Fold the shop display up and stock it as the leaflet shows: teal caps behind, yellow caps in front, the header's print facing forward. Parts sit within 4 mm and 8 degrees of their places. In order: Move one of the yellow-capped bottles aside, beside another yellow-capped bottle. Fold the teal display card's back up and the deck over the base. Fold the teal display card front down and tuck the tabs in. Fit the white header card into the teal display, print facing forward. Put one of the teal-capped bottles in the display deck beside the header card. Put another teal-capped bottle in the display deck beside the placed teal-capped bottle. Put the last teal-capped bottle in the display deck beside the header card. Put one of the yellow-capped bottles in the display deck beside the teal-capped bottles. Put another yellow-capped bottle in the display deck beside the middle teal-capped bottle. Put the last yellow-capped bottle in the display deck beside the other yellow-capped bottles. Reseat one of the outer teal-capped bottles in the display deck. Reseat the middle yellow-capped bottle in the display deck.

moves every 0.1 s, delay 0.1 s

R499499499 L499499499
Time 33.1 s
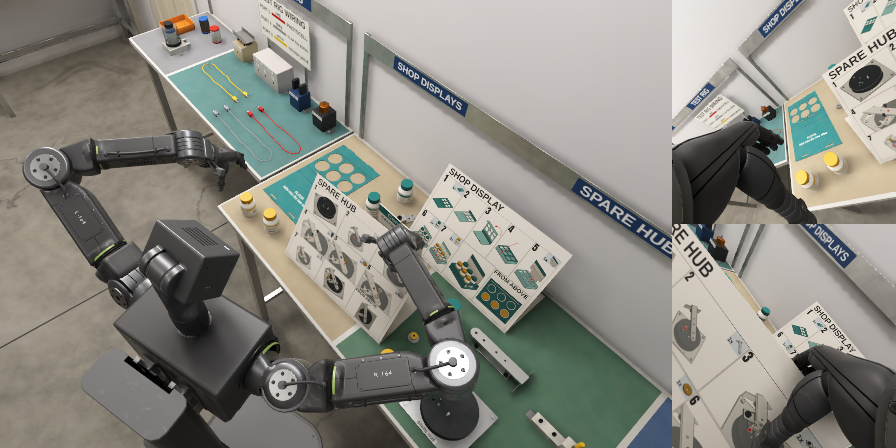C552 R547753417500600500553500585081t513490603i518589604m503589605r489590602l476588586e557710324 L433732467500600500447500415080t513510603i518411604m503410605r489410602l476412586e347686426

hold
Li501500500r500509501l500502501
Lm501500500r500536496l502520506
Li502500500m502500500r502554473l505545497
Lr502545457l506552473
Lr502521461l504534460
hold
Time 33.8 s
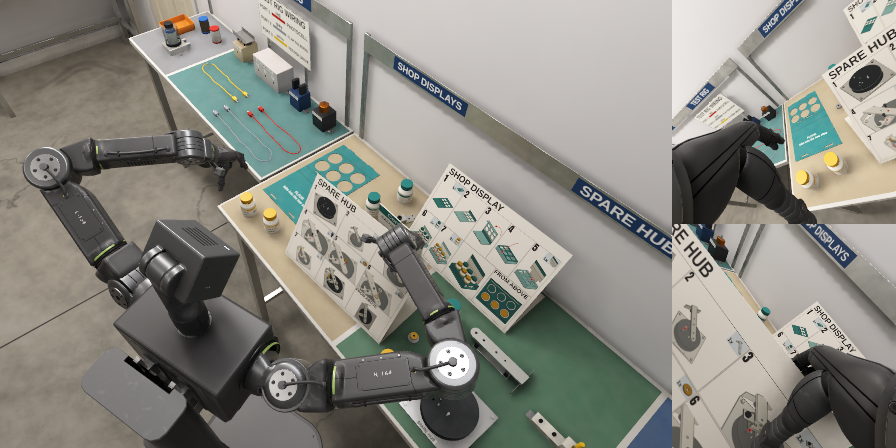C552 R547753417500600500553500585081t513490603i518589604m503589605r489590602l476588586e557710324 L433732467500600500447500415080t513510603i520411604m505410605r491463579l481457583e347686426

Ll500500487
Li500501500r500499496l500499495
L499508506503503502500t500495501i500508501m500505500
L499522516507509506500
L498536527511514509500i500507501m500505500
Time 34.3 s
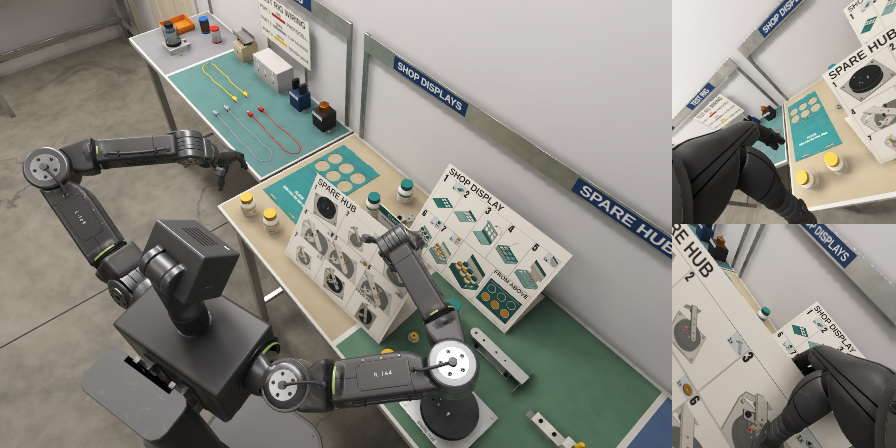C552 R547753417500600500553500585081t513490603i518589604m503589605r489590602l476588586e557710324 L433732467499600500447500415080t513510604i520414605m505411605r491466556l482467550e347686426

L498544533514517511500t500494500i500503500m500505500
L498548534515518512500m500505500
L498550534515518512500t500490501i500504500m500504500r500500499
L497551532515519513500t500499500i500499500r500501500
L497552531515519513500i500499500
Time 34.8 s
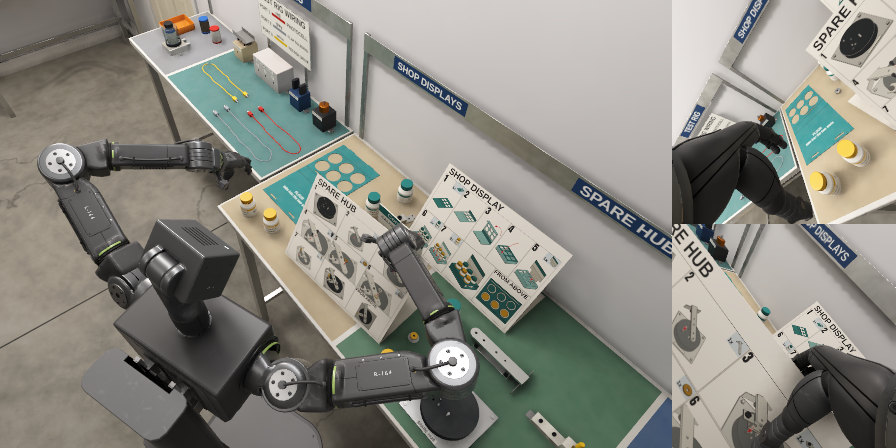C552 R547753417500600500553500585081t513490603i518589604m503589605r489590602l476588586e557710324 L432747480488598518431504428067t513500604i520421605m505420605r491466555l482467550e351689431

L497554529516519512500
L497555527516519512500
L497557525516519512500r500499500
L498557523515519512500
L498547518512516510500
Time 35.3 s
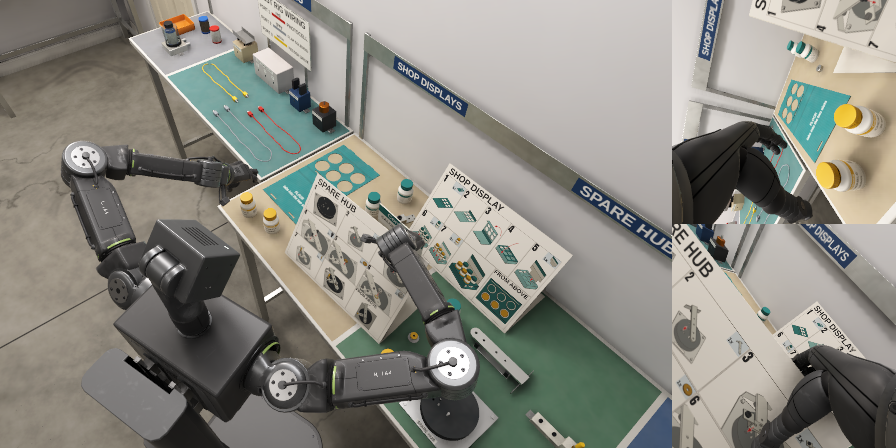C552 R547753417500600500553500585081t513490603i518589604m503589605r489590602l476588586e557710324 L431768492479589540415503448068t513501604i520420605m505420605r491467556l482467550e356695439

L499531510
L499515504
L499505500502502501500
hold
hold
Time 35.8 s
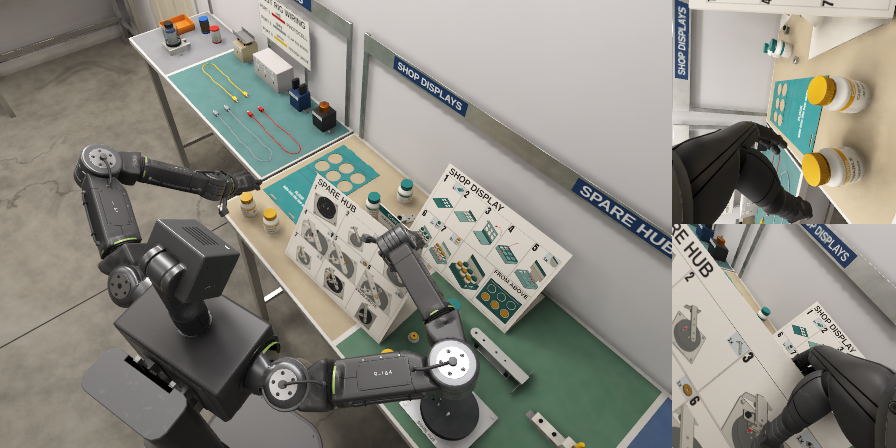C552 R547753417500600500553500585081t513490603i518589604m503589605r489590602l476588586e557710324 L430780497478582552408500461068t513501604i520420605m505420605r492466556l482467550e359702443

L500501500t500499500
L499511501t500494500i500505500m500505500
L498521502501500500500
L498529502t500495500i500505500m500505500
L498529501t500495500i500505500m500505500
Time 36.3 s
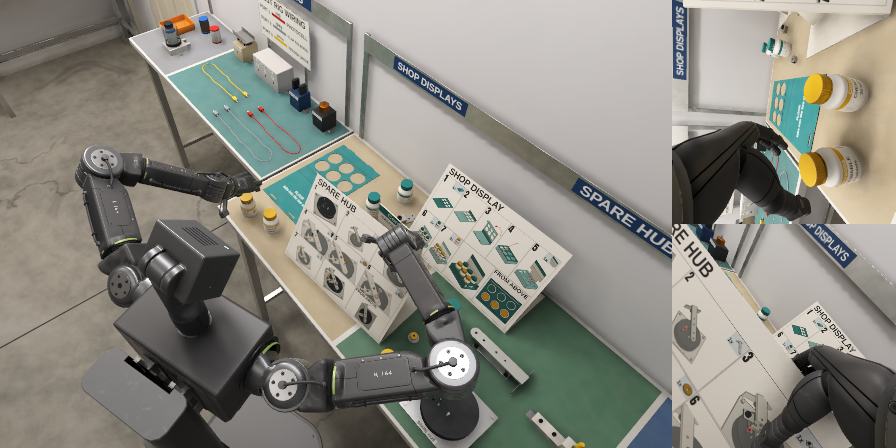C552 R547753417500600500553500585081t513490603i518589604m503589605r489590602l476588586e557710324 L430782498478582553408500461060t513497604i520424605m505424605r492466556l482467550e360704444

L499521500t500495500i500505500m500505500
Lt500495500i500505500m500505500
Lt500495500i500505500m500505500
Lt500495500i500505500m500505500
Li500505500m500505500
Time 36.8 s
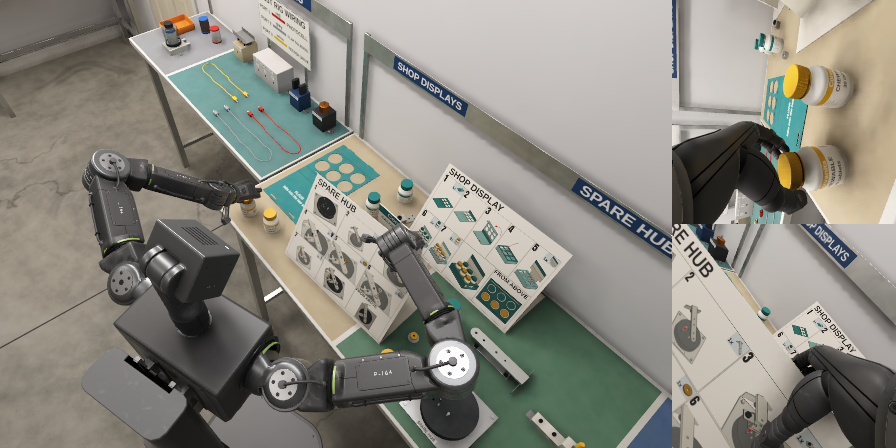C552 R547753417500600500553500585081t513490603i518589604m503589605r489590602l476588586e557710324 L430790498477582553408500461046t513490604i520431605m505431605r492466556l482467550e361709446

Lt500496500i500505500m500505500
Lt500496500i500505500m500505500
Lt499500500i500502500m500505500
Lt500501500i500499500m500505500
Lt500494499i500503499m500502499r500500499
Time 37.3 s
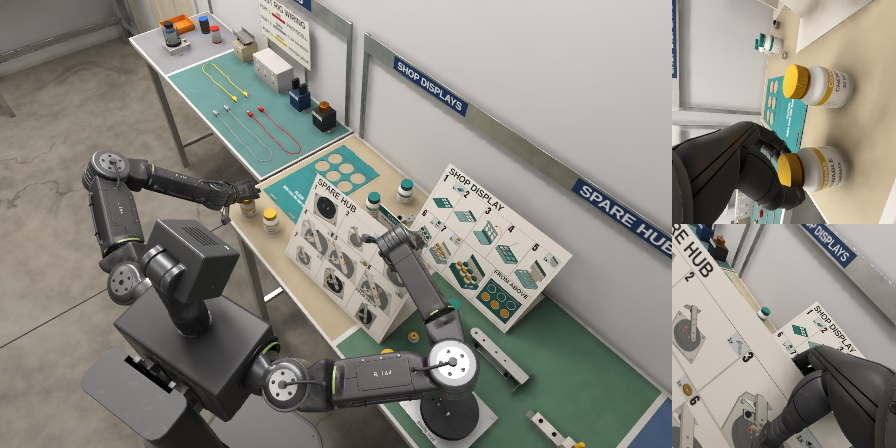C552 R547753417500600500553500585081t513490603i518589604m503589605r489590602l476588586e557710324 L430790498478582553408500461037t512487605i520437606m505438606r492466556l482467550e361709446

Lt501485498i500507499m500504498r500500497l500500498
Lt501484498l501500498
L499497499t501487498e504493500
L500493499t501487498i499508499m500507499r500500498l501499498e506489500
L500484499r500500498
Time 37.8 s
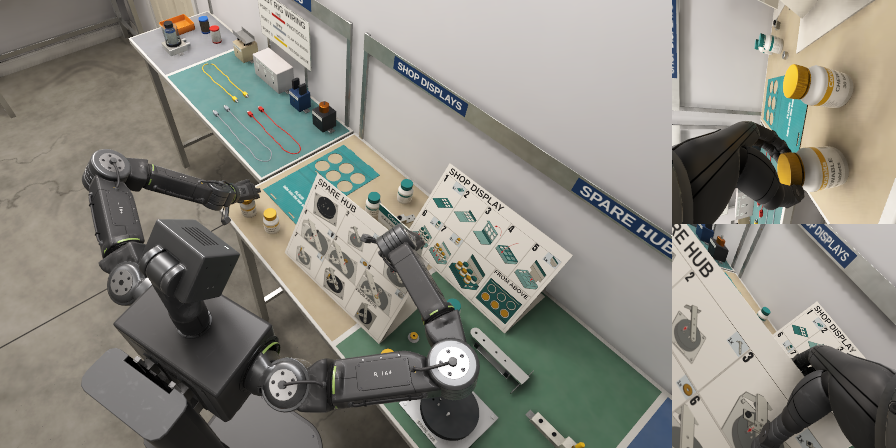C552 R547753417500600500553500585081t513490603i518589604m503589605r489590602l476588586e557710324 L430790498478582553408500461035t513485604i520437605m505438605r492466553l482467548e361709446

L500475498m500507498r500500498l500500498
L499468498t501486497r500500498l500500498
L499466499t502485497r500500498
L499474499r500500498l500500498
Lr500499498l500499498
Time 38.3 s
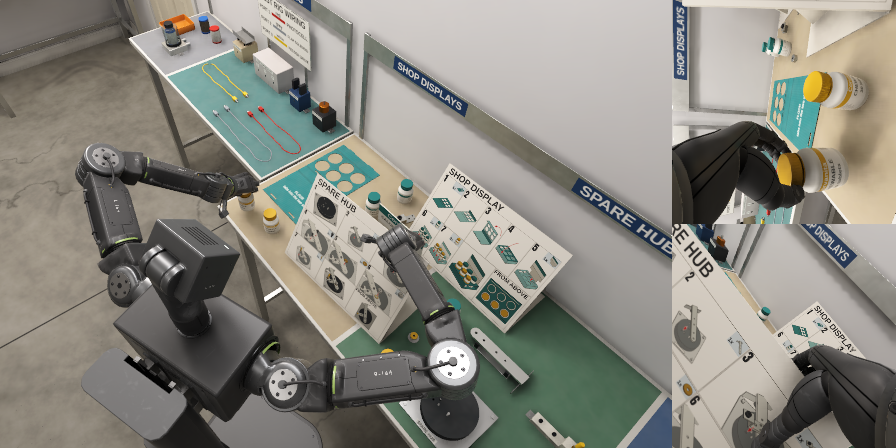C552 R547753417500600500553500585081t513490603i518589604m503589605r489590602l476588586e557710324 L430780498478582553408500461034t513485604i520438606m505439605r492466550l482466545e361701444

L500493499
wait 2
Lt501485497r500499499
hold
L499499499
hold
L498498498
hold
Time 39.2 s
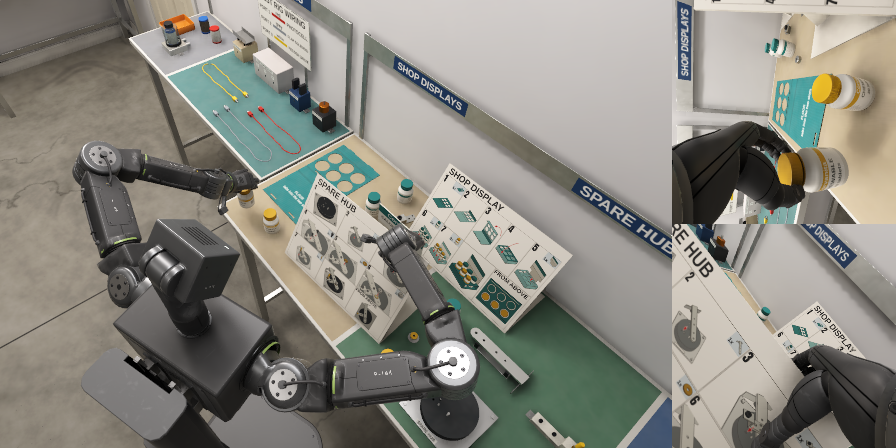C552 R547753417500600500553500585081t513490603i518589604m503589605r489590602l476588586e557710324 L430778498478582553408500461034t513485604i520438606m505439605r492464547l482465543e361699443

hold
L499499499
hold
hold
L499481493499506500500
L497464484499512500500
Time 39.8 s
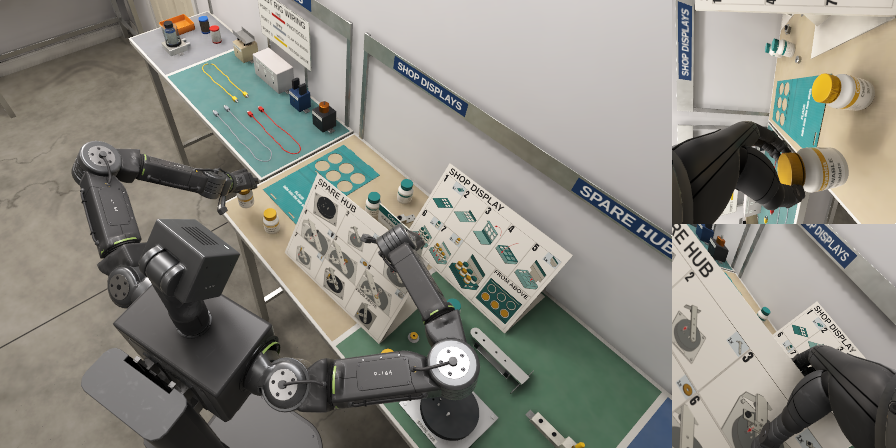C552 R547753417500600500553500585081t513490603i518589604m503589605r489590602l476588586e557710324 L430777498478582553408500461034t513485604i520438606m505439605r492464547l482465543e360699443

L494460467499518500500
L491469450499520500500t501483497i499509498m500507498l500499500
L492483438498521500500t501482496i499510498m500508498e472482469
L497492433498521500500
L512498436498521501500
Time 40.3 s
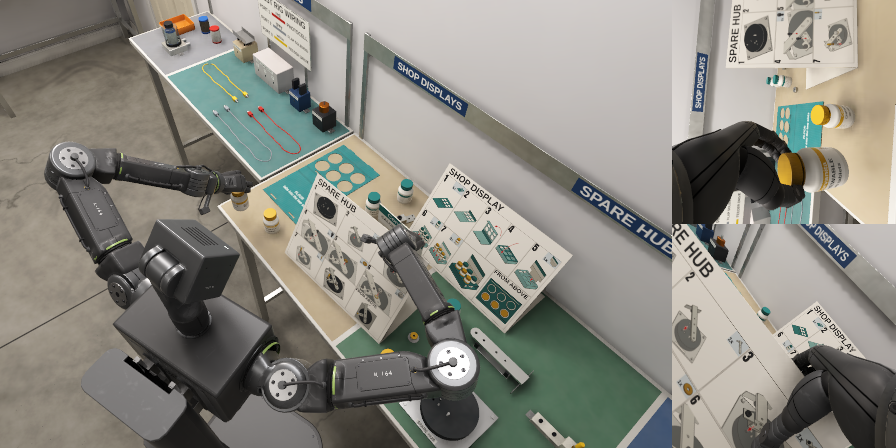C552 R547753417500600500553500585081t513490603i518589604m503589605r489590602l476588586e557710324 L428766483490582556401500483034t513485604i520438605m506439605r492464547l482465543e351690433

L527500442497521501500
L544501454497521501500
L554504464497521500500
L557513474498521500500
L553526480498522500500
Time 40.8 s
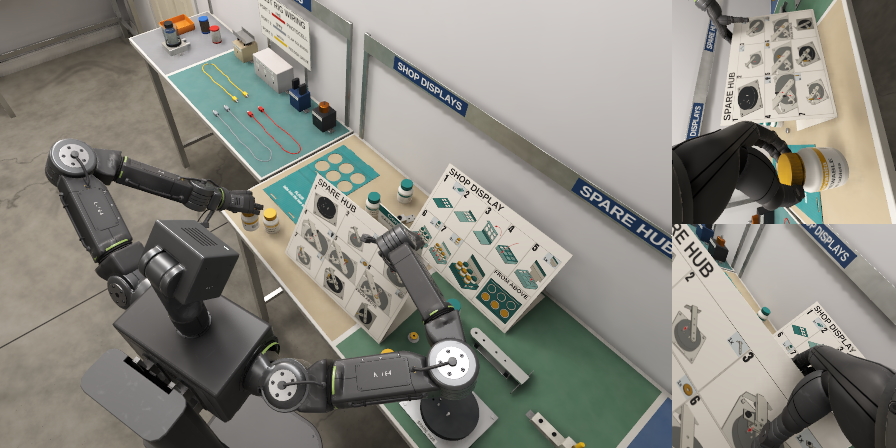C552 R547753417500600500553500585081t513490603i518589604m503589605r489590602l476588586e557710324 L441766465504584555401498510034t513485604i520438605m506439605r492464547l482465543e354687432

L539543487498522500500
L523554492498521499500
L509553495498515499500
L502544497499509499500
L499532498
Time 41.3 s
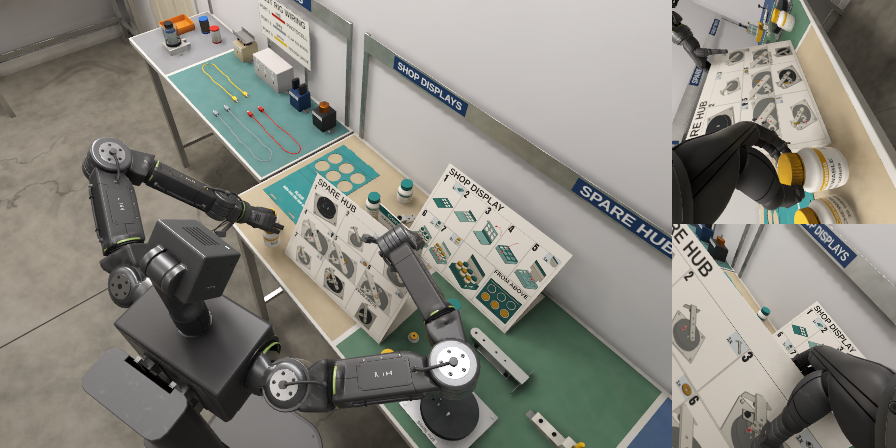C552 R547753417500600500553500585081t513490603i518589604m503589605r489590602l476588586e557710324 L454783461517585550406499535034t513485604i520438605m506439605r492464547l482465543e366697445

L499523498
hold
hold
hold
L499501499
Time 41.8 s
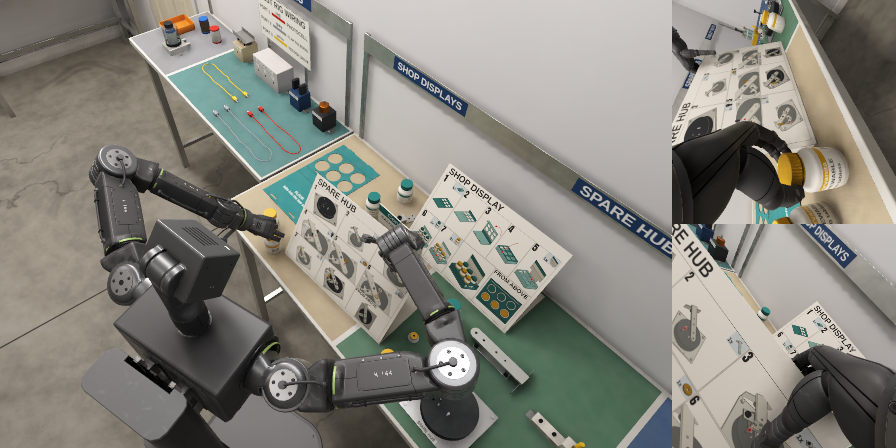C552 R547753417500600500553500585081t513490603i518589604m503589605r489590602l476588586e557710324 L454790461519585549407499537034t513485604i520438605m506439605r492464547l482465543e366706448

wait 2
Lt502486497i499508498m500506498
Lt501495500i500503500m500502500
Lt500501500i500499500m500499500
Lt500501500i500498500m500498500
Lt500501500i500498500m500498500
Lt500502500i500497500m500497500
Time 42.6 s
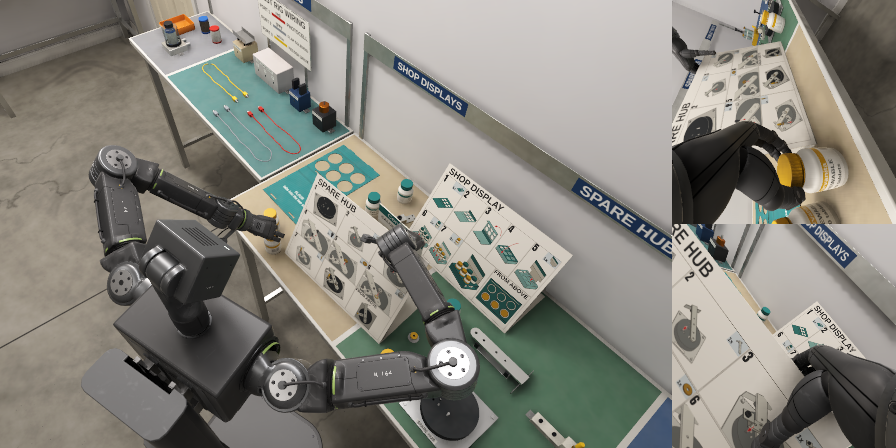C552 R547753417500600500553500585081t513490603i518589604m503589605r489590602l476588586e557710324 L454790461519585549407499537037t513487605i520437605m506437605r492464547l482465543e366706448

Lt500505500i500494500m500494500r500500501l500501501
Lt500510500i500489500m500489500r500501504l500500502
Lt500513500i500486500m500486500r500501503l500501503
Lt500509500r500501505l501502505
Li499495500r500501504
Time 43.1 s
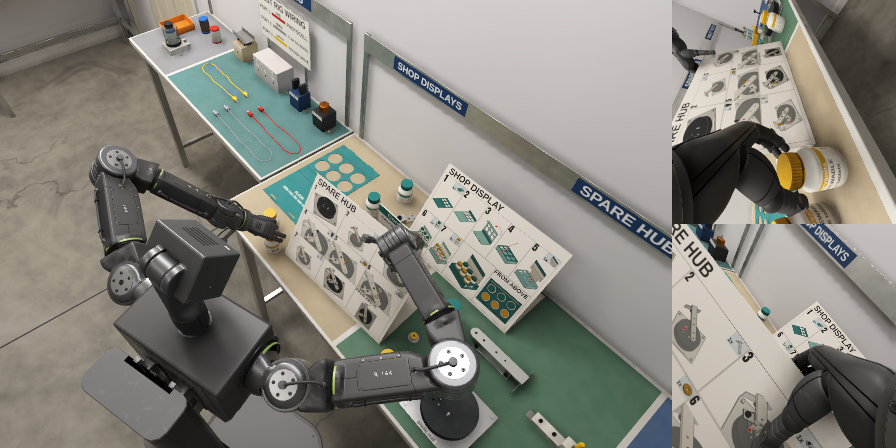C552 R547753417500600500553500585081t513490603i518589604m503589605r489590602l476588586e557710324 L454790461519585549407499537058t512496605i521425606m506426605r492465550l481465545e366707448

Lr500501504l500500502
Ll500500501
L499496499l500500501
L500491499
L500479499
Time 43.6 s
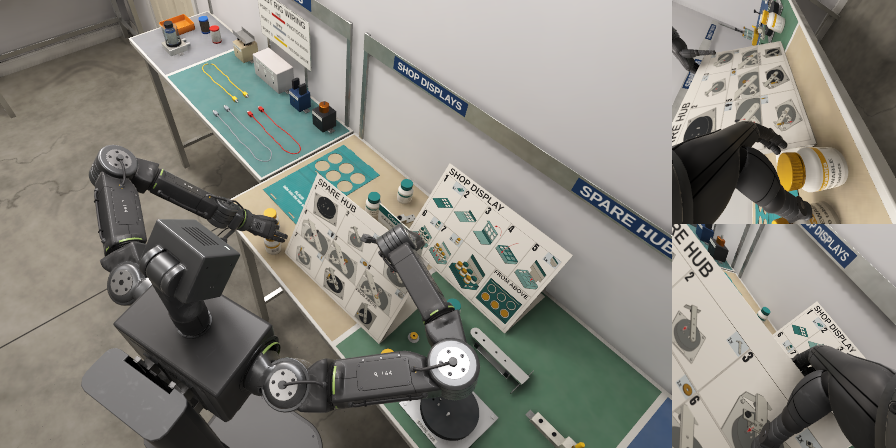C552 R547753417500600500553500585081t513490603i518589604m503589605r489590602l476588586e557710324 L454790461519585549407499537068t512501605i520420606m506421605r492466555l482467549e366706448

L500466499l500500501
L500451499
L499443499
L499453499
hold
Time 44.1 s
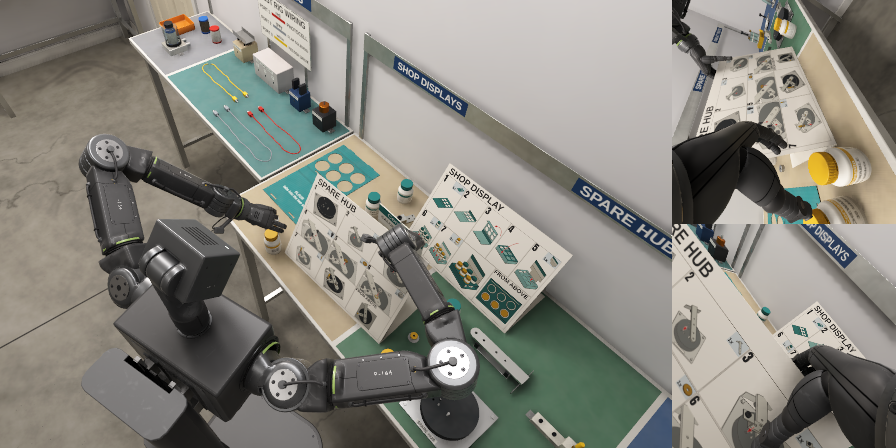C552 R547753417500600500553500585081t513490603i518589604m503589605r489590602l476588586e557710324 L454775461519585549407499537068t512501605i520420606m506421605r492466555l482467550e367693443

L499487500
hold
hold
hold
hold
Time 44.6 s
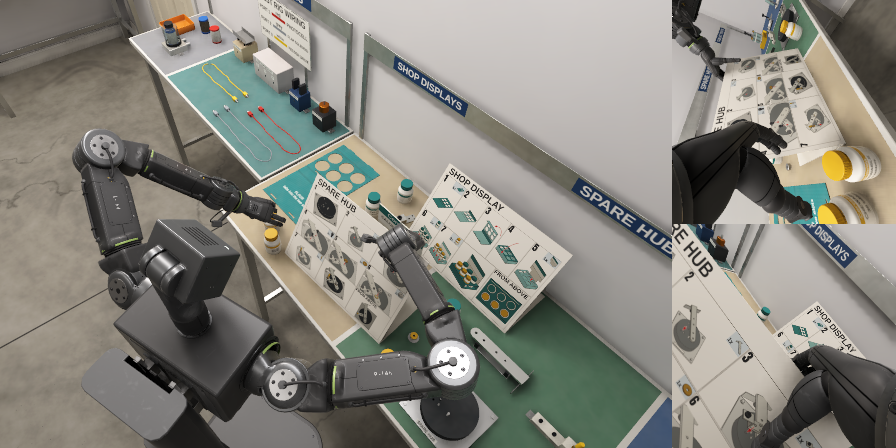C552 R547753417500600500553500585081t513490603i518589604m503589605r489590602l476588586e557710324 L454770461519585549407499537068t512501605i520420606m506421605r492466555l482467550e368685439

R499496498e500497501 L499496498e501497501
R499490499e500491501 L499490499e501491501
R499482499e500482501 L499482499e501483501
R499473499e500475501 L499474499e502474500
R499466499e500470501 L499466499e503466497
R499464499e500469501 L499464499e503464497
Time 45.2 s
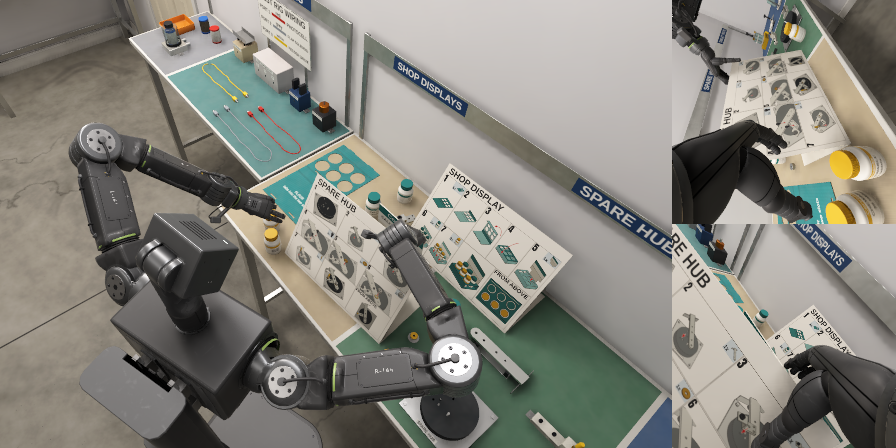C552 R547747417500600500553500585081t513490603i518589604m503589605r489590602l476588586e557706324 L454765461519585549407499537068t512501605i520420606m506421605r492466555l482467550e368680438

R500464499e500468501 L499464499e503465497
R500467499e500469501 L499467499e502467499
R500469499e500469501 L500469499e502469500
R499470499e500471501 L499470499e502471501
R499471499e500471501 L499471499e501472501
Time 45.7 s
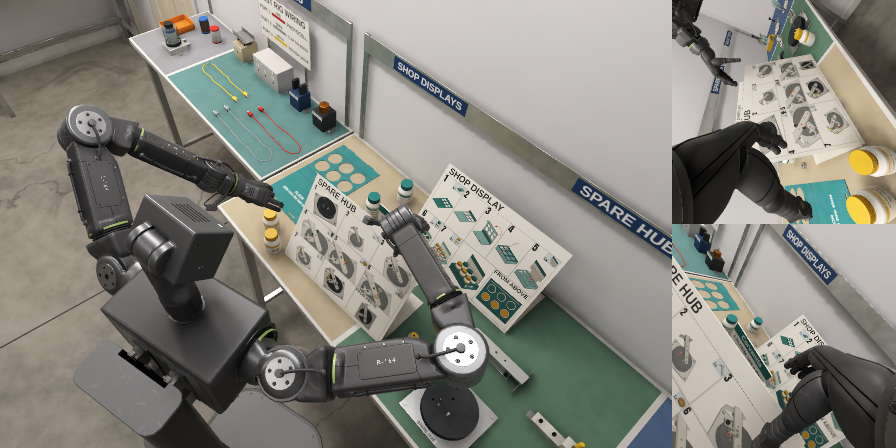C552 R547735417500600500553500585081t513490603i518589604m503589605r489590602l476588586e557694324 L454752461519585549407499537068t512501605i520420606m506421605r492466555l482467550e368667437

R499471499e500472501 L499471499e501472501
R499471499e500471501 L499471499e501472501
R499471499e500471501 L499471499e502472501
R499471499e500471501 L499471499e502472501
R499473499e500472501 L499473499e501474503
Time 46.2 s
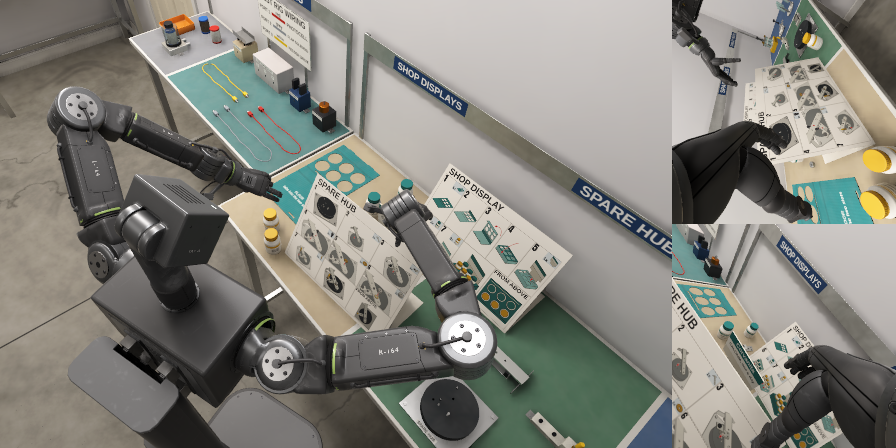C552 R547724417500600500553500585081t513490603i518589604m503589605r489590602l476588586e557683324 L454741461519585549407499537068t512501605i520420606m506421605r492466555l482467550e368656437

R499477499e501474501 L499478499e500479506
R499485499e501482500 L500485499
hold
hold
hold
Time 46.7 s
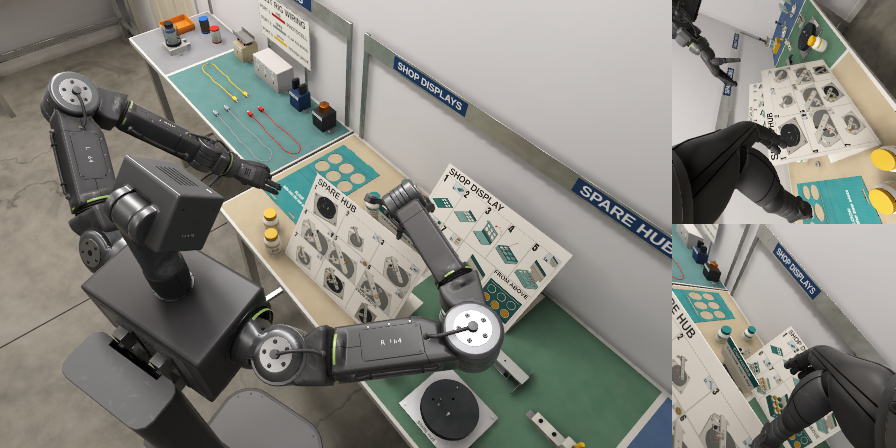C552 R547717417500600500553500585081t513490603i518589604m503589605r489590602l476588586e557674324 L454734461519585549407499537068t512501605i520420606m506421605r492466555l482467550e368649439

L499498499
hold
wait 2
R498499500501500501500
R493501502502502506500
R484503506505505513500
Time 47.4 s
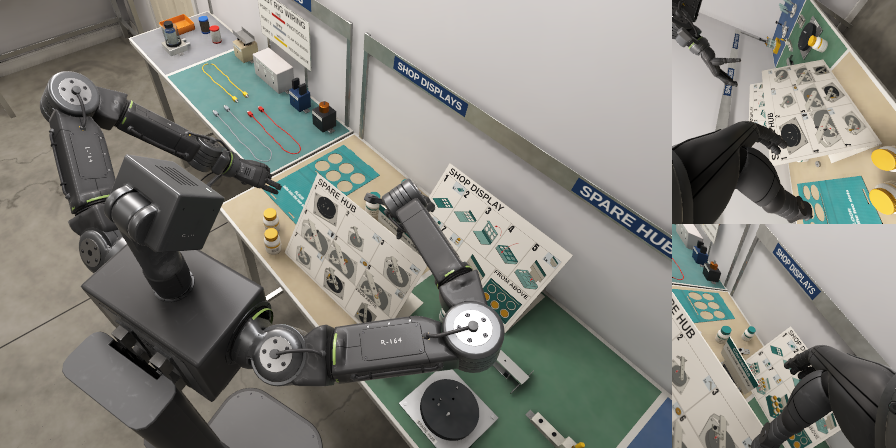C552 R547717417500600500553500585081t513490603i518589604m503589605r489590602l476588586e557674324 L454734461519585549407499537068t512501605i520420606m506421605r492466555l482467550e368648439

R472505511508509524500
R460504516511513536500
R449501520513518548500
R441495524513524560500
R438487526511530572500
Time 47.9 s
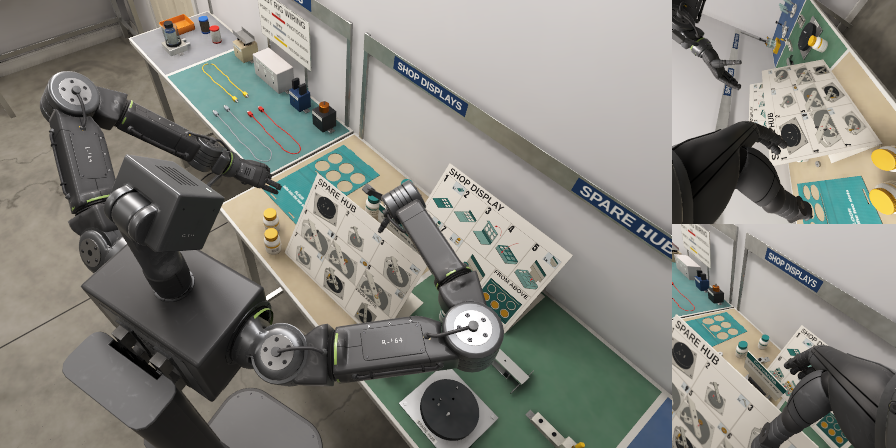C552 R535718422469594512561511579081t513490603i518589604m503589605r489590602l476588586e557677325 L454734461519585549407499537068t512501605i520420606m506421605r492466555l482467550e368648438

R440476528508535584500
R449465529503540595500
R464456529496543605500
R484452528489544613500e500535502
R506454527484543620500e499539501
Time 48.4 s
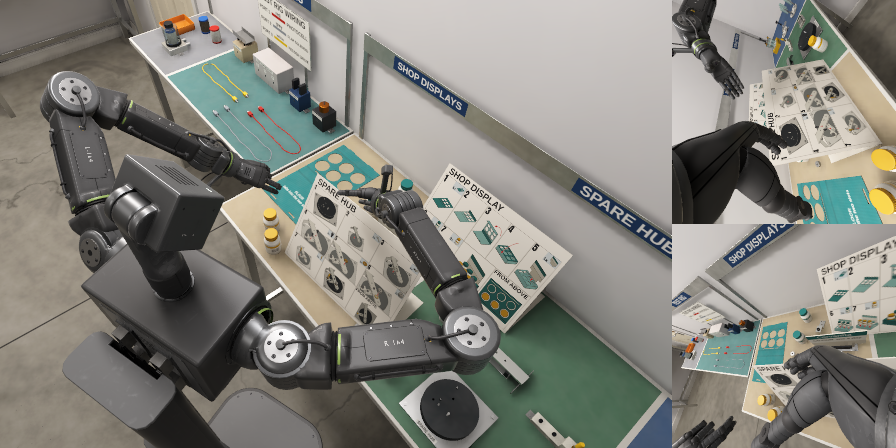C552 R512707434415521548548570554081t513490603i518589604m503590605r489590602l476588586e558686327 L454734461519585549407499537068t512501605i520420606m506421605r492466555l482467550e368648438

R529462524480541624500e498540498
R548476520478538627500e497539496
R562492514478534628500
R569510508480531627500
R571526501484529623500e494534491
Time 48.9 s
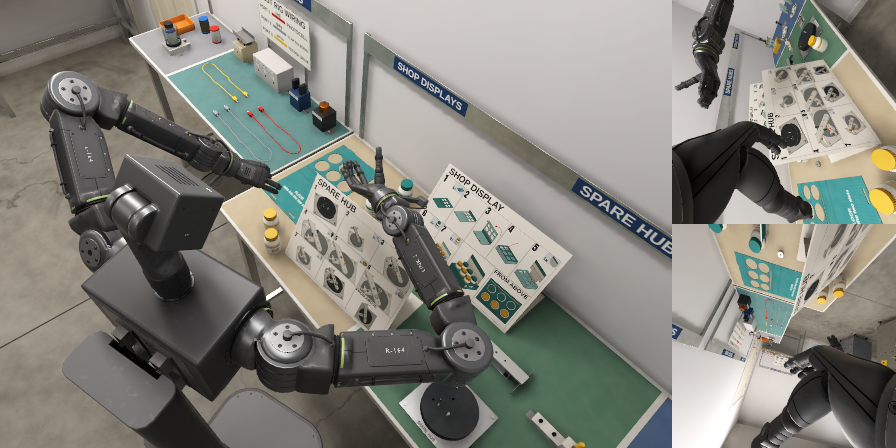C552 R524692445495451587434567535081t513490603i518589604m503590605r489590602l476588586e558699326 L454734461519585549407499537068t512501605i520420606m506421605r492466555l482467550e368648438

R568539495488528616500e493532490
R561548489492527607500e493528490
R552551485496526596500
R543551482498525583500
R534547482499524570500
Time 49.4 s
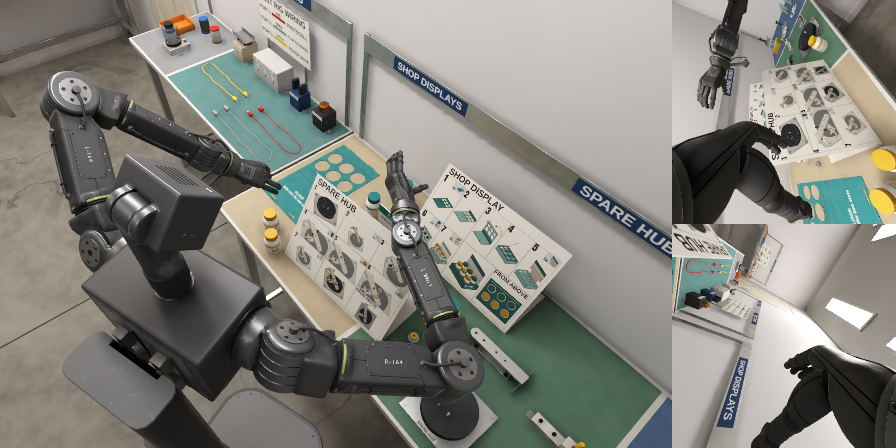C552 R551707444559520578435454561081t513490603i518589604m503590605r489590602l476588586e556711322 L454734461519585549407499537068t512501605i520420606m506421605r492466555l482467550e368648438

R526540483500521556500e495514493
R518531486500517542500e497508496
R511521490500512527500
R505511494500507515500
hold
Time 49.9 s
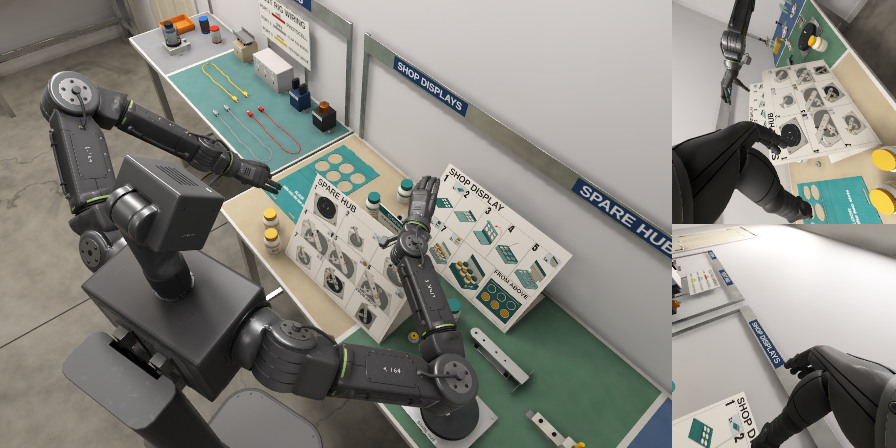C552 R561723438546562564499428570081t513490603i518589604m503590605r489590602l476588586e554716319 L454734461519585549407499537068t512501605i520420606m506421605r492466555l482467550e368648438

R500501498
hold
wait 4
R498499498
hold
hold
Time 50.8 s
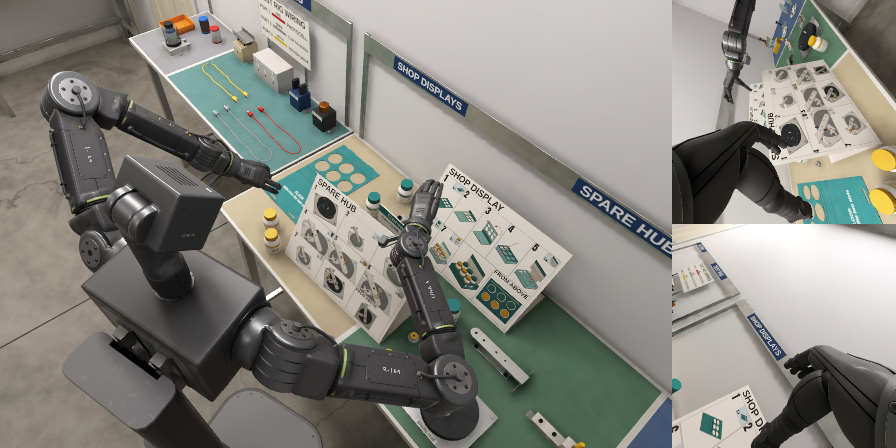C552 R561725437544564563505429570081t513490603i518589604m503590605r489590602l476588586e554716319 L454734461519585549407499537068t512501605i520420606m506421605r492466555l482467550e368648438

hold
hold
R499499499 L498499500
L494497505500497499500
L485492513501493497500
L473487522501487495500
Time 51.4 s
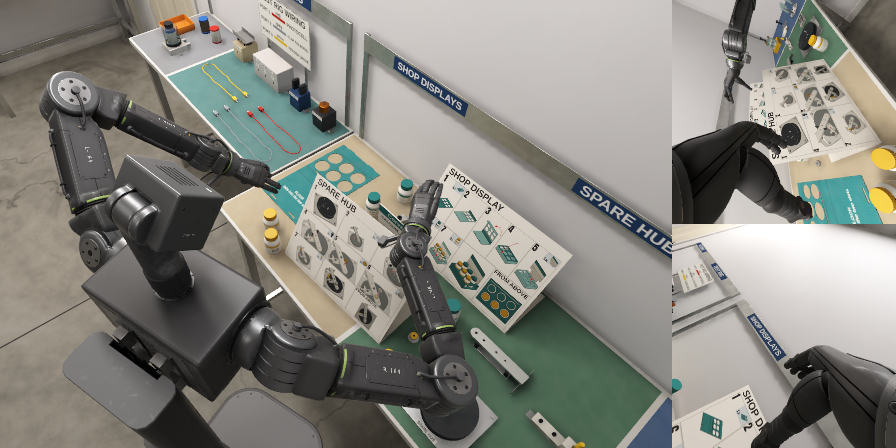C552 R561724437544564563505429570081t513490603i518589604m503590605r489590602l476588586e554716319 L453734462518585550407499536068t512501605i520420606m506421605r492466555l482467550e368648438

L461482529501481493500
L451480533500476490500e444517478
L445481531497473487500e436528473
L446487525494472483500e433544472
L455495515490474481500e437560474
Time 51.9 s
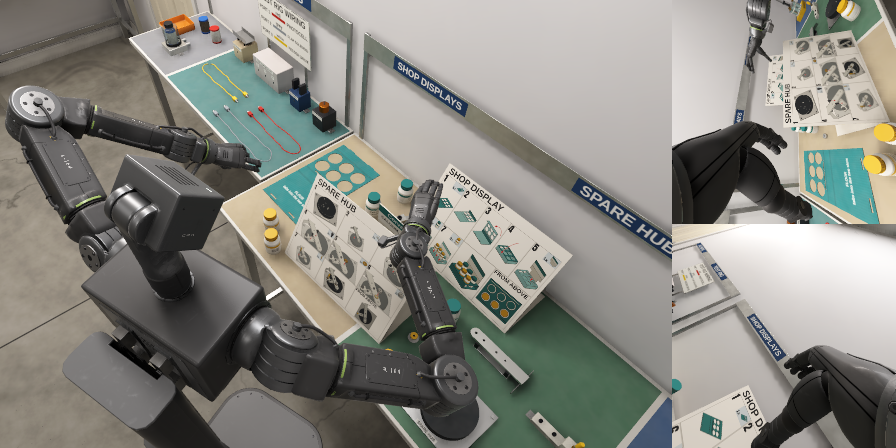C552 R561724437544564563505429570081t513490603i518589604m503590605r489590602l476588586e554716319 L437727473515583553401511509068t512501605i520420606m506421605r492466555l482467550e351652432

L471504503486478478500e447573479
L494510490482484476500e460586487
L519513477480492476500e478592498
L543511465479500477500e496594509
L561506454480508479500e514589518
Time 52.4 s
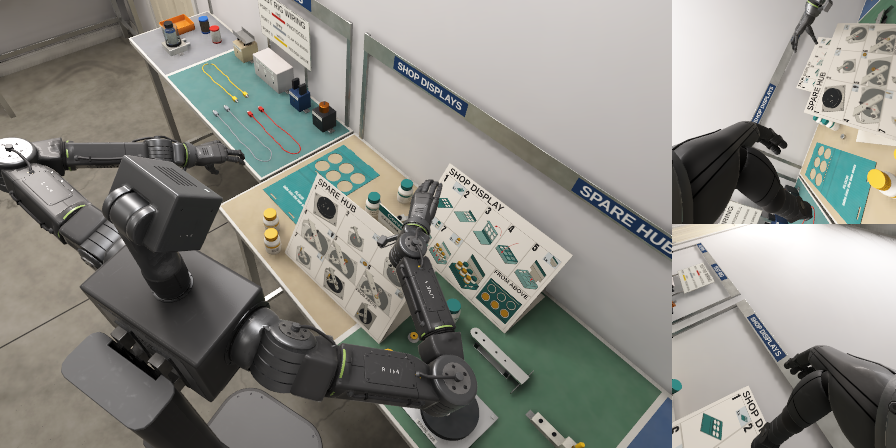C552 R561724437544564563505429570081t513490603i518589604m503590605r489590602l476588586e554716319 L431729472528587541410538480068t512501605i520420606m506421605r492466555l482467550e331679423

L572498444483515481500e530579525
L576491438486520485500e541564531
L571486437489522488500e546548532
L561484440493521491500e546534530
L547485447495519494500e540522525
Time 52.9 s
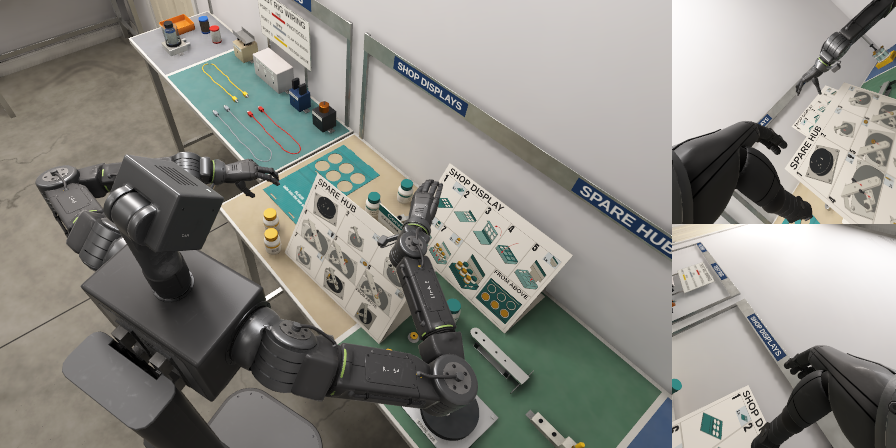C552 R561724437544564563505429570081t513490603i518589604m503590605r489590602l476588586e554716319 L458728451552584514417554487068t512501605i520420606m506421605r492466555l482467550e340708432

L532488459498515496500e531513518
L519492473e520507511
hold
hold
hold
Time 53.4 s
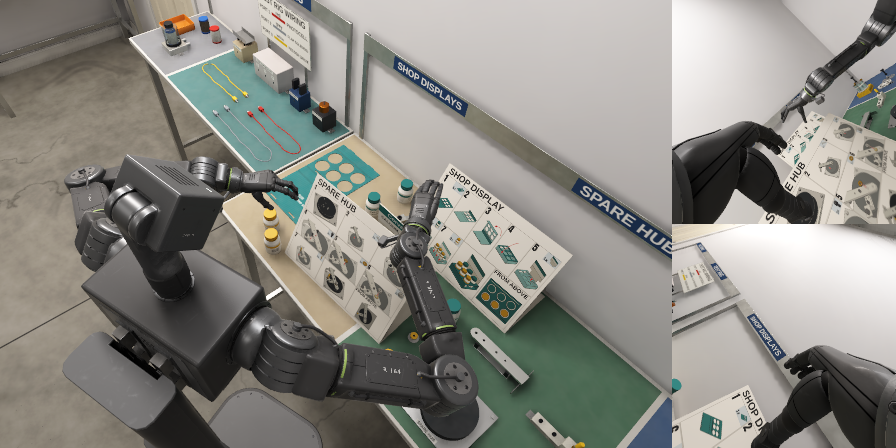C552 R561724437544564563505429570081t513490603i518589604m503590605r489590602l476588586e554716319 L469724438557582503418557499068t512501605i520420606m506421605r492466555l482467550e352714439

L499499499
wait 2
B500501500
B501504499
B503510497
B505516495
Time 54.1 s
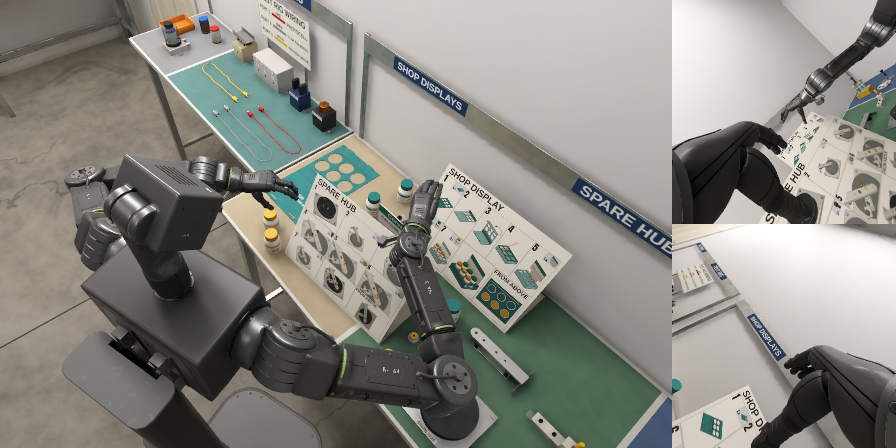C552 R561724437544564563505429570081t513490603i518589604m503590605r489590602l476588586e553716319 L469724439557582503418557499068t512501605i520420606m506421605r492466555l482467550e351714440

B507521494
B509526493
B510532492
B511537490
B513542488
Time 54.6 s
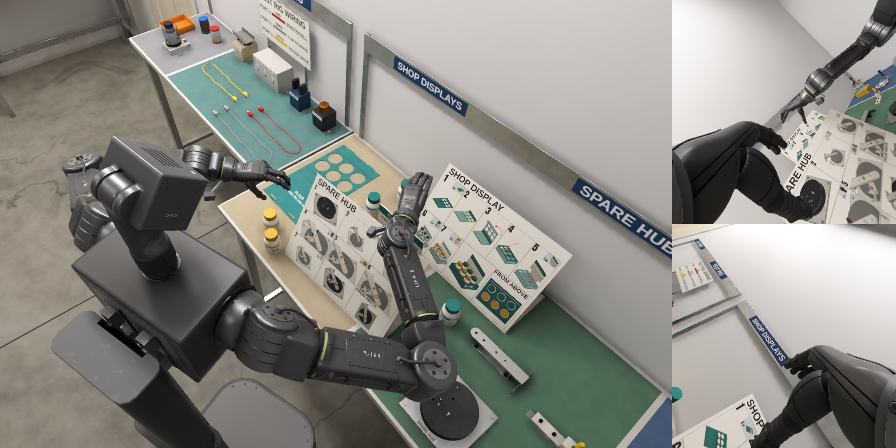C552 R555725445545564562507429570081t513490603i518589604m503590605r489590602l476588586e545716326 L463724448557582502418557501068t512501605i520420606m506421605r492466555l482467550e346714451

B515546487
B517550486
B518554485
B519558484
B519561483
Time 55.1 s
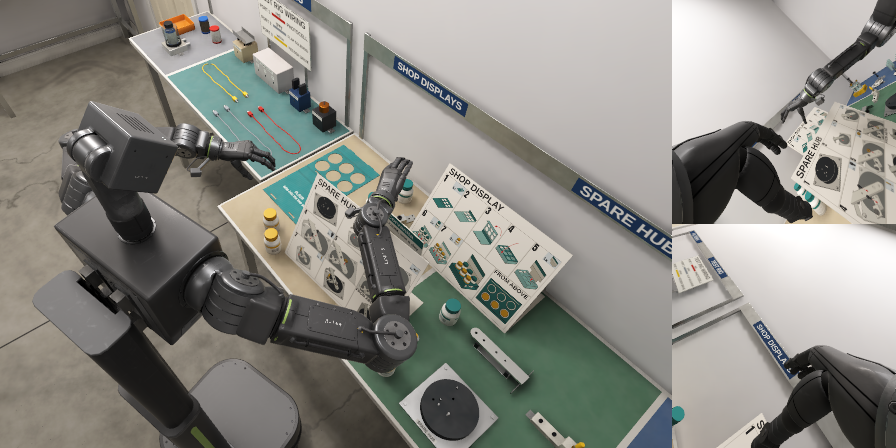C552 R543725459548564559511429569081t513490603i518589604m503590605r489590602l476588586e528716340 L452724467557582499418557505068t512501605i520420606m506421605r492466555l482467550e335714474

B521564482
B522567481
B522569481
B523571480
B524572480
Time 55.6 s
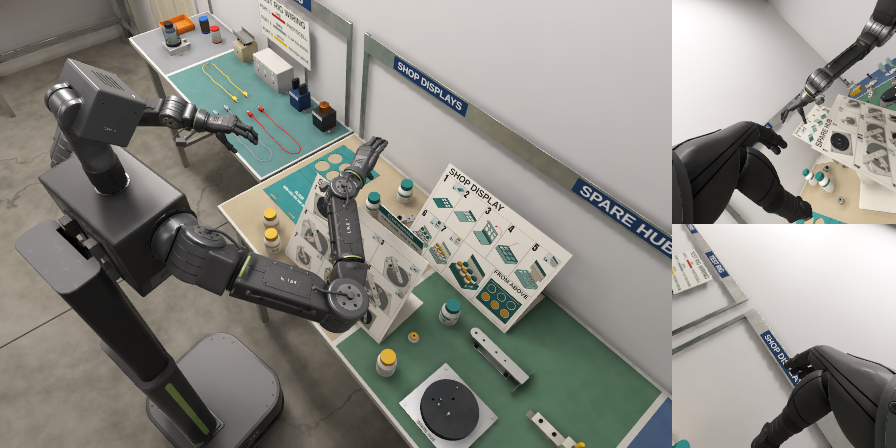C552 R528724479552564556515429568081t513490603i518589604m503590605r489590602l476588586e506716361 L437724493557582495419557511068t512501605i520420606m506421605r492466555l482467550e322714507

B524573480
B524573480
B524573479
B524572479
B523572480
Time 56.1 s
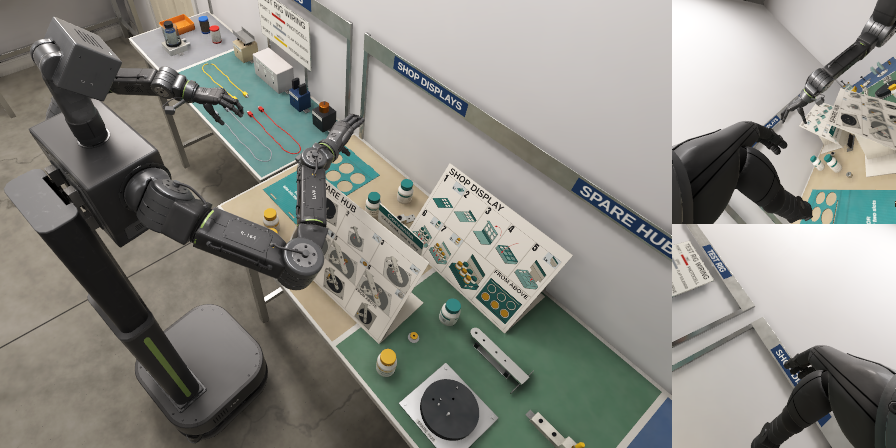C552 R513724502556564552520429567081t513490603i518589604m503590605r489590602l476588586e483716386 L424724523557582491420557517068t512501605i520420606m506421605r492466555l482467550e310714545

B523571481
B523569481
B522566481
B521564482
B520561483
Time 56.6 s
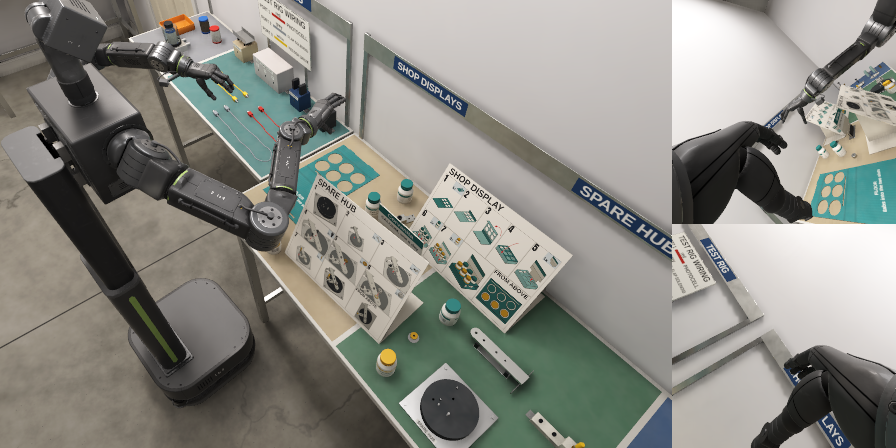C552 R501724525560564548525429566081t513490603i518589604m503590605r489590602l476588586e462716411 L413724552556582487421557522068t512501605i520420606m506421605r492466555l482467550e302714582

B519558484
B517555485
B516551486
B515546487
B513541488
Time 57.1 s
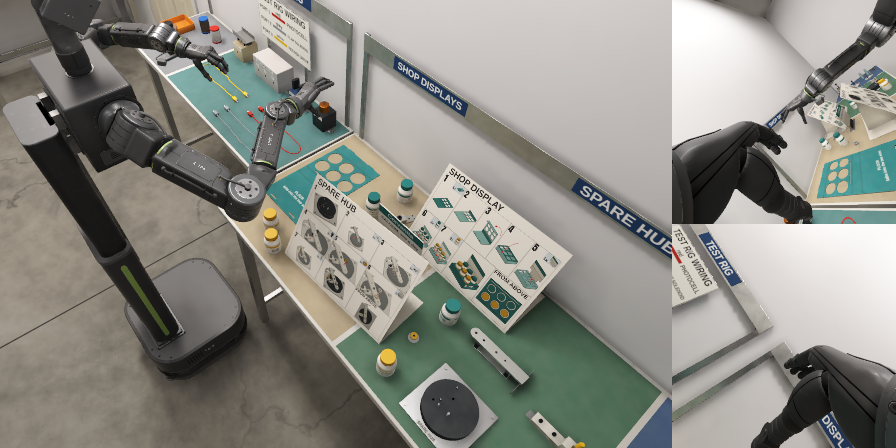C552 R492724544562564544528429564081t513490603i518589604m503590605r489590602l476588586e447716433 L406724576555582484423558526068t512501605i520420606m506421605r492466555l482467550e296714613

B511537490
B510532491
B509526493
B507521494
B505516496
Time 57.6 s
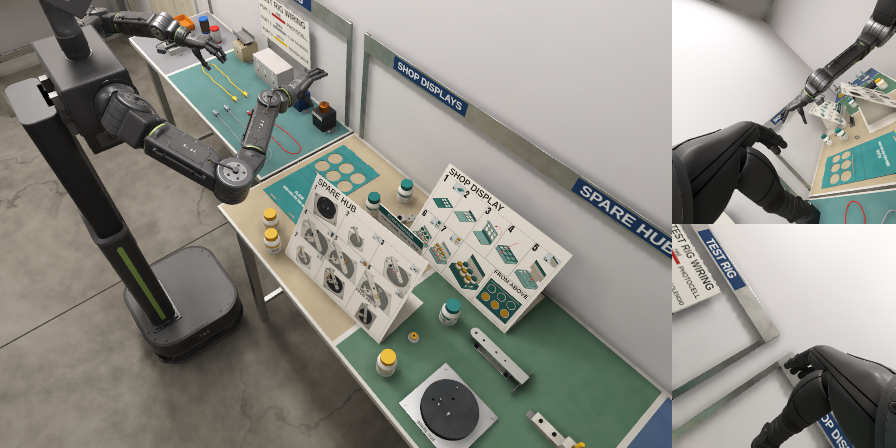C552 R487724556564564542530429563081t513490603i518589604m503590605r489590602l476588586e438716447 L402724590555582482424558529068t512501605i520420606m506421605r492466555l482467550e294714633

B503510497
B502505498
B505504496
B515509489
B527516481
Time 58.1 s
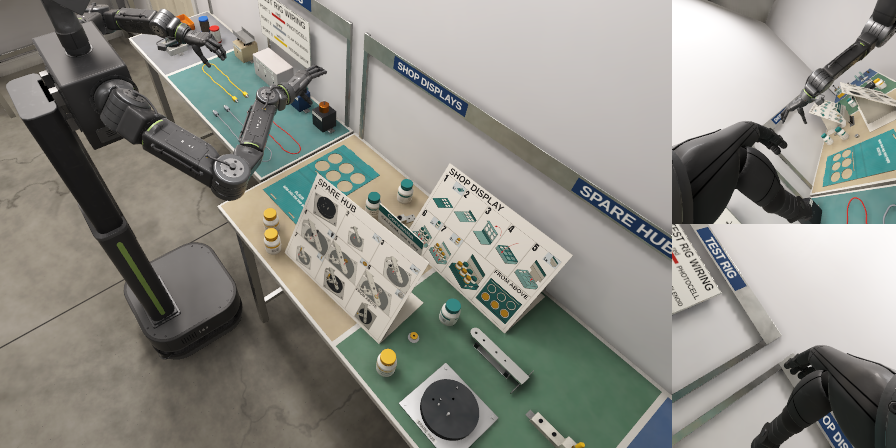C552 R487724557564564541531428563081t513490603i518589604m503590605r489590602l476588586e436716451 L403724593554582481424557530068t512501605i520420606m506421605r492466555l482467550e294714638

B538522473
B546527467
B551530463
B553531461
B552530462
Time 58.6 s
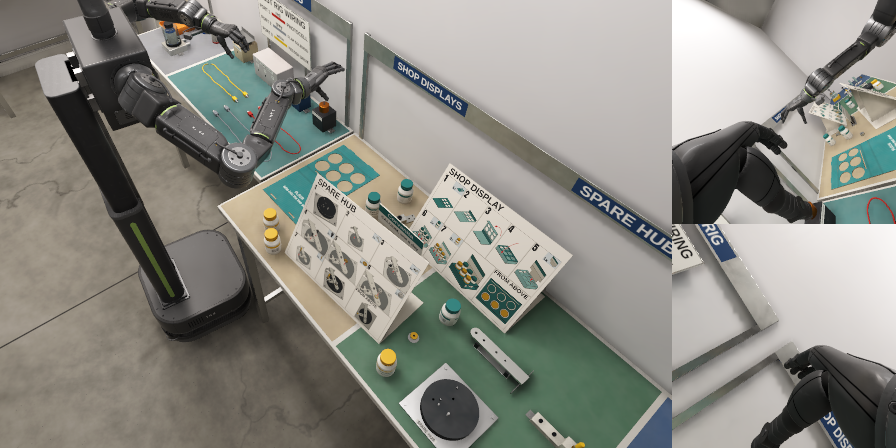C552 R502725564568565534538429559081t513490603i518589604m503590605r489590602l476588586e439716461 L422724608552582475427557538068t512501605i520420606m506421605r492466555l482467550e316714661

B548527465
B541523470
B532518477
L498498497500500500500 B521513485
L497498496
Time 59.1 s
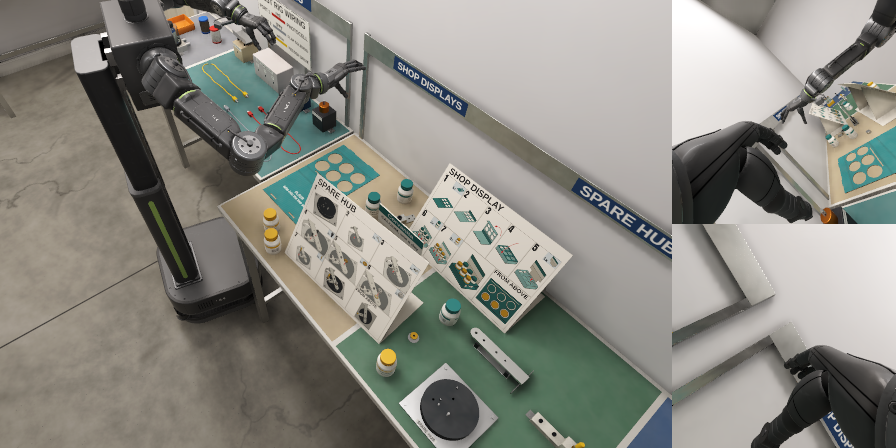C552 R518725566572565526544429555081t513490603i518589604m503590605r489590602l476588586e443716472 L443724620549582470432557546068t512501605i520420606m506421605r492466555l482467550e345714685

L496498496
hold
hold
hold
hold
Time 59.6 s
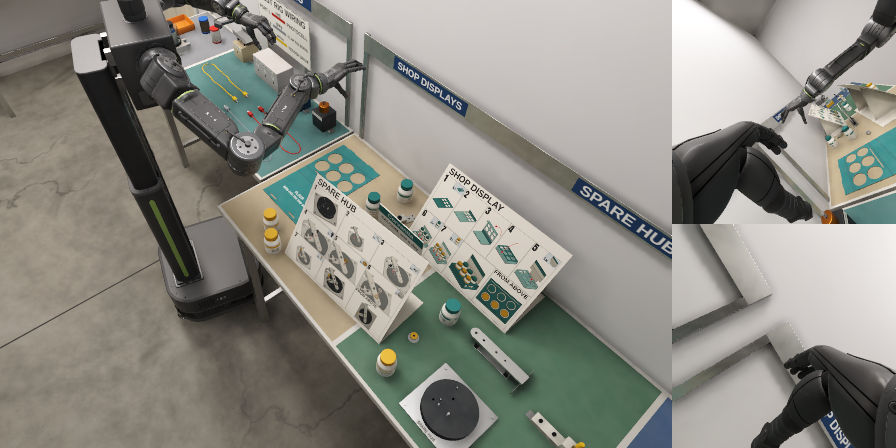C552 R517724565572564526544428554081t513490603i518589604m503590605r489590602l476588586e443716473 L442724618549582470432557546068t512501605i520420606m506421605r492466555l482467550e347714687

hold
hold
hold
hold
hold
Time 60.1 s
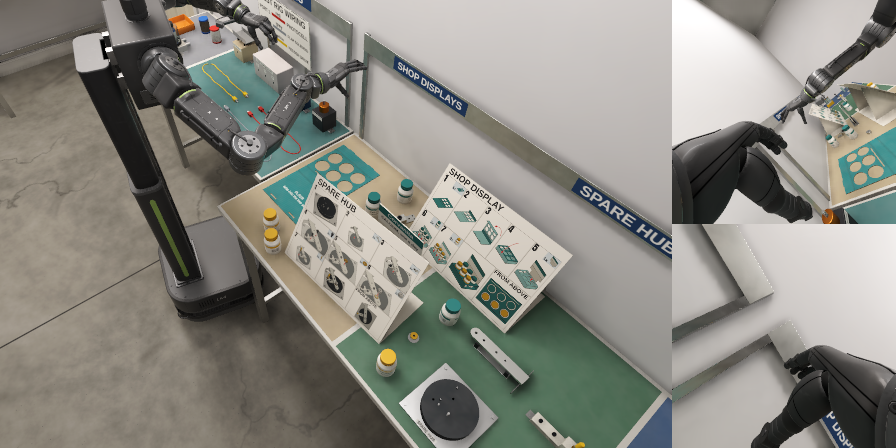C552 R518724566572564526544429554081t513490603i518589604m503590605r489590602l476588586e444716473 L443724619549582469432557546068t512501605i520420606m506421605r492466555l482467550e347714688

hold
hold
hold
hold
Lt514493501i501494498m500497500r500500501
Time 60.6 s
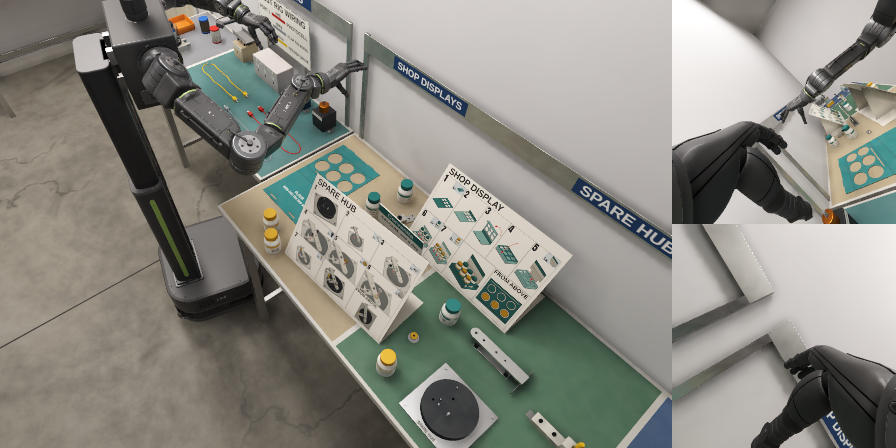C552 R518724566572564526544429554081t513490603i518589604m503590605r489590602l476588586e444716473 L443724619549582469432557546068t512501605i520420606m506421605r492466555l482467550e347714688

Lt538471496i501483494m499488499r500501513l500501505
Lt548448481i502468484m499470495r497479540l497494524
Lt533433466i502468480m498462488r494436541l489464537
Lt501436462i501479485m499468485r493417517l482439522
Lm499480485r496430487l486440501
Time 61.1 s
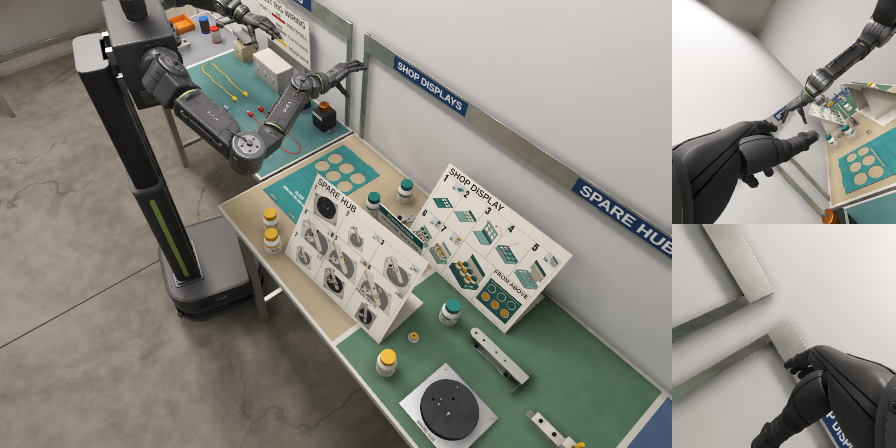C552 R518724566572564526544429554081t513490603i518589604m503590605r489590602l476588586e444716473 L443724619549582469432557546044t566444582i522387589m504386598r488430602l474451584e347714688

Li500495495l496461484
Lt490493496m500495495l499485489
Lr500497496l501494494
Ri499500500m500494500r500499500 Lt497498499l501497497
Ri498500500m500472495r500483501l501493503
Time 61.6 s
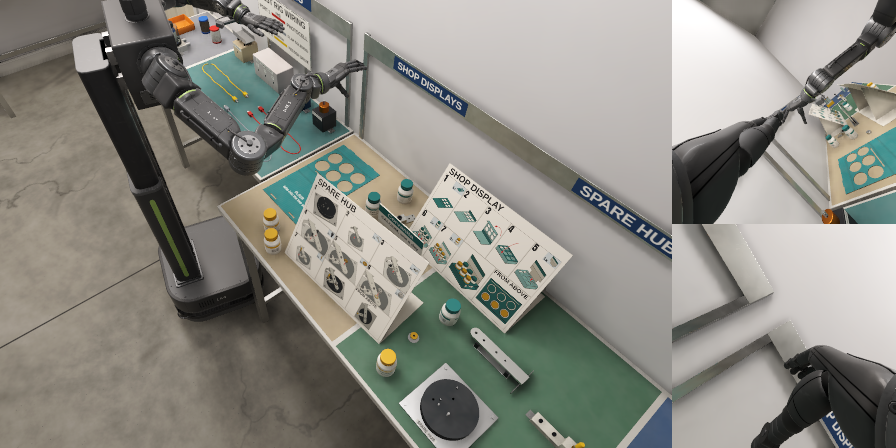C552 R518724566572564526544429554081t513490603i518589604m503589605r489590602l476588586e444716473 L443724619549582469432557546025t547413562i522380582m504371586r485379582l466398573e347714688

Ri496500500m501453477r501456489l503469505 Ll500499499
Ri496500500m502456463r502447464l506449489
Rm502475466r502463455l505454465
Rr501487465l504476460
Rm500498493l501496475
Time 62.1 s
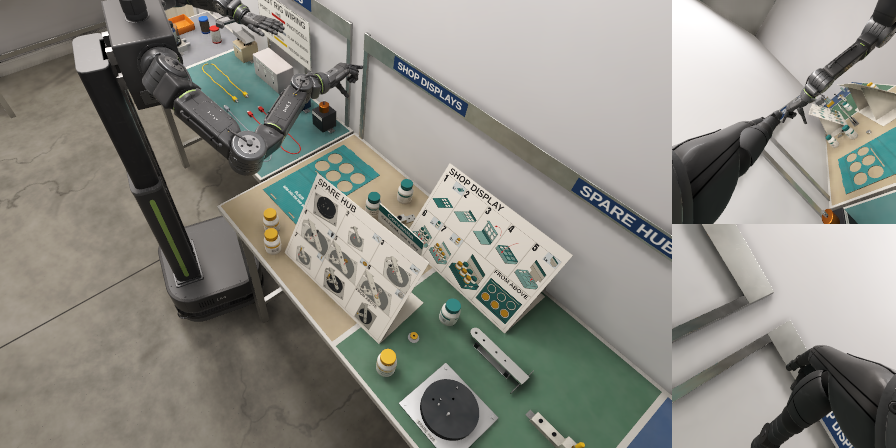C552 R518724566572564526544429554061t513489603i513588604m505537569r491534564l483533567e444716473 L443724619549582469432557546024t547413563i522380582m504371586r485378582l466397571e347714688

Rm500500495r500500496l500501491
R499502499500500501500t500502501i500497501r500500498 L499502497
R501515498498500505500t500508501i500492499r500500499 L500515482501500502500
R503530497496500510500t500510498i500488493l500500499 L502530466503500504500
R505542496495500514500t500512494i500488489 L503542452504501506500
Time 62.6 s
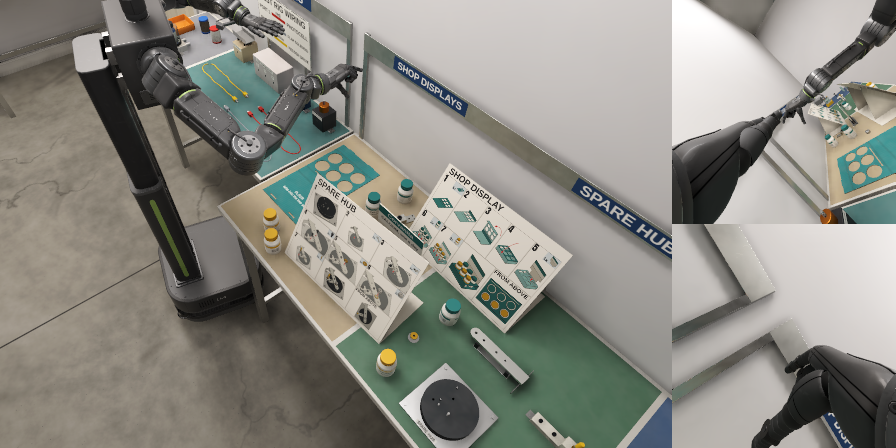C552 R518726566570566525546430555053t513493604i513581605m505537562r491534555l482533551e444716473 L443726617548582470432557546024t547413563i522380582m504371586r485378582l466397571e348715687

R506548495495500516500i499495493 L504548445505501507500
R506550495495501517500i500497494 L504550443505501508500
R505550495494501517500 L503551443505500508500
R505551495494501517500t499495491i500498497 L502552444505500507500
R504551495494501517500t499498490 L502553445505500507500
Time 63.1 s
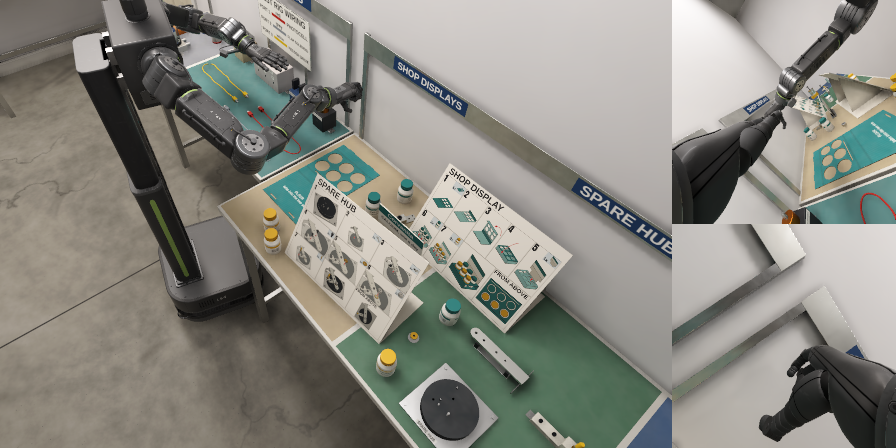C552 R520746564555581520560445559035t514507602i513571593m505537562r491534555l482533550e445717475 L445745597539589475427546550024t547413563i522380582m504371586r485378582l466397571e361733676

R505551496494501518500t499502492e510499514 L502554446505501507500
R505551496494501518500t499501500i500498500e512498517 L502555447505501507500
R505551497494500517500t500505501i501494499m500500499r500500498l500500499 L502556448505501507500
R504551497494500517500t500501500i500499500m501500500r501500500l501500500 L502557449505501508500
R504550497494500517500t500504498i500498500m500500499r500500499l500500499 L502559451505501508500
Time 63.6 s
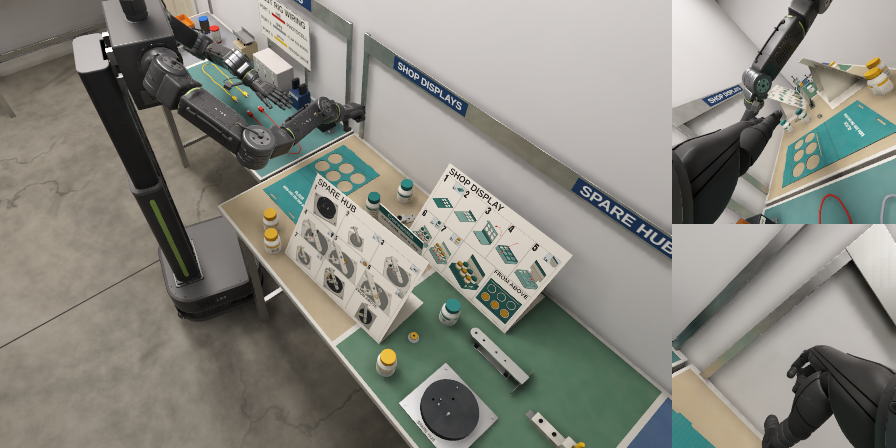C552 R522766562535593513570465562031t513508596i513567592m505537562r491534554l482533550e448718481 L447767577530593480423536554024t547413563i522380582m504371586r485378582l466397571e370749658

R504551497494501517500t500499496i500504500m500500501r500500501l500500501 L502560453505501507500
R504551498494501517500i500503500 L501562456505501507500
R504552498494501517500 L501563458505501507500e511513455
R504551498494501517500 L501565460505501507500
R503549499494501516500 L502562463504501507500
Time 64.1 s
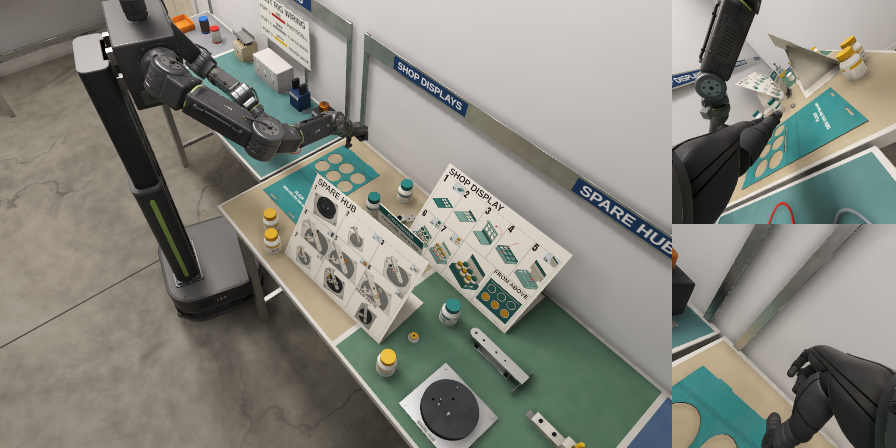C552 R523787561512599505576487563033t513508592i513570593m505537562r492534555l482533550e452719491 L448791559520597487421524557024t547413563i522380582m504371586r485378582l466397571e374757639

R502535500 L501546474503500505500
R500520500497500507500 L500527485
hold
R498501500499500501500 L498503499500500500500
hold
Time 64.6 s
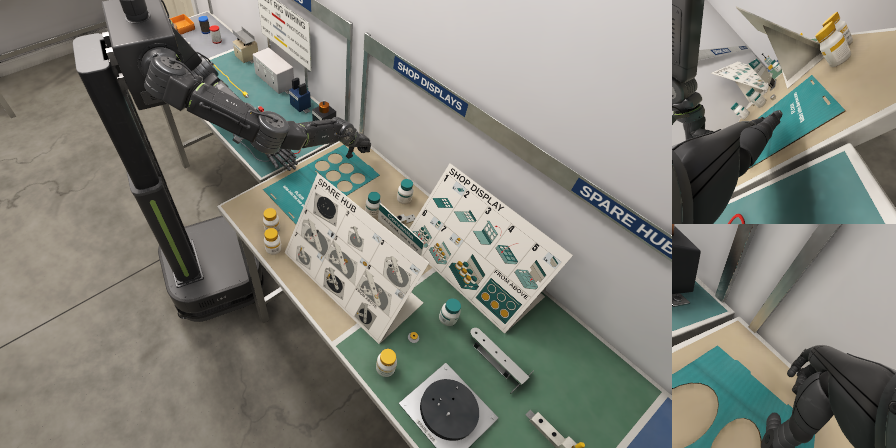C552 R524798560500600500577500563033t513508592i513570593m505537563r492534555l482533550e455722501 L448805551514598490420517557024t547413563i522380582m504371586r485378582l466397571e376759627

hold
hold
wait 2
R497498501 L500499502
hold
hold
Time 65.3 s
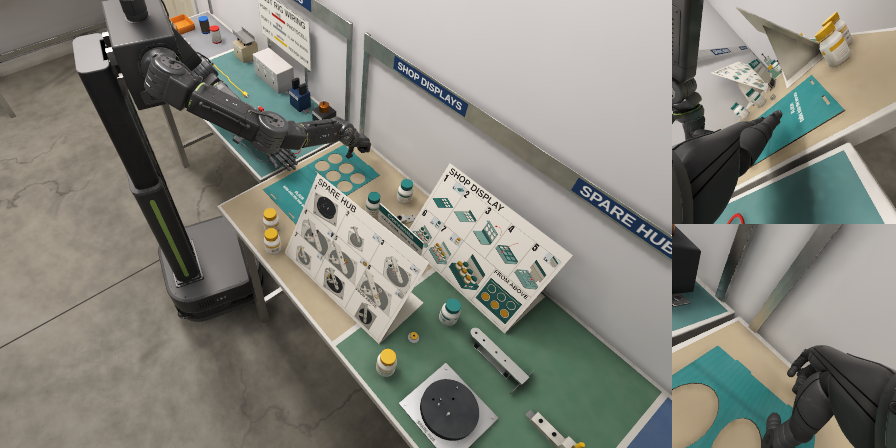C552 R524798560500600500577500563033t513508592i513570593m505537563r492534555l482533550e455722502 L448805551514598490420517558024t547413563i522380582m504371586r485378582l466397571e376759627

hold
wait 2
R499509500 L498510500
R499519499500501500500 L498521500500501500500
R499526499 L498529500
R499526499 L498529500
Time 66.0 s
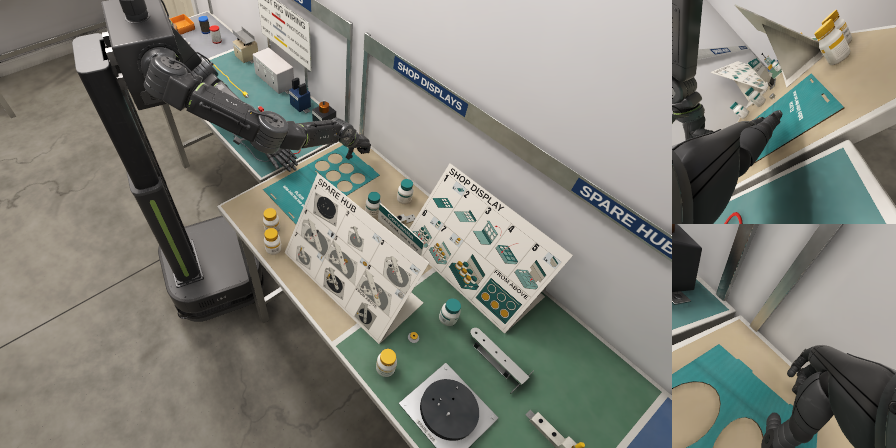C552 R524800560500600500577500563033t513508592i513570593m505537563r492534555l482533550e454723503 L449807551514598490420517558024t547413563i522380582m504371586r485378582l466397571e376759627

R498523500 L498525500
R498518500 L497520500
R498514500 L497516501
R498510500 L497514502i501499499m500501501
R498506500 L497512502i501499499
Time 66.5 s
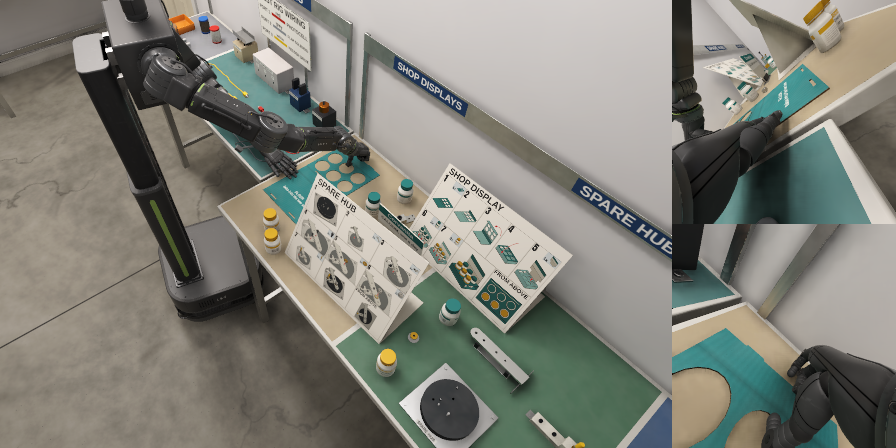C552 R524809560499600500578500563033t513508592i513570593m505537563r492534555l482533550e453728509 L448816551515598489421518558026t547413563i522379581m504369583r485378581l466397571e375760624

R499504500 Lr500501502
Li501502502m500506507r500502502
Li501503503m500507509r501503504
Rt500500501 Li501504504m501508510r501504505
Li501504505m501509511r501506508
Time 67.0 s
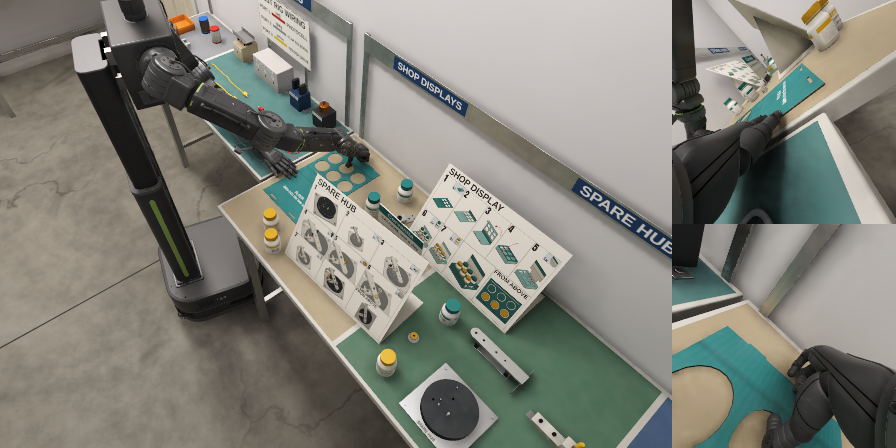C552 R524810560500600500578500563033t513508591i513570592m505537563r492534555l482533550e452729511 L448818551517598488421521558029t547413563i522376576m503366579r485375577l466397571e374760624

Rt500503499i500498499 Li501506507
Rt500505499i500495499 L499507501i501506508m501510512
L498509501i501506507m501511512r501507508
Ri501495500 L498511502i501506507m501511513r501507508
Rt500499500i500495501 L498513502m501510512r501508508
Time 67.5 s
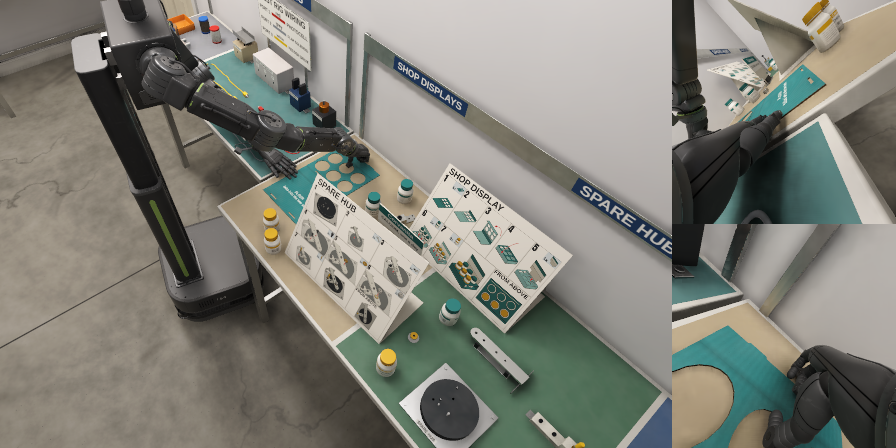C552 R524810560500600500578500563028t512511591i513566591m505537563r492534555l482533550e452729511 L448818551518598487421522558027t547413563i522377578m504367581r485376579l466397571e374761623

Rt501501500i500500501 Li501506507m501511512r501508509
R499502500t501504500i500498500m500500499l500500499 Lm501514514r501508509
R499498499501500499500t501506499i500497499m500500497r500500498l501500498 Li501507508m500515515
R499494499502499497500 Li501508509m500513514r501509510
R499489499504499495500i501495499m500500497r500500497l501500498e502492481 Lm500516516r501510511
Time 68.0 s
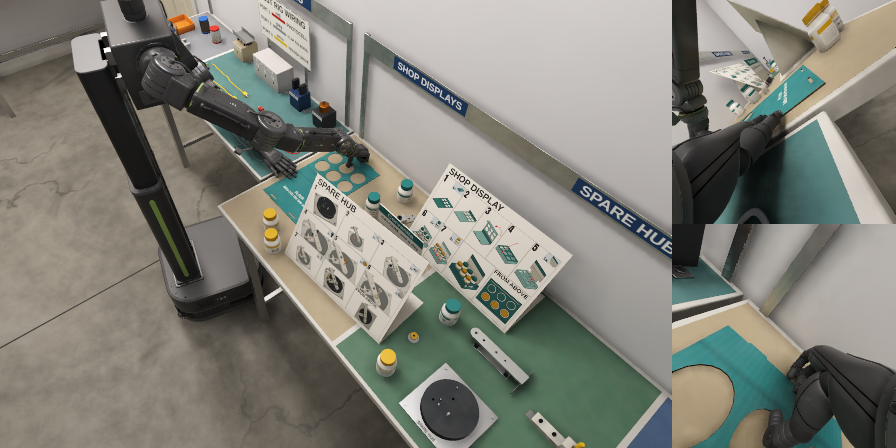C552 R524810560500600500578500563026t513512591i513565591m505537561r492534554l482533549e452729511 L448819551519597486422524558028t547413563i523377578m504367580r485376578l466397571e373761623

R499483499506499493500t500505499m500500497l500500498 Li501509509m500516517r501511511
R497476498509500489500 Li501509510m500517517r501511512
R495471497512500486500t500506499i501494499m500500497r500500498l500500498 Lm500517517r500512512
R492465496515500483500t499507498i500493498r500500498
R489460495517499481500 L496512502i500510510m500517517
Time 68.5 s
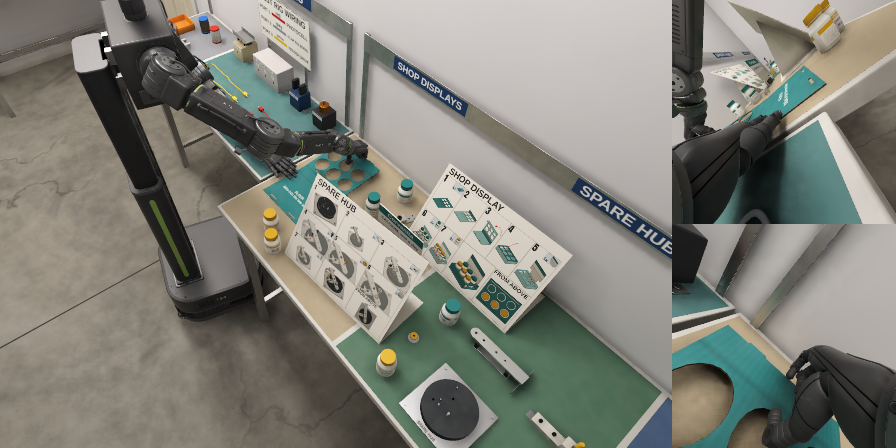C552 R524803559513599510577484562026t514512591i514565592m505537556r492534551l482533546e452727500 L449818551520597486422524558027t547413563i523378579m504368582r485377580l466397571e373761623

R487457492518499479500t500508498m500500498r500500498l501501498 Li500510510m500518517r501512512
R486456489518500478500 Li500510510m500519517
R484456486518500477500
R482457484518500477500m500501498r500501498l500501499 Li500510510m500519517r501512511
R480459482517500478500i501491497 Lm501520517r501512511
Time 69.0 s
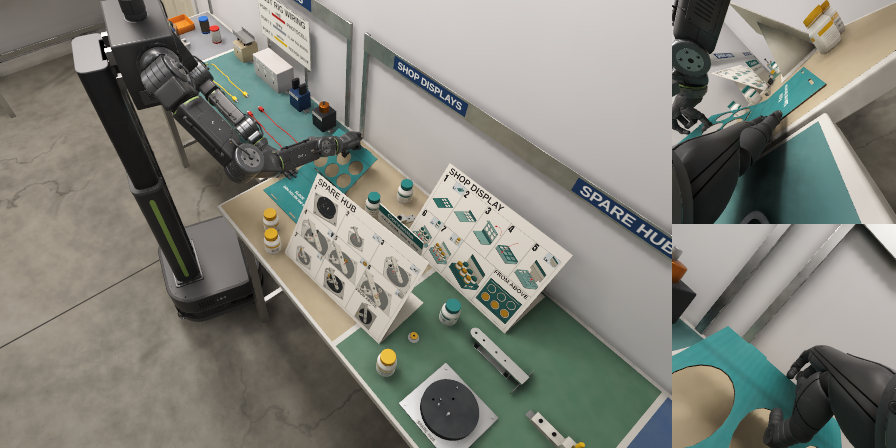C552 R519788557537587532568451555026t513513591i513566592m505537554r492533549l483534544e438736484 L449818551520597486422525557026t547413563i522379581m503370583r485378581l466397571e373761623

R478462480517501478500 Li501510510m501520518
R477465479517501478500
R475467478516501479500i501492498r499501499l500501499 Lm501520518
R475471478515501480500 Lm501521518
R477476479514501483500
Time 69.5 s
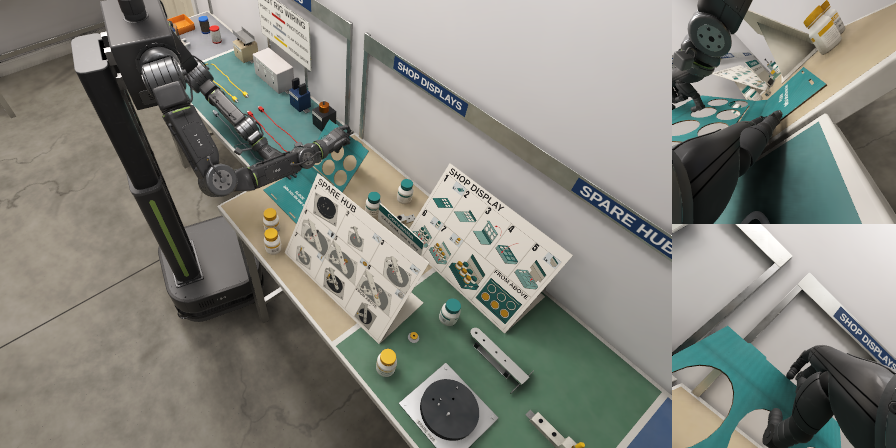C552 R511773550559565549550424541027t513512592i513565591m505538553r492535547l482535543e417747478 L449818551520597486422525557025t547413563i522379581m503370584r485378582l466397571e373761623

R484483485510500487500
R491490491
Lm501522518
Li501510510r502511511
hold
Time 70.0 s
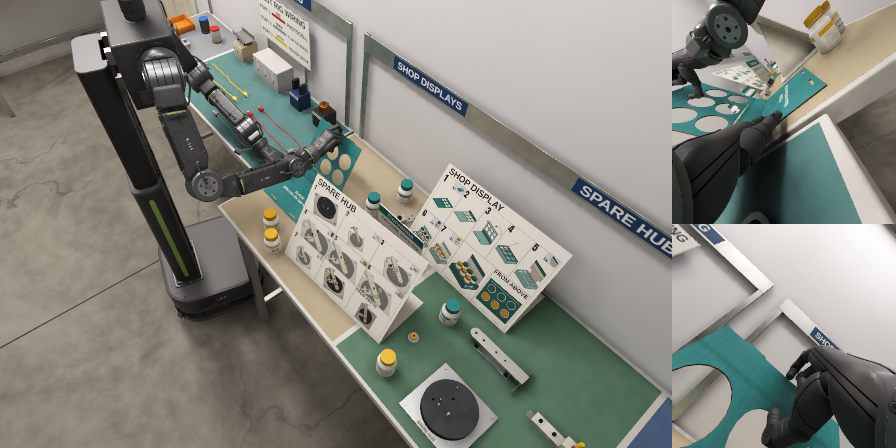C552 R506768546566551555539414533027t514512592i514564591m505538553r491535547l482536543e407751477 L449818551520597486422525557025t547413563i522380581m503370584r485379582l466397571e373761623

Lm501522518
Lr502511510
R501499501t498508498i501494500r500501500 Li501509509m501523518r501510509
Rt500505504i500500508m500497509r500498502l501499501
Rt498496511i499516512m499505534r500496521l502494509 Li501509508
Rt499485512i501525510m498533550r499515548l502498531 Li501510509
Rt498478507i503519505m498548542r495549552l498522546 Li501508508m501523519
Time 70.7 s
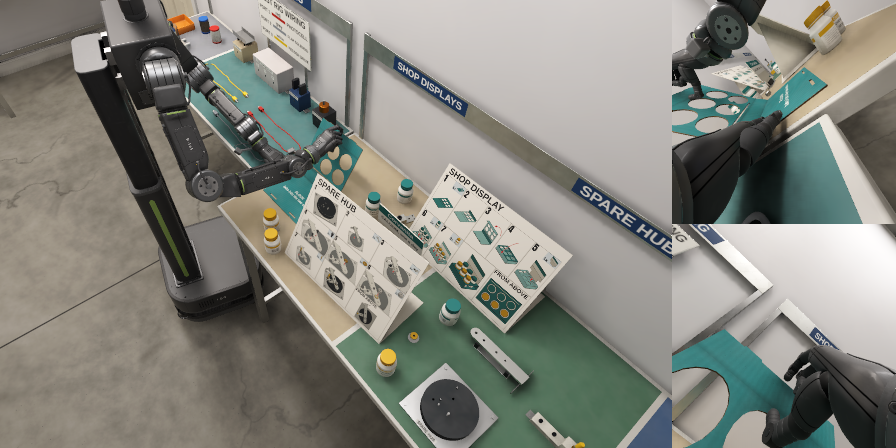C552 R507768546567550555539414532026t514513597i513568600m505534564r492532552l483533545e407752477 L449818551521597485422525557025t547413563i523380582m504371585r485379582l466397571e373761623

Rt501483501i504507501m499544520r498554534l490553535 Li501509508
Rt500492499i503502500l491552515 Lr502510509
Rt500496499i502502500m500513499r501515499l497532498 Lm501524519
Rr501509499l501510496 Lr502510509
R500502501499500502500t500507501i501493501m500497500r500499499l502496502
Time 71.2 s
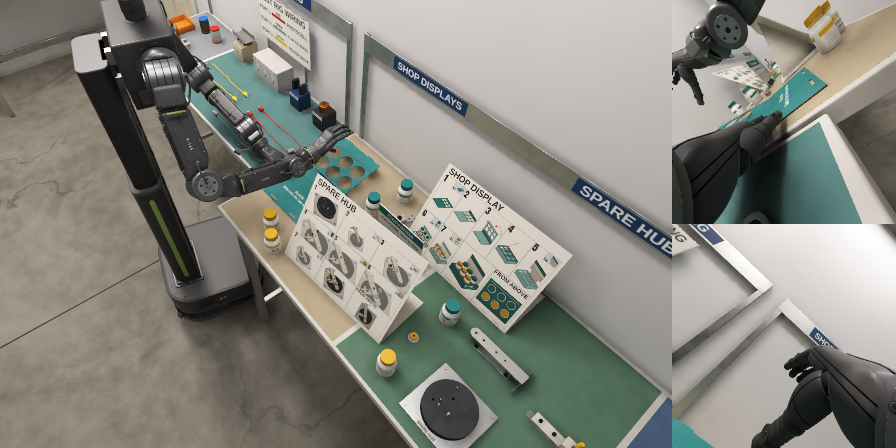C552 R507768546567550555539414532081t513491604i517588604m503585606r489584603l475582589e407751477 L449818551520597486422525557025t547413563i523380581m504370585r485379582l466397571e373761623

R503506505495500507500t500512501i500489501m500488500r500491499l501497501
R505510510490500513500i500487501l500494502 Li500509509m501525519
R507513514486500517500t500505500i500496500m500496500r500496500l500497501
R508515515484500519500t500502500r500497500l500498501
R508516516483500520500t500506500i500498500m500498500 Lr501510509
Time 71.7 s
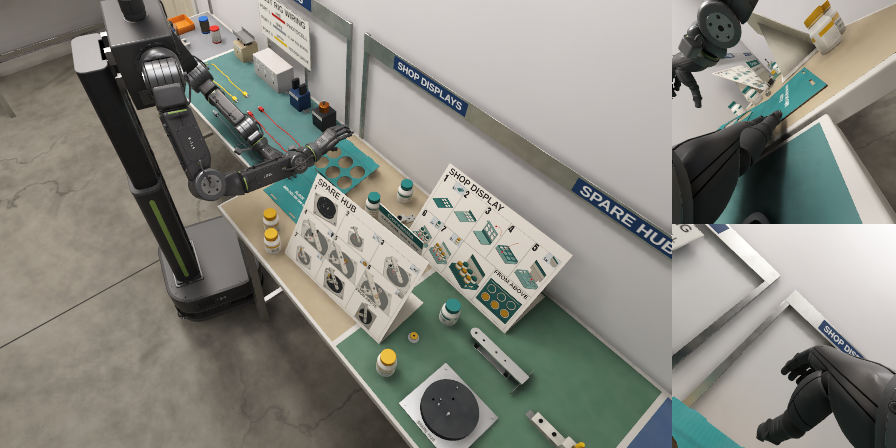C552 R508770548561561551547421538063t513501604i518576606m503577605r489578602l477577590e411749475 L449818551521597486422525557024t547413563i523380582m504371585r485379582l466397571e373761623

R508517515483501520500t500503500i500498500 Li501508508m501525519
R508517515483501520500t500503500i500499500m500499500r500499500
R508517515483501520500t500507500i500497500m500498500
R509517515483500521500t500499500i500499500 Lr502510510
R509518515483500521500
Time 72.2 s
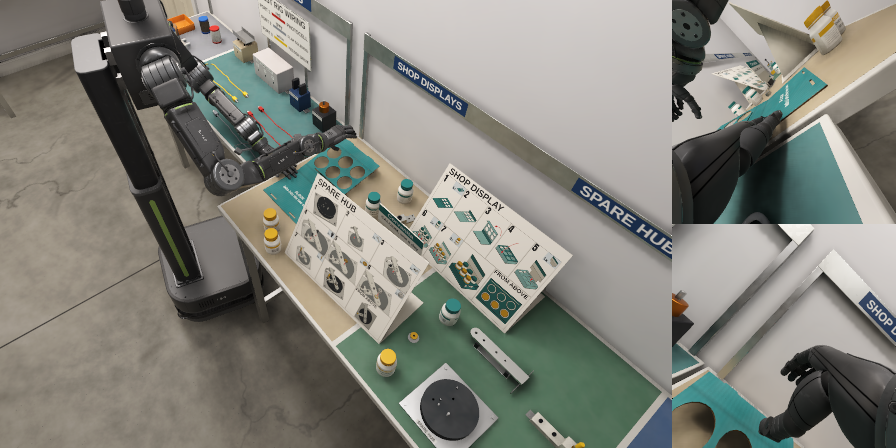C552 R510778554542584535565445553057t513506605i518575606m503576605r489576602l477577591e426740474 L449818551521597485422525557024t547413563i523380582m504371585r485379582l466397571e373761623

R509517514483500521500 Lm501525520r501509509
R509518515483500520500 Lr501508509
R509517516483500520500 Li500508507m501526520
R508516515484500519500 Lr501508508
R505510512489499514500
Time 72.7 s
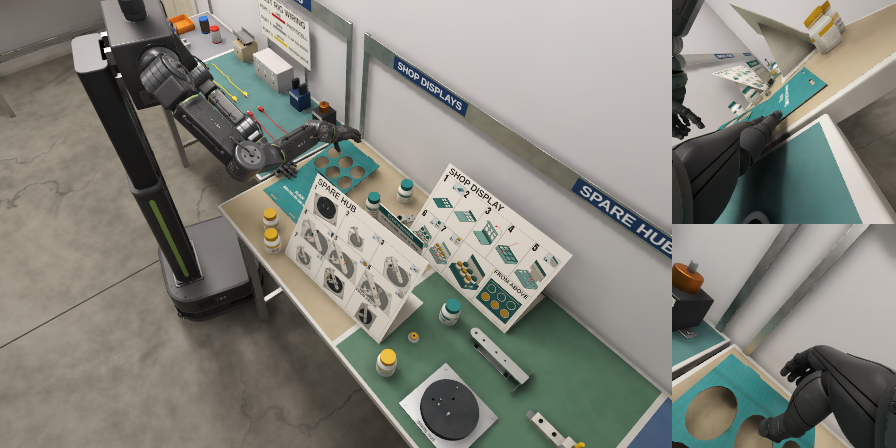C552 R513786559518597514576478561057t513504605i518574606m503575605r489575602l477577591e441732483 L449818551521597485422525557025t547413563i523380582m504370585r485378582l466397571e373761623

R503505507 Li500508508
Li500508508
R500500501499500501500
Li500507507r501507507
Lr501507506
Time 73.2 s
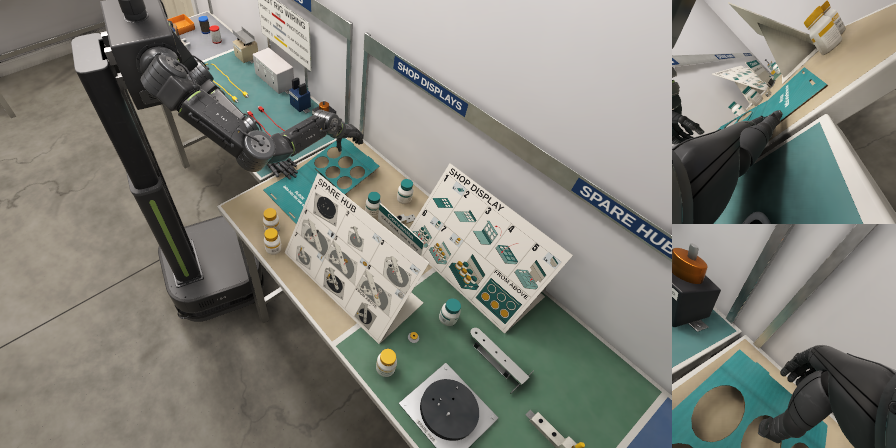C552 R514788561505600505577493563057t513504605i518574606m503575605r489575602l477577591e446730490 L449818551521597486422525557024t547413563i523380582m504371585r485379583l466397571e373761623

Lm501527519r501507506
Lr501507506
Li500506507m501526519r501507505
R500501500 Lr501506504
R501501499 Lm501527520r501505504
Lr501506504
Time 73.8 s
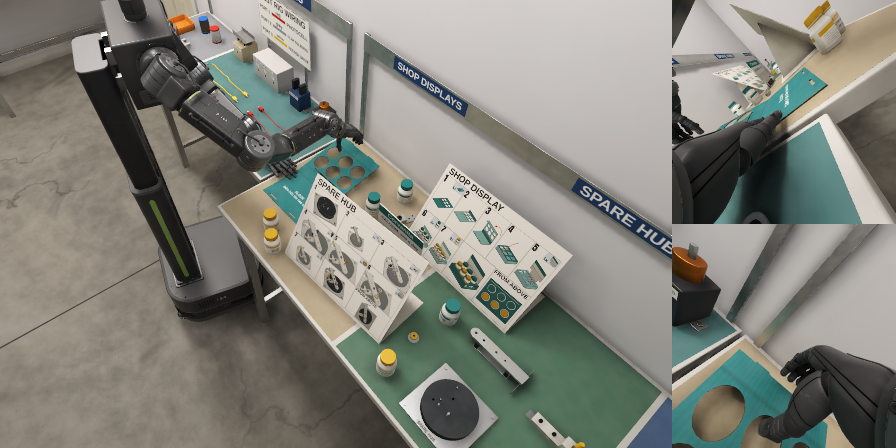C552 R514788561505600504577493563057t513504605i518574606m503575605r489575602l477577591e446730490 L449818551521597486422525557025t547413563i522379582m504371585r485379582l466397571e373761623

Li500506507m501527521
R500500500
Li500507507r501505505
hold
Li500506506
R503504504497500503500 Li501506506m501528521r501505506
R507511509494499508500 Li501506505
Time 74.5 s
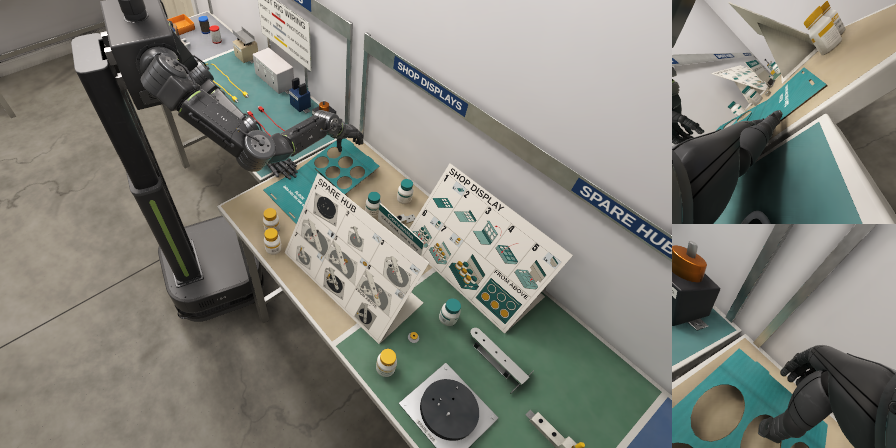C552 R515789561505600504577493563057t513504605i518574606m503575605r489575602l477577591e446730490 L449818551520597485422525557025t547413563i522380582m503370585r485379581l466397571e373761623

R510516512492499510500 Li501506505
R510519512492499510500 Li501506505r501506507
R507520509494499507500 Li501505504r500506506
R503520505 Li501504503m501528521r500506507
R501516502498500502500 Li501503502
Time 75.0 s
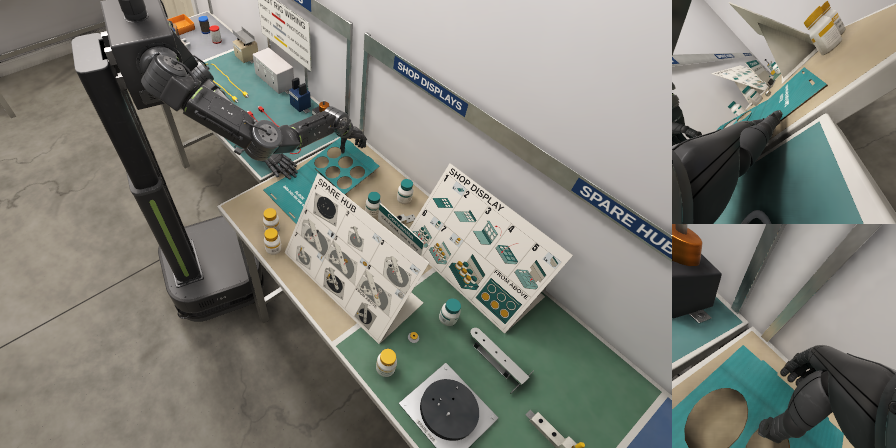C552 R517795565494600495577508564057t513504605i518574606m503575605r489575602l477577591e450730501 L449818551520597485422525557025t547413563i523380582m504370585r486379582l466397571e373761623

Li501503501
Li501502501m501529521r500505506
Li501502500
Li501503501
Li501501499r500505505
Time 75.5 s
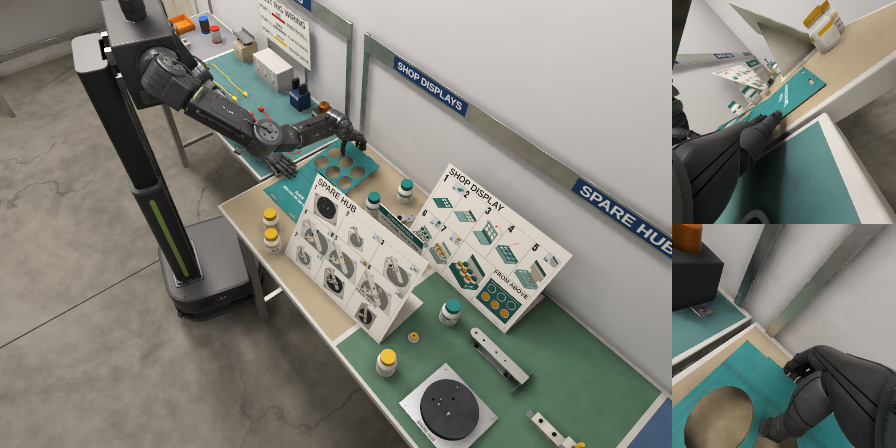C552 R518798565493600494577509564057t513504605i518574606m503575605r489575602l477577591e450731505 L449818551520597486422525557025t547413563i523379579m504370584r485377581l466397571e373761623

Ri500501500r500499500l500499500 Li500502503r500505506
Rt500506500i500495500m500494500r500494500l500492501
R501500500t500512500i500490500m500488500r500488500l500487501 Li499503504
Ri500489500m500488500r500488500l500487500e502497500 Li499503504r500506507
Rt500511500i500489500m500489500r500489500l500491500 Lr500507507
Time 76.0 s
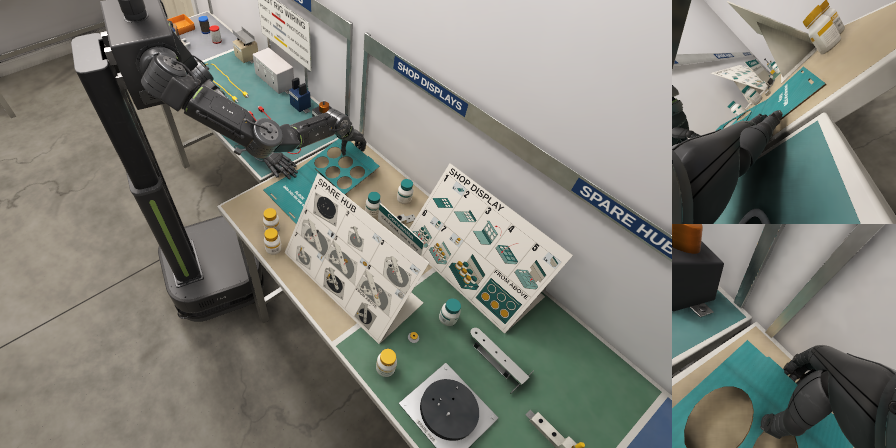C552 R518798565493600494577509564043t513511605i518568606m503567606r489567602l477567592e450731505 L448818551520597486422525558025t547413563i523379580m504369583r485377581l466397571e373761623

Rt500508500i500494500m500494500r500501500l500503500
Rt500503500i500500499r500502500 Li499503504r500506506
Rt500505499m500500499
Rt501507499i500494499m500497499r500499500 Li499502503r500507506
R499500498503500497500t501519495i500486498m500493498r500497499 Li499504504
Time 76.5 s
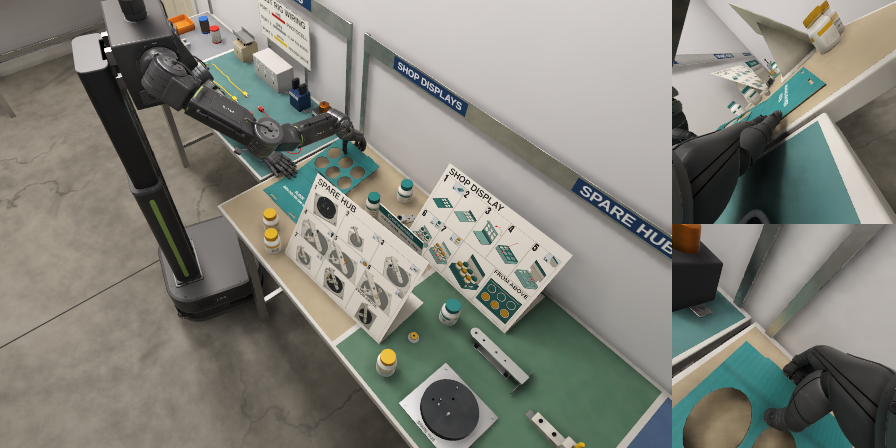C552 R518798565493600494577510564034t513516605i518564605m503561606r489566602l477568592e451731505 L448818551520597486422525558026t547413563i523379580m503370584r485378581l466397571e373761623

R499498498506500492500t503530490i499481496m500490497r500496499l500499500 Lr501507507
R498497497510500487500t503530489i499481495m501490497r500495499 Li499504505r501506506
R496497496514500483500t502520493 Li499503504
R495496495516500481500t502514495i500487497m500495499r500498500
R495496495518499480500t501508498i500491499m500497500 Li499504505
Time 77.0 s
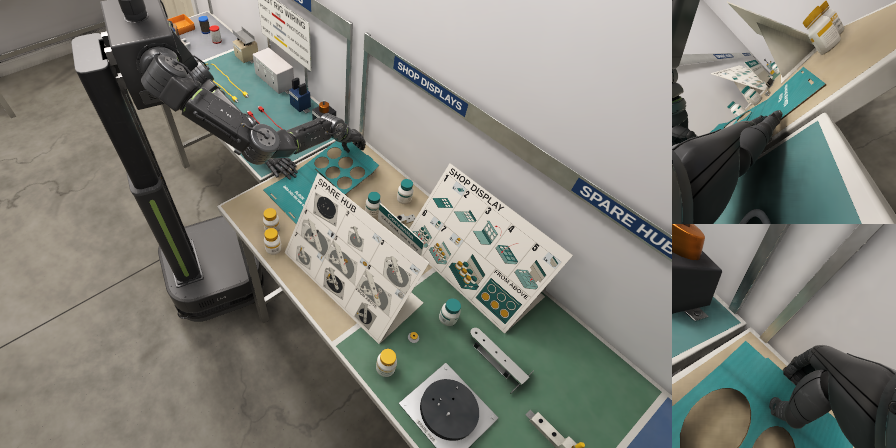C552 R518797565505600503577494564016t513528603i517558604m504554604r489562601l477567592e448732499 L448818551520597486422525558026t547413563i523379580m503370584r485378581l466397571e373761623

R495496496518499479500t500504499i500493499m500498500 Li499505505
R494497496518499479500t500501500i500494499m500499500l500501500 Lm502529522
R495498496515500482500t500499500i500495499 Li499505505
Rt500497501i500497500m500500499r500500501 Li499505506
Rt500496501l500501500
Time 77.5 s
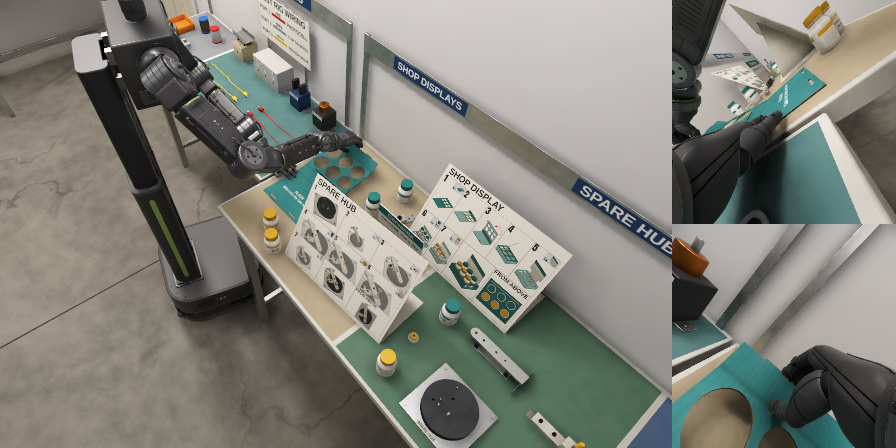C552 R517795564529593524571462559018t513526603i518559605m503555605r489562602l477568592e438740490 L448818551520597486422525558025t547413563i522379580m503370584r485378581l466397571e373761624

Rt500495501 Lr501505506
Rt500494501i499496499r500499499
Ri499497499m500499500r500498499l500501500 Lr501506507
R499501499t499494501 Lr501507508
R497501498504500496500t500502500i500493498m500497499
R495501496508500490500t501513497i500487497m500494498r500498500 Lm502529522
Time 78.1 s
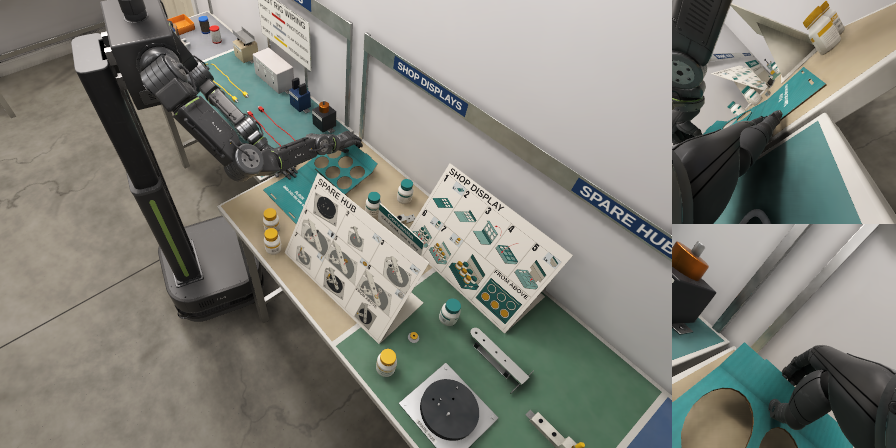C552 R517795564532591527570458558020t513526603i517560606m503557606r489562602l477569592e436742490 L448818551520597485422525558025t547413563i523379581m504370584r485378581l466397571e373761624

R494502495513500484500t503523491i500482494m500491496r500496499l500499500
R493502494516500481500t503524490i499482495 Li499506506
R493503494516500480500i499482494m500492497r501496499 Lr500507507
R494502495516500480500t502514494i499485496
R496502496513500484500t501507498i500488497r500498500 Li499506506
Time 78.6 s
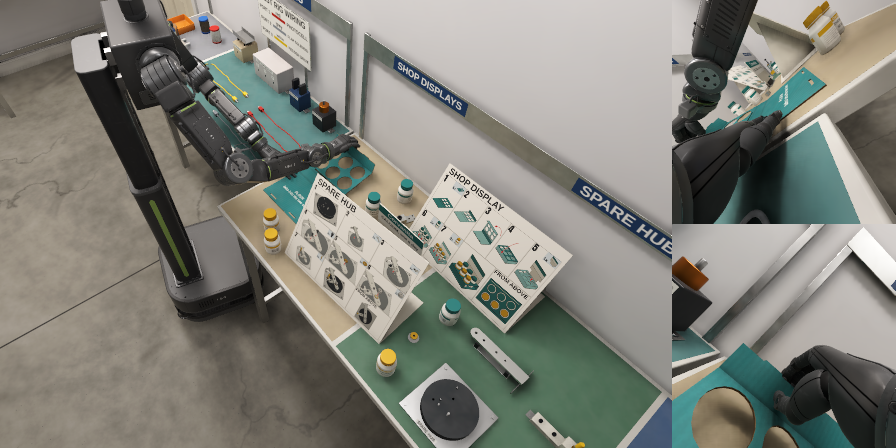C552 R515795563548578541560437550005t514536600i517554604m503552604r490558601l477569592e427749491 L448818551520597486422525558025t546413563i523379581m503370584r485378582l466397571e373761623

R497502497509500489500t500503500i500490498m501495499 Lr501507508
Rt500499501i500493498m501498499
Rt499496502i499495499m500499500l500501500 Lr501507507
Rt499493502i499497499m500500499
Rt499492503i500498500r500500501
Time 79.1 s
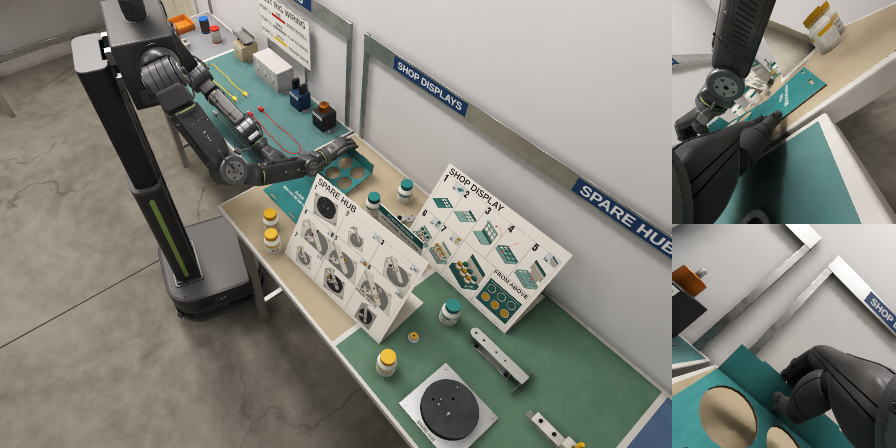C552 R515795562556568547552426543007t513534601i518554605m503552605r489557602l477569592e422754494 L449818551520597485422525558025t546413563i523380581m504370584r485378582l466397571e373761623

Rt499492502i500499500r500501501l500501500 Li498506507
Rt500495501m500501500 Lr500507507
Rt500496500r500499500
Rt500498501i500497500m500501501r500496499l500487500 Li498506506
Rt500497501i500498500m500502501r500497499l500488500
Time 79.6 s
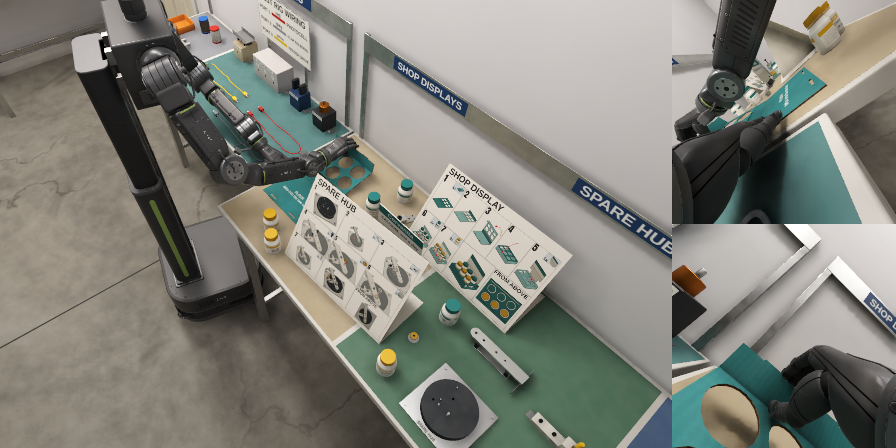C552 R515795563557567548551426543019t513524604i518557606m503554605r489559603l477570592e422754494 L449818551520597485422525558025t546413563i523379581m504370584r485378582l466397571e373761624

R497499497497500503500i500498499m500502500
R492497493493501508500m500502500
R489495490489501513500i500497498r501497499
R486496488486501517500t500497501i500496499r501496499
R486498488485500519500t500499500i500495499m500499499 Lr500508507
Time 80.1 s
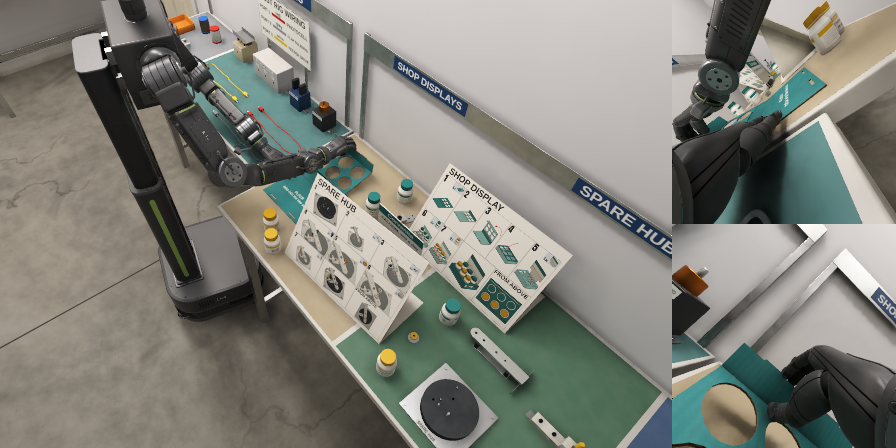C552 R513794561551575542557433548023t512522605i518559605m503558606r489559603l477560592e422753490 L449818551520597485422525558025t546413563i523379581m504370584r485378582l466397571e373761624

R486501489484500520500i500495499r500495499l501498499
R488504491484500521500t500501500i500494499m500497499r500494498
R490506492483500521500m500496499 Lr500507507
R492506493486500518500i499493499r500494498
R494505495m500495499l499501501
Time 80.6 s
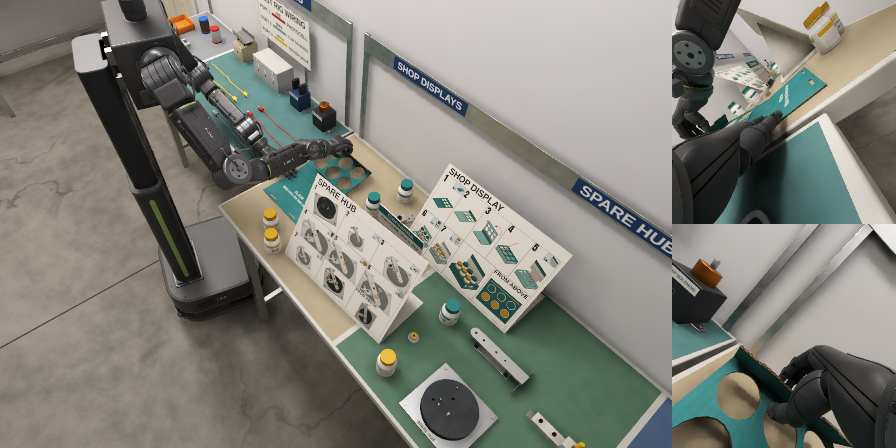C552 R509795557530592525571461559024t512522605i518559606m503559606r489558602l478558591e428744482 L449818551520597485422525558025t546413563i523380581m504370584r485379582l466397571e373761624

R497495497492500510500i499492498m500495498r501495499
R500481500490500512500m500494498 Lr500507508
R508471505487501516500
R516470513484500519500 Lr501508508
R521477520483500521500i500495499m500497499r500500501 Lr501508508
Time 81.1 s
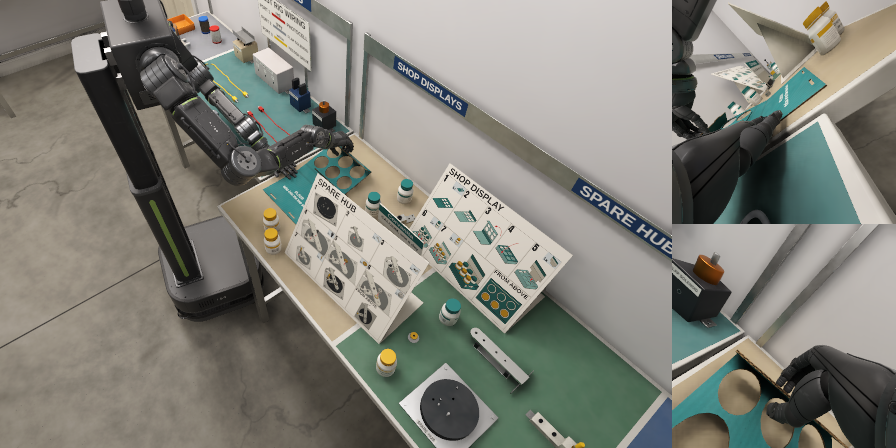C552 R509790557515598512576481562020t512522605i517554605m503555605r490553601l477559592e436737481 L448818551520597485422525558025t546413563i522379581m503370584r485378582l466397571e373761624

R521487524482500522500i500497500r499503501
R519496525482500522500m500502501r499504501
R517501526482500522500i501501500m500503501
R513502521486499517500i501504501
R507501514491499511500i500505501
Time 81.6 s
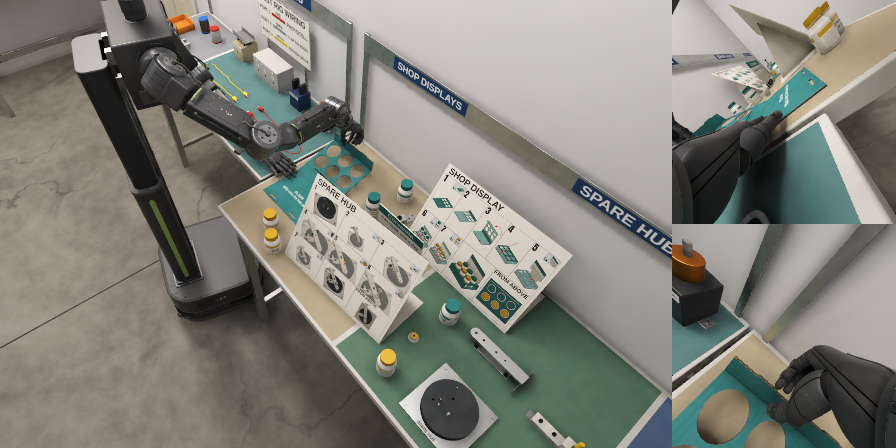C552 R516787565486598489576518562019t513522605i518552604m503555605r489556602l477559592e450730501 L448818551521597485422525558025t546413563i522380581m503370585r485378582l466397571e373761624

hold
Ri500502500
hold
hold
R500501499 Lr501507507
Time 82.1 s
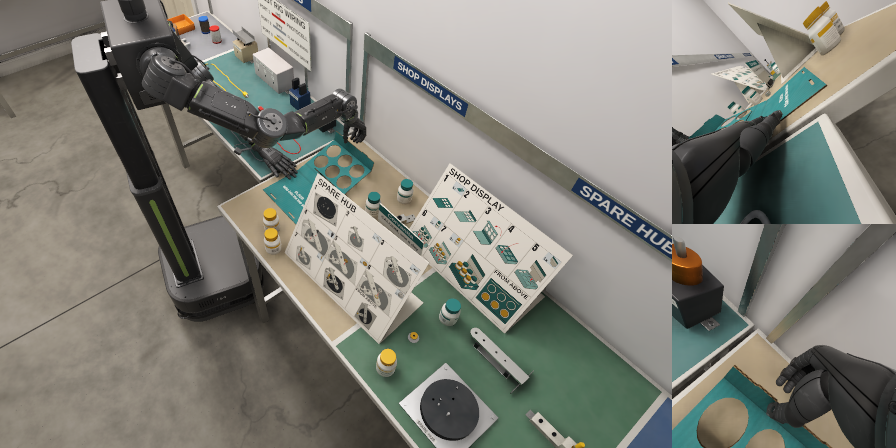C552 R516787567479596483574527562021t512522605i518556605m503556605r489557602l477559592e453727511 L448818551521597485422525558025t546413563i522380581m504370585r485378582l466397571e373761623

R494505494503501497500t500495499i500505500m500506500r500505500l500505500
R488510488505501494500t500494499i500506500m500507500r500506500l500506500
R485518486505501494500
R485523487t500497500 Lm502529521
R486522489
R486515489501500499500
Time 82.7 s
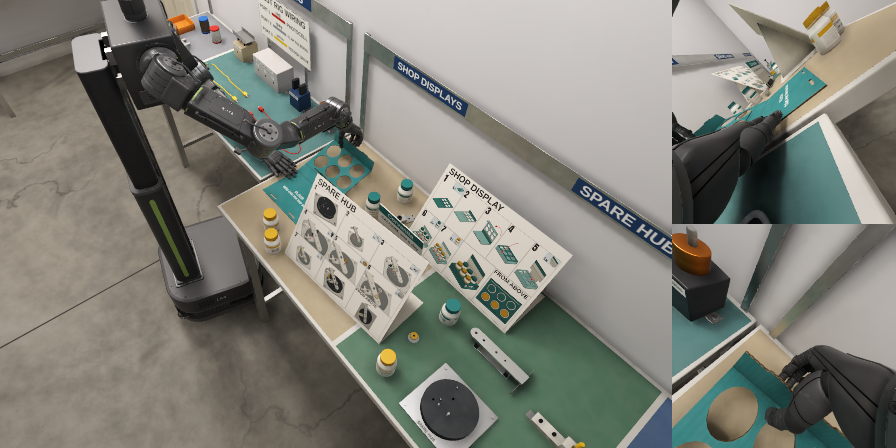C552 R513791564485598487576520562033t512517604i518562605m503563605r489562602l477564592e450731504 L448818551521597485422525558025t546413563i522380581m504370585r485378582l466397571e373761624

R486499489502500497500
R485484487504500495500
R483473486506500493500e489491458
R480467484508500491500
R477464481510500488500
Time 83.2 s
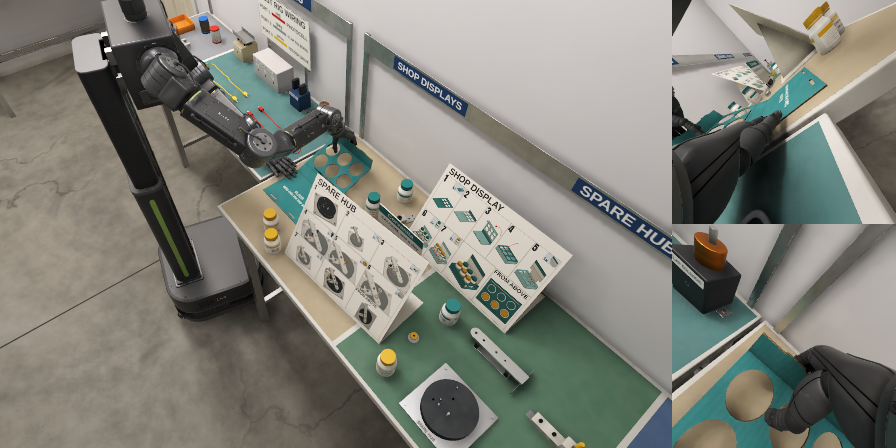C552 R508791560489599491577514562034t512516604i518563605m503563605r489563602l477564592e446732494 L449818551521597485422525558025t546413563i523380581m504370585r485378582l466397571e373761624

R473463478512500486500 Lr500507507
R468465473514500484500
R463468469515500483500r501499500l500499499 Lm502528521
R459470467515500482500
R459473468514499483500
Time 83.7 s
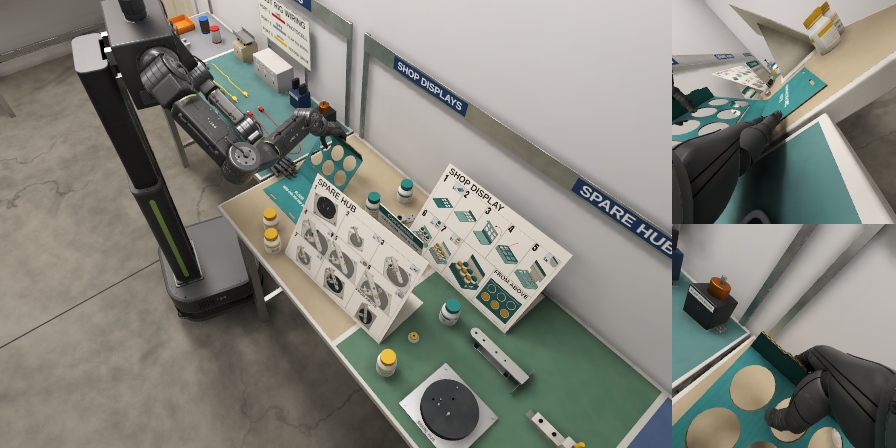C552 R499777552509599506577489562035t512516604i518563605m503563605r489564602l477566592e436726472 L449818551521597485422525558025t546413563i523380581m504370585r485378582l466397571e373761623

R469481477511499488500l500497500
R481489487l500496501
Li499505506
Rr499499499l500497501
Ri499499500
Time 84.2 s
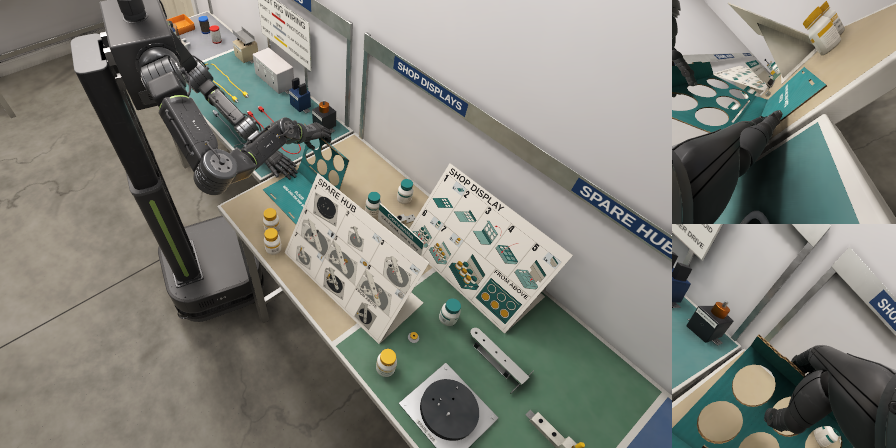C552 R488770543524595519574469560035t512516604i518563605m503563605r490563602l477565592e425718457 L448818551521597485422525558025t546413563i522380581m503370585r485378582l466397571e373761623

Rl500497500 Li499506506r501506507
R497501498501500499500t500497500i500503500m500503500r500502500l500501500 Li499507507
R485500487503500496500t500491500i500509500m500509500r500509500l499508500
R471500476506501492500t500488500i501512500m500511500r500513500l500512499e475476477 Li499505505r501508508
R462500468508501490500r501513500l500510498e471464472 Lr501509509
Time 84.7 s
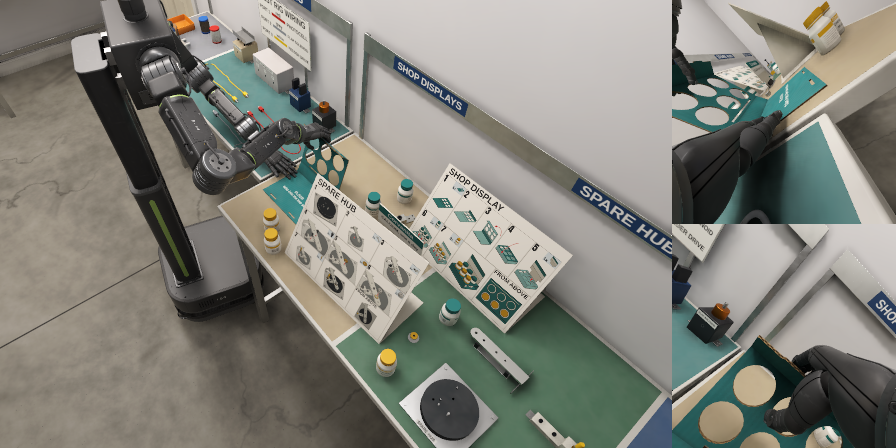C552 R487770543525595520573468560040t512513604i517566605m503566605r489566602l476568592e424717456 L448818551521597485422525558025t546413563i523380582m504370585r485378582l466397571e373761624

R458500467508500489500i500506500r501509499l501506498e476457475 Lr500509508
R457504468507499491500r500502500l501503499e494446484 Lr500508507
R457508471507498492500r500497500l501499500e521437499 Lr500507506
R456511473508498493500i500498500 Li499505505r501506506
R456513474508497493500i500497500l500496501
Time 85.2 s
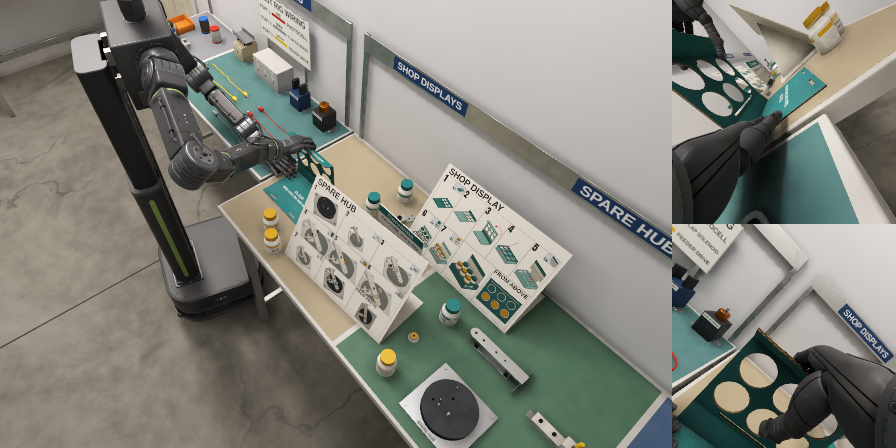C552 R473770529538589527570454555060t512504604i518578605m503575605r490578602l478580590e418700448 L448818551521597486422525558025t546413563i522380581m503370585r485379582l466397571e373761623

R457514473i500497500l500496501 Lr501507507
R461517473503498499500i500497500l500495502 Lr501507506
R464519473500499502500i500499500l500495502
R468521475498500504500l501495502 Lr501507507
R471522478497500505500l501496501
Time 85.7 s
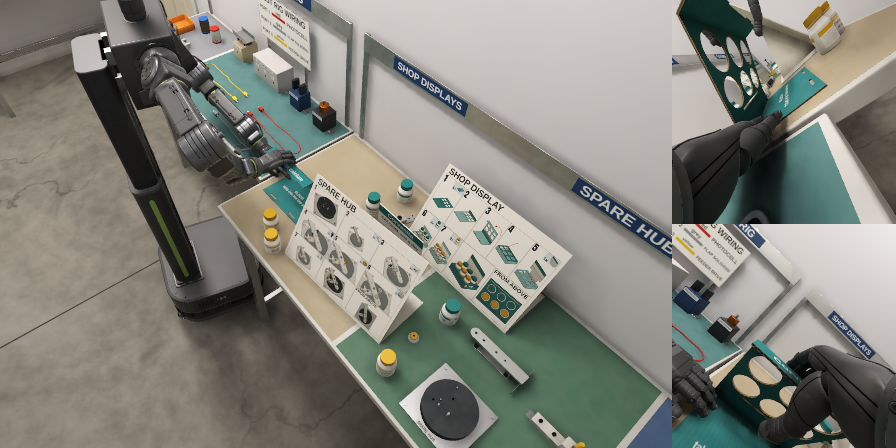C552 R458776519542584534565446553059t512504604i518575605m503575605r490576602l477575591e425690451 L448818551521597485422525558025t546413563i523380581m504370584r485379581l466397571e373761623

R475522481495500506500l501495501
R479523483494500507500
R482523486493500508500i500499500 Lr499507507
R484523487493500509500m501498500l501498500 Li499505506m503529521
R485523488492500510500i500498500 Lr498507507
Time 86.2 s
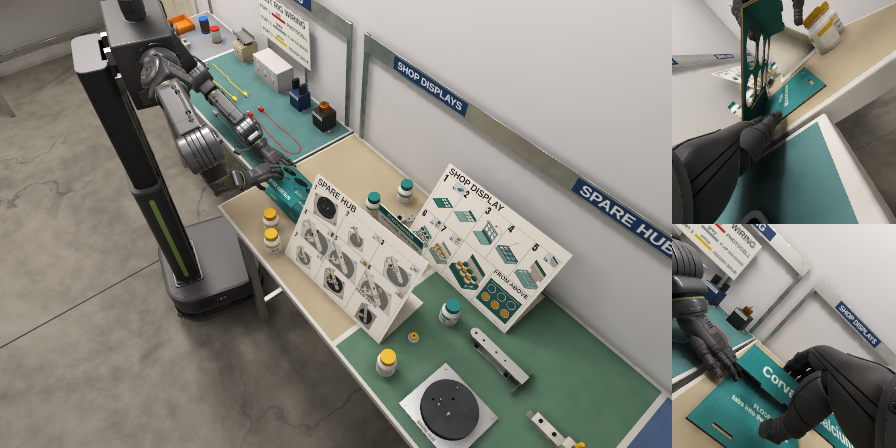C552 R449785512535589529569455556060t512504604i518576605m503576605r490576602l478570593e423691450 L448818551521597486422525558025t546413563i522379581m503370584r487379582l466397571e373761623

R488519490494500508500i500497501l499505499 Lr498506507
R492513494m500496500l499507499
R496507497498500503500i500496501l499506499 Lr497506506
Rl499503499 Li500505506r497508507
Lr497508508
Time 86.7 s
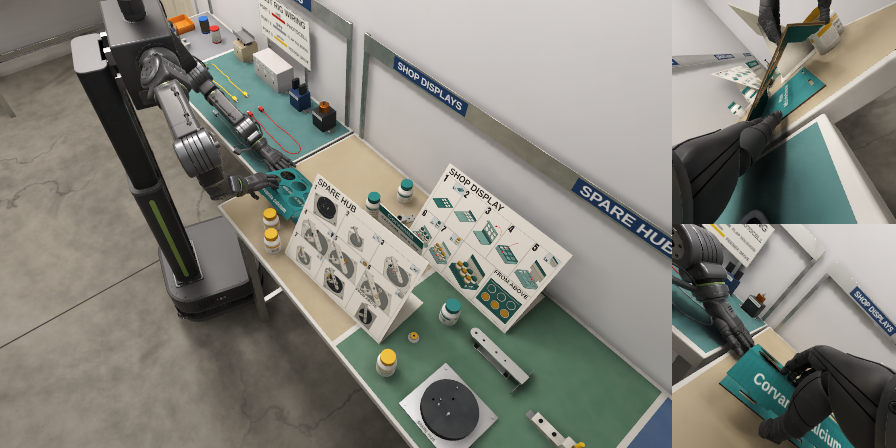C552 R444791508527594522573465559059t512504604i518575606m504575605r490576602l477575592e421693449 L448818551521597486422525558025t546413563i522379581m503370584r486378582l466397571e373761623

Ri500497500m500497500 Li500506506r497506505
Rl500499501 Li500508508m504529521r497506506
R501500501499500501500t500506500i500502500m500499500r500494500l500492501 Lr497505505
R502501501498500502500t500512500m499500500r500488500l500487501 Li501506505r497506506
R503502502t500513500r500488500 Lr496506505
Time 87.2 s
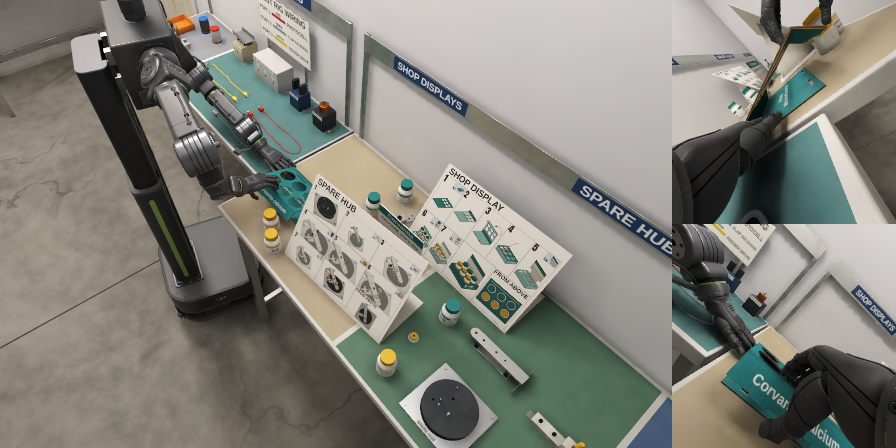C552 R444791508526594522573466559058t512504604i518575606m504575605r490574602l477574592e422693449 L448818551521597486422525558025t546413563i522379581m503370584r486378582l466397571e373761623

R503503502497500503500t501502500i500499500m500498500r500499500l500504499
R502503502497500503500t501504500i500494500m500496500r500499500l500506499 Li501506506
R501503501497500504500m500495500l500504500
R501503501497500504500 Lm504529522
R501503501497500504500 Lm505529522
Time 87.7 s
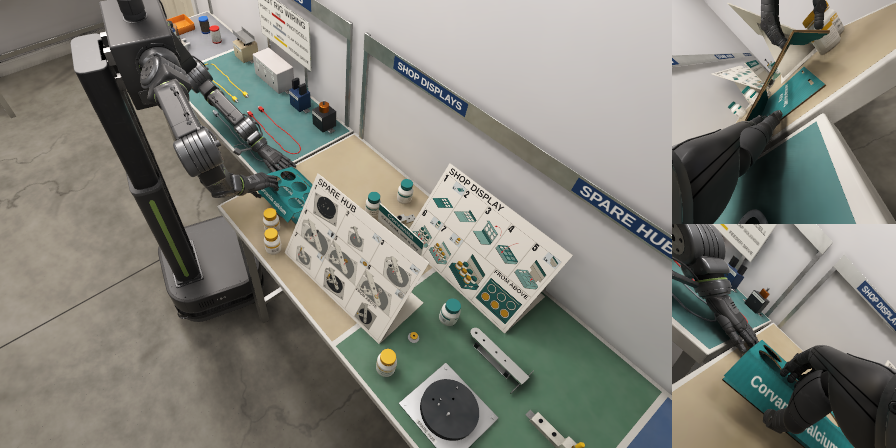C552 R444792508523595519574470560045t513515604i518573606m503573605r490568602l477570592e422693449 L448818551521597486422525557025t546413563i522379580m503370584r486378582l466397571e373761623

R501504501497500504500r500499500 Lr496506506
R501504501497500504500
R500504500t500505499i500495499m500494499l500497500
R500504499498500502500t500507498i500494499r500499500
R499504499t500508498i500494499m501493499r500499500l500497500 Li501506507
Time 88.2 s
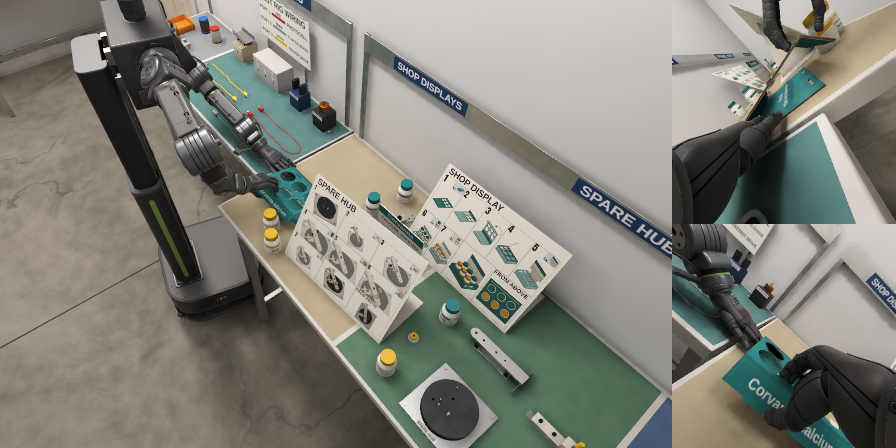C552 R444793508519597515575476561041t513518604i518570606m503571605r490567602l477568592e423692450 L448818551521597486422525557025t546413563i522379580m503370584r486378582l466397571e373761623

Rt500507499i500494500m500493500r500498500l500497500
Rt500506499 Lr495507506
Rt500505499i500494500m500493499r500498500
R500501500t500505499r500498500
Rt500504499i500494499m500493498r500498500
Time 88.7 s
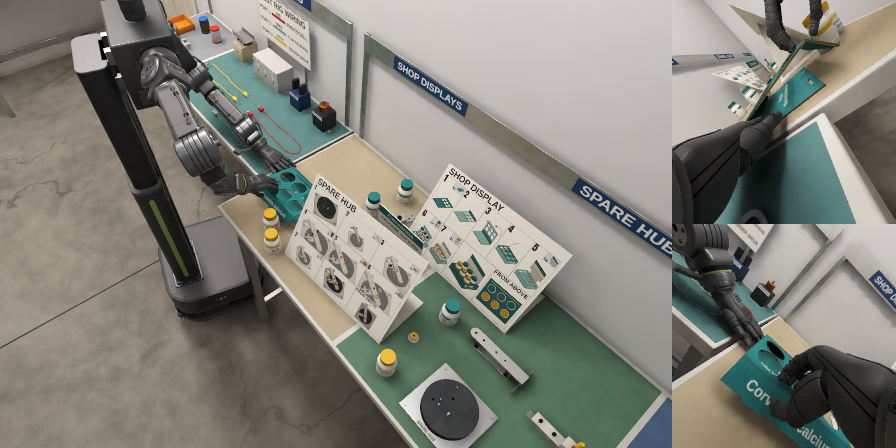C552 R444794508518597514575477562026t513528602i518565605m503568606r490565602l477564592e422693449 L448818551521597486422525558026t546413563i522379580m503370584r486378582l466397571e373761623

Rt500504499r500498500 Lr494507506
Rt499487503i500498500m500496500r500498500l500499500 Li501507508r494507507
R502502502501500499500t499484503i500501501m500499501r499500500l500501500
R504504504504500496500
R507505506507500492500r500501500 Li501506506
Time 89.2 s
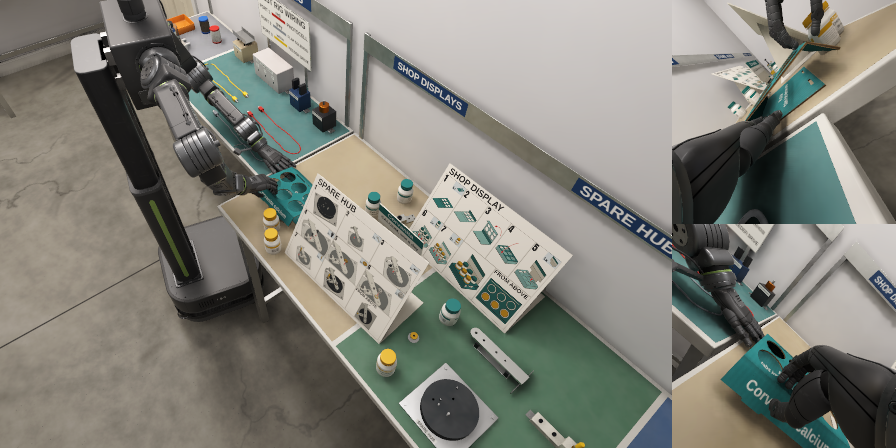C552 R444794508518597514575477561027t513522604i518562605m503562605r490562602l477564592e422693449 L448818551521597486422525557025t546413563i522379581m503370584r486378582l466397571e373761623

R508506506508500490500t500498500m500502501 Li501506507
R508505506508500490500 Lm505529521
R509502507506500492500 Li502506506
R510500508505500495500m500504501 Li502507507
R511499509503500497500m500506502 Li502507507
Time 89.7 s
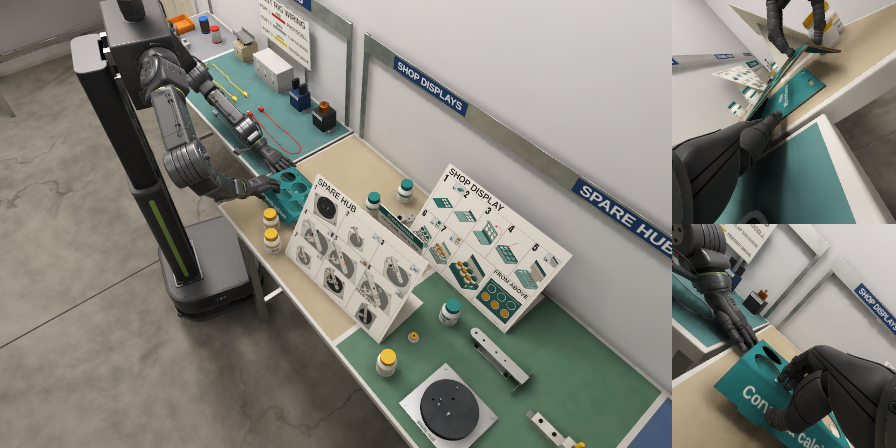C552 R446796510528593523572463559032t512516604i518563606m503559604r490563602l477565592e414701447 L448818551521597486422525557025t546413563i522379582m503370585r485378582l466397571e373761623

R511499509503500497500m500509503 Li502506506
R511500509503500496500 Li502506505m506528520r496506505
R512501510505500494500m500509503
R513503511506500492500 Li502505504
R513505510507500491500t501504500m500499499 Li501505504
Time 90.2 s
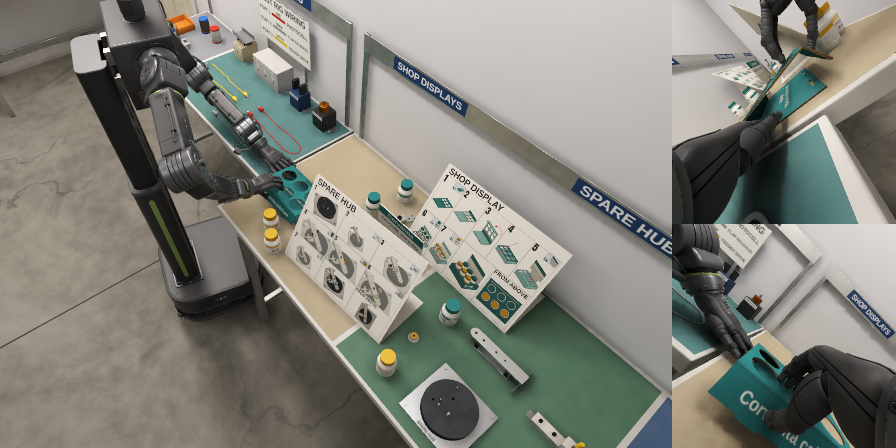C552 R450795513533590528570457557038t512513604i518563606m503565606r490563602l477565592e411705446 L448818551521597485422525557024t546413563i523380583m504371585r484379583l466397571e373761623

R513506510507500491500t501506500 Li501505504r497506506
R511506509506500493500t501508500m500496498 Li501504503m505527520
R509504507t501509500m500498500 Li501503502r498506506
Rt501510500m500499500 Li501502501r498505505
Li501502500
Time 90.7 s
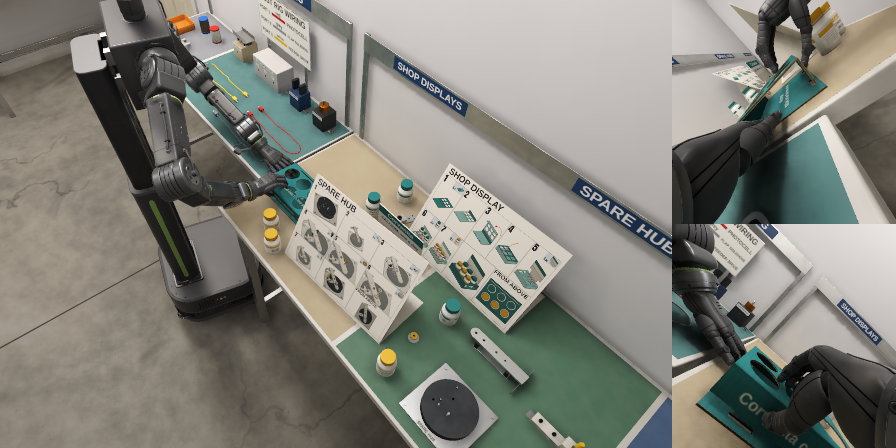C552 R454797516542584535565446553038t512512605i518563606m503563605r490563602l477565592e404714447 L448818551521597485422525557024t546413563i523380582m504371585r484379582l466397571e373761623

Rt501509500 Li501501499r498505505
Rt501508499 Li501501499
Li501502500r499505506
hold
Rt501504499
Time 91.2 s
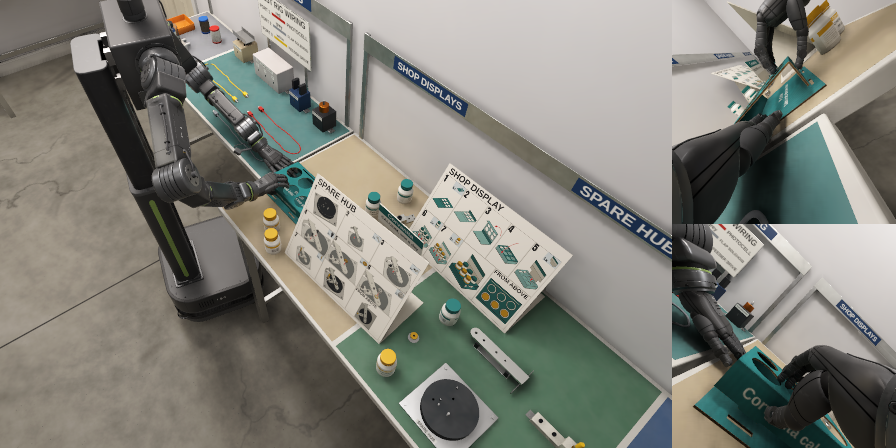C552 R454797516542584535565445553032t513518605i518563606m503563605r490563602l477565592e404714447 L448818551520597486422525557025t546413563i523379579m504370584r484378581l466397571e373761623

Li500502502r499505505
R502503502t501503499
R502506502t501502500 Li499502503m505529522
R502509502 Lr499506507
R501510502t501502500 Lr499507507
R501509501500500499500 Li499502504
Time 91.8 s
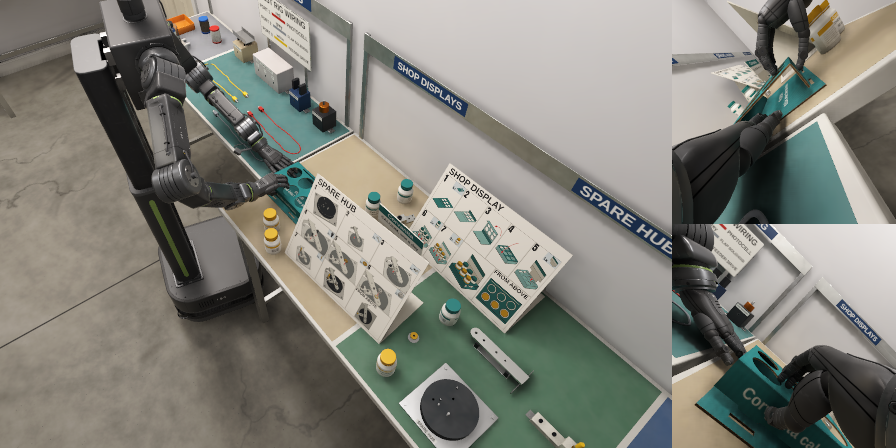C552 R454798516543583535565445553033t513517604i518563606m503563605r490563602l477565592e403716447 L448818551520597486422525557025t546413563i523380579m504369584r485377581l466397571e373761623

R500506500501500498500 Lm504530522
R499504500502500498500
R498503499502500498500 Li499503504r500507507
R498503499502500498500m500497500
Rt501501500m500496500
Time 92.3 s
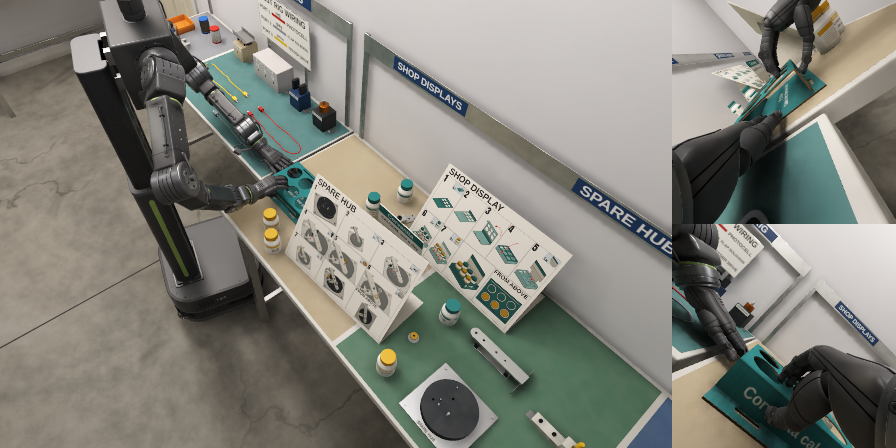C552 R454800516545582537563442551034t513518604i518563606m503565605r490563602l477565592e402718448 L448818551520597486422525557025t546413563i523379580m504370584r485378581l466397571e373761623

Rt501500500m500495500
Rm501494500 Li498503504r500507507
Rt501499500m501493499
hold
Rt500499500m501492498 Lr500507508
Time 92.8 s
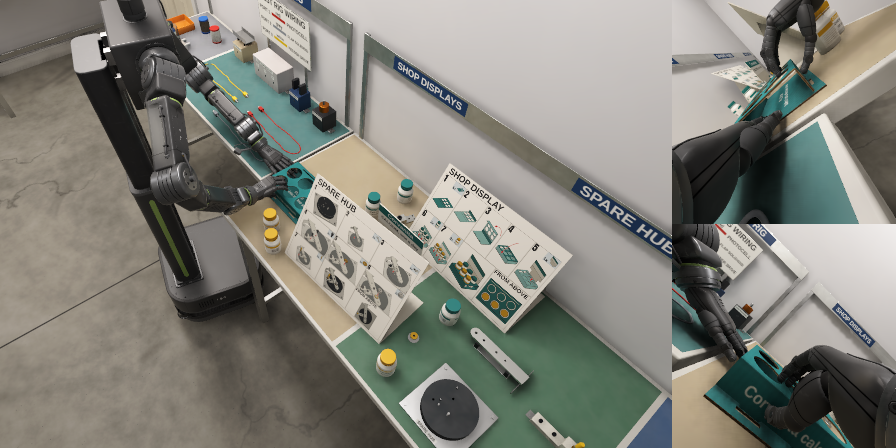C552 R453800516547580538562440551034t513518604i518563606m503566606r490563602l477565592e401719448 L448818551520597486422525557025t546413563i523379581m504370584r485378581l466397571e373761623

R500502500500500500500t500499500 Li498504504
R499504499502500499500t500499500m500492498
R498504499503500498500t500499500m500492498 Lr500506507
R498505498504500497500m500491498 Lr500507507
R497505498503500496500 Lr500508508
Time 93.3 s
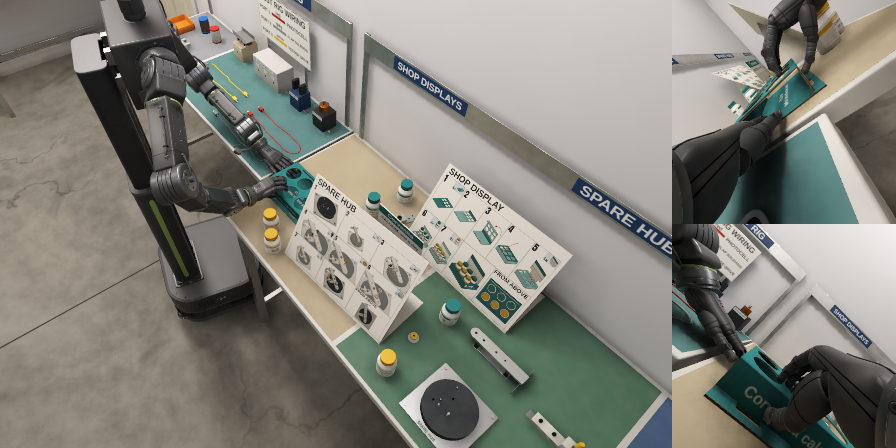C552 R453800515548578539561438549035t513516604i518563606m503564605r490563602l477565592e401719448 L448818551520597486422525557025t546413563i523379581m504370584r485378582l466397571e373761623

R497505498503500496500 Li498504505r500510509
R497504498 Lr500507507
Rm501490498
Li498503504
Rt499500500 Li498504505m503529521
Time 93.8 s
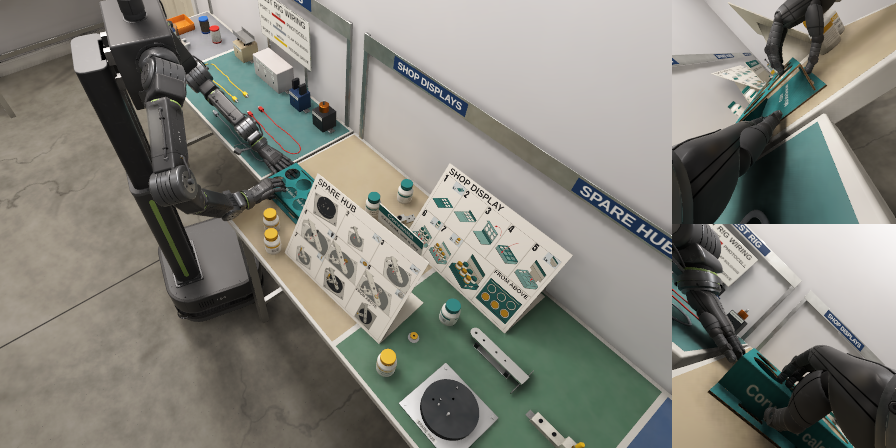C552 R452800515552574542558433547035t513516604i518563606m503564605r490563602l477565592e399722449 L448818551521597486422525557025t546413563i523379581m504370584r485378582l466397571e373761623

R500503500500500501500m501489498 Li498505505
Li498507507
Li498506506
Li499504504r501507507
R501502501498500502500m500489498
R502502501497500505500m500488498
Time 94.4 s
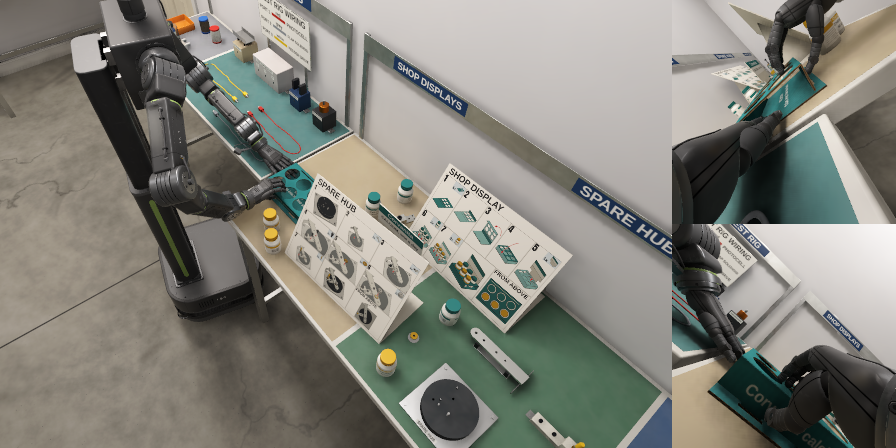C552 R452800515552574542557433546035t512516604i518563606m504564605r490563602l477565592e399722449 L448818551521597486422525557025t546413563i522379581m504370585r485378582l466397571e373761623

R502501502496500506500
R502501501
hold
Lm503528521
R500502500
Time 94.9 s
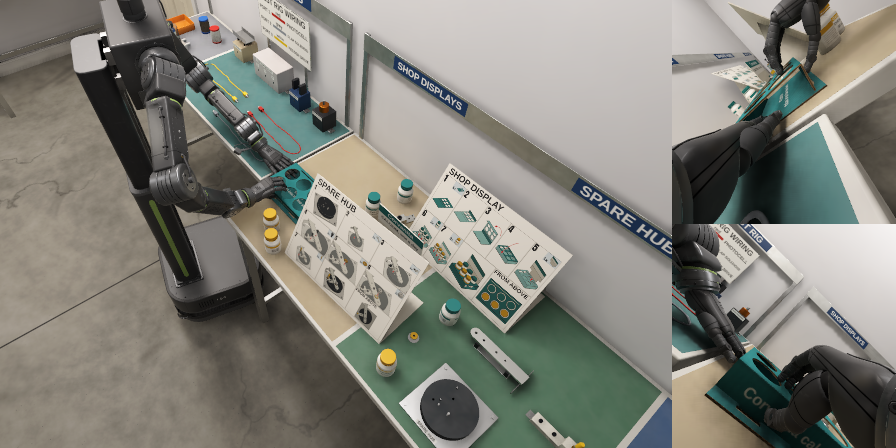C552 R453800515550577540560436548034t512515604i518563606m503562605r490563602l477565592e400720448 L448818551520597486422525557025t546413563i522379581m504370584r485378582l466397571e373761623

Rt501501500
hold
Rm500492497
hold
hold
Li499505505
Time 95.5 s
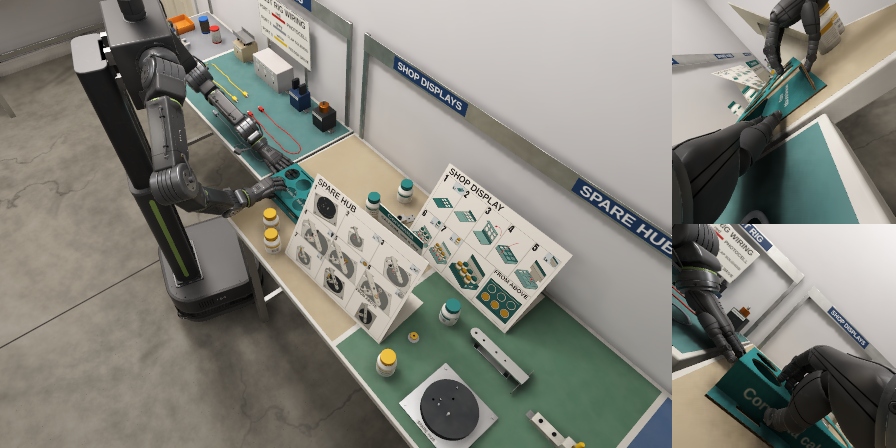C552 R453800515549577540560437549034t513515604i518563606m503561605r490563602l477565592e401719448 L448818551520597486422525557025t546413563i522379581m504370584r485378582l466397571e373761623

Rm501493498
R501502501t500502500
R502502502m500494499
Rm500494499
R502502502 Li499505506r501507506
Rm500495499
Rm500496499
Rt500503500 Lr501506506
Rm500497500 Li499504505r501505506
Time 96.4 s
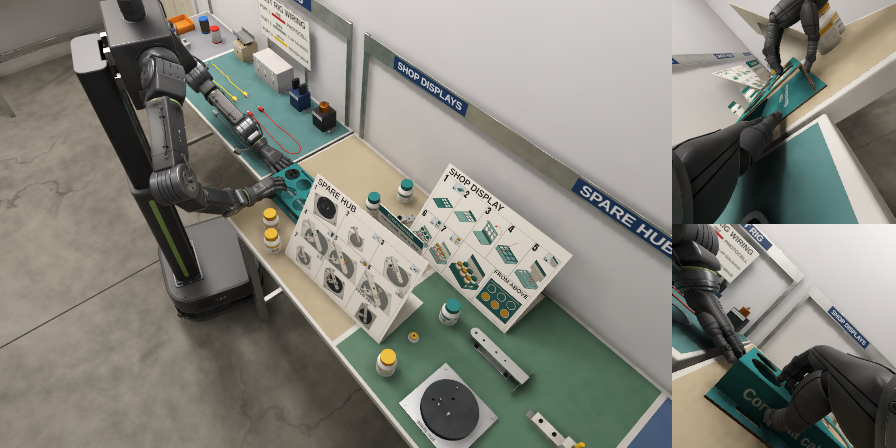C552 R453799515549578540561437549034t512515605i518563606m503561604r490563602l477565592e401720448 L448818551520597486422525557025t546413563i522379581m504370584r485379582l466397571e373761623

hold
R502502501t501504500m501497500 Li499505505r501506507
R503502502 Li499508507m503528521r501507507
R504502503m501497500 Li499507507
Li499505505r501507507
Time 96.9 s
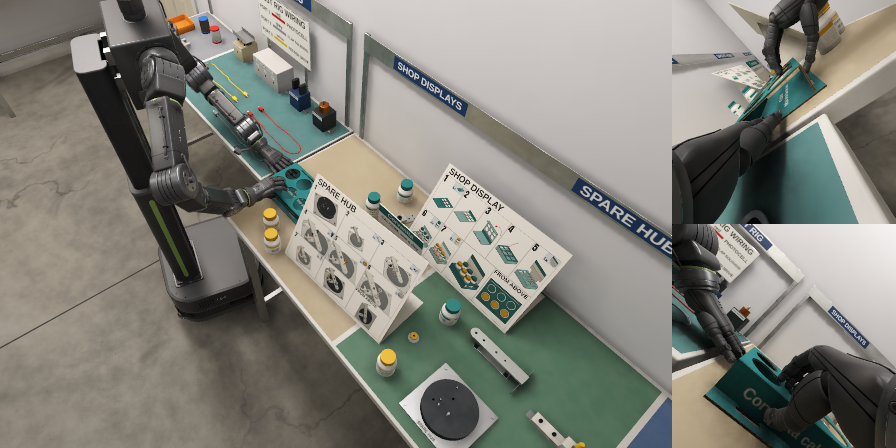C552 R453800515549578540561437549034t513516605i518563606m504562605r490563602l477565592e401720448 L448818551520597486422525557025t546413563i522379581m504370584r485378582l466397571e373761623

Rm500497500
hold
hold
hold
R501501501499500502500t500504499
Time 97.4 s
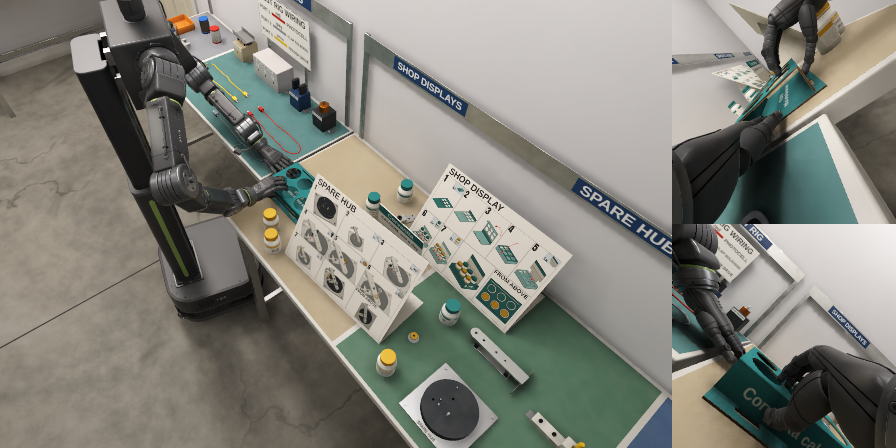C552 R453800516549578540561437549035t513515605i518563606m504563606r490563602l477565592e401720448 L448818551520597486422525557025t546413563i522379581m504370584r485378582l466397571e373761623

R500501500498499503500
R500500500497499503500
R500500500497500503500m500496499
R500499500t500504500
R500499500499500502500
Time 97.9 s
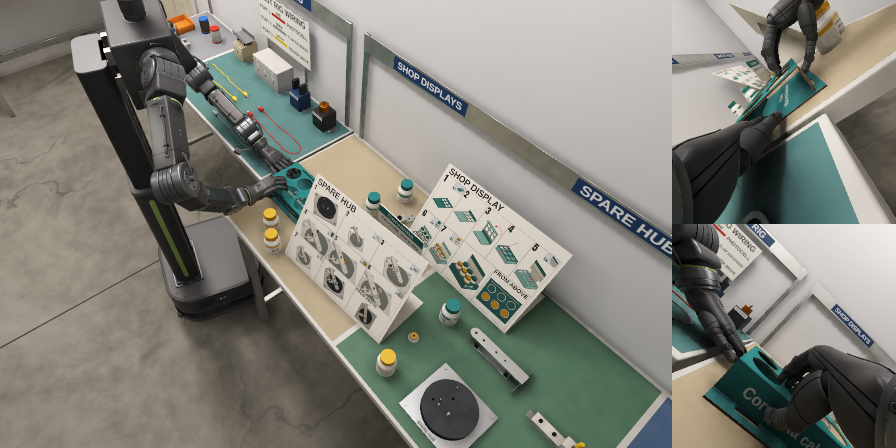C552 R453799515547580538562440550034t513516604i518563606m503563606r490563602l477565592e402718448 L448818551520597486422525557025t546413563i522379581m504370584r485378582l466397571e373761623

hold
Rm500497499
R501501501 Li499505506
R501502501
Rm500498499
R501503501 Li499506506
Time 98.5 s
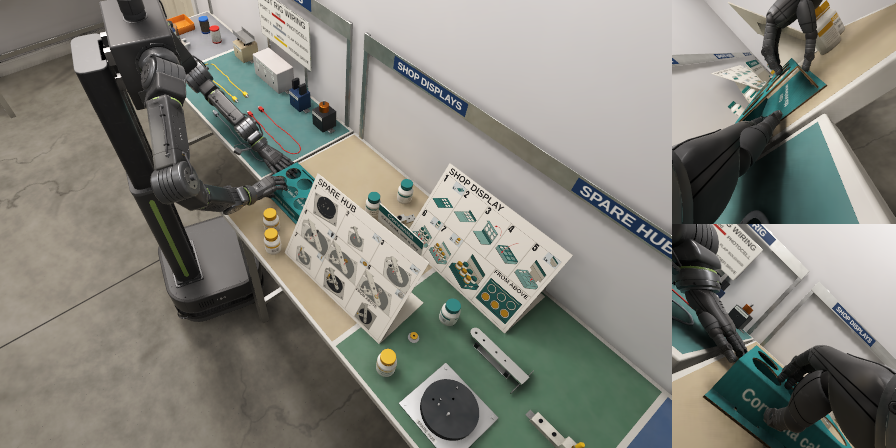C552 R453799515546581537563441551034t512516605i518563606m503561605r490563602l477565592e402717448 L448818551520597486422525557025t546413563i522379581m504370584r485378582l466397571e373761623

Rm500498499 Lm503527521
hold
hold
R501503500504500495500t501504499
R501504500507500491500m500497500 Lm503528521
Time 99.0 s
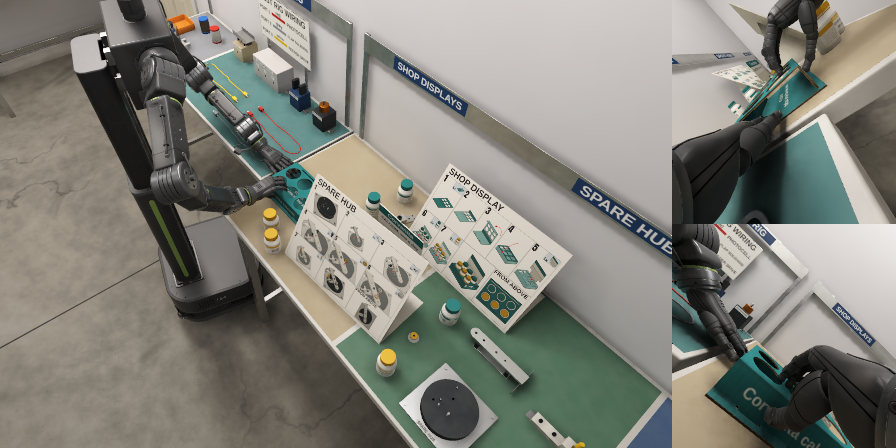C552 R453800515546581538563441551034t512516605i518563606m503563605r490563602l477565592e402718448 L448818551520597486422525557025t546413563i522379581m504370584r485378582l466397571e373761623

R501503501507500491500
hold
R502501503t500502500
R503501503
Rm500501500
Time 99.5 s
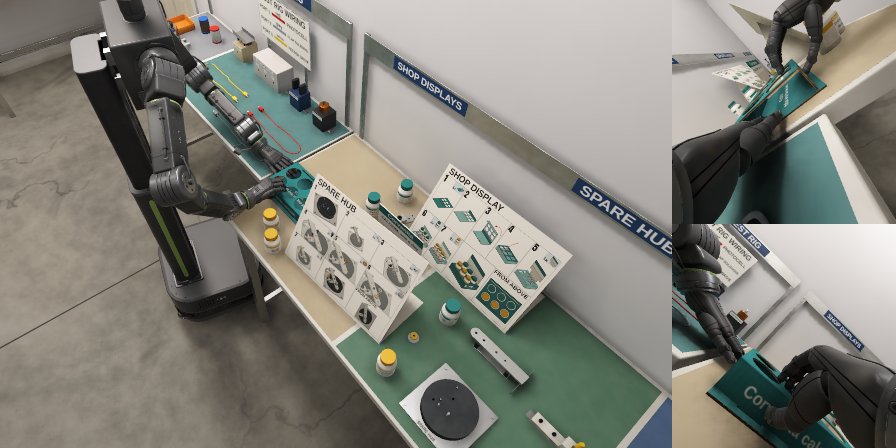C552 R453800515552574543557433547032t513517604i518563606m503561605r490563602l477565592e400722449 L448818551520597486422525557025t546413563i522379581m504370584r485378582l466397571e373761623

R503502502t500502500
R503503502m500502501
R503504503 Lm503529521
Lr501506508
Rt501501500
hold
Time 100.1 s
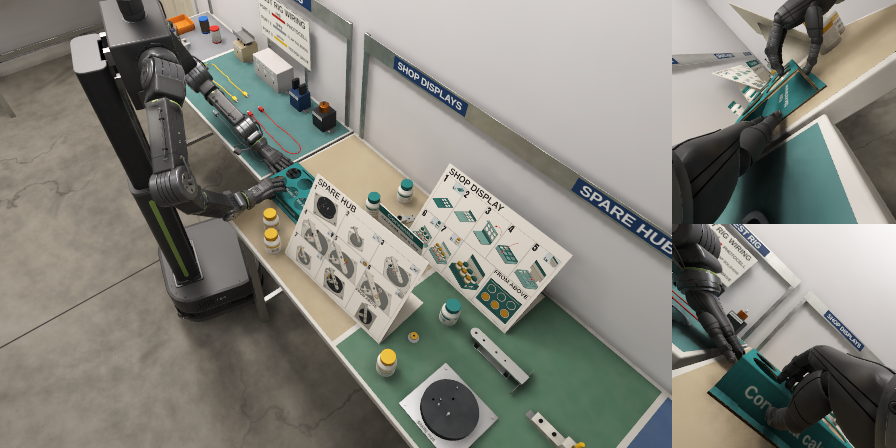C552 R453800515552574543557433547033t512517604i518563606m503563605r490563602l477565592e399722449 L448818551520597486422525557025t546413563i522379581m503370585r485378582l466397571e373761623

Lr501506506
Rt501501501 Li500506506r501505506
hold
R503502502t501498501i500502500m500502500r500502500l500502500 L497513503
R501503501 L498505503r501506507
R500504499t501497501 L498497502
Rt501498500 L498491501
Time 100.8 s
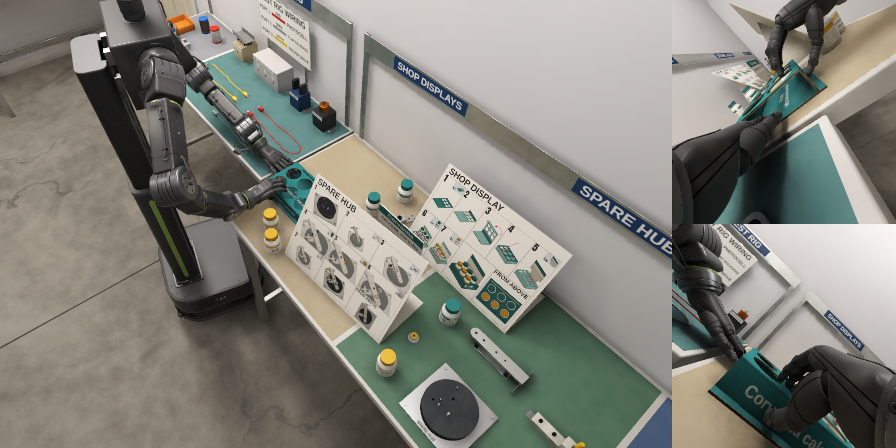C552 R453801515552574543557433547037t513515605i518564606m503565605r490564602l477567592e399722449 L448817551520597486422524557024t546413563i523381582m504371586r485379583l466397571e373761623

L497488501
L497491501i500502502m502524516r501503503
Rm500497500 L496495502i500496496m502522514r500500499
L491499506i500495495m501519512r500496496
Ri500500499m500496499 L484501511i500497497m501512508r499495494e494500514
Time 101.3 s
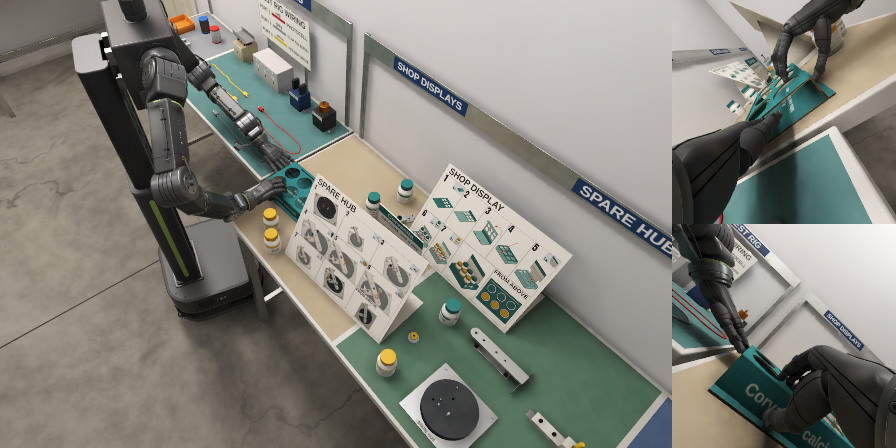C552 R453801515552574543557432546040t513513605i518565606m503567606r490565602l477567592e399723449 L448813551516598489421520558017t546413563i522385587m505382595r486385590l466397571e375760625

Rt499501500 L476501517i500496496m501511507r499495494
R498499500m500495499 L470501522i500496495m500511507
R497491499499500501500i499499500 L466495523m499507505r500497496
R496479498498500503500m500495499 L465487523501499502500i500499499m499505504
R496465497494500507500 L470473519m498499499
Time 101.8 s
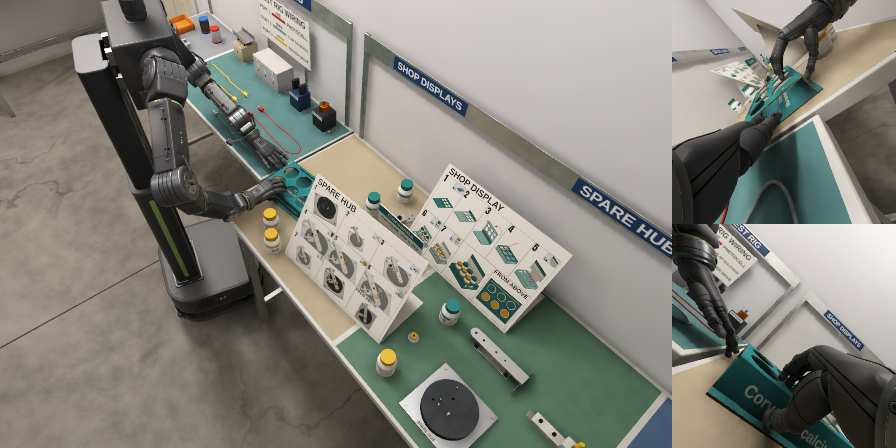C552 R453800515552574543558433547038t513514605i517565605m503563605r490565602l477567592e399722449 L439812557515598489421518558017t546413563i522380581m506386599r486382587l466397571e369761632

R496455498491500511500m500501500 L475462516m499493494
R495450499489499514500m500502501 L480454514m499487489
R495452501488499515500i501500500e579413519 L482454513m499489490r499497496e495495515
R495465502491500512500 L487466510m499492493e497495515
R497480501m500501500 L492480506500500500500m500495495
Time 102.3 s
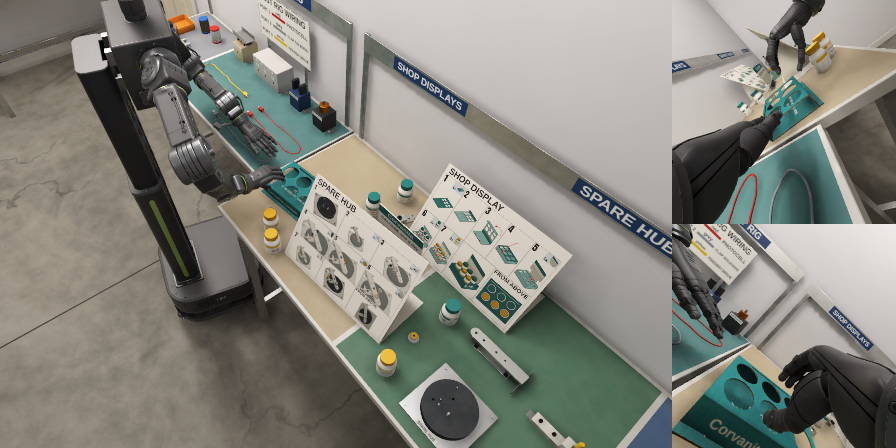C552 R451784513540585534566448554038t512514605i518564605m503564605r490565602l477567592e417697447 L430798563514598490420517558023t546413563i522380582m504375589r486382586l466397571e362760641

R497491499
hold
hold
R499499500
hold
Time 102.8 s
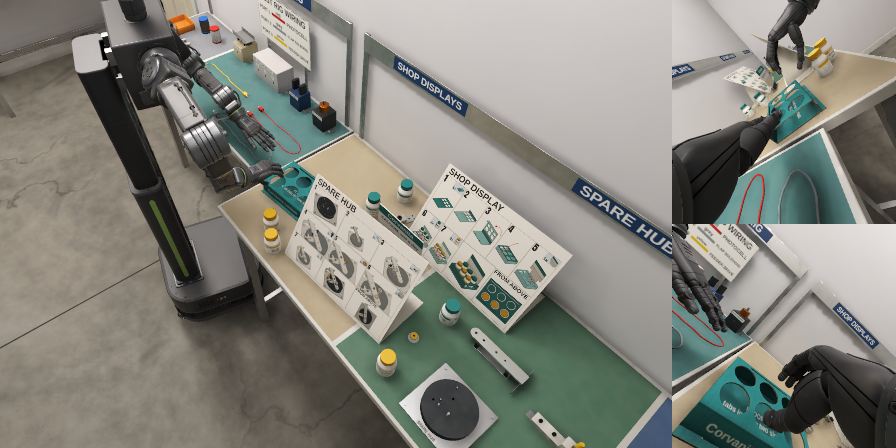C552 R450781513536588530569453555038t512514605i518564605m503565605r490565602l477567592e426688452 L429794563514598490420517558024t546413563i522380582m504371586r485381586l466397571e362759643

hold
hold
R498499501
hold
R498499501
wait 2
Lt503502501i500501502
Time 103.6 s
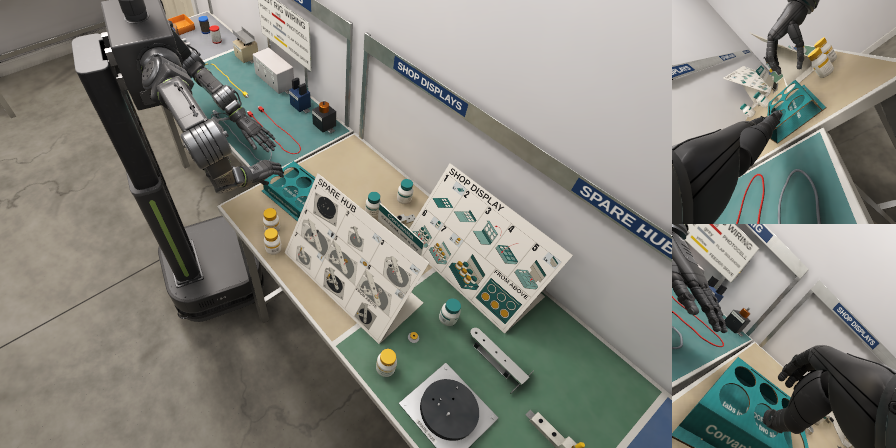C552 R450780513536588530569453555038t512514605i518564605m503565605r490565602l477567592e426688452 L429794564514598490420517558024t546413563i522380582m504371586r485381586l466397571e362759643

Lt516516509i499508508m500505505r500499498
Lt518540525i497515514m499516513r501505504l502503503
Lt501564537i496522518m499531518r503517512l504506507
Lt464577534i497522514m500532514r504523513l507511511
Lt451562519i498517509m500521507r503519510l508512511
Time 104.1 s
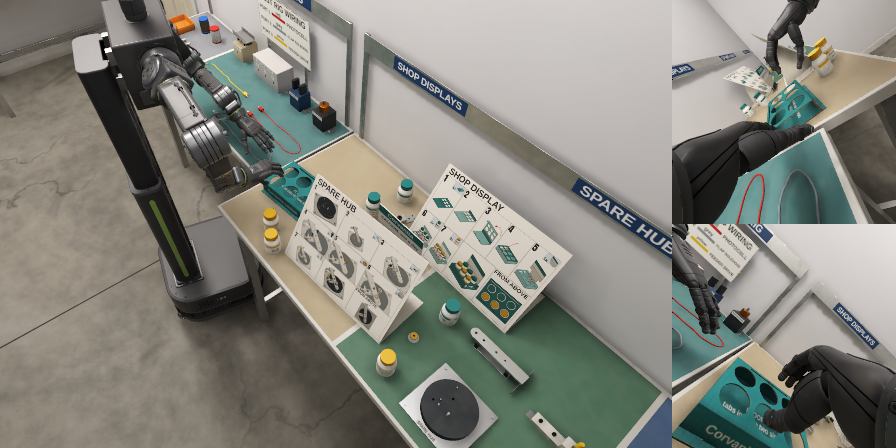C552 R450780513536588530569453555038t512514605i518564605m503565605r490565602l477567592e426688452 L429794564514598490420517558050t561458592i519398597m503394601r487392595l469400576e362759643

Lt463537505m500511502l505508507
Lt484518497r500506502l503503503
Lt494508498l501503502
L499495501499501499500t494497500i500509502m500504500r500506500l501504503
L499480501497506497500t495489501i500514502m500509500r500510500l501508504
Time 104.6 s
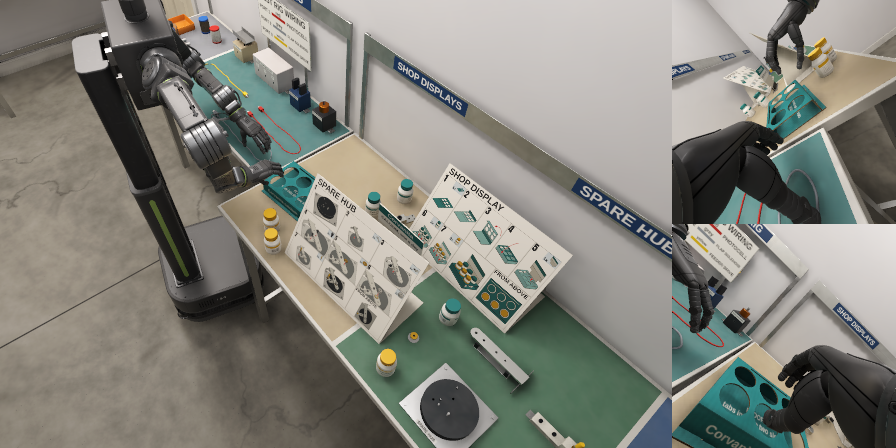C552 R450780513536588530569453555038t512514605i518564605m503565605r490565602l477567592e426688452 L429794564514598490420517558080t517510604i518410604m503410605r489410602l476411585e362759643

L499462502495511495500t497485501i500516501m500512500r500511500l501509505
L498448502493515493500t499488500i500512500m500512500r500512500
L498441502491516492500t500490500i500511500m500512500r500512500l501506503
L497439502491517492500t500490500i500510500m500512500r500512500l500509502
L498438502491517491500t500495500i500505500m500512500r500512500l500511501
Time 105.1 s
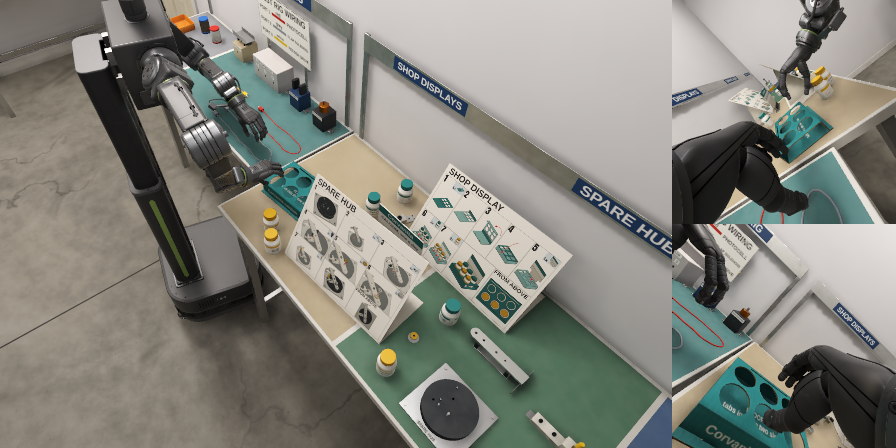C552 R450780513536588530569453555038t512514605i518564605m503565605r490565602l477567592e426688452 L429779564519596480431528567050t513492605i518432605m503427605r489427602l477422591e365755650

L498438502491518491500t500496500i500504500m500505500r500505500l500511500
L498443502491517492500t500497500m500504500r500504500
L498458502m500502500l500501499e519474521
L498476502496507497500t500500499i500501500m500501500l500501500e512483513
Lt500495499i500504499m500502499
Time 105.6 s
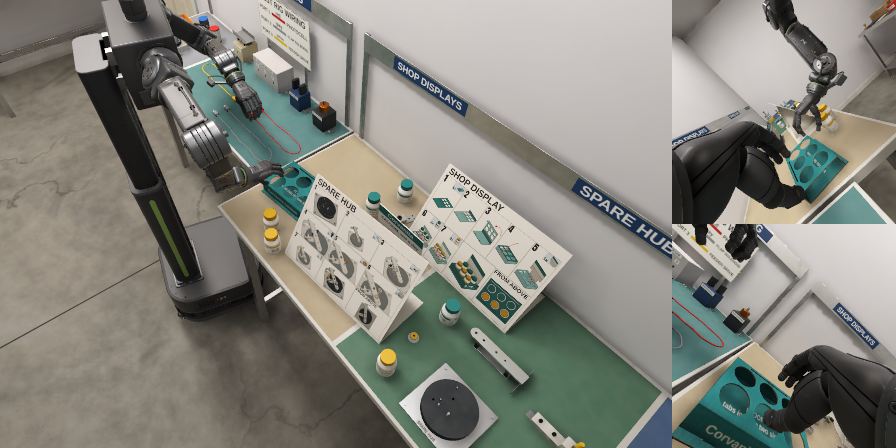C552 R450780513536588530569453555038t512514605i518564605m503565605r490565602l477567592e426688452 L429758564523591466449541576036t513486605i518437606m503437605r489436602l477435591e373745661

Lt500498500i500501500m500501500
Li500499500
Ll500499500
Li500499500 B499499500
B493494499
B482484496
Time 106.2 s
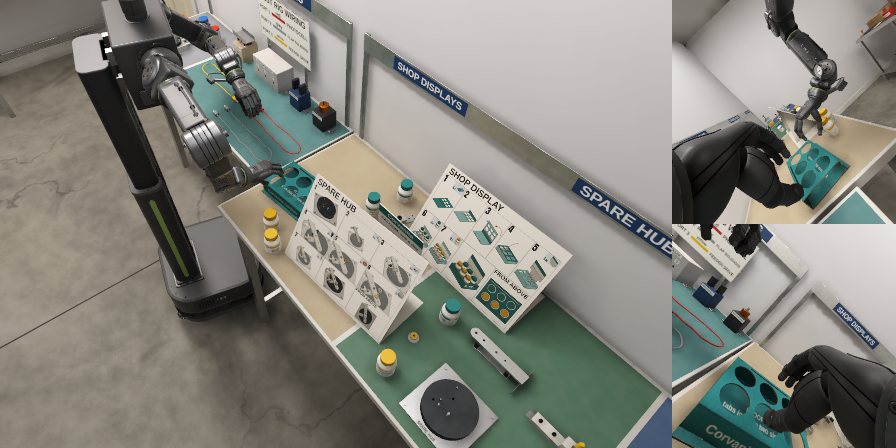C552 R450780513536588530569453555038t512514605i518564605m503565605r490565602l477567592e426688452 L429757564523591465451542576033t513484605i518437605m503438605r489436602l477435592e375742662

B470474494
B461466492
B456462491
B456461491
L501500501 B460464492
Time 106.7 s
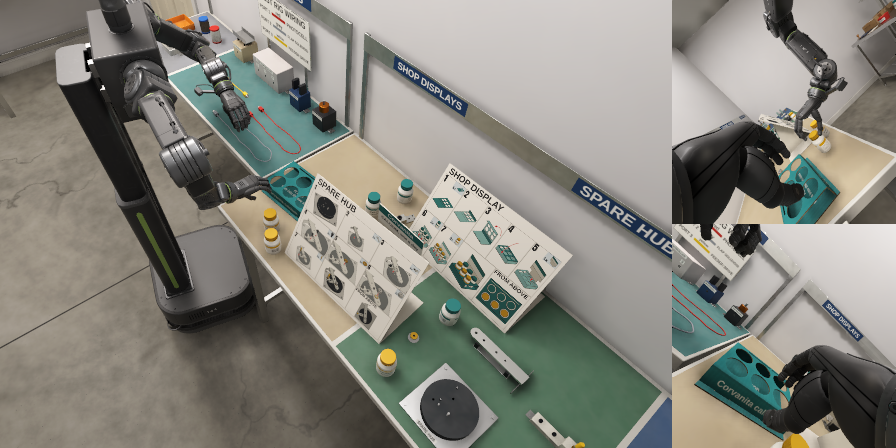C552 R440780492537588529570453554038t512514605i518564605m503565605r490565602l477567592e415687432 L420756544522591464453542577033t513484605i518437605m503438605r489436602l477435592e368743643

B467471494
R502499505499500500500 B477480495
R501499505 B489490498
B498492499
B502486500
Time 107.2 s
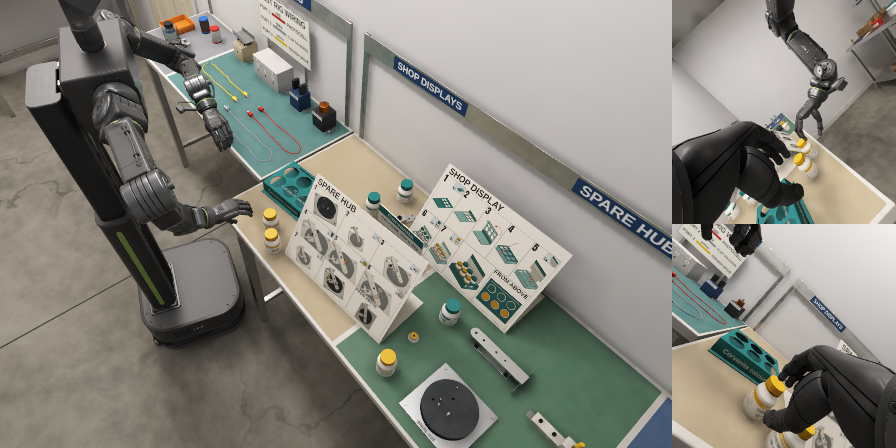C552 R429780472538588529571453552038t512514605i518564605m503565605r490565602l477567592e404688412 L410756523522591464454542578033t513484605i518437605m503438605r489436602l477435592e361742625

B502480500
B501484500
hold
hold
B499499500
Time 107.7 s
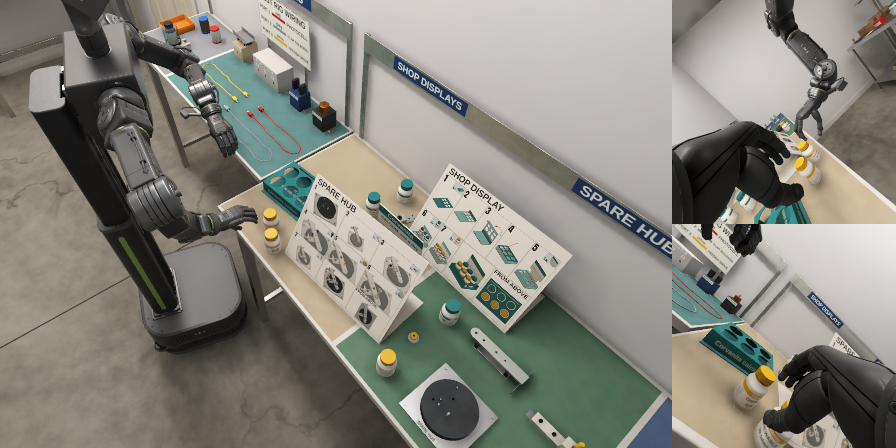C552 R434781465537588529571453552038t512514605i518564605m503565605r490565602l477567592e407688406 L415757516521591464454542579033t513484605i518437605m503438605r489436602l477435592e364743619

R497497507 B499498500
B500496500
B500495500
B500494500
B500493500
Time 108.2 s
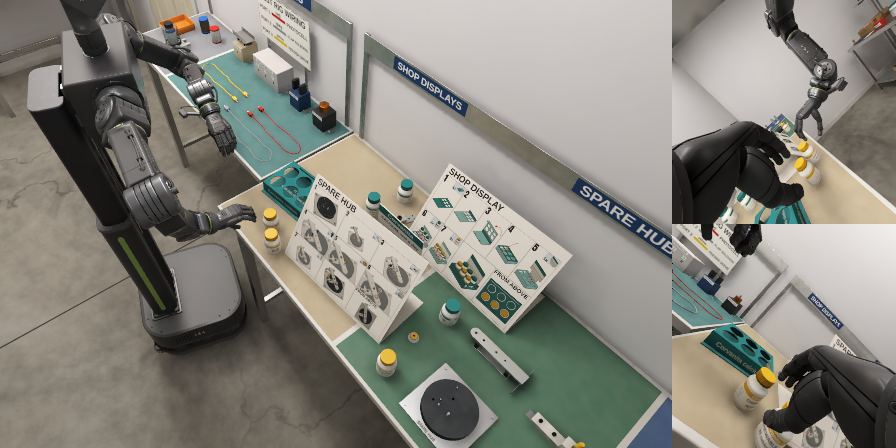C552 R433780466538588528571453553038t512514605i518564605m503565605r490565602l477567592e407688405 L414757517521591463454542578033t513484605i518437605m503438605r489436602l477435592e364742618

B501493500
B501492500
B500492500
B500491499
B500490499
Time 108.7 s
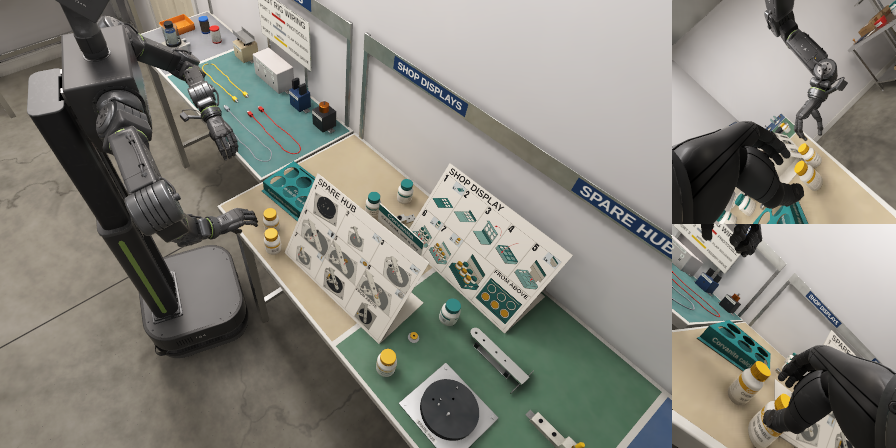C552 R435780462538588528571453553038t512514605i518564605m503565605r490565602l477567592e408688402 L416757514521591464454542578033t513484605i518437605m503438605r489436602l477435592e366742614

B500489500
B500489500
B500489500
B501489500
B500489500
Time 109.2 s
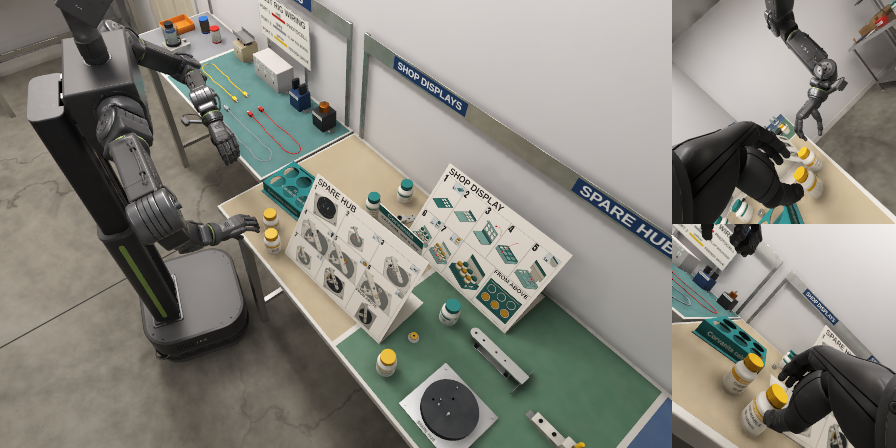C552 R437780456538588528571453552038t512514605i518564605m503565605r490565602l477567592e410688396 L418757508521591464454542578033t513484605i518437605m503438605r489436602l477435592e368742609

B500489499
B500489499
B501489500
B500489500
B500489500
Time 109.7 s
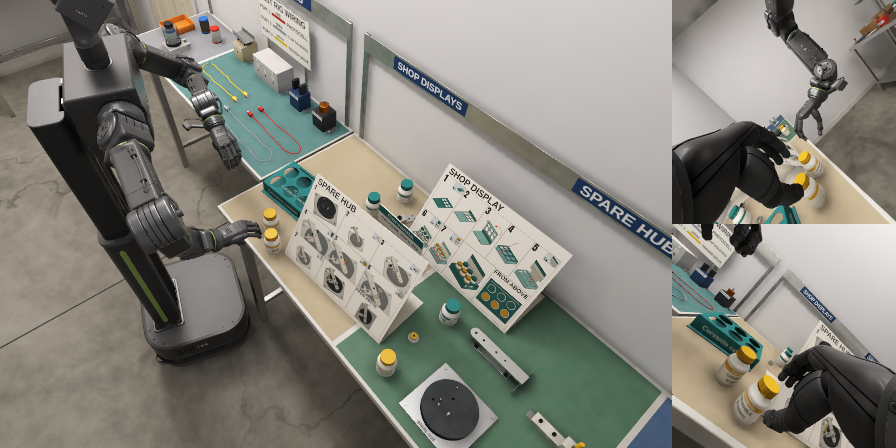C552 R439780451538588528571453552038t512514605i518564605m503565605r490565602l477567592e412688391 L420757503521591464454542578033t513484605i518437605m503438605r489436602l477435592e370742604

B500489500
B501490500
B500491500
B500492500
B500492500
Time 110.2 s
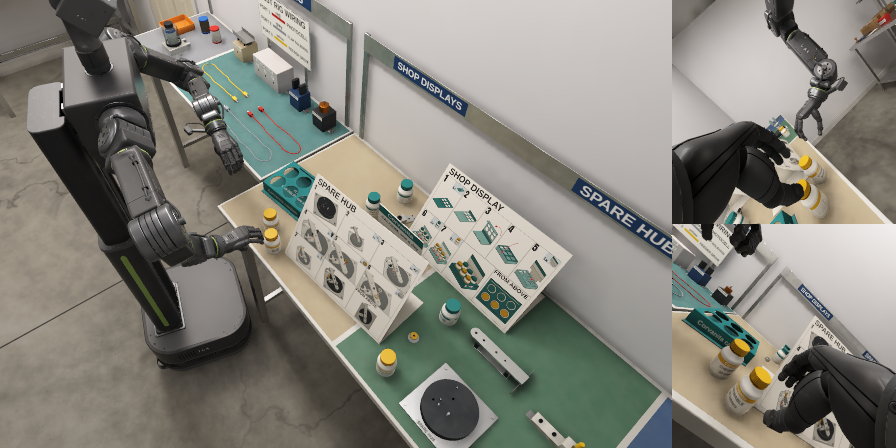C552 R441780446538588528571453552038t512514605i518564605m503565605r490565602l477567592e414688386 L422757498521591464454542578033t513484605i518437605m503438605r489436602l477435592e372742599

B500493500
B500493500
B500494500
B500495499
B500497499
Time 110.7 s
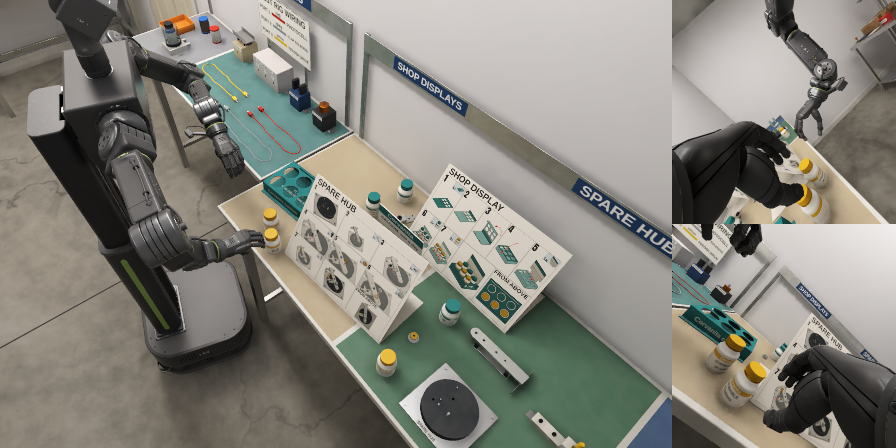C552 R442780443538588528571453552038t512514605i518564605m503565605r490565602l477567592e415688383 L423757494521591464454542578033t513484605i518437605m503438605r489436602l477435592e374742595

B500497500
hold
hold
hold
hold
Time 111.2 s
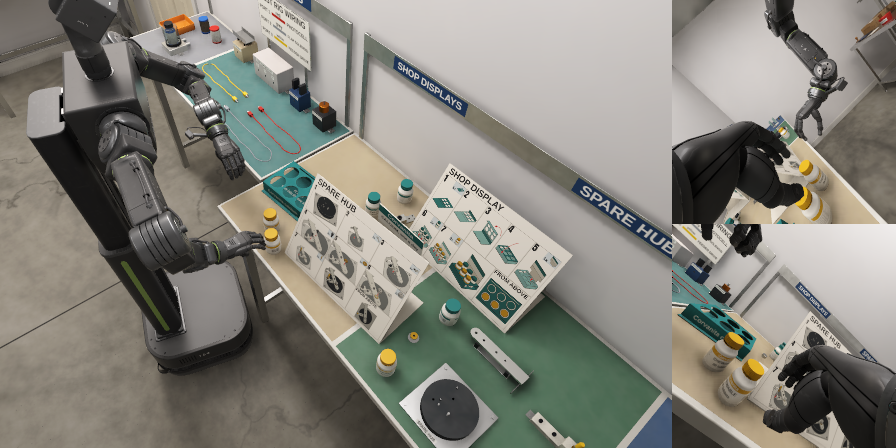C552 R442780441538588528571453552038t512514605i518564605m503565605r490565602l477567592e416688381 L424757493521591464454542578033t513484605i518437605m503438605r489436602l477435592e374742594

hold
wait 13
B500498500
B498492501
B495483503
B493472505
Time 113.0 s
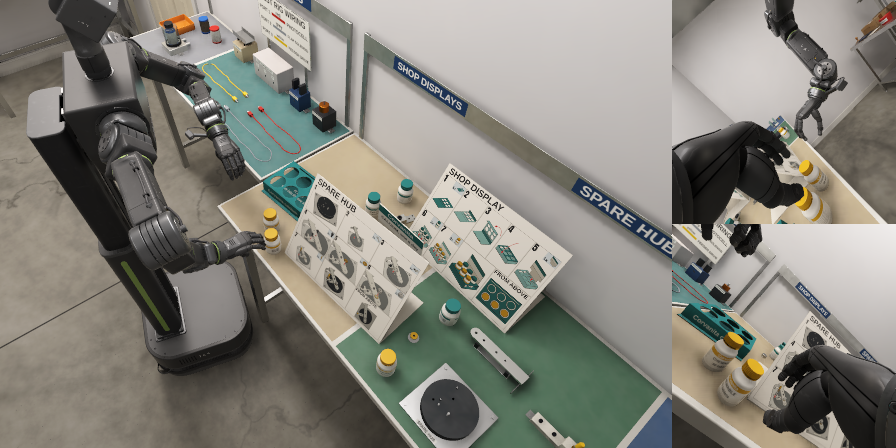C552 R443780441538588528571453552038t512514605i518564605m503565605r490565602l477567592e416688380 L424757493521591463454542578033t513484605i518437605m503438605r489436602l477435592e374742593

B491463507
B489454508
B487448509
B486443510
B486440511
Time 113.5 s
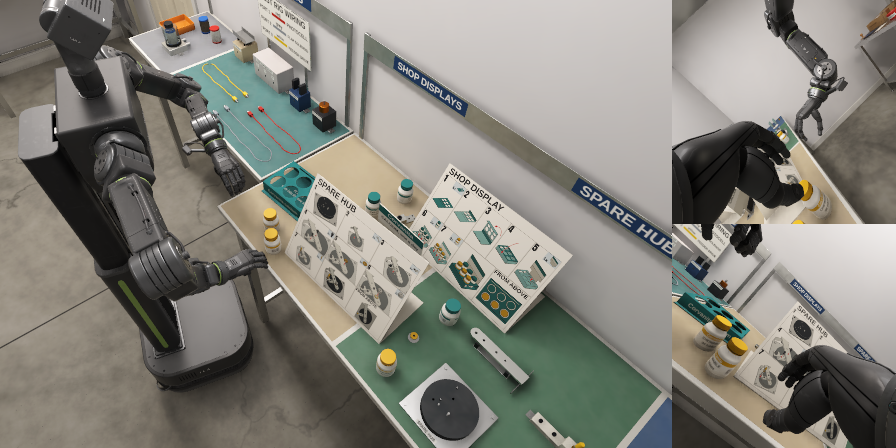C552 R446780423537588529570453554038t512514605i518564605m503565605r490565602l477567592e421688362 L426757474522591464452542577033t513484605i518437605m503438605r489436602l477435592e374743573

B485438511
B485439511
B486441510
B487444510
B488449509
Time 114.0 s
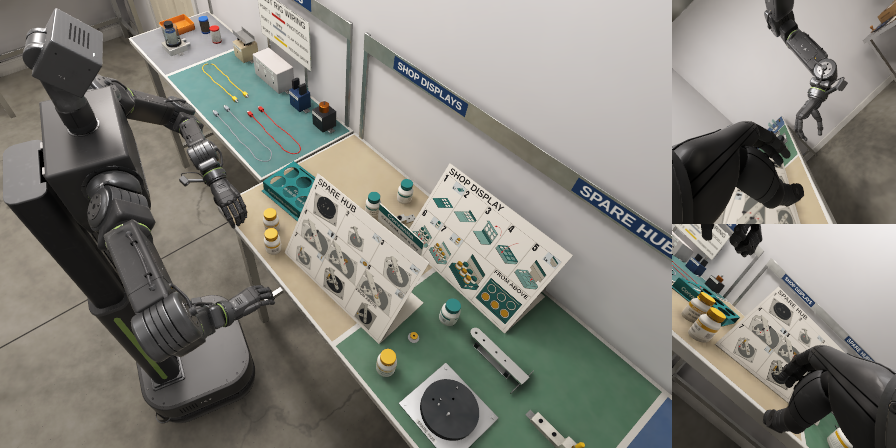C552 R453780394536588531568453557038t512514605i518564605m503565605r490565602l477567592e430688333 L431757445524591465449542575033t513484605i518437605m503438605r489436602l477435592e375742543

B489457508
B491465506
B493474504
B496484503
B500493501
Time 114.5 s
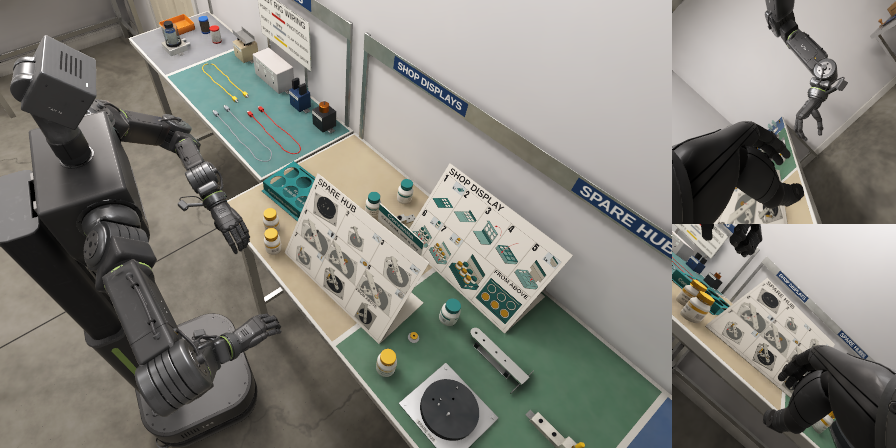C552 R458780375535588532566453558038t512514605i518564605m503565605r490565602l477567592e437688314 L435757425525591466448542574033t513484605i518437605m503438605r489436602l477435592e376742522

B507497498
B517495493
B528491489
B539486486
B547483483
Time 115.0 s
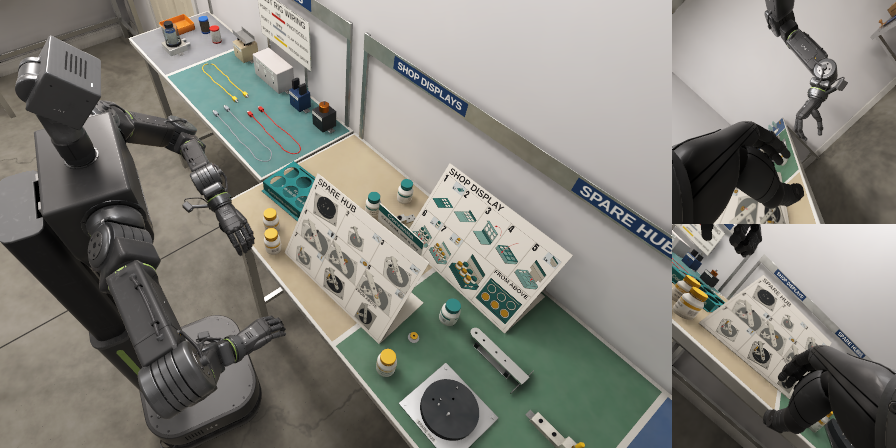C552 R463780374536588531567453557038t512514605i518564605m503565605r490565602l477567592e442688312 L440756424525590465449543575033t513484605i518437605m503438605r489436602l477435592e384742521

B553481480
B556480479
B557480479
B555481480
B551482481
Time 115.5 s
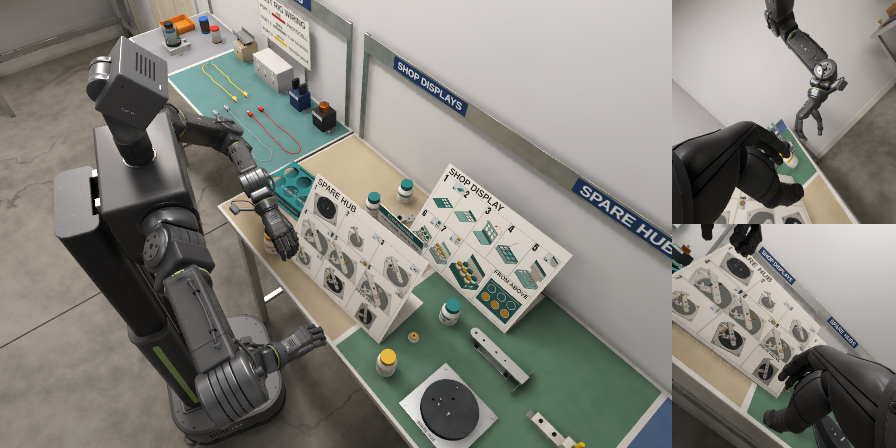C552 R490780369537588528571453553038t512514605i518564605m503565605r490565602l477567592e463688309 L471757420521591464454542578033t513484605i518437605m503438605r489436602l477435592e420742521

B544484483
B535488487
B524492491
B513496495
hold
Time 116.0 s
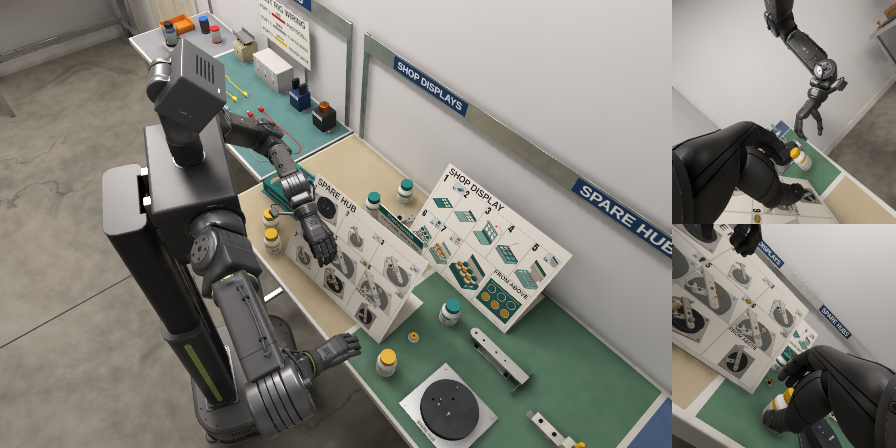C552 R510781364539588526574453549038t512514605i518564605m503565605r490565602l477567592e479687305 L494757416519591463458542581033t513484605i518437605m503438605r489436602l477435592e448743520

hold
hold
hold
hold
hold
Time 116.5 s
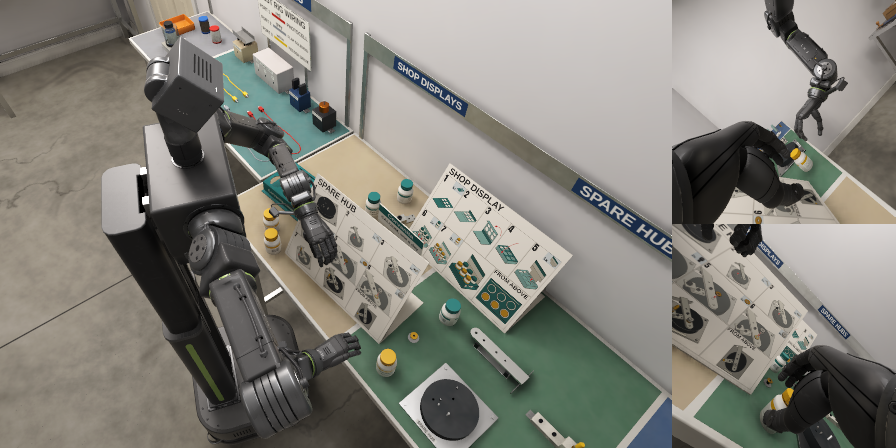C552 R509780364539588526574453548038t512514605i518564605m503565605r490565602l477567592e480688305 L493756416520591463459542581033t513484605i518437605m503438605r489436602l477435592e449742519

hold
hold
hold
hold
hold
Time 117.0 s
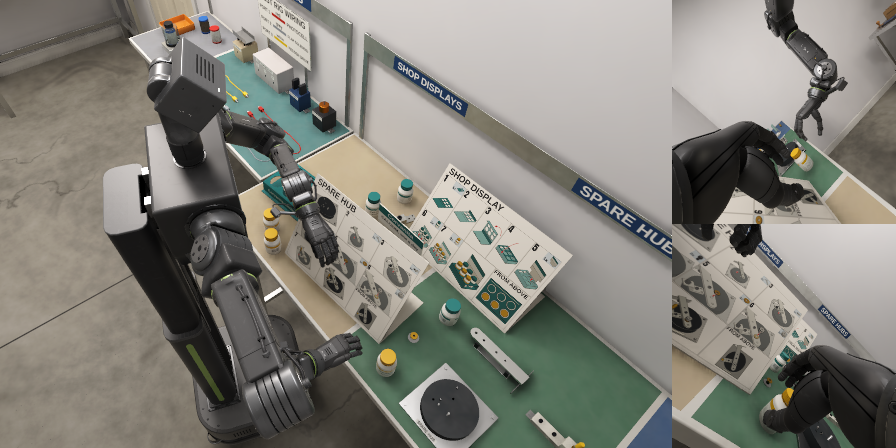C552 R510780364539588526574453548038t512514605i518564605m503565605r490565602l477567592e480688305 L494756416519591463459542581033t513484605i518437605m503438605r489436602l477435592e449742519

L500497501500499501500
L505486505499493504500
L511472510498486508500
L517461514497480511500
L521456515497477512500
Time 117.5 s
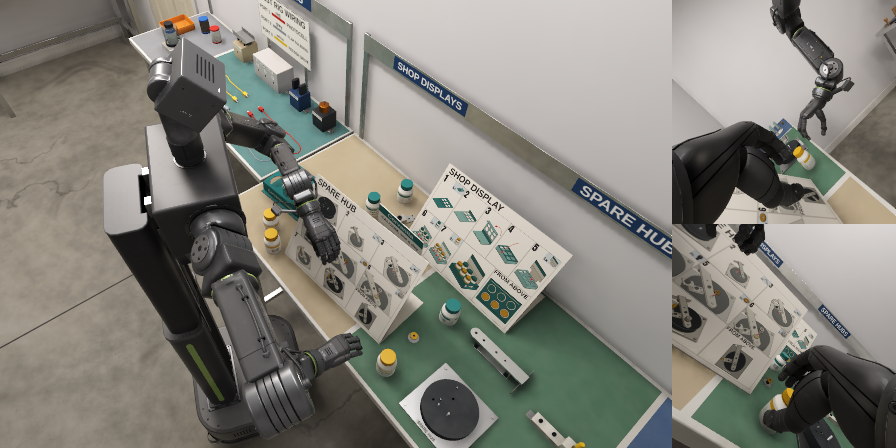C552 R510780364539588526574453548038t512514605i518564605m503565605r490565602l477567592e480688305 L495754417518591463453541578033t513484605i518437605m503438605r489436602l477435592e450742519

L524455517497476513500
L526457518497476513500
L529461521497476513500e526483495
L532468524497476513500e526474503
L537477527497476513500e524466512
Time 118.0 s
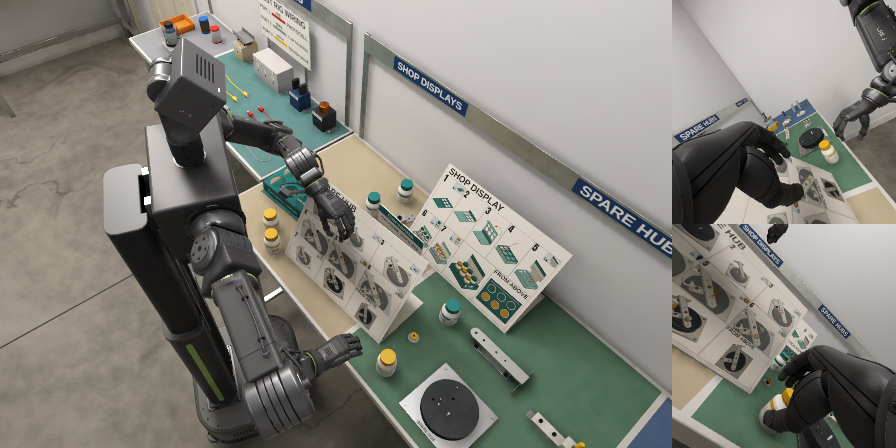C552 R510780363539588526574453548038t512514605i518564605m503565605r490565602l477567592e480688305 L505737423514592464425533558033t513484605i518437605m503438605r489436602l477435592e457740516

L540486529497476513500e521461517
L542493531497476513500e517460518
L543496531496476512500e514460518
L544498532497476512500e514460514
L544499531497476513500e514460512
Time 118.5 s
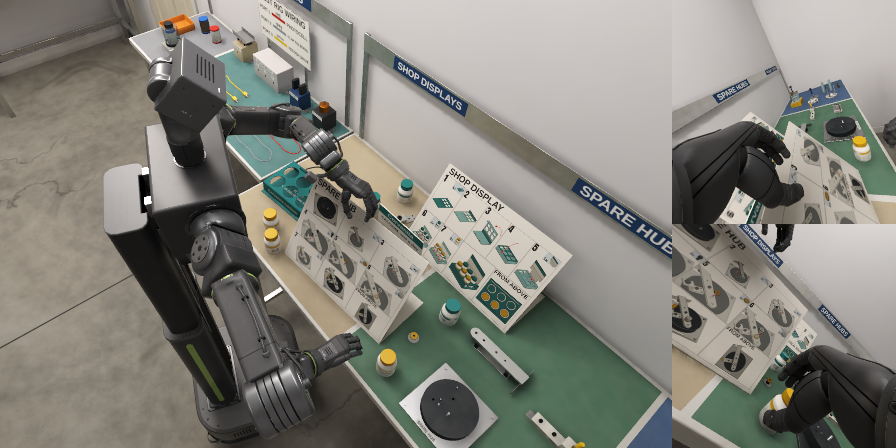C552 R510780364539588526574453548038t512514605i518564605m503565605r490565602l477567592e480688305 L520732434508593464407520530033t513484605i518437605m503438605r489436602l477435592e465726521

L543502531497476513500e513464507
L542507531497476513500e512474501
L539515529497476513500e510480499
L536524527497476513500e509489495
L531533523497476512500e508499491
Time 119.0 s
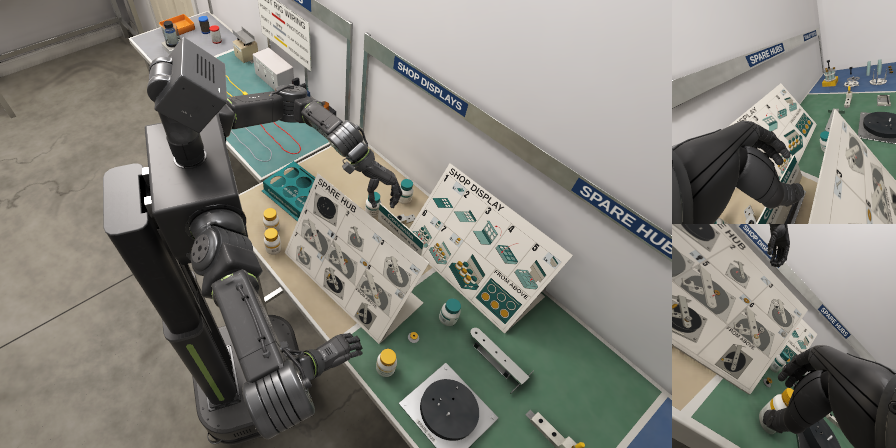C552 R510780364539588526574453548038t512514605i518564605m503565605r490565602l477567592e480688305 L536734445503592461400503498033t513484605i518437605m503438605r489436602l477435592e470714523

L527540520497476512500e508506487
L523544517497476513500e508506487
L520546516497475513500e510504485
L519547515497476513500
L517545515498477512500
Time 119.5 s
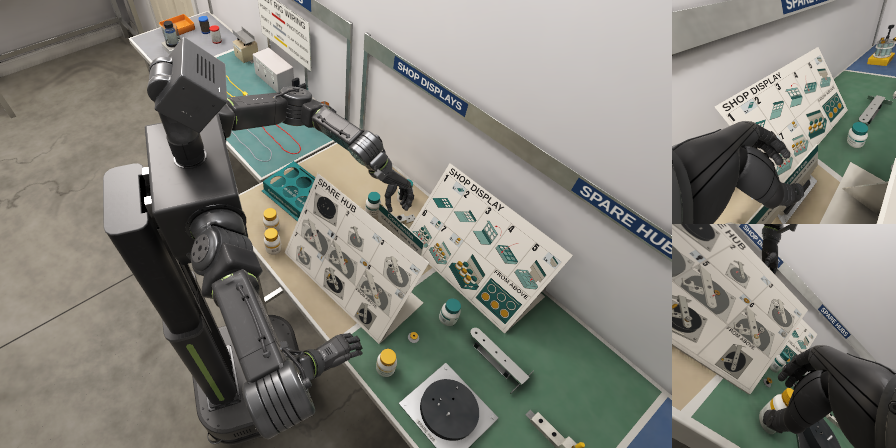C552 R510780364539588526574453548038t512514605i518564605m503565605r490565602l477567592e480688305 L547748453500591458407485468033t513484605i518437605m503438605r489436602l477435592e473714520

L512533511499483509500
hold
L502507503
L499502502500498500500
hold
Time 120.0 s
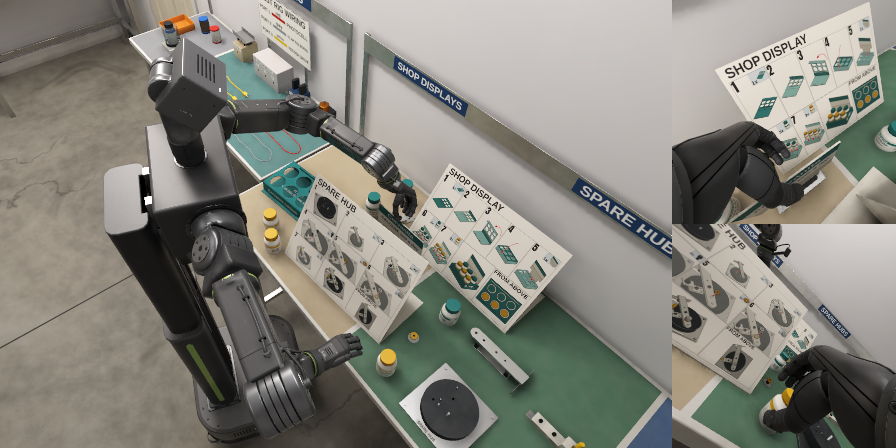C552 R510780364539588526574453548038t512514605i518564605m503565605r490565602l477567592e480688305 L552760457499590456418474449033t513484605i518437605m503438605r489436602l477435592e475717515

hold
hold
L498508501t500497500i500503500m500503500r500503500l500503500
L498517501t500495500i500505500m500505500r500505500l500505500
L497523502t500495500i500505500m500505500r500505500l500505500
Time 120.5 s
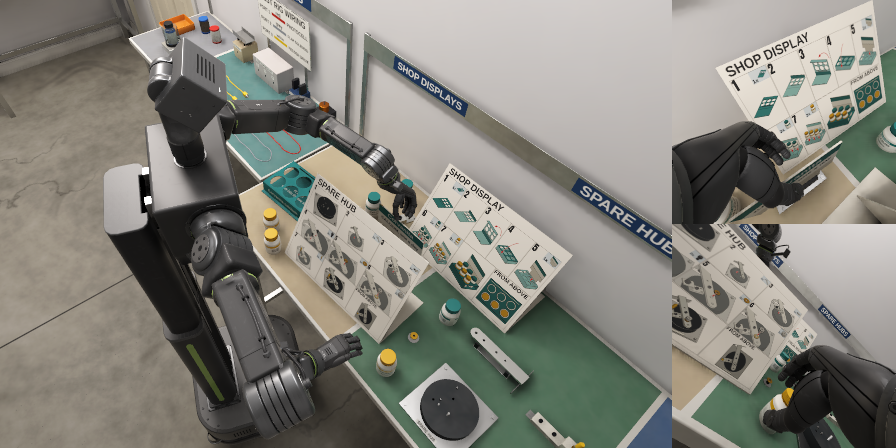C552 R510780364539588526574453548038t512514605i518564605m503565605r490565602l477567592e480688305 L552761457499590456418474449031t513482605i518439605m503439605r489438602l477436592e475717515

L498524501t500495500i500505500m500505500r500506500l500505500
L498524501t500495500i500505500m500505500r500506500l500505500
L498522501t500496500i500505500m500505500r500506500l500505500
L498516501t500496500i500505500m500505500r500506500l500505500
Lt500495500i500505500m500505500r500506500l500505500
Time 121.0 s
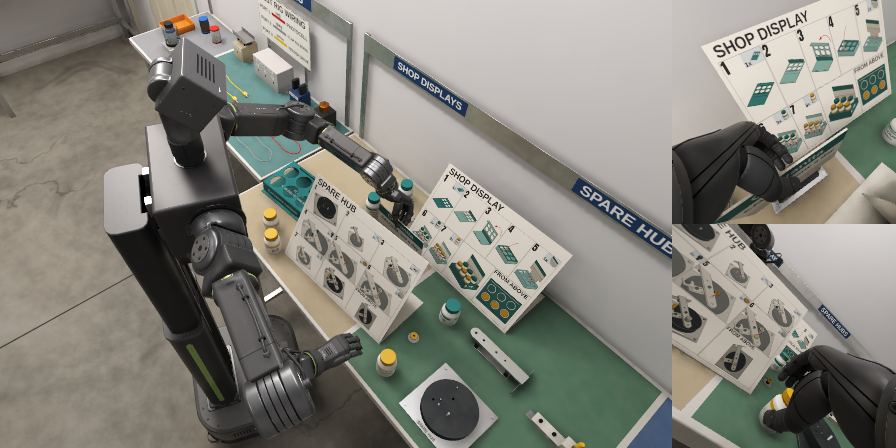C552 R510780364539588526574453548038t512514605i518564605m503565605r490565602l477567592e480688305 L552771457499590456418474449016t513475605i518447605m503447605r489447602l477444592e474721513

Lt500495500i500505500m500505500r500506500l500505500
Lt500495500i500505500m500505500r500506500l500505500
Lt500495500i500506500m500505500r500506500l500505500
Lt500495500i500506500m500506500l500505500
Lt500497500m500503500r500504499l500506500
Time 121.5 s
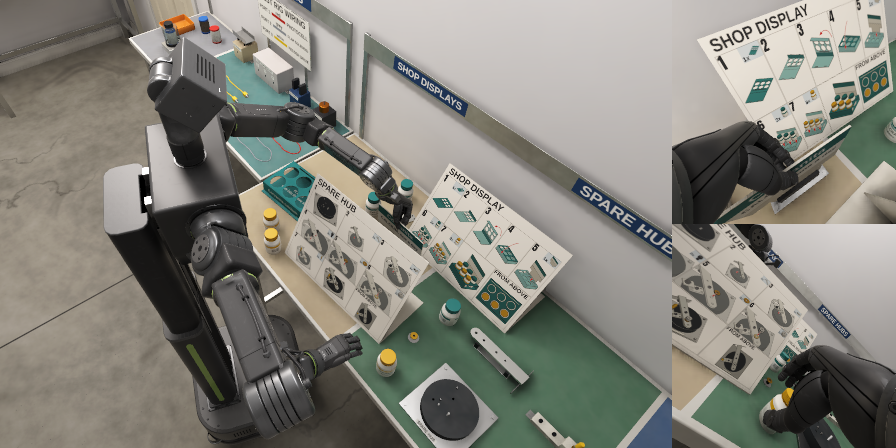C552 R510780364539588526574453548038t512514605i518564605m503565605r490565602l477567592e480688305 L552772457499590456418474449002t513469605i518454606m503454606r489455603l476452592e474722513

Lt500492497i500503498m500501499l501505500
Lt501484493i499506496m500502497
L499499500t502480491i499508496m500504497r501504498
L499493500i499508496l500501500
L499486500t502483493i499509496m501505498e503492502
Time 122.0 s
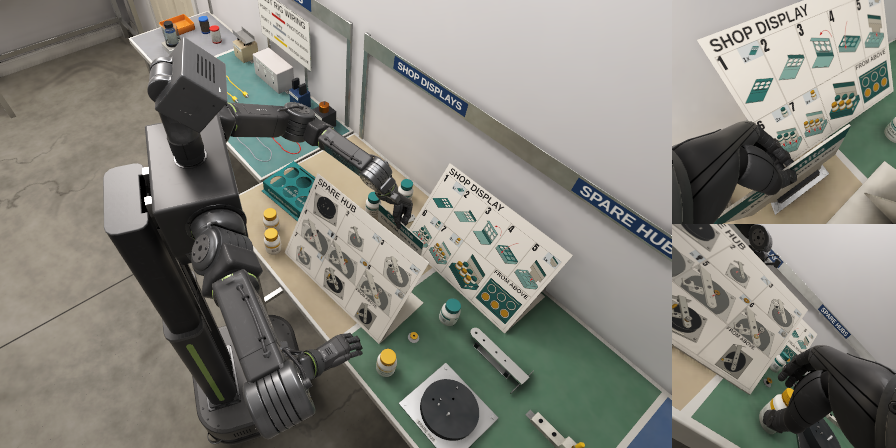C552 R510780364539588526574453548038t512514605i518564605m503565605r490565602l477567592e480688305 L552772457499590456418474449000t513467604i518455605m503455605r489456603l477458592e474722513

L498475500499499500500e504487505
L498467501
L498461501e506479506
L498460501e507472507
L499469501e507475505
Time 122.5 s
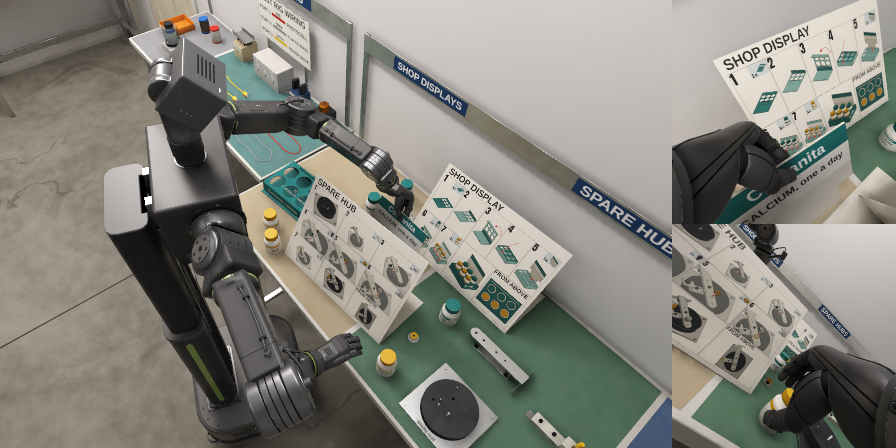C552 R510780364539588526574453548038t512514605i518564605m503565605r490565602l477567592e480687305 L552762457500589455418474448000t513465604i517454605m504456605r489458602l477458592e475718515

L499481501t501486494i500512495
hold
hold
hold
hold
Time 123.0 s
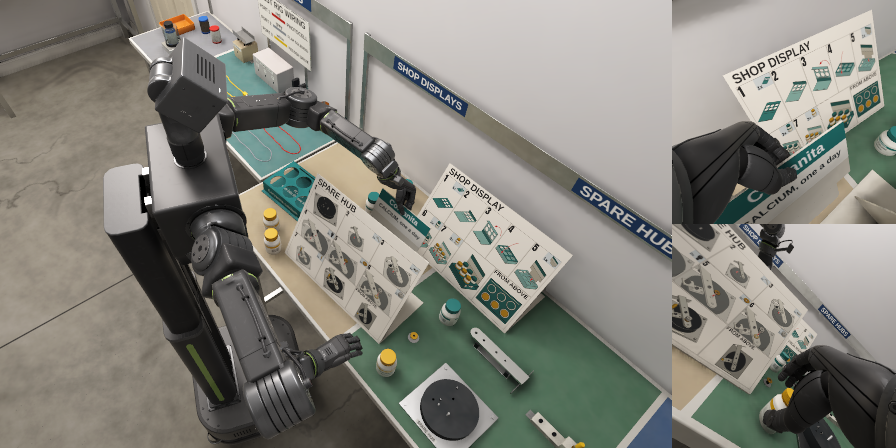C552 R510780364539588526574453548038t512514605i518564605m503565605r490565602l477567592e480688305 L552756457500589455418474448000t514465604i518454605m504456605r489458602l477458592e476712516

hold
hold
L498499500
hold
L497499500
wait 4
L483500517501500498500
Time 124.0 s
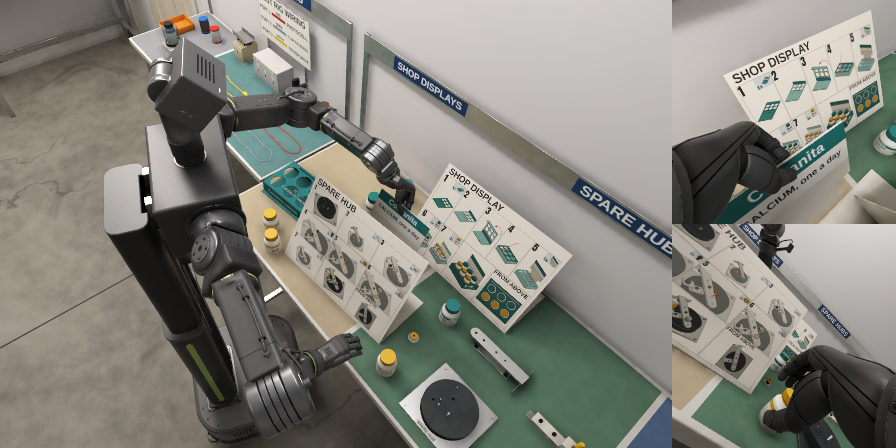C552 R510780364539588526574453548038t512514605i518564605m503565605r490565602l477567592e480688305 L552756457500589455418474448000t514465604i518454605m504456605r489458602l477458592e476712516

L468499534503499495500
L454499549504499494500t499486494
L447499555504498493500e448497553
L445499556504498493500
L445500556504498493500
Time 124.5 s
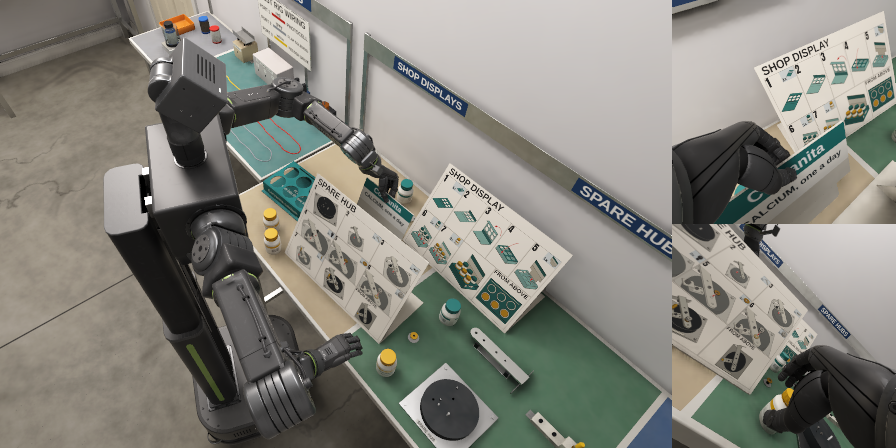C552 R510780364539588526574453548038t512514605i518564605m503565605r490565602l477567592e480688305 L540756471506591459418481446000t514465604i518454605m504456605r489458602l477458592e466712529

L445500555504499493500
L445500555504499493500
L445499556504499493500
L445499556504498494500
L445500556504498494500
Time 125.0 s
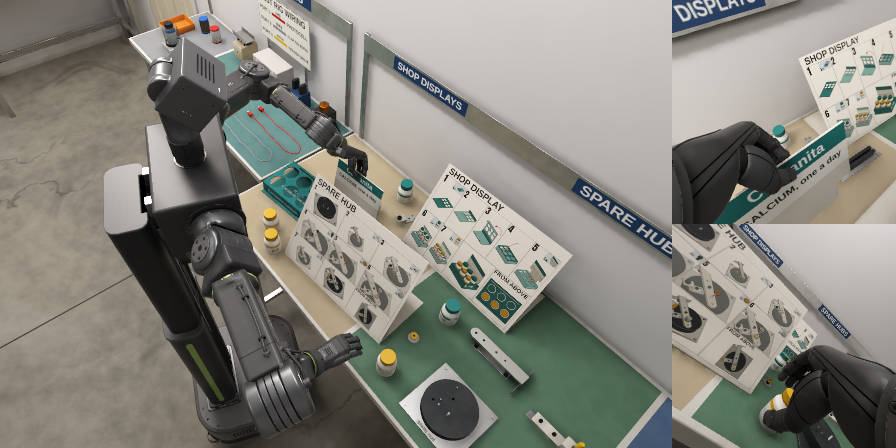C552 R510780364539588526574453548038t512514605i518564605m503565605r490565602l477567592e480688305 L520756492516592464418493444000t514465604i518454605m504456605r489458602l477458592e440710545

L445500556504498494500
L445500555504499493500
L446500555504499493500
L446502555504499493500
L446503555504498493500
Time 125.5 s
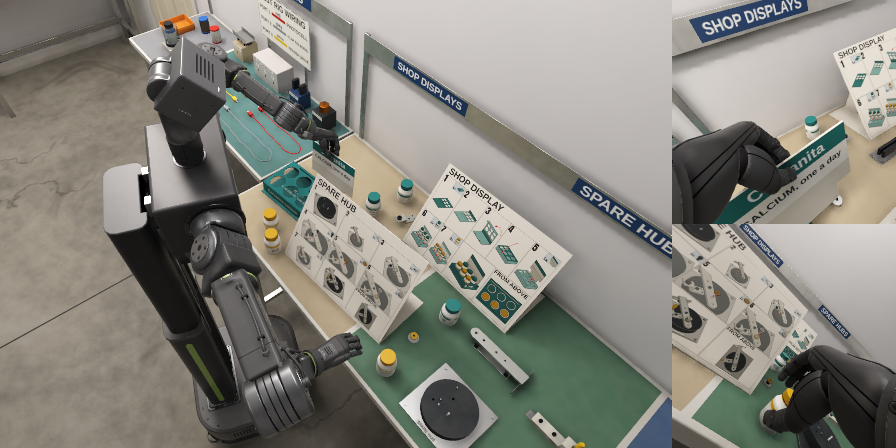C552 R510780364539588526574453549038t512514605i518564605m503565605r490565602l477567592e480688305 L499756513526592469419503442000t514465604i518454605m504456605r489458602l477458592e409699551

L446505555504498493500e437460485
L448506552504498494500
L461505538
hold
L490501508500500499500
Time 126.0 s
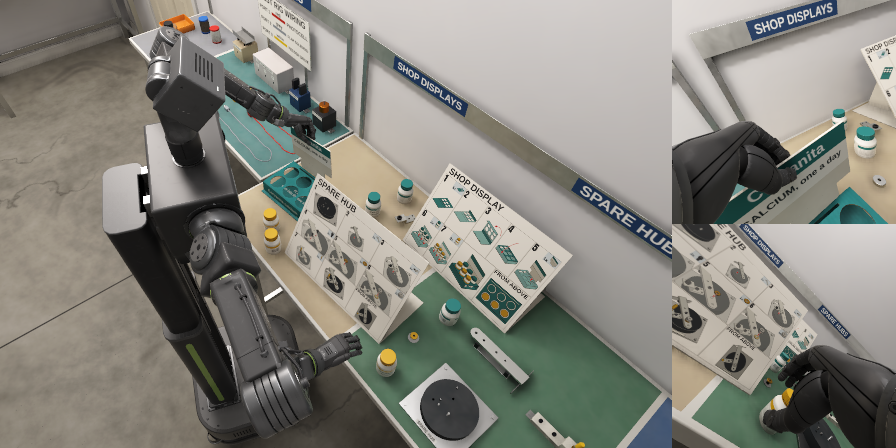C552 R509780364539588526574453549038t512514605i518564605m503565605r490565602l477567592e480688305 L481758532534590474421513440000t514465604i518454605m504456605r489458602l477458592e386685546

L497501502
hold
L499500500
hold
L499500500
L500505498
L501509496
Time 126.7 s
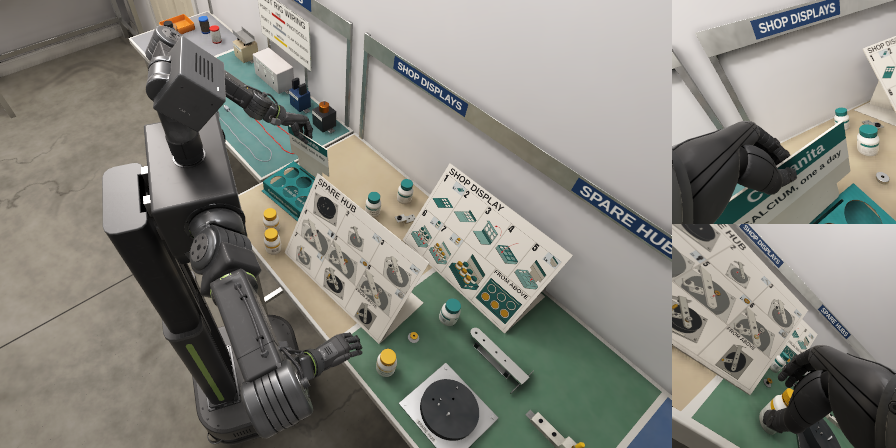C552 R510780364539588526574453549038t512514605i518564605m503565605r490565602l477567592e480688305 L480758534534590474421513440000t514465604i518454605m504456605r489458602l477458592e383684545

L501509496
hold
hold
hold
hold
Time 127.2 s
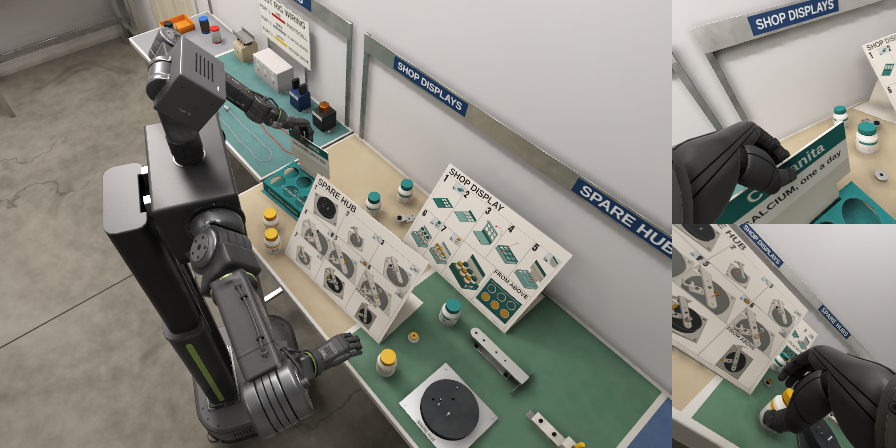C552 R510780364539588526574453549038t512514605i518564605m503565605r490565602l477567592e480688305 L480761533534590474421513440000t514465604i518454605m504456605r489458602l477458592e385685545

hold
hold
L499500500t499487495i499513495m500505498
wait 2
L499500499
Lt499485494i497510496m500503498
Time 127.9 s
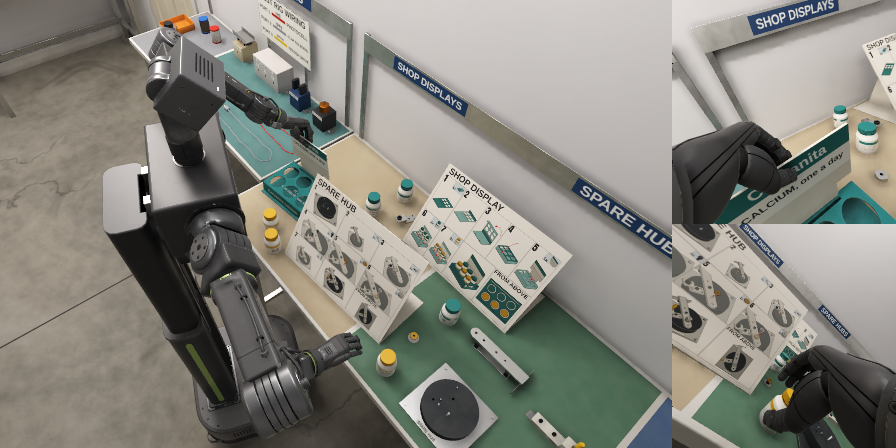C552 R510780364539588526574453549038t512514605i518564605m503565605r490565602l477567592e480688305 L480761533534590474421513440000t513467604i520456605m504456605r489458602l477458592e385685545

hold
hold
L500499500499497502500t500485494i499511495
L500499500497495505500
L500499500497495505500
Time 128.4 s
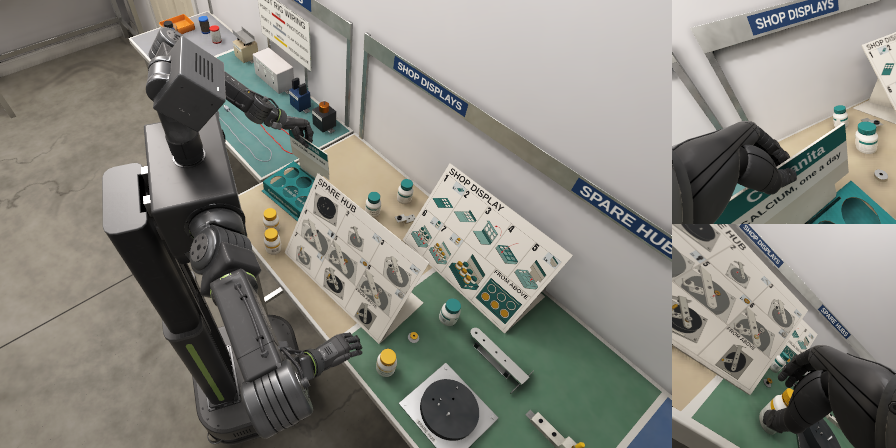C552 R510780364539588526574453549038t512514605i518564605m503565605r490565602l477567592e480688305 L480761533534590474421513440000t513466604i517455606m504456605r489458602l477458592e385685546

hold
hold
hold
hold
hold
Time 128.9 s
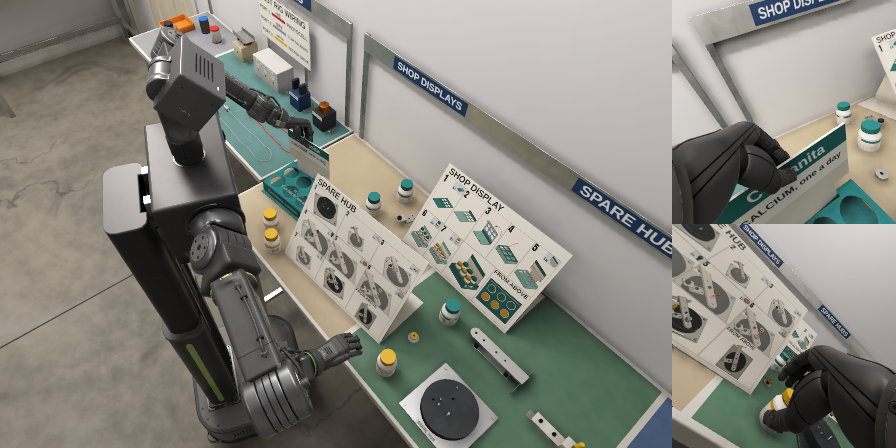C552 R510780364539588526574453549038t512514605i518564605m503565605r490565602l477567592e480688305 L481761533531591473423507436000t513466604i517455605m504456605r489458602l477458592e386685546

L498499499500502498500
L498498498499504496500
hold
L498499499
L498500499500501499500
hold
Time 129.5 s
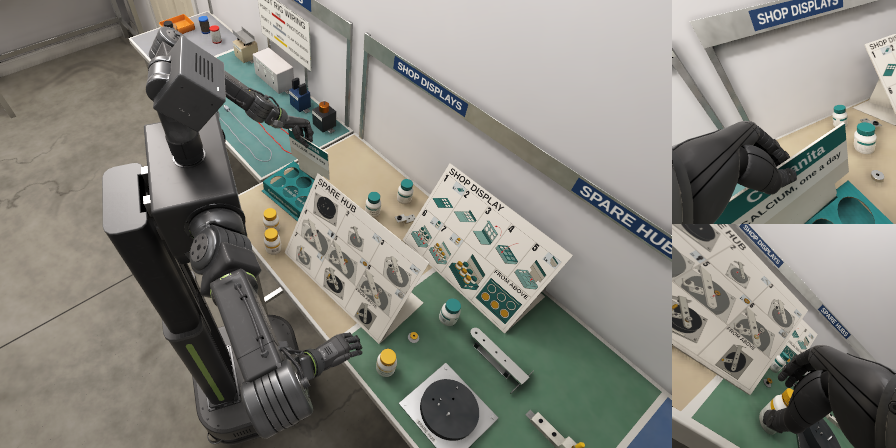C552 R510780364539588526574453549038t512514605i518564605m503565605r490565602l477567592e480688305 L480761532533590471421509439000t513466604i517455605m504456605r489458602l477458592e385685546

hold
L499499500
hold
L499499501i500512494r500501500
L500500502
hold
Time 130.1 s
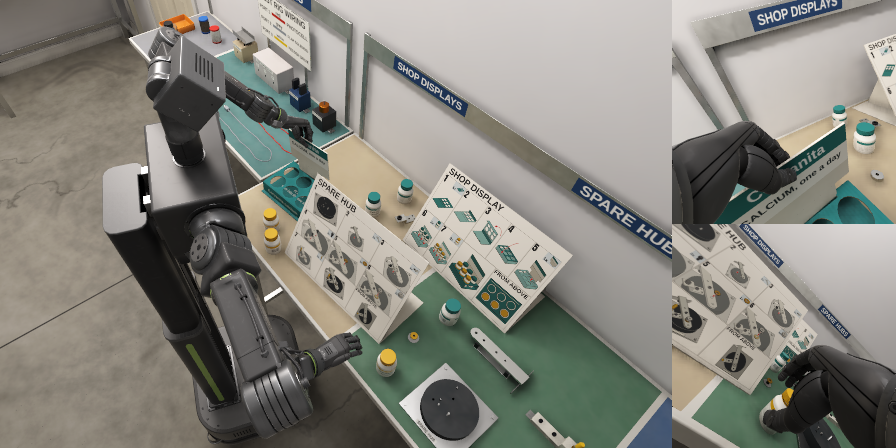C552 R510780364539588526574453549038t512514605i518564605m503565605r490565602l477567592e480688305 L480761532533590471421510439000t513466604i517455605m504456605r489458602l477458592e385685545

Li499511495r501503499
hold
hold
L496499500
L493499500
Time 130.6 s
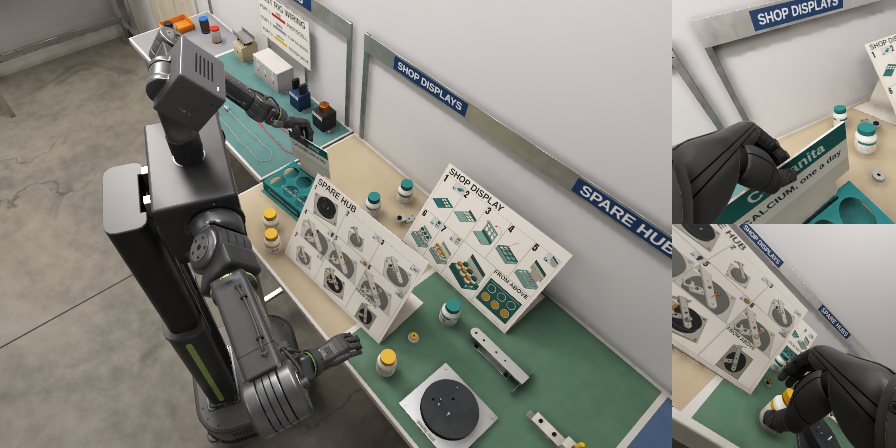C552 R510780364539588526574453549038t512514605i518564605m503565605r490565602l477567592e480688305 L480761533533590471421510439000t513466604i517455605m504456605r490458602l477458592e385685546

L493499500
L495499500
hold
hold
hold
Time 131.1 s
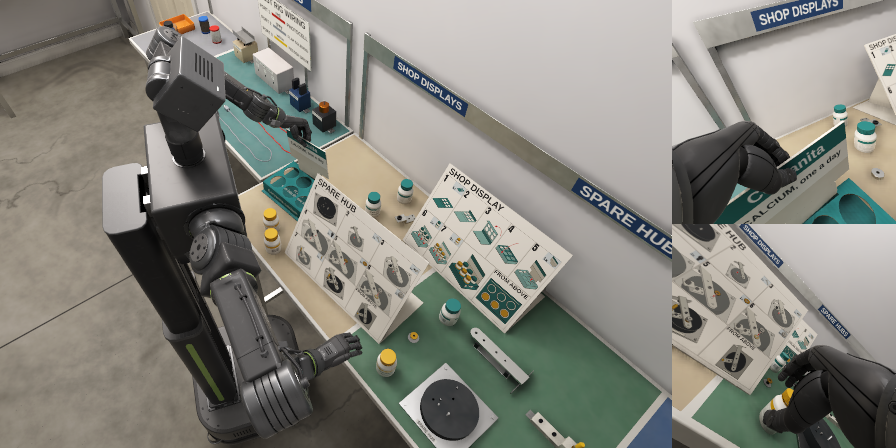C552 R510780364539588526574453549038t512514605i518564605m503565605r490565602l477567592e480688305 L479761533533590471421510439000t513466604i517455605m504456605r490458602l477458592e384684545

hold
L500499501
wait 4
L500499500
L501499500
hold
hold
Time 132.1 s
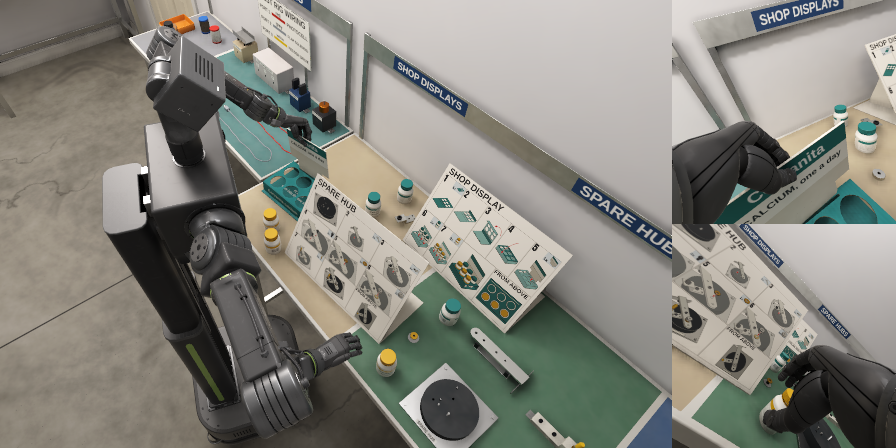C552 R510780364539588526574453549038t512514605i518564605m503565605r490565602l477567592e480688305 L479761533533590471421510439000t513466604i517455605m504456605r490458602l477458592e384684545

hold
L499500500
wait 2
L499503500
L499505500
L499505500
hold
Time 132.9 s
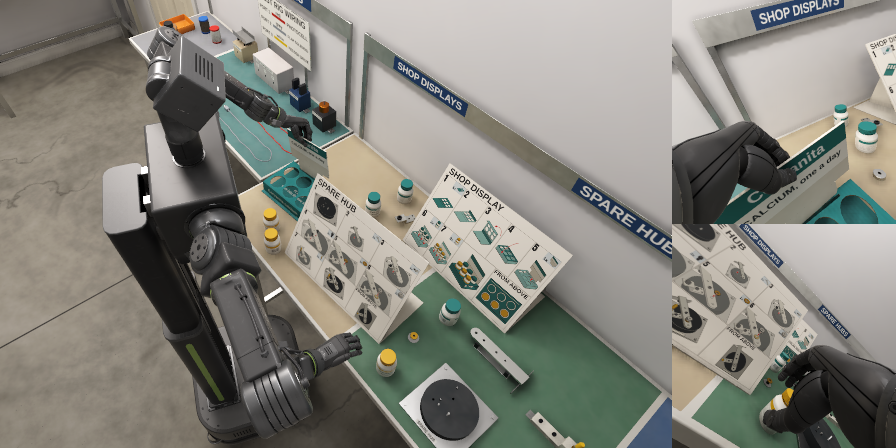C552 R510780364539588526574453549038t512514605i518564605m503565605r490565602l477567592e480688305 L479761533533590471421510439000t513466604i517455605m504456605r490458602l477458592e385685545

L499502500
hold
L499502501
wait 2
L499500501
L499499501
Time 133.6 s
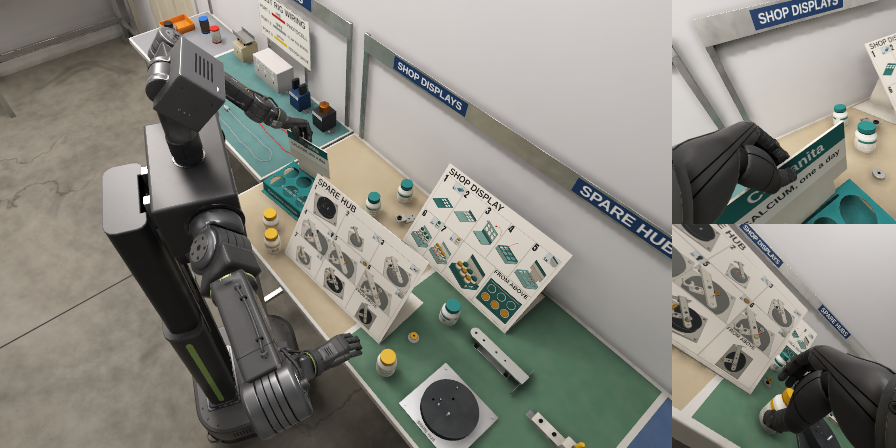C552 R510780364539588526574453548038t512514605i518564605m503565605r490565602l477567592e480688305 L480762533533590471421510439000t513466604i517455605m504456605r490459602l477458592e385685545

L500499500500502501500
L502500499500504503500
hold
hold
hold
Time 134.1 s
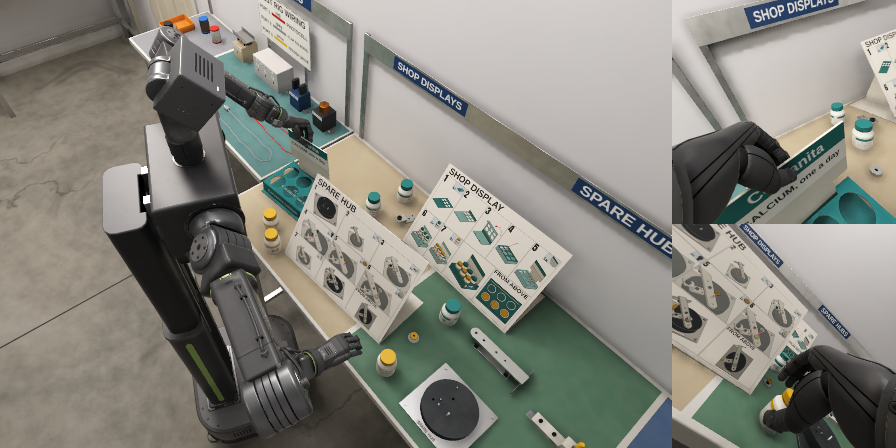C552 R510780364539588526574453549038t512514605i518564605m503565605r490565602l477567592e480688305 L480762533530591470419508442000t513466604i517455605m504456605r490459602l477458592e386685546

hold
hold
L499498500
L499497500
L500497499
hold
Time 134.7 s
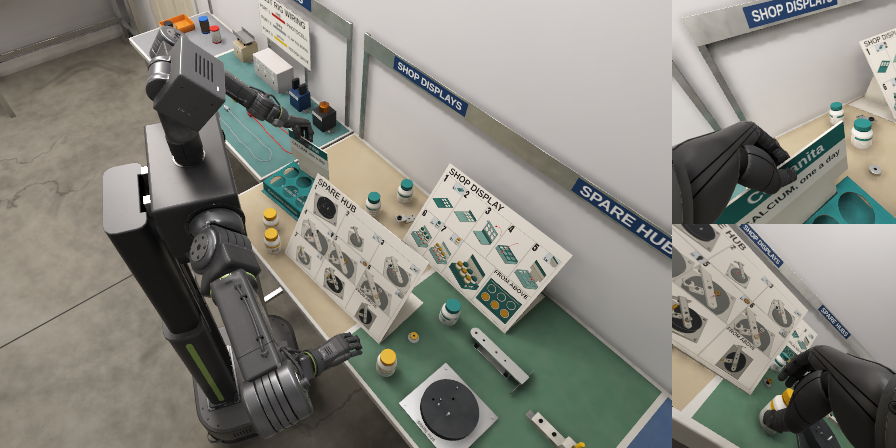C552 R510780364539588526574453549038t512514605i518564605m503565605r490565602l477567592e480688305 L480761533530591470419508442000t513466604i517455605m504456605r490459602l477458592e386684546

hold
L499499499
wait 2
L499502499
L499505499
hold
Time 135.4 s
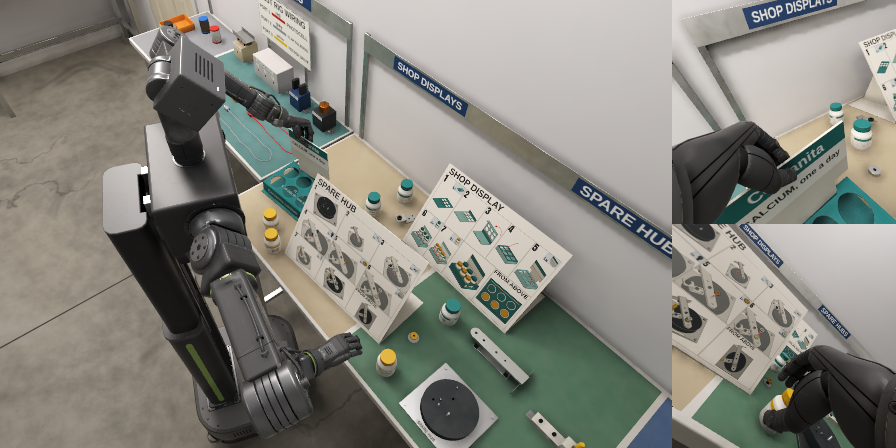C552 R510780364539588526574453549038t512514605i518564605m503565605r490565602l477567592e480688305 L480761532530591470419508442000t513466604i517455605m504456605r490459602l477458592e386684546

hold
hold
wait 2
L499501502
L499500502
hold
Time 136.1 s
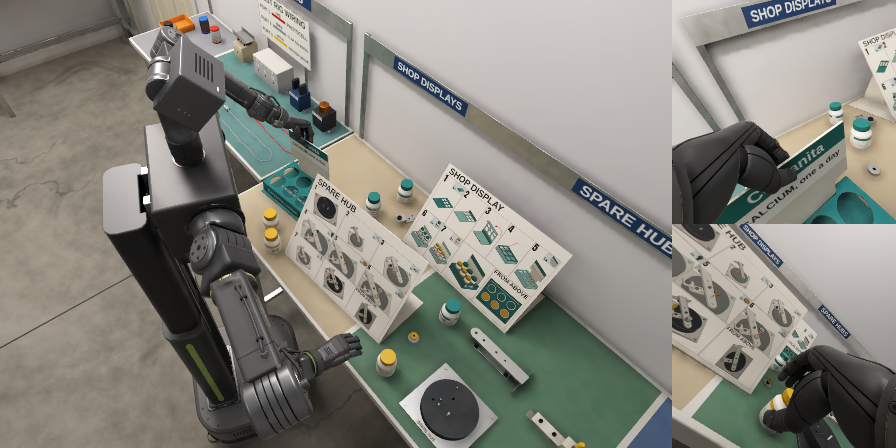C552 R510780364539588526574453548038t512514605i518564605m503565605r490565602l477567592e480688305 L480762532530591470419508442000t513466604i517455605m504456605r490459602l477458592e386685546

L499500502
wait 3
L499500501
L499499501
hold
hold
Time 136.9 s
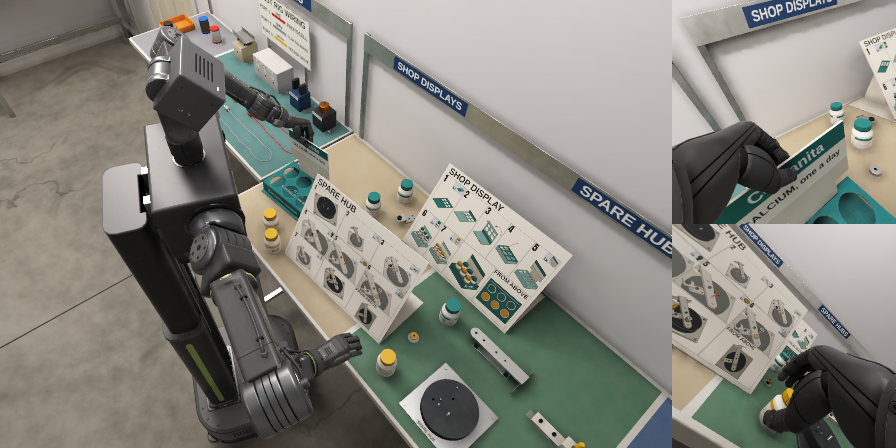C552 R510780364539588526574453549038t512514605i518564605m503565605r490565602l477567592e480688305 L480762533530591470419508442000t513466604i517455605m504456605r490459602l477458592e386685546

hold
L499499501
L500498501
hold
L499498501
hold
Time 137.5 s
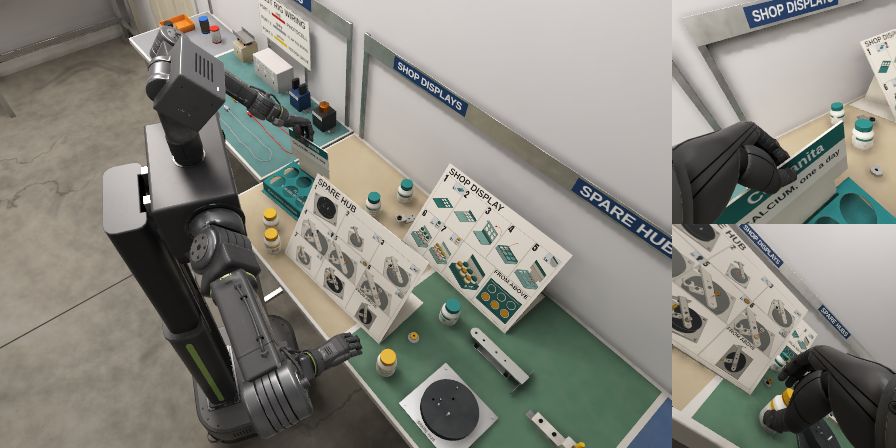C552 R510780364539588526574453549038t512514605i518564605m503565605r490565602l477567592e480688305 L481761533530591470419508442000t513466604i517455605m504456605r490459602l477458592e386684546

L499499500
hold
hold
L498500499
L497500498
hold
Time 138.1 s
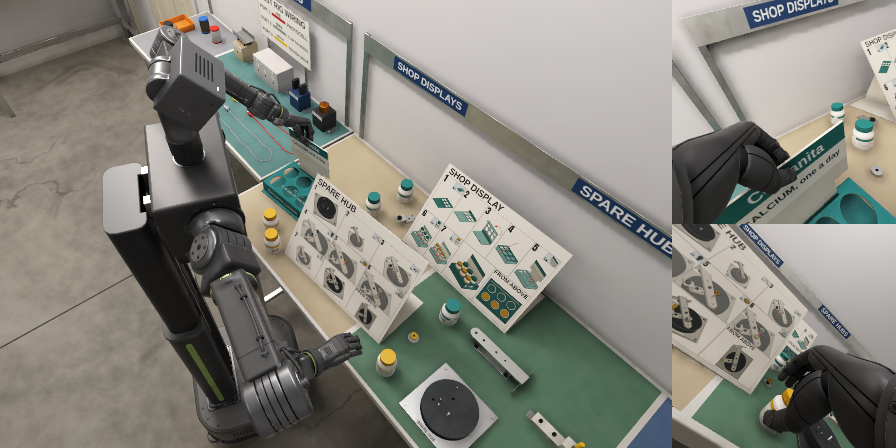C552 R510780364539588526574453549038t512514605i518564605m503565605r490565602l477567592e480688305 L481761534530591470419508442000t513466604i517455605m504456605r490459602l477458592e386684546

hold
Lt500486495i500511496m500502499r500503498
hold
hold
Lr500501499
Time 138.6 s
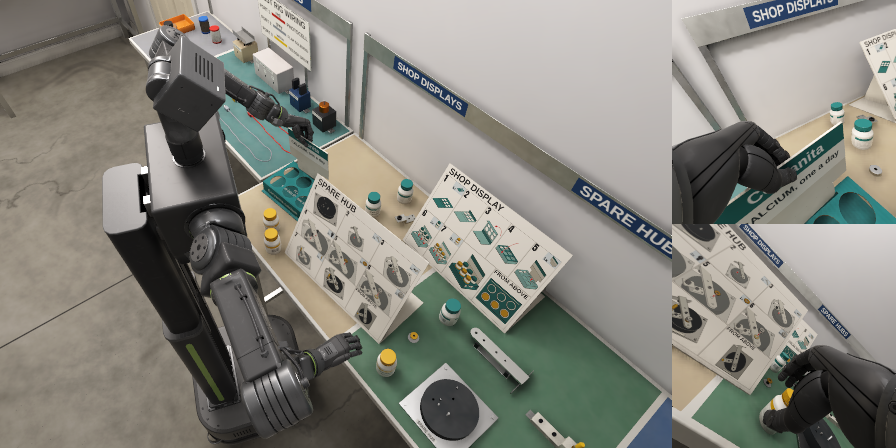C552 R510780364539588526574453549038t512514605i518564605m503565605r490565602l477567592e480688305 L480761533530591470419508442000t513466604i517455606m504456605r489459602l477458592e386684546

hold
hold
L500501500
L500502500
L500503500
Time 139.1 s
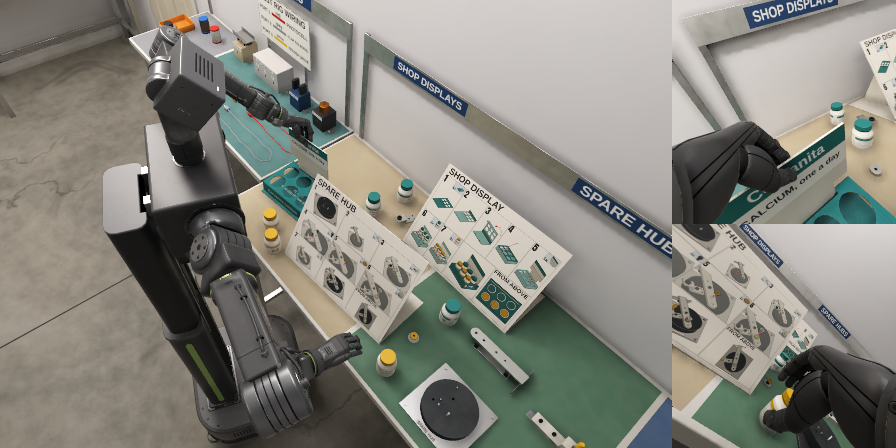C552 R510780364539588526574453549038t512514605i518564605m503565605r490565602l477567592e480688305 L480761533530591470419508442000t513466604i517455606m504456605r489458602l477458592e386684546

L499503500
hold
hold
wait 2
L499498500
L499496500
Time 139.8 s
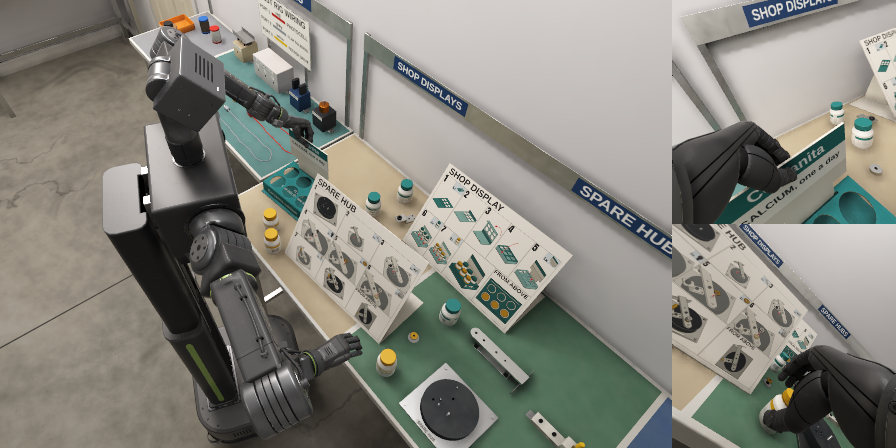C552 R510780364539588526574453548038t512514605i518564605m503565605r490565602l477567592e480688305 L480762533530591470419508442000t513466604i517455606m504456605r489458602l477458592e386685546

L499496498499499498500
L499497497498499497500
L498498496
hold
hold
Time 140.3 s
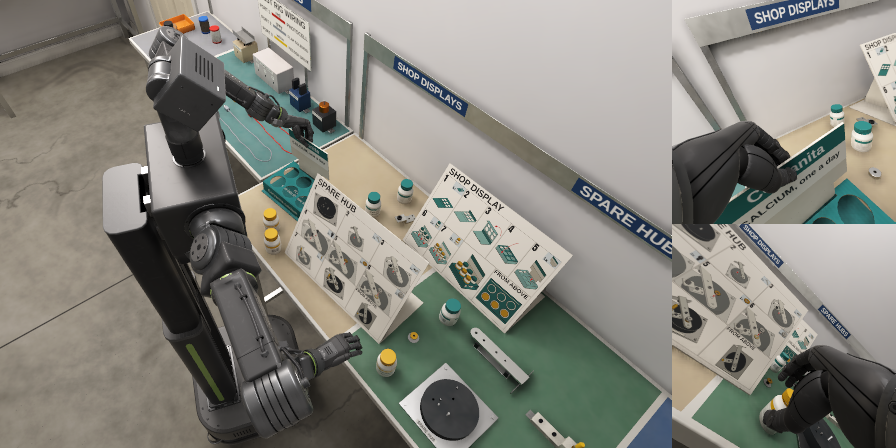C552 R510780364539588526574453549038t512514605i518564605m503565605r490565602l477567592e480688305 L480761533532590469420509441000t513466604i517455606m504456605r489458602l477458592e385684546

hold
hold
Lr501501500
R499501500 L499501500
R499502500e501502501 L499502500e500503500
R499503500e501503501 L499503500e500504500
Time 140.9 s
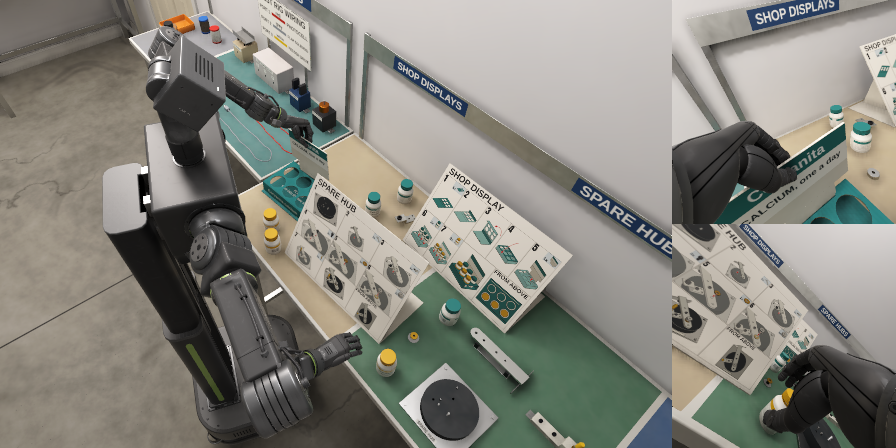C552 R510780364539588526574453549038t512514605i518564605m503565605r490565602l477567592e480688305 L480761532532589469420509441000t513466604i517455606m504456605r489458602l477458592e385684545

R499504499e502503500 L499503500e500506499
Re501503501 L499503500e500503500
hold
hold
R499500500
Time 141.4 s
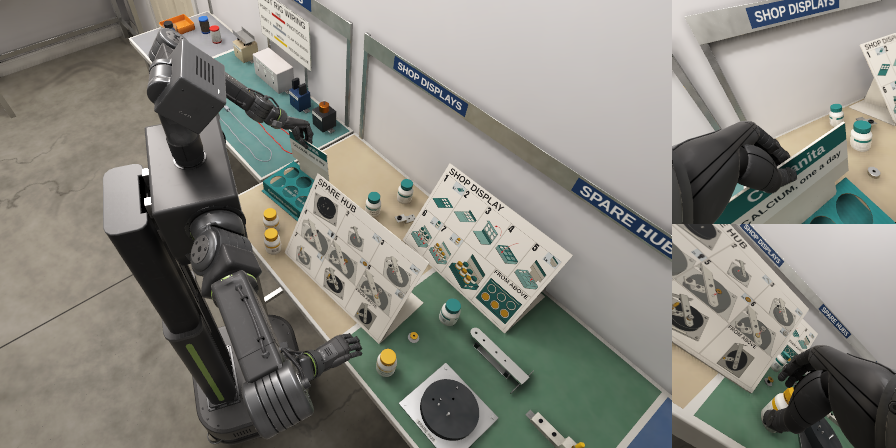C552 R510782364539588526574453549038t512514605i518564605m503565605r490565602l477567592e480689305 L480762532532589469420509441000t513466604i517455606m504456605r490458602l477458592e385686545

hold
hold
L499499500500499500500
L498499501501498500500
hold
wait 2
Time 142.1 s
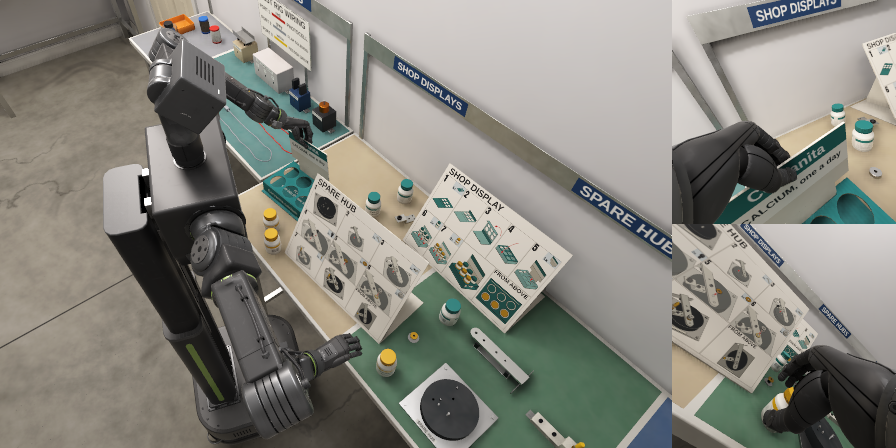C552 R510782364539588526574453549038t512514605i518564605m503565605r490565602l477567592e480689305 L480763533533590470420509440000t513466604i517455606m504456605r490458602l477458592e385686545

hold
L499500500
L499501501500499500500
L500502502
L500504501500499501500
L501506499501500501500
L501506498501500502500
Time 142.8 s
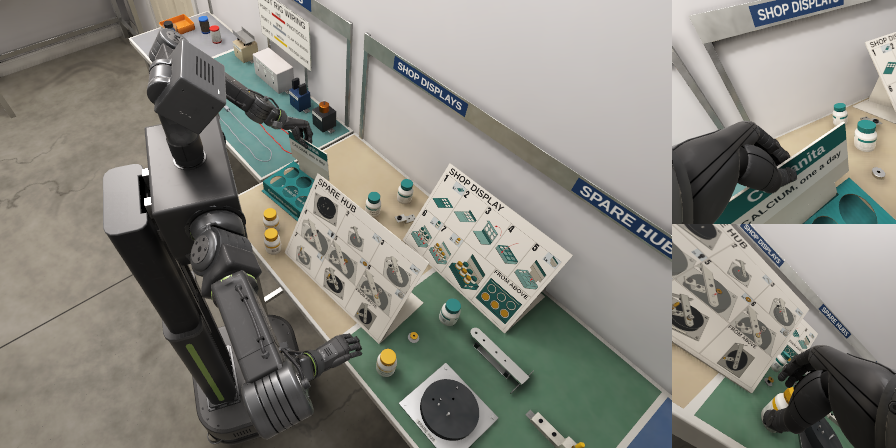C552 R510782364539588526574453549038t512514605i518564605m503565605r490565602l477567592e480689305 L480763533533590470421509439000t513466604i517455606m504456605r490458602l477458592e385686546

L500504499501500501500
hold
hold
hold
L501503496502500501500
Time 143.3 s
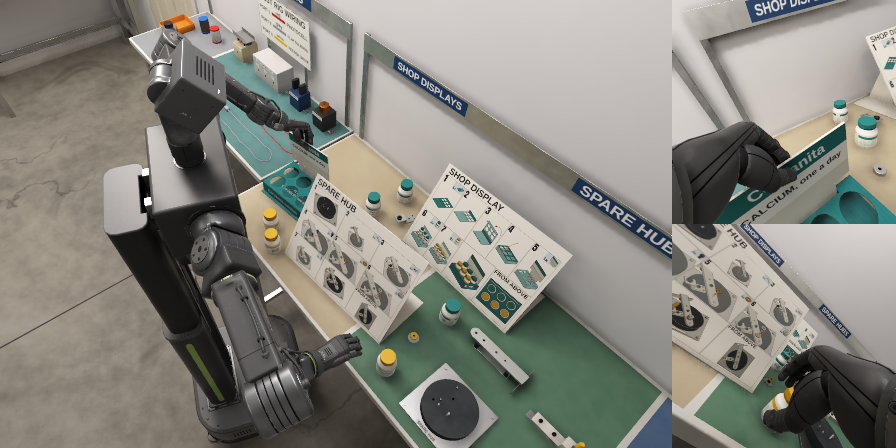C552 R510782364539588526574453549038t512514605i518564605m503565605r490565602l477567592e480689305 L480765533532590471421508439000t513466604i517455606m504456605r490458602l477458592e386687546

L503506493504500502500
L504511492505501503500
L503515494
L502517496
L500516498501500501500
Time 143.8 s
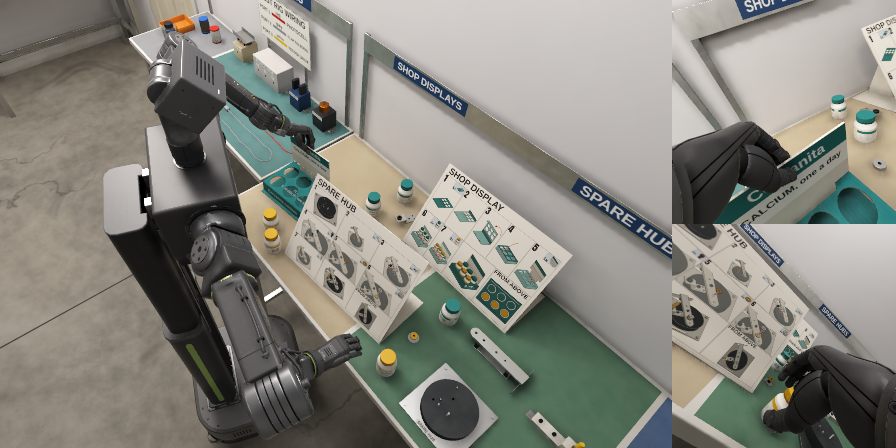C552 R510782364539588526574453549038t512514605i518564605m503565605r490565602l477567592e480689305 L481768531529592475420509440000t513466604i517455606m504456605r490458602l477458592e389689547

L499511499
hold
L499502499
hold
hold
hold
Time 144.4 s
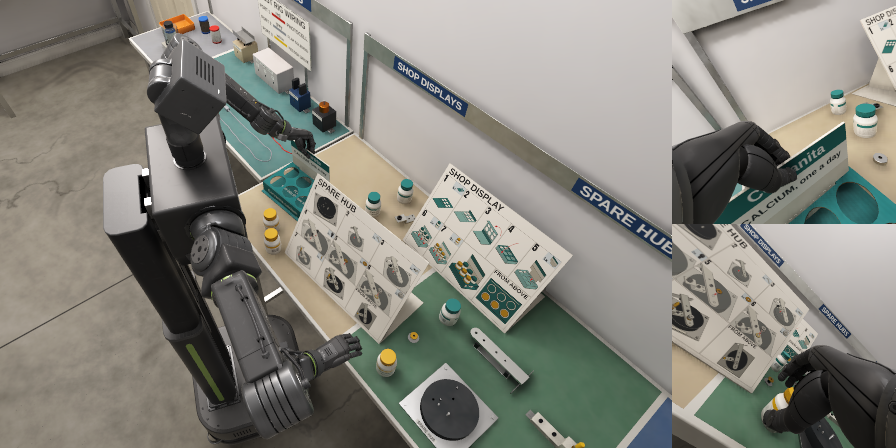C552 R510782364539588526574453549038t512514605i518564605m503565605r490565602l477567592e480689305 L482772531529593476420509440000t513466604i517455606m504456605r490458602l477458592e392691548

L499501500
L499502500
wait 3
Lt500487495i499510496r500502499
Lt499493498i500504499m499500500
Lt498510502i502487503m499488503r501509492l502503498
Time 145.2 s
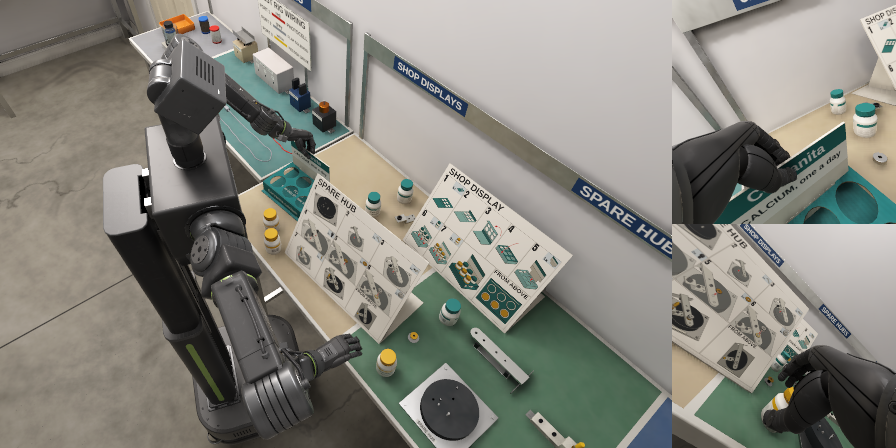C552 R510782364539588526574453548038t512514605i518564605m503565605r490565602l477567592e480689305 L482772531529593476420509440000t513466604i517454606m504456605r490458602l477458592e392692548

Lt499526503i502474502m500471503r503513476l508511488
Lt499536501i502461499m502461501r504511461l509513471
Lt501530498i501469496r502501465l504506464
Lt501523496i501481496m502484498r499495479l498498472
Lm501491498r499498493l498496486
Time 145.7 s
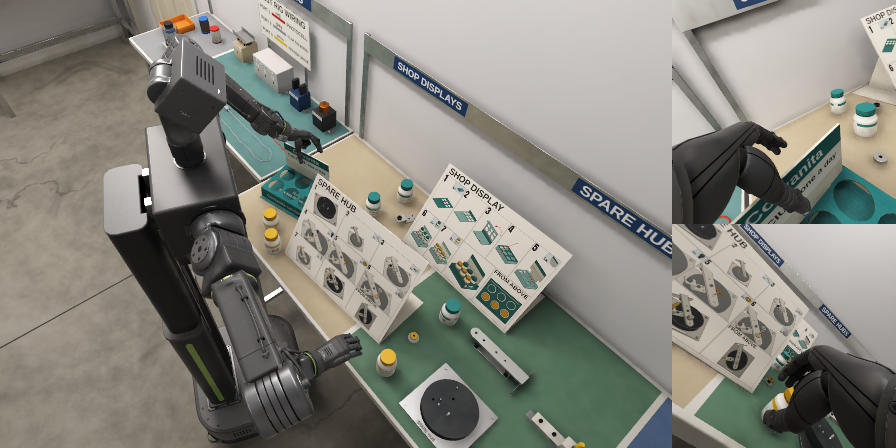C552 R510782364539588526574453549038t512514605i518564605m503565605r490565602l477567592e480689305 L482773531528593475420509440071t513500606i520417606m505417607r493469561l485471559e392692548

Ll499499497
L499496500t500496500i500502500m500499498r499499498l500499498
L499480500t500492501i500505500m500504499
L501463499501501500500
L508463494505506500500i500500499m500505500
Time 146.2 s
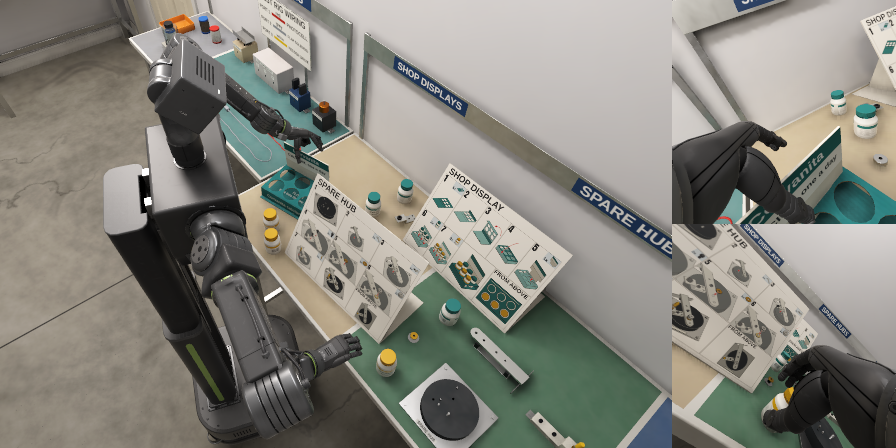C552 R510782364539588526574453549038t512514605i518564605m503565605r490565602l477567592e480689305 L482770531529593476420509440074t513503605i520419607m505414605r492466556l483467550e391691548

L517474487510512499500m500506500
L524490480514517499500i500497498
L527500475516520499500t500498500i500494498m500501500
L525505471516521499500t500491500i500497499m500503500r500500498l500500499
L521507467517522499500t499500500i500497498m500501500r500500499l500501500
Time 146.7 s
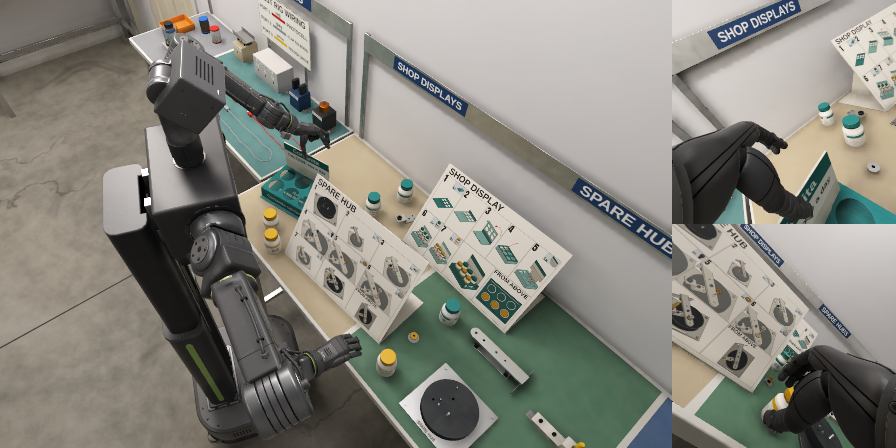C552 R510782364539588526574453548038t512514605i518564605m503565605r490565602l477567592e480689305 L489763525525595484411516457068t513500605i519420607m505420605r491466556l482467550e393691549

L517507463517522498500i501498498
L513507461517522498500i501497498m500499500r500500501l500500501
L512506459517521499500i501497498
L512507460517521499500t500501500i500497498
L515508462517521499500i500497498
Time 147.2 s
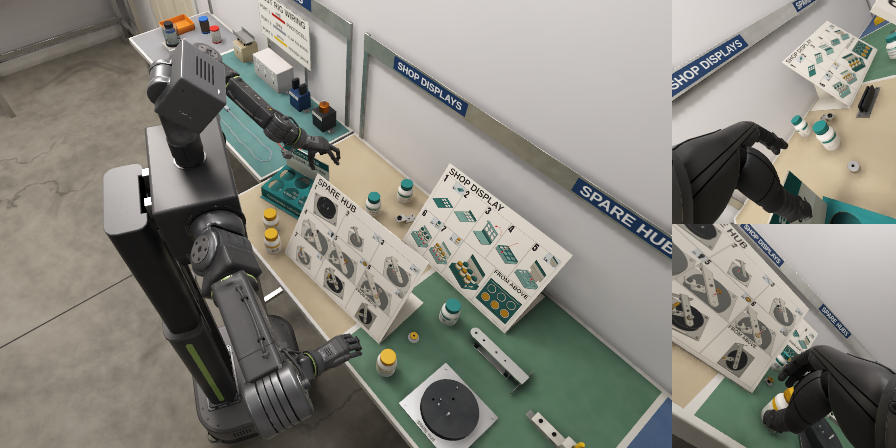C552 R509782364539588526574453549038t512514605i518564605m503565605r490565602l477567592e480689305 L495766512524597499404524488067t512501605i520421607m505420605r492466556l482467550e404700550

L520509466516522499500t501494501i500495499m500503501r500500499l500500499
L526509474516522499500t501487501i500498500m500507500r500500497l500500498
L531509482516522499500t501481500i500502500m500510499l501500498e538514496
L534509492517521499500t501484499i500505501m500507499l501500498e537508496
L536509500517521498500t499511499i500498498m500494500r500500502l500500501
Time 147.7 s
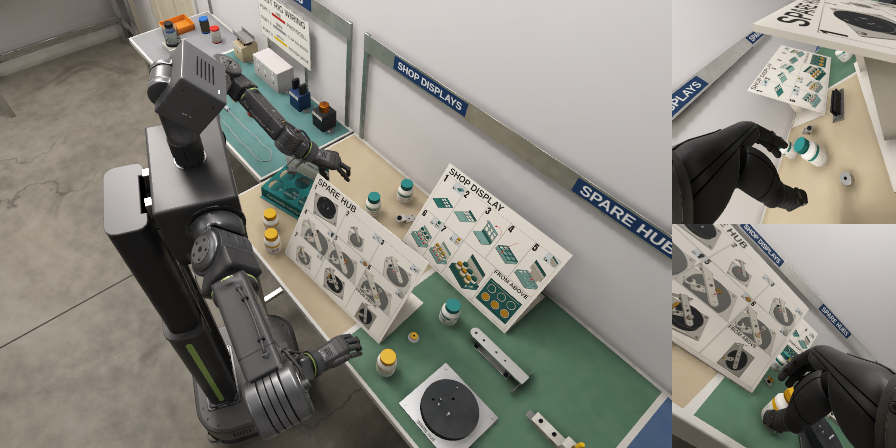C552 R510782364539588526574453549038t512514605i518564605m503565605r490565602l477567592e480689305 L505769502527595513405524521049t513487605i520421607m505428605r492466553l482467548e417708550

L537509505517521498500i500497498l500500502
L537509506517522499500i500497498
L537509506517522499500i500500499m500497500
L537510504517521499500
L536511499517521498500
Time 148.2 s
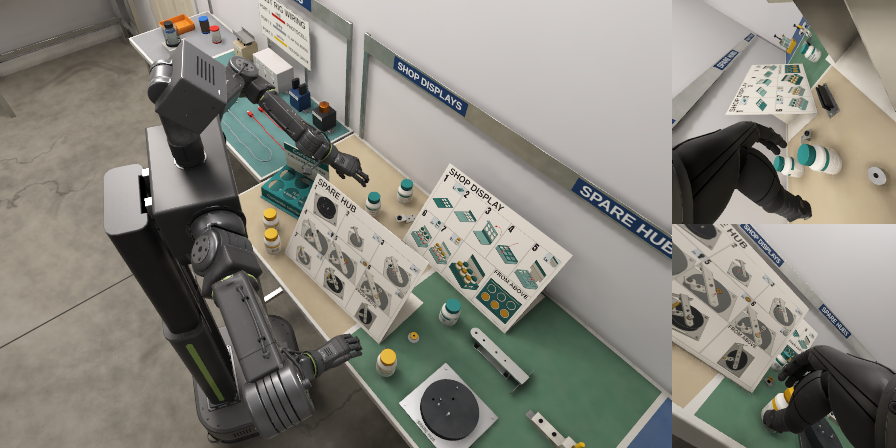C552 R510782364539588526574453549038t512514605i518564605m503565605r490565602l477567592e480689305 L520773504533591526416516552067t512500605i520420605m505421605r492466555l482467550e430709548

L535513494517521498500
L533514489517522499500
L530515486516520499500
L522511488512515499500
hold
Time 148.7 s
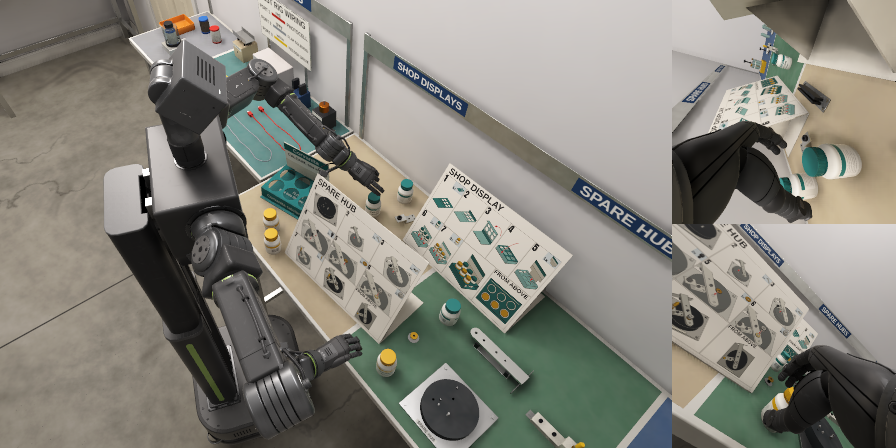C552 R510782364539588526574453548038t512514605i518564605m503565605r490565602l477567592e480689305 L533779501543583534434503575068t512501605i520420605m505421605r492466555l482467550e445708544

hold
hold
hold
hold
L498511500t500498500i500504500m500503500
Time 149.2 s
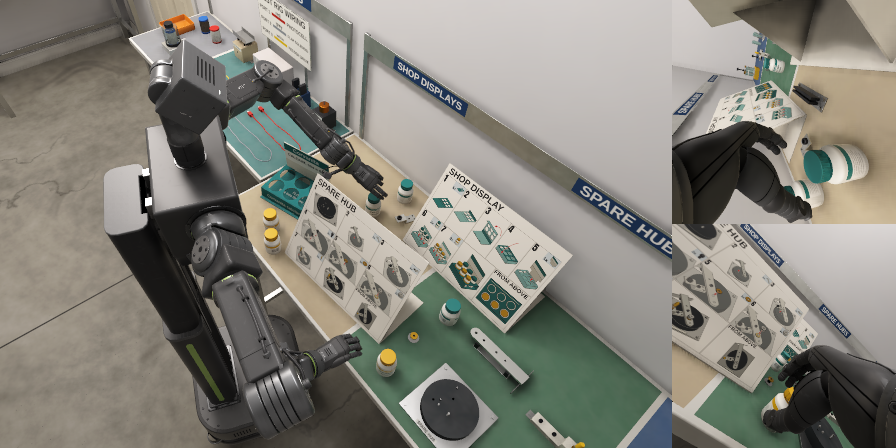C552 R509782364539588526574453549038t512514605i518564605m503565605r490565602l477567592e480689305 L536780500545582536438500578068t512501605i520420605m505421605r492466555l482467550e449708542

L497522499500500501500t500496500i500506500m500505500
L497530499i500506500m500505500
L497530499t500496500i500506500m500505500e503517493
L497522500t500496500i500506500m500505500e504512494
L498512500i500506500m500505500e502506497
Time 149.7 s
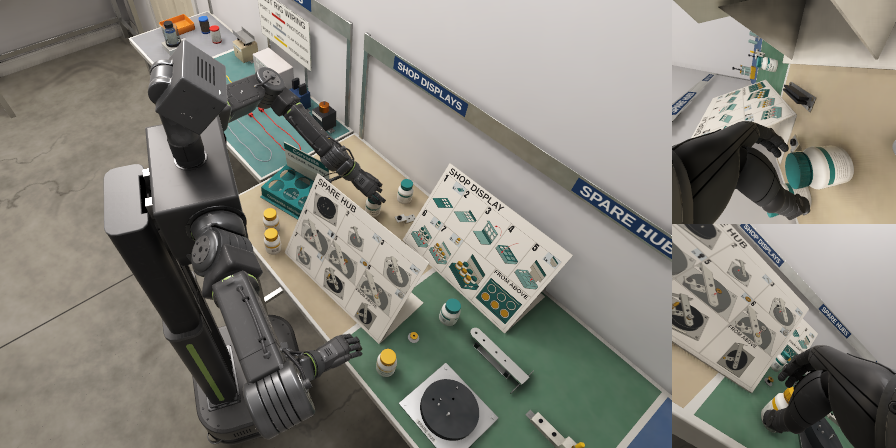C552 R510782364539588526574453548038t512514605i518564605m503565605r490565602l477567592e480689305 L535788499545582536438500578056t512496605i520428605m505427605r492466555l482467550e449713540

Lt500496500i500506500m500505500
Lt500496500i500505500m500505500
Li500505500m500505500
Lt500496500i500505500m500505500
Lt500496500i500504500m500505500
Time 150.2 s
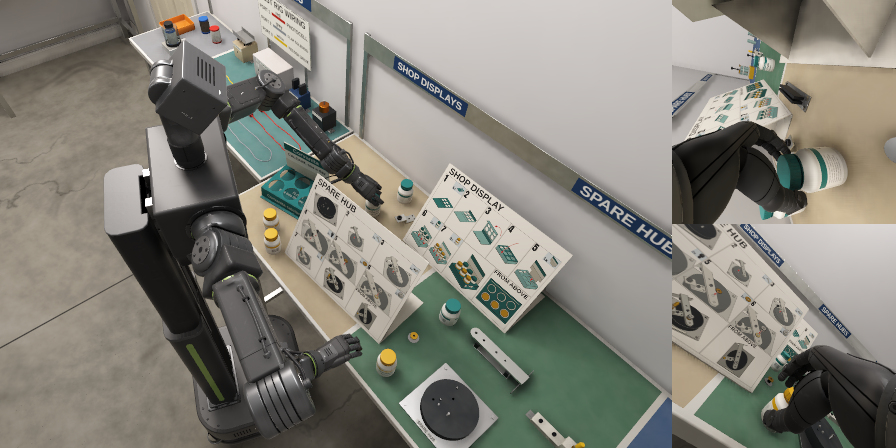C552 R510782364539588526574453548038t512514605i518564605m503565605r490565602l477567592e480689305 L535790499545582536438500578043t512491605i520436605m505434605r492466555l482467550e450715539

Lt500496500i500504500m500505500
Lt500495500i500501500m500505500
Lt500501500i500499500m500505500
Lt501496500i500501500m500501500
L499499500t501489498i500505499m500504498r500500498l500500499
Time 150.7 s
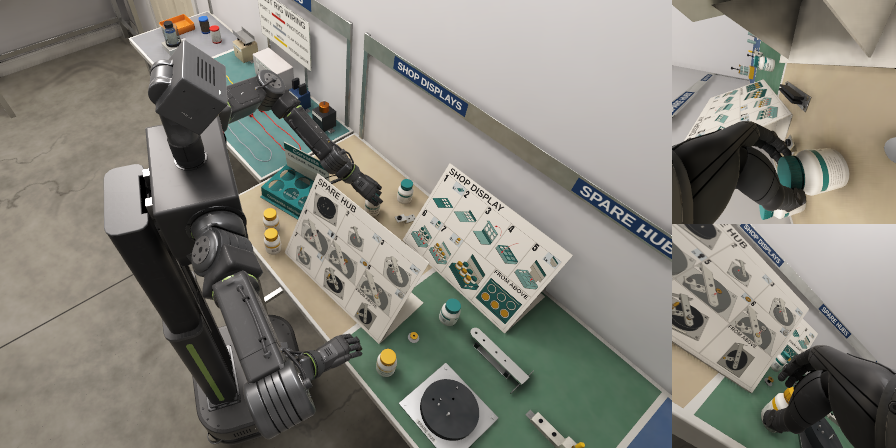C552 R510782364539588526574453548038t512514605i518564605m503565605r490565602l477567592e480689305 L535790499545582536438500578038t512490605i520438605m505440606r492466555l482467550e450714539

L499497500t501481497i499508499m500506498l500500498
L499493500t501481496i499509498m500508497r500500497l501500498
L499484500t501481496i499510498m500510497l501500498
L498475500i499511498r500500498l501500498
L498468500r500500498
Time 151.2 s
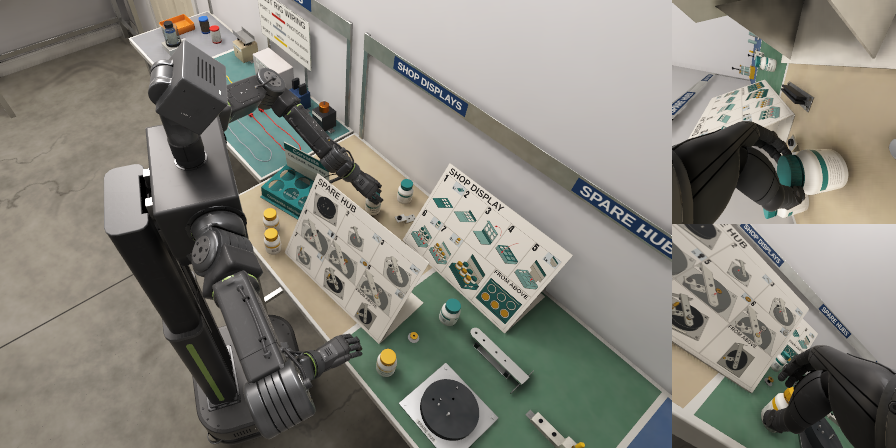C552 R510782364539588526574453548038t512514605i518564605m503565605r490565602l477567592e480689305 L535788499545582536438500578034t513486604i520439605m505439605r492466553l483467548e450713540

L499466501r500500498l500500498
L499474501
L499484501r500500498l500500498
hold
hold
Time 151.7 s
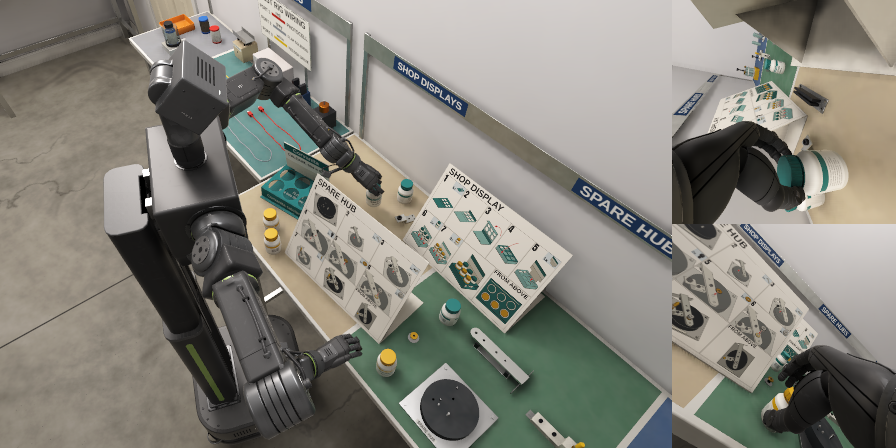C552 R510782364539588526574453548038t512514605i518564605m503565605r490565602l477567592e480689305 L535778499545582536438500579034t513487604i520440605m505440605r492467550l482467545e449707542

Lr500499498l500499499
hold
L496498500
L479493504499501500500
L459488507499502501500
L443485507498504501500
L435486504498504501500r500499499l500499499
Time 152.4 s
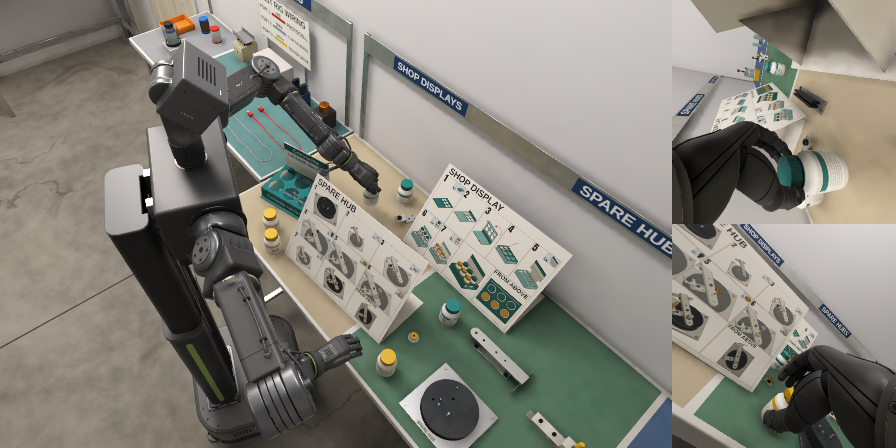C552 R510782364539588526574453548038t512514605i518564605m503565605r490565602l477567592e480689305 L531776500545582535439500579034t513487604i520440605m505440605r492466548l482466544e445705544

L433490497498504502500e450490515
L433494492498504502500e452492511
L436498492498504502500
L439501497498504502500
L445505509498503502500
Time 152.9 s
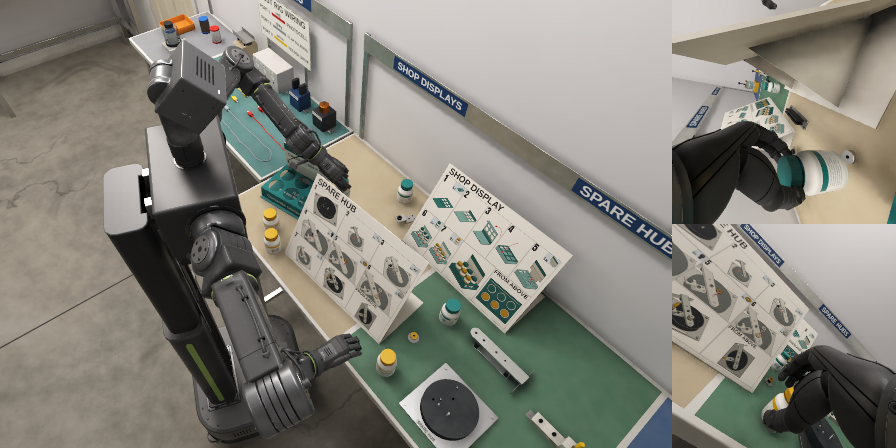C552 R509782364539588526574453549038t512514605i518564605m503565605r490565602l477567592e480689305 L506773499545584531443501582034t513487604i520440605m505440605r492465547l482465543e425702550

L453508523498503502500
L461510534
L469510538499502501500
L479507530
hold
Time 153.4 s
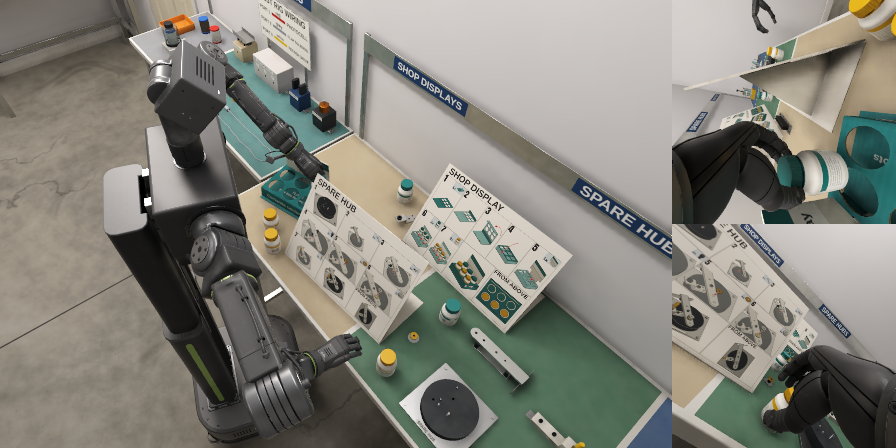C552 R509782364539588526574453549038t512514605i518564605m503565605r490565602l477567592e480689305 L489775507545585527446501584034t513487604i520440605m505440605r492465547l482465543e406698551

hold
hold
hold
hold
L501503502500501501500
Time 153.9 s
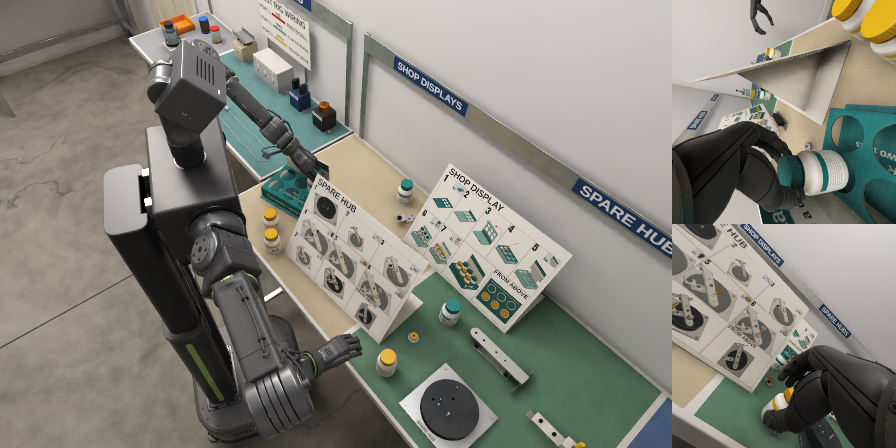C552 R510782364539588526574453549038t512514605i518564605m503565605r490565602l477567592e480689305 L486776511544585527446501584034t513487604i520440605m505440605r492465547l482465543e402697550

L504506505
L504509505
L502510503
L500514501
L499518499
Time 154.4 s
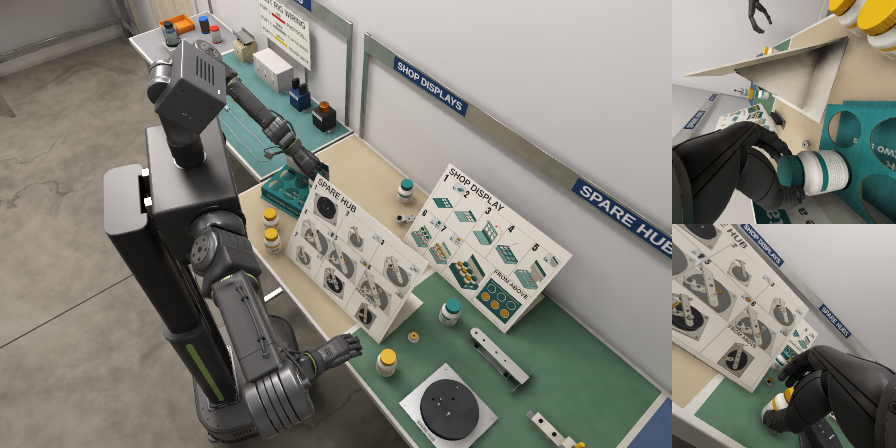C552 R510782364539588526574453549038t512514605i518564605m503565605r490565602l477567592e480689305 L487779513544586527447501585034t513487604i520440605m505440605r492465547l482465543e404698551

L498523499
L498525499
L498523499
L498518499
L498511499
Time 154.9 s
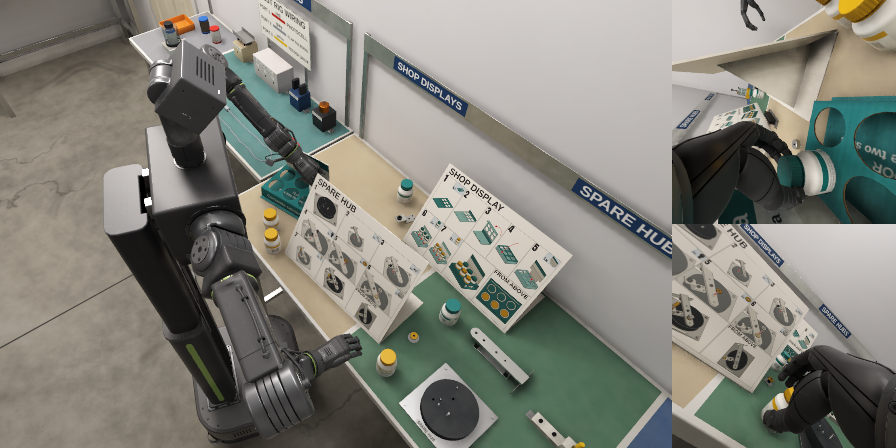C552 R510782364539588526574453549038t512514605i518564605m503565605r490565602l477567592e480689305 L487787513544586527447501585034t513487604i520440605m505440605r492465547l482465543e408702551

hold
hold
hold
hold
L499501502499500500500t501485498i499507498m500507498r500499500
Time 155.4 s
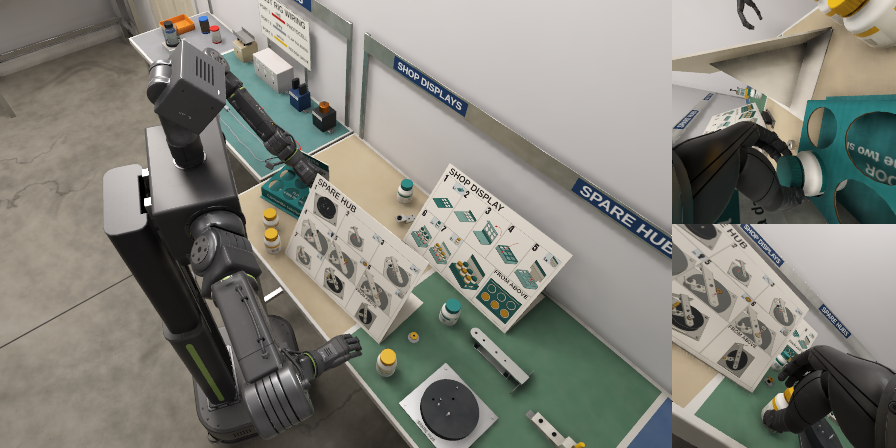C552 R510782364539588526574453549038t512514605i518564605m503565605r490565602l477567592e480689305 L487790512544586527447501585034t512487604i520440605m505440605r492465547l482465543e408704550

L498500503t500495500i500502500m500502500
L498498503t500501500i500499500m500499500r500501500
L498493503500500500500t500501500i500499500m500499500r500501500
L498480503t500502500i500498500m500498500
L499466502t500502500i500498500m500498500
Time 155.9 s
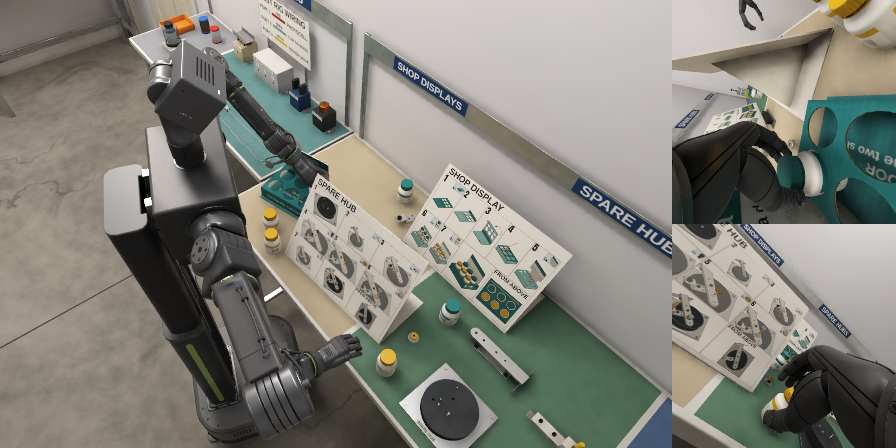C552 R510782364539588526574453548038t512514605i518564605m503565605r490565602l477567592e480689305 L487789513544586526447501585038t512489604i520438605m505438605r492465547l482465543e408703550

L499449501501499499500t500505500i500493500m500493500r500500501l500500501
L500437499t501509500i500487500m500488500r500501503
L505431498t501512500i500484500m500485500l500502504
L514431497500499500500t501508500r500501506l500501503
L531443497500499500500t500503500m500494500l501501505
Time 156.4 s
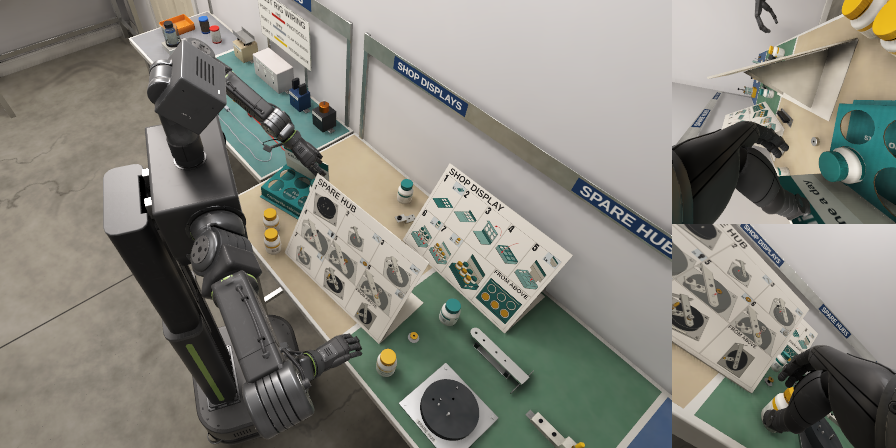C552 R509782364539588526574453549038t512514605i518564605m503565605r490565602l477567592e480689305 L488768514544585528446501584063t512500605i520423606m505424606r492466550l482466545e399695550

L549457498500499499500
L563474500500498499500r499500502l501501503
L572486500501498499500l500500501
L575494500501498498500r500500501l500500501
L576497500501498498500
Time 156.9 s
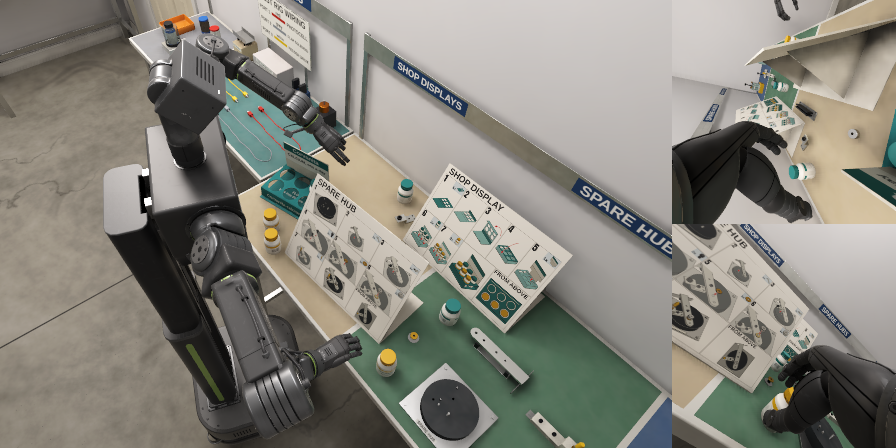C552 R510782364539588526574453549038t512514605i518564605m503565605r490565602l477567592e480689305 L508755514544585529444500583068t512501605i520420606m505421606r491467555l482467550e411693552

L575498500501497498500
L575499500e571495485
L576500500501497498500
L576501500
L575506500501498498500
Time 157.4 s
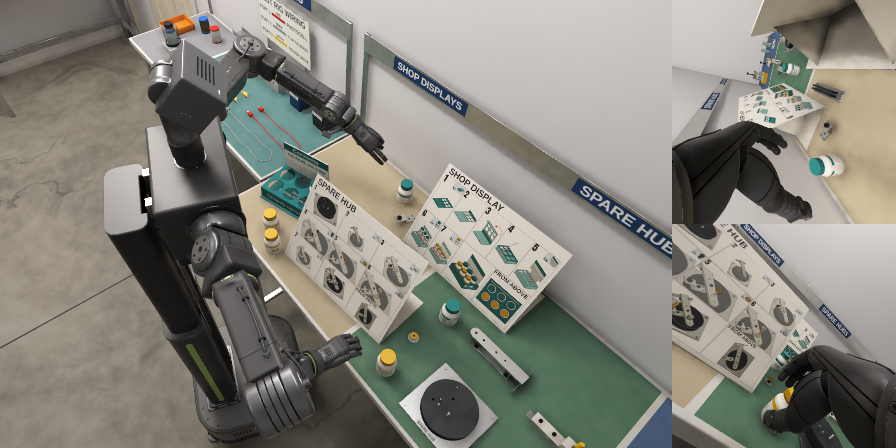C552 R510782364539588526574453549038t512514605i518564605m503565605r490565602l477567592e480689305 L537755514544584531442500581068t512501605i520420606m505421606r492467555l482467550e439692548

L571514500501498498500
L560531500502498497500
L545548501502497497500
L527563501e531540470
L513568501501497498500e523541473
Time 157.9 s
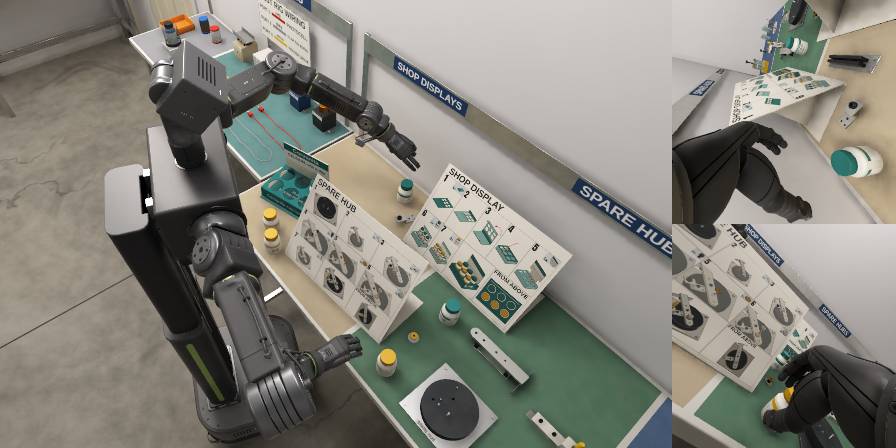C552 R510782364539588526574453548038t512514605i518564605m503565605r490565602l477567592e480689305 L562764514544583533440500580068t512501605i520420606m505421606r492467555l482467550e461697536

L503554501
hold
hold
hold
L498502500
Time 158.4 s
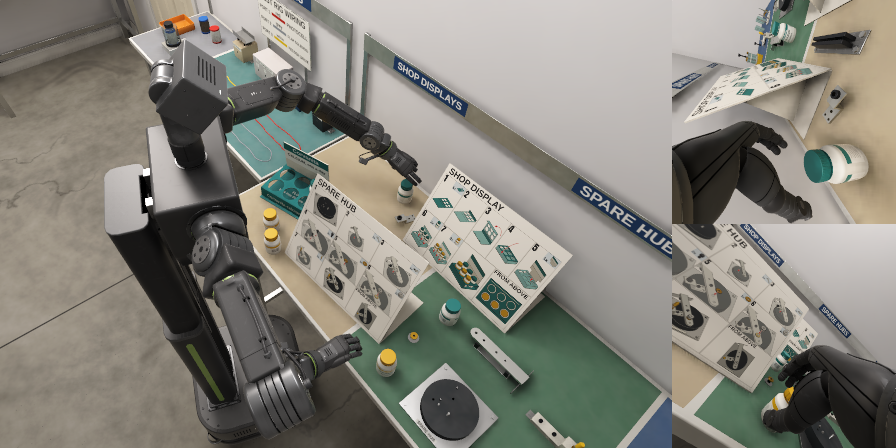C552 R510782364539588526574453548038t512514605i518564605m503565605r490565602l477567592e480689305 L564779515545582535438501579068t512501605i520420606m505421606r492467555l482467550e467707530

hold
hold
L498511499501500499500t500498500i500502500m500502500
L497521498t500496500i500504500m500505500
L496529498t500496500
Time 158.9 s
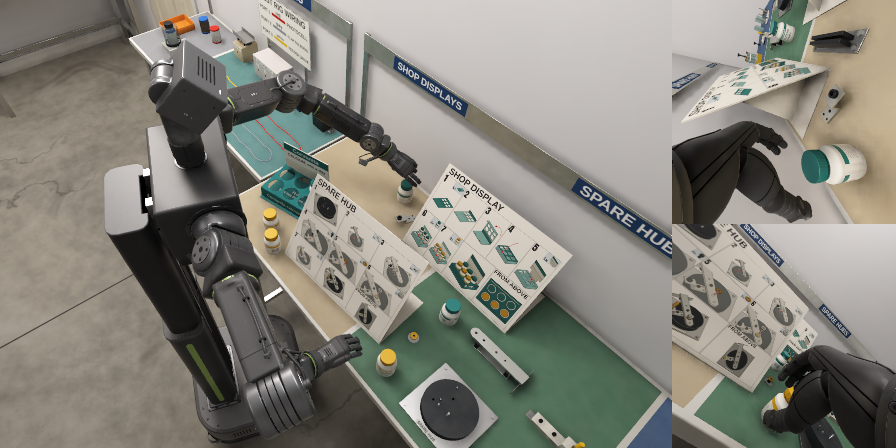C552 R510782364539588526574453548038t512514605i518564605m503565605r490565602l477567592e480689305 L564781514545582535438500579066t512500605i520421606m505422606r492467555l482467550e467708529

L497529499t500496500i500504500m500505500
L498521500t500496500i500504500m500505500
Lt500496500i500504500m500505500
L498504500t500496500i500504500m500505500
Lt500496500i500504500m500505500
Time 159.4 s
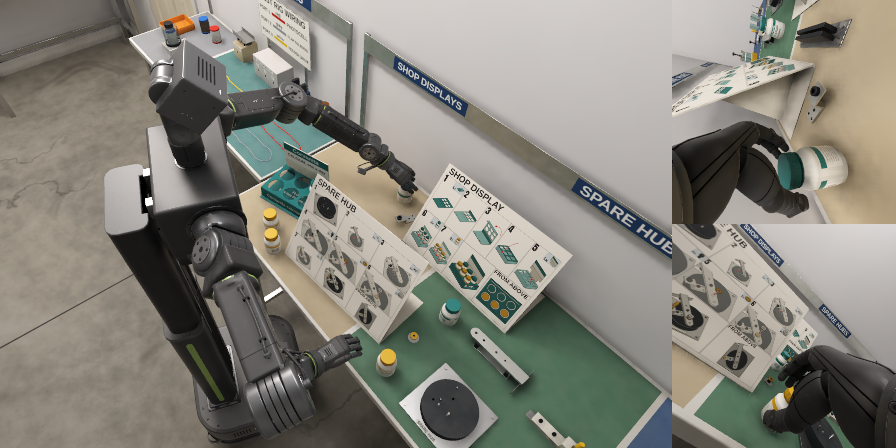C552 R510782364539588526574453548038t512514605i518564605m503565605r490565602l477567592e480689305 L564790514545582536438500579052t512494605i520427606m505430606r492467555l482467550e467716526

Lt500496500i500504500m500505500
Lt500496500i500505500m500506500
Lt500496500i500504500m500506500
Lt500496500i500505500m500506500
Lt500496500i500505500m500506500
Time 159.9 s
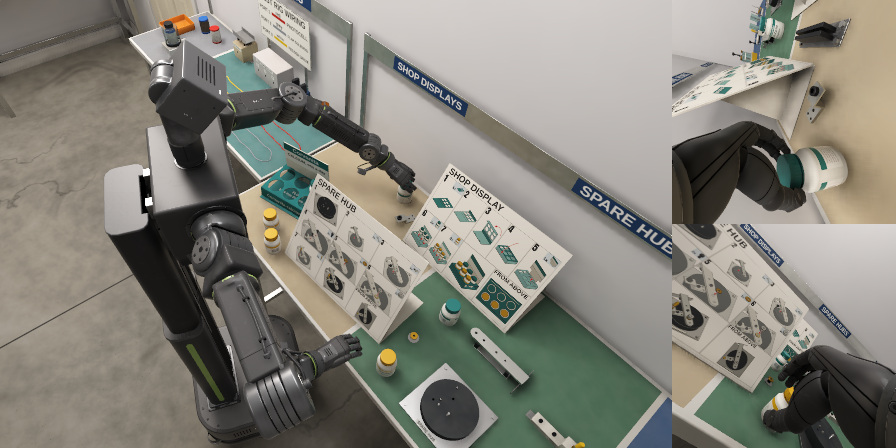C552 R510782364539588526574453548038t512514605i518564605m503565605r490565602l477567592e480689305 L564790514545582536438500579040t512488605i520434606m505438606r492467555l482467550e467716526

Lt500501500i500506500m500501500
Li500506500m500500499
Li500506500
L498497500t500494499i500502499m500504499
L498493500t501486499i499503499m500507499r500499498l500500498
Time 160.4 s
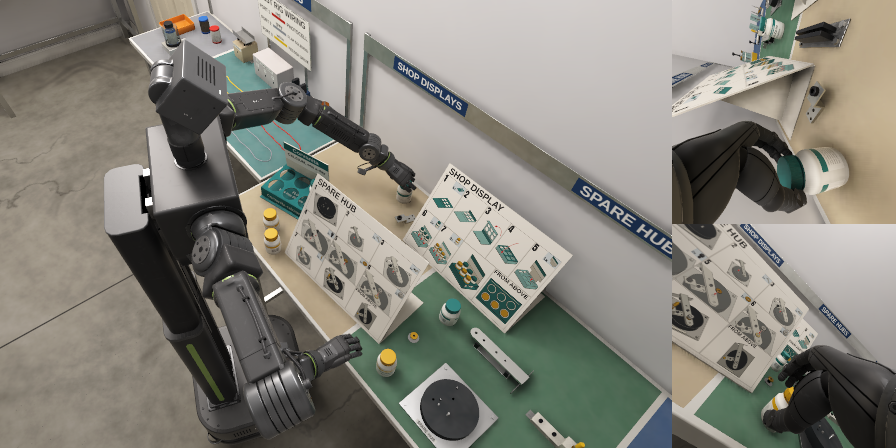C552 R510782364539588526574453548038t512514605i518564605m503565605r490565602l477567592e480689305 L564790514545582536438500579038t512490605i520441606m505439605r492467555l482467550e467716526

L498483500r500500497
L498474500t501486498i499505499m500506498e503476508
L498466500i499506499m500507498r500500498l501500498e500471511
L498465500r500500498e500472510
L498473500r500500498l501500498
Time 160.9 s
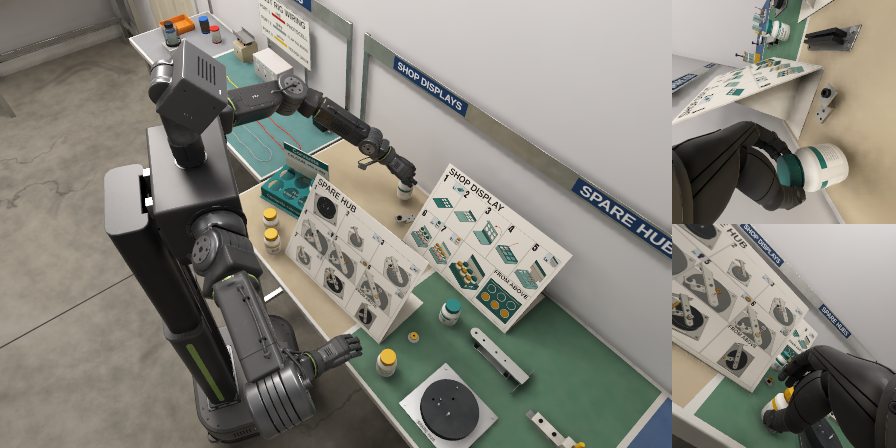C552 R510782364539588526574453548038t512514605i518564605m503565605r490565602l477567592e480689305 L564783514546582536438500579034t513487605i520440605m505440606r492466552l482467547e467710528

Lr500500498l500500498
hold
Lt500487498m500508497r500500498l500500498
hold
L498499499
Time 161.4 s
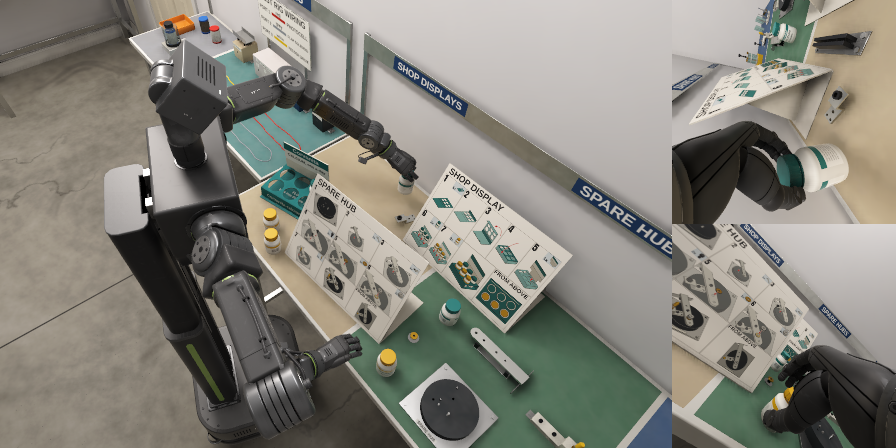C552 R510782364539588526574453548038t512514605i518564605m503565605r490565602l477567592e480689305 L564778514545582536438500579034t513487605i520440605m505441605r492466549l482467545e467705530

Lm500507498r499499499l500499499
hold
hold
L480486502501501500500
L461474502501502501500r500499499l500499499
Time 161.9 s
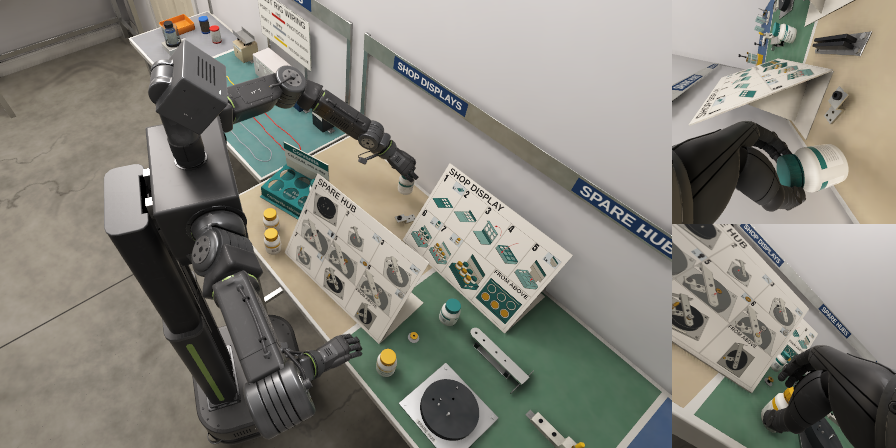C552 R510782364539588526574453548038t512514605i518564605m503565605r490565602l477567592e480689305 L564778514546582535438500579034t513488605i520440605m505441605r491466548l482466544e467705530

L444464501502503501500
L435462496502503500500t500485497i500506498m500508497r500499499
L432466486502503500500t500483497i500507498m500509497r500499499
L433472476502503500500t500481496i499508498m500510496
L436481465502503500500m500510497
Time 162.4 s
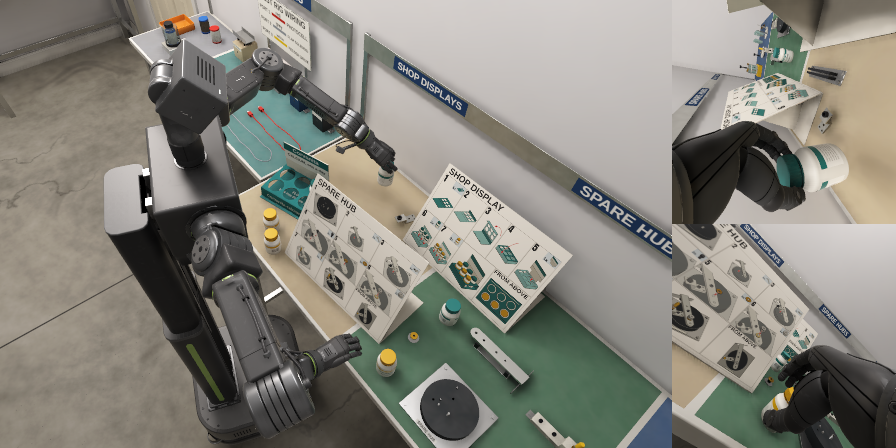C552 R509782364539588526574453549038t512514605i518564605m503565605r490565602l477567592e480689305 L543766513546581536441498581034t513487604i520441605m505441605r492464547l482465543e450699543

L439489458502503501500
L436494461501503501500
L432497469501503501500
L428499486501503500500
L426499503501503500500
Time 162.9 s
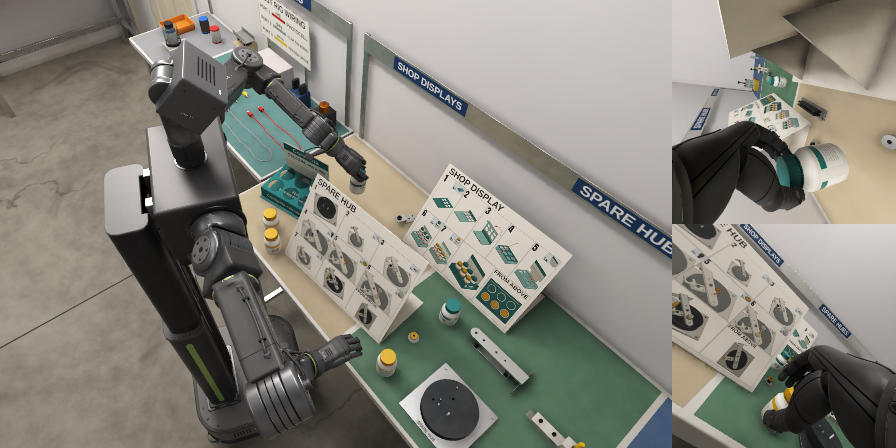C552 R510782364539588526574453548038t512514605i518564605m503565605r490565602l477567592e480689305 L519762499547580536444495583033t512487604i520441605m505441605r492464547l482465543e435701549

L427500519501503501500
L430500530501503501500
L433501537
L435503541
L437508543
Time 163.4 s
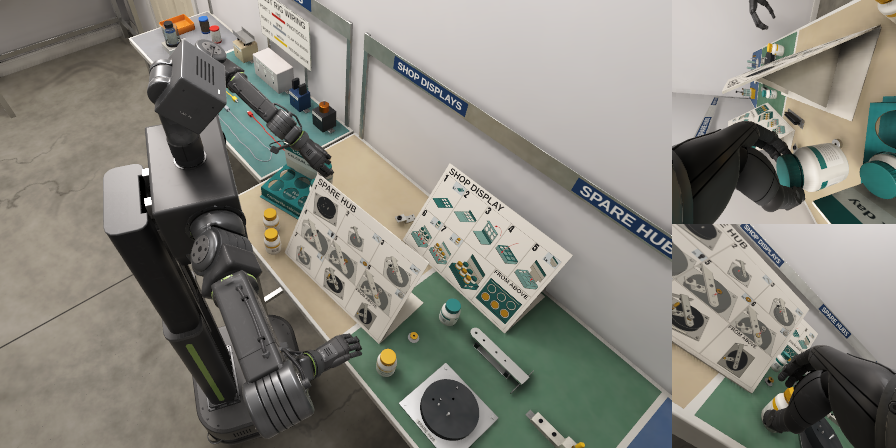C552 R509782364539588526574453549038t512514605i518564605m503565605r490565602l477567592e480689305 L493762507549580536448494585033t512487604i520441605m505441605r492464547l482465543e408697551

L440517542e434480481
Re501500500 L453533534e459492486
L468546523
L482541512t501484497i499506499
L491527505t501486498i499505499m500509497
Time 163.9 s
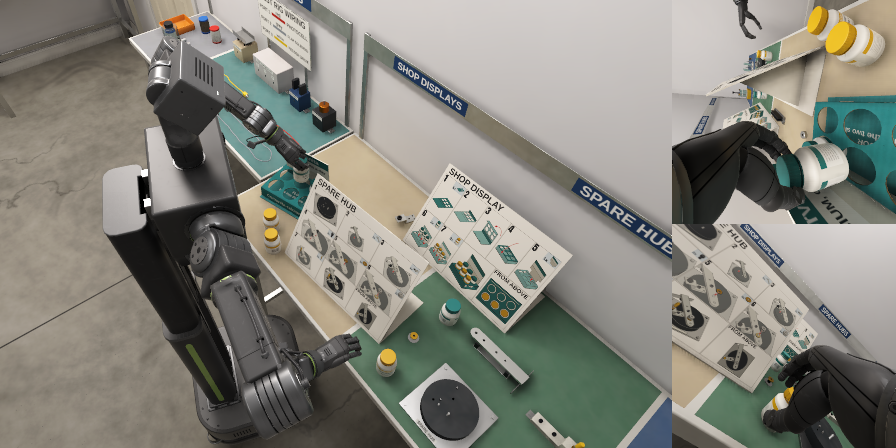C552 R509782364539588526574453548038t512514605i518564605m503565605r490565602l477567592e480689305 L474772520549580536448494585033t512487604i520441605m505441605r492464547l482465543e385692546

Lt501484498i499506499
Lt501485498
Lt500487498i500505499m500508497
hold
L500501500
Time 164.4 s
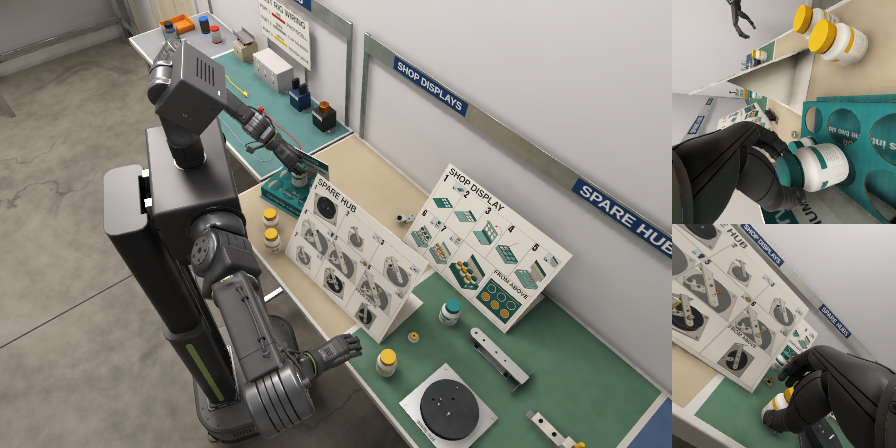C552 R510782364539588526574453549038t512514605i518564605m503565605r490565602l477567592e480689305 L473777521548580536448494585034t513488605i520441605m505441605r492464547l482465543e386694546

L502505503502499499500i499504499
L504509505503499498500
L503511505
L502511503
L500514501501500499500e511504503
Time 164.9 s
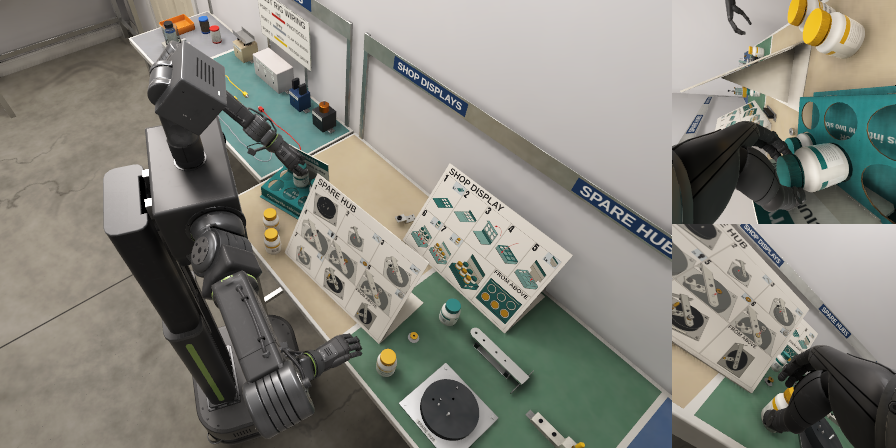C552 R510782364539588526574453549038t512514605i518564605m503565605r490565602l477567592e480689305 L474779522549578538447493584034t513488605i520441605m506441605r492464547l482465543e387696546

L499519500e518502506
L499523500e526500508
L498526499
L499523498t501486498
L499518498
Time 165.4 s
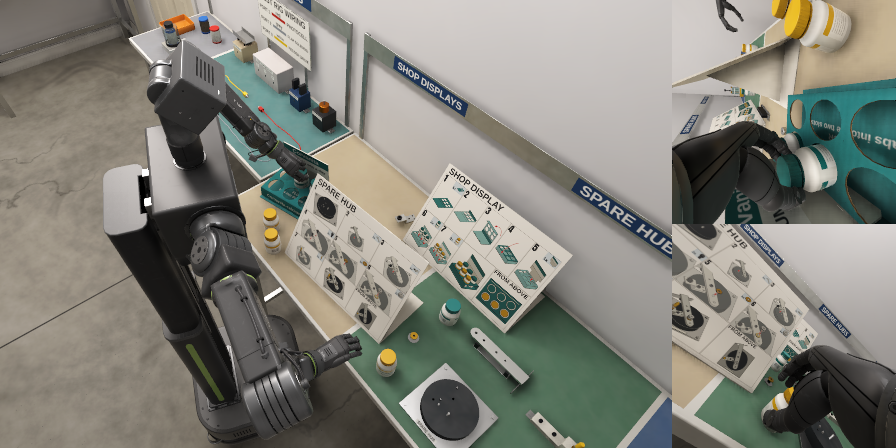C552 R510782364539588526574453549038t512514605i518564605m503565605r490565602l477567592e480689305 L474787523549578539447492584034t513488605i520441605m506441605r492464547l482465543e394697548

L499511498
hold
Lt501485498
Lt502483497i500504500
Lt503481497i500505500m500509498
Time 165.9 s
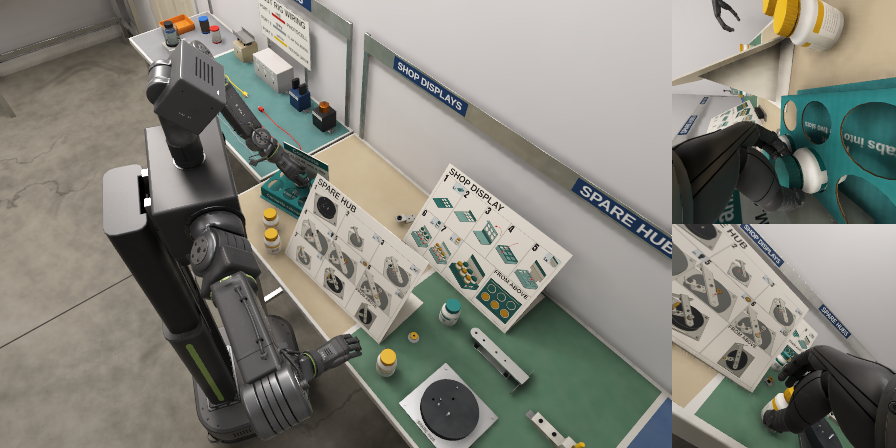C552 R509782364539588526574453548038t512514605i518564605m503565605r490565602l477567592e480689305 L474790522550578539447492584034t511488604i520442605m505442604r492464547l482465543e399697550

Lt504480496i500505499m500509497
hold
Rt500497500i500504501m500501500r500499500
Rt500490501i500512502m500508501r500490496l501496500
Rt500482500i501517501m501516501r501473479l503479492
Rt500479498i502520498m502521500r502470463l506466475
Rm502517499r502482461l504472463
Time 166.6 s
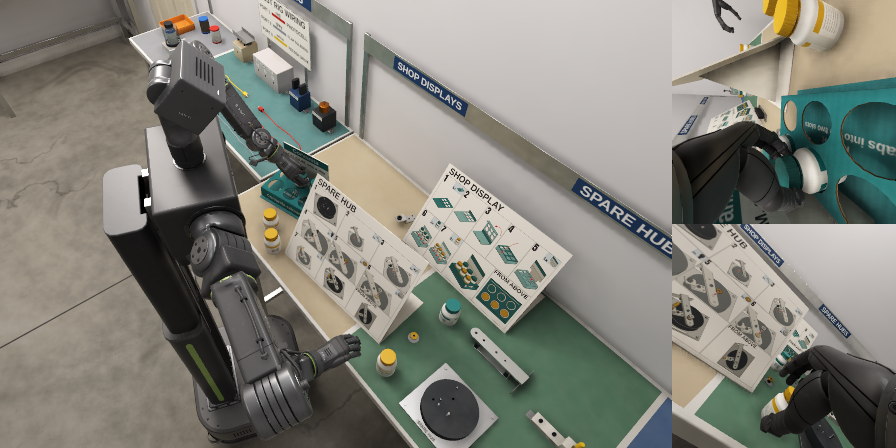C552 R509782364539588526574453548057t512505606i518576607m504572606r490552596l478560591e480689305 L474790522550578538447493584034t511488604i520442605m505442604r492464547l482465543e399697550

Rt500491498m501510499r501495474l502488468
Rl500499481
Rr500500496
R503499502499499500500t500508502i500497501m500498500 Lt503485498i500504499m500507498
R520499510495495498500t500509502i500495501m500496500 L498501502t501495500i500501500m500502500
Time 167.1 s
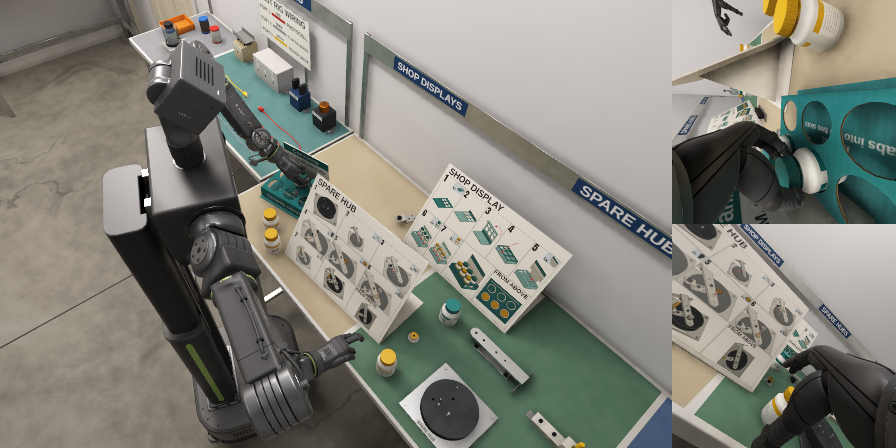C552 R509782364539588526574453548081t512489603i520589604m505589606r492534556l482533551e480689305 L474790522550578538447493584034t511488604i520442605m505442604r492464547l482465543e399697550

R540499517490491496500t500506501m500496500 L497499504t500501500i500499500m500499500
R558498518486487495500t500504500i500495500m500496500 L497496504t500501500i500498500
R567497513484485494500i500496500m500496500 L498491503t500502500i500498500m500498500
R571496503483484494500m500496500 L499479501t500502500i500497500m500498500
R571496495483485494500t500502500i500499500m500499500 L500469499t500505500i500493500m500493500r500501501l500501501
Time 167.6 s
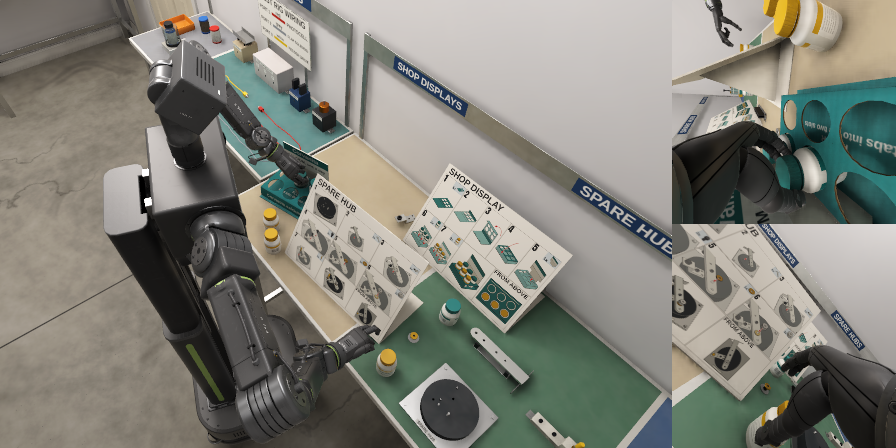C552 R524782368540589520566457562072t512498605i520581605m505584605r492534556l482533550e477692304 L474790523550578538447492584038t511490604i520440605m505440605r492464547l482465543e397697549

R562496494485487494500t500510501i500496501m500496500r500500499l500500498 L504468492498501502500t501509500i500487501m500487501
R550496499489489495500t500501500i500499500m500499500r500500499l501500500 L509474485496502504500t501511500i500484501m500483501r500501505l500502504
R542497505491490496500t500507500i500496500m500496500l501500499 L515481480494502507500t501507500r500501504
R538498508492491496500t500495499i500501499m500499500r500500501l500500501 L518486477493502508500t501503500i500493500
R533498512492491496500 L519489477492502508500r500500504l501501502
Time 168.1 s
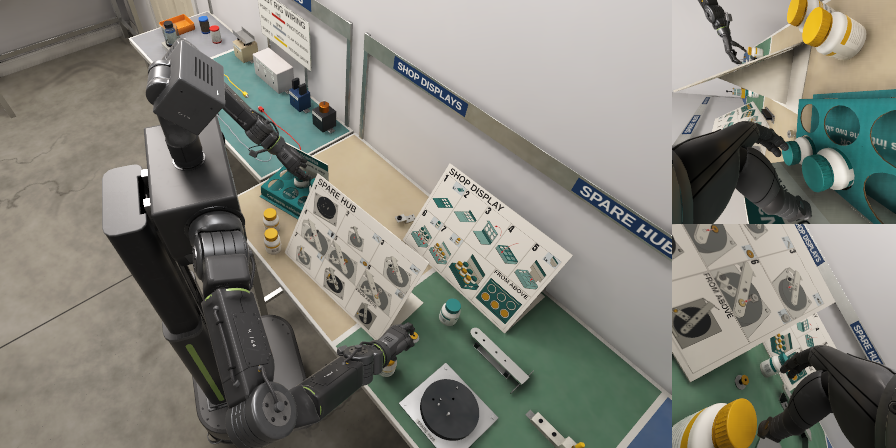C552 R547781367544589510551467579063t512503605i520578606m505580605r492534555l482533550e473706303 L476780520547581536448493585066t512501604i520423606m505423606r492466550l482467546e393695548

R528497515492492496500m500501500 L517490476492503507500t500499500r500500504l501501502
R523496518493493497500 L516491476493503507500
R521496519493494497500i500501500 L515492476493502507500l500500501
R521497521492493497500 L517492475493502508500r500500501l500500501
R525498534490491496500 L524488468491503510500e535513503
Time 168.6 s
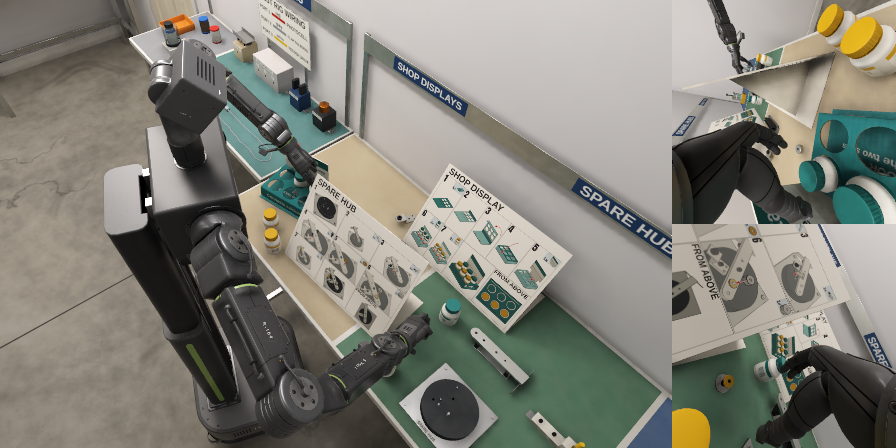C552 R558781373547588506541472587067t512499604i520579605m505579605r492534556l482533550e484706309 L483777511539588527451496587068t513501604i520420606m505421606r492466555l482468549e400697550

R530498546486488495500 L529484461489504513500e542515503
R537498554484486494500 L524486467490503511500l500499501
R544497555482484494500 L515491479
R552495548482484493500 L505495490
R554494540482485493500
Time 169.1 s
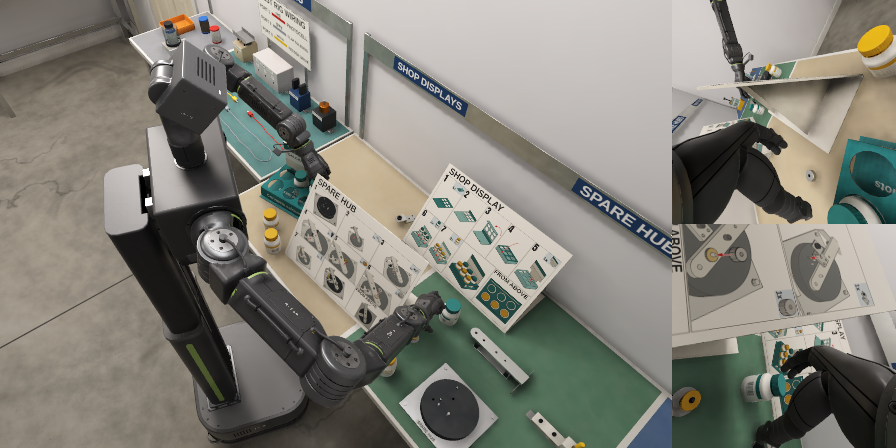C552 R570781390551586499526485595068t512499604i520580605m505580605r492534556l482533550e504701323 L492773499527595515454499589068t513501604i520420606m505421606r492466556l482467550e413701551

R542493527487489495500
hold
hold
hold
R500499500
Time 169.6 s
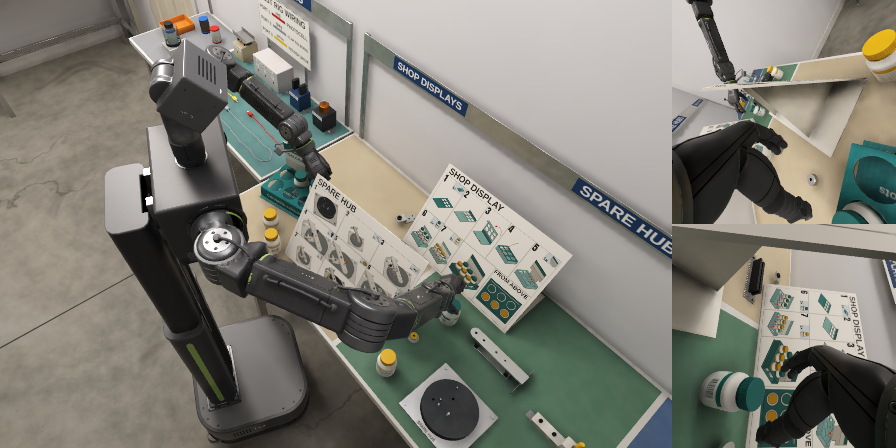C552 R585780400556582493512500599068t512499604i520580605m505580605r492534556l482533550e516694342 L492772499527595514454500589068t513501604i520420606m505421606r492466556l482467550e414702551

hold
R499500500
hold
hold
hold
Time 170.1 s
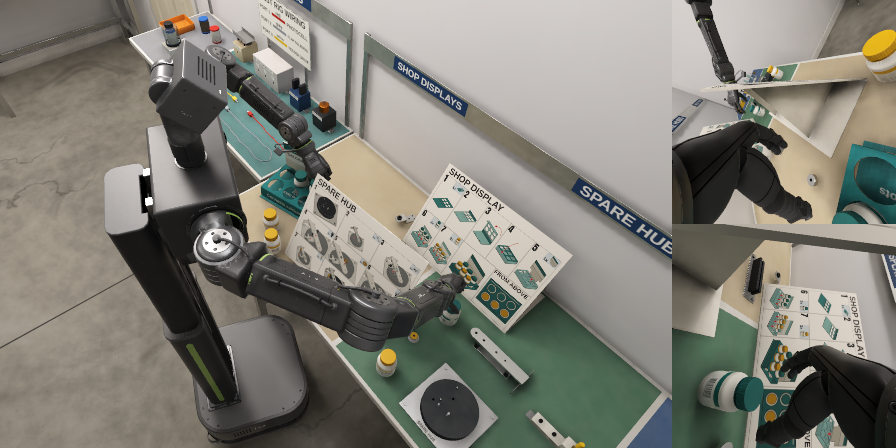C552 R585780400557582493512500599068t512499604i520580605m505580605r492534556l482533550e517694342 L492772498527595514454500589068t513501604i520420606m505421606r492466556l482467550e414702551

R499500498
hold
hold
R499499499
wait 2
R499510499500500499500t500506500i500494500m500495500
R498521498
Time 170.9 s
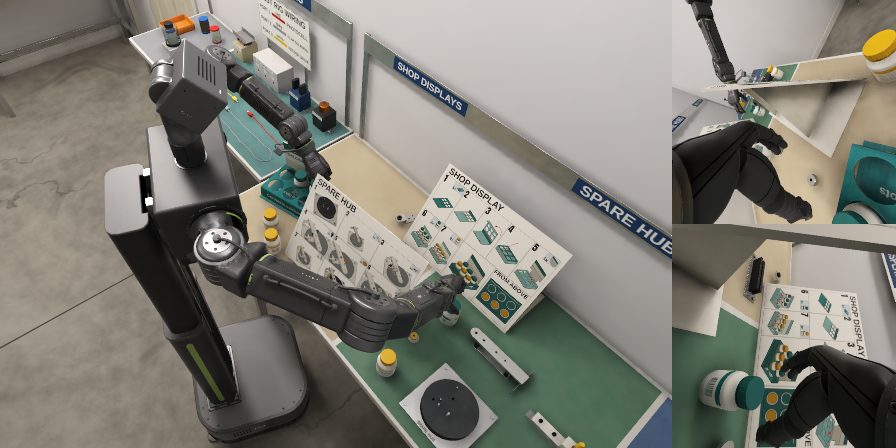C552 R585780400557582493512500599068t512499604i520580605m505579605r492534556l482533550e517695342 L492772498527595514454500589068t513501604i520420606m505421606r492466556l482467550e414702551

R498529498t500506500i500494500m500495500
R498529498t500506500i500494500m500495500
R499521498t500505500i500494500m500495500
Rt500505500i500494500m500495500
R499504499t500505500i500495500m500495500
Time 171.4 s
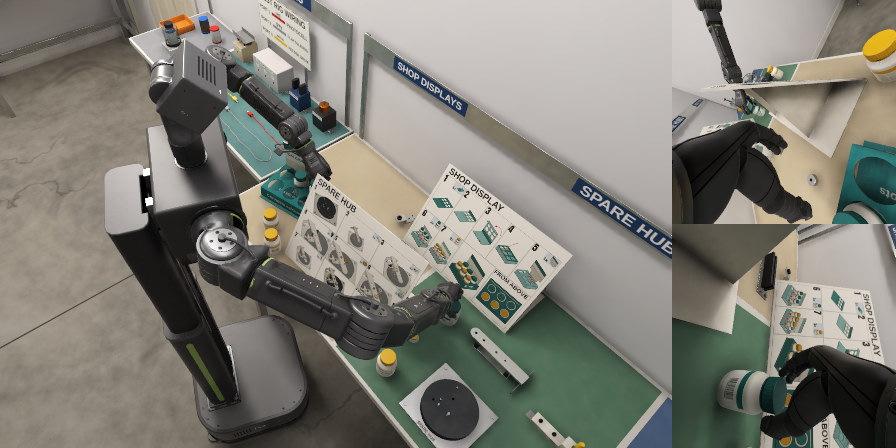C552 R585789399557582493512500599049t513508604i520569605m505571606r492534556l482533550e516703343 L492772498527595514454500589068t513501604i520420606m505421606r492466556l482467550e414702551

Rt500505500i500495500m500495500
Rt500504500i500495500m500495500
Rt500504500i500495500m500495500
Rt500504500i500495500m500494500
Rt500499500i500501500m500495500
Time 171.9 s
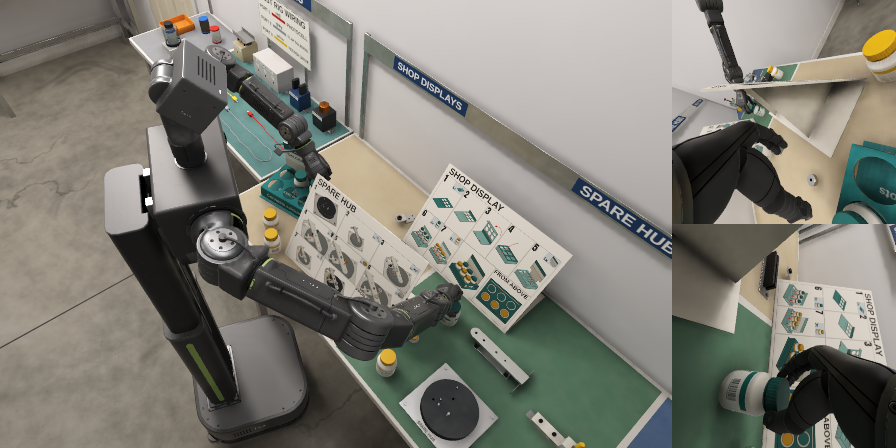C552 R585790399557582493512500599038t512513604i520563605m505564606r492534556l482533550e515705343 L492772498527595514454500589068t513501604i520420606m505421606r492466556l482467550e414702551

Rm500497500
Rt501507499i500497499m500497498r500500499l501500499
R499497500t501516498i499492499m500495498r500500497l501500498
R499493500
R499484500l501500498
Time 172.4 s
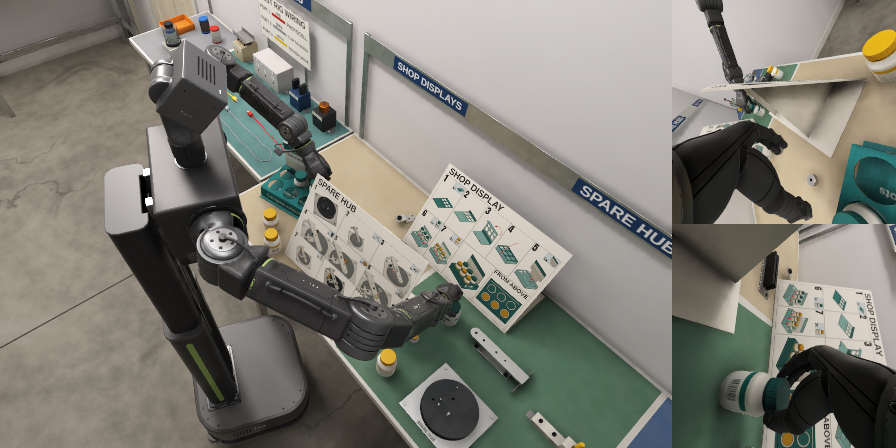C552 R585790399557582493512500599035t513514604i520562605m505561605r492534554l482533549e516705343 L492772498527595514454500589068t513501604i520420606m505421606r492466556l482467550e414702551

R499474500m500494498r500500498l501500498
R499468499i499492499m500493498r500500498
R498466499t501514497r500500498l500500498
R498474499r500500498l500500498
Rt501515497r500500498
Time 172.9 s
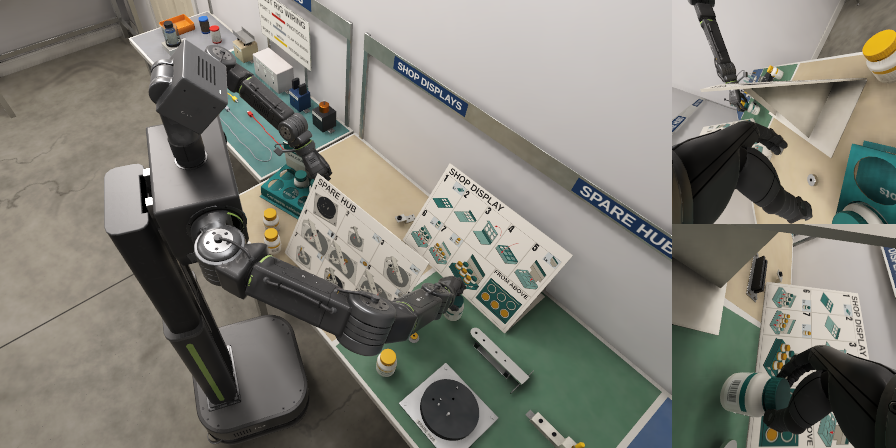C552 R585780399557582493512500599035t513515604i520562606m505561605r492533551l483533546e516697341 L492772498527595514454500589068t513501604i520420606m505421606r492466556l482467550e414702551

Rr500500498l500500498
Rr500501498
Rt500516497i499492498m500492498l500501499
Ri499491498l500501499
Rr500501499
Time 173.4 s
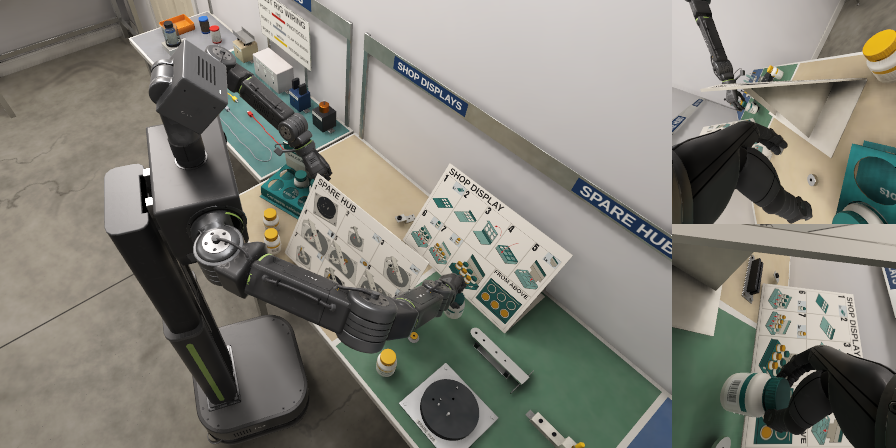C552 R585778399557582493512500599035t512515604i520562605m505561605r492534548l482533544e516693341 L492772498527595514454500589068t513501604i520420606m505421606r492466556l482467550e414702551

Rt501517497l500501499
R500498500
Rr499501499
R500498501t502518496l500501500
Ri499491498m500491497
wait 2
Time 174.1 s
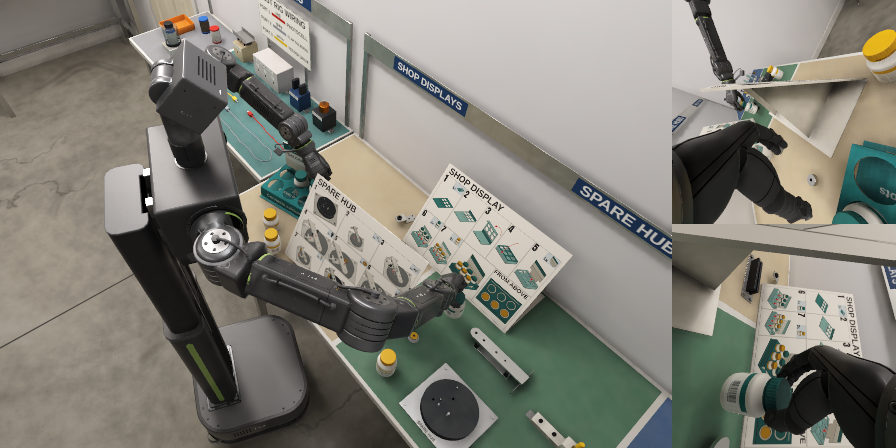C552 R585777400557582493512500599034t512515604i520562605m505561605r491536547l482535543e516693341 L492772498527595514454500589068t513501604i520420606m505421606r492466556l482467550e414702551

R498478499504500493500
R497457499508500487500
R496438499511500482500
R495431500512500480500
R492430507512500480500
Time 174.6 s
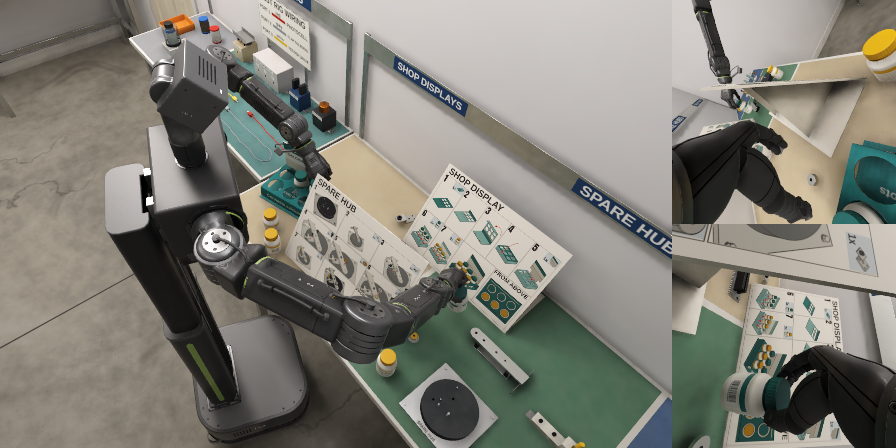C552 R585768400565576498511493599034t512515604i520562605m505561605r491536547l482535543e512692334 L492772498527595514454500589068t513501604i520420606m505421606r492466556l482467550e414702551

R488433516511500481500
R481443530511500482500
R474455543509500484500
R469470553507498486500
R465481560505496489500 L499500500
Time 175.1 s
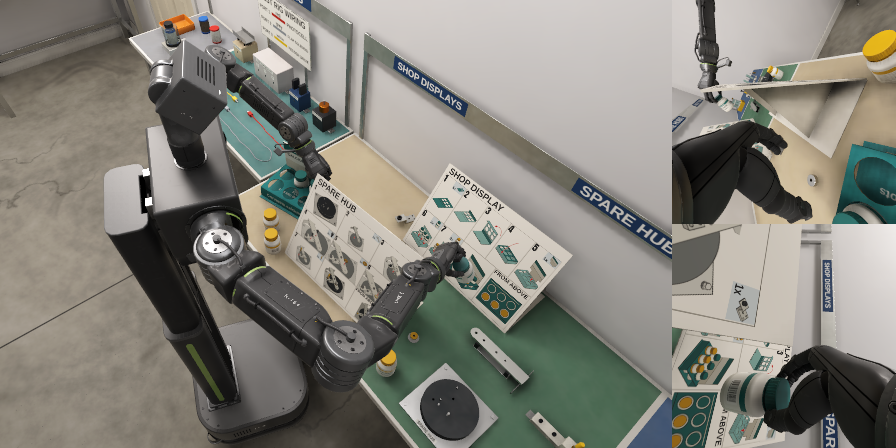C552 R581744407581558507508476597034t512515604i520562605m505561605r491536547l482535543e505694325 L492772498527595514454500589068t513501604i520420606m505421606r492466556l482467550e414702551

R464490562503495491500
R463496564501494494500
R464498564498493497500
R464499564496493500500
R464498564494493503500e526491549
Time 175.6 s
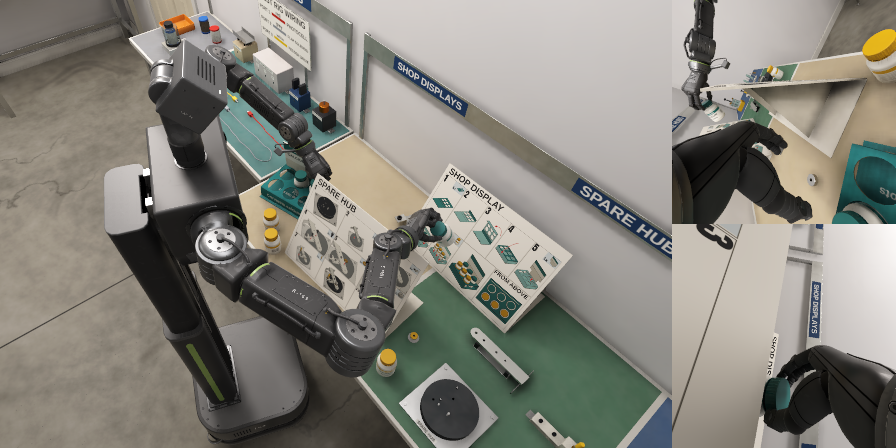C552 R568739431586549514500473596034t512515604i520562605m505561605r491536547l482535543e512698334 L492772498527595514454500589068t513501604i520420606m505421606r492466556l482467550e414702551

R464498564493493505500e525485554
R464498564491493508500e524476560
R464498564490493511500e520471565 Le500502500
R464498563488493514500e515465569
R464496563488493516500e509462572
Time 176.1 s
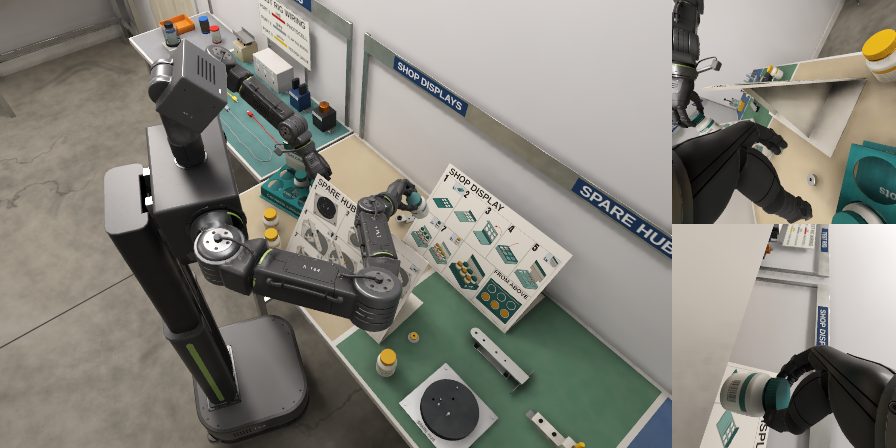C552 R555739456581556517492481598034t512515604i520562605m505561605r491536547l482535543e521693355 L492772498527595514454500589068t513501604i520420606m505421606r492466556l482467550e414702551

R465496563487493518500
R466496562487493519500
R467497561487493520500m500492498
R469497557488493520500
R477497541491495515500
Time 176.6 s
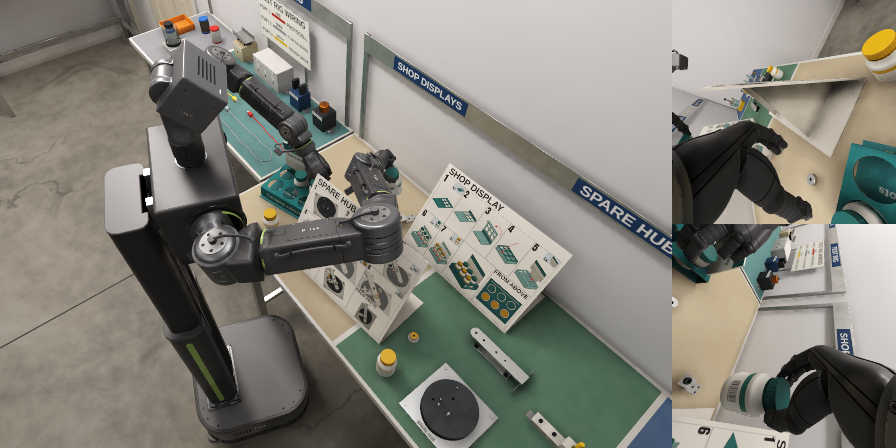C552 R542739480565575512486496599034t512515604i520562605m505561605r491536547l482535543e522678383 L492772499527595514454500589068t513501604i520420606m505421606r492466556l482467550e413702551

R485496524
R493497508
hold
hold
hold
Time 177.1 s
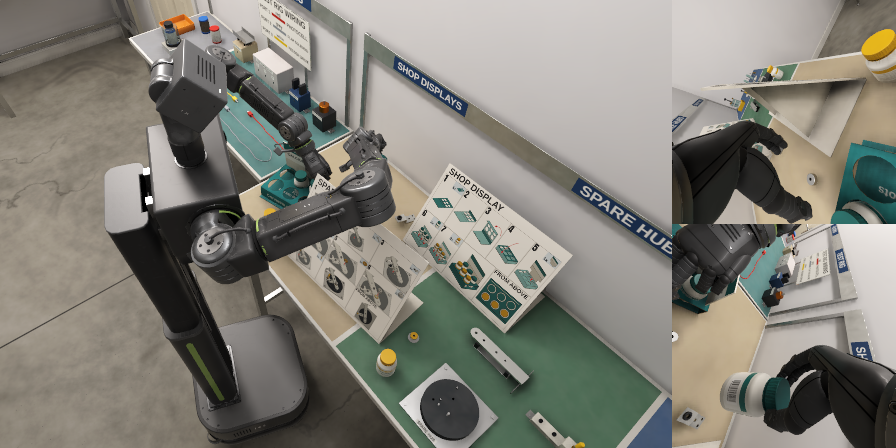C552 R536739491554584508482503598034t512515604i520562605m505562605r491536547l482535543e518672396 L492772499527595514454500589068t513501604i520420606m505421606r492466556l482467550e414702551

B499500501
B492502511
B480506529
B467509546
B460511554
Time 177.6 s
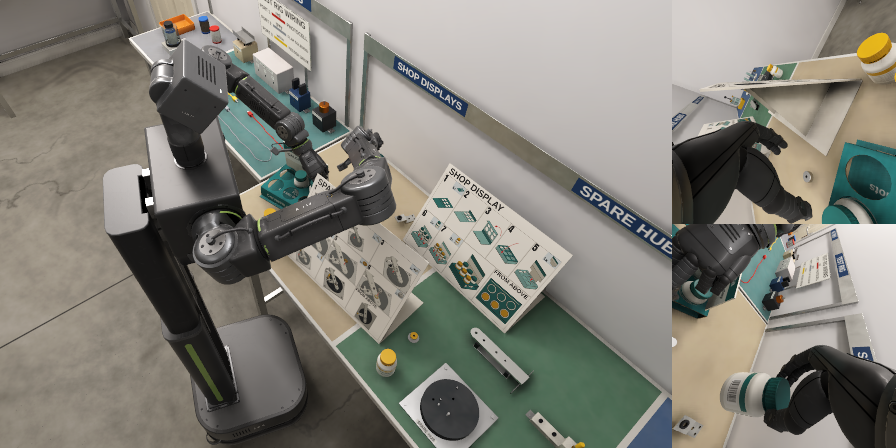C552 R531740495553584510478502598034t512515604i520562605m505562605r491536547l482535543e515672399 L487773501526595515451500587068t513501604i520420606m505421606r492466556l482467550e405702551

B462510551
B471508539
B485504521
B491506514
B485514525
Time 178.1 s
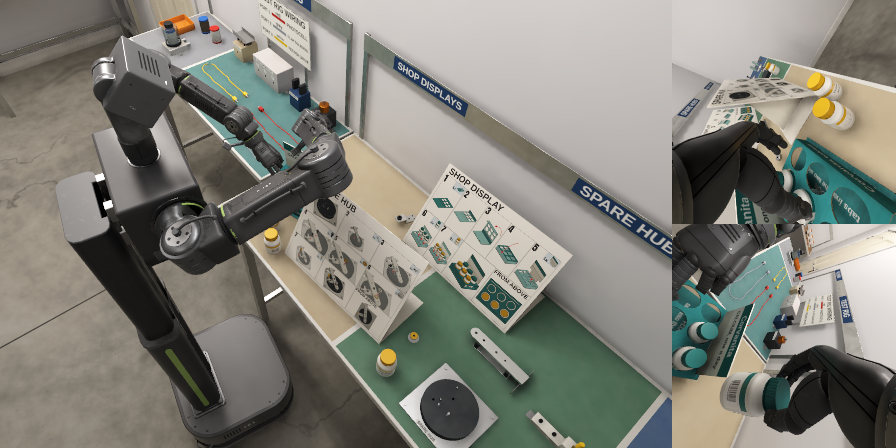C552 R497738510552583518464503593034t512515604i520562605m505562605r491536547l482535543e501672413 L453772510525595519439501579068t513501604i520420606m505421606r492466556l482467550e369702547

B473524543
B465530554
B464530553
B471524542
B484513523
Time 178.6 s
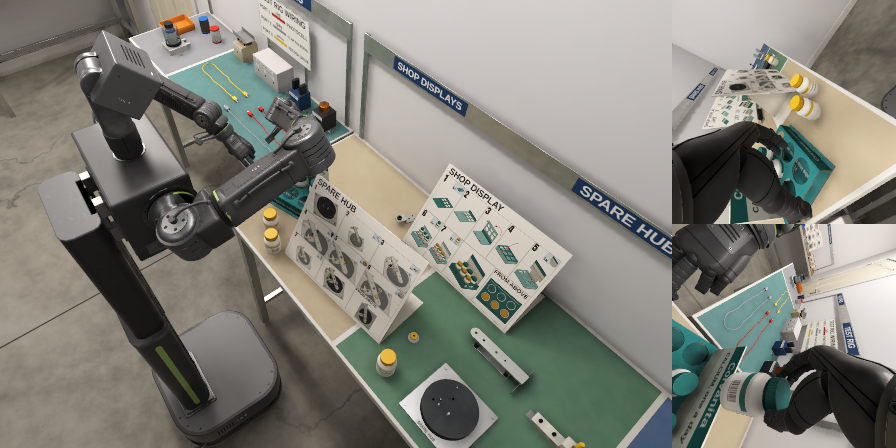C552 R467739528548584525451503587034t512515604i520562605m505562605r491536547l482535543e483671432 L424772521521595522428500569068t513501604i520420606m505421606r492466556l482467550e333701545

hold
hold
hold
hold
hold
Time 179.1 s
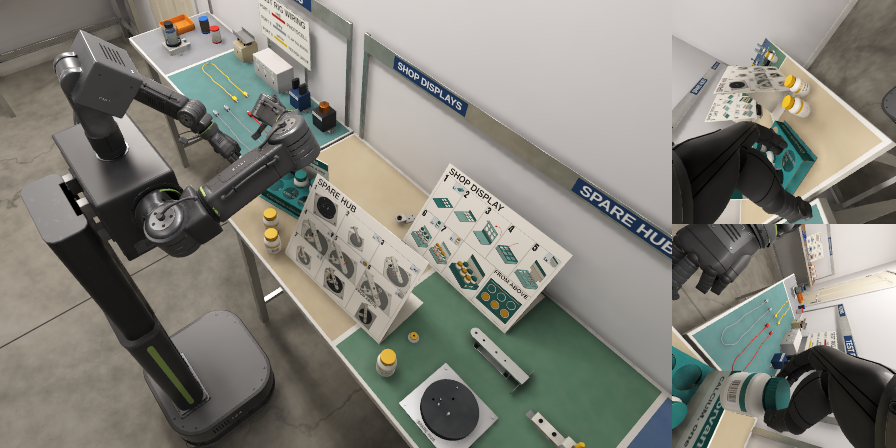C552 R463740531546584527448502585034t512515604i520562605m505562605r491536547l482535543e478672436 L419772522519595523425499567068t513501604i520420606m505421606r492466556l482467550e325702544

hold
hold
hold
hold
hold
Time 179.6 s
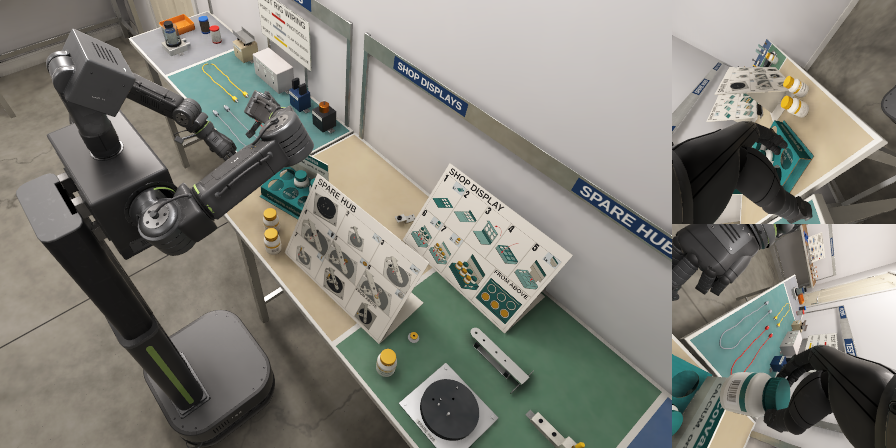C552 R459739532547584527447502585034t512515604i520562605m505562605r491536547l482535543e478672436 L415772523520595523425500566068t513501604i520420606m505421606r492466556l482467550e324702544

hold
hold
hold
R497515488500497500500
R495530477499493501500
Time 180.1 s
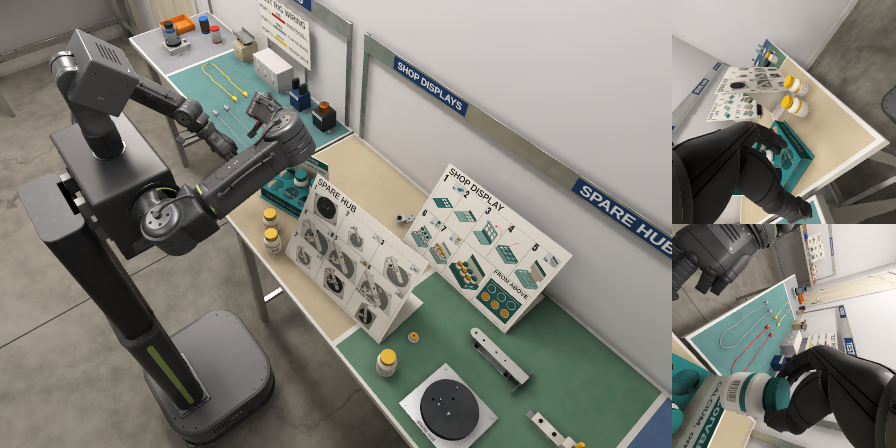C552 R459739532547584527447502585034t512515604i520562605m505562605r491536547l482535543e478672437 L415772523520595523425500566068t513501604i520420606m505421606r492466556l482467550e324702544

R490540463499490501500
R488540457499489502500
R491541472499489502500
R497543495498489502500
R505546520498489502500e489529522
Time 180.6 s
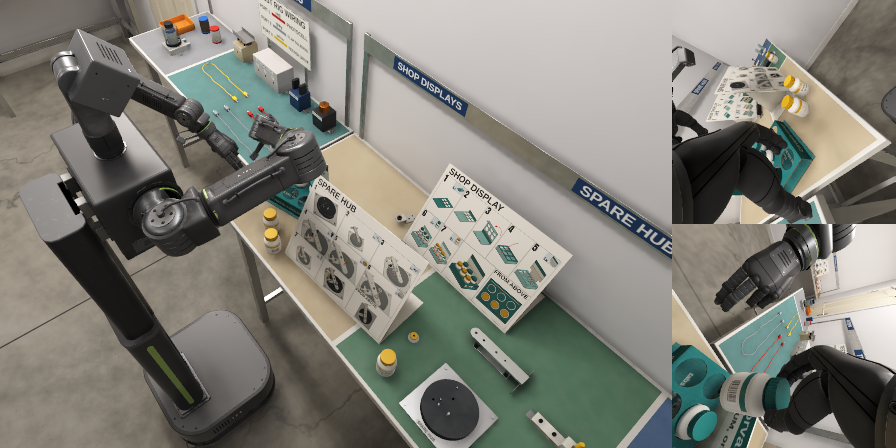C552 R456752521543585531438502579034t512515604i520562605m505562605r491536547l482535543e484680430 L416772523520595523425500566068t513501604i520420606m505421606r492466556l482467550e324702544

R509546535498489501500e481532531
R509550533499489501500e482542526
R507551524500489501500e484549520
R504540512
hold
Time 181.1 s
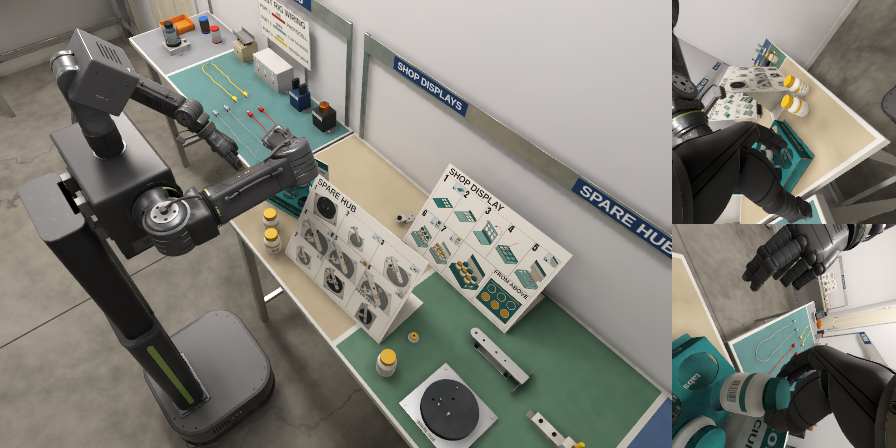C552 R458771531536587534427504568034t512515604i520562605m505562605r491536547l482535543e479693439 L416772523520595523425500566068t513501604i520420606m505421606r492466556l482467550e324702544

hold
hold
hold
R499500499
hold
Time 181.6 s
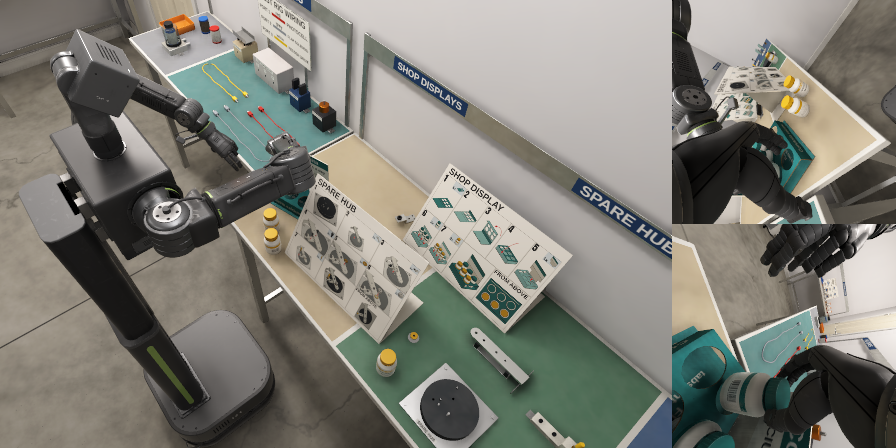C552 R459777532535587536425503566034t512515604i520562605m505562605r491536547l482535543e477699440 L416772523520595523425500566068t513501604i520420606m505421606r492466556l482467550e324702544

hold
R502502501501500500500
R505505503e498513499
R505508504e497518499
R504510502e497520499
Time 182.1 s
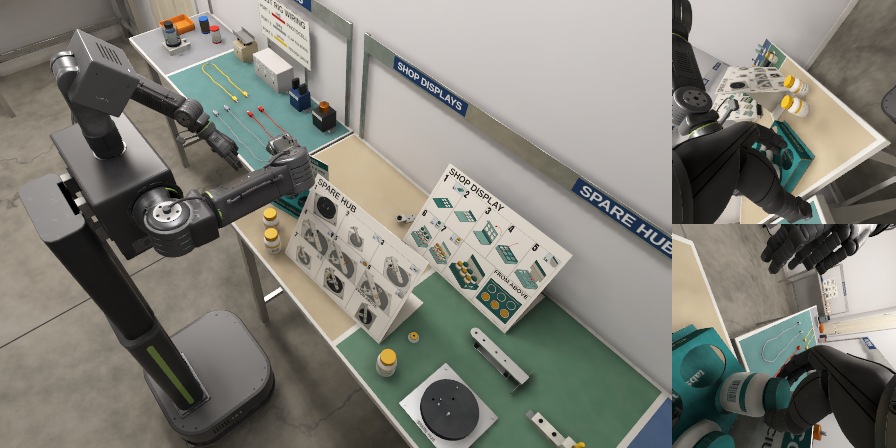C552 R459778533535586536425502566034t512515604i520562605m505562605r491536547l482535543e477701440 L416772523520595523425500566068t513501604i520420606m505421606r492466556l482467550e324702544

R501514499501500500500e497523498
R500518498e496526496
R499522497e494527498
R499524497
R498522497
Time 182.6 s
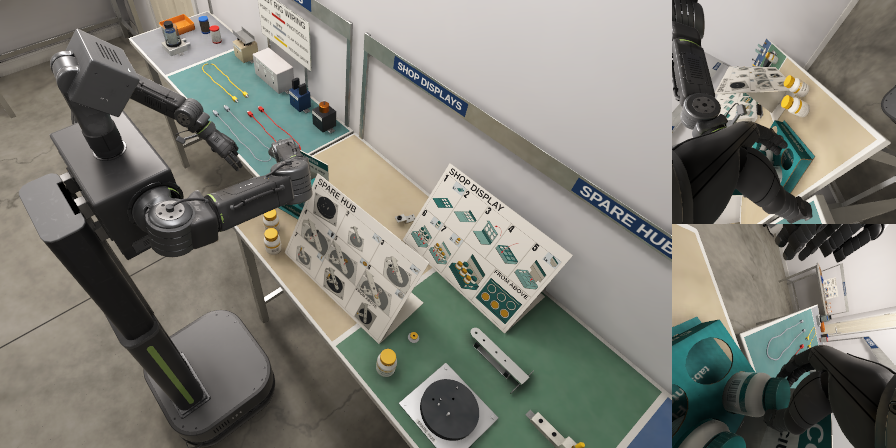C552 R460783534534586537425502566034t512515604i520562605m505562605r491536547l482535543e476709439 L416772523520595523425500566068t513501604i520420606m505421606r492466556l482467550e324702544

R498518498
R499511498
hold
hold
Rt503519496i500491498
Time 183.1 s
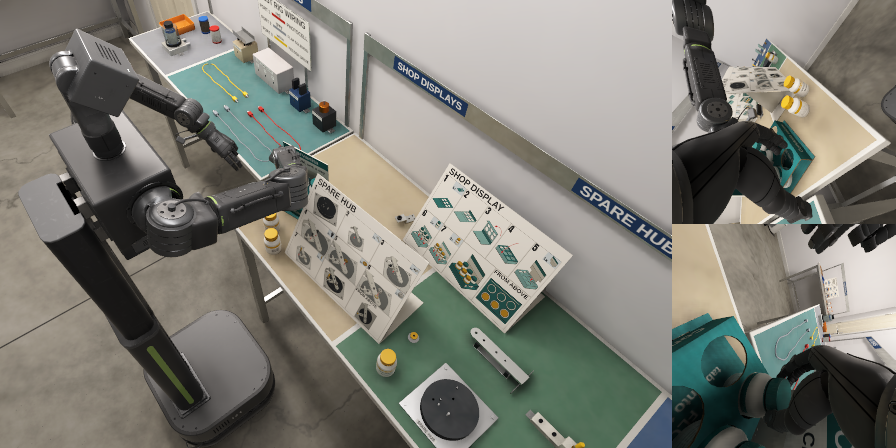C552 R460789534535586538425502566034t512514604i520562605m505561605r491536547l482535543e474714439 L416772523520595523425500566068t513501604i520420606m505421606r492466556l482467550e324702544

Rm499493499
hold
Rt502514498i499493499m500495499
R500502497t501505500i500498500m501498500
Rt500499500i500501500m501500500
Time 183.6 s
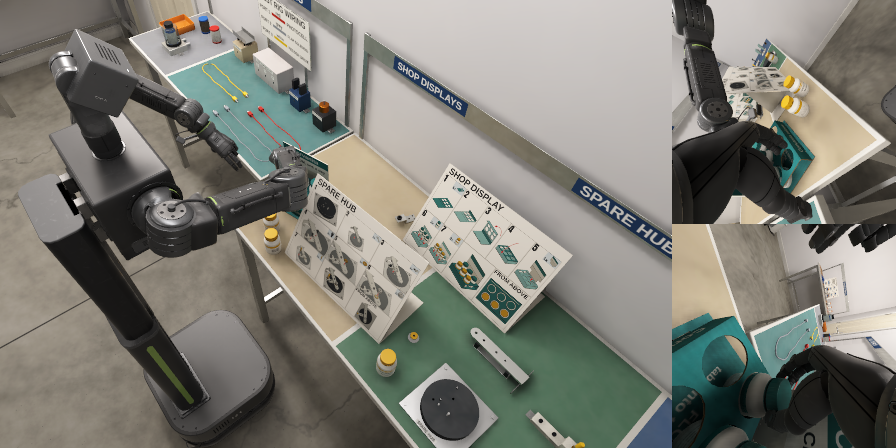C552 R460789534535586538425502566034t511514604i521561605m504561605r491536547l482535543e474715439 L416772523520595523425500566068t513501604i520420606m505421606r492466556l482467550e324702544

R501499497t500499500i500501500m500501500
R501493498t501499500i500502500m500502500
R500479498t501498500i500503500m500503500
R499468495500500499500t501495500i500506500m500507500r500499501l500499501
R496470483501502497500t500490500i499511500m500512500r500498503l500500502
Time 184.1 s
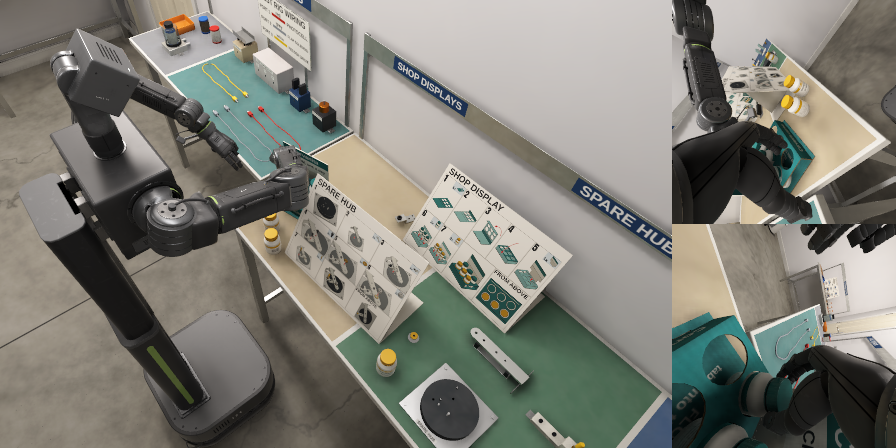C552 R460789534535586537425502566039t512512604i521564605m505563606r491536547l482535543e475714439 L416772523520595523425500566068t513501604i520420606m505421606r492466556l482467550e324702544

R494479470503504495500t500488500i499514500m500514499r500499505l500499503e522501470
R493488457506507492500l501498503
R492493445509509490500t501495500m500506500r500500502l501498504
R493495436511511488500m500502500r500500502l500500502
R492497429512513487500l500500502
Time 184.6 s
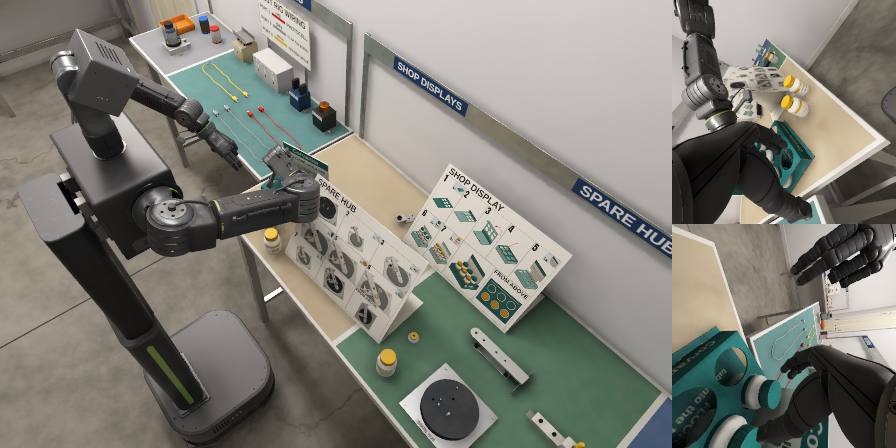C552 R458781523542582538428505569067t512499605i520579605m505579605r491534552l482533547e483715427 L416772523520595523425500566068t513501604i520420606m505421606r492466556l482467550e324702544

R492498426513514487500r500500502
R491499424513514488500l501499502
R491499424513513489500r500500502e490534428
R490500423512513490500e486527429
R490500423511513491500e483521430
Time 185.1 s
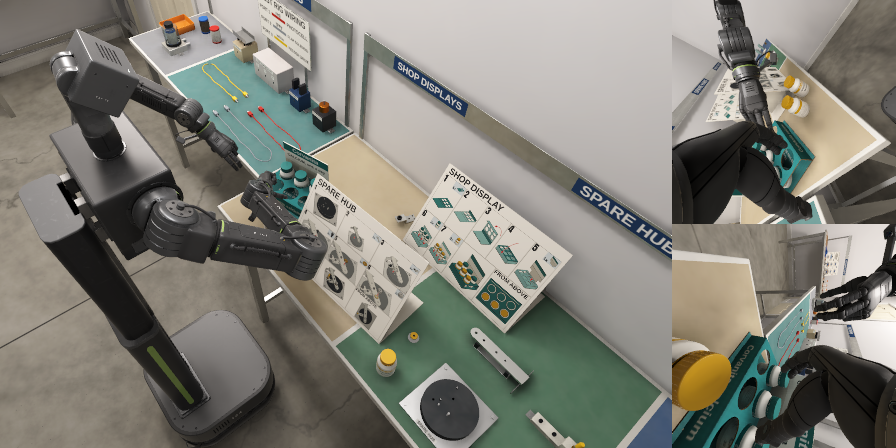C552 R456780496561568542441503581068t513498605i520579605m505579605r491534554l482533550e483732398 L416772523520595523425500566068t513501604i520420606m505421606r492466556l482467550e324702544

R491501422511513492500e481515430
R493501422511512492500
R497501422510512493500
R500501423509512495500
R505502424508512496500
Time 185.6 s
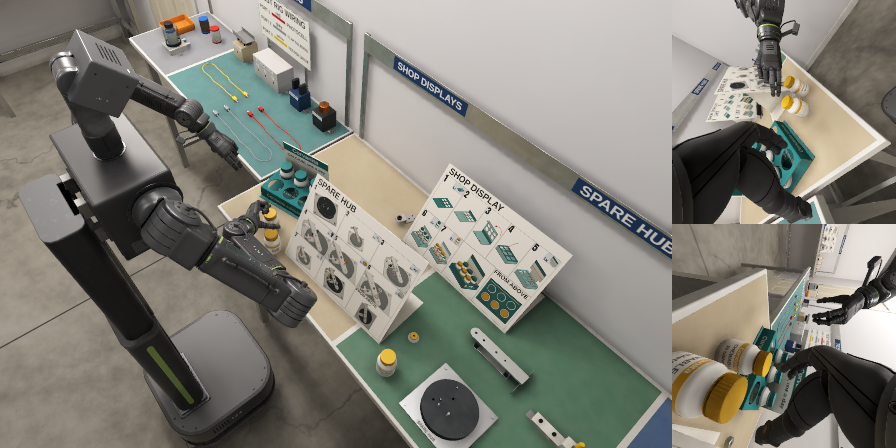C552 R454780467574555540456495589068t513498605i520579605m505579605r491534555l482532550e477737371 L416772523520595523425500567068t513501604i520420606m505421606r492466556l482467550e324702544

R510502424508511497500e486472441
R515502425507511498500e489464446
R520502426507511500500
R525501428506511502500
R530501430505511503500
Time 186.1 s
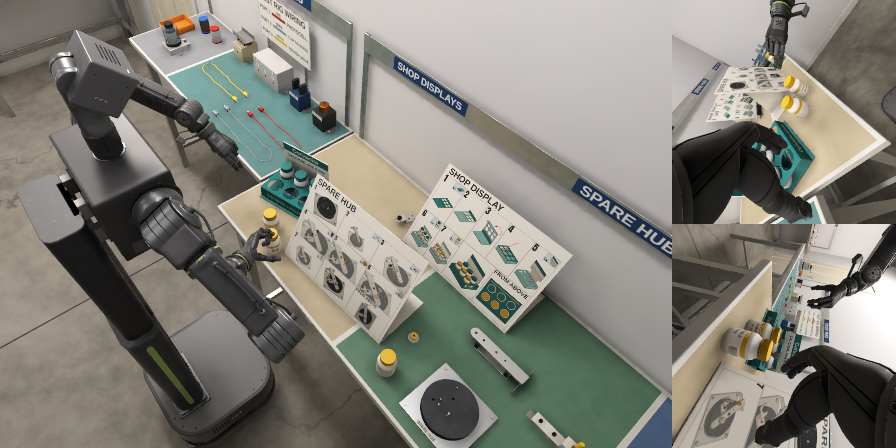C552 R459779439581548534469486594068t513498605i520579605m505579605r491534555l482532550e472727348 L416772523520595523425500566068t513501604i520420606m505421606r492466556l482467550e324702544

R535500434504512504500
R540500437503512505500
R545500440502512506500
R549499443501512507500
R552499446500512508500
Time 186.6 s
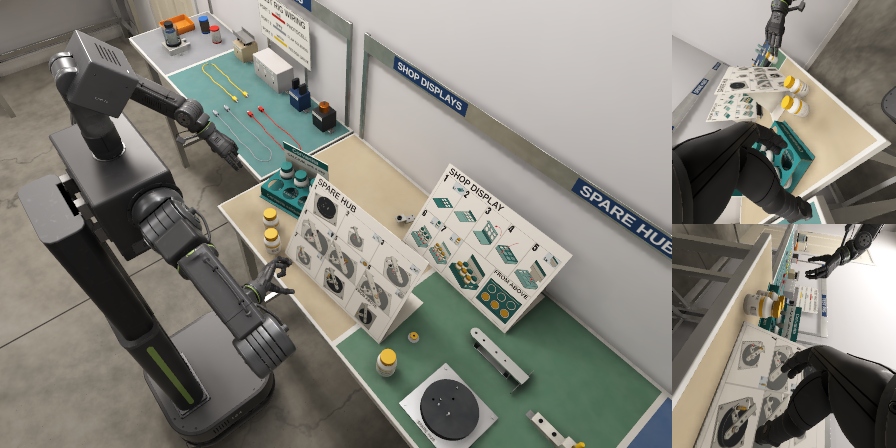C552 R473780414582552524485479597068t513498605i520579605m505579605r491534555l482532550e469708335 L416772523520595523425500566068t513501604i520420606m505421606r492466556l482467550e324702544

R555498449500512509500
R558498452499513510500
R560498454498513511500
R561497456497513512500
R561497456496513512500
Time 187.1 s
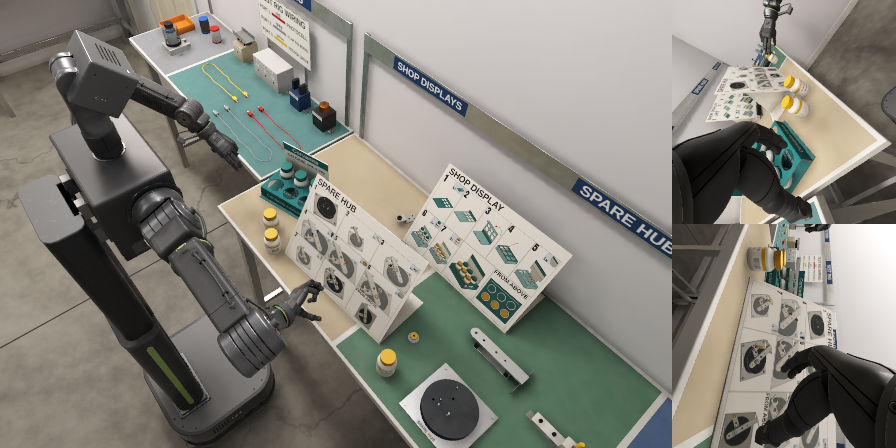C552 R494780394578562512502479598068t513498605i520579605m505579605r491534555l482532550e466691330 L416772523520595523425500566068t513501604i520420606m505421606r492466556l482467550e324702544

R562497456495513513500e490481494
R562497457494513513500
R562497457493513513500
R562497457492514513500
R562498457492514513500
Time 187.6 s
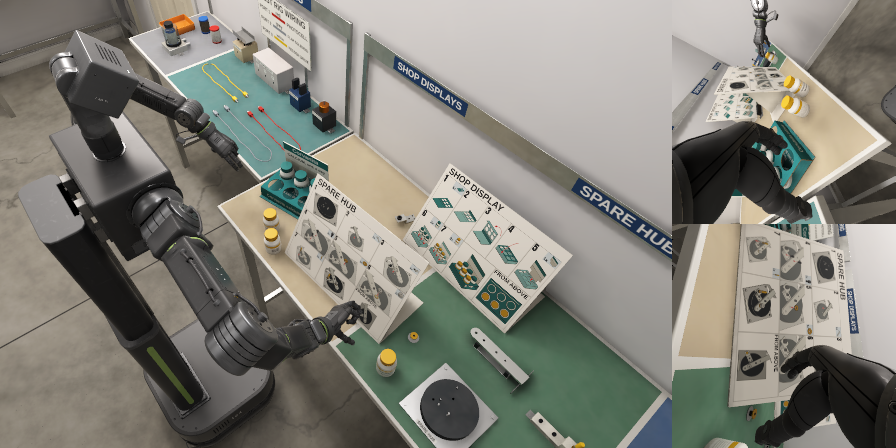C552 R518780377567574495521487597068t513498605i520579605m505579605r491534555l482532550e463684328 L416772523520595523425500566068t513501604i520420606m505421606r492466556l482467550e324702544

R557499461492513512500
R540499471494509509500
R522500483
hold
hold
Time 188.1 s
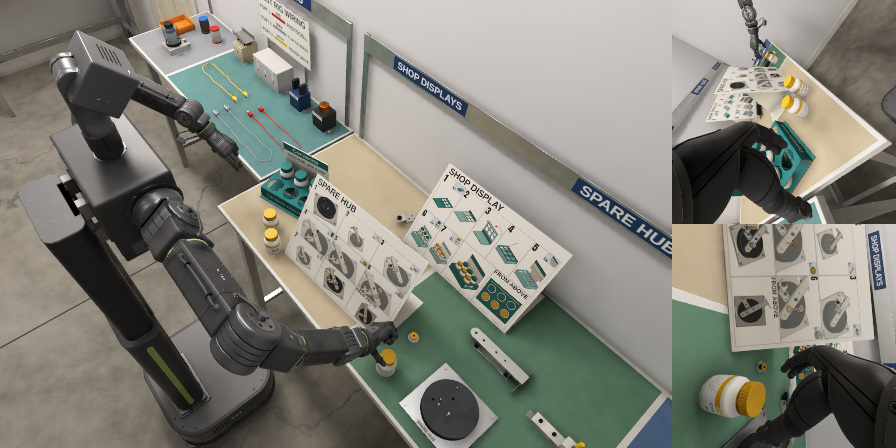C552 R537780364553582479536500593068t513498605i520579605m505579605r491534555l482532550e464686329 L416772523520595523425500566068t513501604i520420606m505421606r492466556l482467550e324702544

hold
hold
R498510498t500503500i500496500m500496500
R497520496t500505500i500494500m500495500
R497527496i500494500m500495500
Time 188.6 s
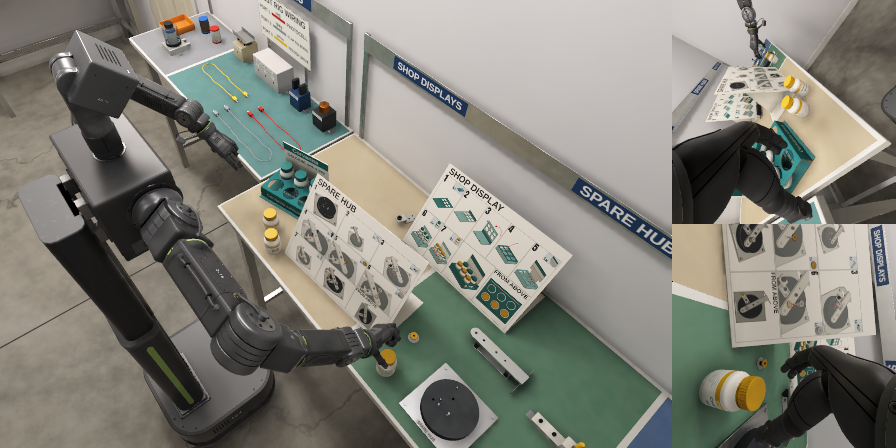C552 R538781363553582479537501593067t513499605i520578605m505579605r491534555l482532550e465687329 L416772523520595523425500566068t513501604i520420606m505421606r492466556l482467550e324702544

R498527497501500499500t500504500i500494500m500495500
R498520499t500504500i500494500m500495500
Rt500504500i500494500m500495500
Rt500504500i500495500m500495500
Rt500504500i500495500m500495500
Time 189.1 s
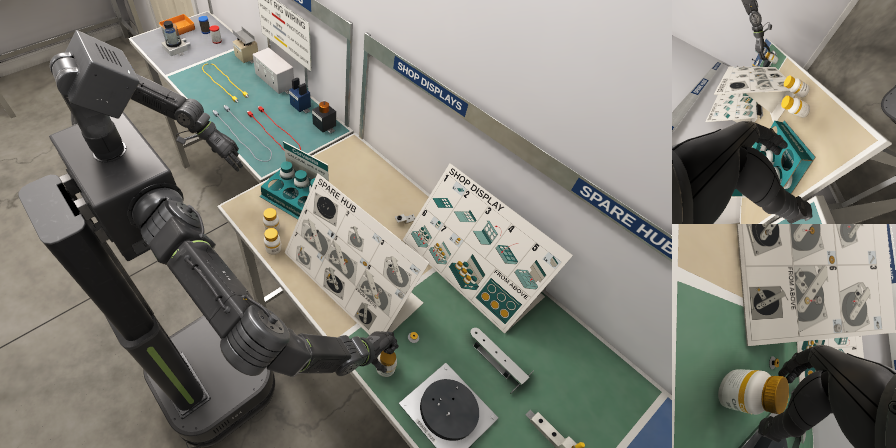C552 R537790362553582479536500593051t513506605i520569605m505571605r491534555l482532550e467692331 L416772523520595523425500566068t513501604i520420606m505421606r492466556l482467550e324702544

Rt500504500i500495500m500495500
Rt500504500i500495500m500495500
Rt500504500i500496500m500495500
Rt500505500i500496500m500495500
Rt499500500i500501500m500495500
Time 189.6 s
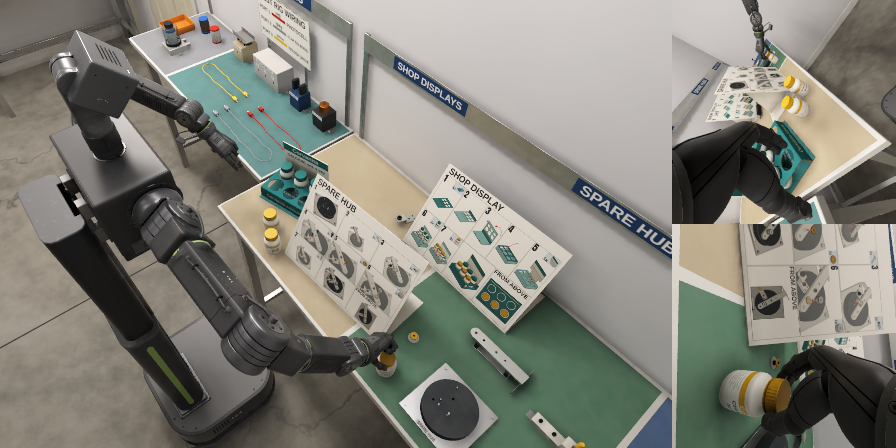C552 R537790362553582479537500593039t513511605i520562605m505563605r491534555l482532550e468693331 L416772523520595523425500566068t513501604i520420606m505421606r492466556l482467550e324702544

Rt500499500i500501500m500495500
Rt500505500i500498500m500499500
Rt501513498i500494499m500497498r500500498l500501498
R499497500l501500498
R499493500t501510498r500500498l501500498
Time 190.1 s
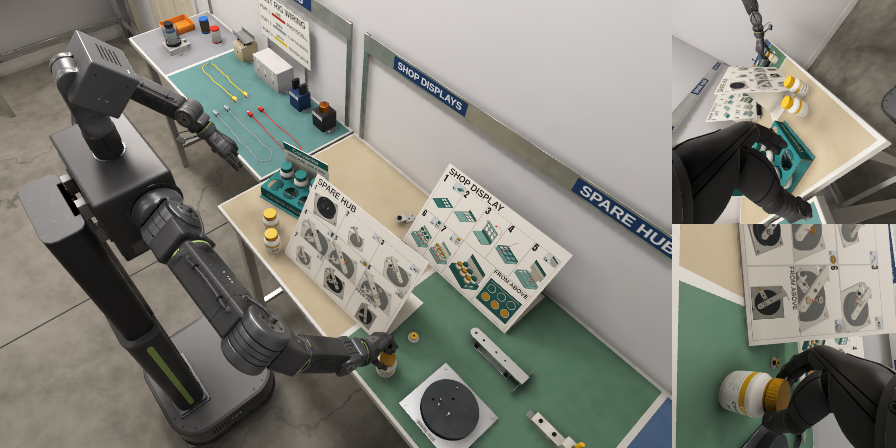C552 R537790362553582479537500593036t513513605i520561605m505560605r491534554l482533549e468693331 L416772523520595523425500566068t513501604i520420606m505421606r492466556l482467550e324702544

R499484500t501510499i499494499m500495499r500500498l501500498
R499474499t501512499i499493499m500494499r500500498
R499467499r500500498l500500498
R499465500t501515498i499492499m500493499r500500498l500500498
R499474501m500493498r500500498
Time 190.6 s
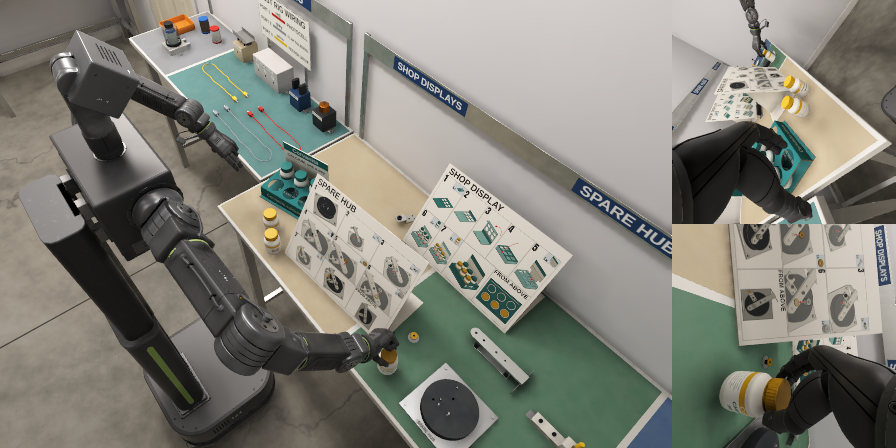C552 R537783362553582479537500593035t513513605i520561605m505560605r492534551l483533546e466688330 L416772523520595523425500566068t513501604i520420606m505421606r492466556l482467550e324702544

R499484501r500500498l500500498
Rt501516497i499492498r500501498
Rr500501498l500501498
Rt501517497r500501498
Rm500493498
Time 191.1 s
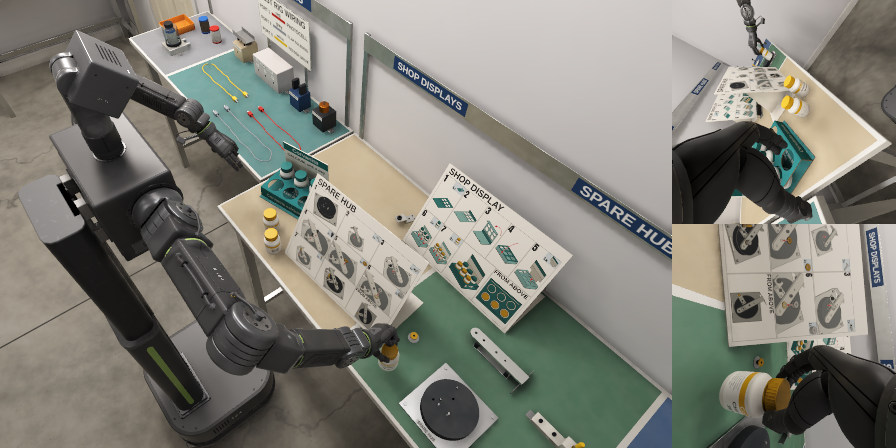C552 R538778362553582479537500593035t513513605i520560605m505560605r492535548l482533544e463684329 L416772523520595523425500566068t513501604i520420606m505421606r492466556l482467550e324702544

R495499502i499491498m500492497r500501499l500501499
R480501514500496501500t501518496
R463503529500491502500
R449505541500487503500t501519496
R441506547500486503500
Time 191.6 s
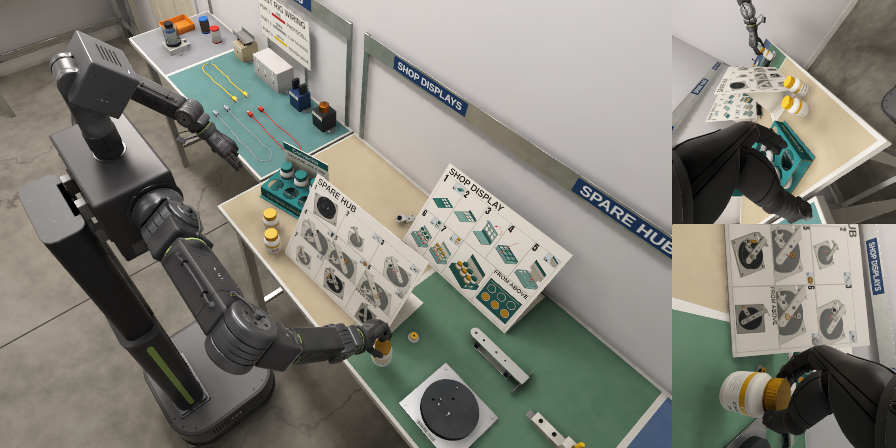C552 R532778367554582482532500595034t513513604i520560605m505560605r492536547l482535543e463683328 L416772522520595523425500566068t513501604i520420606m505421606r492466556l482467550e324702544

R438507550500485503500i498490498m499491497
R437506551500485503500
R438505552501485504500
R440503554503485505500
R444500557505485506500
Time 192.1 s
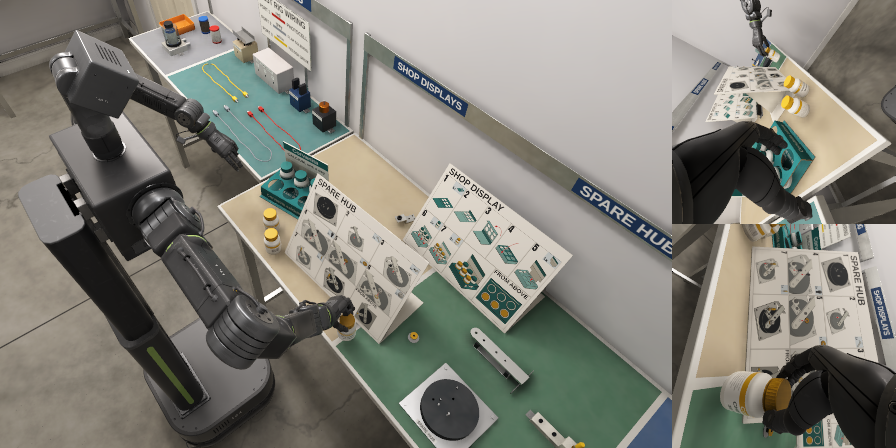C552 R509781386553585492513501599034t513513604i520560605m505560605r492536547l482535543e464681330 L416772523520595523425500566068t513501604i520420606m505421606r492466556l482467550e324702544

R448497560507485507500
R454493563510486508500
R459489566512487509500
R464485568514488510500
R467482569514488511500
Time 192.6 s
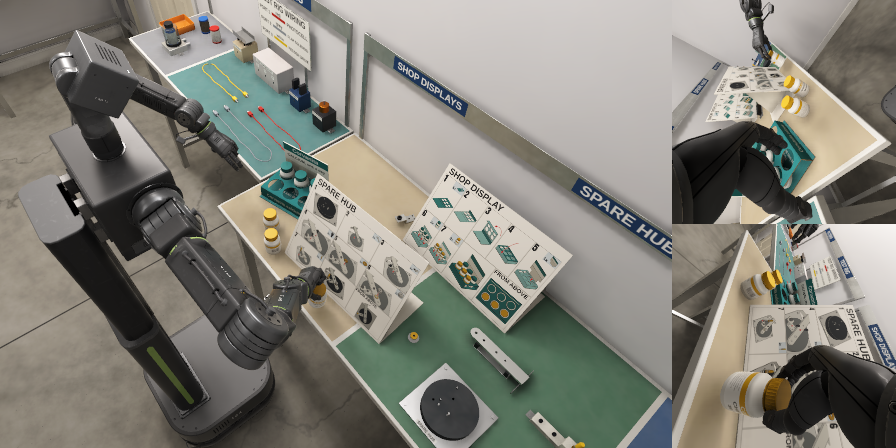C552 R490779410544589510496491600034t513513604i520560605m504560605r492536547l482535543e467686331 L416772523520595523425500566068t513501604i520420606m505421606r492466556l482467550e324702544

R468479569513486511500
R469478569511485509500
R467475568508482507500
R465474568505479505500
R462473565502476504500
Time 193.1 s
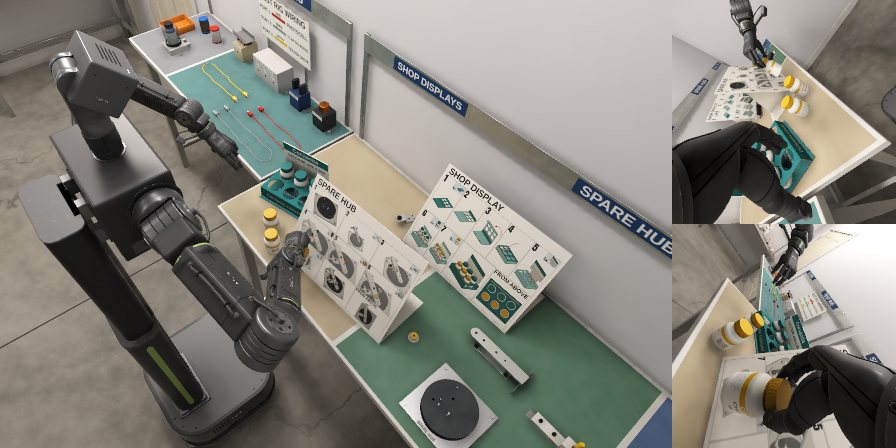C552 R478772437529591529480476595034t513513604i520560605m504560605r492536547l482535543e471701335 L416772523520595523425500566068t513501604i520420606m505421606r492466556l482467550e324702544

R460473564499473502500
R461473564496473499500e533530559
R465476565494476495500e534528571
R478481568492484490500
R493488569491494485500
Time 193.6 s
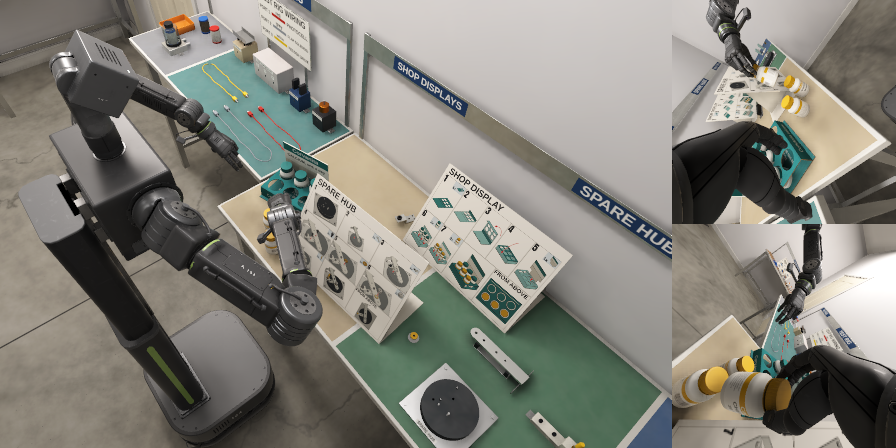C552 R464763462519592534451479585034t513513604i520560605m504560605r492536547l482535543e482714353 L416772523520595523425500566068t513501604i520420606m505421606r492466556l482467550e324702544

R508494565491503481500
R518500559492511479500
R523506553494516480500
R525513548496520482500
R522521543498524487500
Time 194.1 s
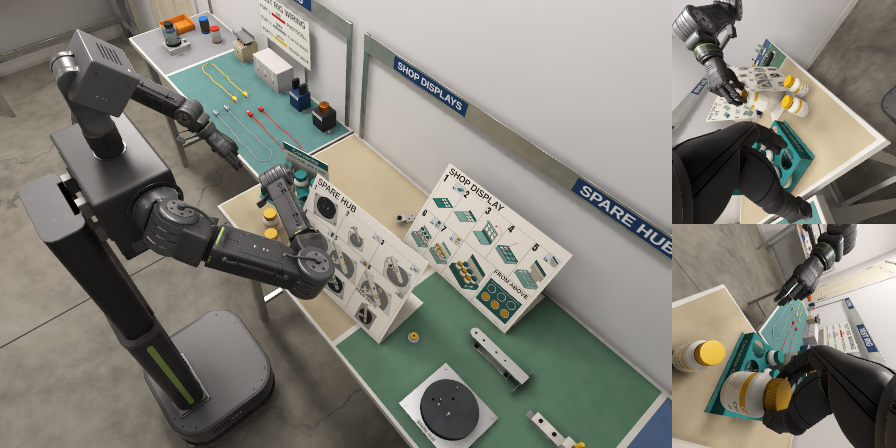C552 R469762486542588521454501589034t513513604i520560605m504560605r492536547l482535543e488724384 L416772523520595523425500566068t513501604i520420606m505421606r492466556l482467550e324702544

R519529537500526492500
R516535532502528496500
R513537526503527499500
R509529517503520500500
hold
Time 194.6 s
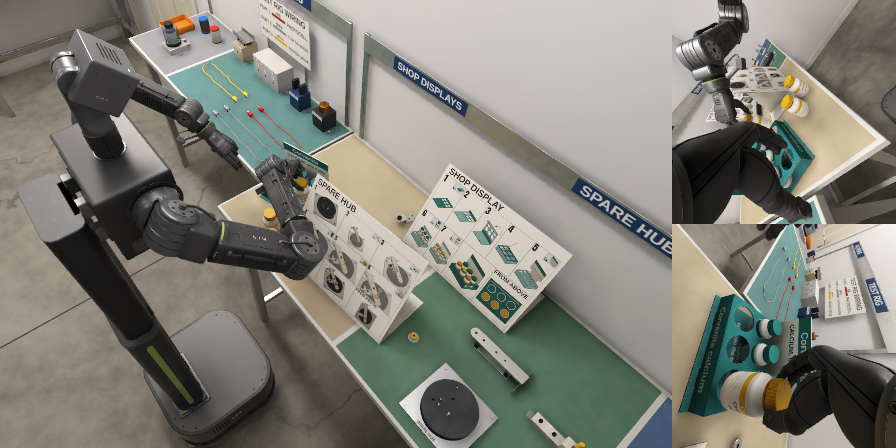C552 R476773499554584504485505599034t513513604i520560605m504560605r492536547l482535543e481734403 L416772523520595523425500566068t513501604i520420606m505421606r492466556l482467550e324702544

R502508502
hold
Rt500519496
hold
hold
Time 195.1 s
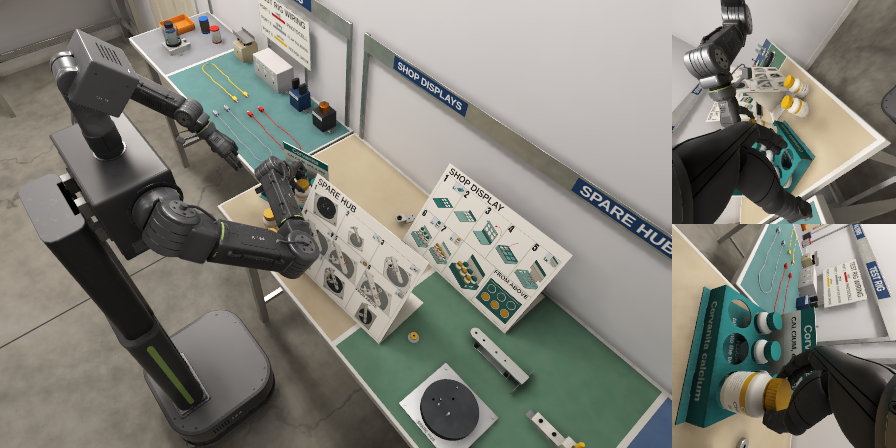C552 R476776501554584501492503600034t512513604i520560605m504560605r492536547l482535543e478737406 L416772523520595523425500566068t513501604i520420606m505421606r492466556l482467550e324702544

R500500498
R501500497
R502500497
R502500497
hold
R500500498
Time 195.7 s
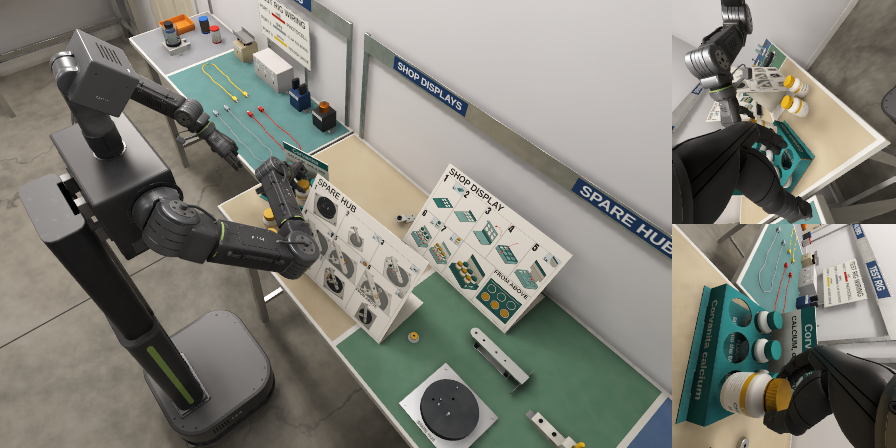C552 R477776501554584501492503600034t512513604i519560605m504560605r492536547l482535543e478737405 L416772523520595523425500566068t513501604i520420606m505421606r492466556l482467550e324702544

hold
hold
R502503501
R504507504501501501500
R504509504
R502510502
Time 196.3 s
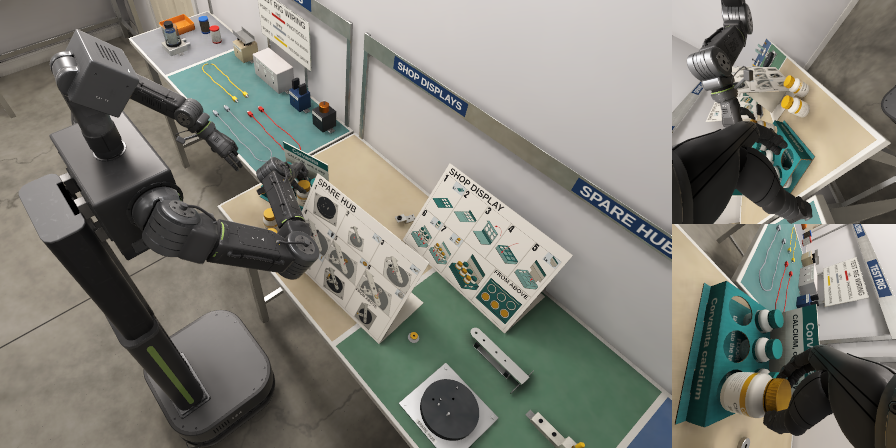C552 R478778501553585501493503600034t512513604i519560605m504560605r492536547l482535543e478738406 L416772523520595523425500566068t513501604i520420606m505421606r492466556l482467550e324702544

R501513500500500500500
R500518499
R500522498
R499525497e495506500
R499523498
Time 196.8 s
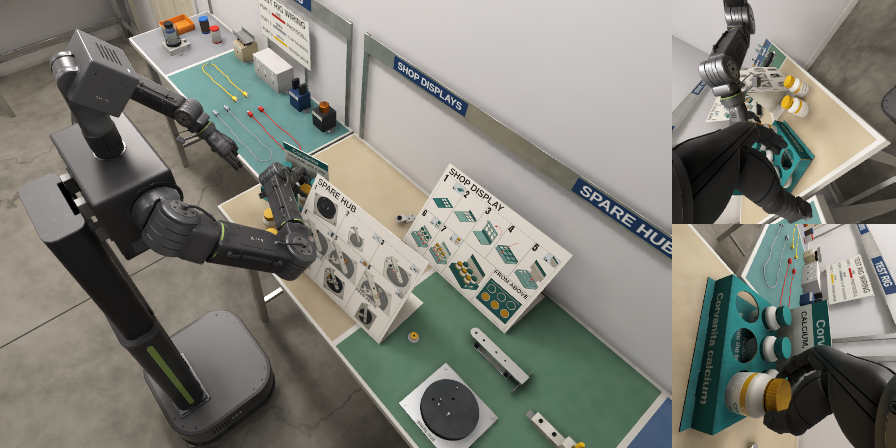C552 R478784502553585501493503600034t512513604i519560605m504560605r492536547l482535543e476740406 L416772523520595523425500566068t513501604i520420606m505421606r492466556l482467550e324702544

R499518498
R499511499
hold
hold
R500501498t503519497m501492498
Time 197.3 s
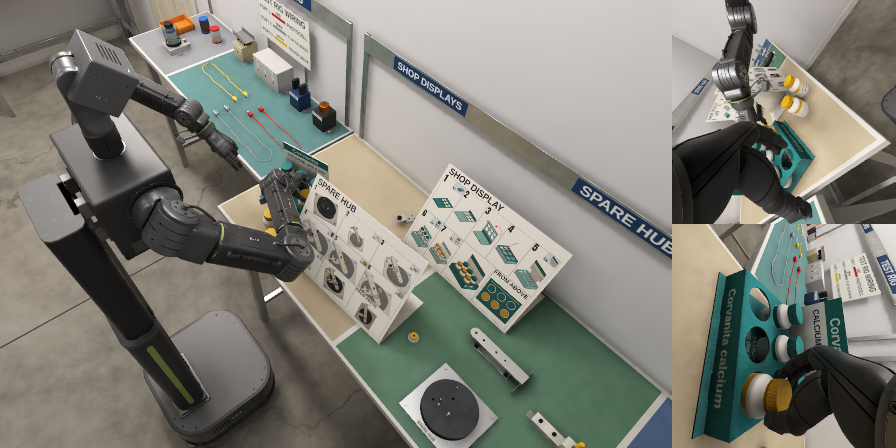C552 R478790502553585501493503600034t511513604i519560605m504559605r492536547l482535543e475741406 L416772523520595523425500566068t513501604i520420606m505421606r492466556l482467550e324702544

hold
hold
R500501497t501510499i500495499m500496499
R500501495t499500500i500501500m499500500
R500498495t500499500m499501500
R500492496t500499500i500502500m500502500
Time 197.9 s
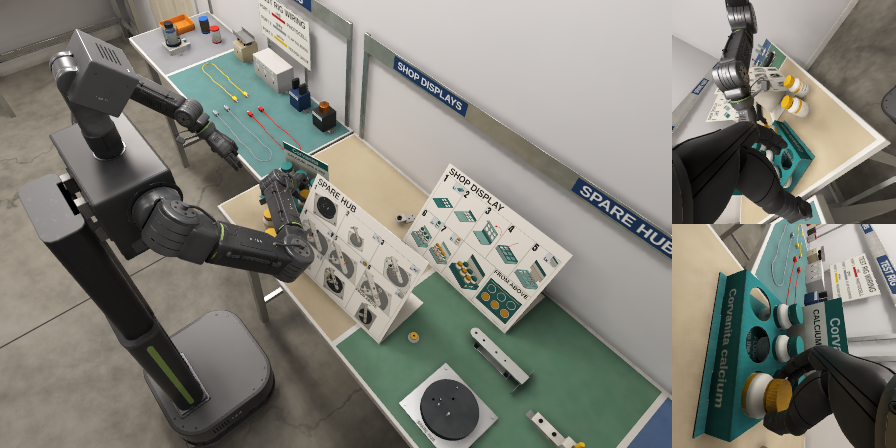C552 R478790501553585501493503600036t511512605i520561605m505561605r492536547l482535543e475741406 L416772523520595523425500566068t513501604i520420606m505421606r492466556l482467550e324702544

R500480497t500498500i500502500m500502500
R500466496501500501500t500497500i500503500m500503500
R499454487502496505500t501493500i500510500m500509500r500500501l500500502
R496447477504492510500t501489500i500514500m501514500r500498505l500499503
R485446468506489514500t501490500i500514500m501515500l501498505
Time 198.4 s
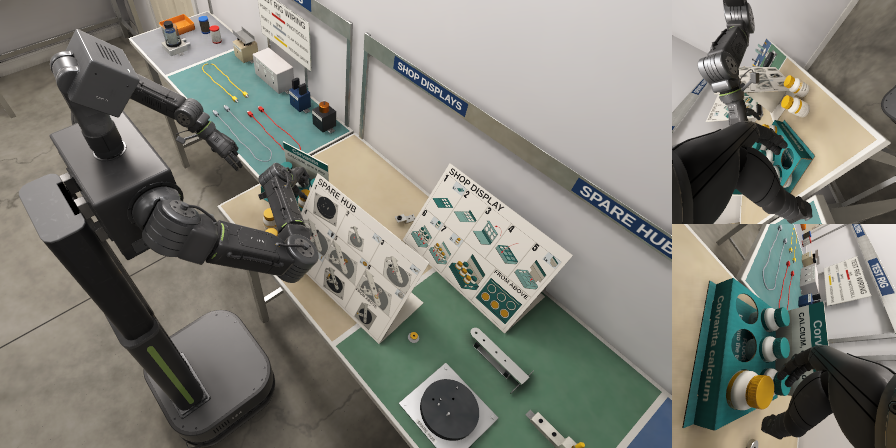C552 R478780500551586503491502600049t512507605i520568606m504567605r492536548l482535543e478739404 L416772523520595523425500566068t513501604i520420606m505421606r492466556l482467550e324702544

R473447464507487516500t501494500r500499503l500499503 L502499495
R464450463507486518500r500500502l500500503e516477459 L512501480502501498500
R464451464507485518500r500500502l500500502e514475459 L525503464504503496500
R480449465507485519500e515467456 L541504456505504495500
R500447465507485519500r500500502l500500501 L554504456505504494500
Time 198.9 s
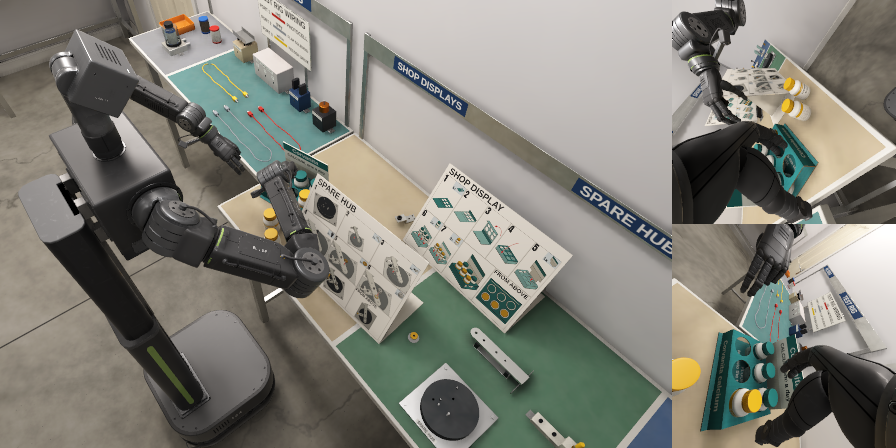C552 R467761487530593518475489596068t513499605i520579606m505580605r492534553l482533548e485731389 L420773517522594524426500568068t513501604i520420606m505421606r492466556l482467550e327704544

R522447467507486519500r500500502l500500501 L563504461505504494500
R536447469508486519500 L565504464505504494500
R539444471509486519500 L558505458506504493500
R536440473509486519500 L546505449506505493500
R526435473510486519500 L527506438506505493500
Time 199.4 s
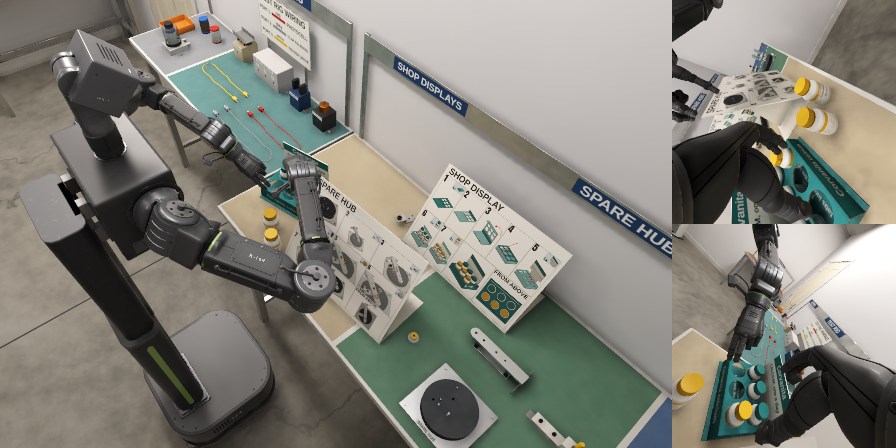C552 R475742476503596529462474589068t513499605i520579606m505580605r492534555l482533550e489715371 L443775503530591529430500572068t513501604i520420606m505421606r492466556l482467550e351717546

R515435475509487518500 L510505431505505493500
R507450481507490514500 L500506427505505493500
R502469489 L498506426505504493500
L507508428505504493500e539540462
L516508434505504494500
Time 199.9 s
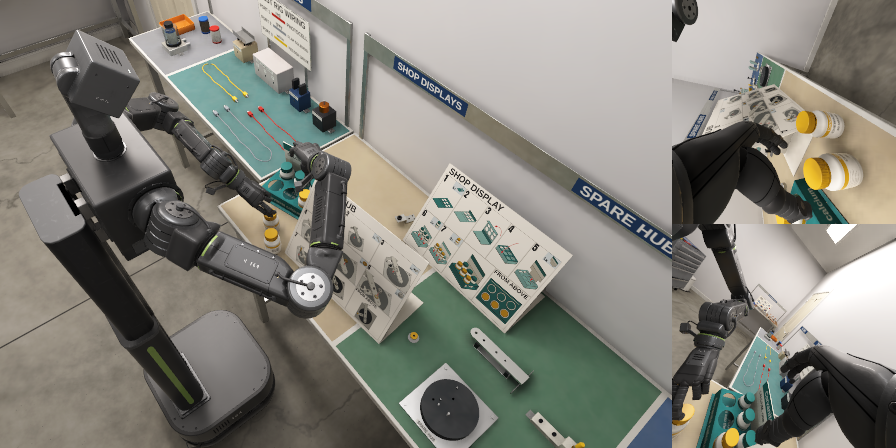C552 R480723469481591537456459580068t513499605i520579606m505580605r492534555l482533550e489709364 L448778476540585534435500576068t513501604i520420606m505421606r492466556l482467550e366733537

L516506452504503495500
L510503471
hold
hold
hold
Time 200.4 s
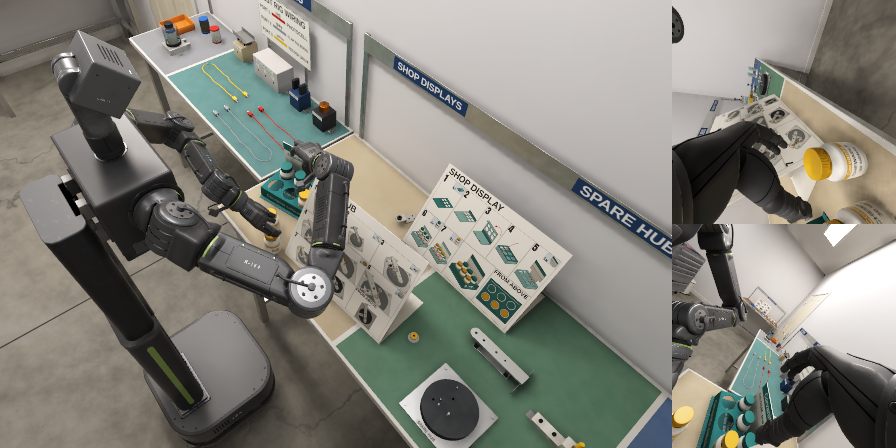C552 R480722468480591537456458580068t513499605i520579606m505580605r492534555l482533550e489709364 L453779462545582536437500578068t513501604i520420606m505421606r492466556l482467550e377742526

hold
hold
hold
hold
R497499501
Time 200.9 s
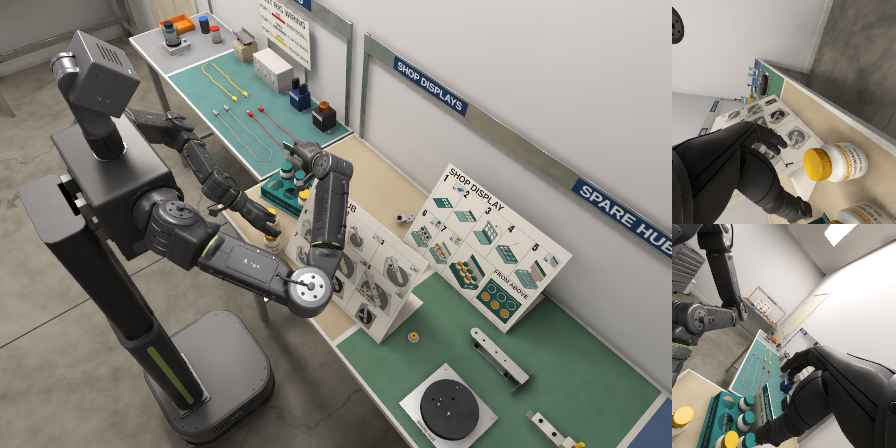C552 R480722468480591537456458580068t513499605i520579606m505580605r492534555l482533550e489709364 L453779462545582536438500578068t513501604i520420606m505421606r492466556l482467550e377742526

hold
hold
hold
hold
L498511498t500497500i500501499m500502499
L498522497t500495500i500503499m500504499
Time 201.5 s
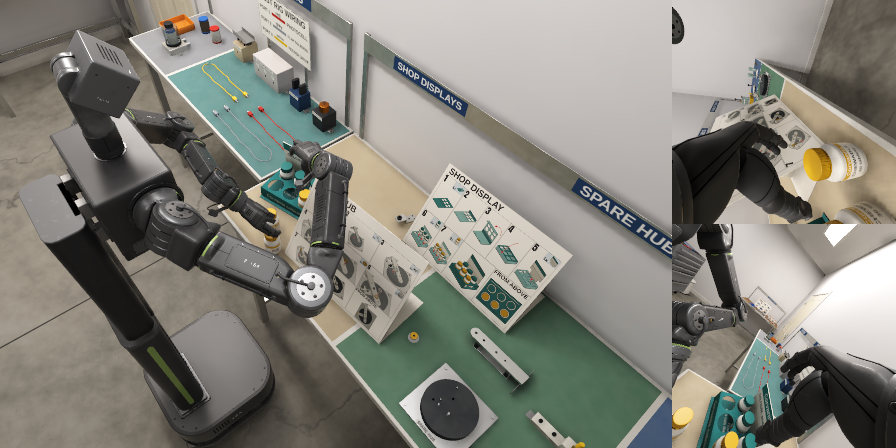C552 R480722469480591537456458580068t513499605i520579606m505580605r492534555l482533550e489709365 L453779462545582536438500578068t513501604i520420606m505421606r492466556l482467550e377742526

L498530497t500495500i500503500m500505500
L498530498t500495500i500506500m500505500
L498522499t500495500i500506500m500505500
Lt500495500m500505500
Lt500495500i500505500m500505500
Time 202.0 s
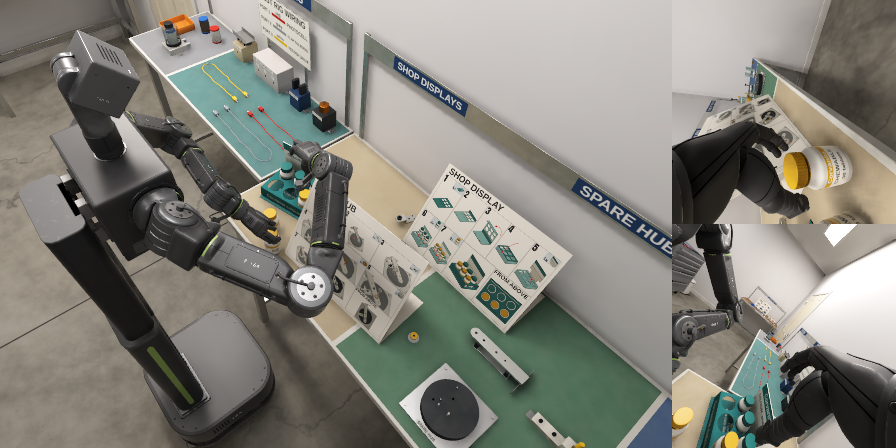C552 R480722469480591537456458580068t513499605i520579606m505580605r492534555l482533550e489709365 L453789461545582536437500578054t513494604i520427605m505427605r492466556l482467550e375746523

Lt500496500i500505500m500505500
Lt500496500i500505500m500505500
Lt500496500i500505500m500505500
Lt500496500i500505500m500505500
Lt500496500i500505500m500505500
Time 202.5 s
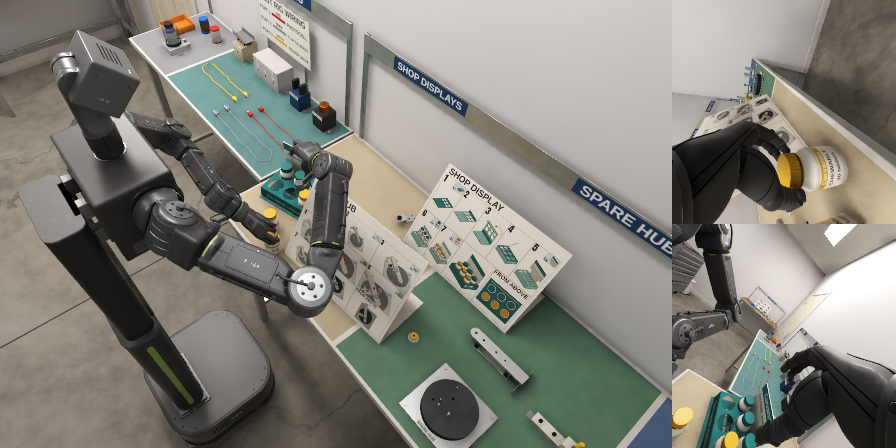C552 R480722469480591537456458580068t513499605i520579606m505580605r492534555l482533550e489709365 L453790461545582536438500578041t513488604i520434605m505435605r492466556l482467550e374746523

Lt500499500i500505500m500505500
Lt500497500i500501500m500501500
Lt501489499i500503500m500503499r500500498l500500499
Lt501482497i499506499m500506498l501500498
L499497500t501481496i499508498m500508497r500500497
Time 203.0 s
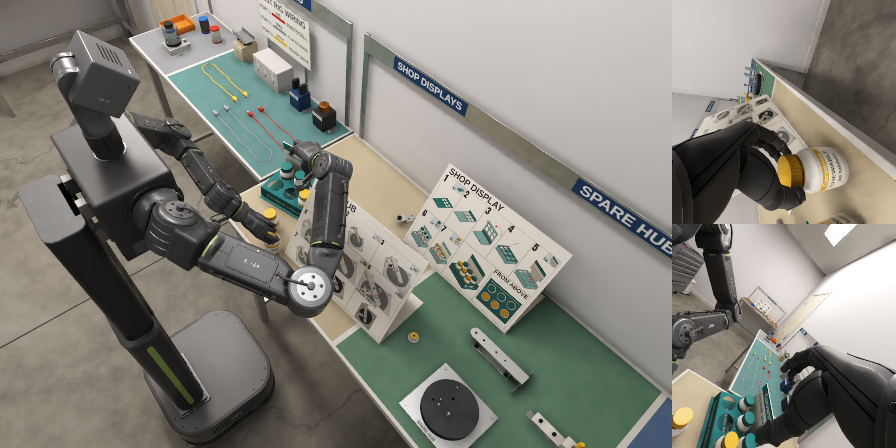C552 R480722469480591537456458580068t513499605i520579606m505580605r492534555l482533550e489709365 L453790461545582536438500578036t513487605i520437605m505438605r492466555l482467550e374746523

L499493500t501481496i499511498m500511497l501500498
L499484500r500500498l500500498
L498475500r500500498l500500498
L498468500r500500498l500500498
L498466500
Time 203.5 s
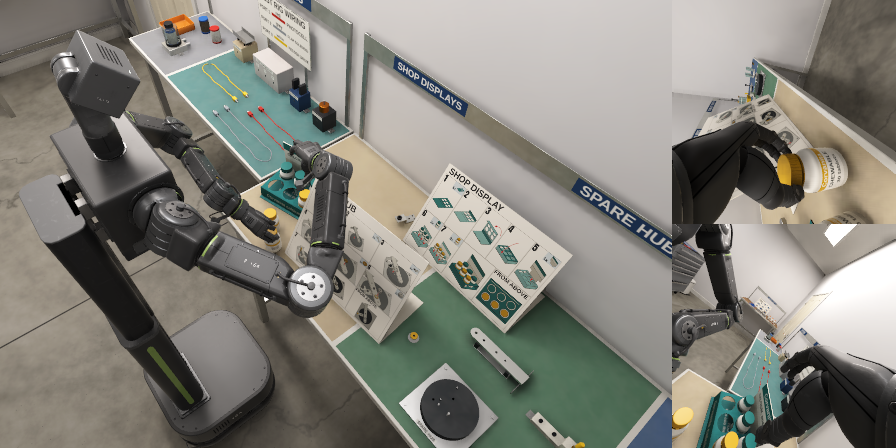C552 R480722469480591537456458580068t513499605i520579606m505580605r492534555l482533550e489709365 L453787461545582536438500578034t513485605i520438605m505438605r492466552l482467547e375745523

L499474500r500500498l500499498
L498484500
hold
Lr500499498l500499498
hold
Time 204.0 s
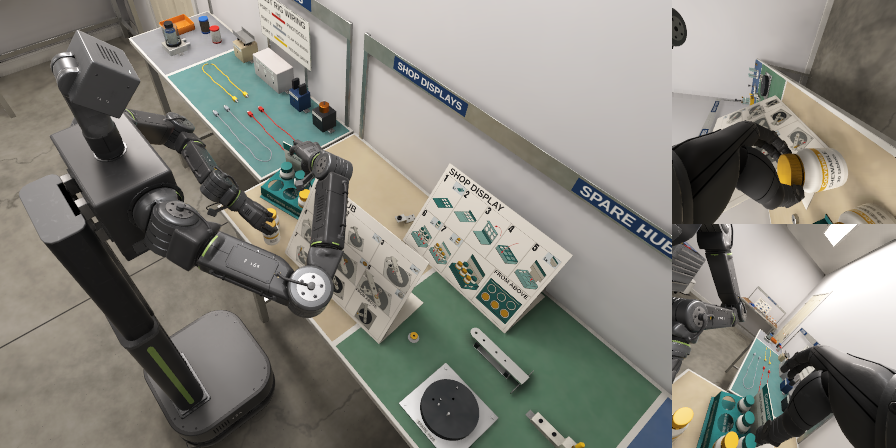C552 R480722469480591537456458580068t513499605i520579606m505580605r492534555l482533550e489709365 L453778461545582536438500578034t513485605i520438605m505438605r492466549l482466544e377743525

hold
L500479505500501500500e508486510
L502462512500502500500t502481495r499499499
L506458529500503501500
L510469546499504501500
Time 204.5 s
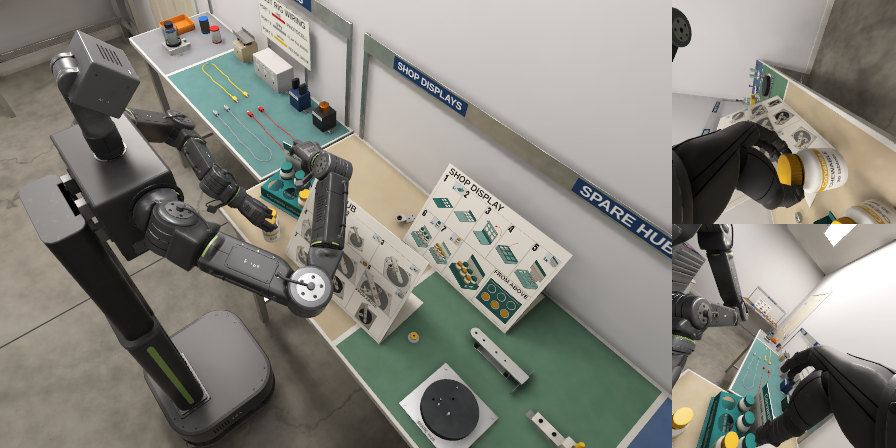C552 R480722469480591537456458580068t513499605i520579606m505580605r492534555l482533550e489710365 L453773462545582535438500579034t513485605i520438605m505438605r492465547l482465543e379740527

L513482560499504501500
L514491568
L515495571499503500500
L515498571499503500500
L515501571499503500500
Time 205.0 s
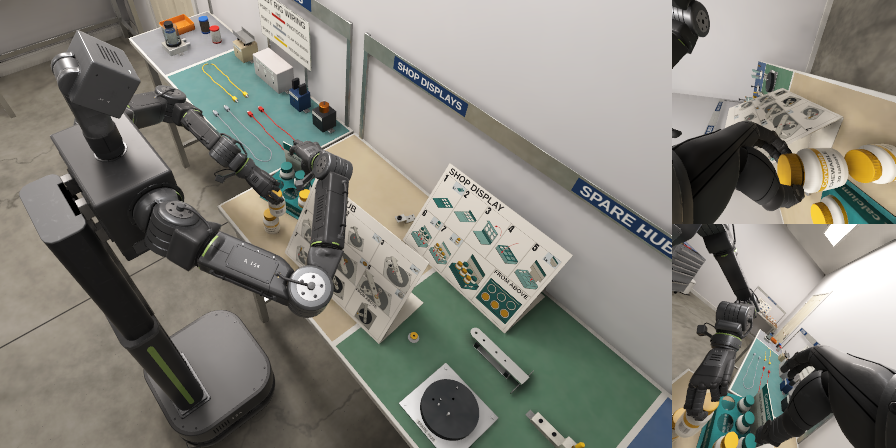C552 R480722469480591537456458580068t513499605i520579606m505580605r492534555l482533550e489710365 L458766483546583533442500581034t513485604i520438605m505438605r491465547l482465543e372726539

R499500500 L515506568499503500500
L512522556499503500500
L508536541e500493502
L504534524e503501499
L501522511e504502498
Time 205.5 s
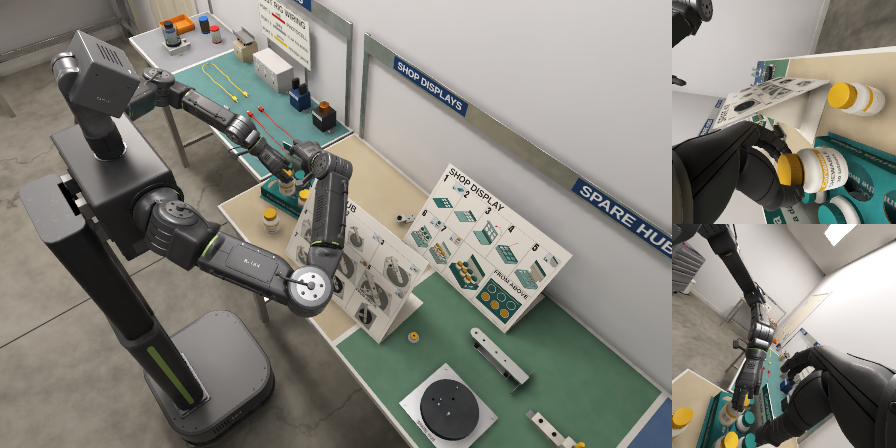C552 R480722469480591537456458580068t513499605i520579606m505580605r492534555l482533550e489710365 L463771506546584529446501584034t513485604i520438605m505438605r491465547l482465543e367716545

Le503501499
hold
hold
hold
L500502502500501501500
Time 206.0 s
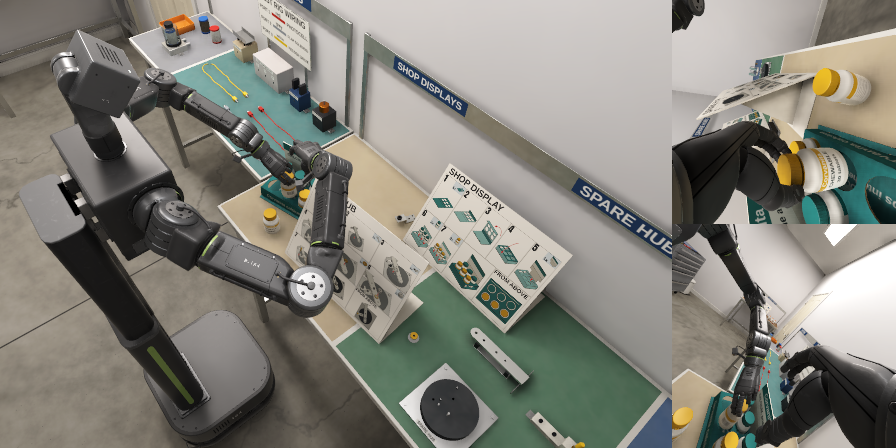C552 R480722469480591537456458580068t513499605i520579606m505580605r492534555l482533550e489709365 L464777509547584529446501584034t513485604i520438605m505438605r491465547l482465543e367716544

L501505505
L501508505
L500510503
L500514501
L499518499
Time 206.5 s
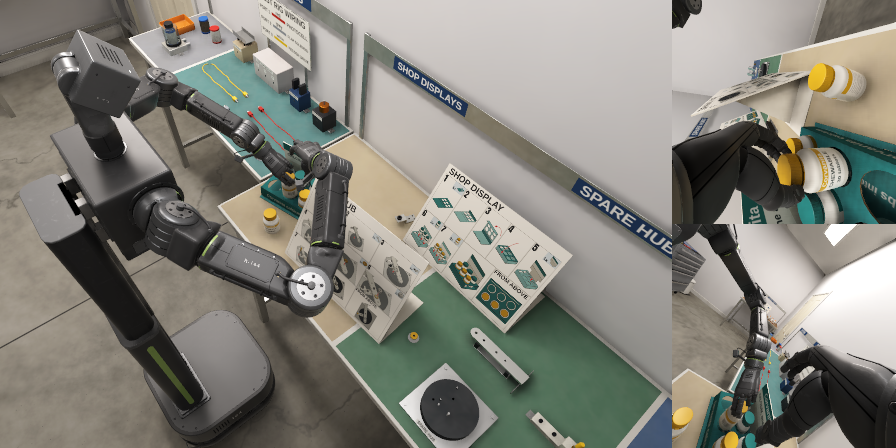C552 R480722469480591537456458580068t513499605i520579606m505580605r492534555l482533550e489709365 L465779511546584529447500585034t513485604i520438605m505438605r491465547l482465543e368716544

L498523498
L498525498
L498523498
L498518499
L498511499
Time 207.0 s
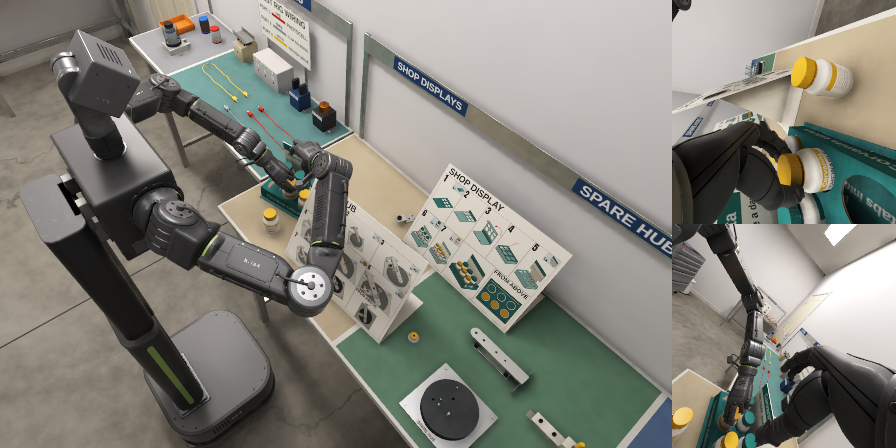C552 R480722469480591537456458580068t513499605i520579606m505580605r492534555l482533550e489709365 L465788510546584529447500585034t513485604i520438605m505438605r491465547l482465543e370720543

hold
hold
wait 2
L499501501t502485498i499507499m500507498r500499500
L498500501t501495500i500502500m500502500r500499500
L498497501t500501500i500499500m500499500r500501500
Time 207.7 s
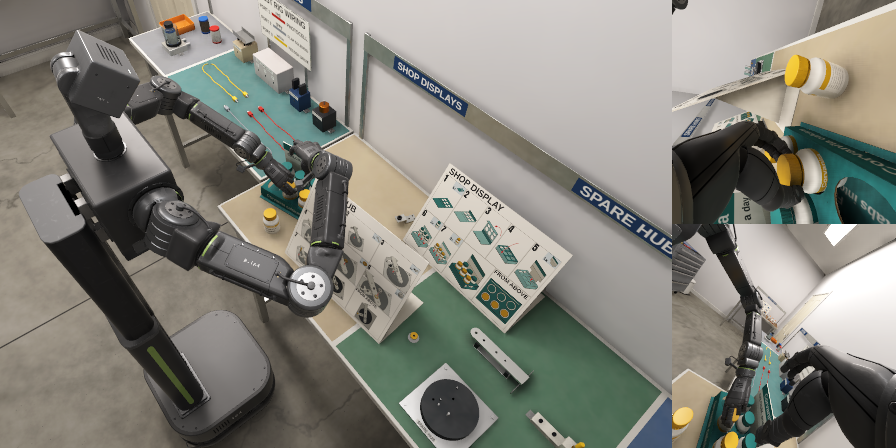C552 R480722469480591537456458580068t513499605i520579606m505580605r492534555l482533550e489710365 L464789510546584529447501585034t512486604i520438605m505438605r491464547l482465543e370722542

L498492501t500501500i500499500m500499500r500501500
L499480501t500502500i500498500m500498500
L498469497t500502500i500498500m500498500
L490469483501503499500t500505500i500494500m500494500r500500501l500500501
L482477465501505499500t500509500i500489500m500489500r500502502l501502502
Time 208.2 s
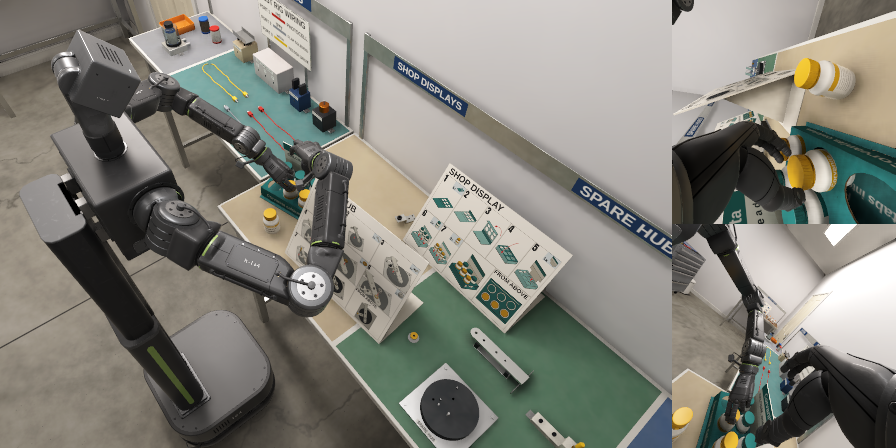C552 R480722469480591537456458580068t513499605i520579606m505580605r492534555l482533550e489710365 L464784510546584529447500585040t512488604i521435606m505435606r491465547l482465543e369719543

L474487450501508498500t500513500i500486500m500486500r500501505l500501504
L470495441501509498500t500509500r500501503l500501503
L468498437501510498500r500500503l500499504
L469500438501509498500r500499503l501501503
L477500454501507498500i499499500r500500504l501501503
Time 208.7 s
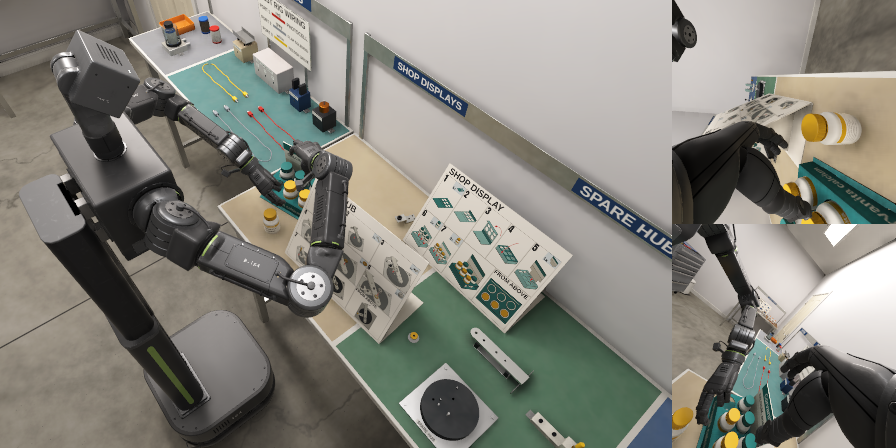C552 R480722469480591537456458580068t513499605i520579606m505580605r492534555l482533550e489710365 L455780491551582525456500590067t512501605i521421606m505421606r492466552l482466547e365723542

L486500473
Ll500500501
hold
hold
hold
L497510497499500501500t500498500i500501500m500502500
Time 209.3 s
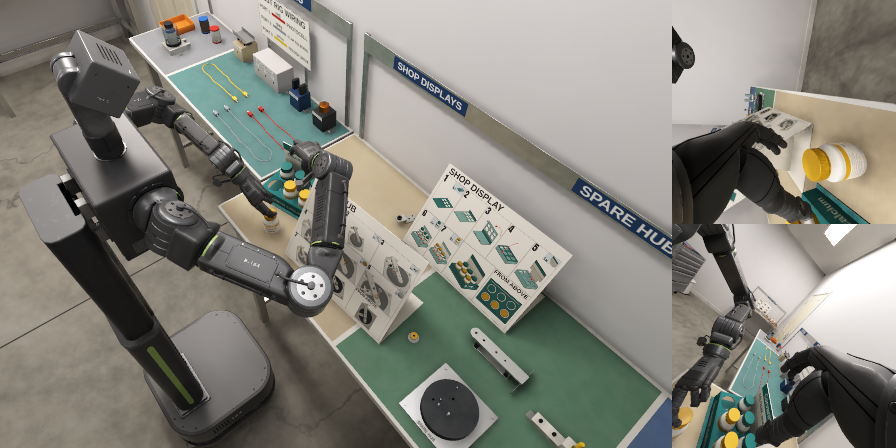C552 R480722469480591537456458580068t513499605i520579606m505580605r492534555l482533550e489710365 L451780482553582523460500592068t512501605i520420606m505421606r492466555l482467550e364728540

L496521496t500495500i500503500m500504500
L497529496i500503500m500504500
L497529497t500496500i500503500m500505500
L498521498t500495500i500503500m500505500
L498512499i500503500m500505500
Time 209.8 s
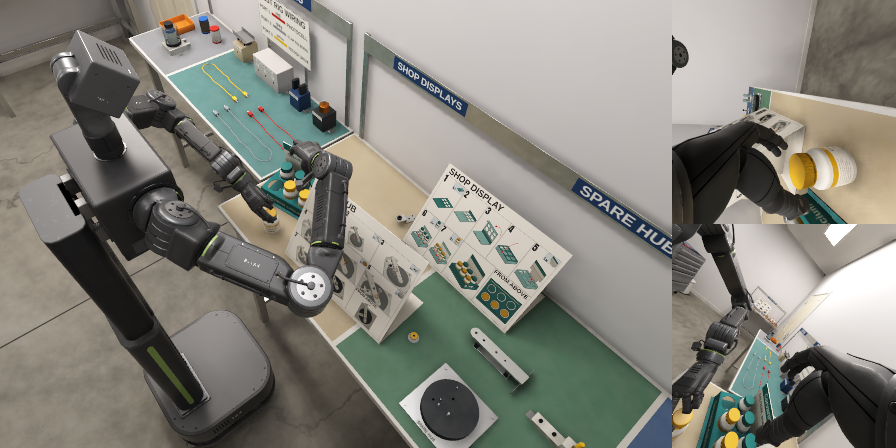C552 R480722469480591537456458580068t513499605i520579606m505580605r492534555l482533550e489710365 L450787481552582523460500592060t512496605i520423606m505425606r492466555l482467550e363732538

Lt500496500i500503500m500505500
Lt500496500i500503500m500505500
Lt500496500i500503500m500505500
Lt500496500i500504500m500505500
Lt500496500m500506500
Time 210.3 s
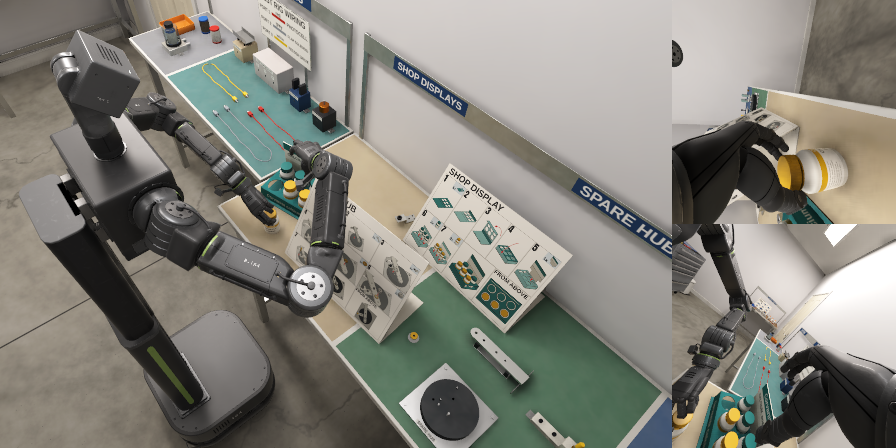C552 R480722469480591537456458580068t513499605i520579606m505580605r492534555l482533550e489710365 L450790481552582523460500592048t512490605i520428606m505433606r492466555l482467550e363733537

Lt500496500i500504500m500506500
Lt500496500i500504500m500506500
Lt500501500i500504500m500501500
Li500505500m500500499
Li500505500
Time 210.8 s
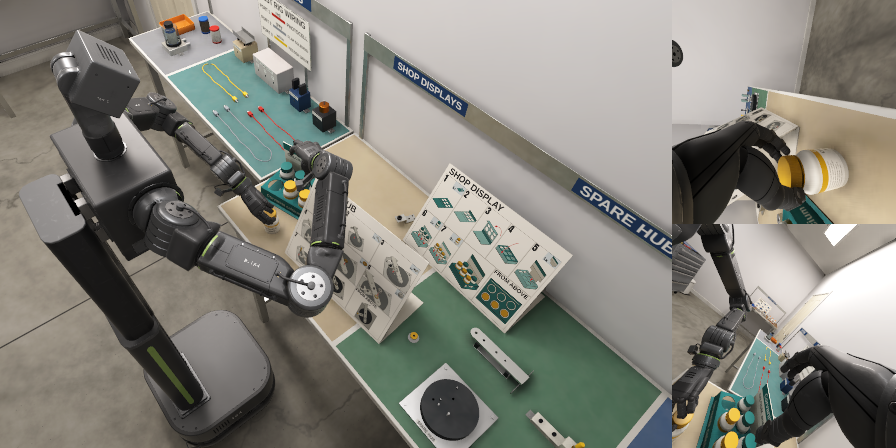C552 R480722469480591537456458580068t513499605i520579606m505580605r492534555l482533550e489710365 L450790481552582523460500592039t512488605i520433606m505438606r492466555l482467550e363733537

L499497500i500506500
L499493500i500506500
L499484500i500506500
L499475500t501494499i500502499m500502499
L499468500t501486499i500504499m500505499r500499498l500500498
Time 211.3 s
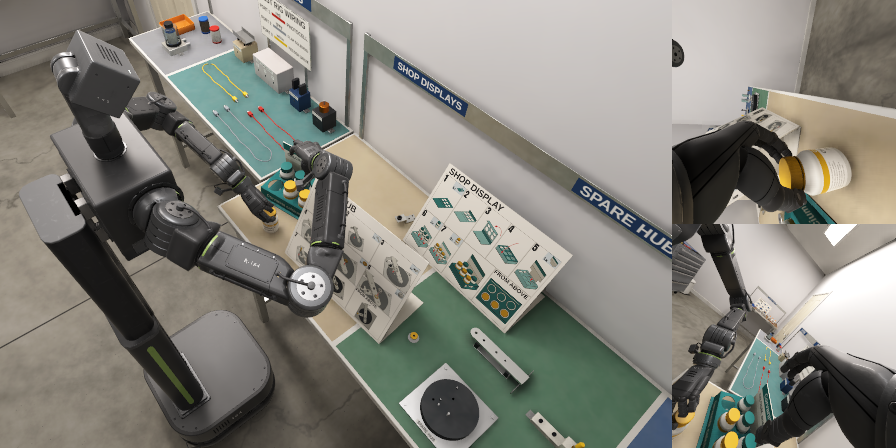C552 R480722469480591537456458580068t513499605i520579606m505580605r492534555l482533550e489710365 L450788481552582523460500592038t512490605i520440606m505438605r492466555l482467550e363733537

L499466500t502480497i499507498m500508498r500500497l501500498
L498474499t501481497i499510498m500508498
Lt501484497m500509498r500500498l501499498
Lt500487498i499509498m500507498r500500498
L499497500r500500498l500500498
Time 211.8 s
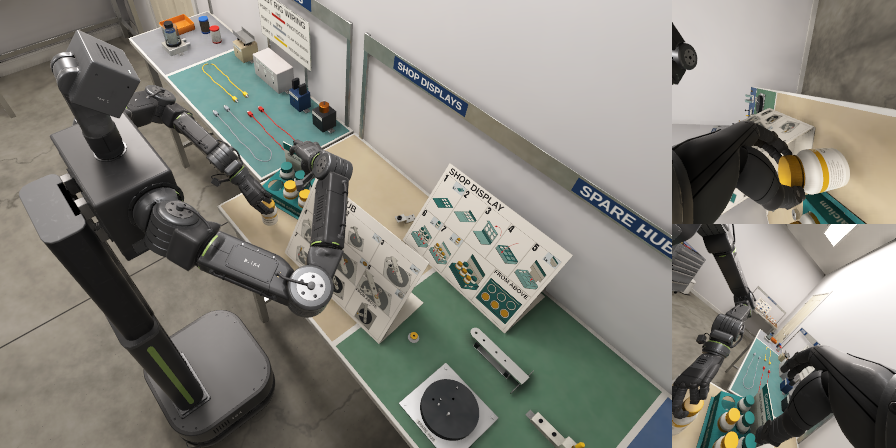C552 R480722469480591537456458580068t513499605i520579606m505580605r492534555l482533550e489710365 L450778481552582523460500592034t513487605i520440606m505439605r492466552l483467548e364728540

Lr500500498l500500498
Lr500500498
L499496502
L499480513500498500500t501486498r500499498l500500498
L499464527500496499500
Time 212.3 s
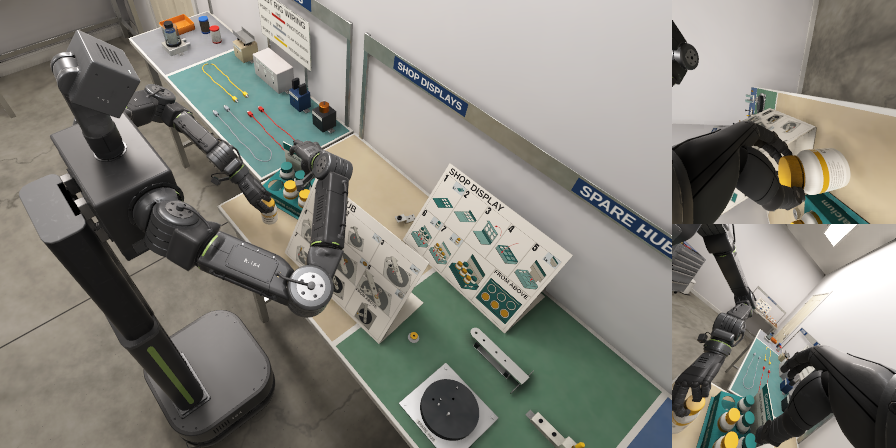C552 R480722469480591537456458580068t513499605i520579606m505580605r492534555l482533550e489710365 L450777481552582523460500592035t512487605i520440606m505439605r492466550l482467545e364728540

L499461545500494499500
L499469559500494500500
L499484569500493500500t501485497r500499499l500499499
L499499572499493500500t501483497i499509498m500508498
L499520567499492499500t501485497m500507498
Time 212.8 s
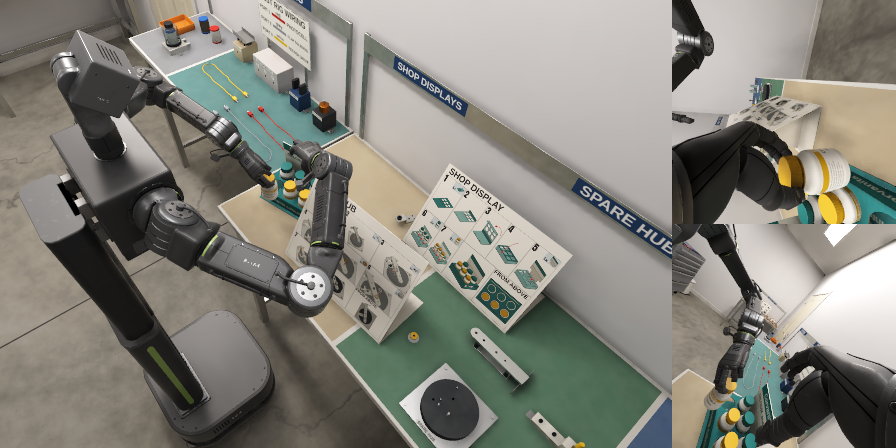C552 R480722469480591537456458580068t513499605i520579606m505580605r492534555l482533550e489710365 L450766500550582526454500589035t512487605i520440606m505439605r492465548l482466543e357716546

L500535557500493499500t501486498i499508498r499499499l500499500
L499534539
L499522522501497500500t502484497i499509498
Lt502482497m500508498
Lt501486498i499508499m500506499
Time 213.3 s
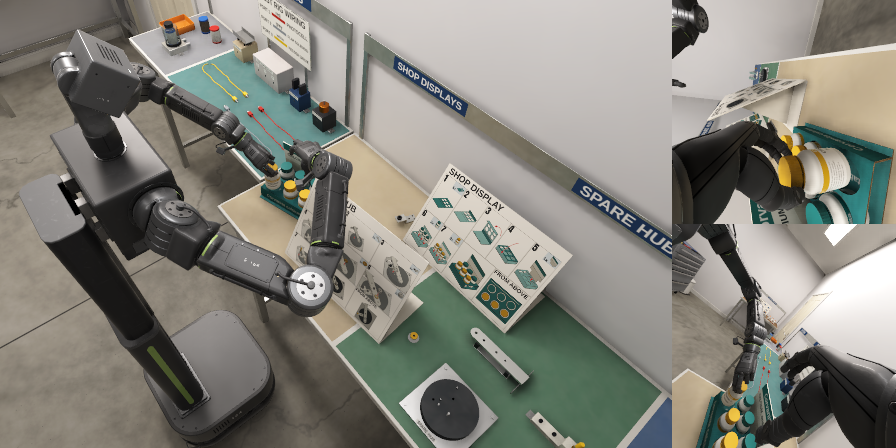C552 R480722469480591537456458580068t513499605i520579606m505580605r492534555l482533550e489710365 L450776518549582529448501585035t513487604i520440605m505440605r491464547l481465543e352713547

hold
Lm499506498
hold
hold
L499499498
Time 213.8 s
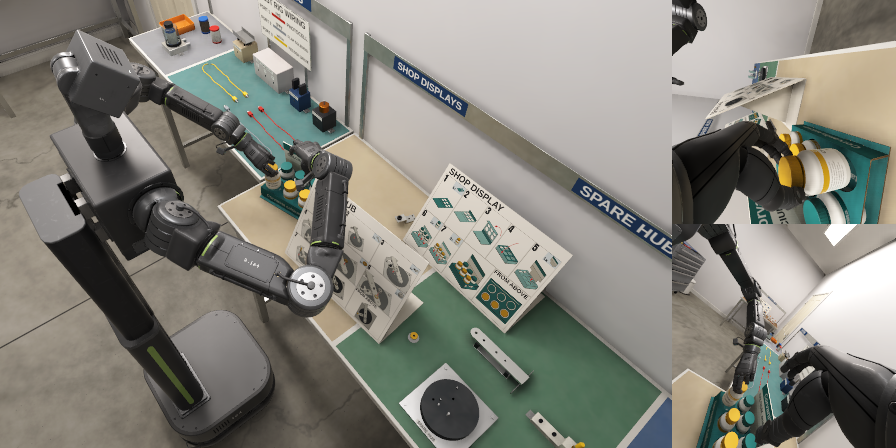C552 R480722469480591537456458580068t513499605i520579606m505580605r492534555l482533550e489710365 L450776518549582530447501585035t513487605i520440606m505440605r491464547l481465543e352713547

hold
hold
hold
L500499499
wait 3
L502502502
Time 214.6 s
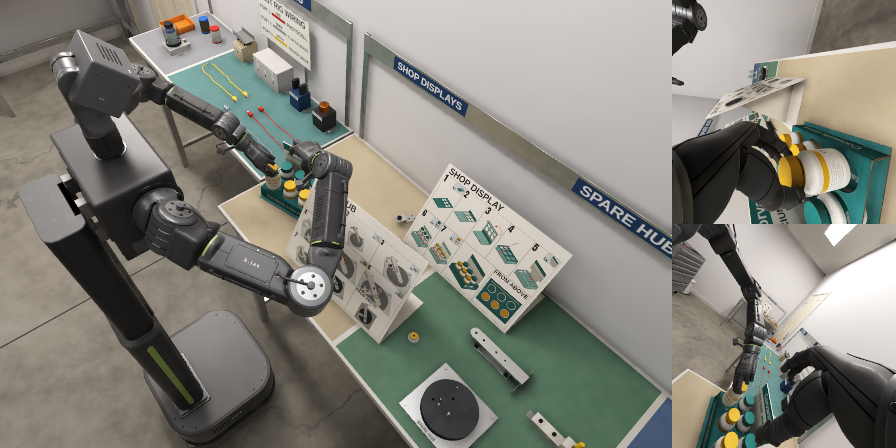C552 R480722469480591537456458580068t513499605i520579606m505580605r492534555l482533550e489710365 L450776518549582530447501585035t513487605i520440606m505440605r491464547l481465543e352714547

L504505505499500499500
L504508505
L503510503
L501514500
L499518499
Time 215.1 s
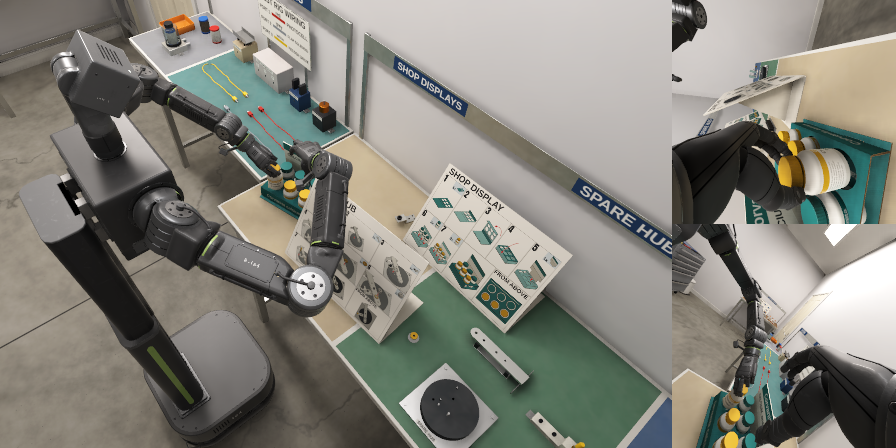C552 R480722469480591537456458580068t513499605i520579606m505580605r492534555l482533550e489710365 L452779519549582529447502585035t513487605i520440606m505440605r491464547l481465543e353714547

L498523498
L498525498
L498523498e507508497
L499518499e507505498
L499511499
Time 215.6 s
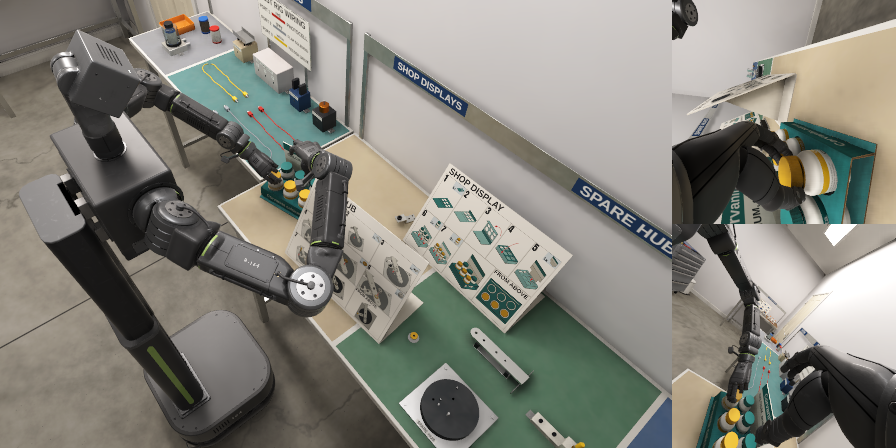C552 R480722469480591537456458580068t513499605i520579606m505580605r492534555l482533550e489710365 L451787519549582529447502585035t513487605i520440606m505440605r491464547l481465543e355718545

L499505499
hold
Lt501485498i498509498m501507498
Lt502483497i498509497
Lt502481496i498510497m500508497
Lt502485498i499508498m500507498
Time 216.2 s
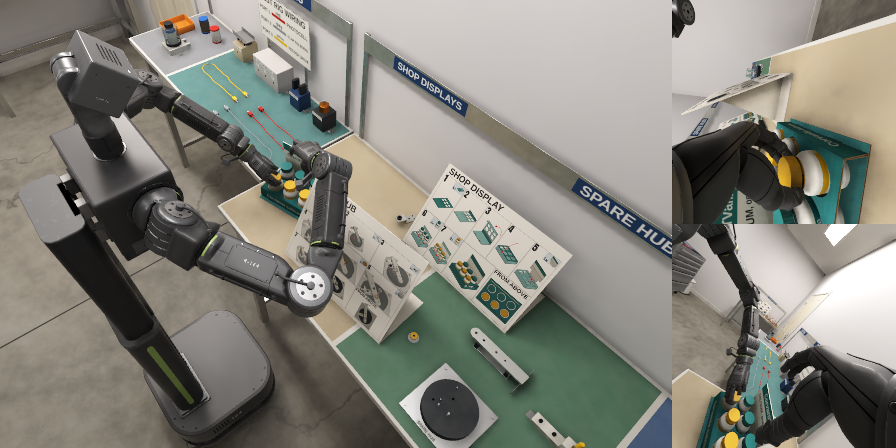C552 R480722469480591537456458580068t513499605i520579606m505580605r492534555l482533550e489710365 L451789519549582529447502585035t512487604i519440606m506440605r491464547l481465543e356718545

L498500501t500495500i500503500m500502500
L497500502t500501500i500499500m500499500
L497497502t500501500i500499500m500498500
L498492501t500502500i500498500m500498500
L499480500t500502500i500498500m500498500
L498466500t500505500i500493500m500494500r500501501l500500501
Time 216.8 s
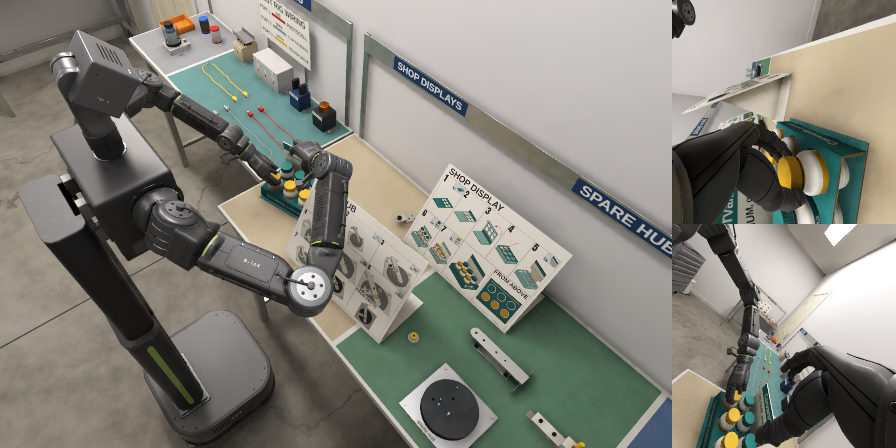C552 R480722469480591537456458580068t513499605i520579606m505580605r492534555l482533550e489710365 L451789520549582529447502585039t512490605i519439606m505438605r491464547l481465543e355718545

L492453500t501509500i500487500m500489500
L486443500t501513500i500484500m500485500r500502505l501502504
L481437501t501508500r500501503l501503504
L478434501t500503500r500501503l501501505
L478433502r500500504l500500503
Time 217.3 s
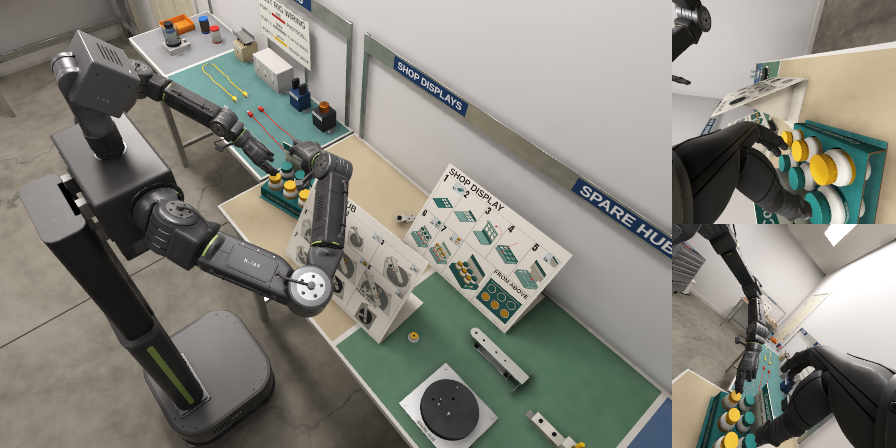C552 R480722469480591537456458580068t513499605i520579606m505580605r492534555l482533550e489710365 L448772520549582529447502585067t513502605i520422606m505423605r491466551l482467546e349710548

L479432501m500499500
L481432501r500500503l500500501
L483435500
L488451500l501500501
hold
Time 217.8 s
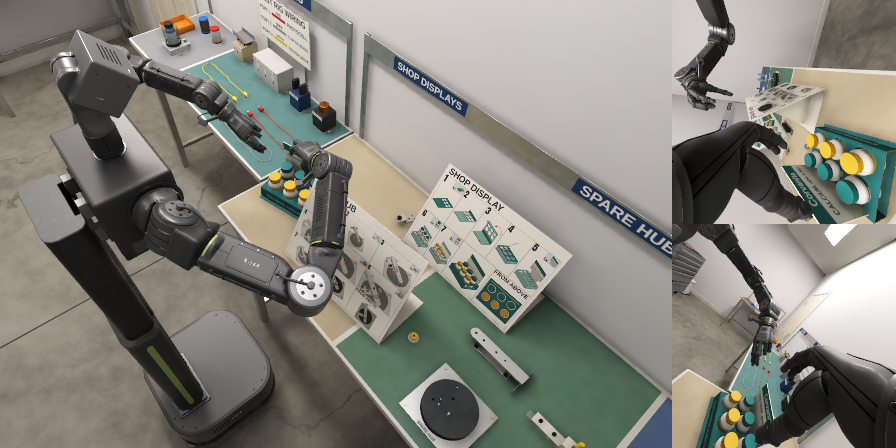C552 R479722469480591537456458580068t513499605i520579606m505580605r492534555l482533550e489710365 L441747521549582529447502585068t512501605i520420606m505421605r491466555l482467549e338699548

hold
hold
hold
hold
L505517499t500499500i500501500m500503500
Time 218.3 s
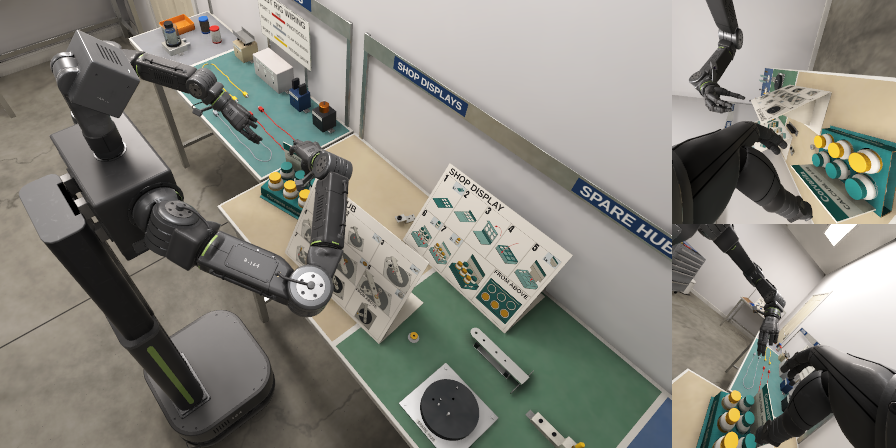C552 R480722469480591537456458580068t513499605i520579606m505580605r492534555l482533550e489710365 L439740521549582529447502585068t512501605i520420606m505421605r491466555l482467550e336696548

L511534499501500500500t500496500i500503500m500505500e517509503
L517550499m500505500
L519556499t500497500i500503500m500505500
L520559499t500497500i500503500
L519559498501500500500t500497500i500503500
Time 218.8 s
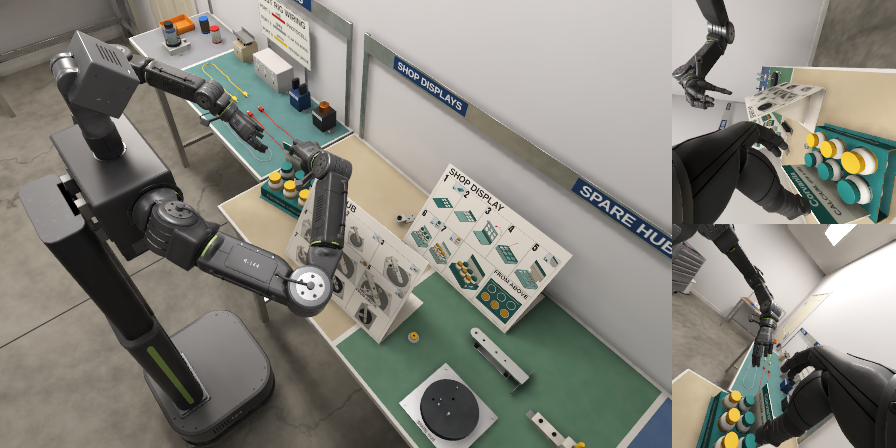C552 R479722469480591537456458580068t513499605i520579606m505580605r492534555l482533550e489710365 L443752521549582529447501585060t513497605i519423606m505426605r491466555l482467550e341700549

L518558498t500497500i500503500
L515556497501499500500t500499500i500499500m500502500
L511552498t500493500i500502500m500504500r500500499l500500499
L506545498t500501500i500499500m500501500r500500501l500501500
L502531499501500500500t500494500i500503500m500503500r500500499l500500499
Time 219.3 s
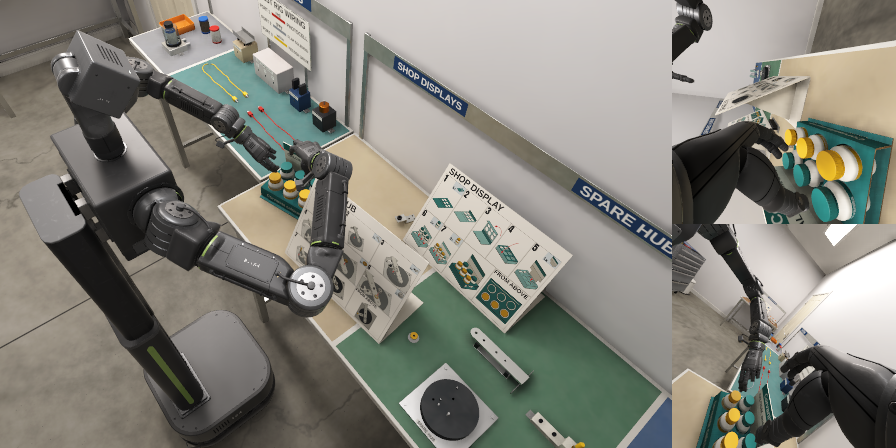C552 R480722469480591537456458580068t513499605i520579606m505580605r492534555l482533550e489710365 L451774521549582530447501585053t513494605i519426606m505429605r491466555l482467550e352711548

Lt500502500i500501500m500498500r500500501l500500501
L499507499
Lm500497500
hold
hold
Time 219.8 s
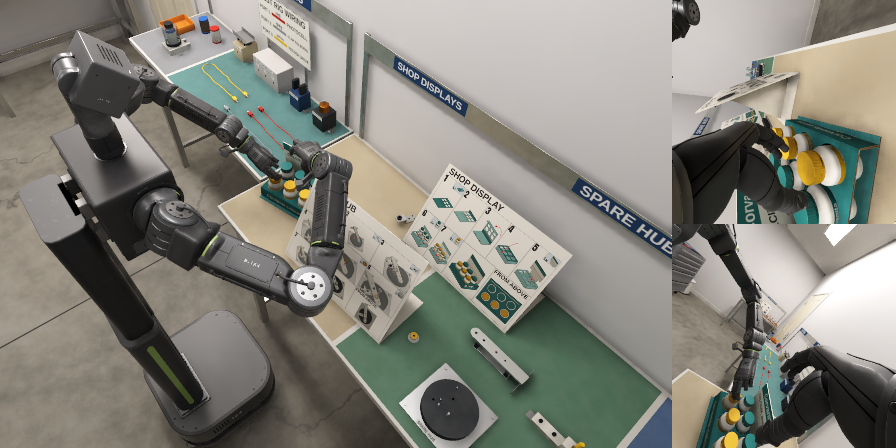C552 R479722469480591537456458580068t513499605i520579606m505580605r492534555l482533550e489710365 L451782521549582531447500585052t513493605i519428606m505429605r491466556l482467550e354715547

L499507499
L498515499
L498521499500501500500
L498521499
L499515499
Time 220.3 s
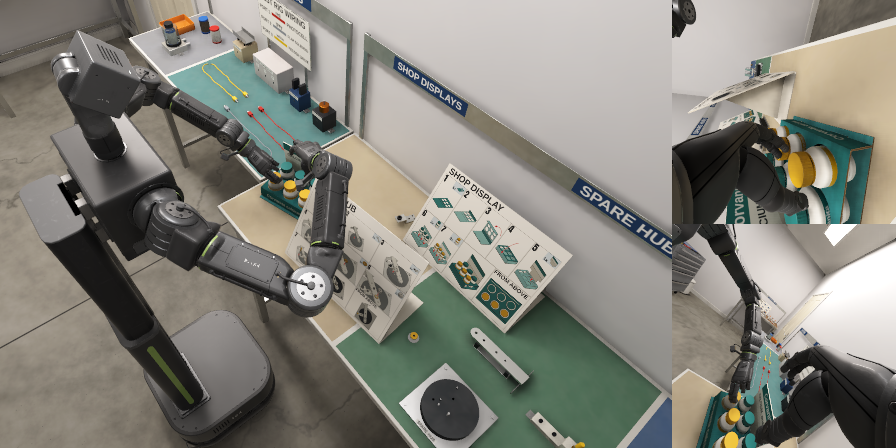C552 R480722469480591537456458580068t513499605i520579606m505580605r492534555l482533550e489710365 L451786521549582530447500585053t513493605i519428606m505428605r491466556l482467550e355716546

L499509499500500500500
hold
hold
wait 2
Lt500497500i500503500m500505500
hold
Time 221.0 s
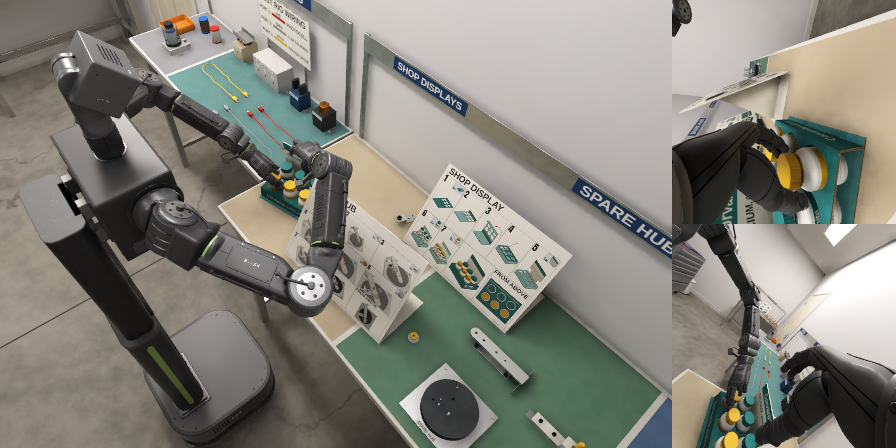C552 R480722469480591537456458580068t513499605i520579606m505580605r492534555l482533550e489710365 L451789521549582530447500585053t513493605i519428606m505428605r491466556l482467550e356718545

Lt500497500i500503500m500505500
Lt500497500i501504500m500505500
Lt500497500i501504500m500505500
Lt500497500i500505500m500505500
Lt500496500i500506500m500505500
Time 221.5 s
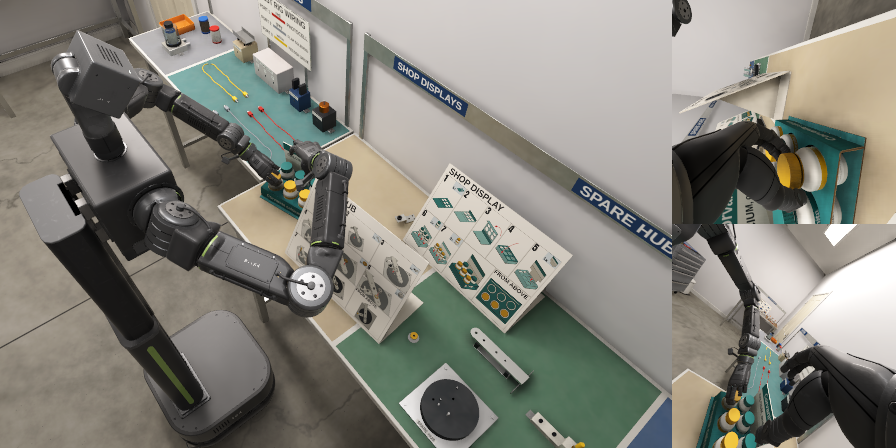C552 R480722469480591537456458580068t513499605i520579606m505580605r492534555l482533550e489710365 L451789521549582530447500585042t513489605i520433606m505435605r491466556l482467550e356718545

Lt500496500i500506500m500502500
Lt500495500i500506500m500499500
Lt500497499i500502499m500502499
Lt500493499i499504499m500505499r500500498l500500498
Lt501492499i499505499l501500498
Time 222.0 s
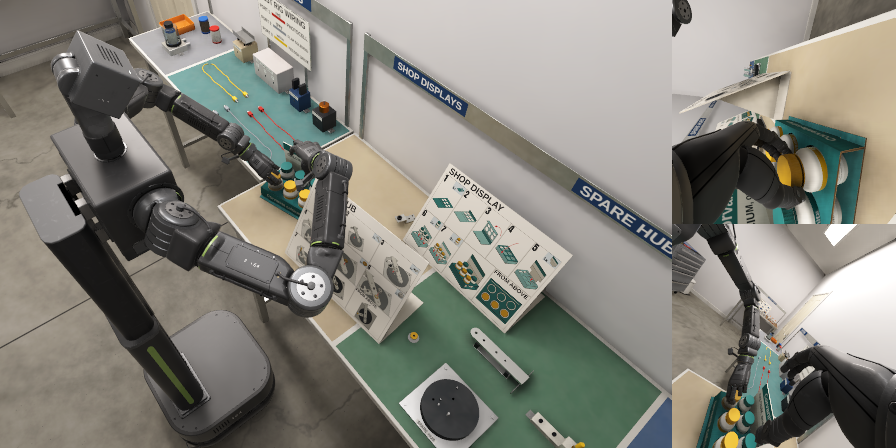C552 R480722469480591537456458580068t513499605i520579606m505580605r492534555l482533550e489710365 L451789521549582530447500585037t513487605i520438606m505437605r491466556l482467550e356718545

Lt501491499r500500497
Ll501500498
Lr500500498
Lr500500498l500500498
hold
Lt500492499r500500498l500500498
hold
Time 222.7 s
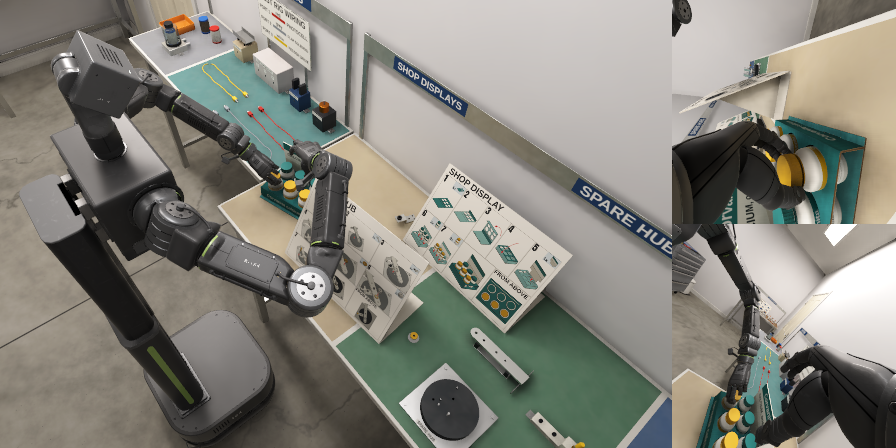C552 R480722469480591537456458580068t513499605i520579606m505580605r492534555l482533550e489710365 L451789521549582530447500585035t513487605i520438606m505439605r492466551l482467546e356718545

L499498499
L499497500r500499498l500499499
L499496498501500500500
L499497496502500502500
L499499496503500502500
L499501497
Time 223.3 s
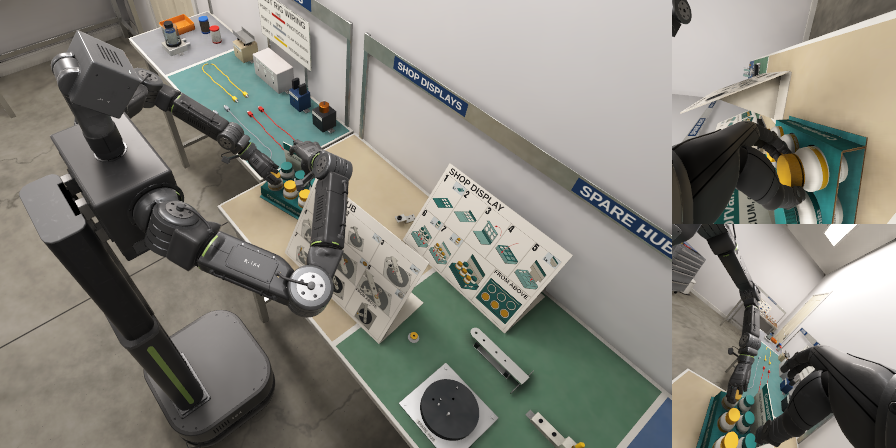C552 R480722469480591537456458580068t513499605i520579606m505580605r492534555l482533550e489710365 L451789521548582531447499585035t513487605i520438606m505439605r492465549l482466544e355718545

L499502498
hold
hold
L499500499
hold
hold
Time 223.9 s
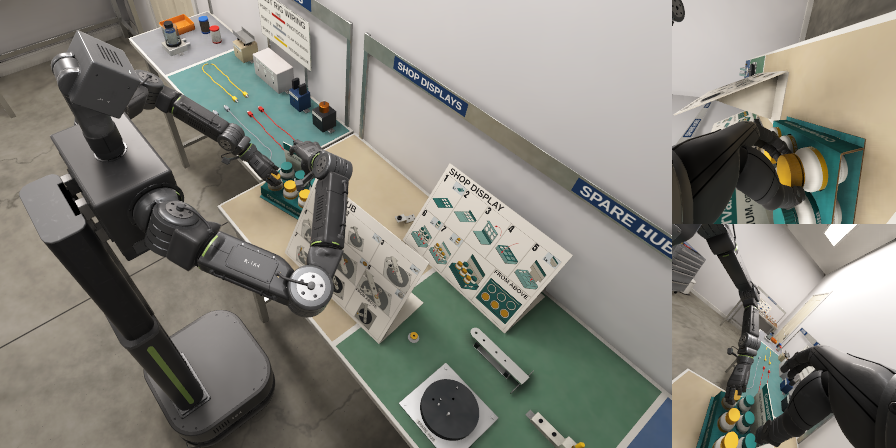C552 R480722469480591537456458580068t513499605i520579606m505580605r492534555l482533550e489710365 L451789520547582532447497585035t513487605i520438606m505439605r492465549l482466544e356719545

Lt500496500i500503500m500502500
Lt501500500i500501500m500501500
Lt500501500i500499500m500499500
Lt500501500i500498500m500498500
Lt500502500i500497500m500497500
Lt500503500i500497500m500497500
Lt500507500i500491500m500491500r500500502l500500501
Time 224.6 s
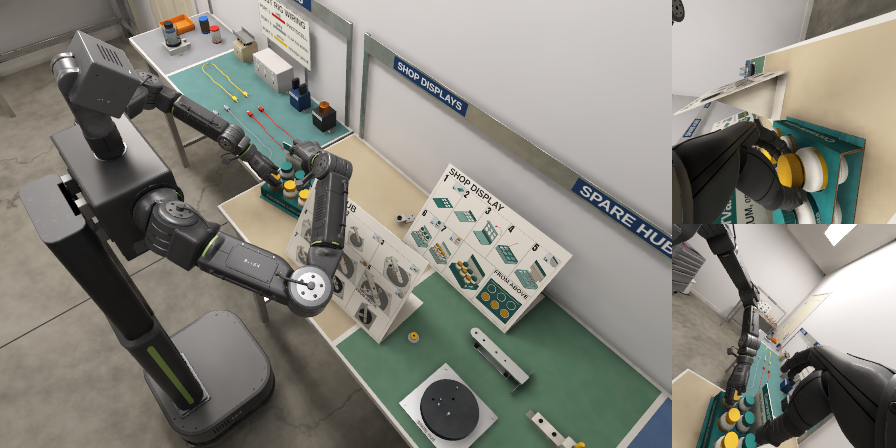C552 R480722469480591537456458580068t513499605i520579606m505580605r492534555l482533550e489710365 L451789520547582532447497585040t513489605i520436606m505436606r492465549l482466544e356719545

Lt500504500r500501504l500501503
Lr500501503
Ll500500503
Lr500500502
hold
L499498499l500500501
L499495499r500500502
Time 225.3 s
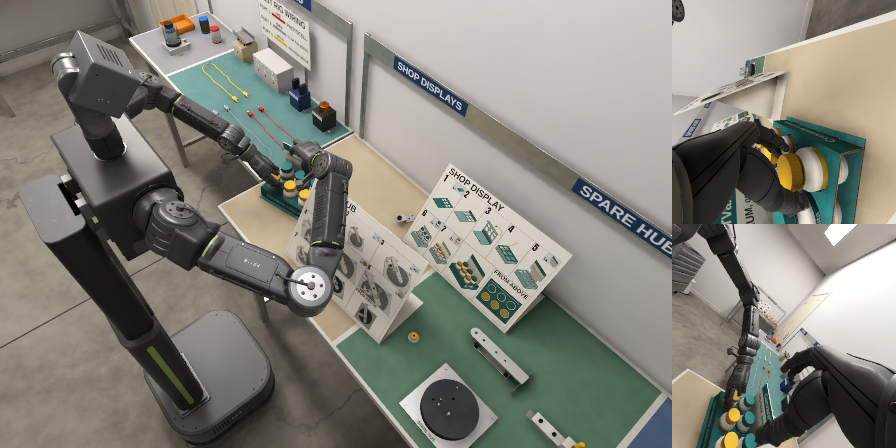C552 R480722469480591537456458580068t513499605i520579606m505580605r492534555l482533550e489710365 L451789520547582532447497585053t513494605i520428606m505428606r492466553l482466548e356719545

L499487499
L499476499l501500501
L504473506l501501501
L512479519499500499500
L520489531498500499500
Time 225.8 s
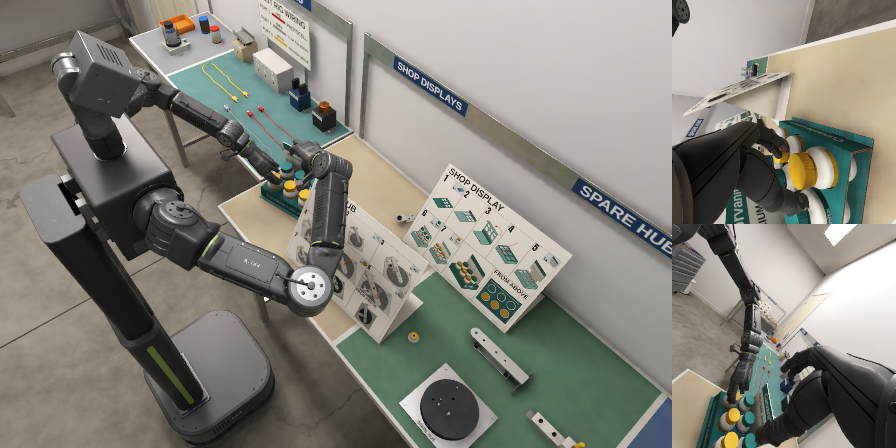C552 R480722469480591537456458580068t513499605i520579606m505580605r492534555l482533550e489710365 L451784520547582532447497585053t513494605i520428606m505428606r492466555l482467550e355717546

L526495539498499498500
L524498536498499498500
L516498524
hold
hold
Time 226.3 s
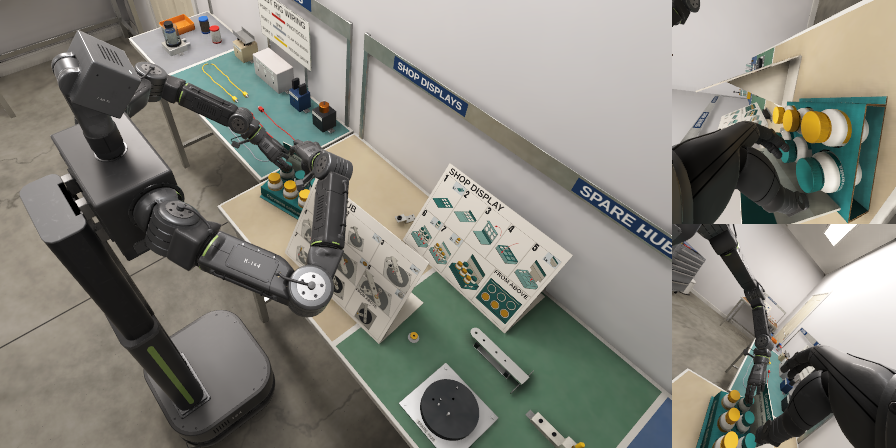C552 R480722469480591537456458580068t513499605i520579606m505580605r492534555l482533550e489710365 L460782532548582531447500585053t513494605i520427606m505428606r492466555l482467550e361713547

hold
hold
hold
L500508500e505503498
L501516500
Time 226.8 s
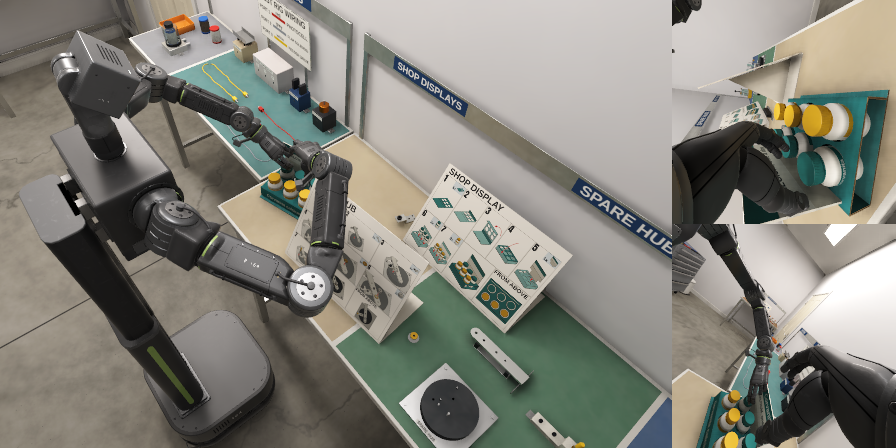C552 R480722469480591537456458580068t513499605i520579606m505580605r492534555l482533550e489710365 L460781533549582531447500585053t513494605i520427606m505428606r492466555l482467550e361713547

L500522500
L500522500
L499516499
hold
L499503500
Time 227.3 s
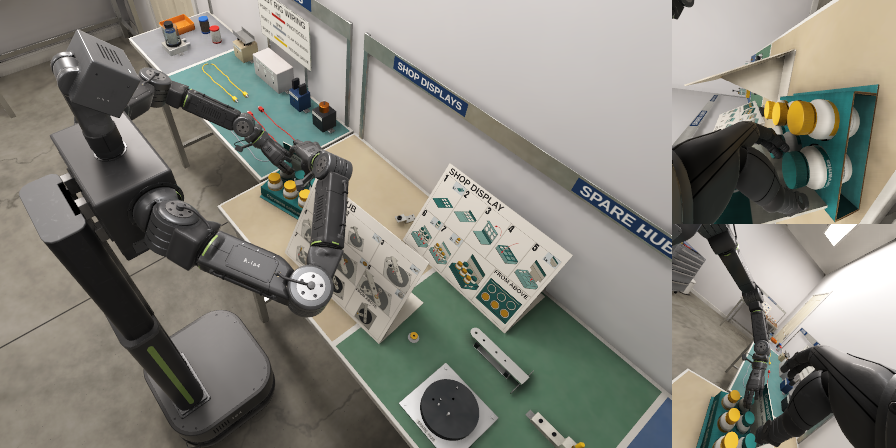C552 R480722469480591537456458580068t513499605i520579606m505580605r492534555l482533550e489709365 L461788534549582530447500585053t513494605i520427606m505428606r492466555l482467550e363717545

hold
hold
hold
Lt500499500m500503500
Lt500496500i500503500m500505500
Lm500505500
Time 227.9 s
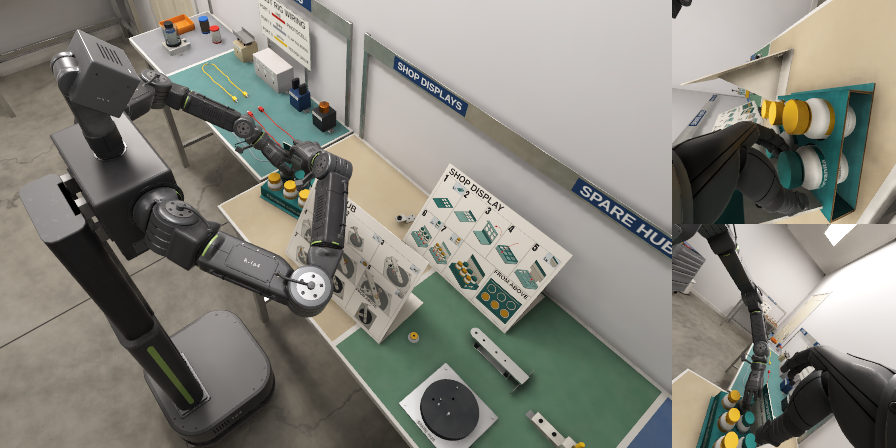C552 R480722469480591537456458580068t513499605i520579606m505580605r492534555l482533550e489709365 L461789534549582531447500585052t513493605i520428606m505429606r492466555l482467550e363718545

Lt500496500m500506500
Lt500496500i500503500m500506500
Li500504500m500506500
Lt499496500m500506500
Lt499496500i500505500m500501500
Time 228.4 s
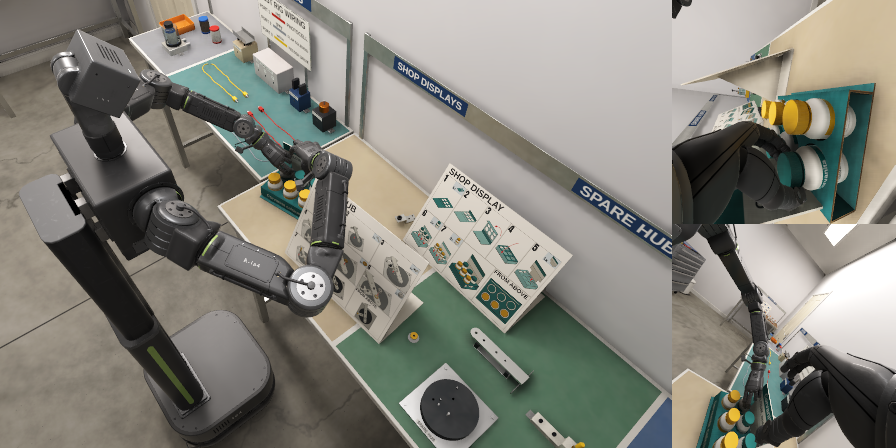C552 R480722469480591537456458580068t513499605i520579606m505580605r492534555l482533550e489709365 L461789534549582531447500585040t513488605i520433606m505438606r492466555l482467550e363718545

Lt500496500i500506500
Lt500501499i500506499m500499499
Lt500499499i500502499m500502499
Lt500493499i499503499m500504499r500500499l500500499
Lt501490499m500505499r500500498l500500498
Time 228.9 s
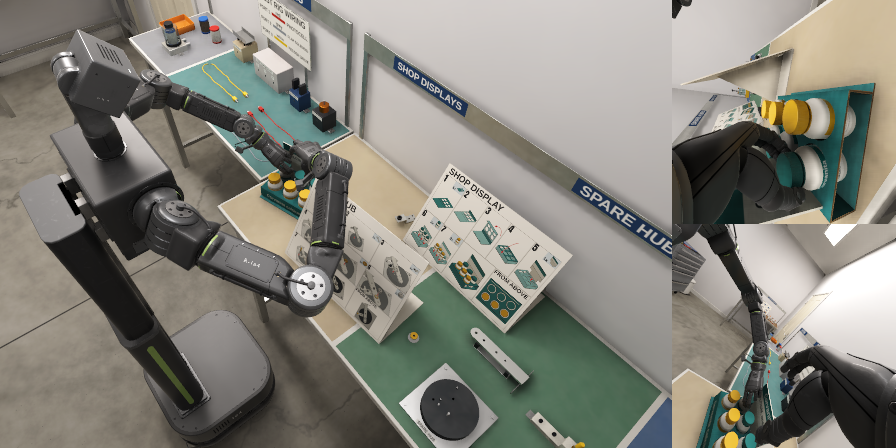C552 R480722469480591537456458580068t513499605i520579606m505580605r492534555l482533550e489709365 L461789534549582531447500585036t513487604i520438605m505439605r492466555l482467550e363718545

Lt500493500m500503500r500500497
Ll501500498
Li500503500m500503499r500500498l501500498
Lt500494499r500499498
hold
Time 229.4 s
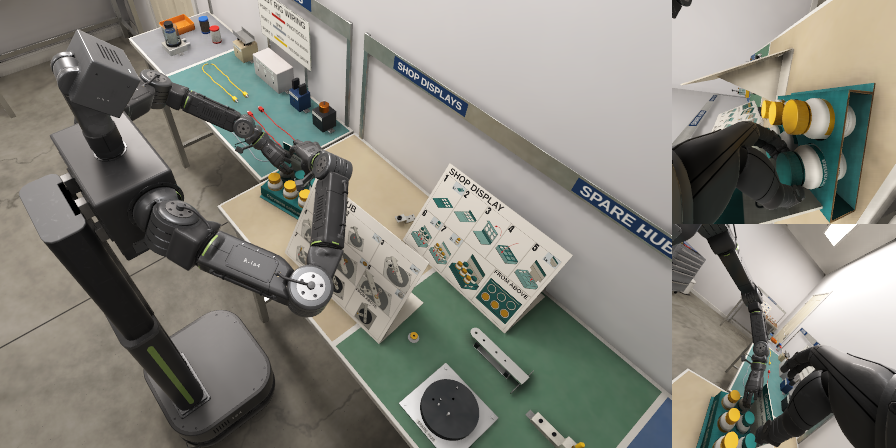C552 R480722469480591537456458580068t513499605i520579606m505580605r492534555l482533550e489709365 L461789534549582531447500585034t513486605i520438605m505439605r492467552l483467547e363718545

hold
L499498499
L499497498r500499499l500499499
L499497497503500502500
L499497496505500504500
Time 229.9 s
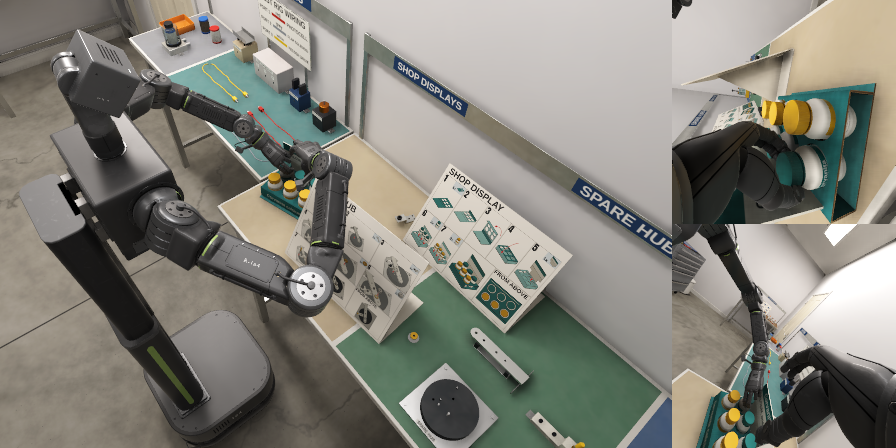C552 R480722469480591537456458580068t513499605i520579606m505580605r492534555l482533550e489709365 L461789534549582531447500585034t513486604i520438606m505439605r492465551l483467546e363718545

L499499496506500503500e512486503
L499501497e509492501
Le506497500
hold
hold
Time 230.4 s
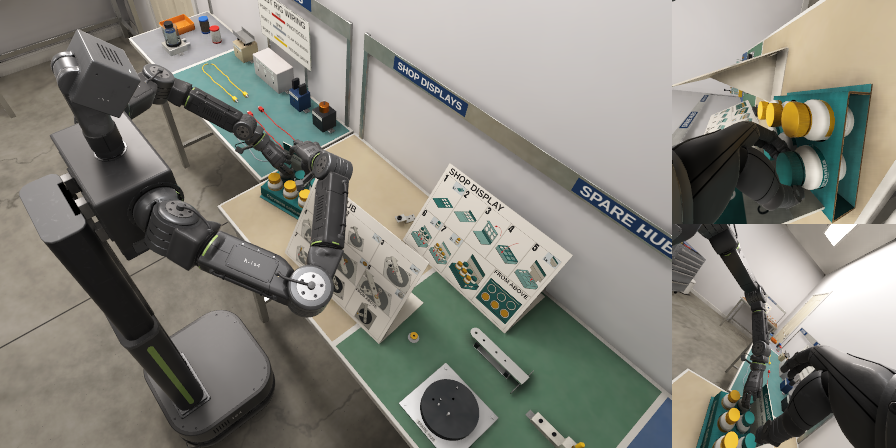C552 R480722469480591537456458580068t513499605i520579606m505580605r492534555l482533550e489709365 L461789533546582535447494585034t513486604i520438606m505439605r492465550l482466545e366714546

hold
L499498499
L499497499499500501500
L499496500498500502500
L498497500497500504500
L498500500
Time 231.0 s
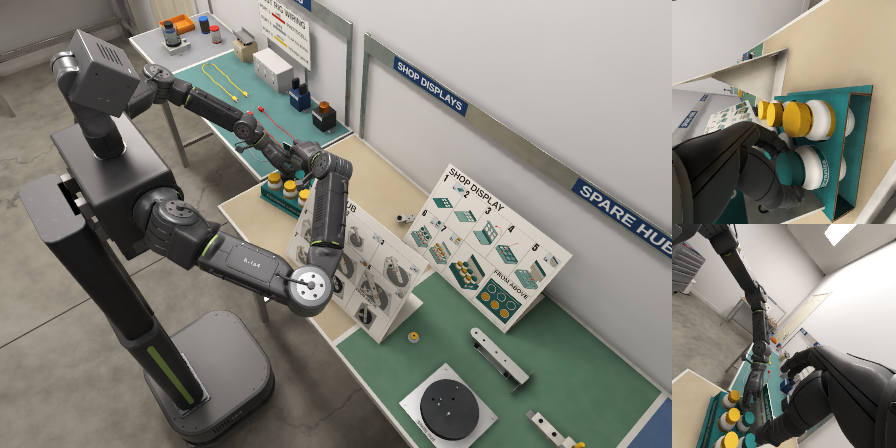C552 R480722469480591537456458580068t513499605i520579606m505580605r492534555l482533550e489709365 L461789533545582534447494585034t513486604i520438606m505439605r492465550l482466545e366714546

L498502499498500502500
hold
hold
hold
hold
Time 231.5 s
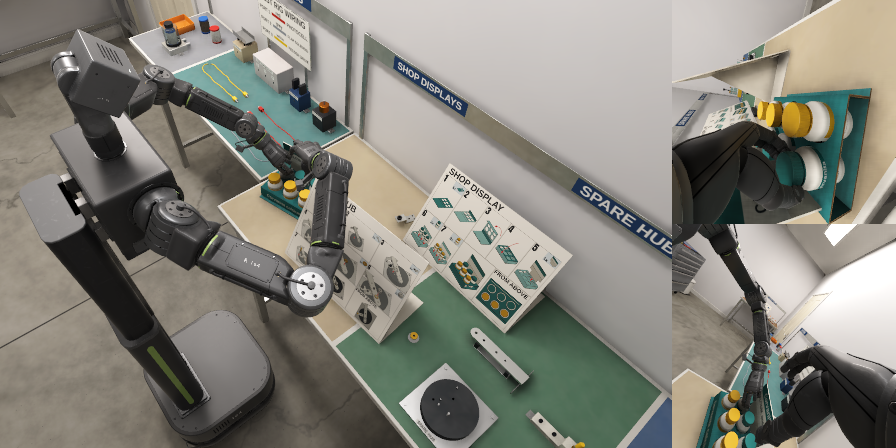C552 R480722469480591537456458580068t513499605i520579606m505580605r492534555l482533550e489709365 L460789533543584532447495585034t512486604i520438606m505439605r492465550l482466545e366715545

Lt500492499i499504499m500504499
Lt501491499m500505499r499500498l500499499
L499497500t501490498i499505499m500506498
L499495499l500500498
L499494499498500501500m500505499r500499498l500500498
L499496497497500502500t500490499
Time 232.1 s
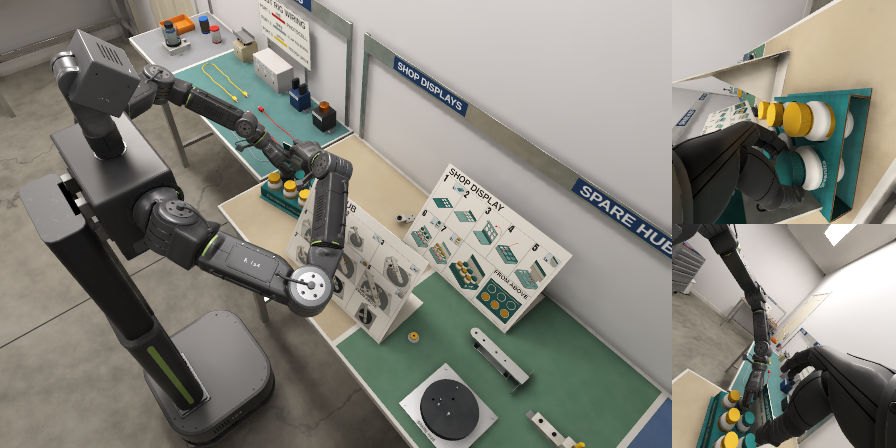C552 R480722469480591537456458580068t513499605i520579606m505580605r492534555l482533550e489709365 L460789533543584532447495585033t513485604i520438605m505440605r491465548l482466544e366714545

Ll500499499
hold
L499502499499500501500
L499503499
L499503499
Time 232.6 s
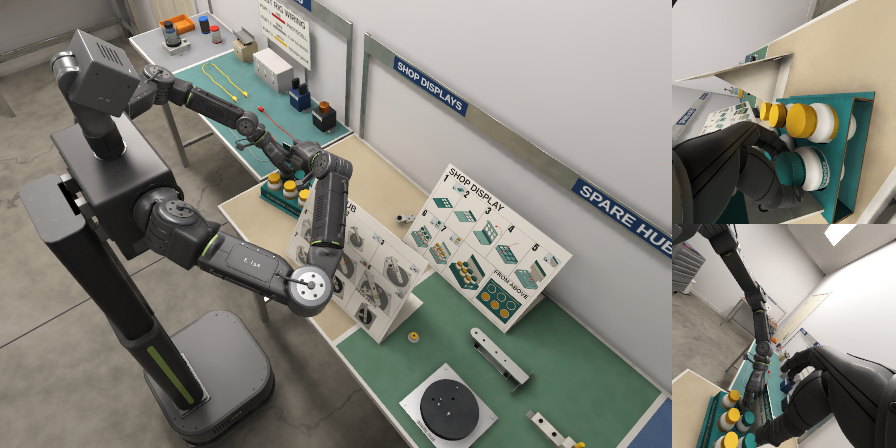C552 R480722469480591537456458580068t513499605i520579606m505580605r492534555l482533550e489709365 L460789533541586530447496585034t512485605i520438605m505440605r491464547l482465543e366714545

hold
hold
hold
L499497499
L499495499
L498495500500500501500
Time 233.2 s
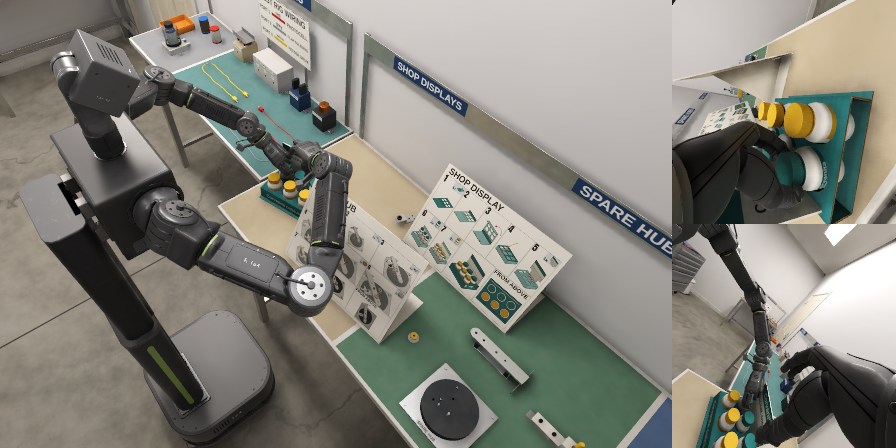C552 R480722469480591537456458580068t513499605i520579606m505580605r492534555l482533550e489709365 L460789533541586530447496585034t512485605i520438605m505440605r491464547l482465543e366715545

L498496500500500502500
L498498500
L498500499
L499502499
L499504499
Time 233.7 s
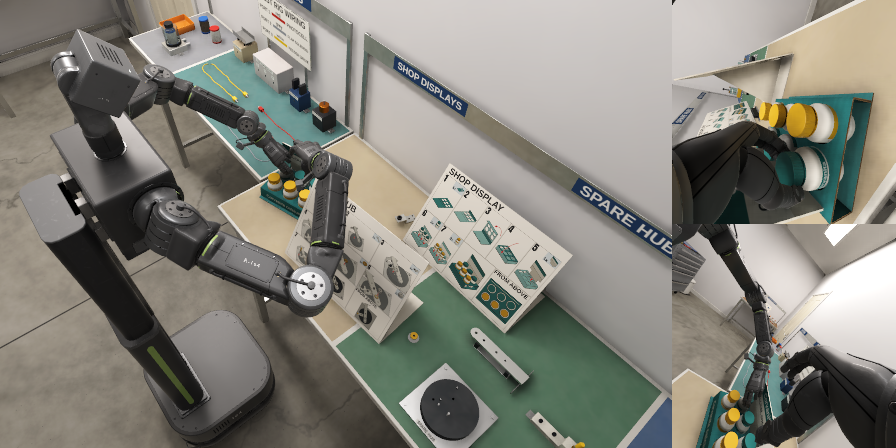C552 R480722469480591537456458580068t513499605i520579606m505580605r492534555l482533550e489709365 L460788533540587530447495585034t512485605i520438605m505440605r491464547l482465543e366714545

hold
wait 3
Lt501492499i500503500m500504499
Lt500497500i500501500m500501500
Lt500501500i500499500m500499500
Lt500501500i500499500m500499500
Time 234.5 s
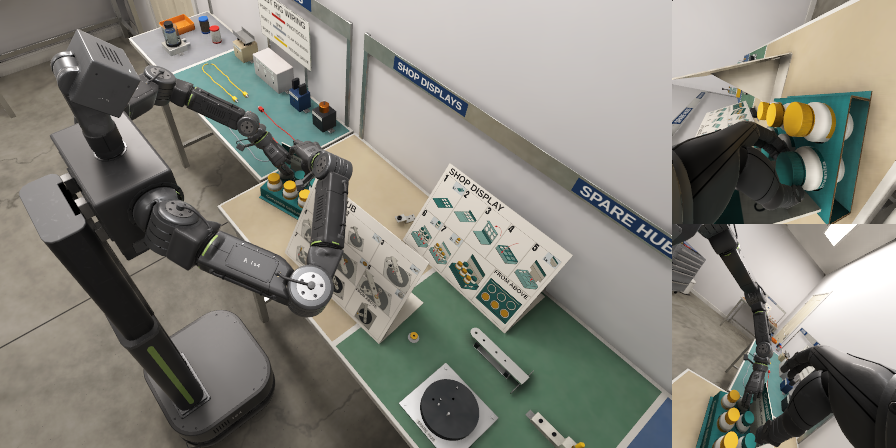C552 R480722469480591537456458580068t513499605i520579606m505580605r492534555l482533550e489709365 L460790533540587530447495585035t512486605i520438605m505439605r491464547l482465543e367715545

Lt500502500i500498500m500498500
Lt500502500i500497500m500498500
Lt500505500i500494500m500493500r500501501l500501501
Lt500506500i500492500m500491500r500501504
Li500494500m500492500r500501503l501502504
Lr500501506
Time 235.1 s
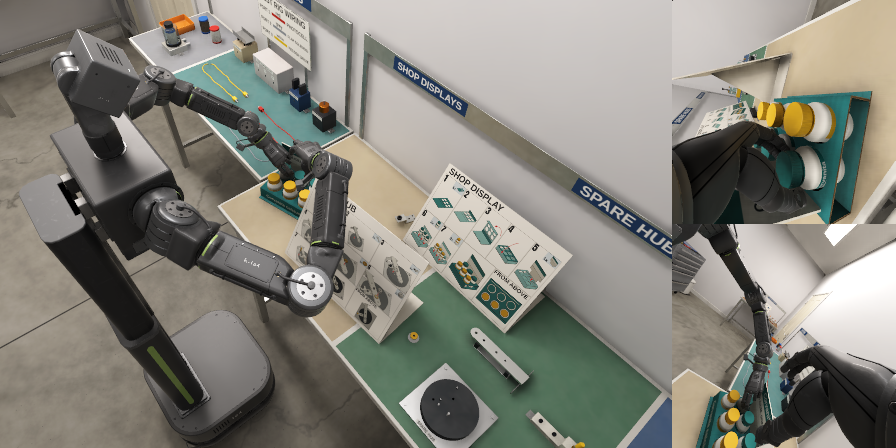C552 R480722469480591537456458580068t513499605i520579606m505580605r492534555l482533550e489709365 L460790533540587530447495585049t512492605i520430606m505431605r492465549l481466544e367715545

Lr500501504l501501505
Lt501500500r500501504
Lr500500502
L499496499l500500501
L499492499r500500501l500500501e501493502
L499481500
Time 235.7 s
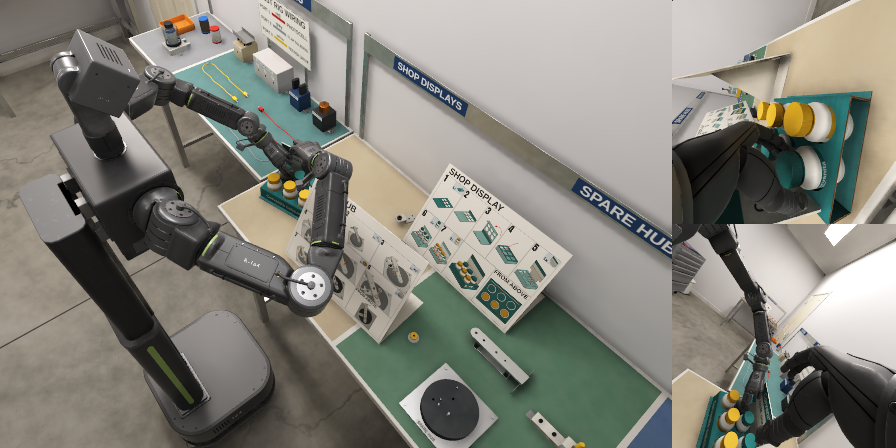C552 R480722469480591537456458580068t513499605i520579606m505580605r492534555l482533550e489709365 L460790533540587530447495585053t513493605i520428605m505428605r492466555l482467549e367715545

L499473497
L501475485500500498500
L503484471501500496500
L506492459501499494500
L507496453500499494500
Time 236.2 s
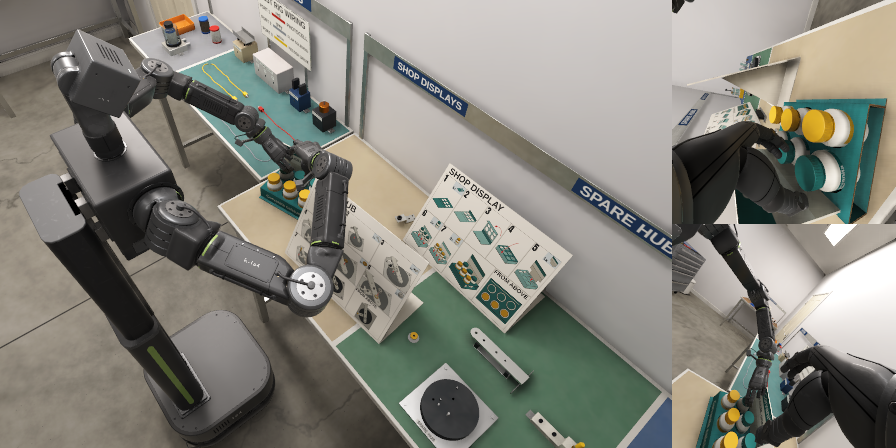C552 R479722469480591537456458580068t513499605i520579606m505580605r492534555l482533550e489709365 L461782530541586530447496585053t513493605i520428605m505428605r492466556l482467550e366710547

L508498450500499493500
L507499452500499493500
L505499465
L502499480
L501498492500500498500
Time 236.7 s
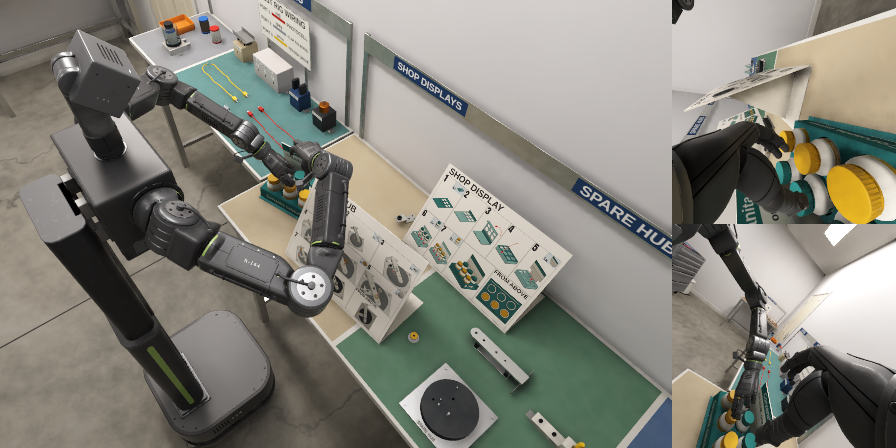C552 R480722469480591537456458580068t513499605i520579606m505580605r492534555l482533550e489709365 L464781513547583531446499584053t513493605i520428605m505428605r492466556l482467550e368716544

hold
hold
hold
L498508499
L498517498
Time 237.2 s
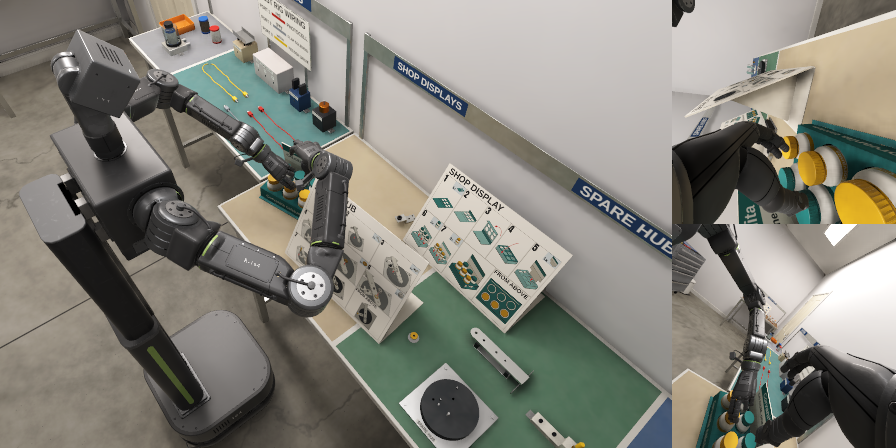C552 R480722469480591537456458580068t513499605i520579606m505580605r492534555l482533550e489709365 L465781511548582531446500584053t513493605i520428605m505428605r492466556l482467550e368717544

L498523498
L498523499
L499516499
hold
hold
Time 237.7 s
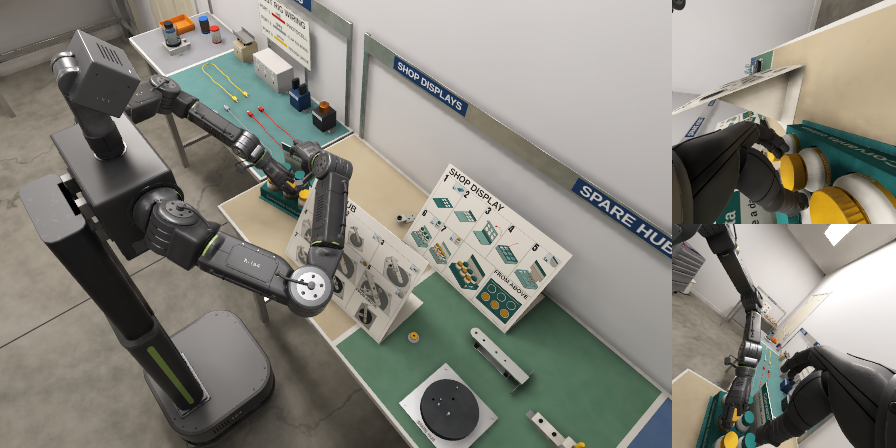C552 R480722469480591537456458580068t513499605i520579606m505580605r492534555l482533550e489709365 L464789510548582531446500584053t513493605i520428605m505428605r492466556l482467550e369721542

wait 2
L499500500t500498500i500502500m500503500
Lt500496500i500505500m500505500
Lm500505500
Lt500496500i500505500m500505500
Lt500496500i500505500m500505500
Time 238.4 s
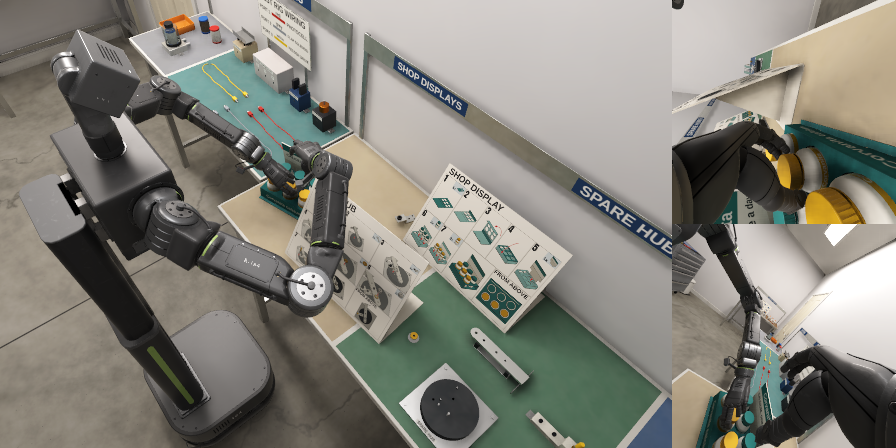C552 R480722469480591537456458580068t513499605i520579606m505580605r492534555l482533550e489709365 L465789511548582531446500584046t513491605i520432605m505432605r492466556l482467550e369722542

Lt500496500i500505500m500505500
Lt500496500i500506500m500505500
Lt500496500i500506500m500505500
Lt500498500i500501500m500501500
Lt500493499i499502499m500502499r500500499l500500499
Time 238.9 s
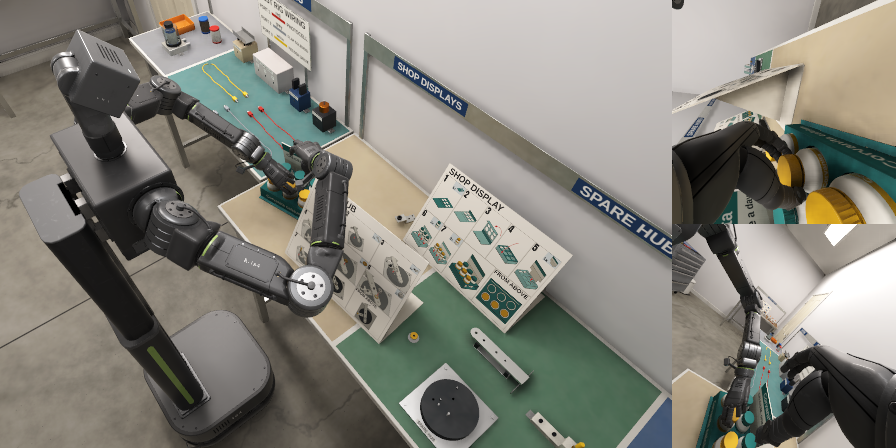C552 R480722469480591537456458580068t513499605i520579606m505580605r492534555l482533550e489709365 L465789510548582531446500584037t513488605i520438606m505438606r492466556l482467550e369722542

Lt500489498i499503499m500503498r500500497l501500498
Li499504499
Li500506499m500506499l501500498
Lr500500498l500500498
Lt501491499r500500498
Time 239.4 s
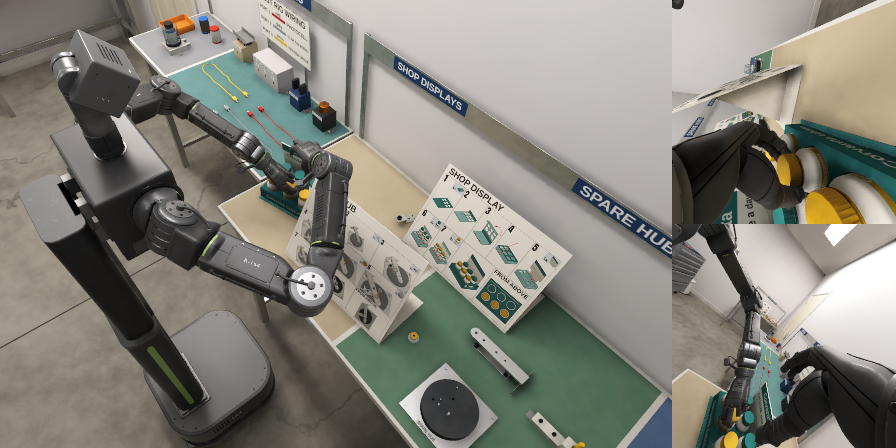C552 R480722469480591537456458580068t513499605i520579606m505580605r492534555l482533550e489709365 L465789511548582531446500584035t513486604i520438605m505438605r492466553l483467548e369722542

Lt501490499r500500498l500500498
hold
Lr500500498l500499498
L498497499
L498495499
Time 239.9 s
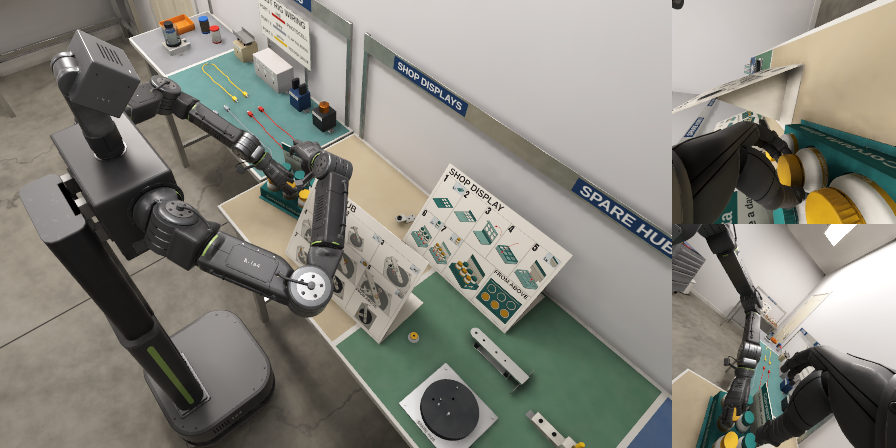C552 R480722469480591537456458580068t513499605i520579606m505580605r492534555l482533550e489709365 L465789511548582531446500584035t513487605i521439605m505439605r492467550l482467545e369722542

L498495499500500501500i499505499r500499498l500499499
L498497498499500501500
hold
L498500498
L498502499
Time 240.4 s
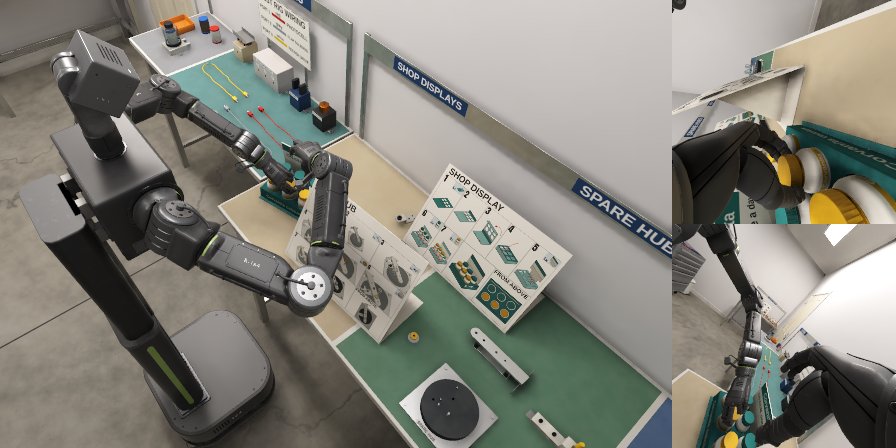C552 R480722469480591537456458580068t513499605i520579606m505580605r492534555l482533550e489709365 L464788510548582531446500584035t513487605i520439605m505439605r492466548l482465543e369721542

L498503499r500499499l500499499
L499503500
hold
hold
hold
Lt501492499i499504500m500503499r500499500
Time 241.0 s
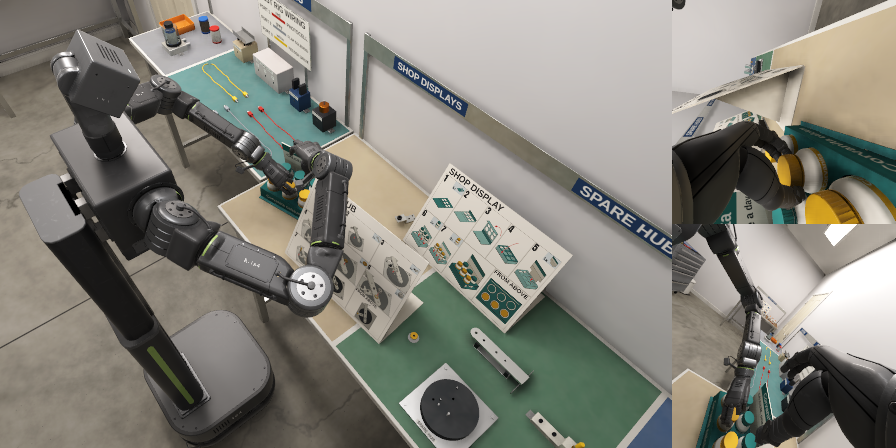C552 R480722469480591537456458580068t513499605i520579606m505580605r492534555l482533550e489709365 L464789510548583530446500584035t513487605i520439605m505439605r492465547l482464543e369721542

Lt500497500i500501500m500501500
Lt500501500i500499500m500499500r500501500
Lt500502500i500499500m500499500r500501500
Lt500502500i500498500m500498500
Lt500502500i500497500m500497500
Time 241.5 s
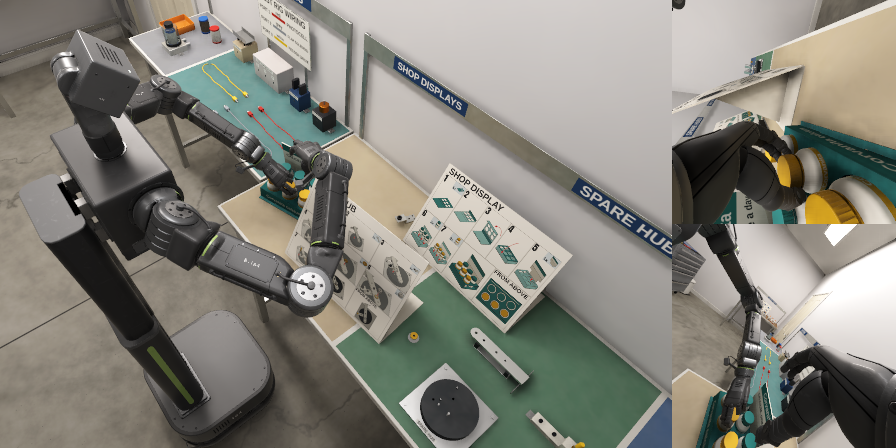C552 R480722469480591537456458580068t513499605i520579606m505580605r492534555l482533550e489709365 L464789510548583530446500584038t513488605i520437605m505437606r492465547l482464543e370721542

Lt500505500i500494500m500493500r500500501l500501501
Lt500505500i500492500m500492500r500501503l501502502
Ll501502505
Lr500501506l500501503
hold
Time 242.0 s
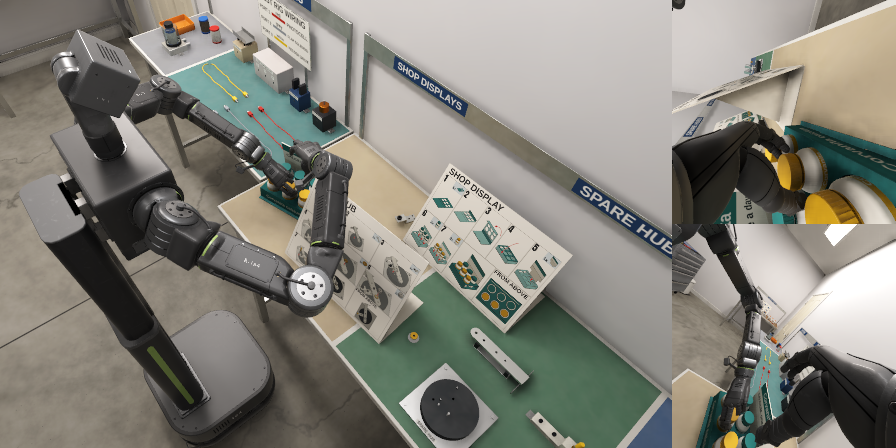C552 R480722469480591537456458580068t513499605i520579606m505580605r492534555l482533550e489709365 L464789510548583530446500584052t513494605i520429606m506429606r492466550l482467546e370721542

Ll500500501
hold
L499497499r500500502l500500501
L498492499t500499500l500500501
L499481499l500500501
L498469499l501501502
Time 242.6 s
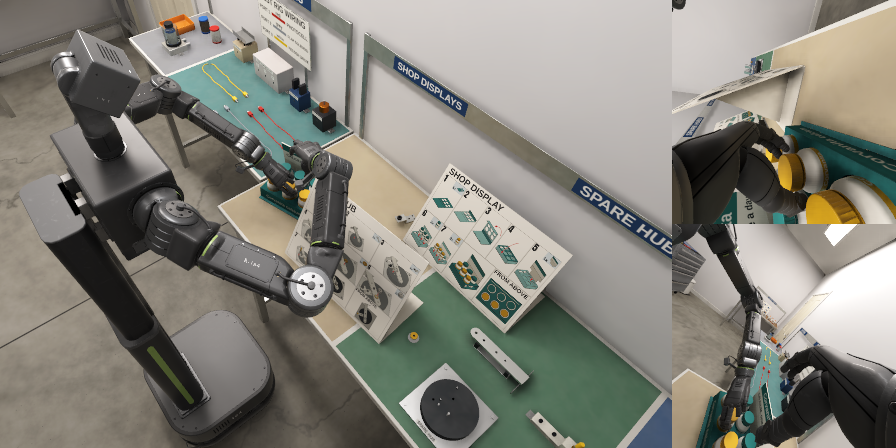C552 R480722469480591537456458580068t513499605i520579606m505580605r492534555l482533550e489709365 L464789510548583530446500584053t513494605i520428605m506428606r492467555l482467548e369721542

L498456500
L496445501
L487441504l500500501
L477441508500501500500
L467444512
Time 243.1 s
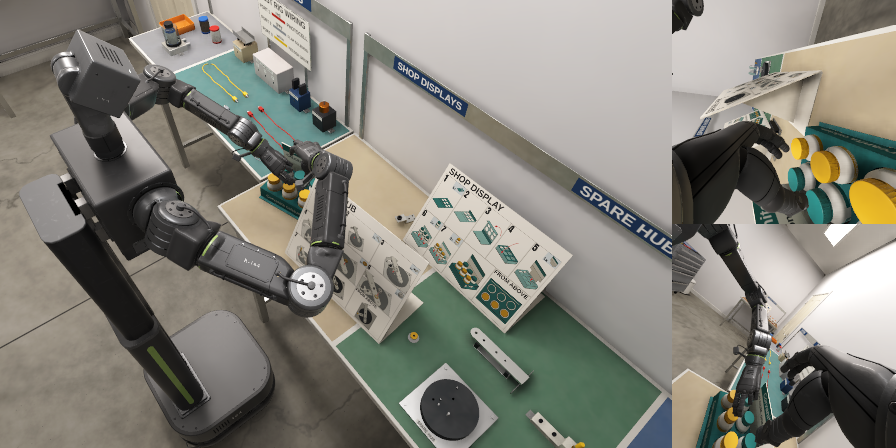C552 R480722469480591537456458580068t513499605i520579606m505580605r492534555l482533550e489709365 L463773510548582531446500584052t513493605i520428605m505428606r492466556l482468550e367713546

L461446515
L457447517e451462508
L456448517499501500500
L455449517499501499500
L458452516
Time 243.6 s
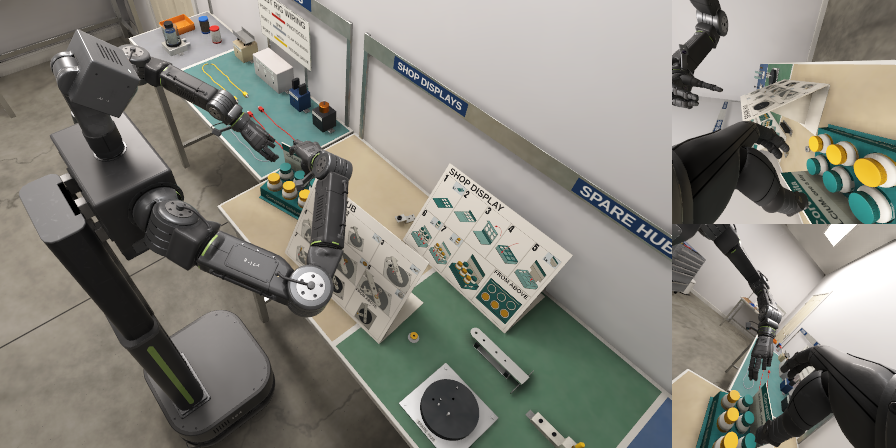C552 R479722469480591537456458580068t513499605i520579606m505580605r492534555l482533550e489709365 L450752516548582530447500585052t513493605i520428605m505428606r492466556l482468550e350699550

L468464511
L481479506
hold
hold
hold
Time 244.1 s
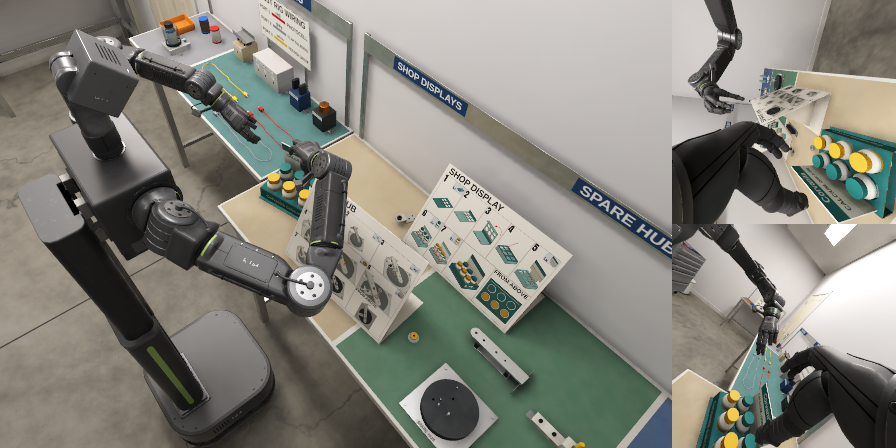C552 R479722469480591537456458580068t513499605i520579606m505580605r492534555l482533550e489709365 L439739520549582529447501585052t513493605i520428605m505428606r492466556l482468550e336693548

hold
hold
hold
hold
hold
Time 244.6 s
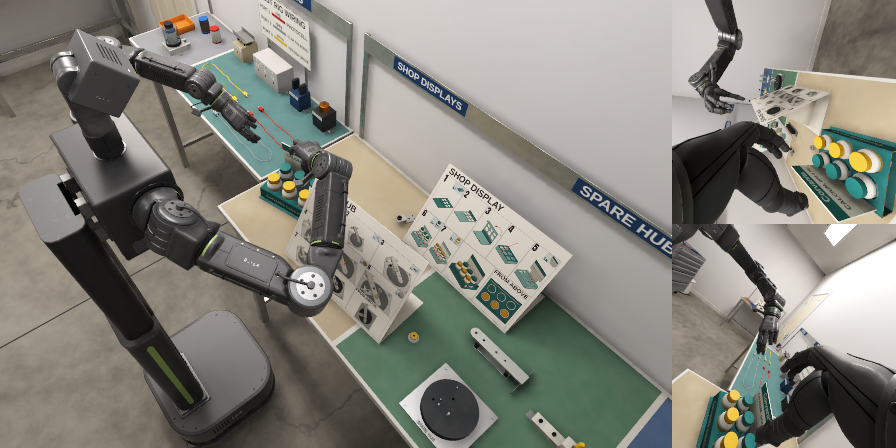C552 R479722469480591537456458580068t513499605i520579606m505580605r492534555l482533550e489709365 L439739520549582529447501585052t513493605i520428605m505428606r492466556l482468550e336693548

hold
hold
hold
hold
hold
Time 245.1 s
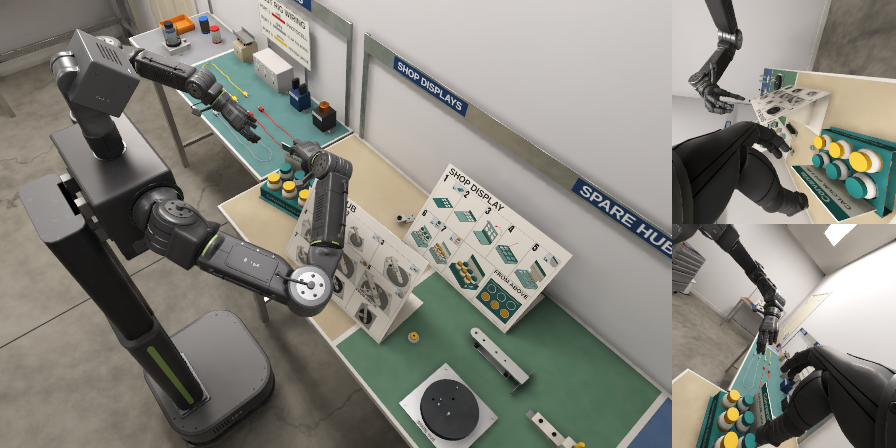C552 R480722469480591537456458580068t513499605i520579606m505580605r492534555l482533550e489709365 L439739520549582529447501585052t513493605i520428605m505428606r492466556l482468550e336693548

hold
hold
hold
hold
hold
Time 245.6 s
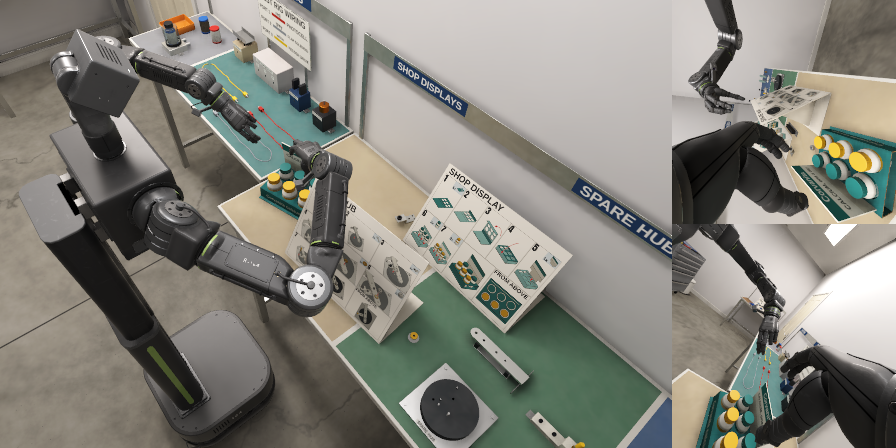C552 R479722469480591537456458580068t513499605i520579606m505580605r492534555l482533550e489709365 L439739520549582529447501585052t513493605i520428605m505428606r492466556l482468550e336693548

done
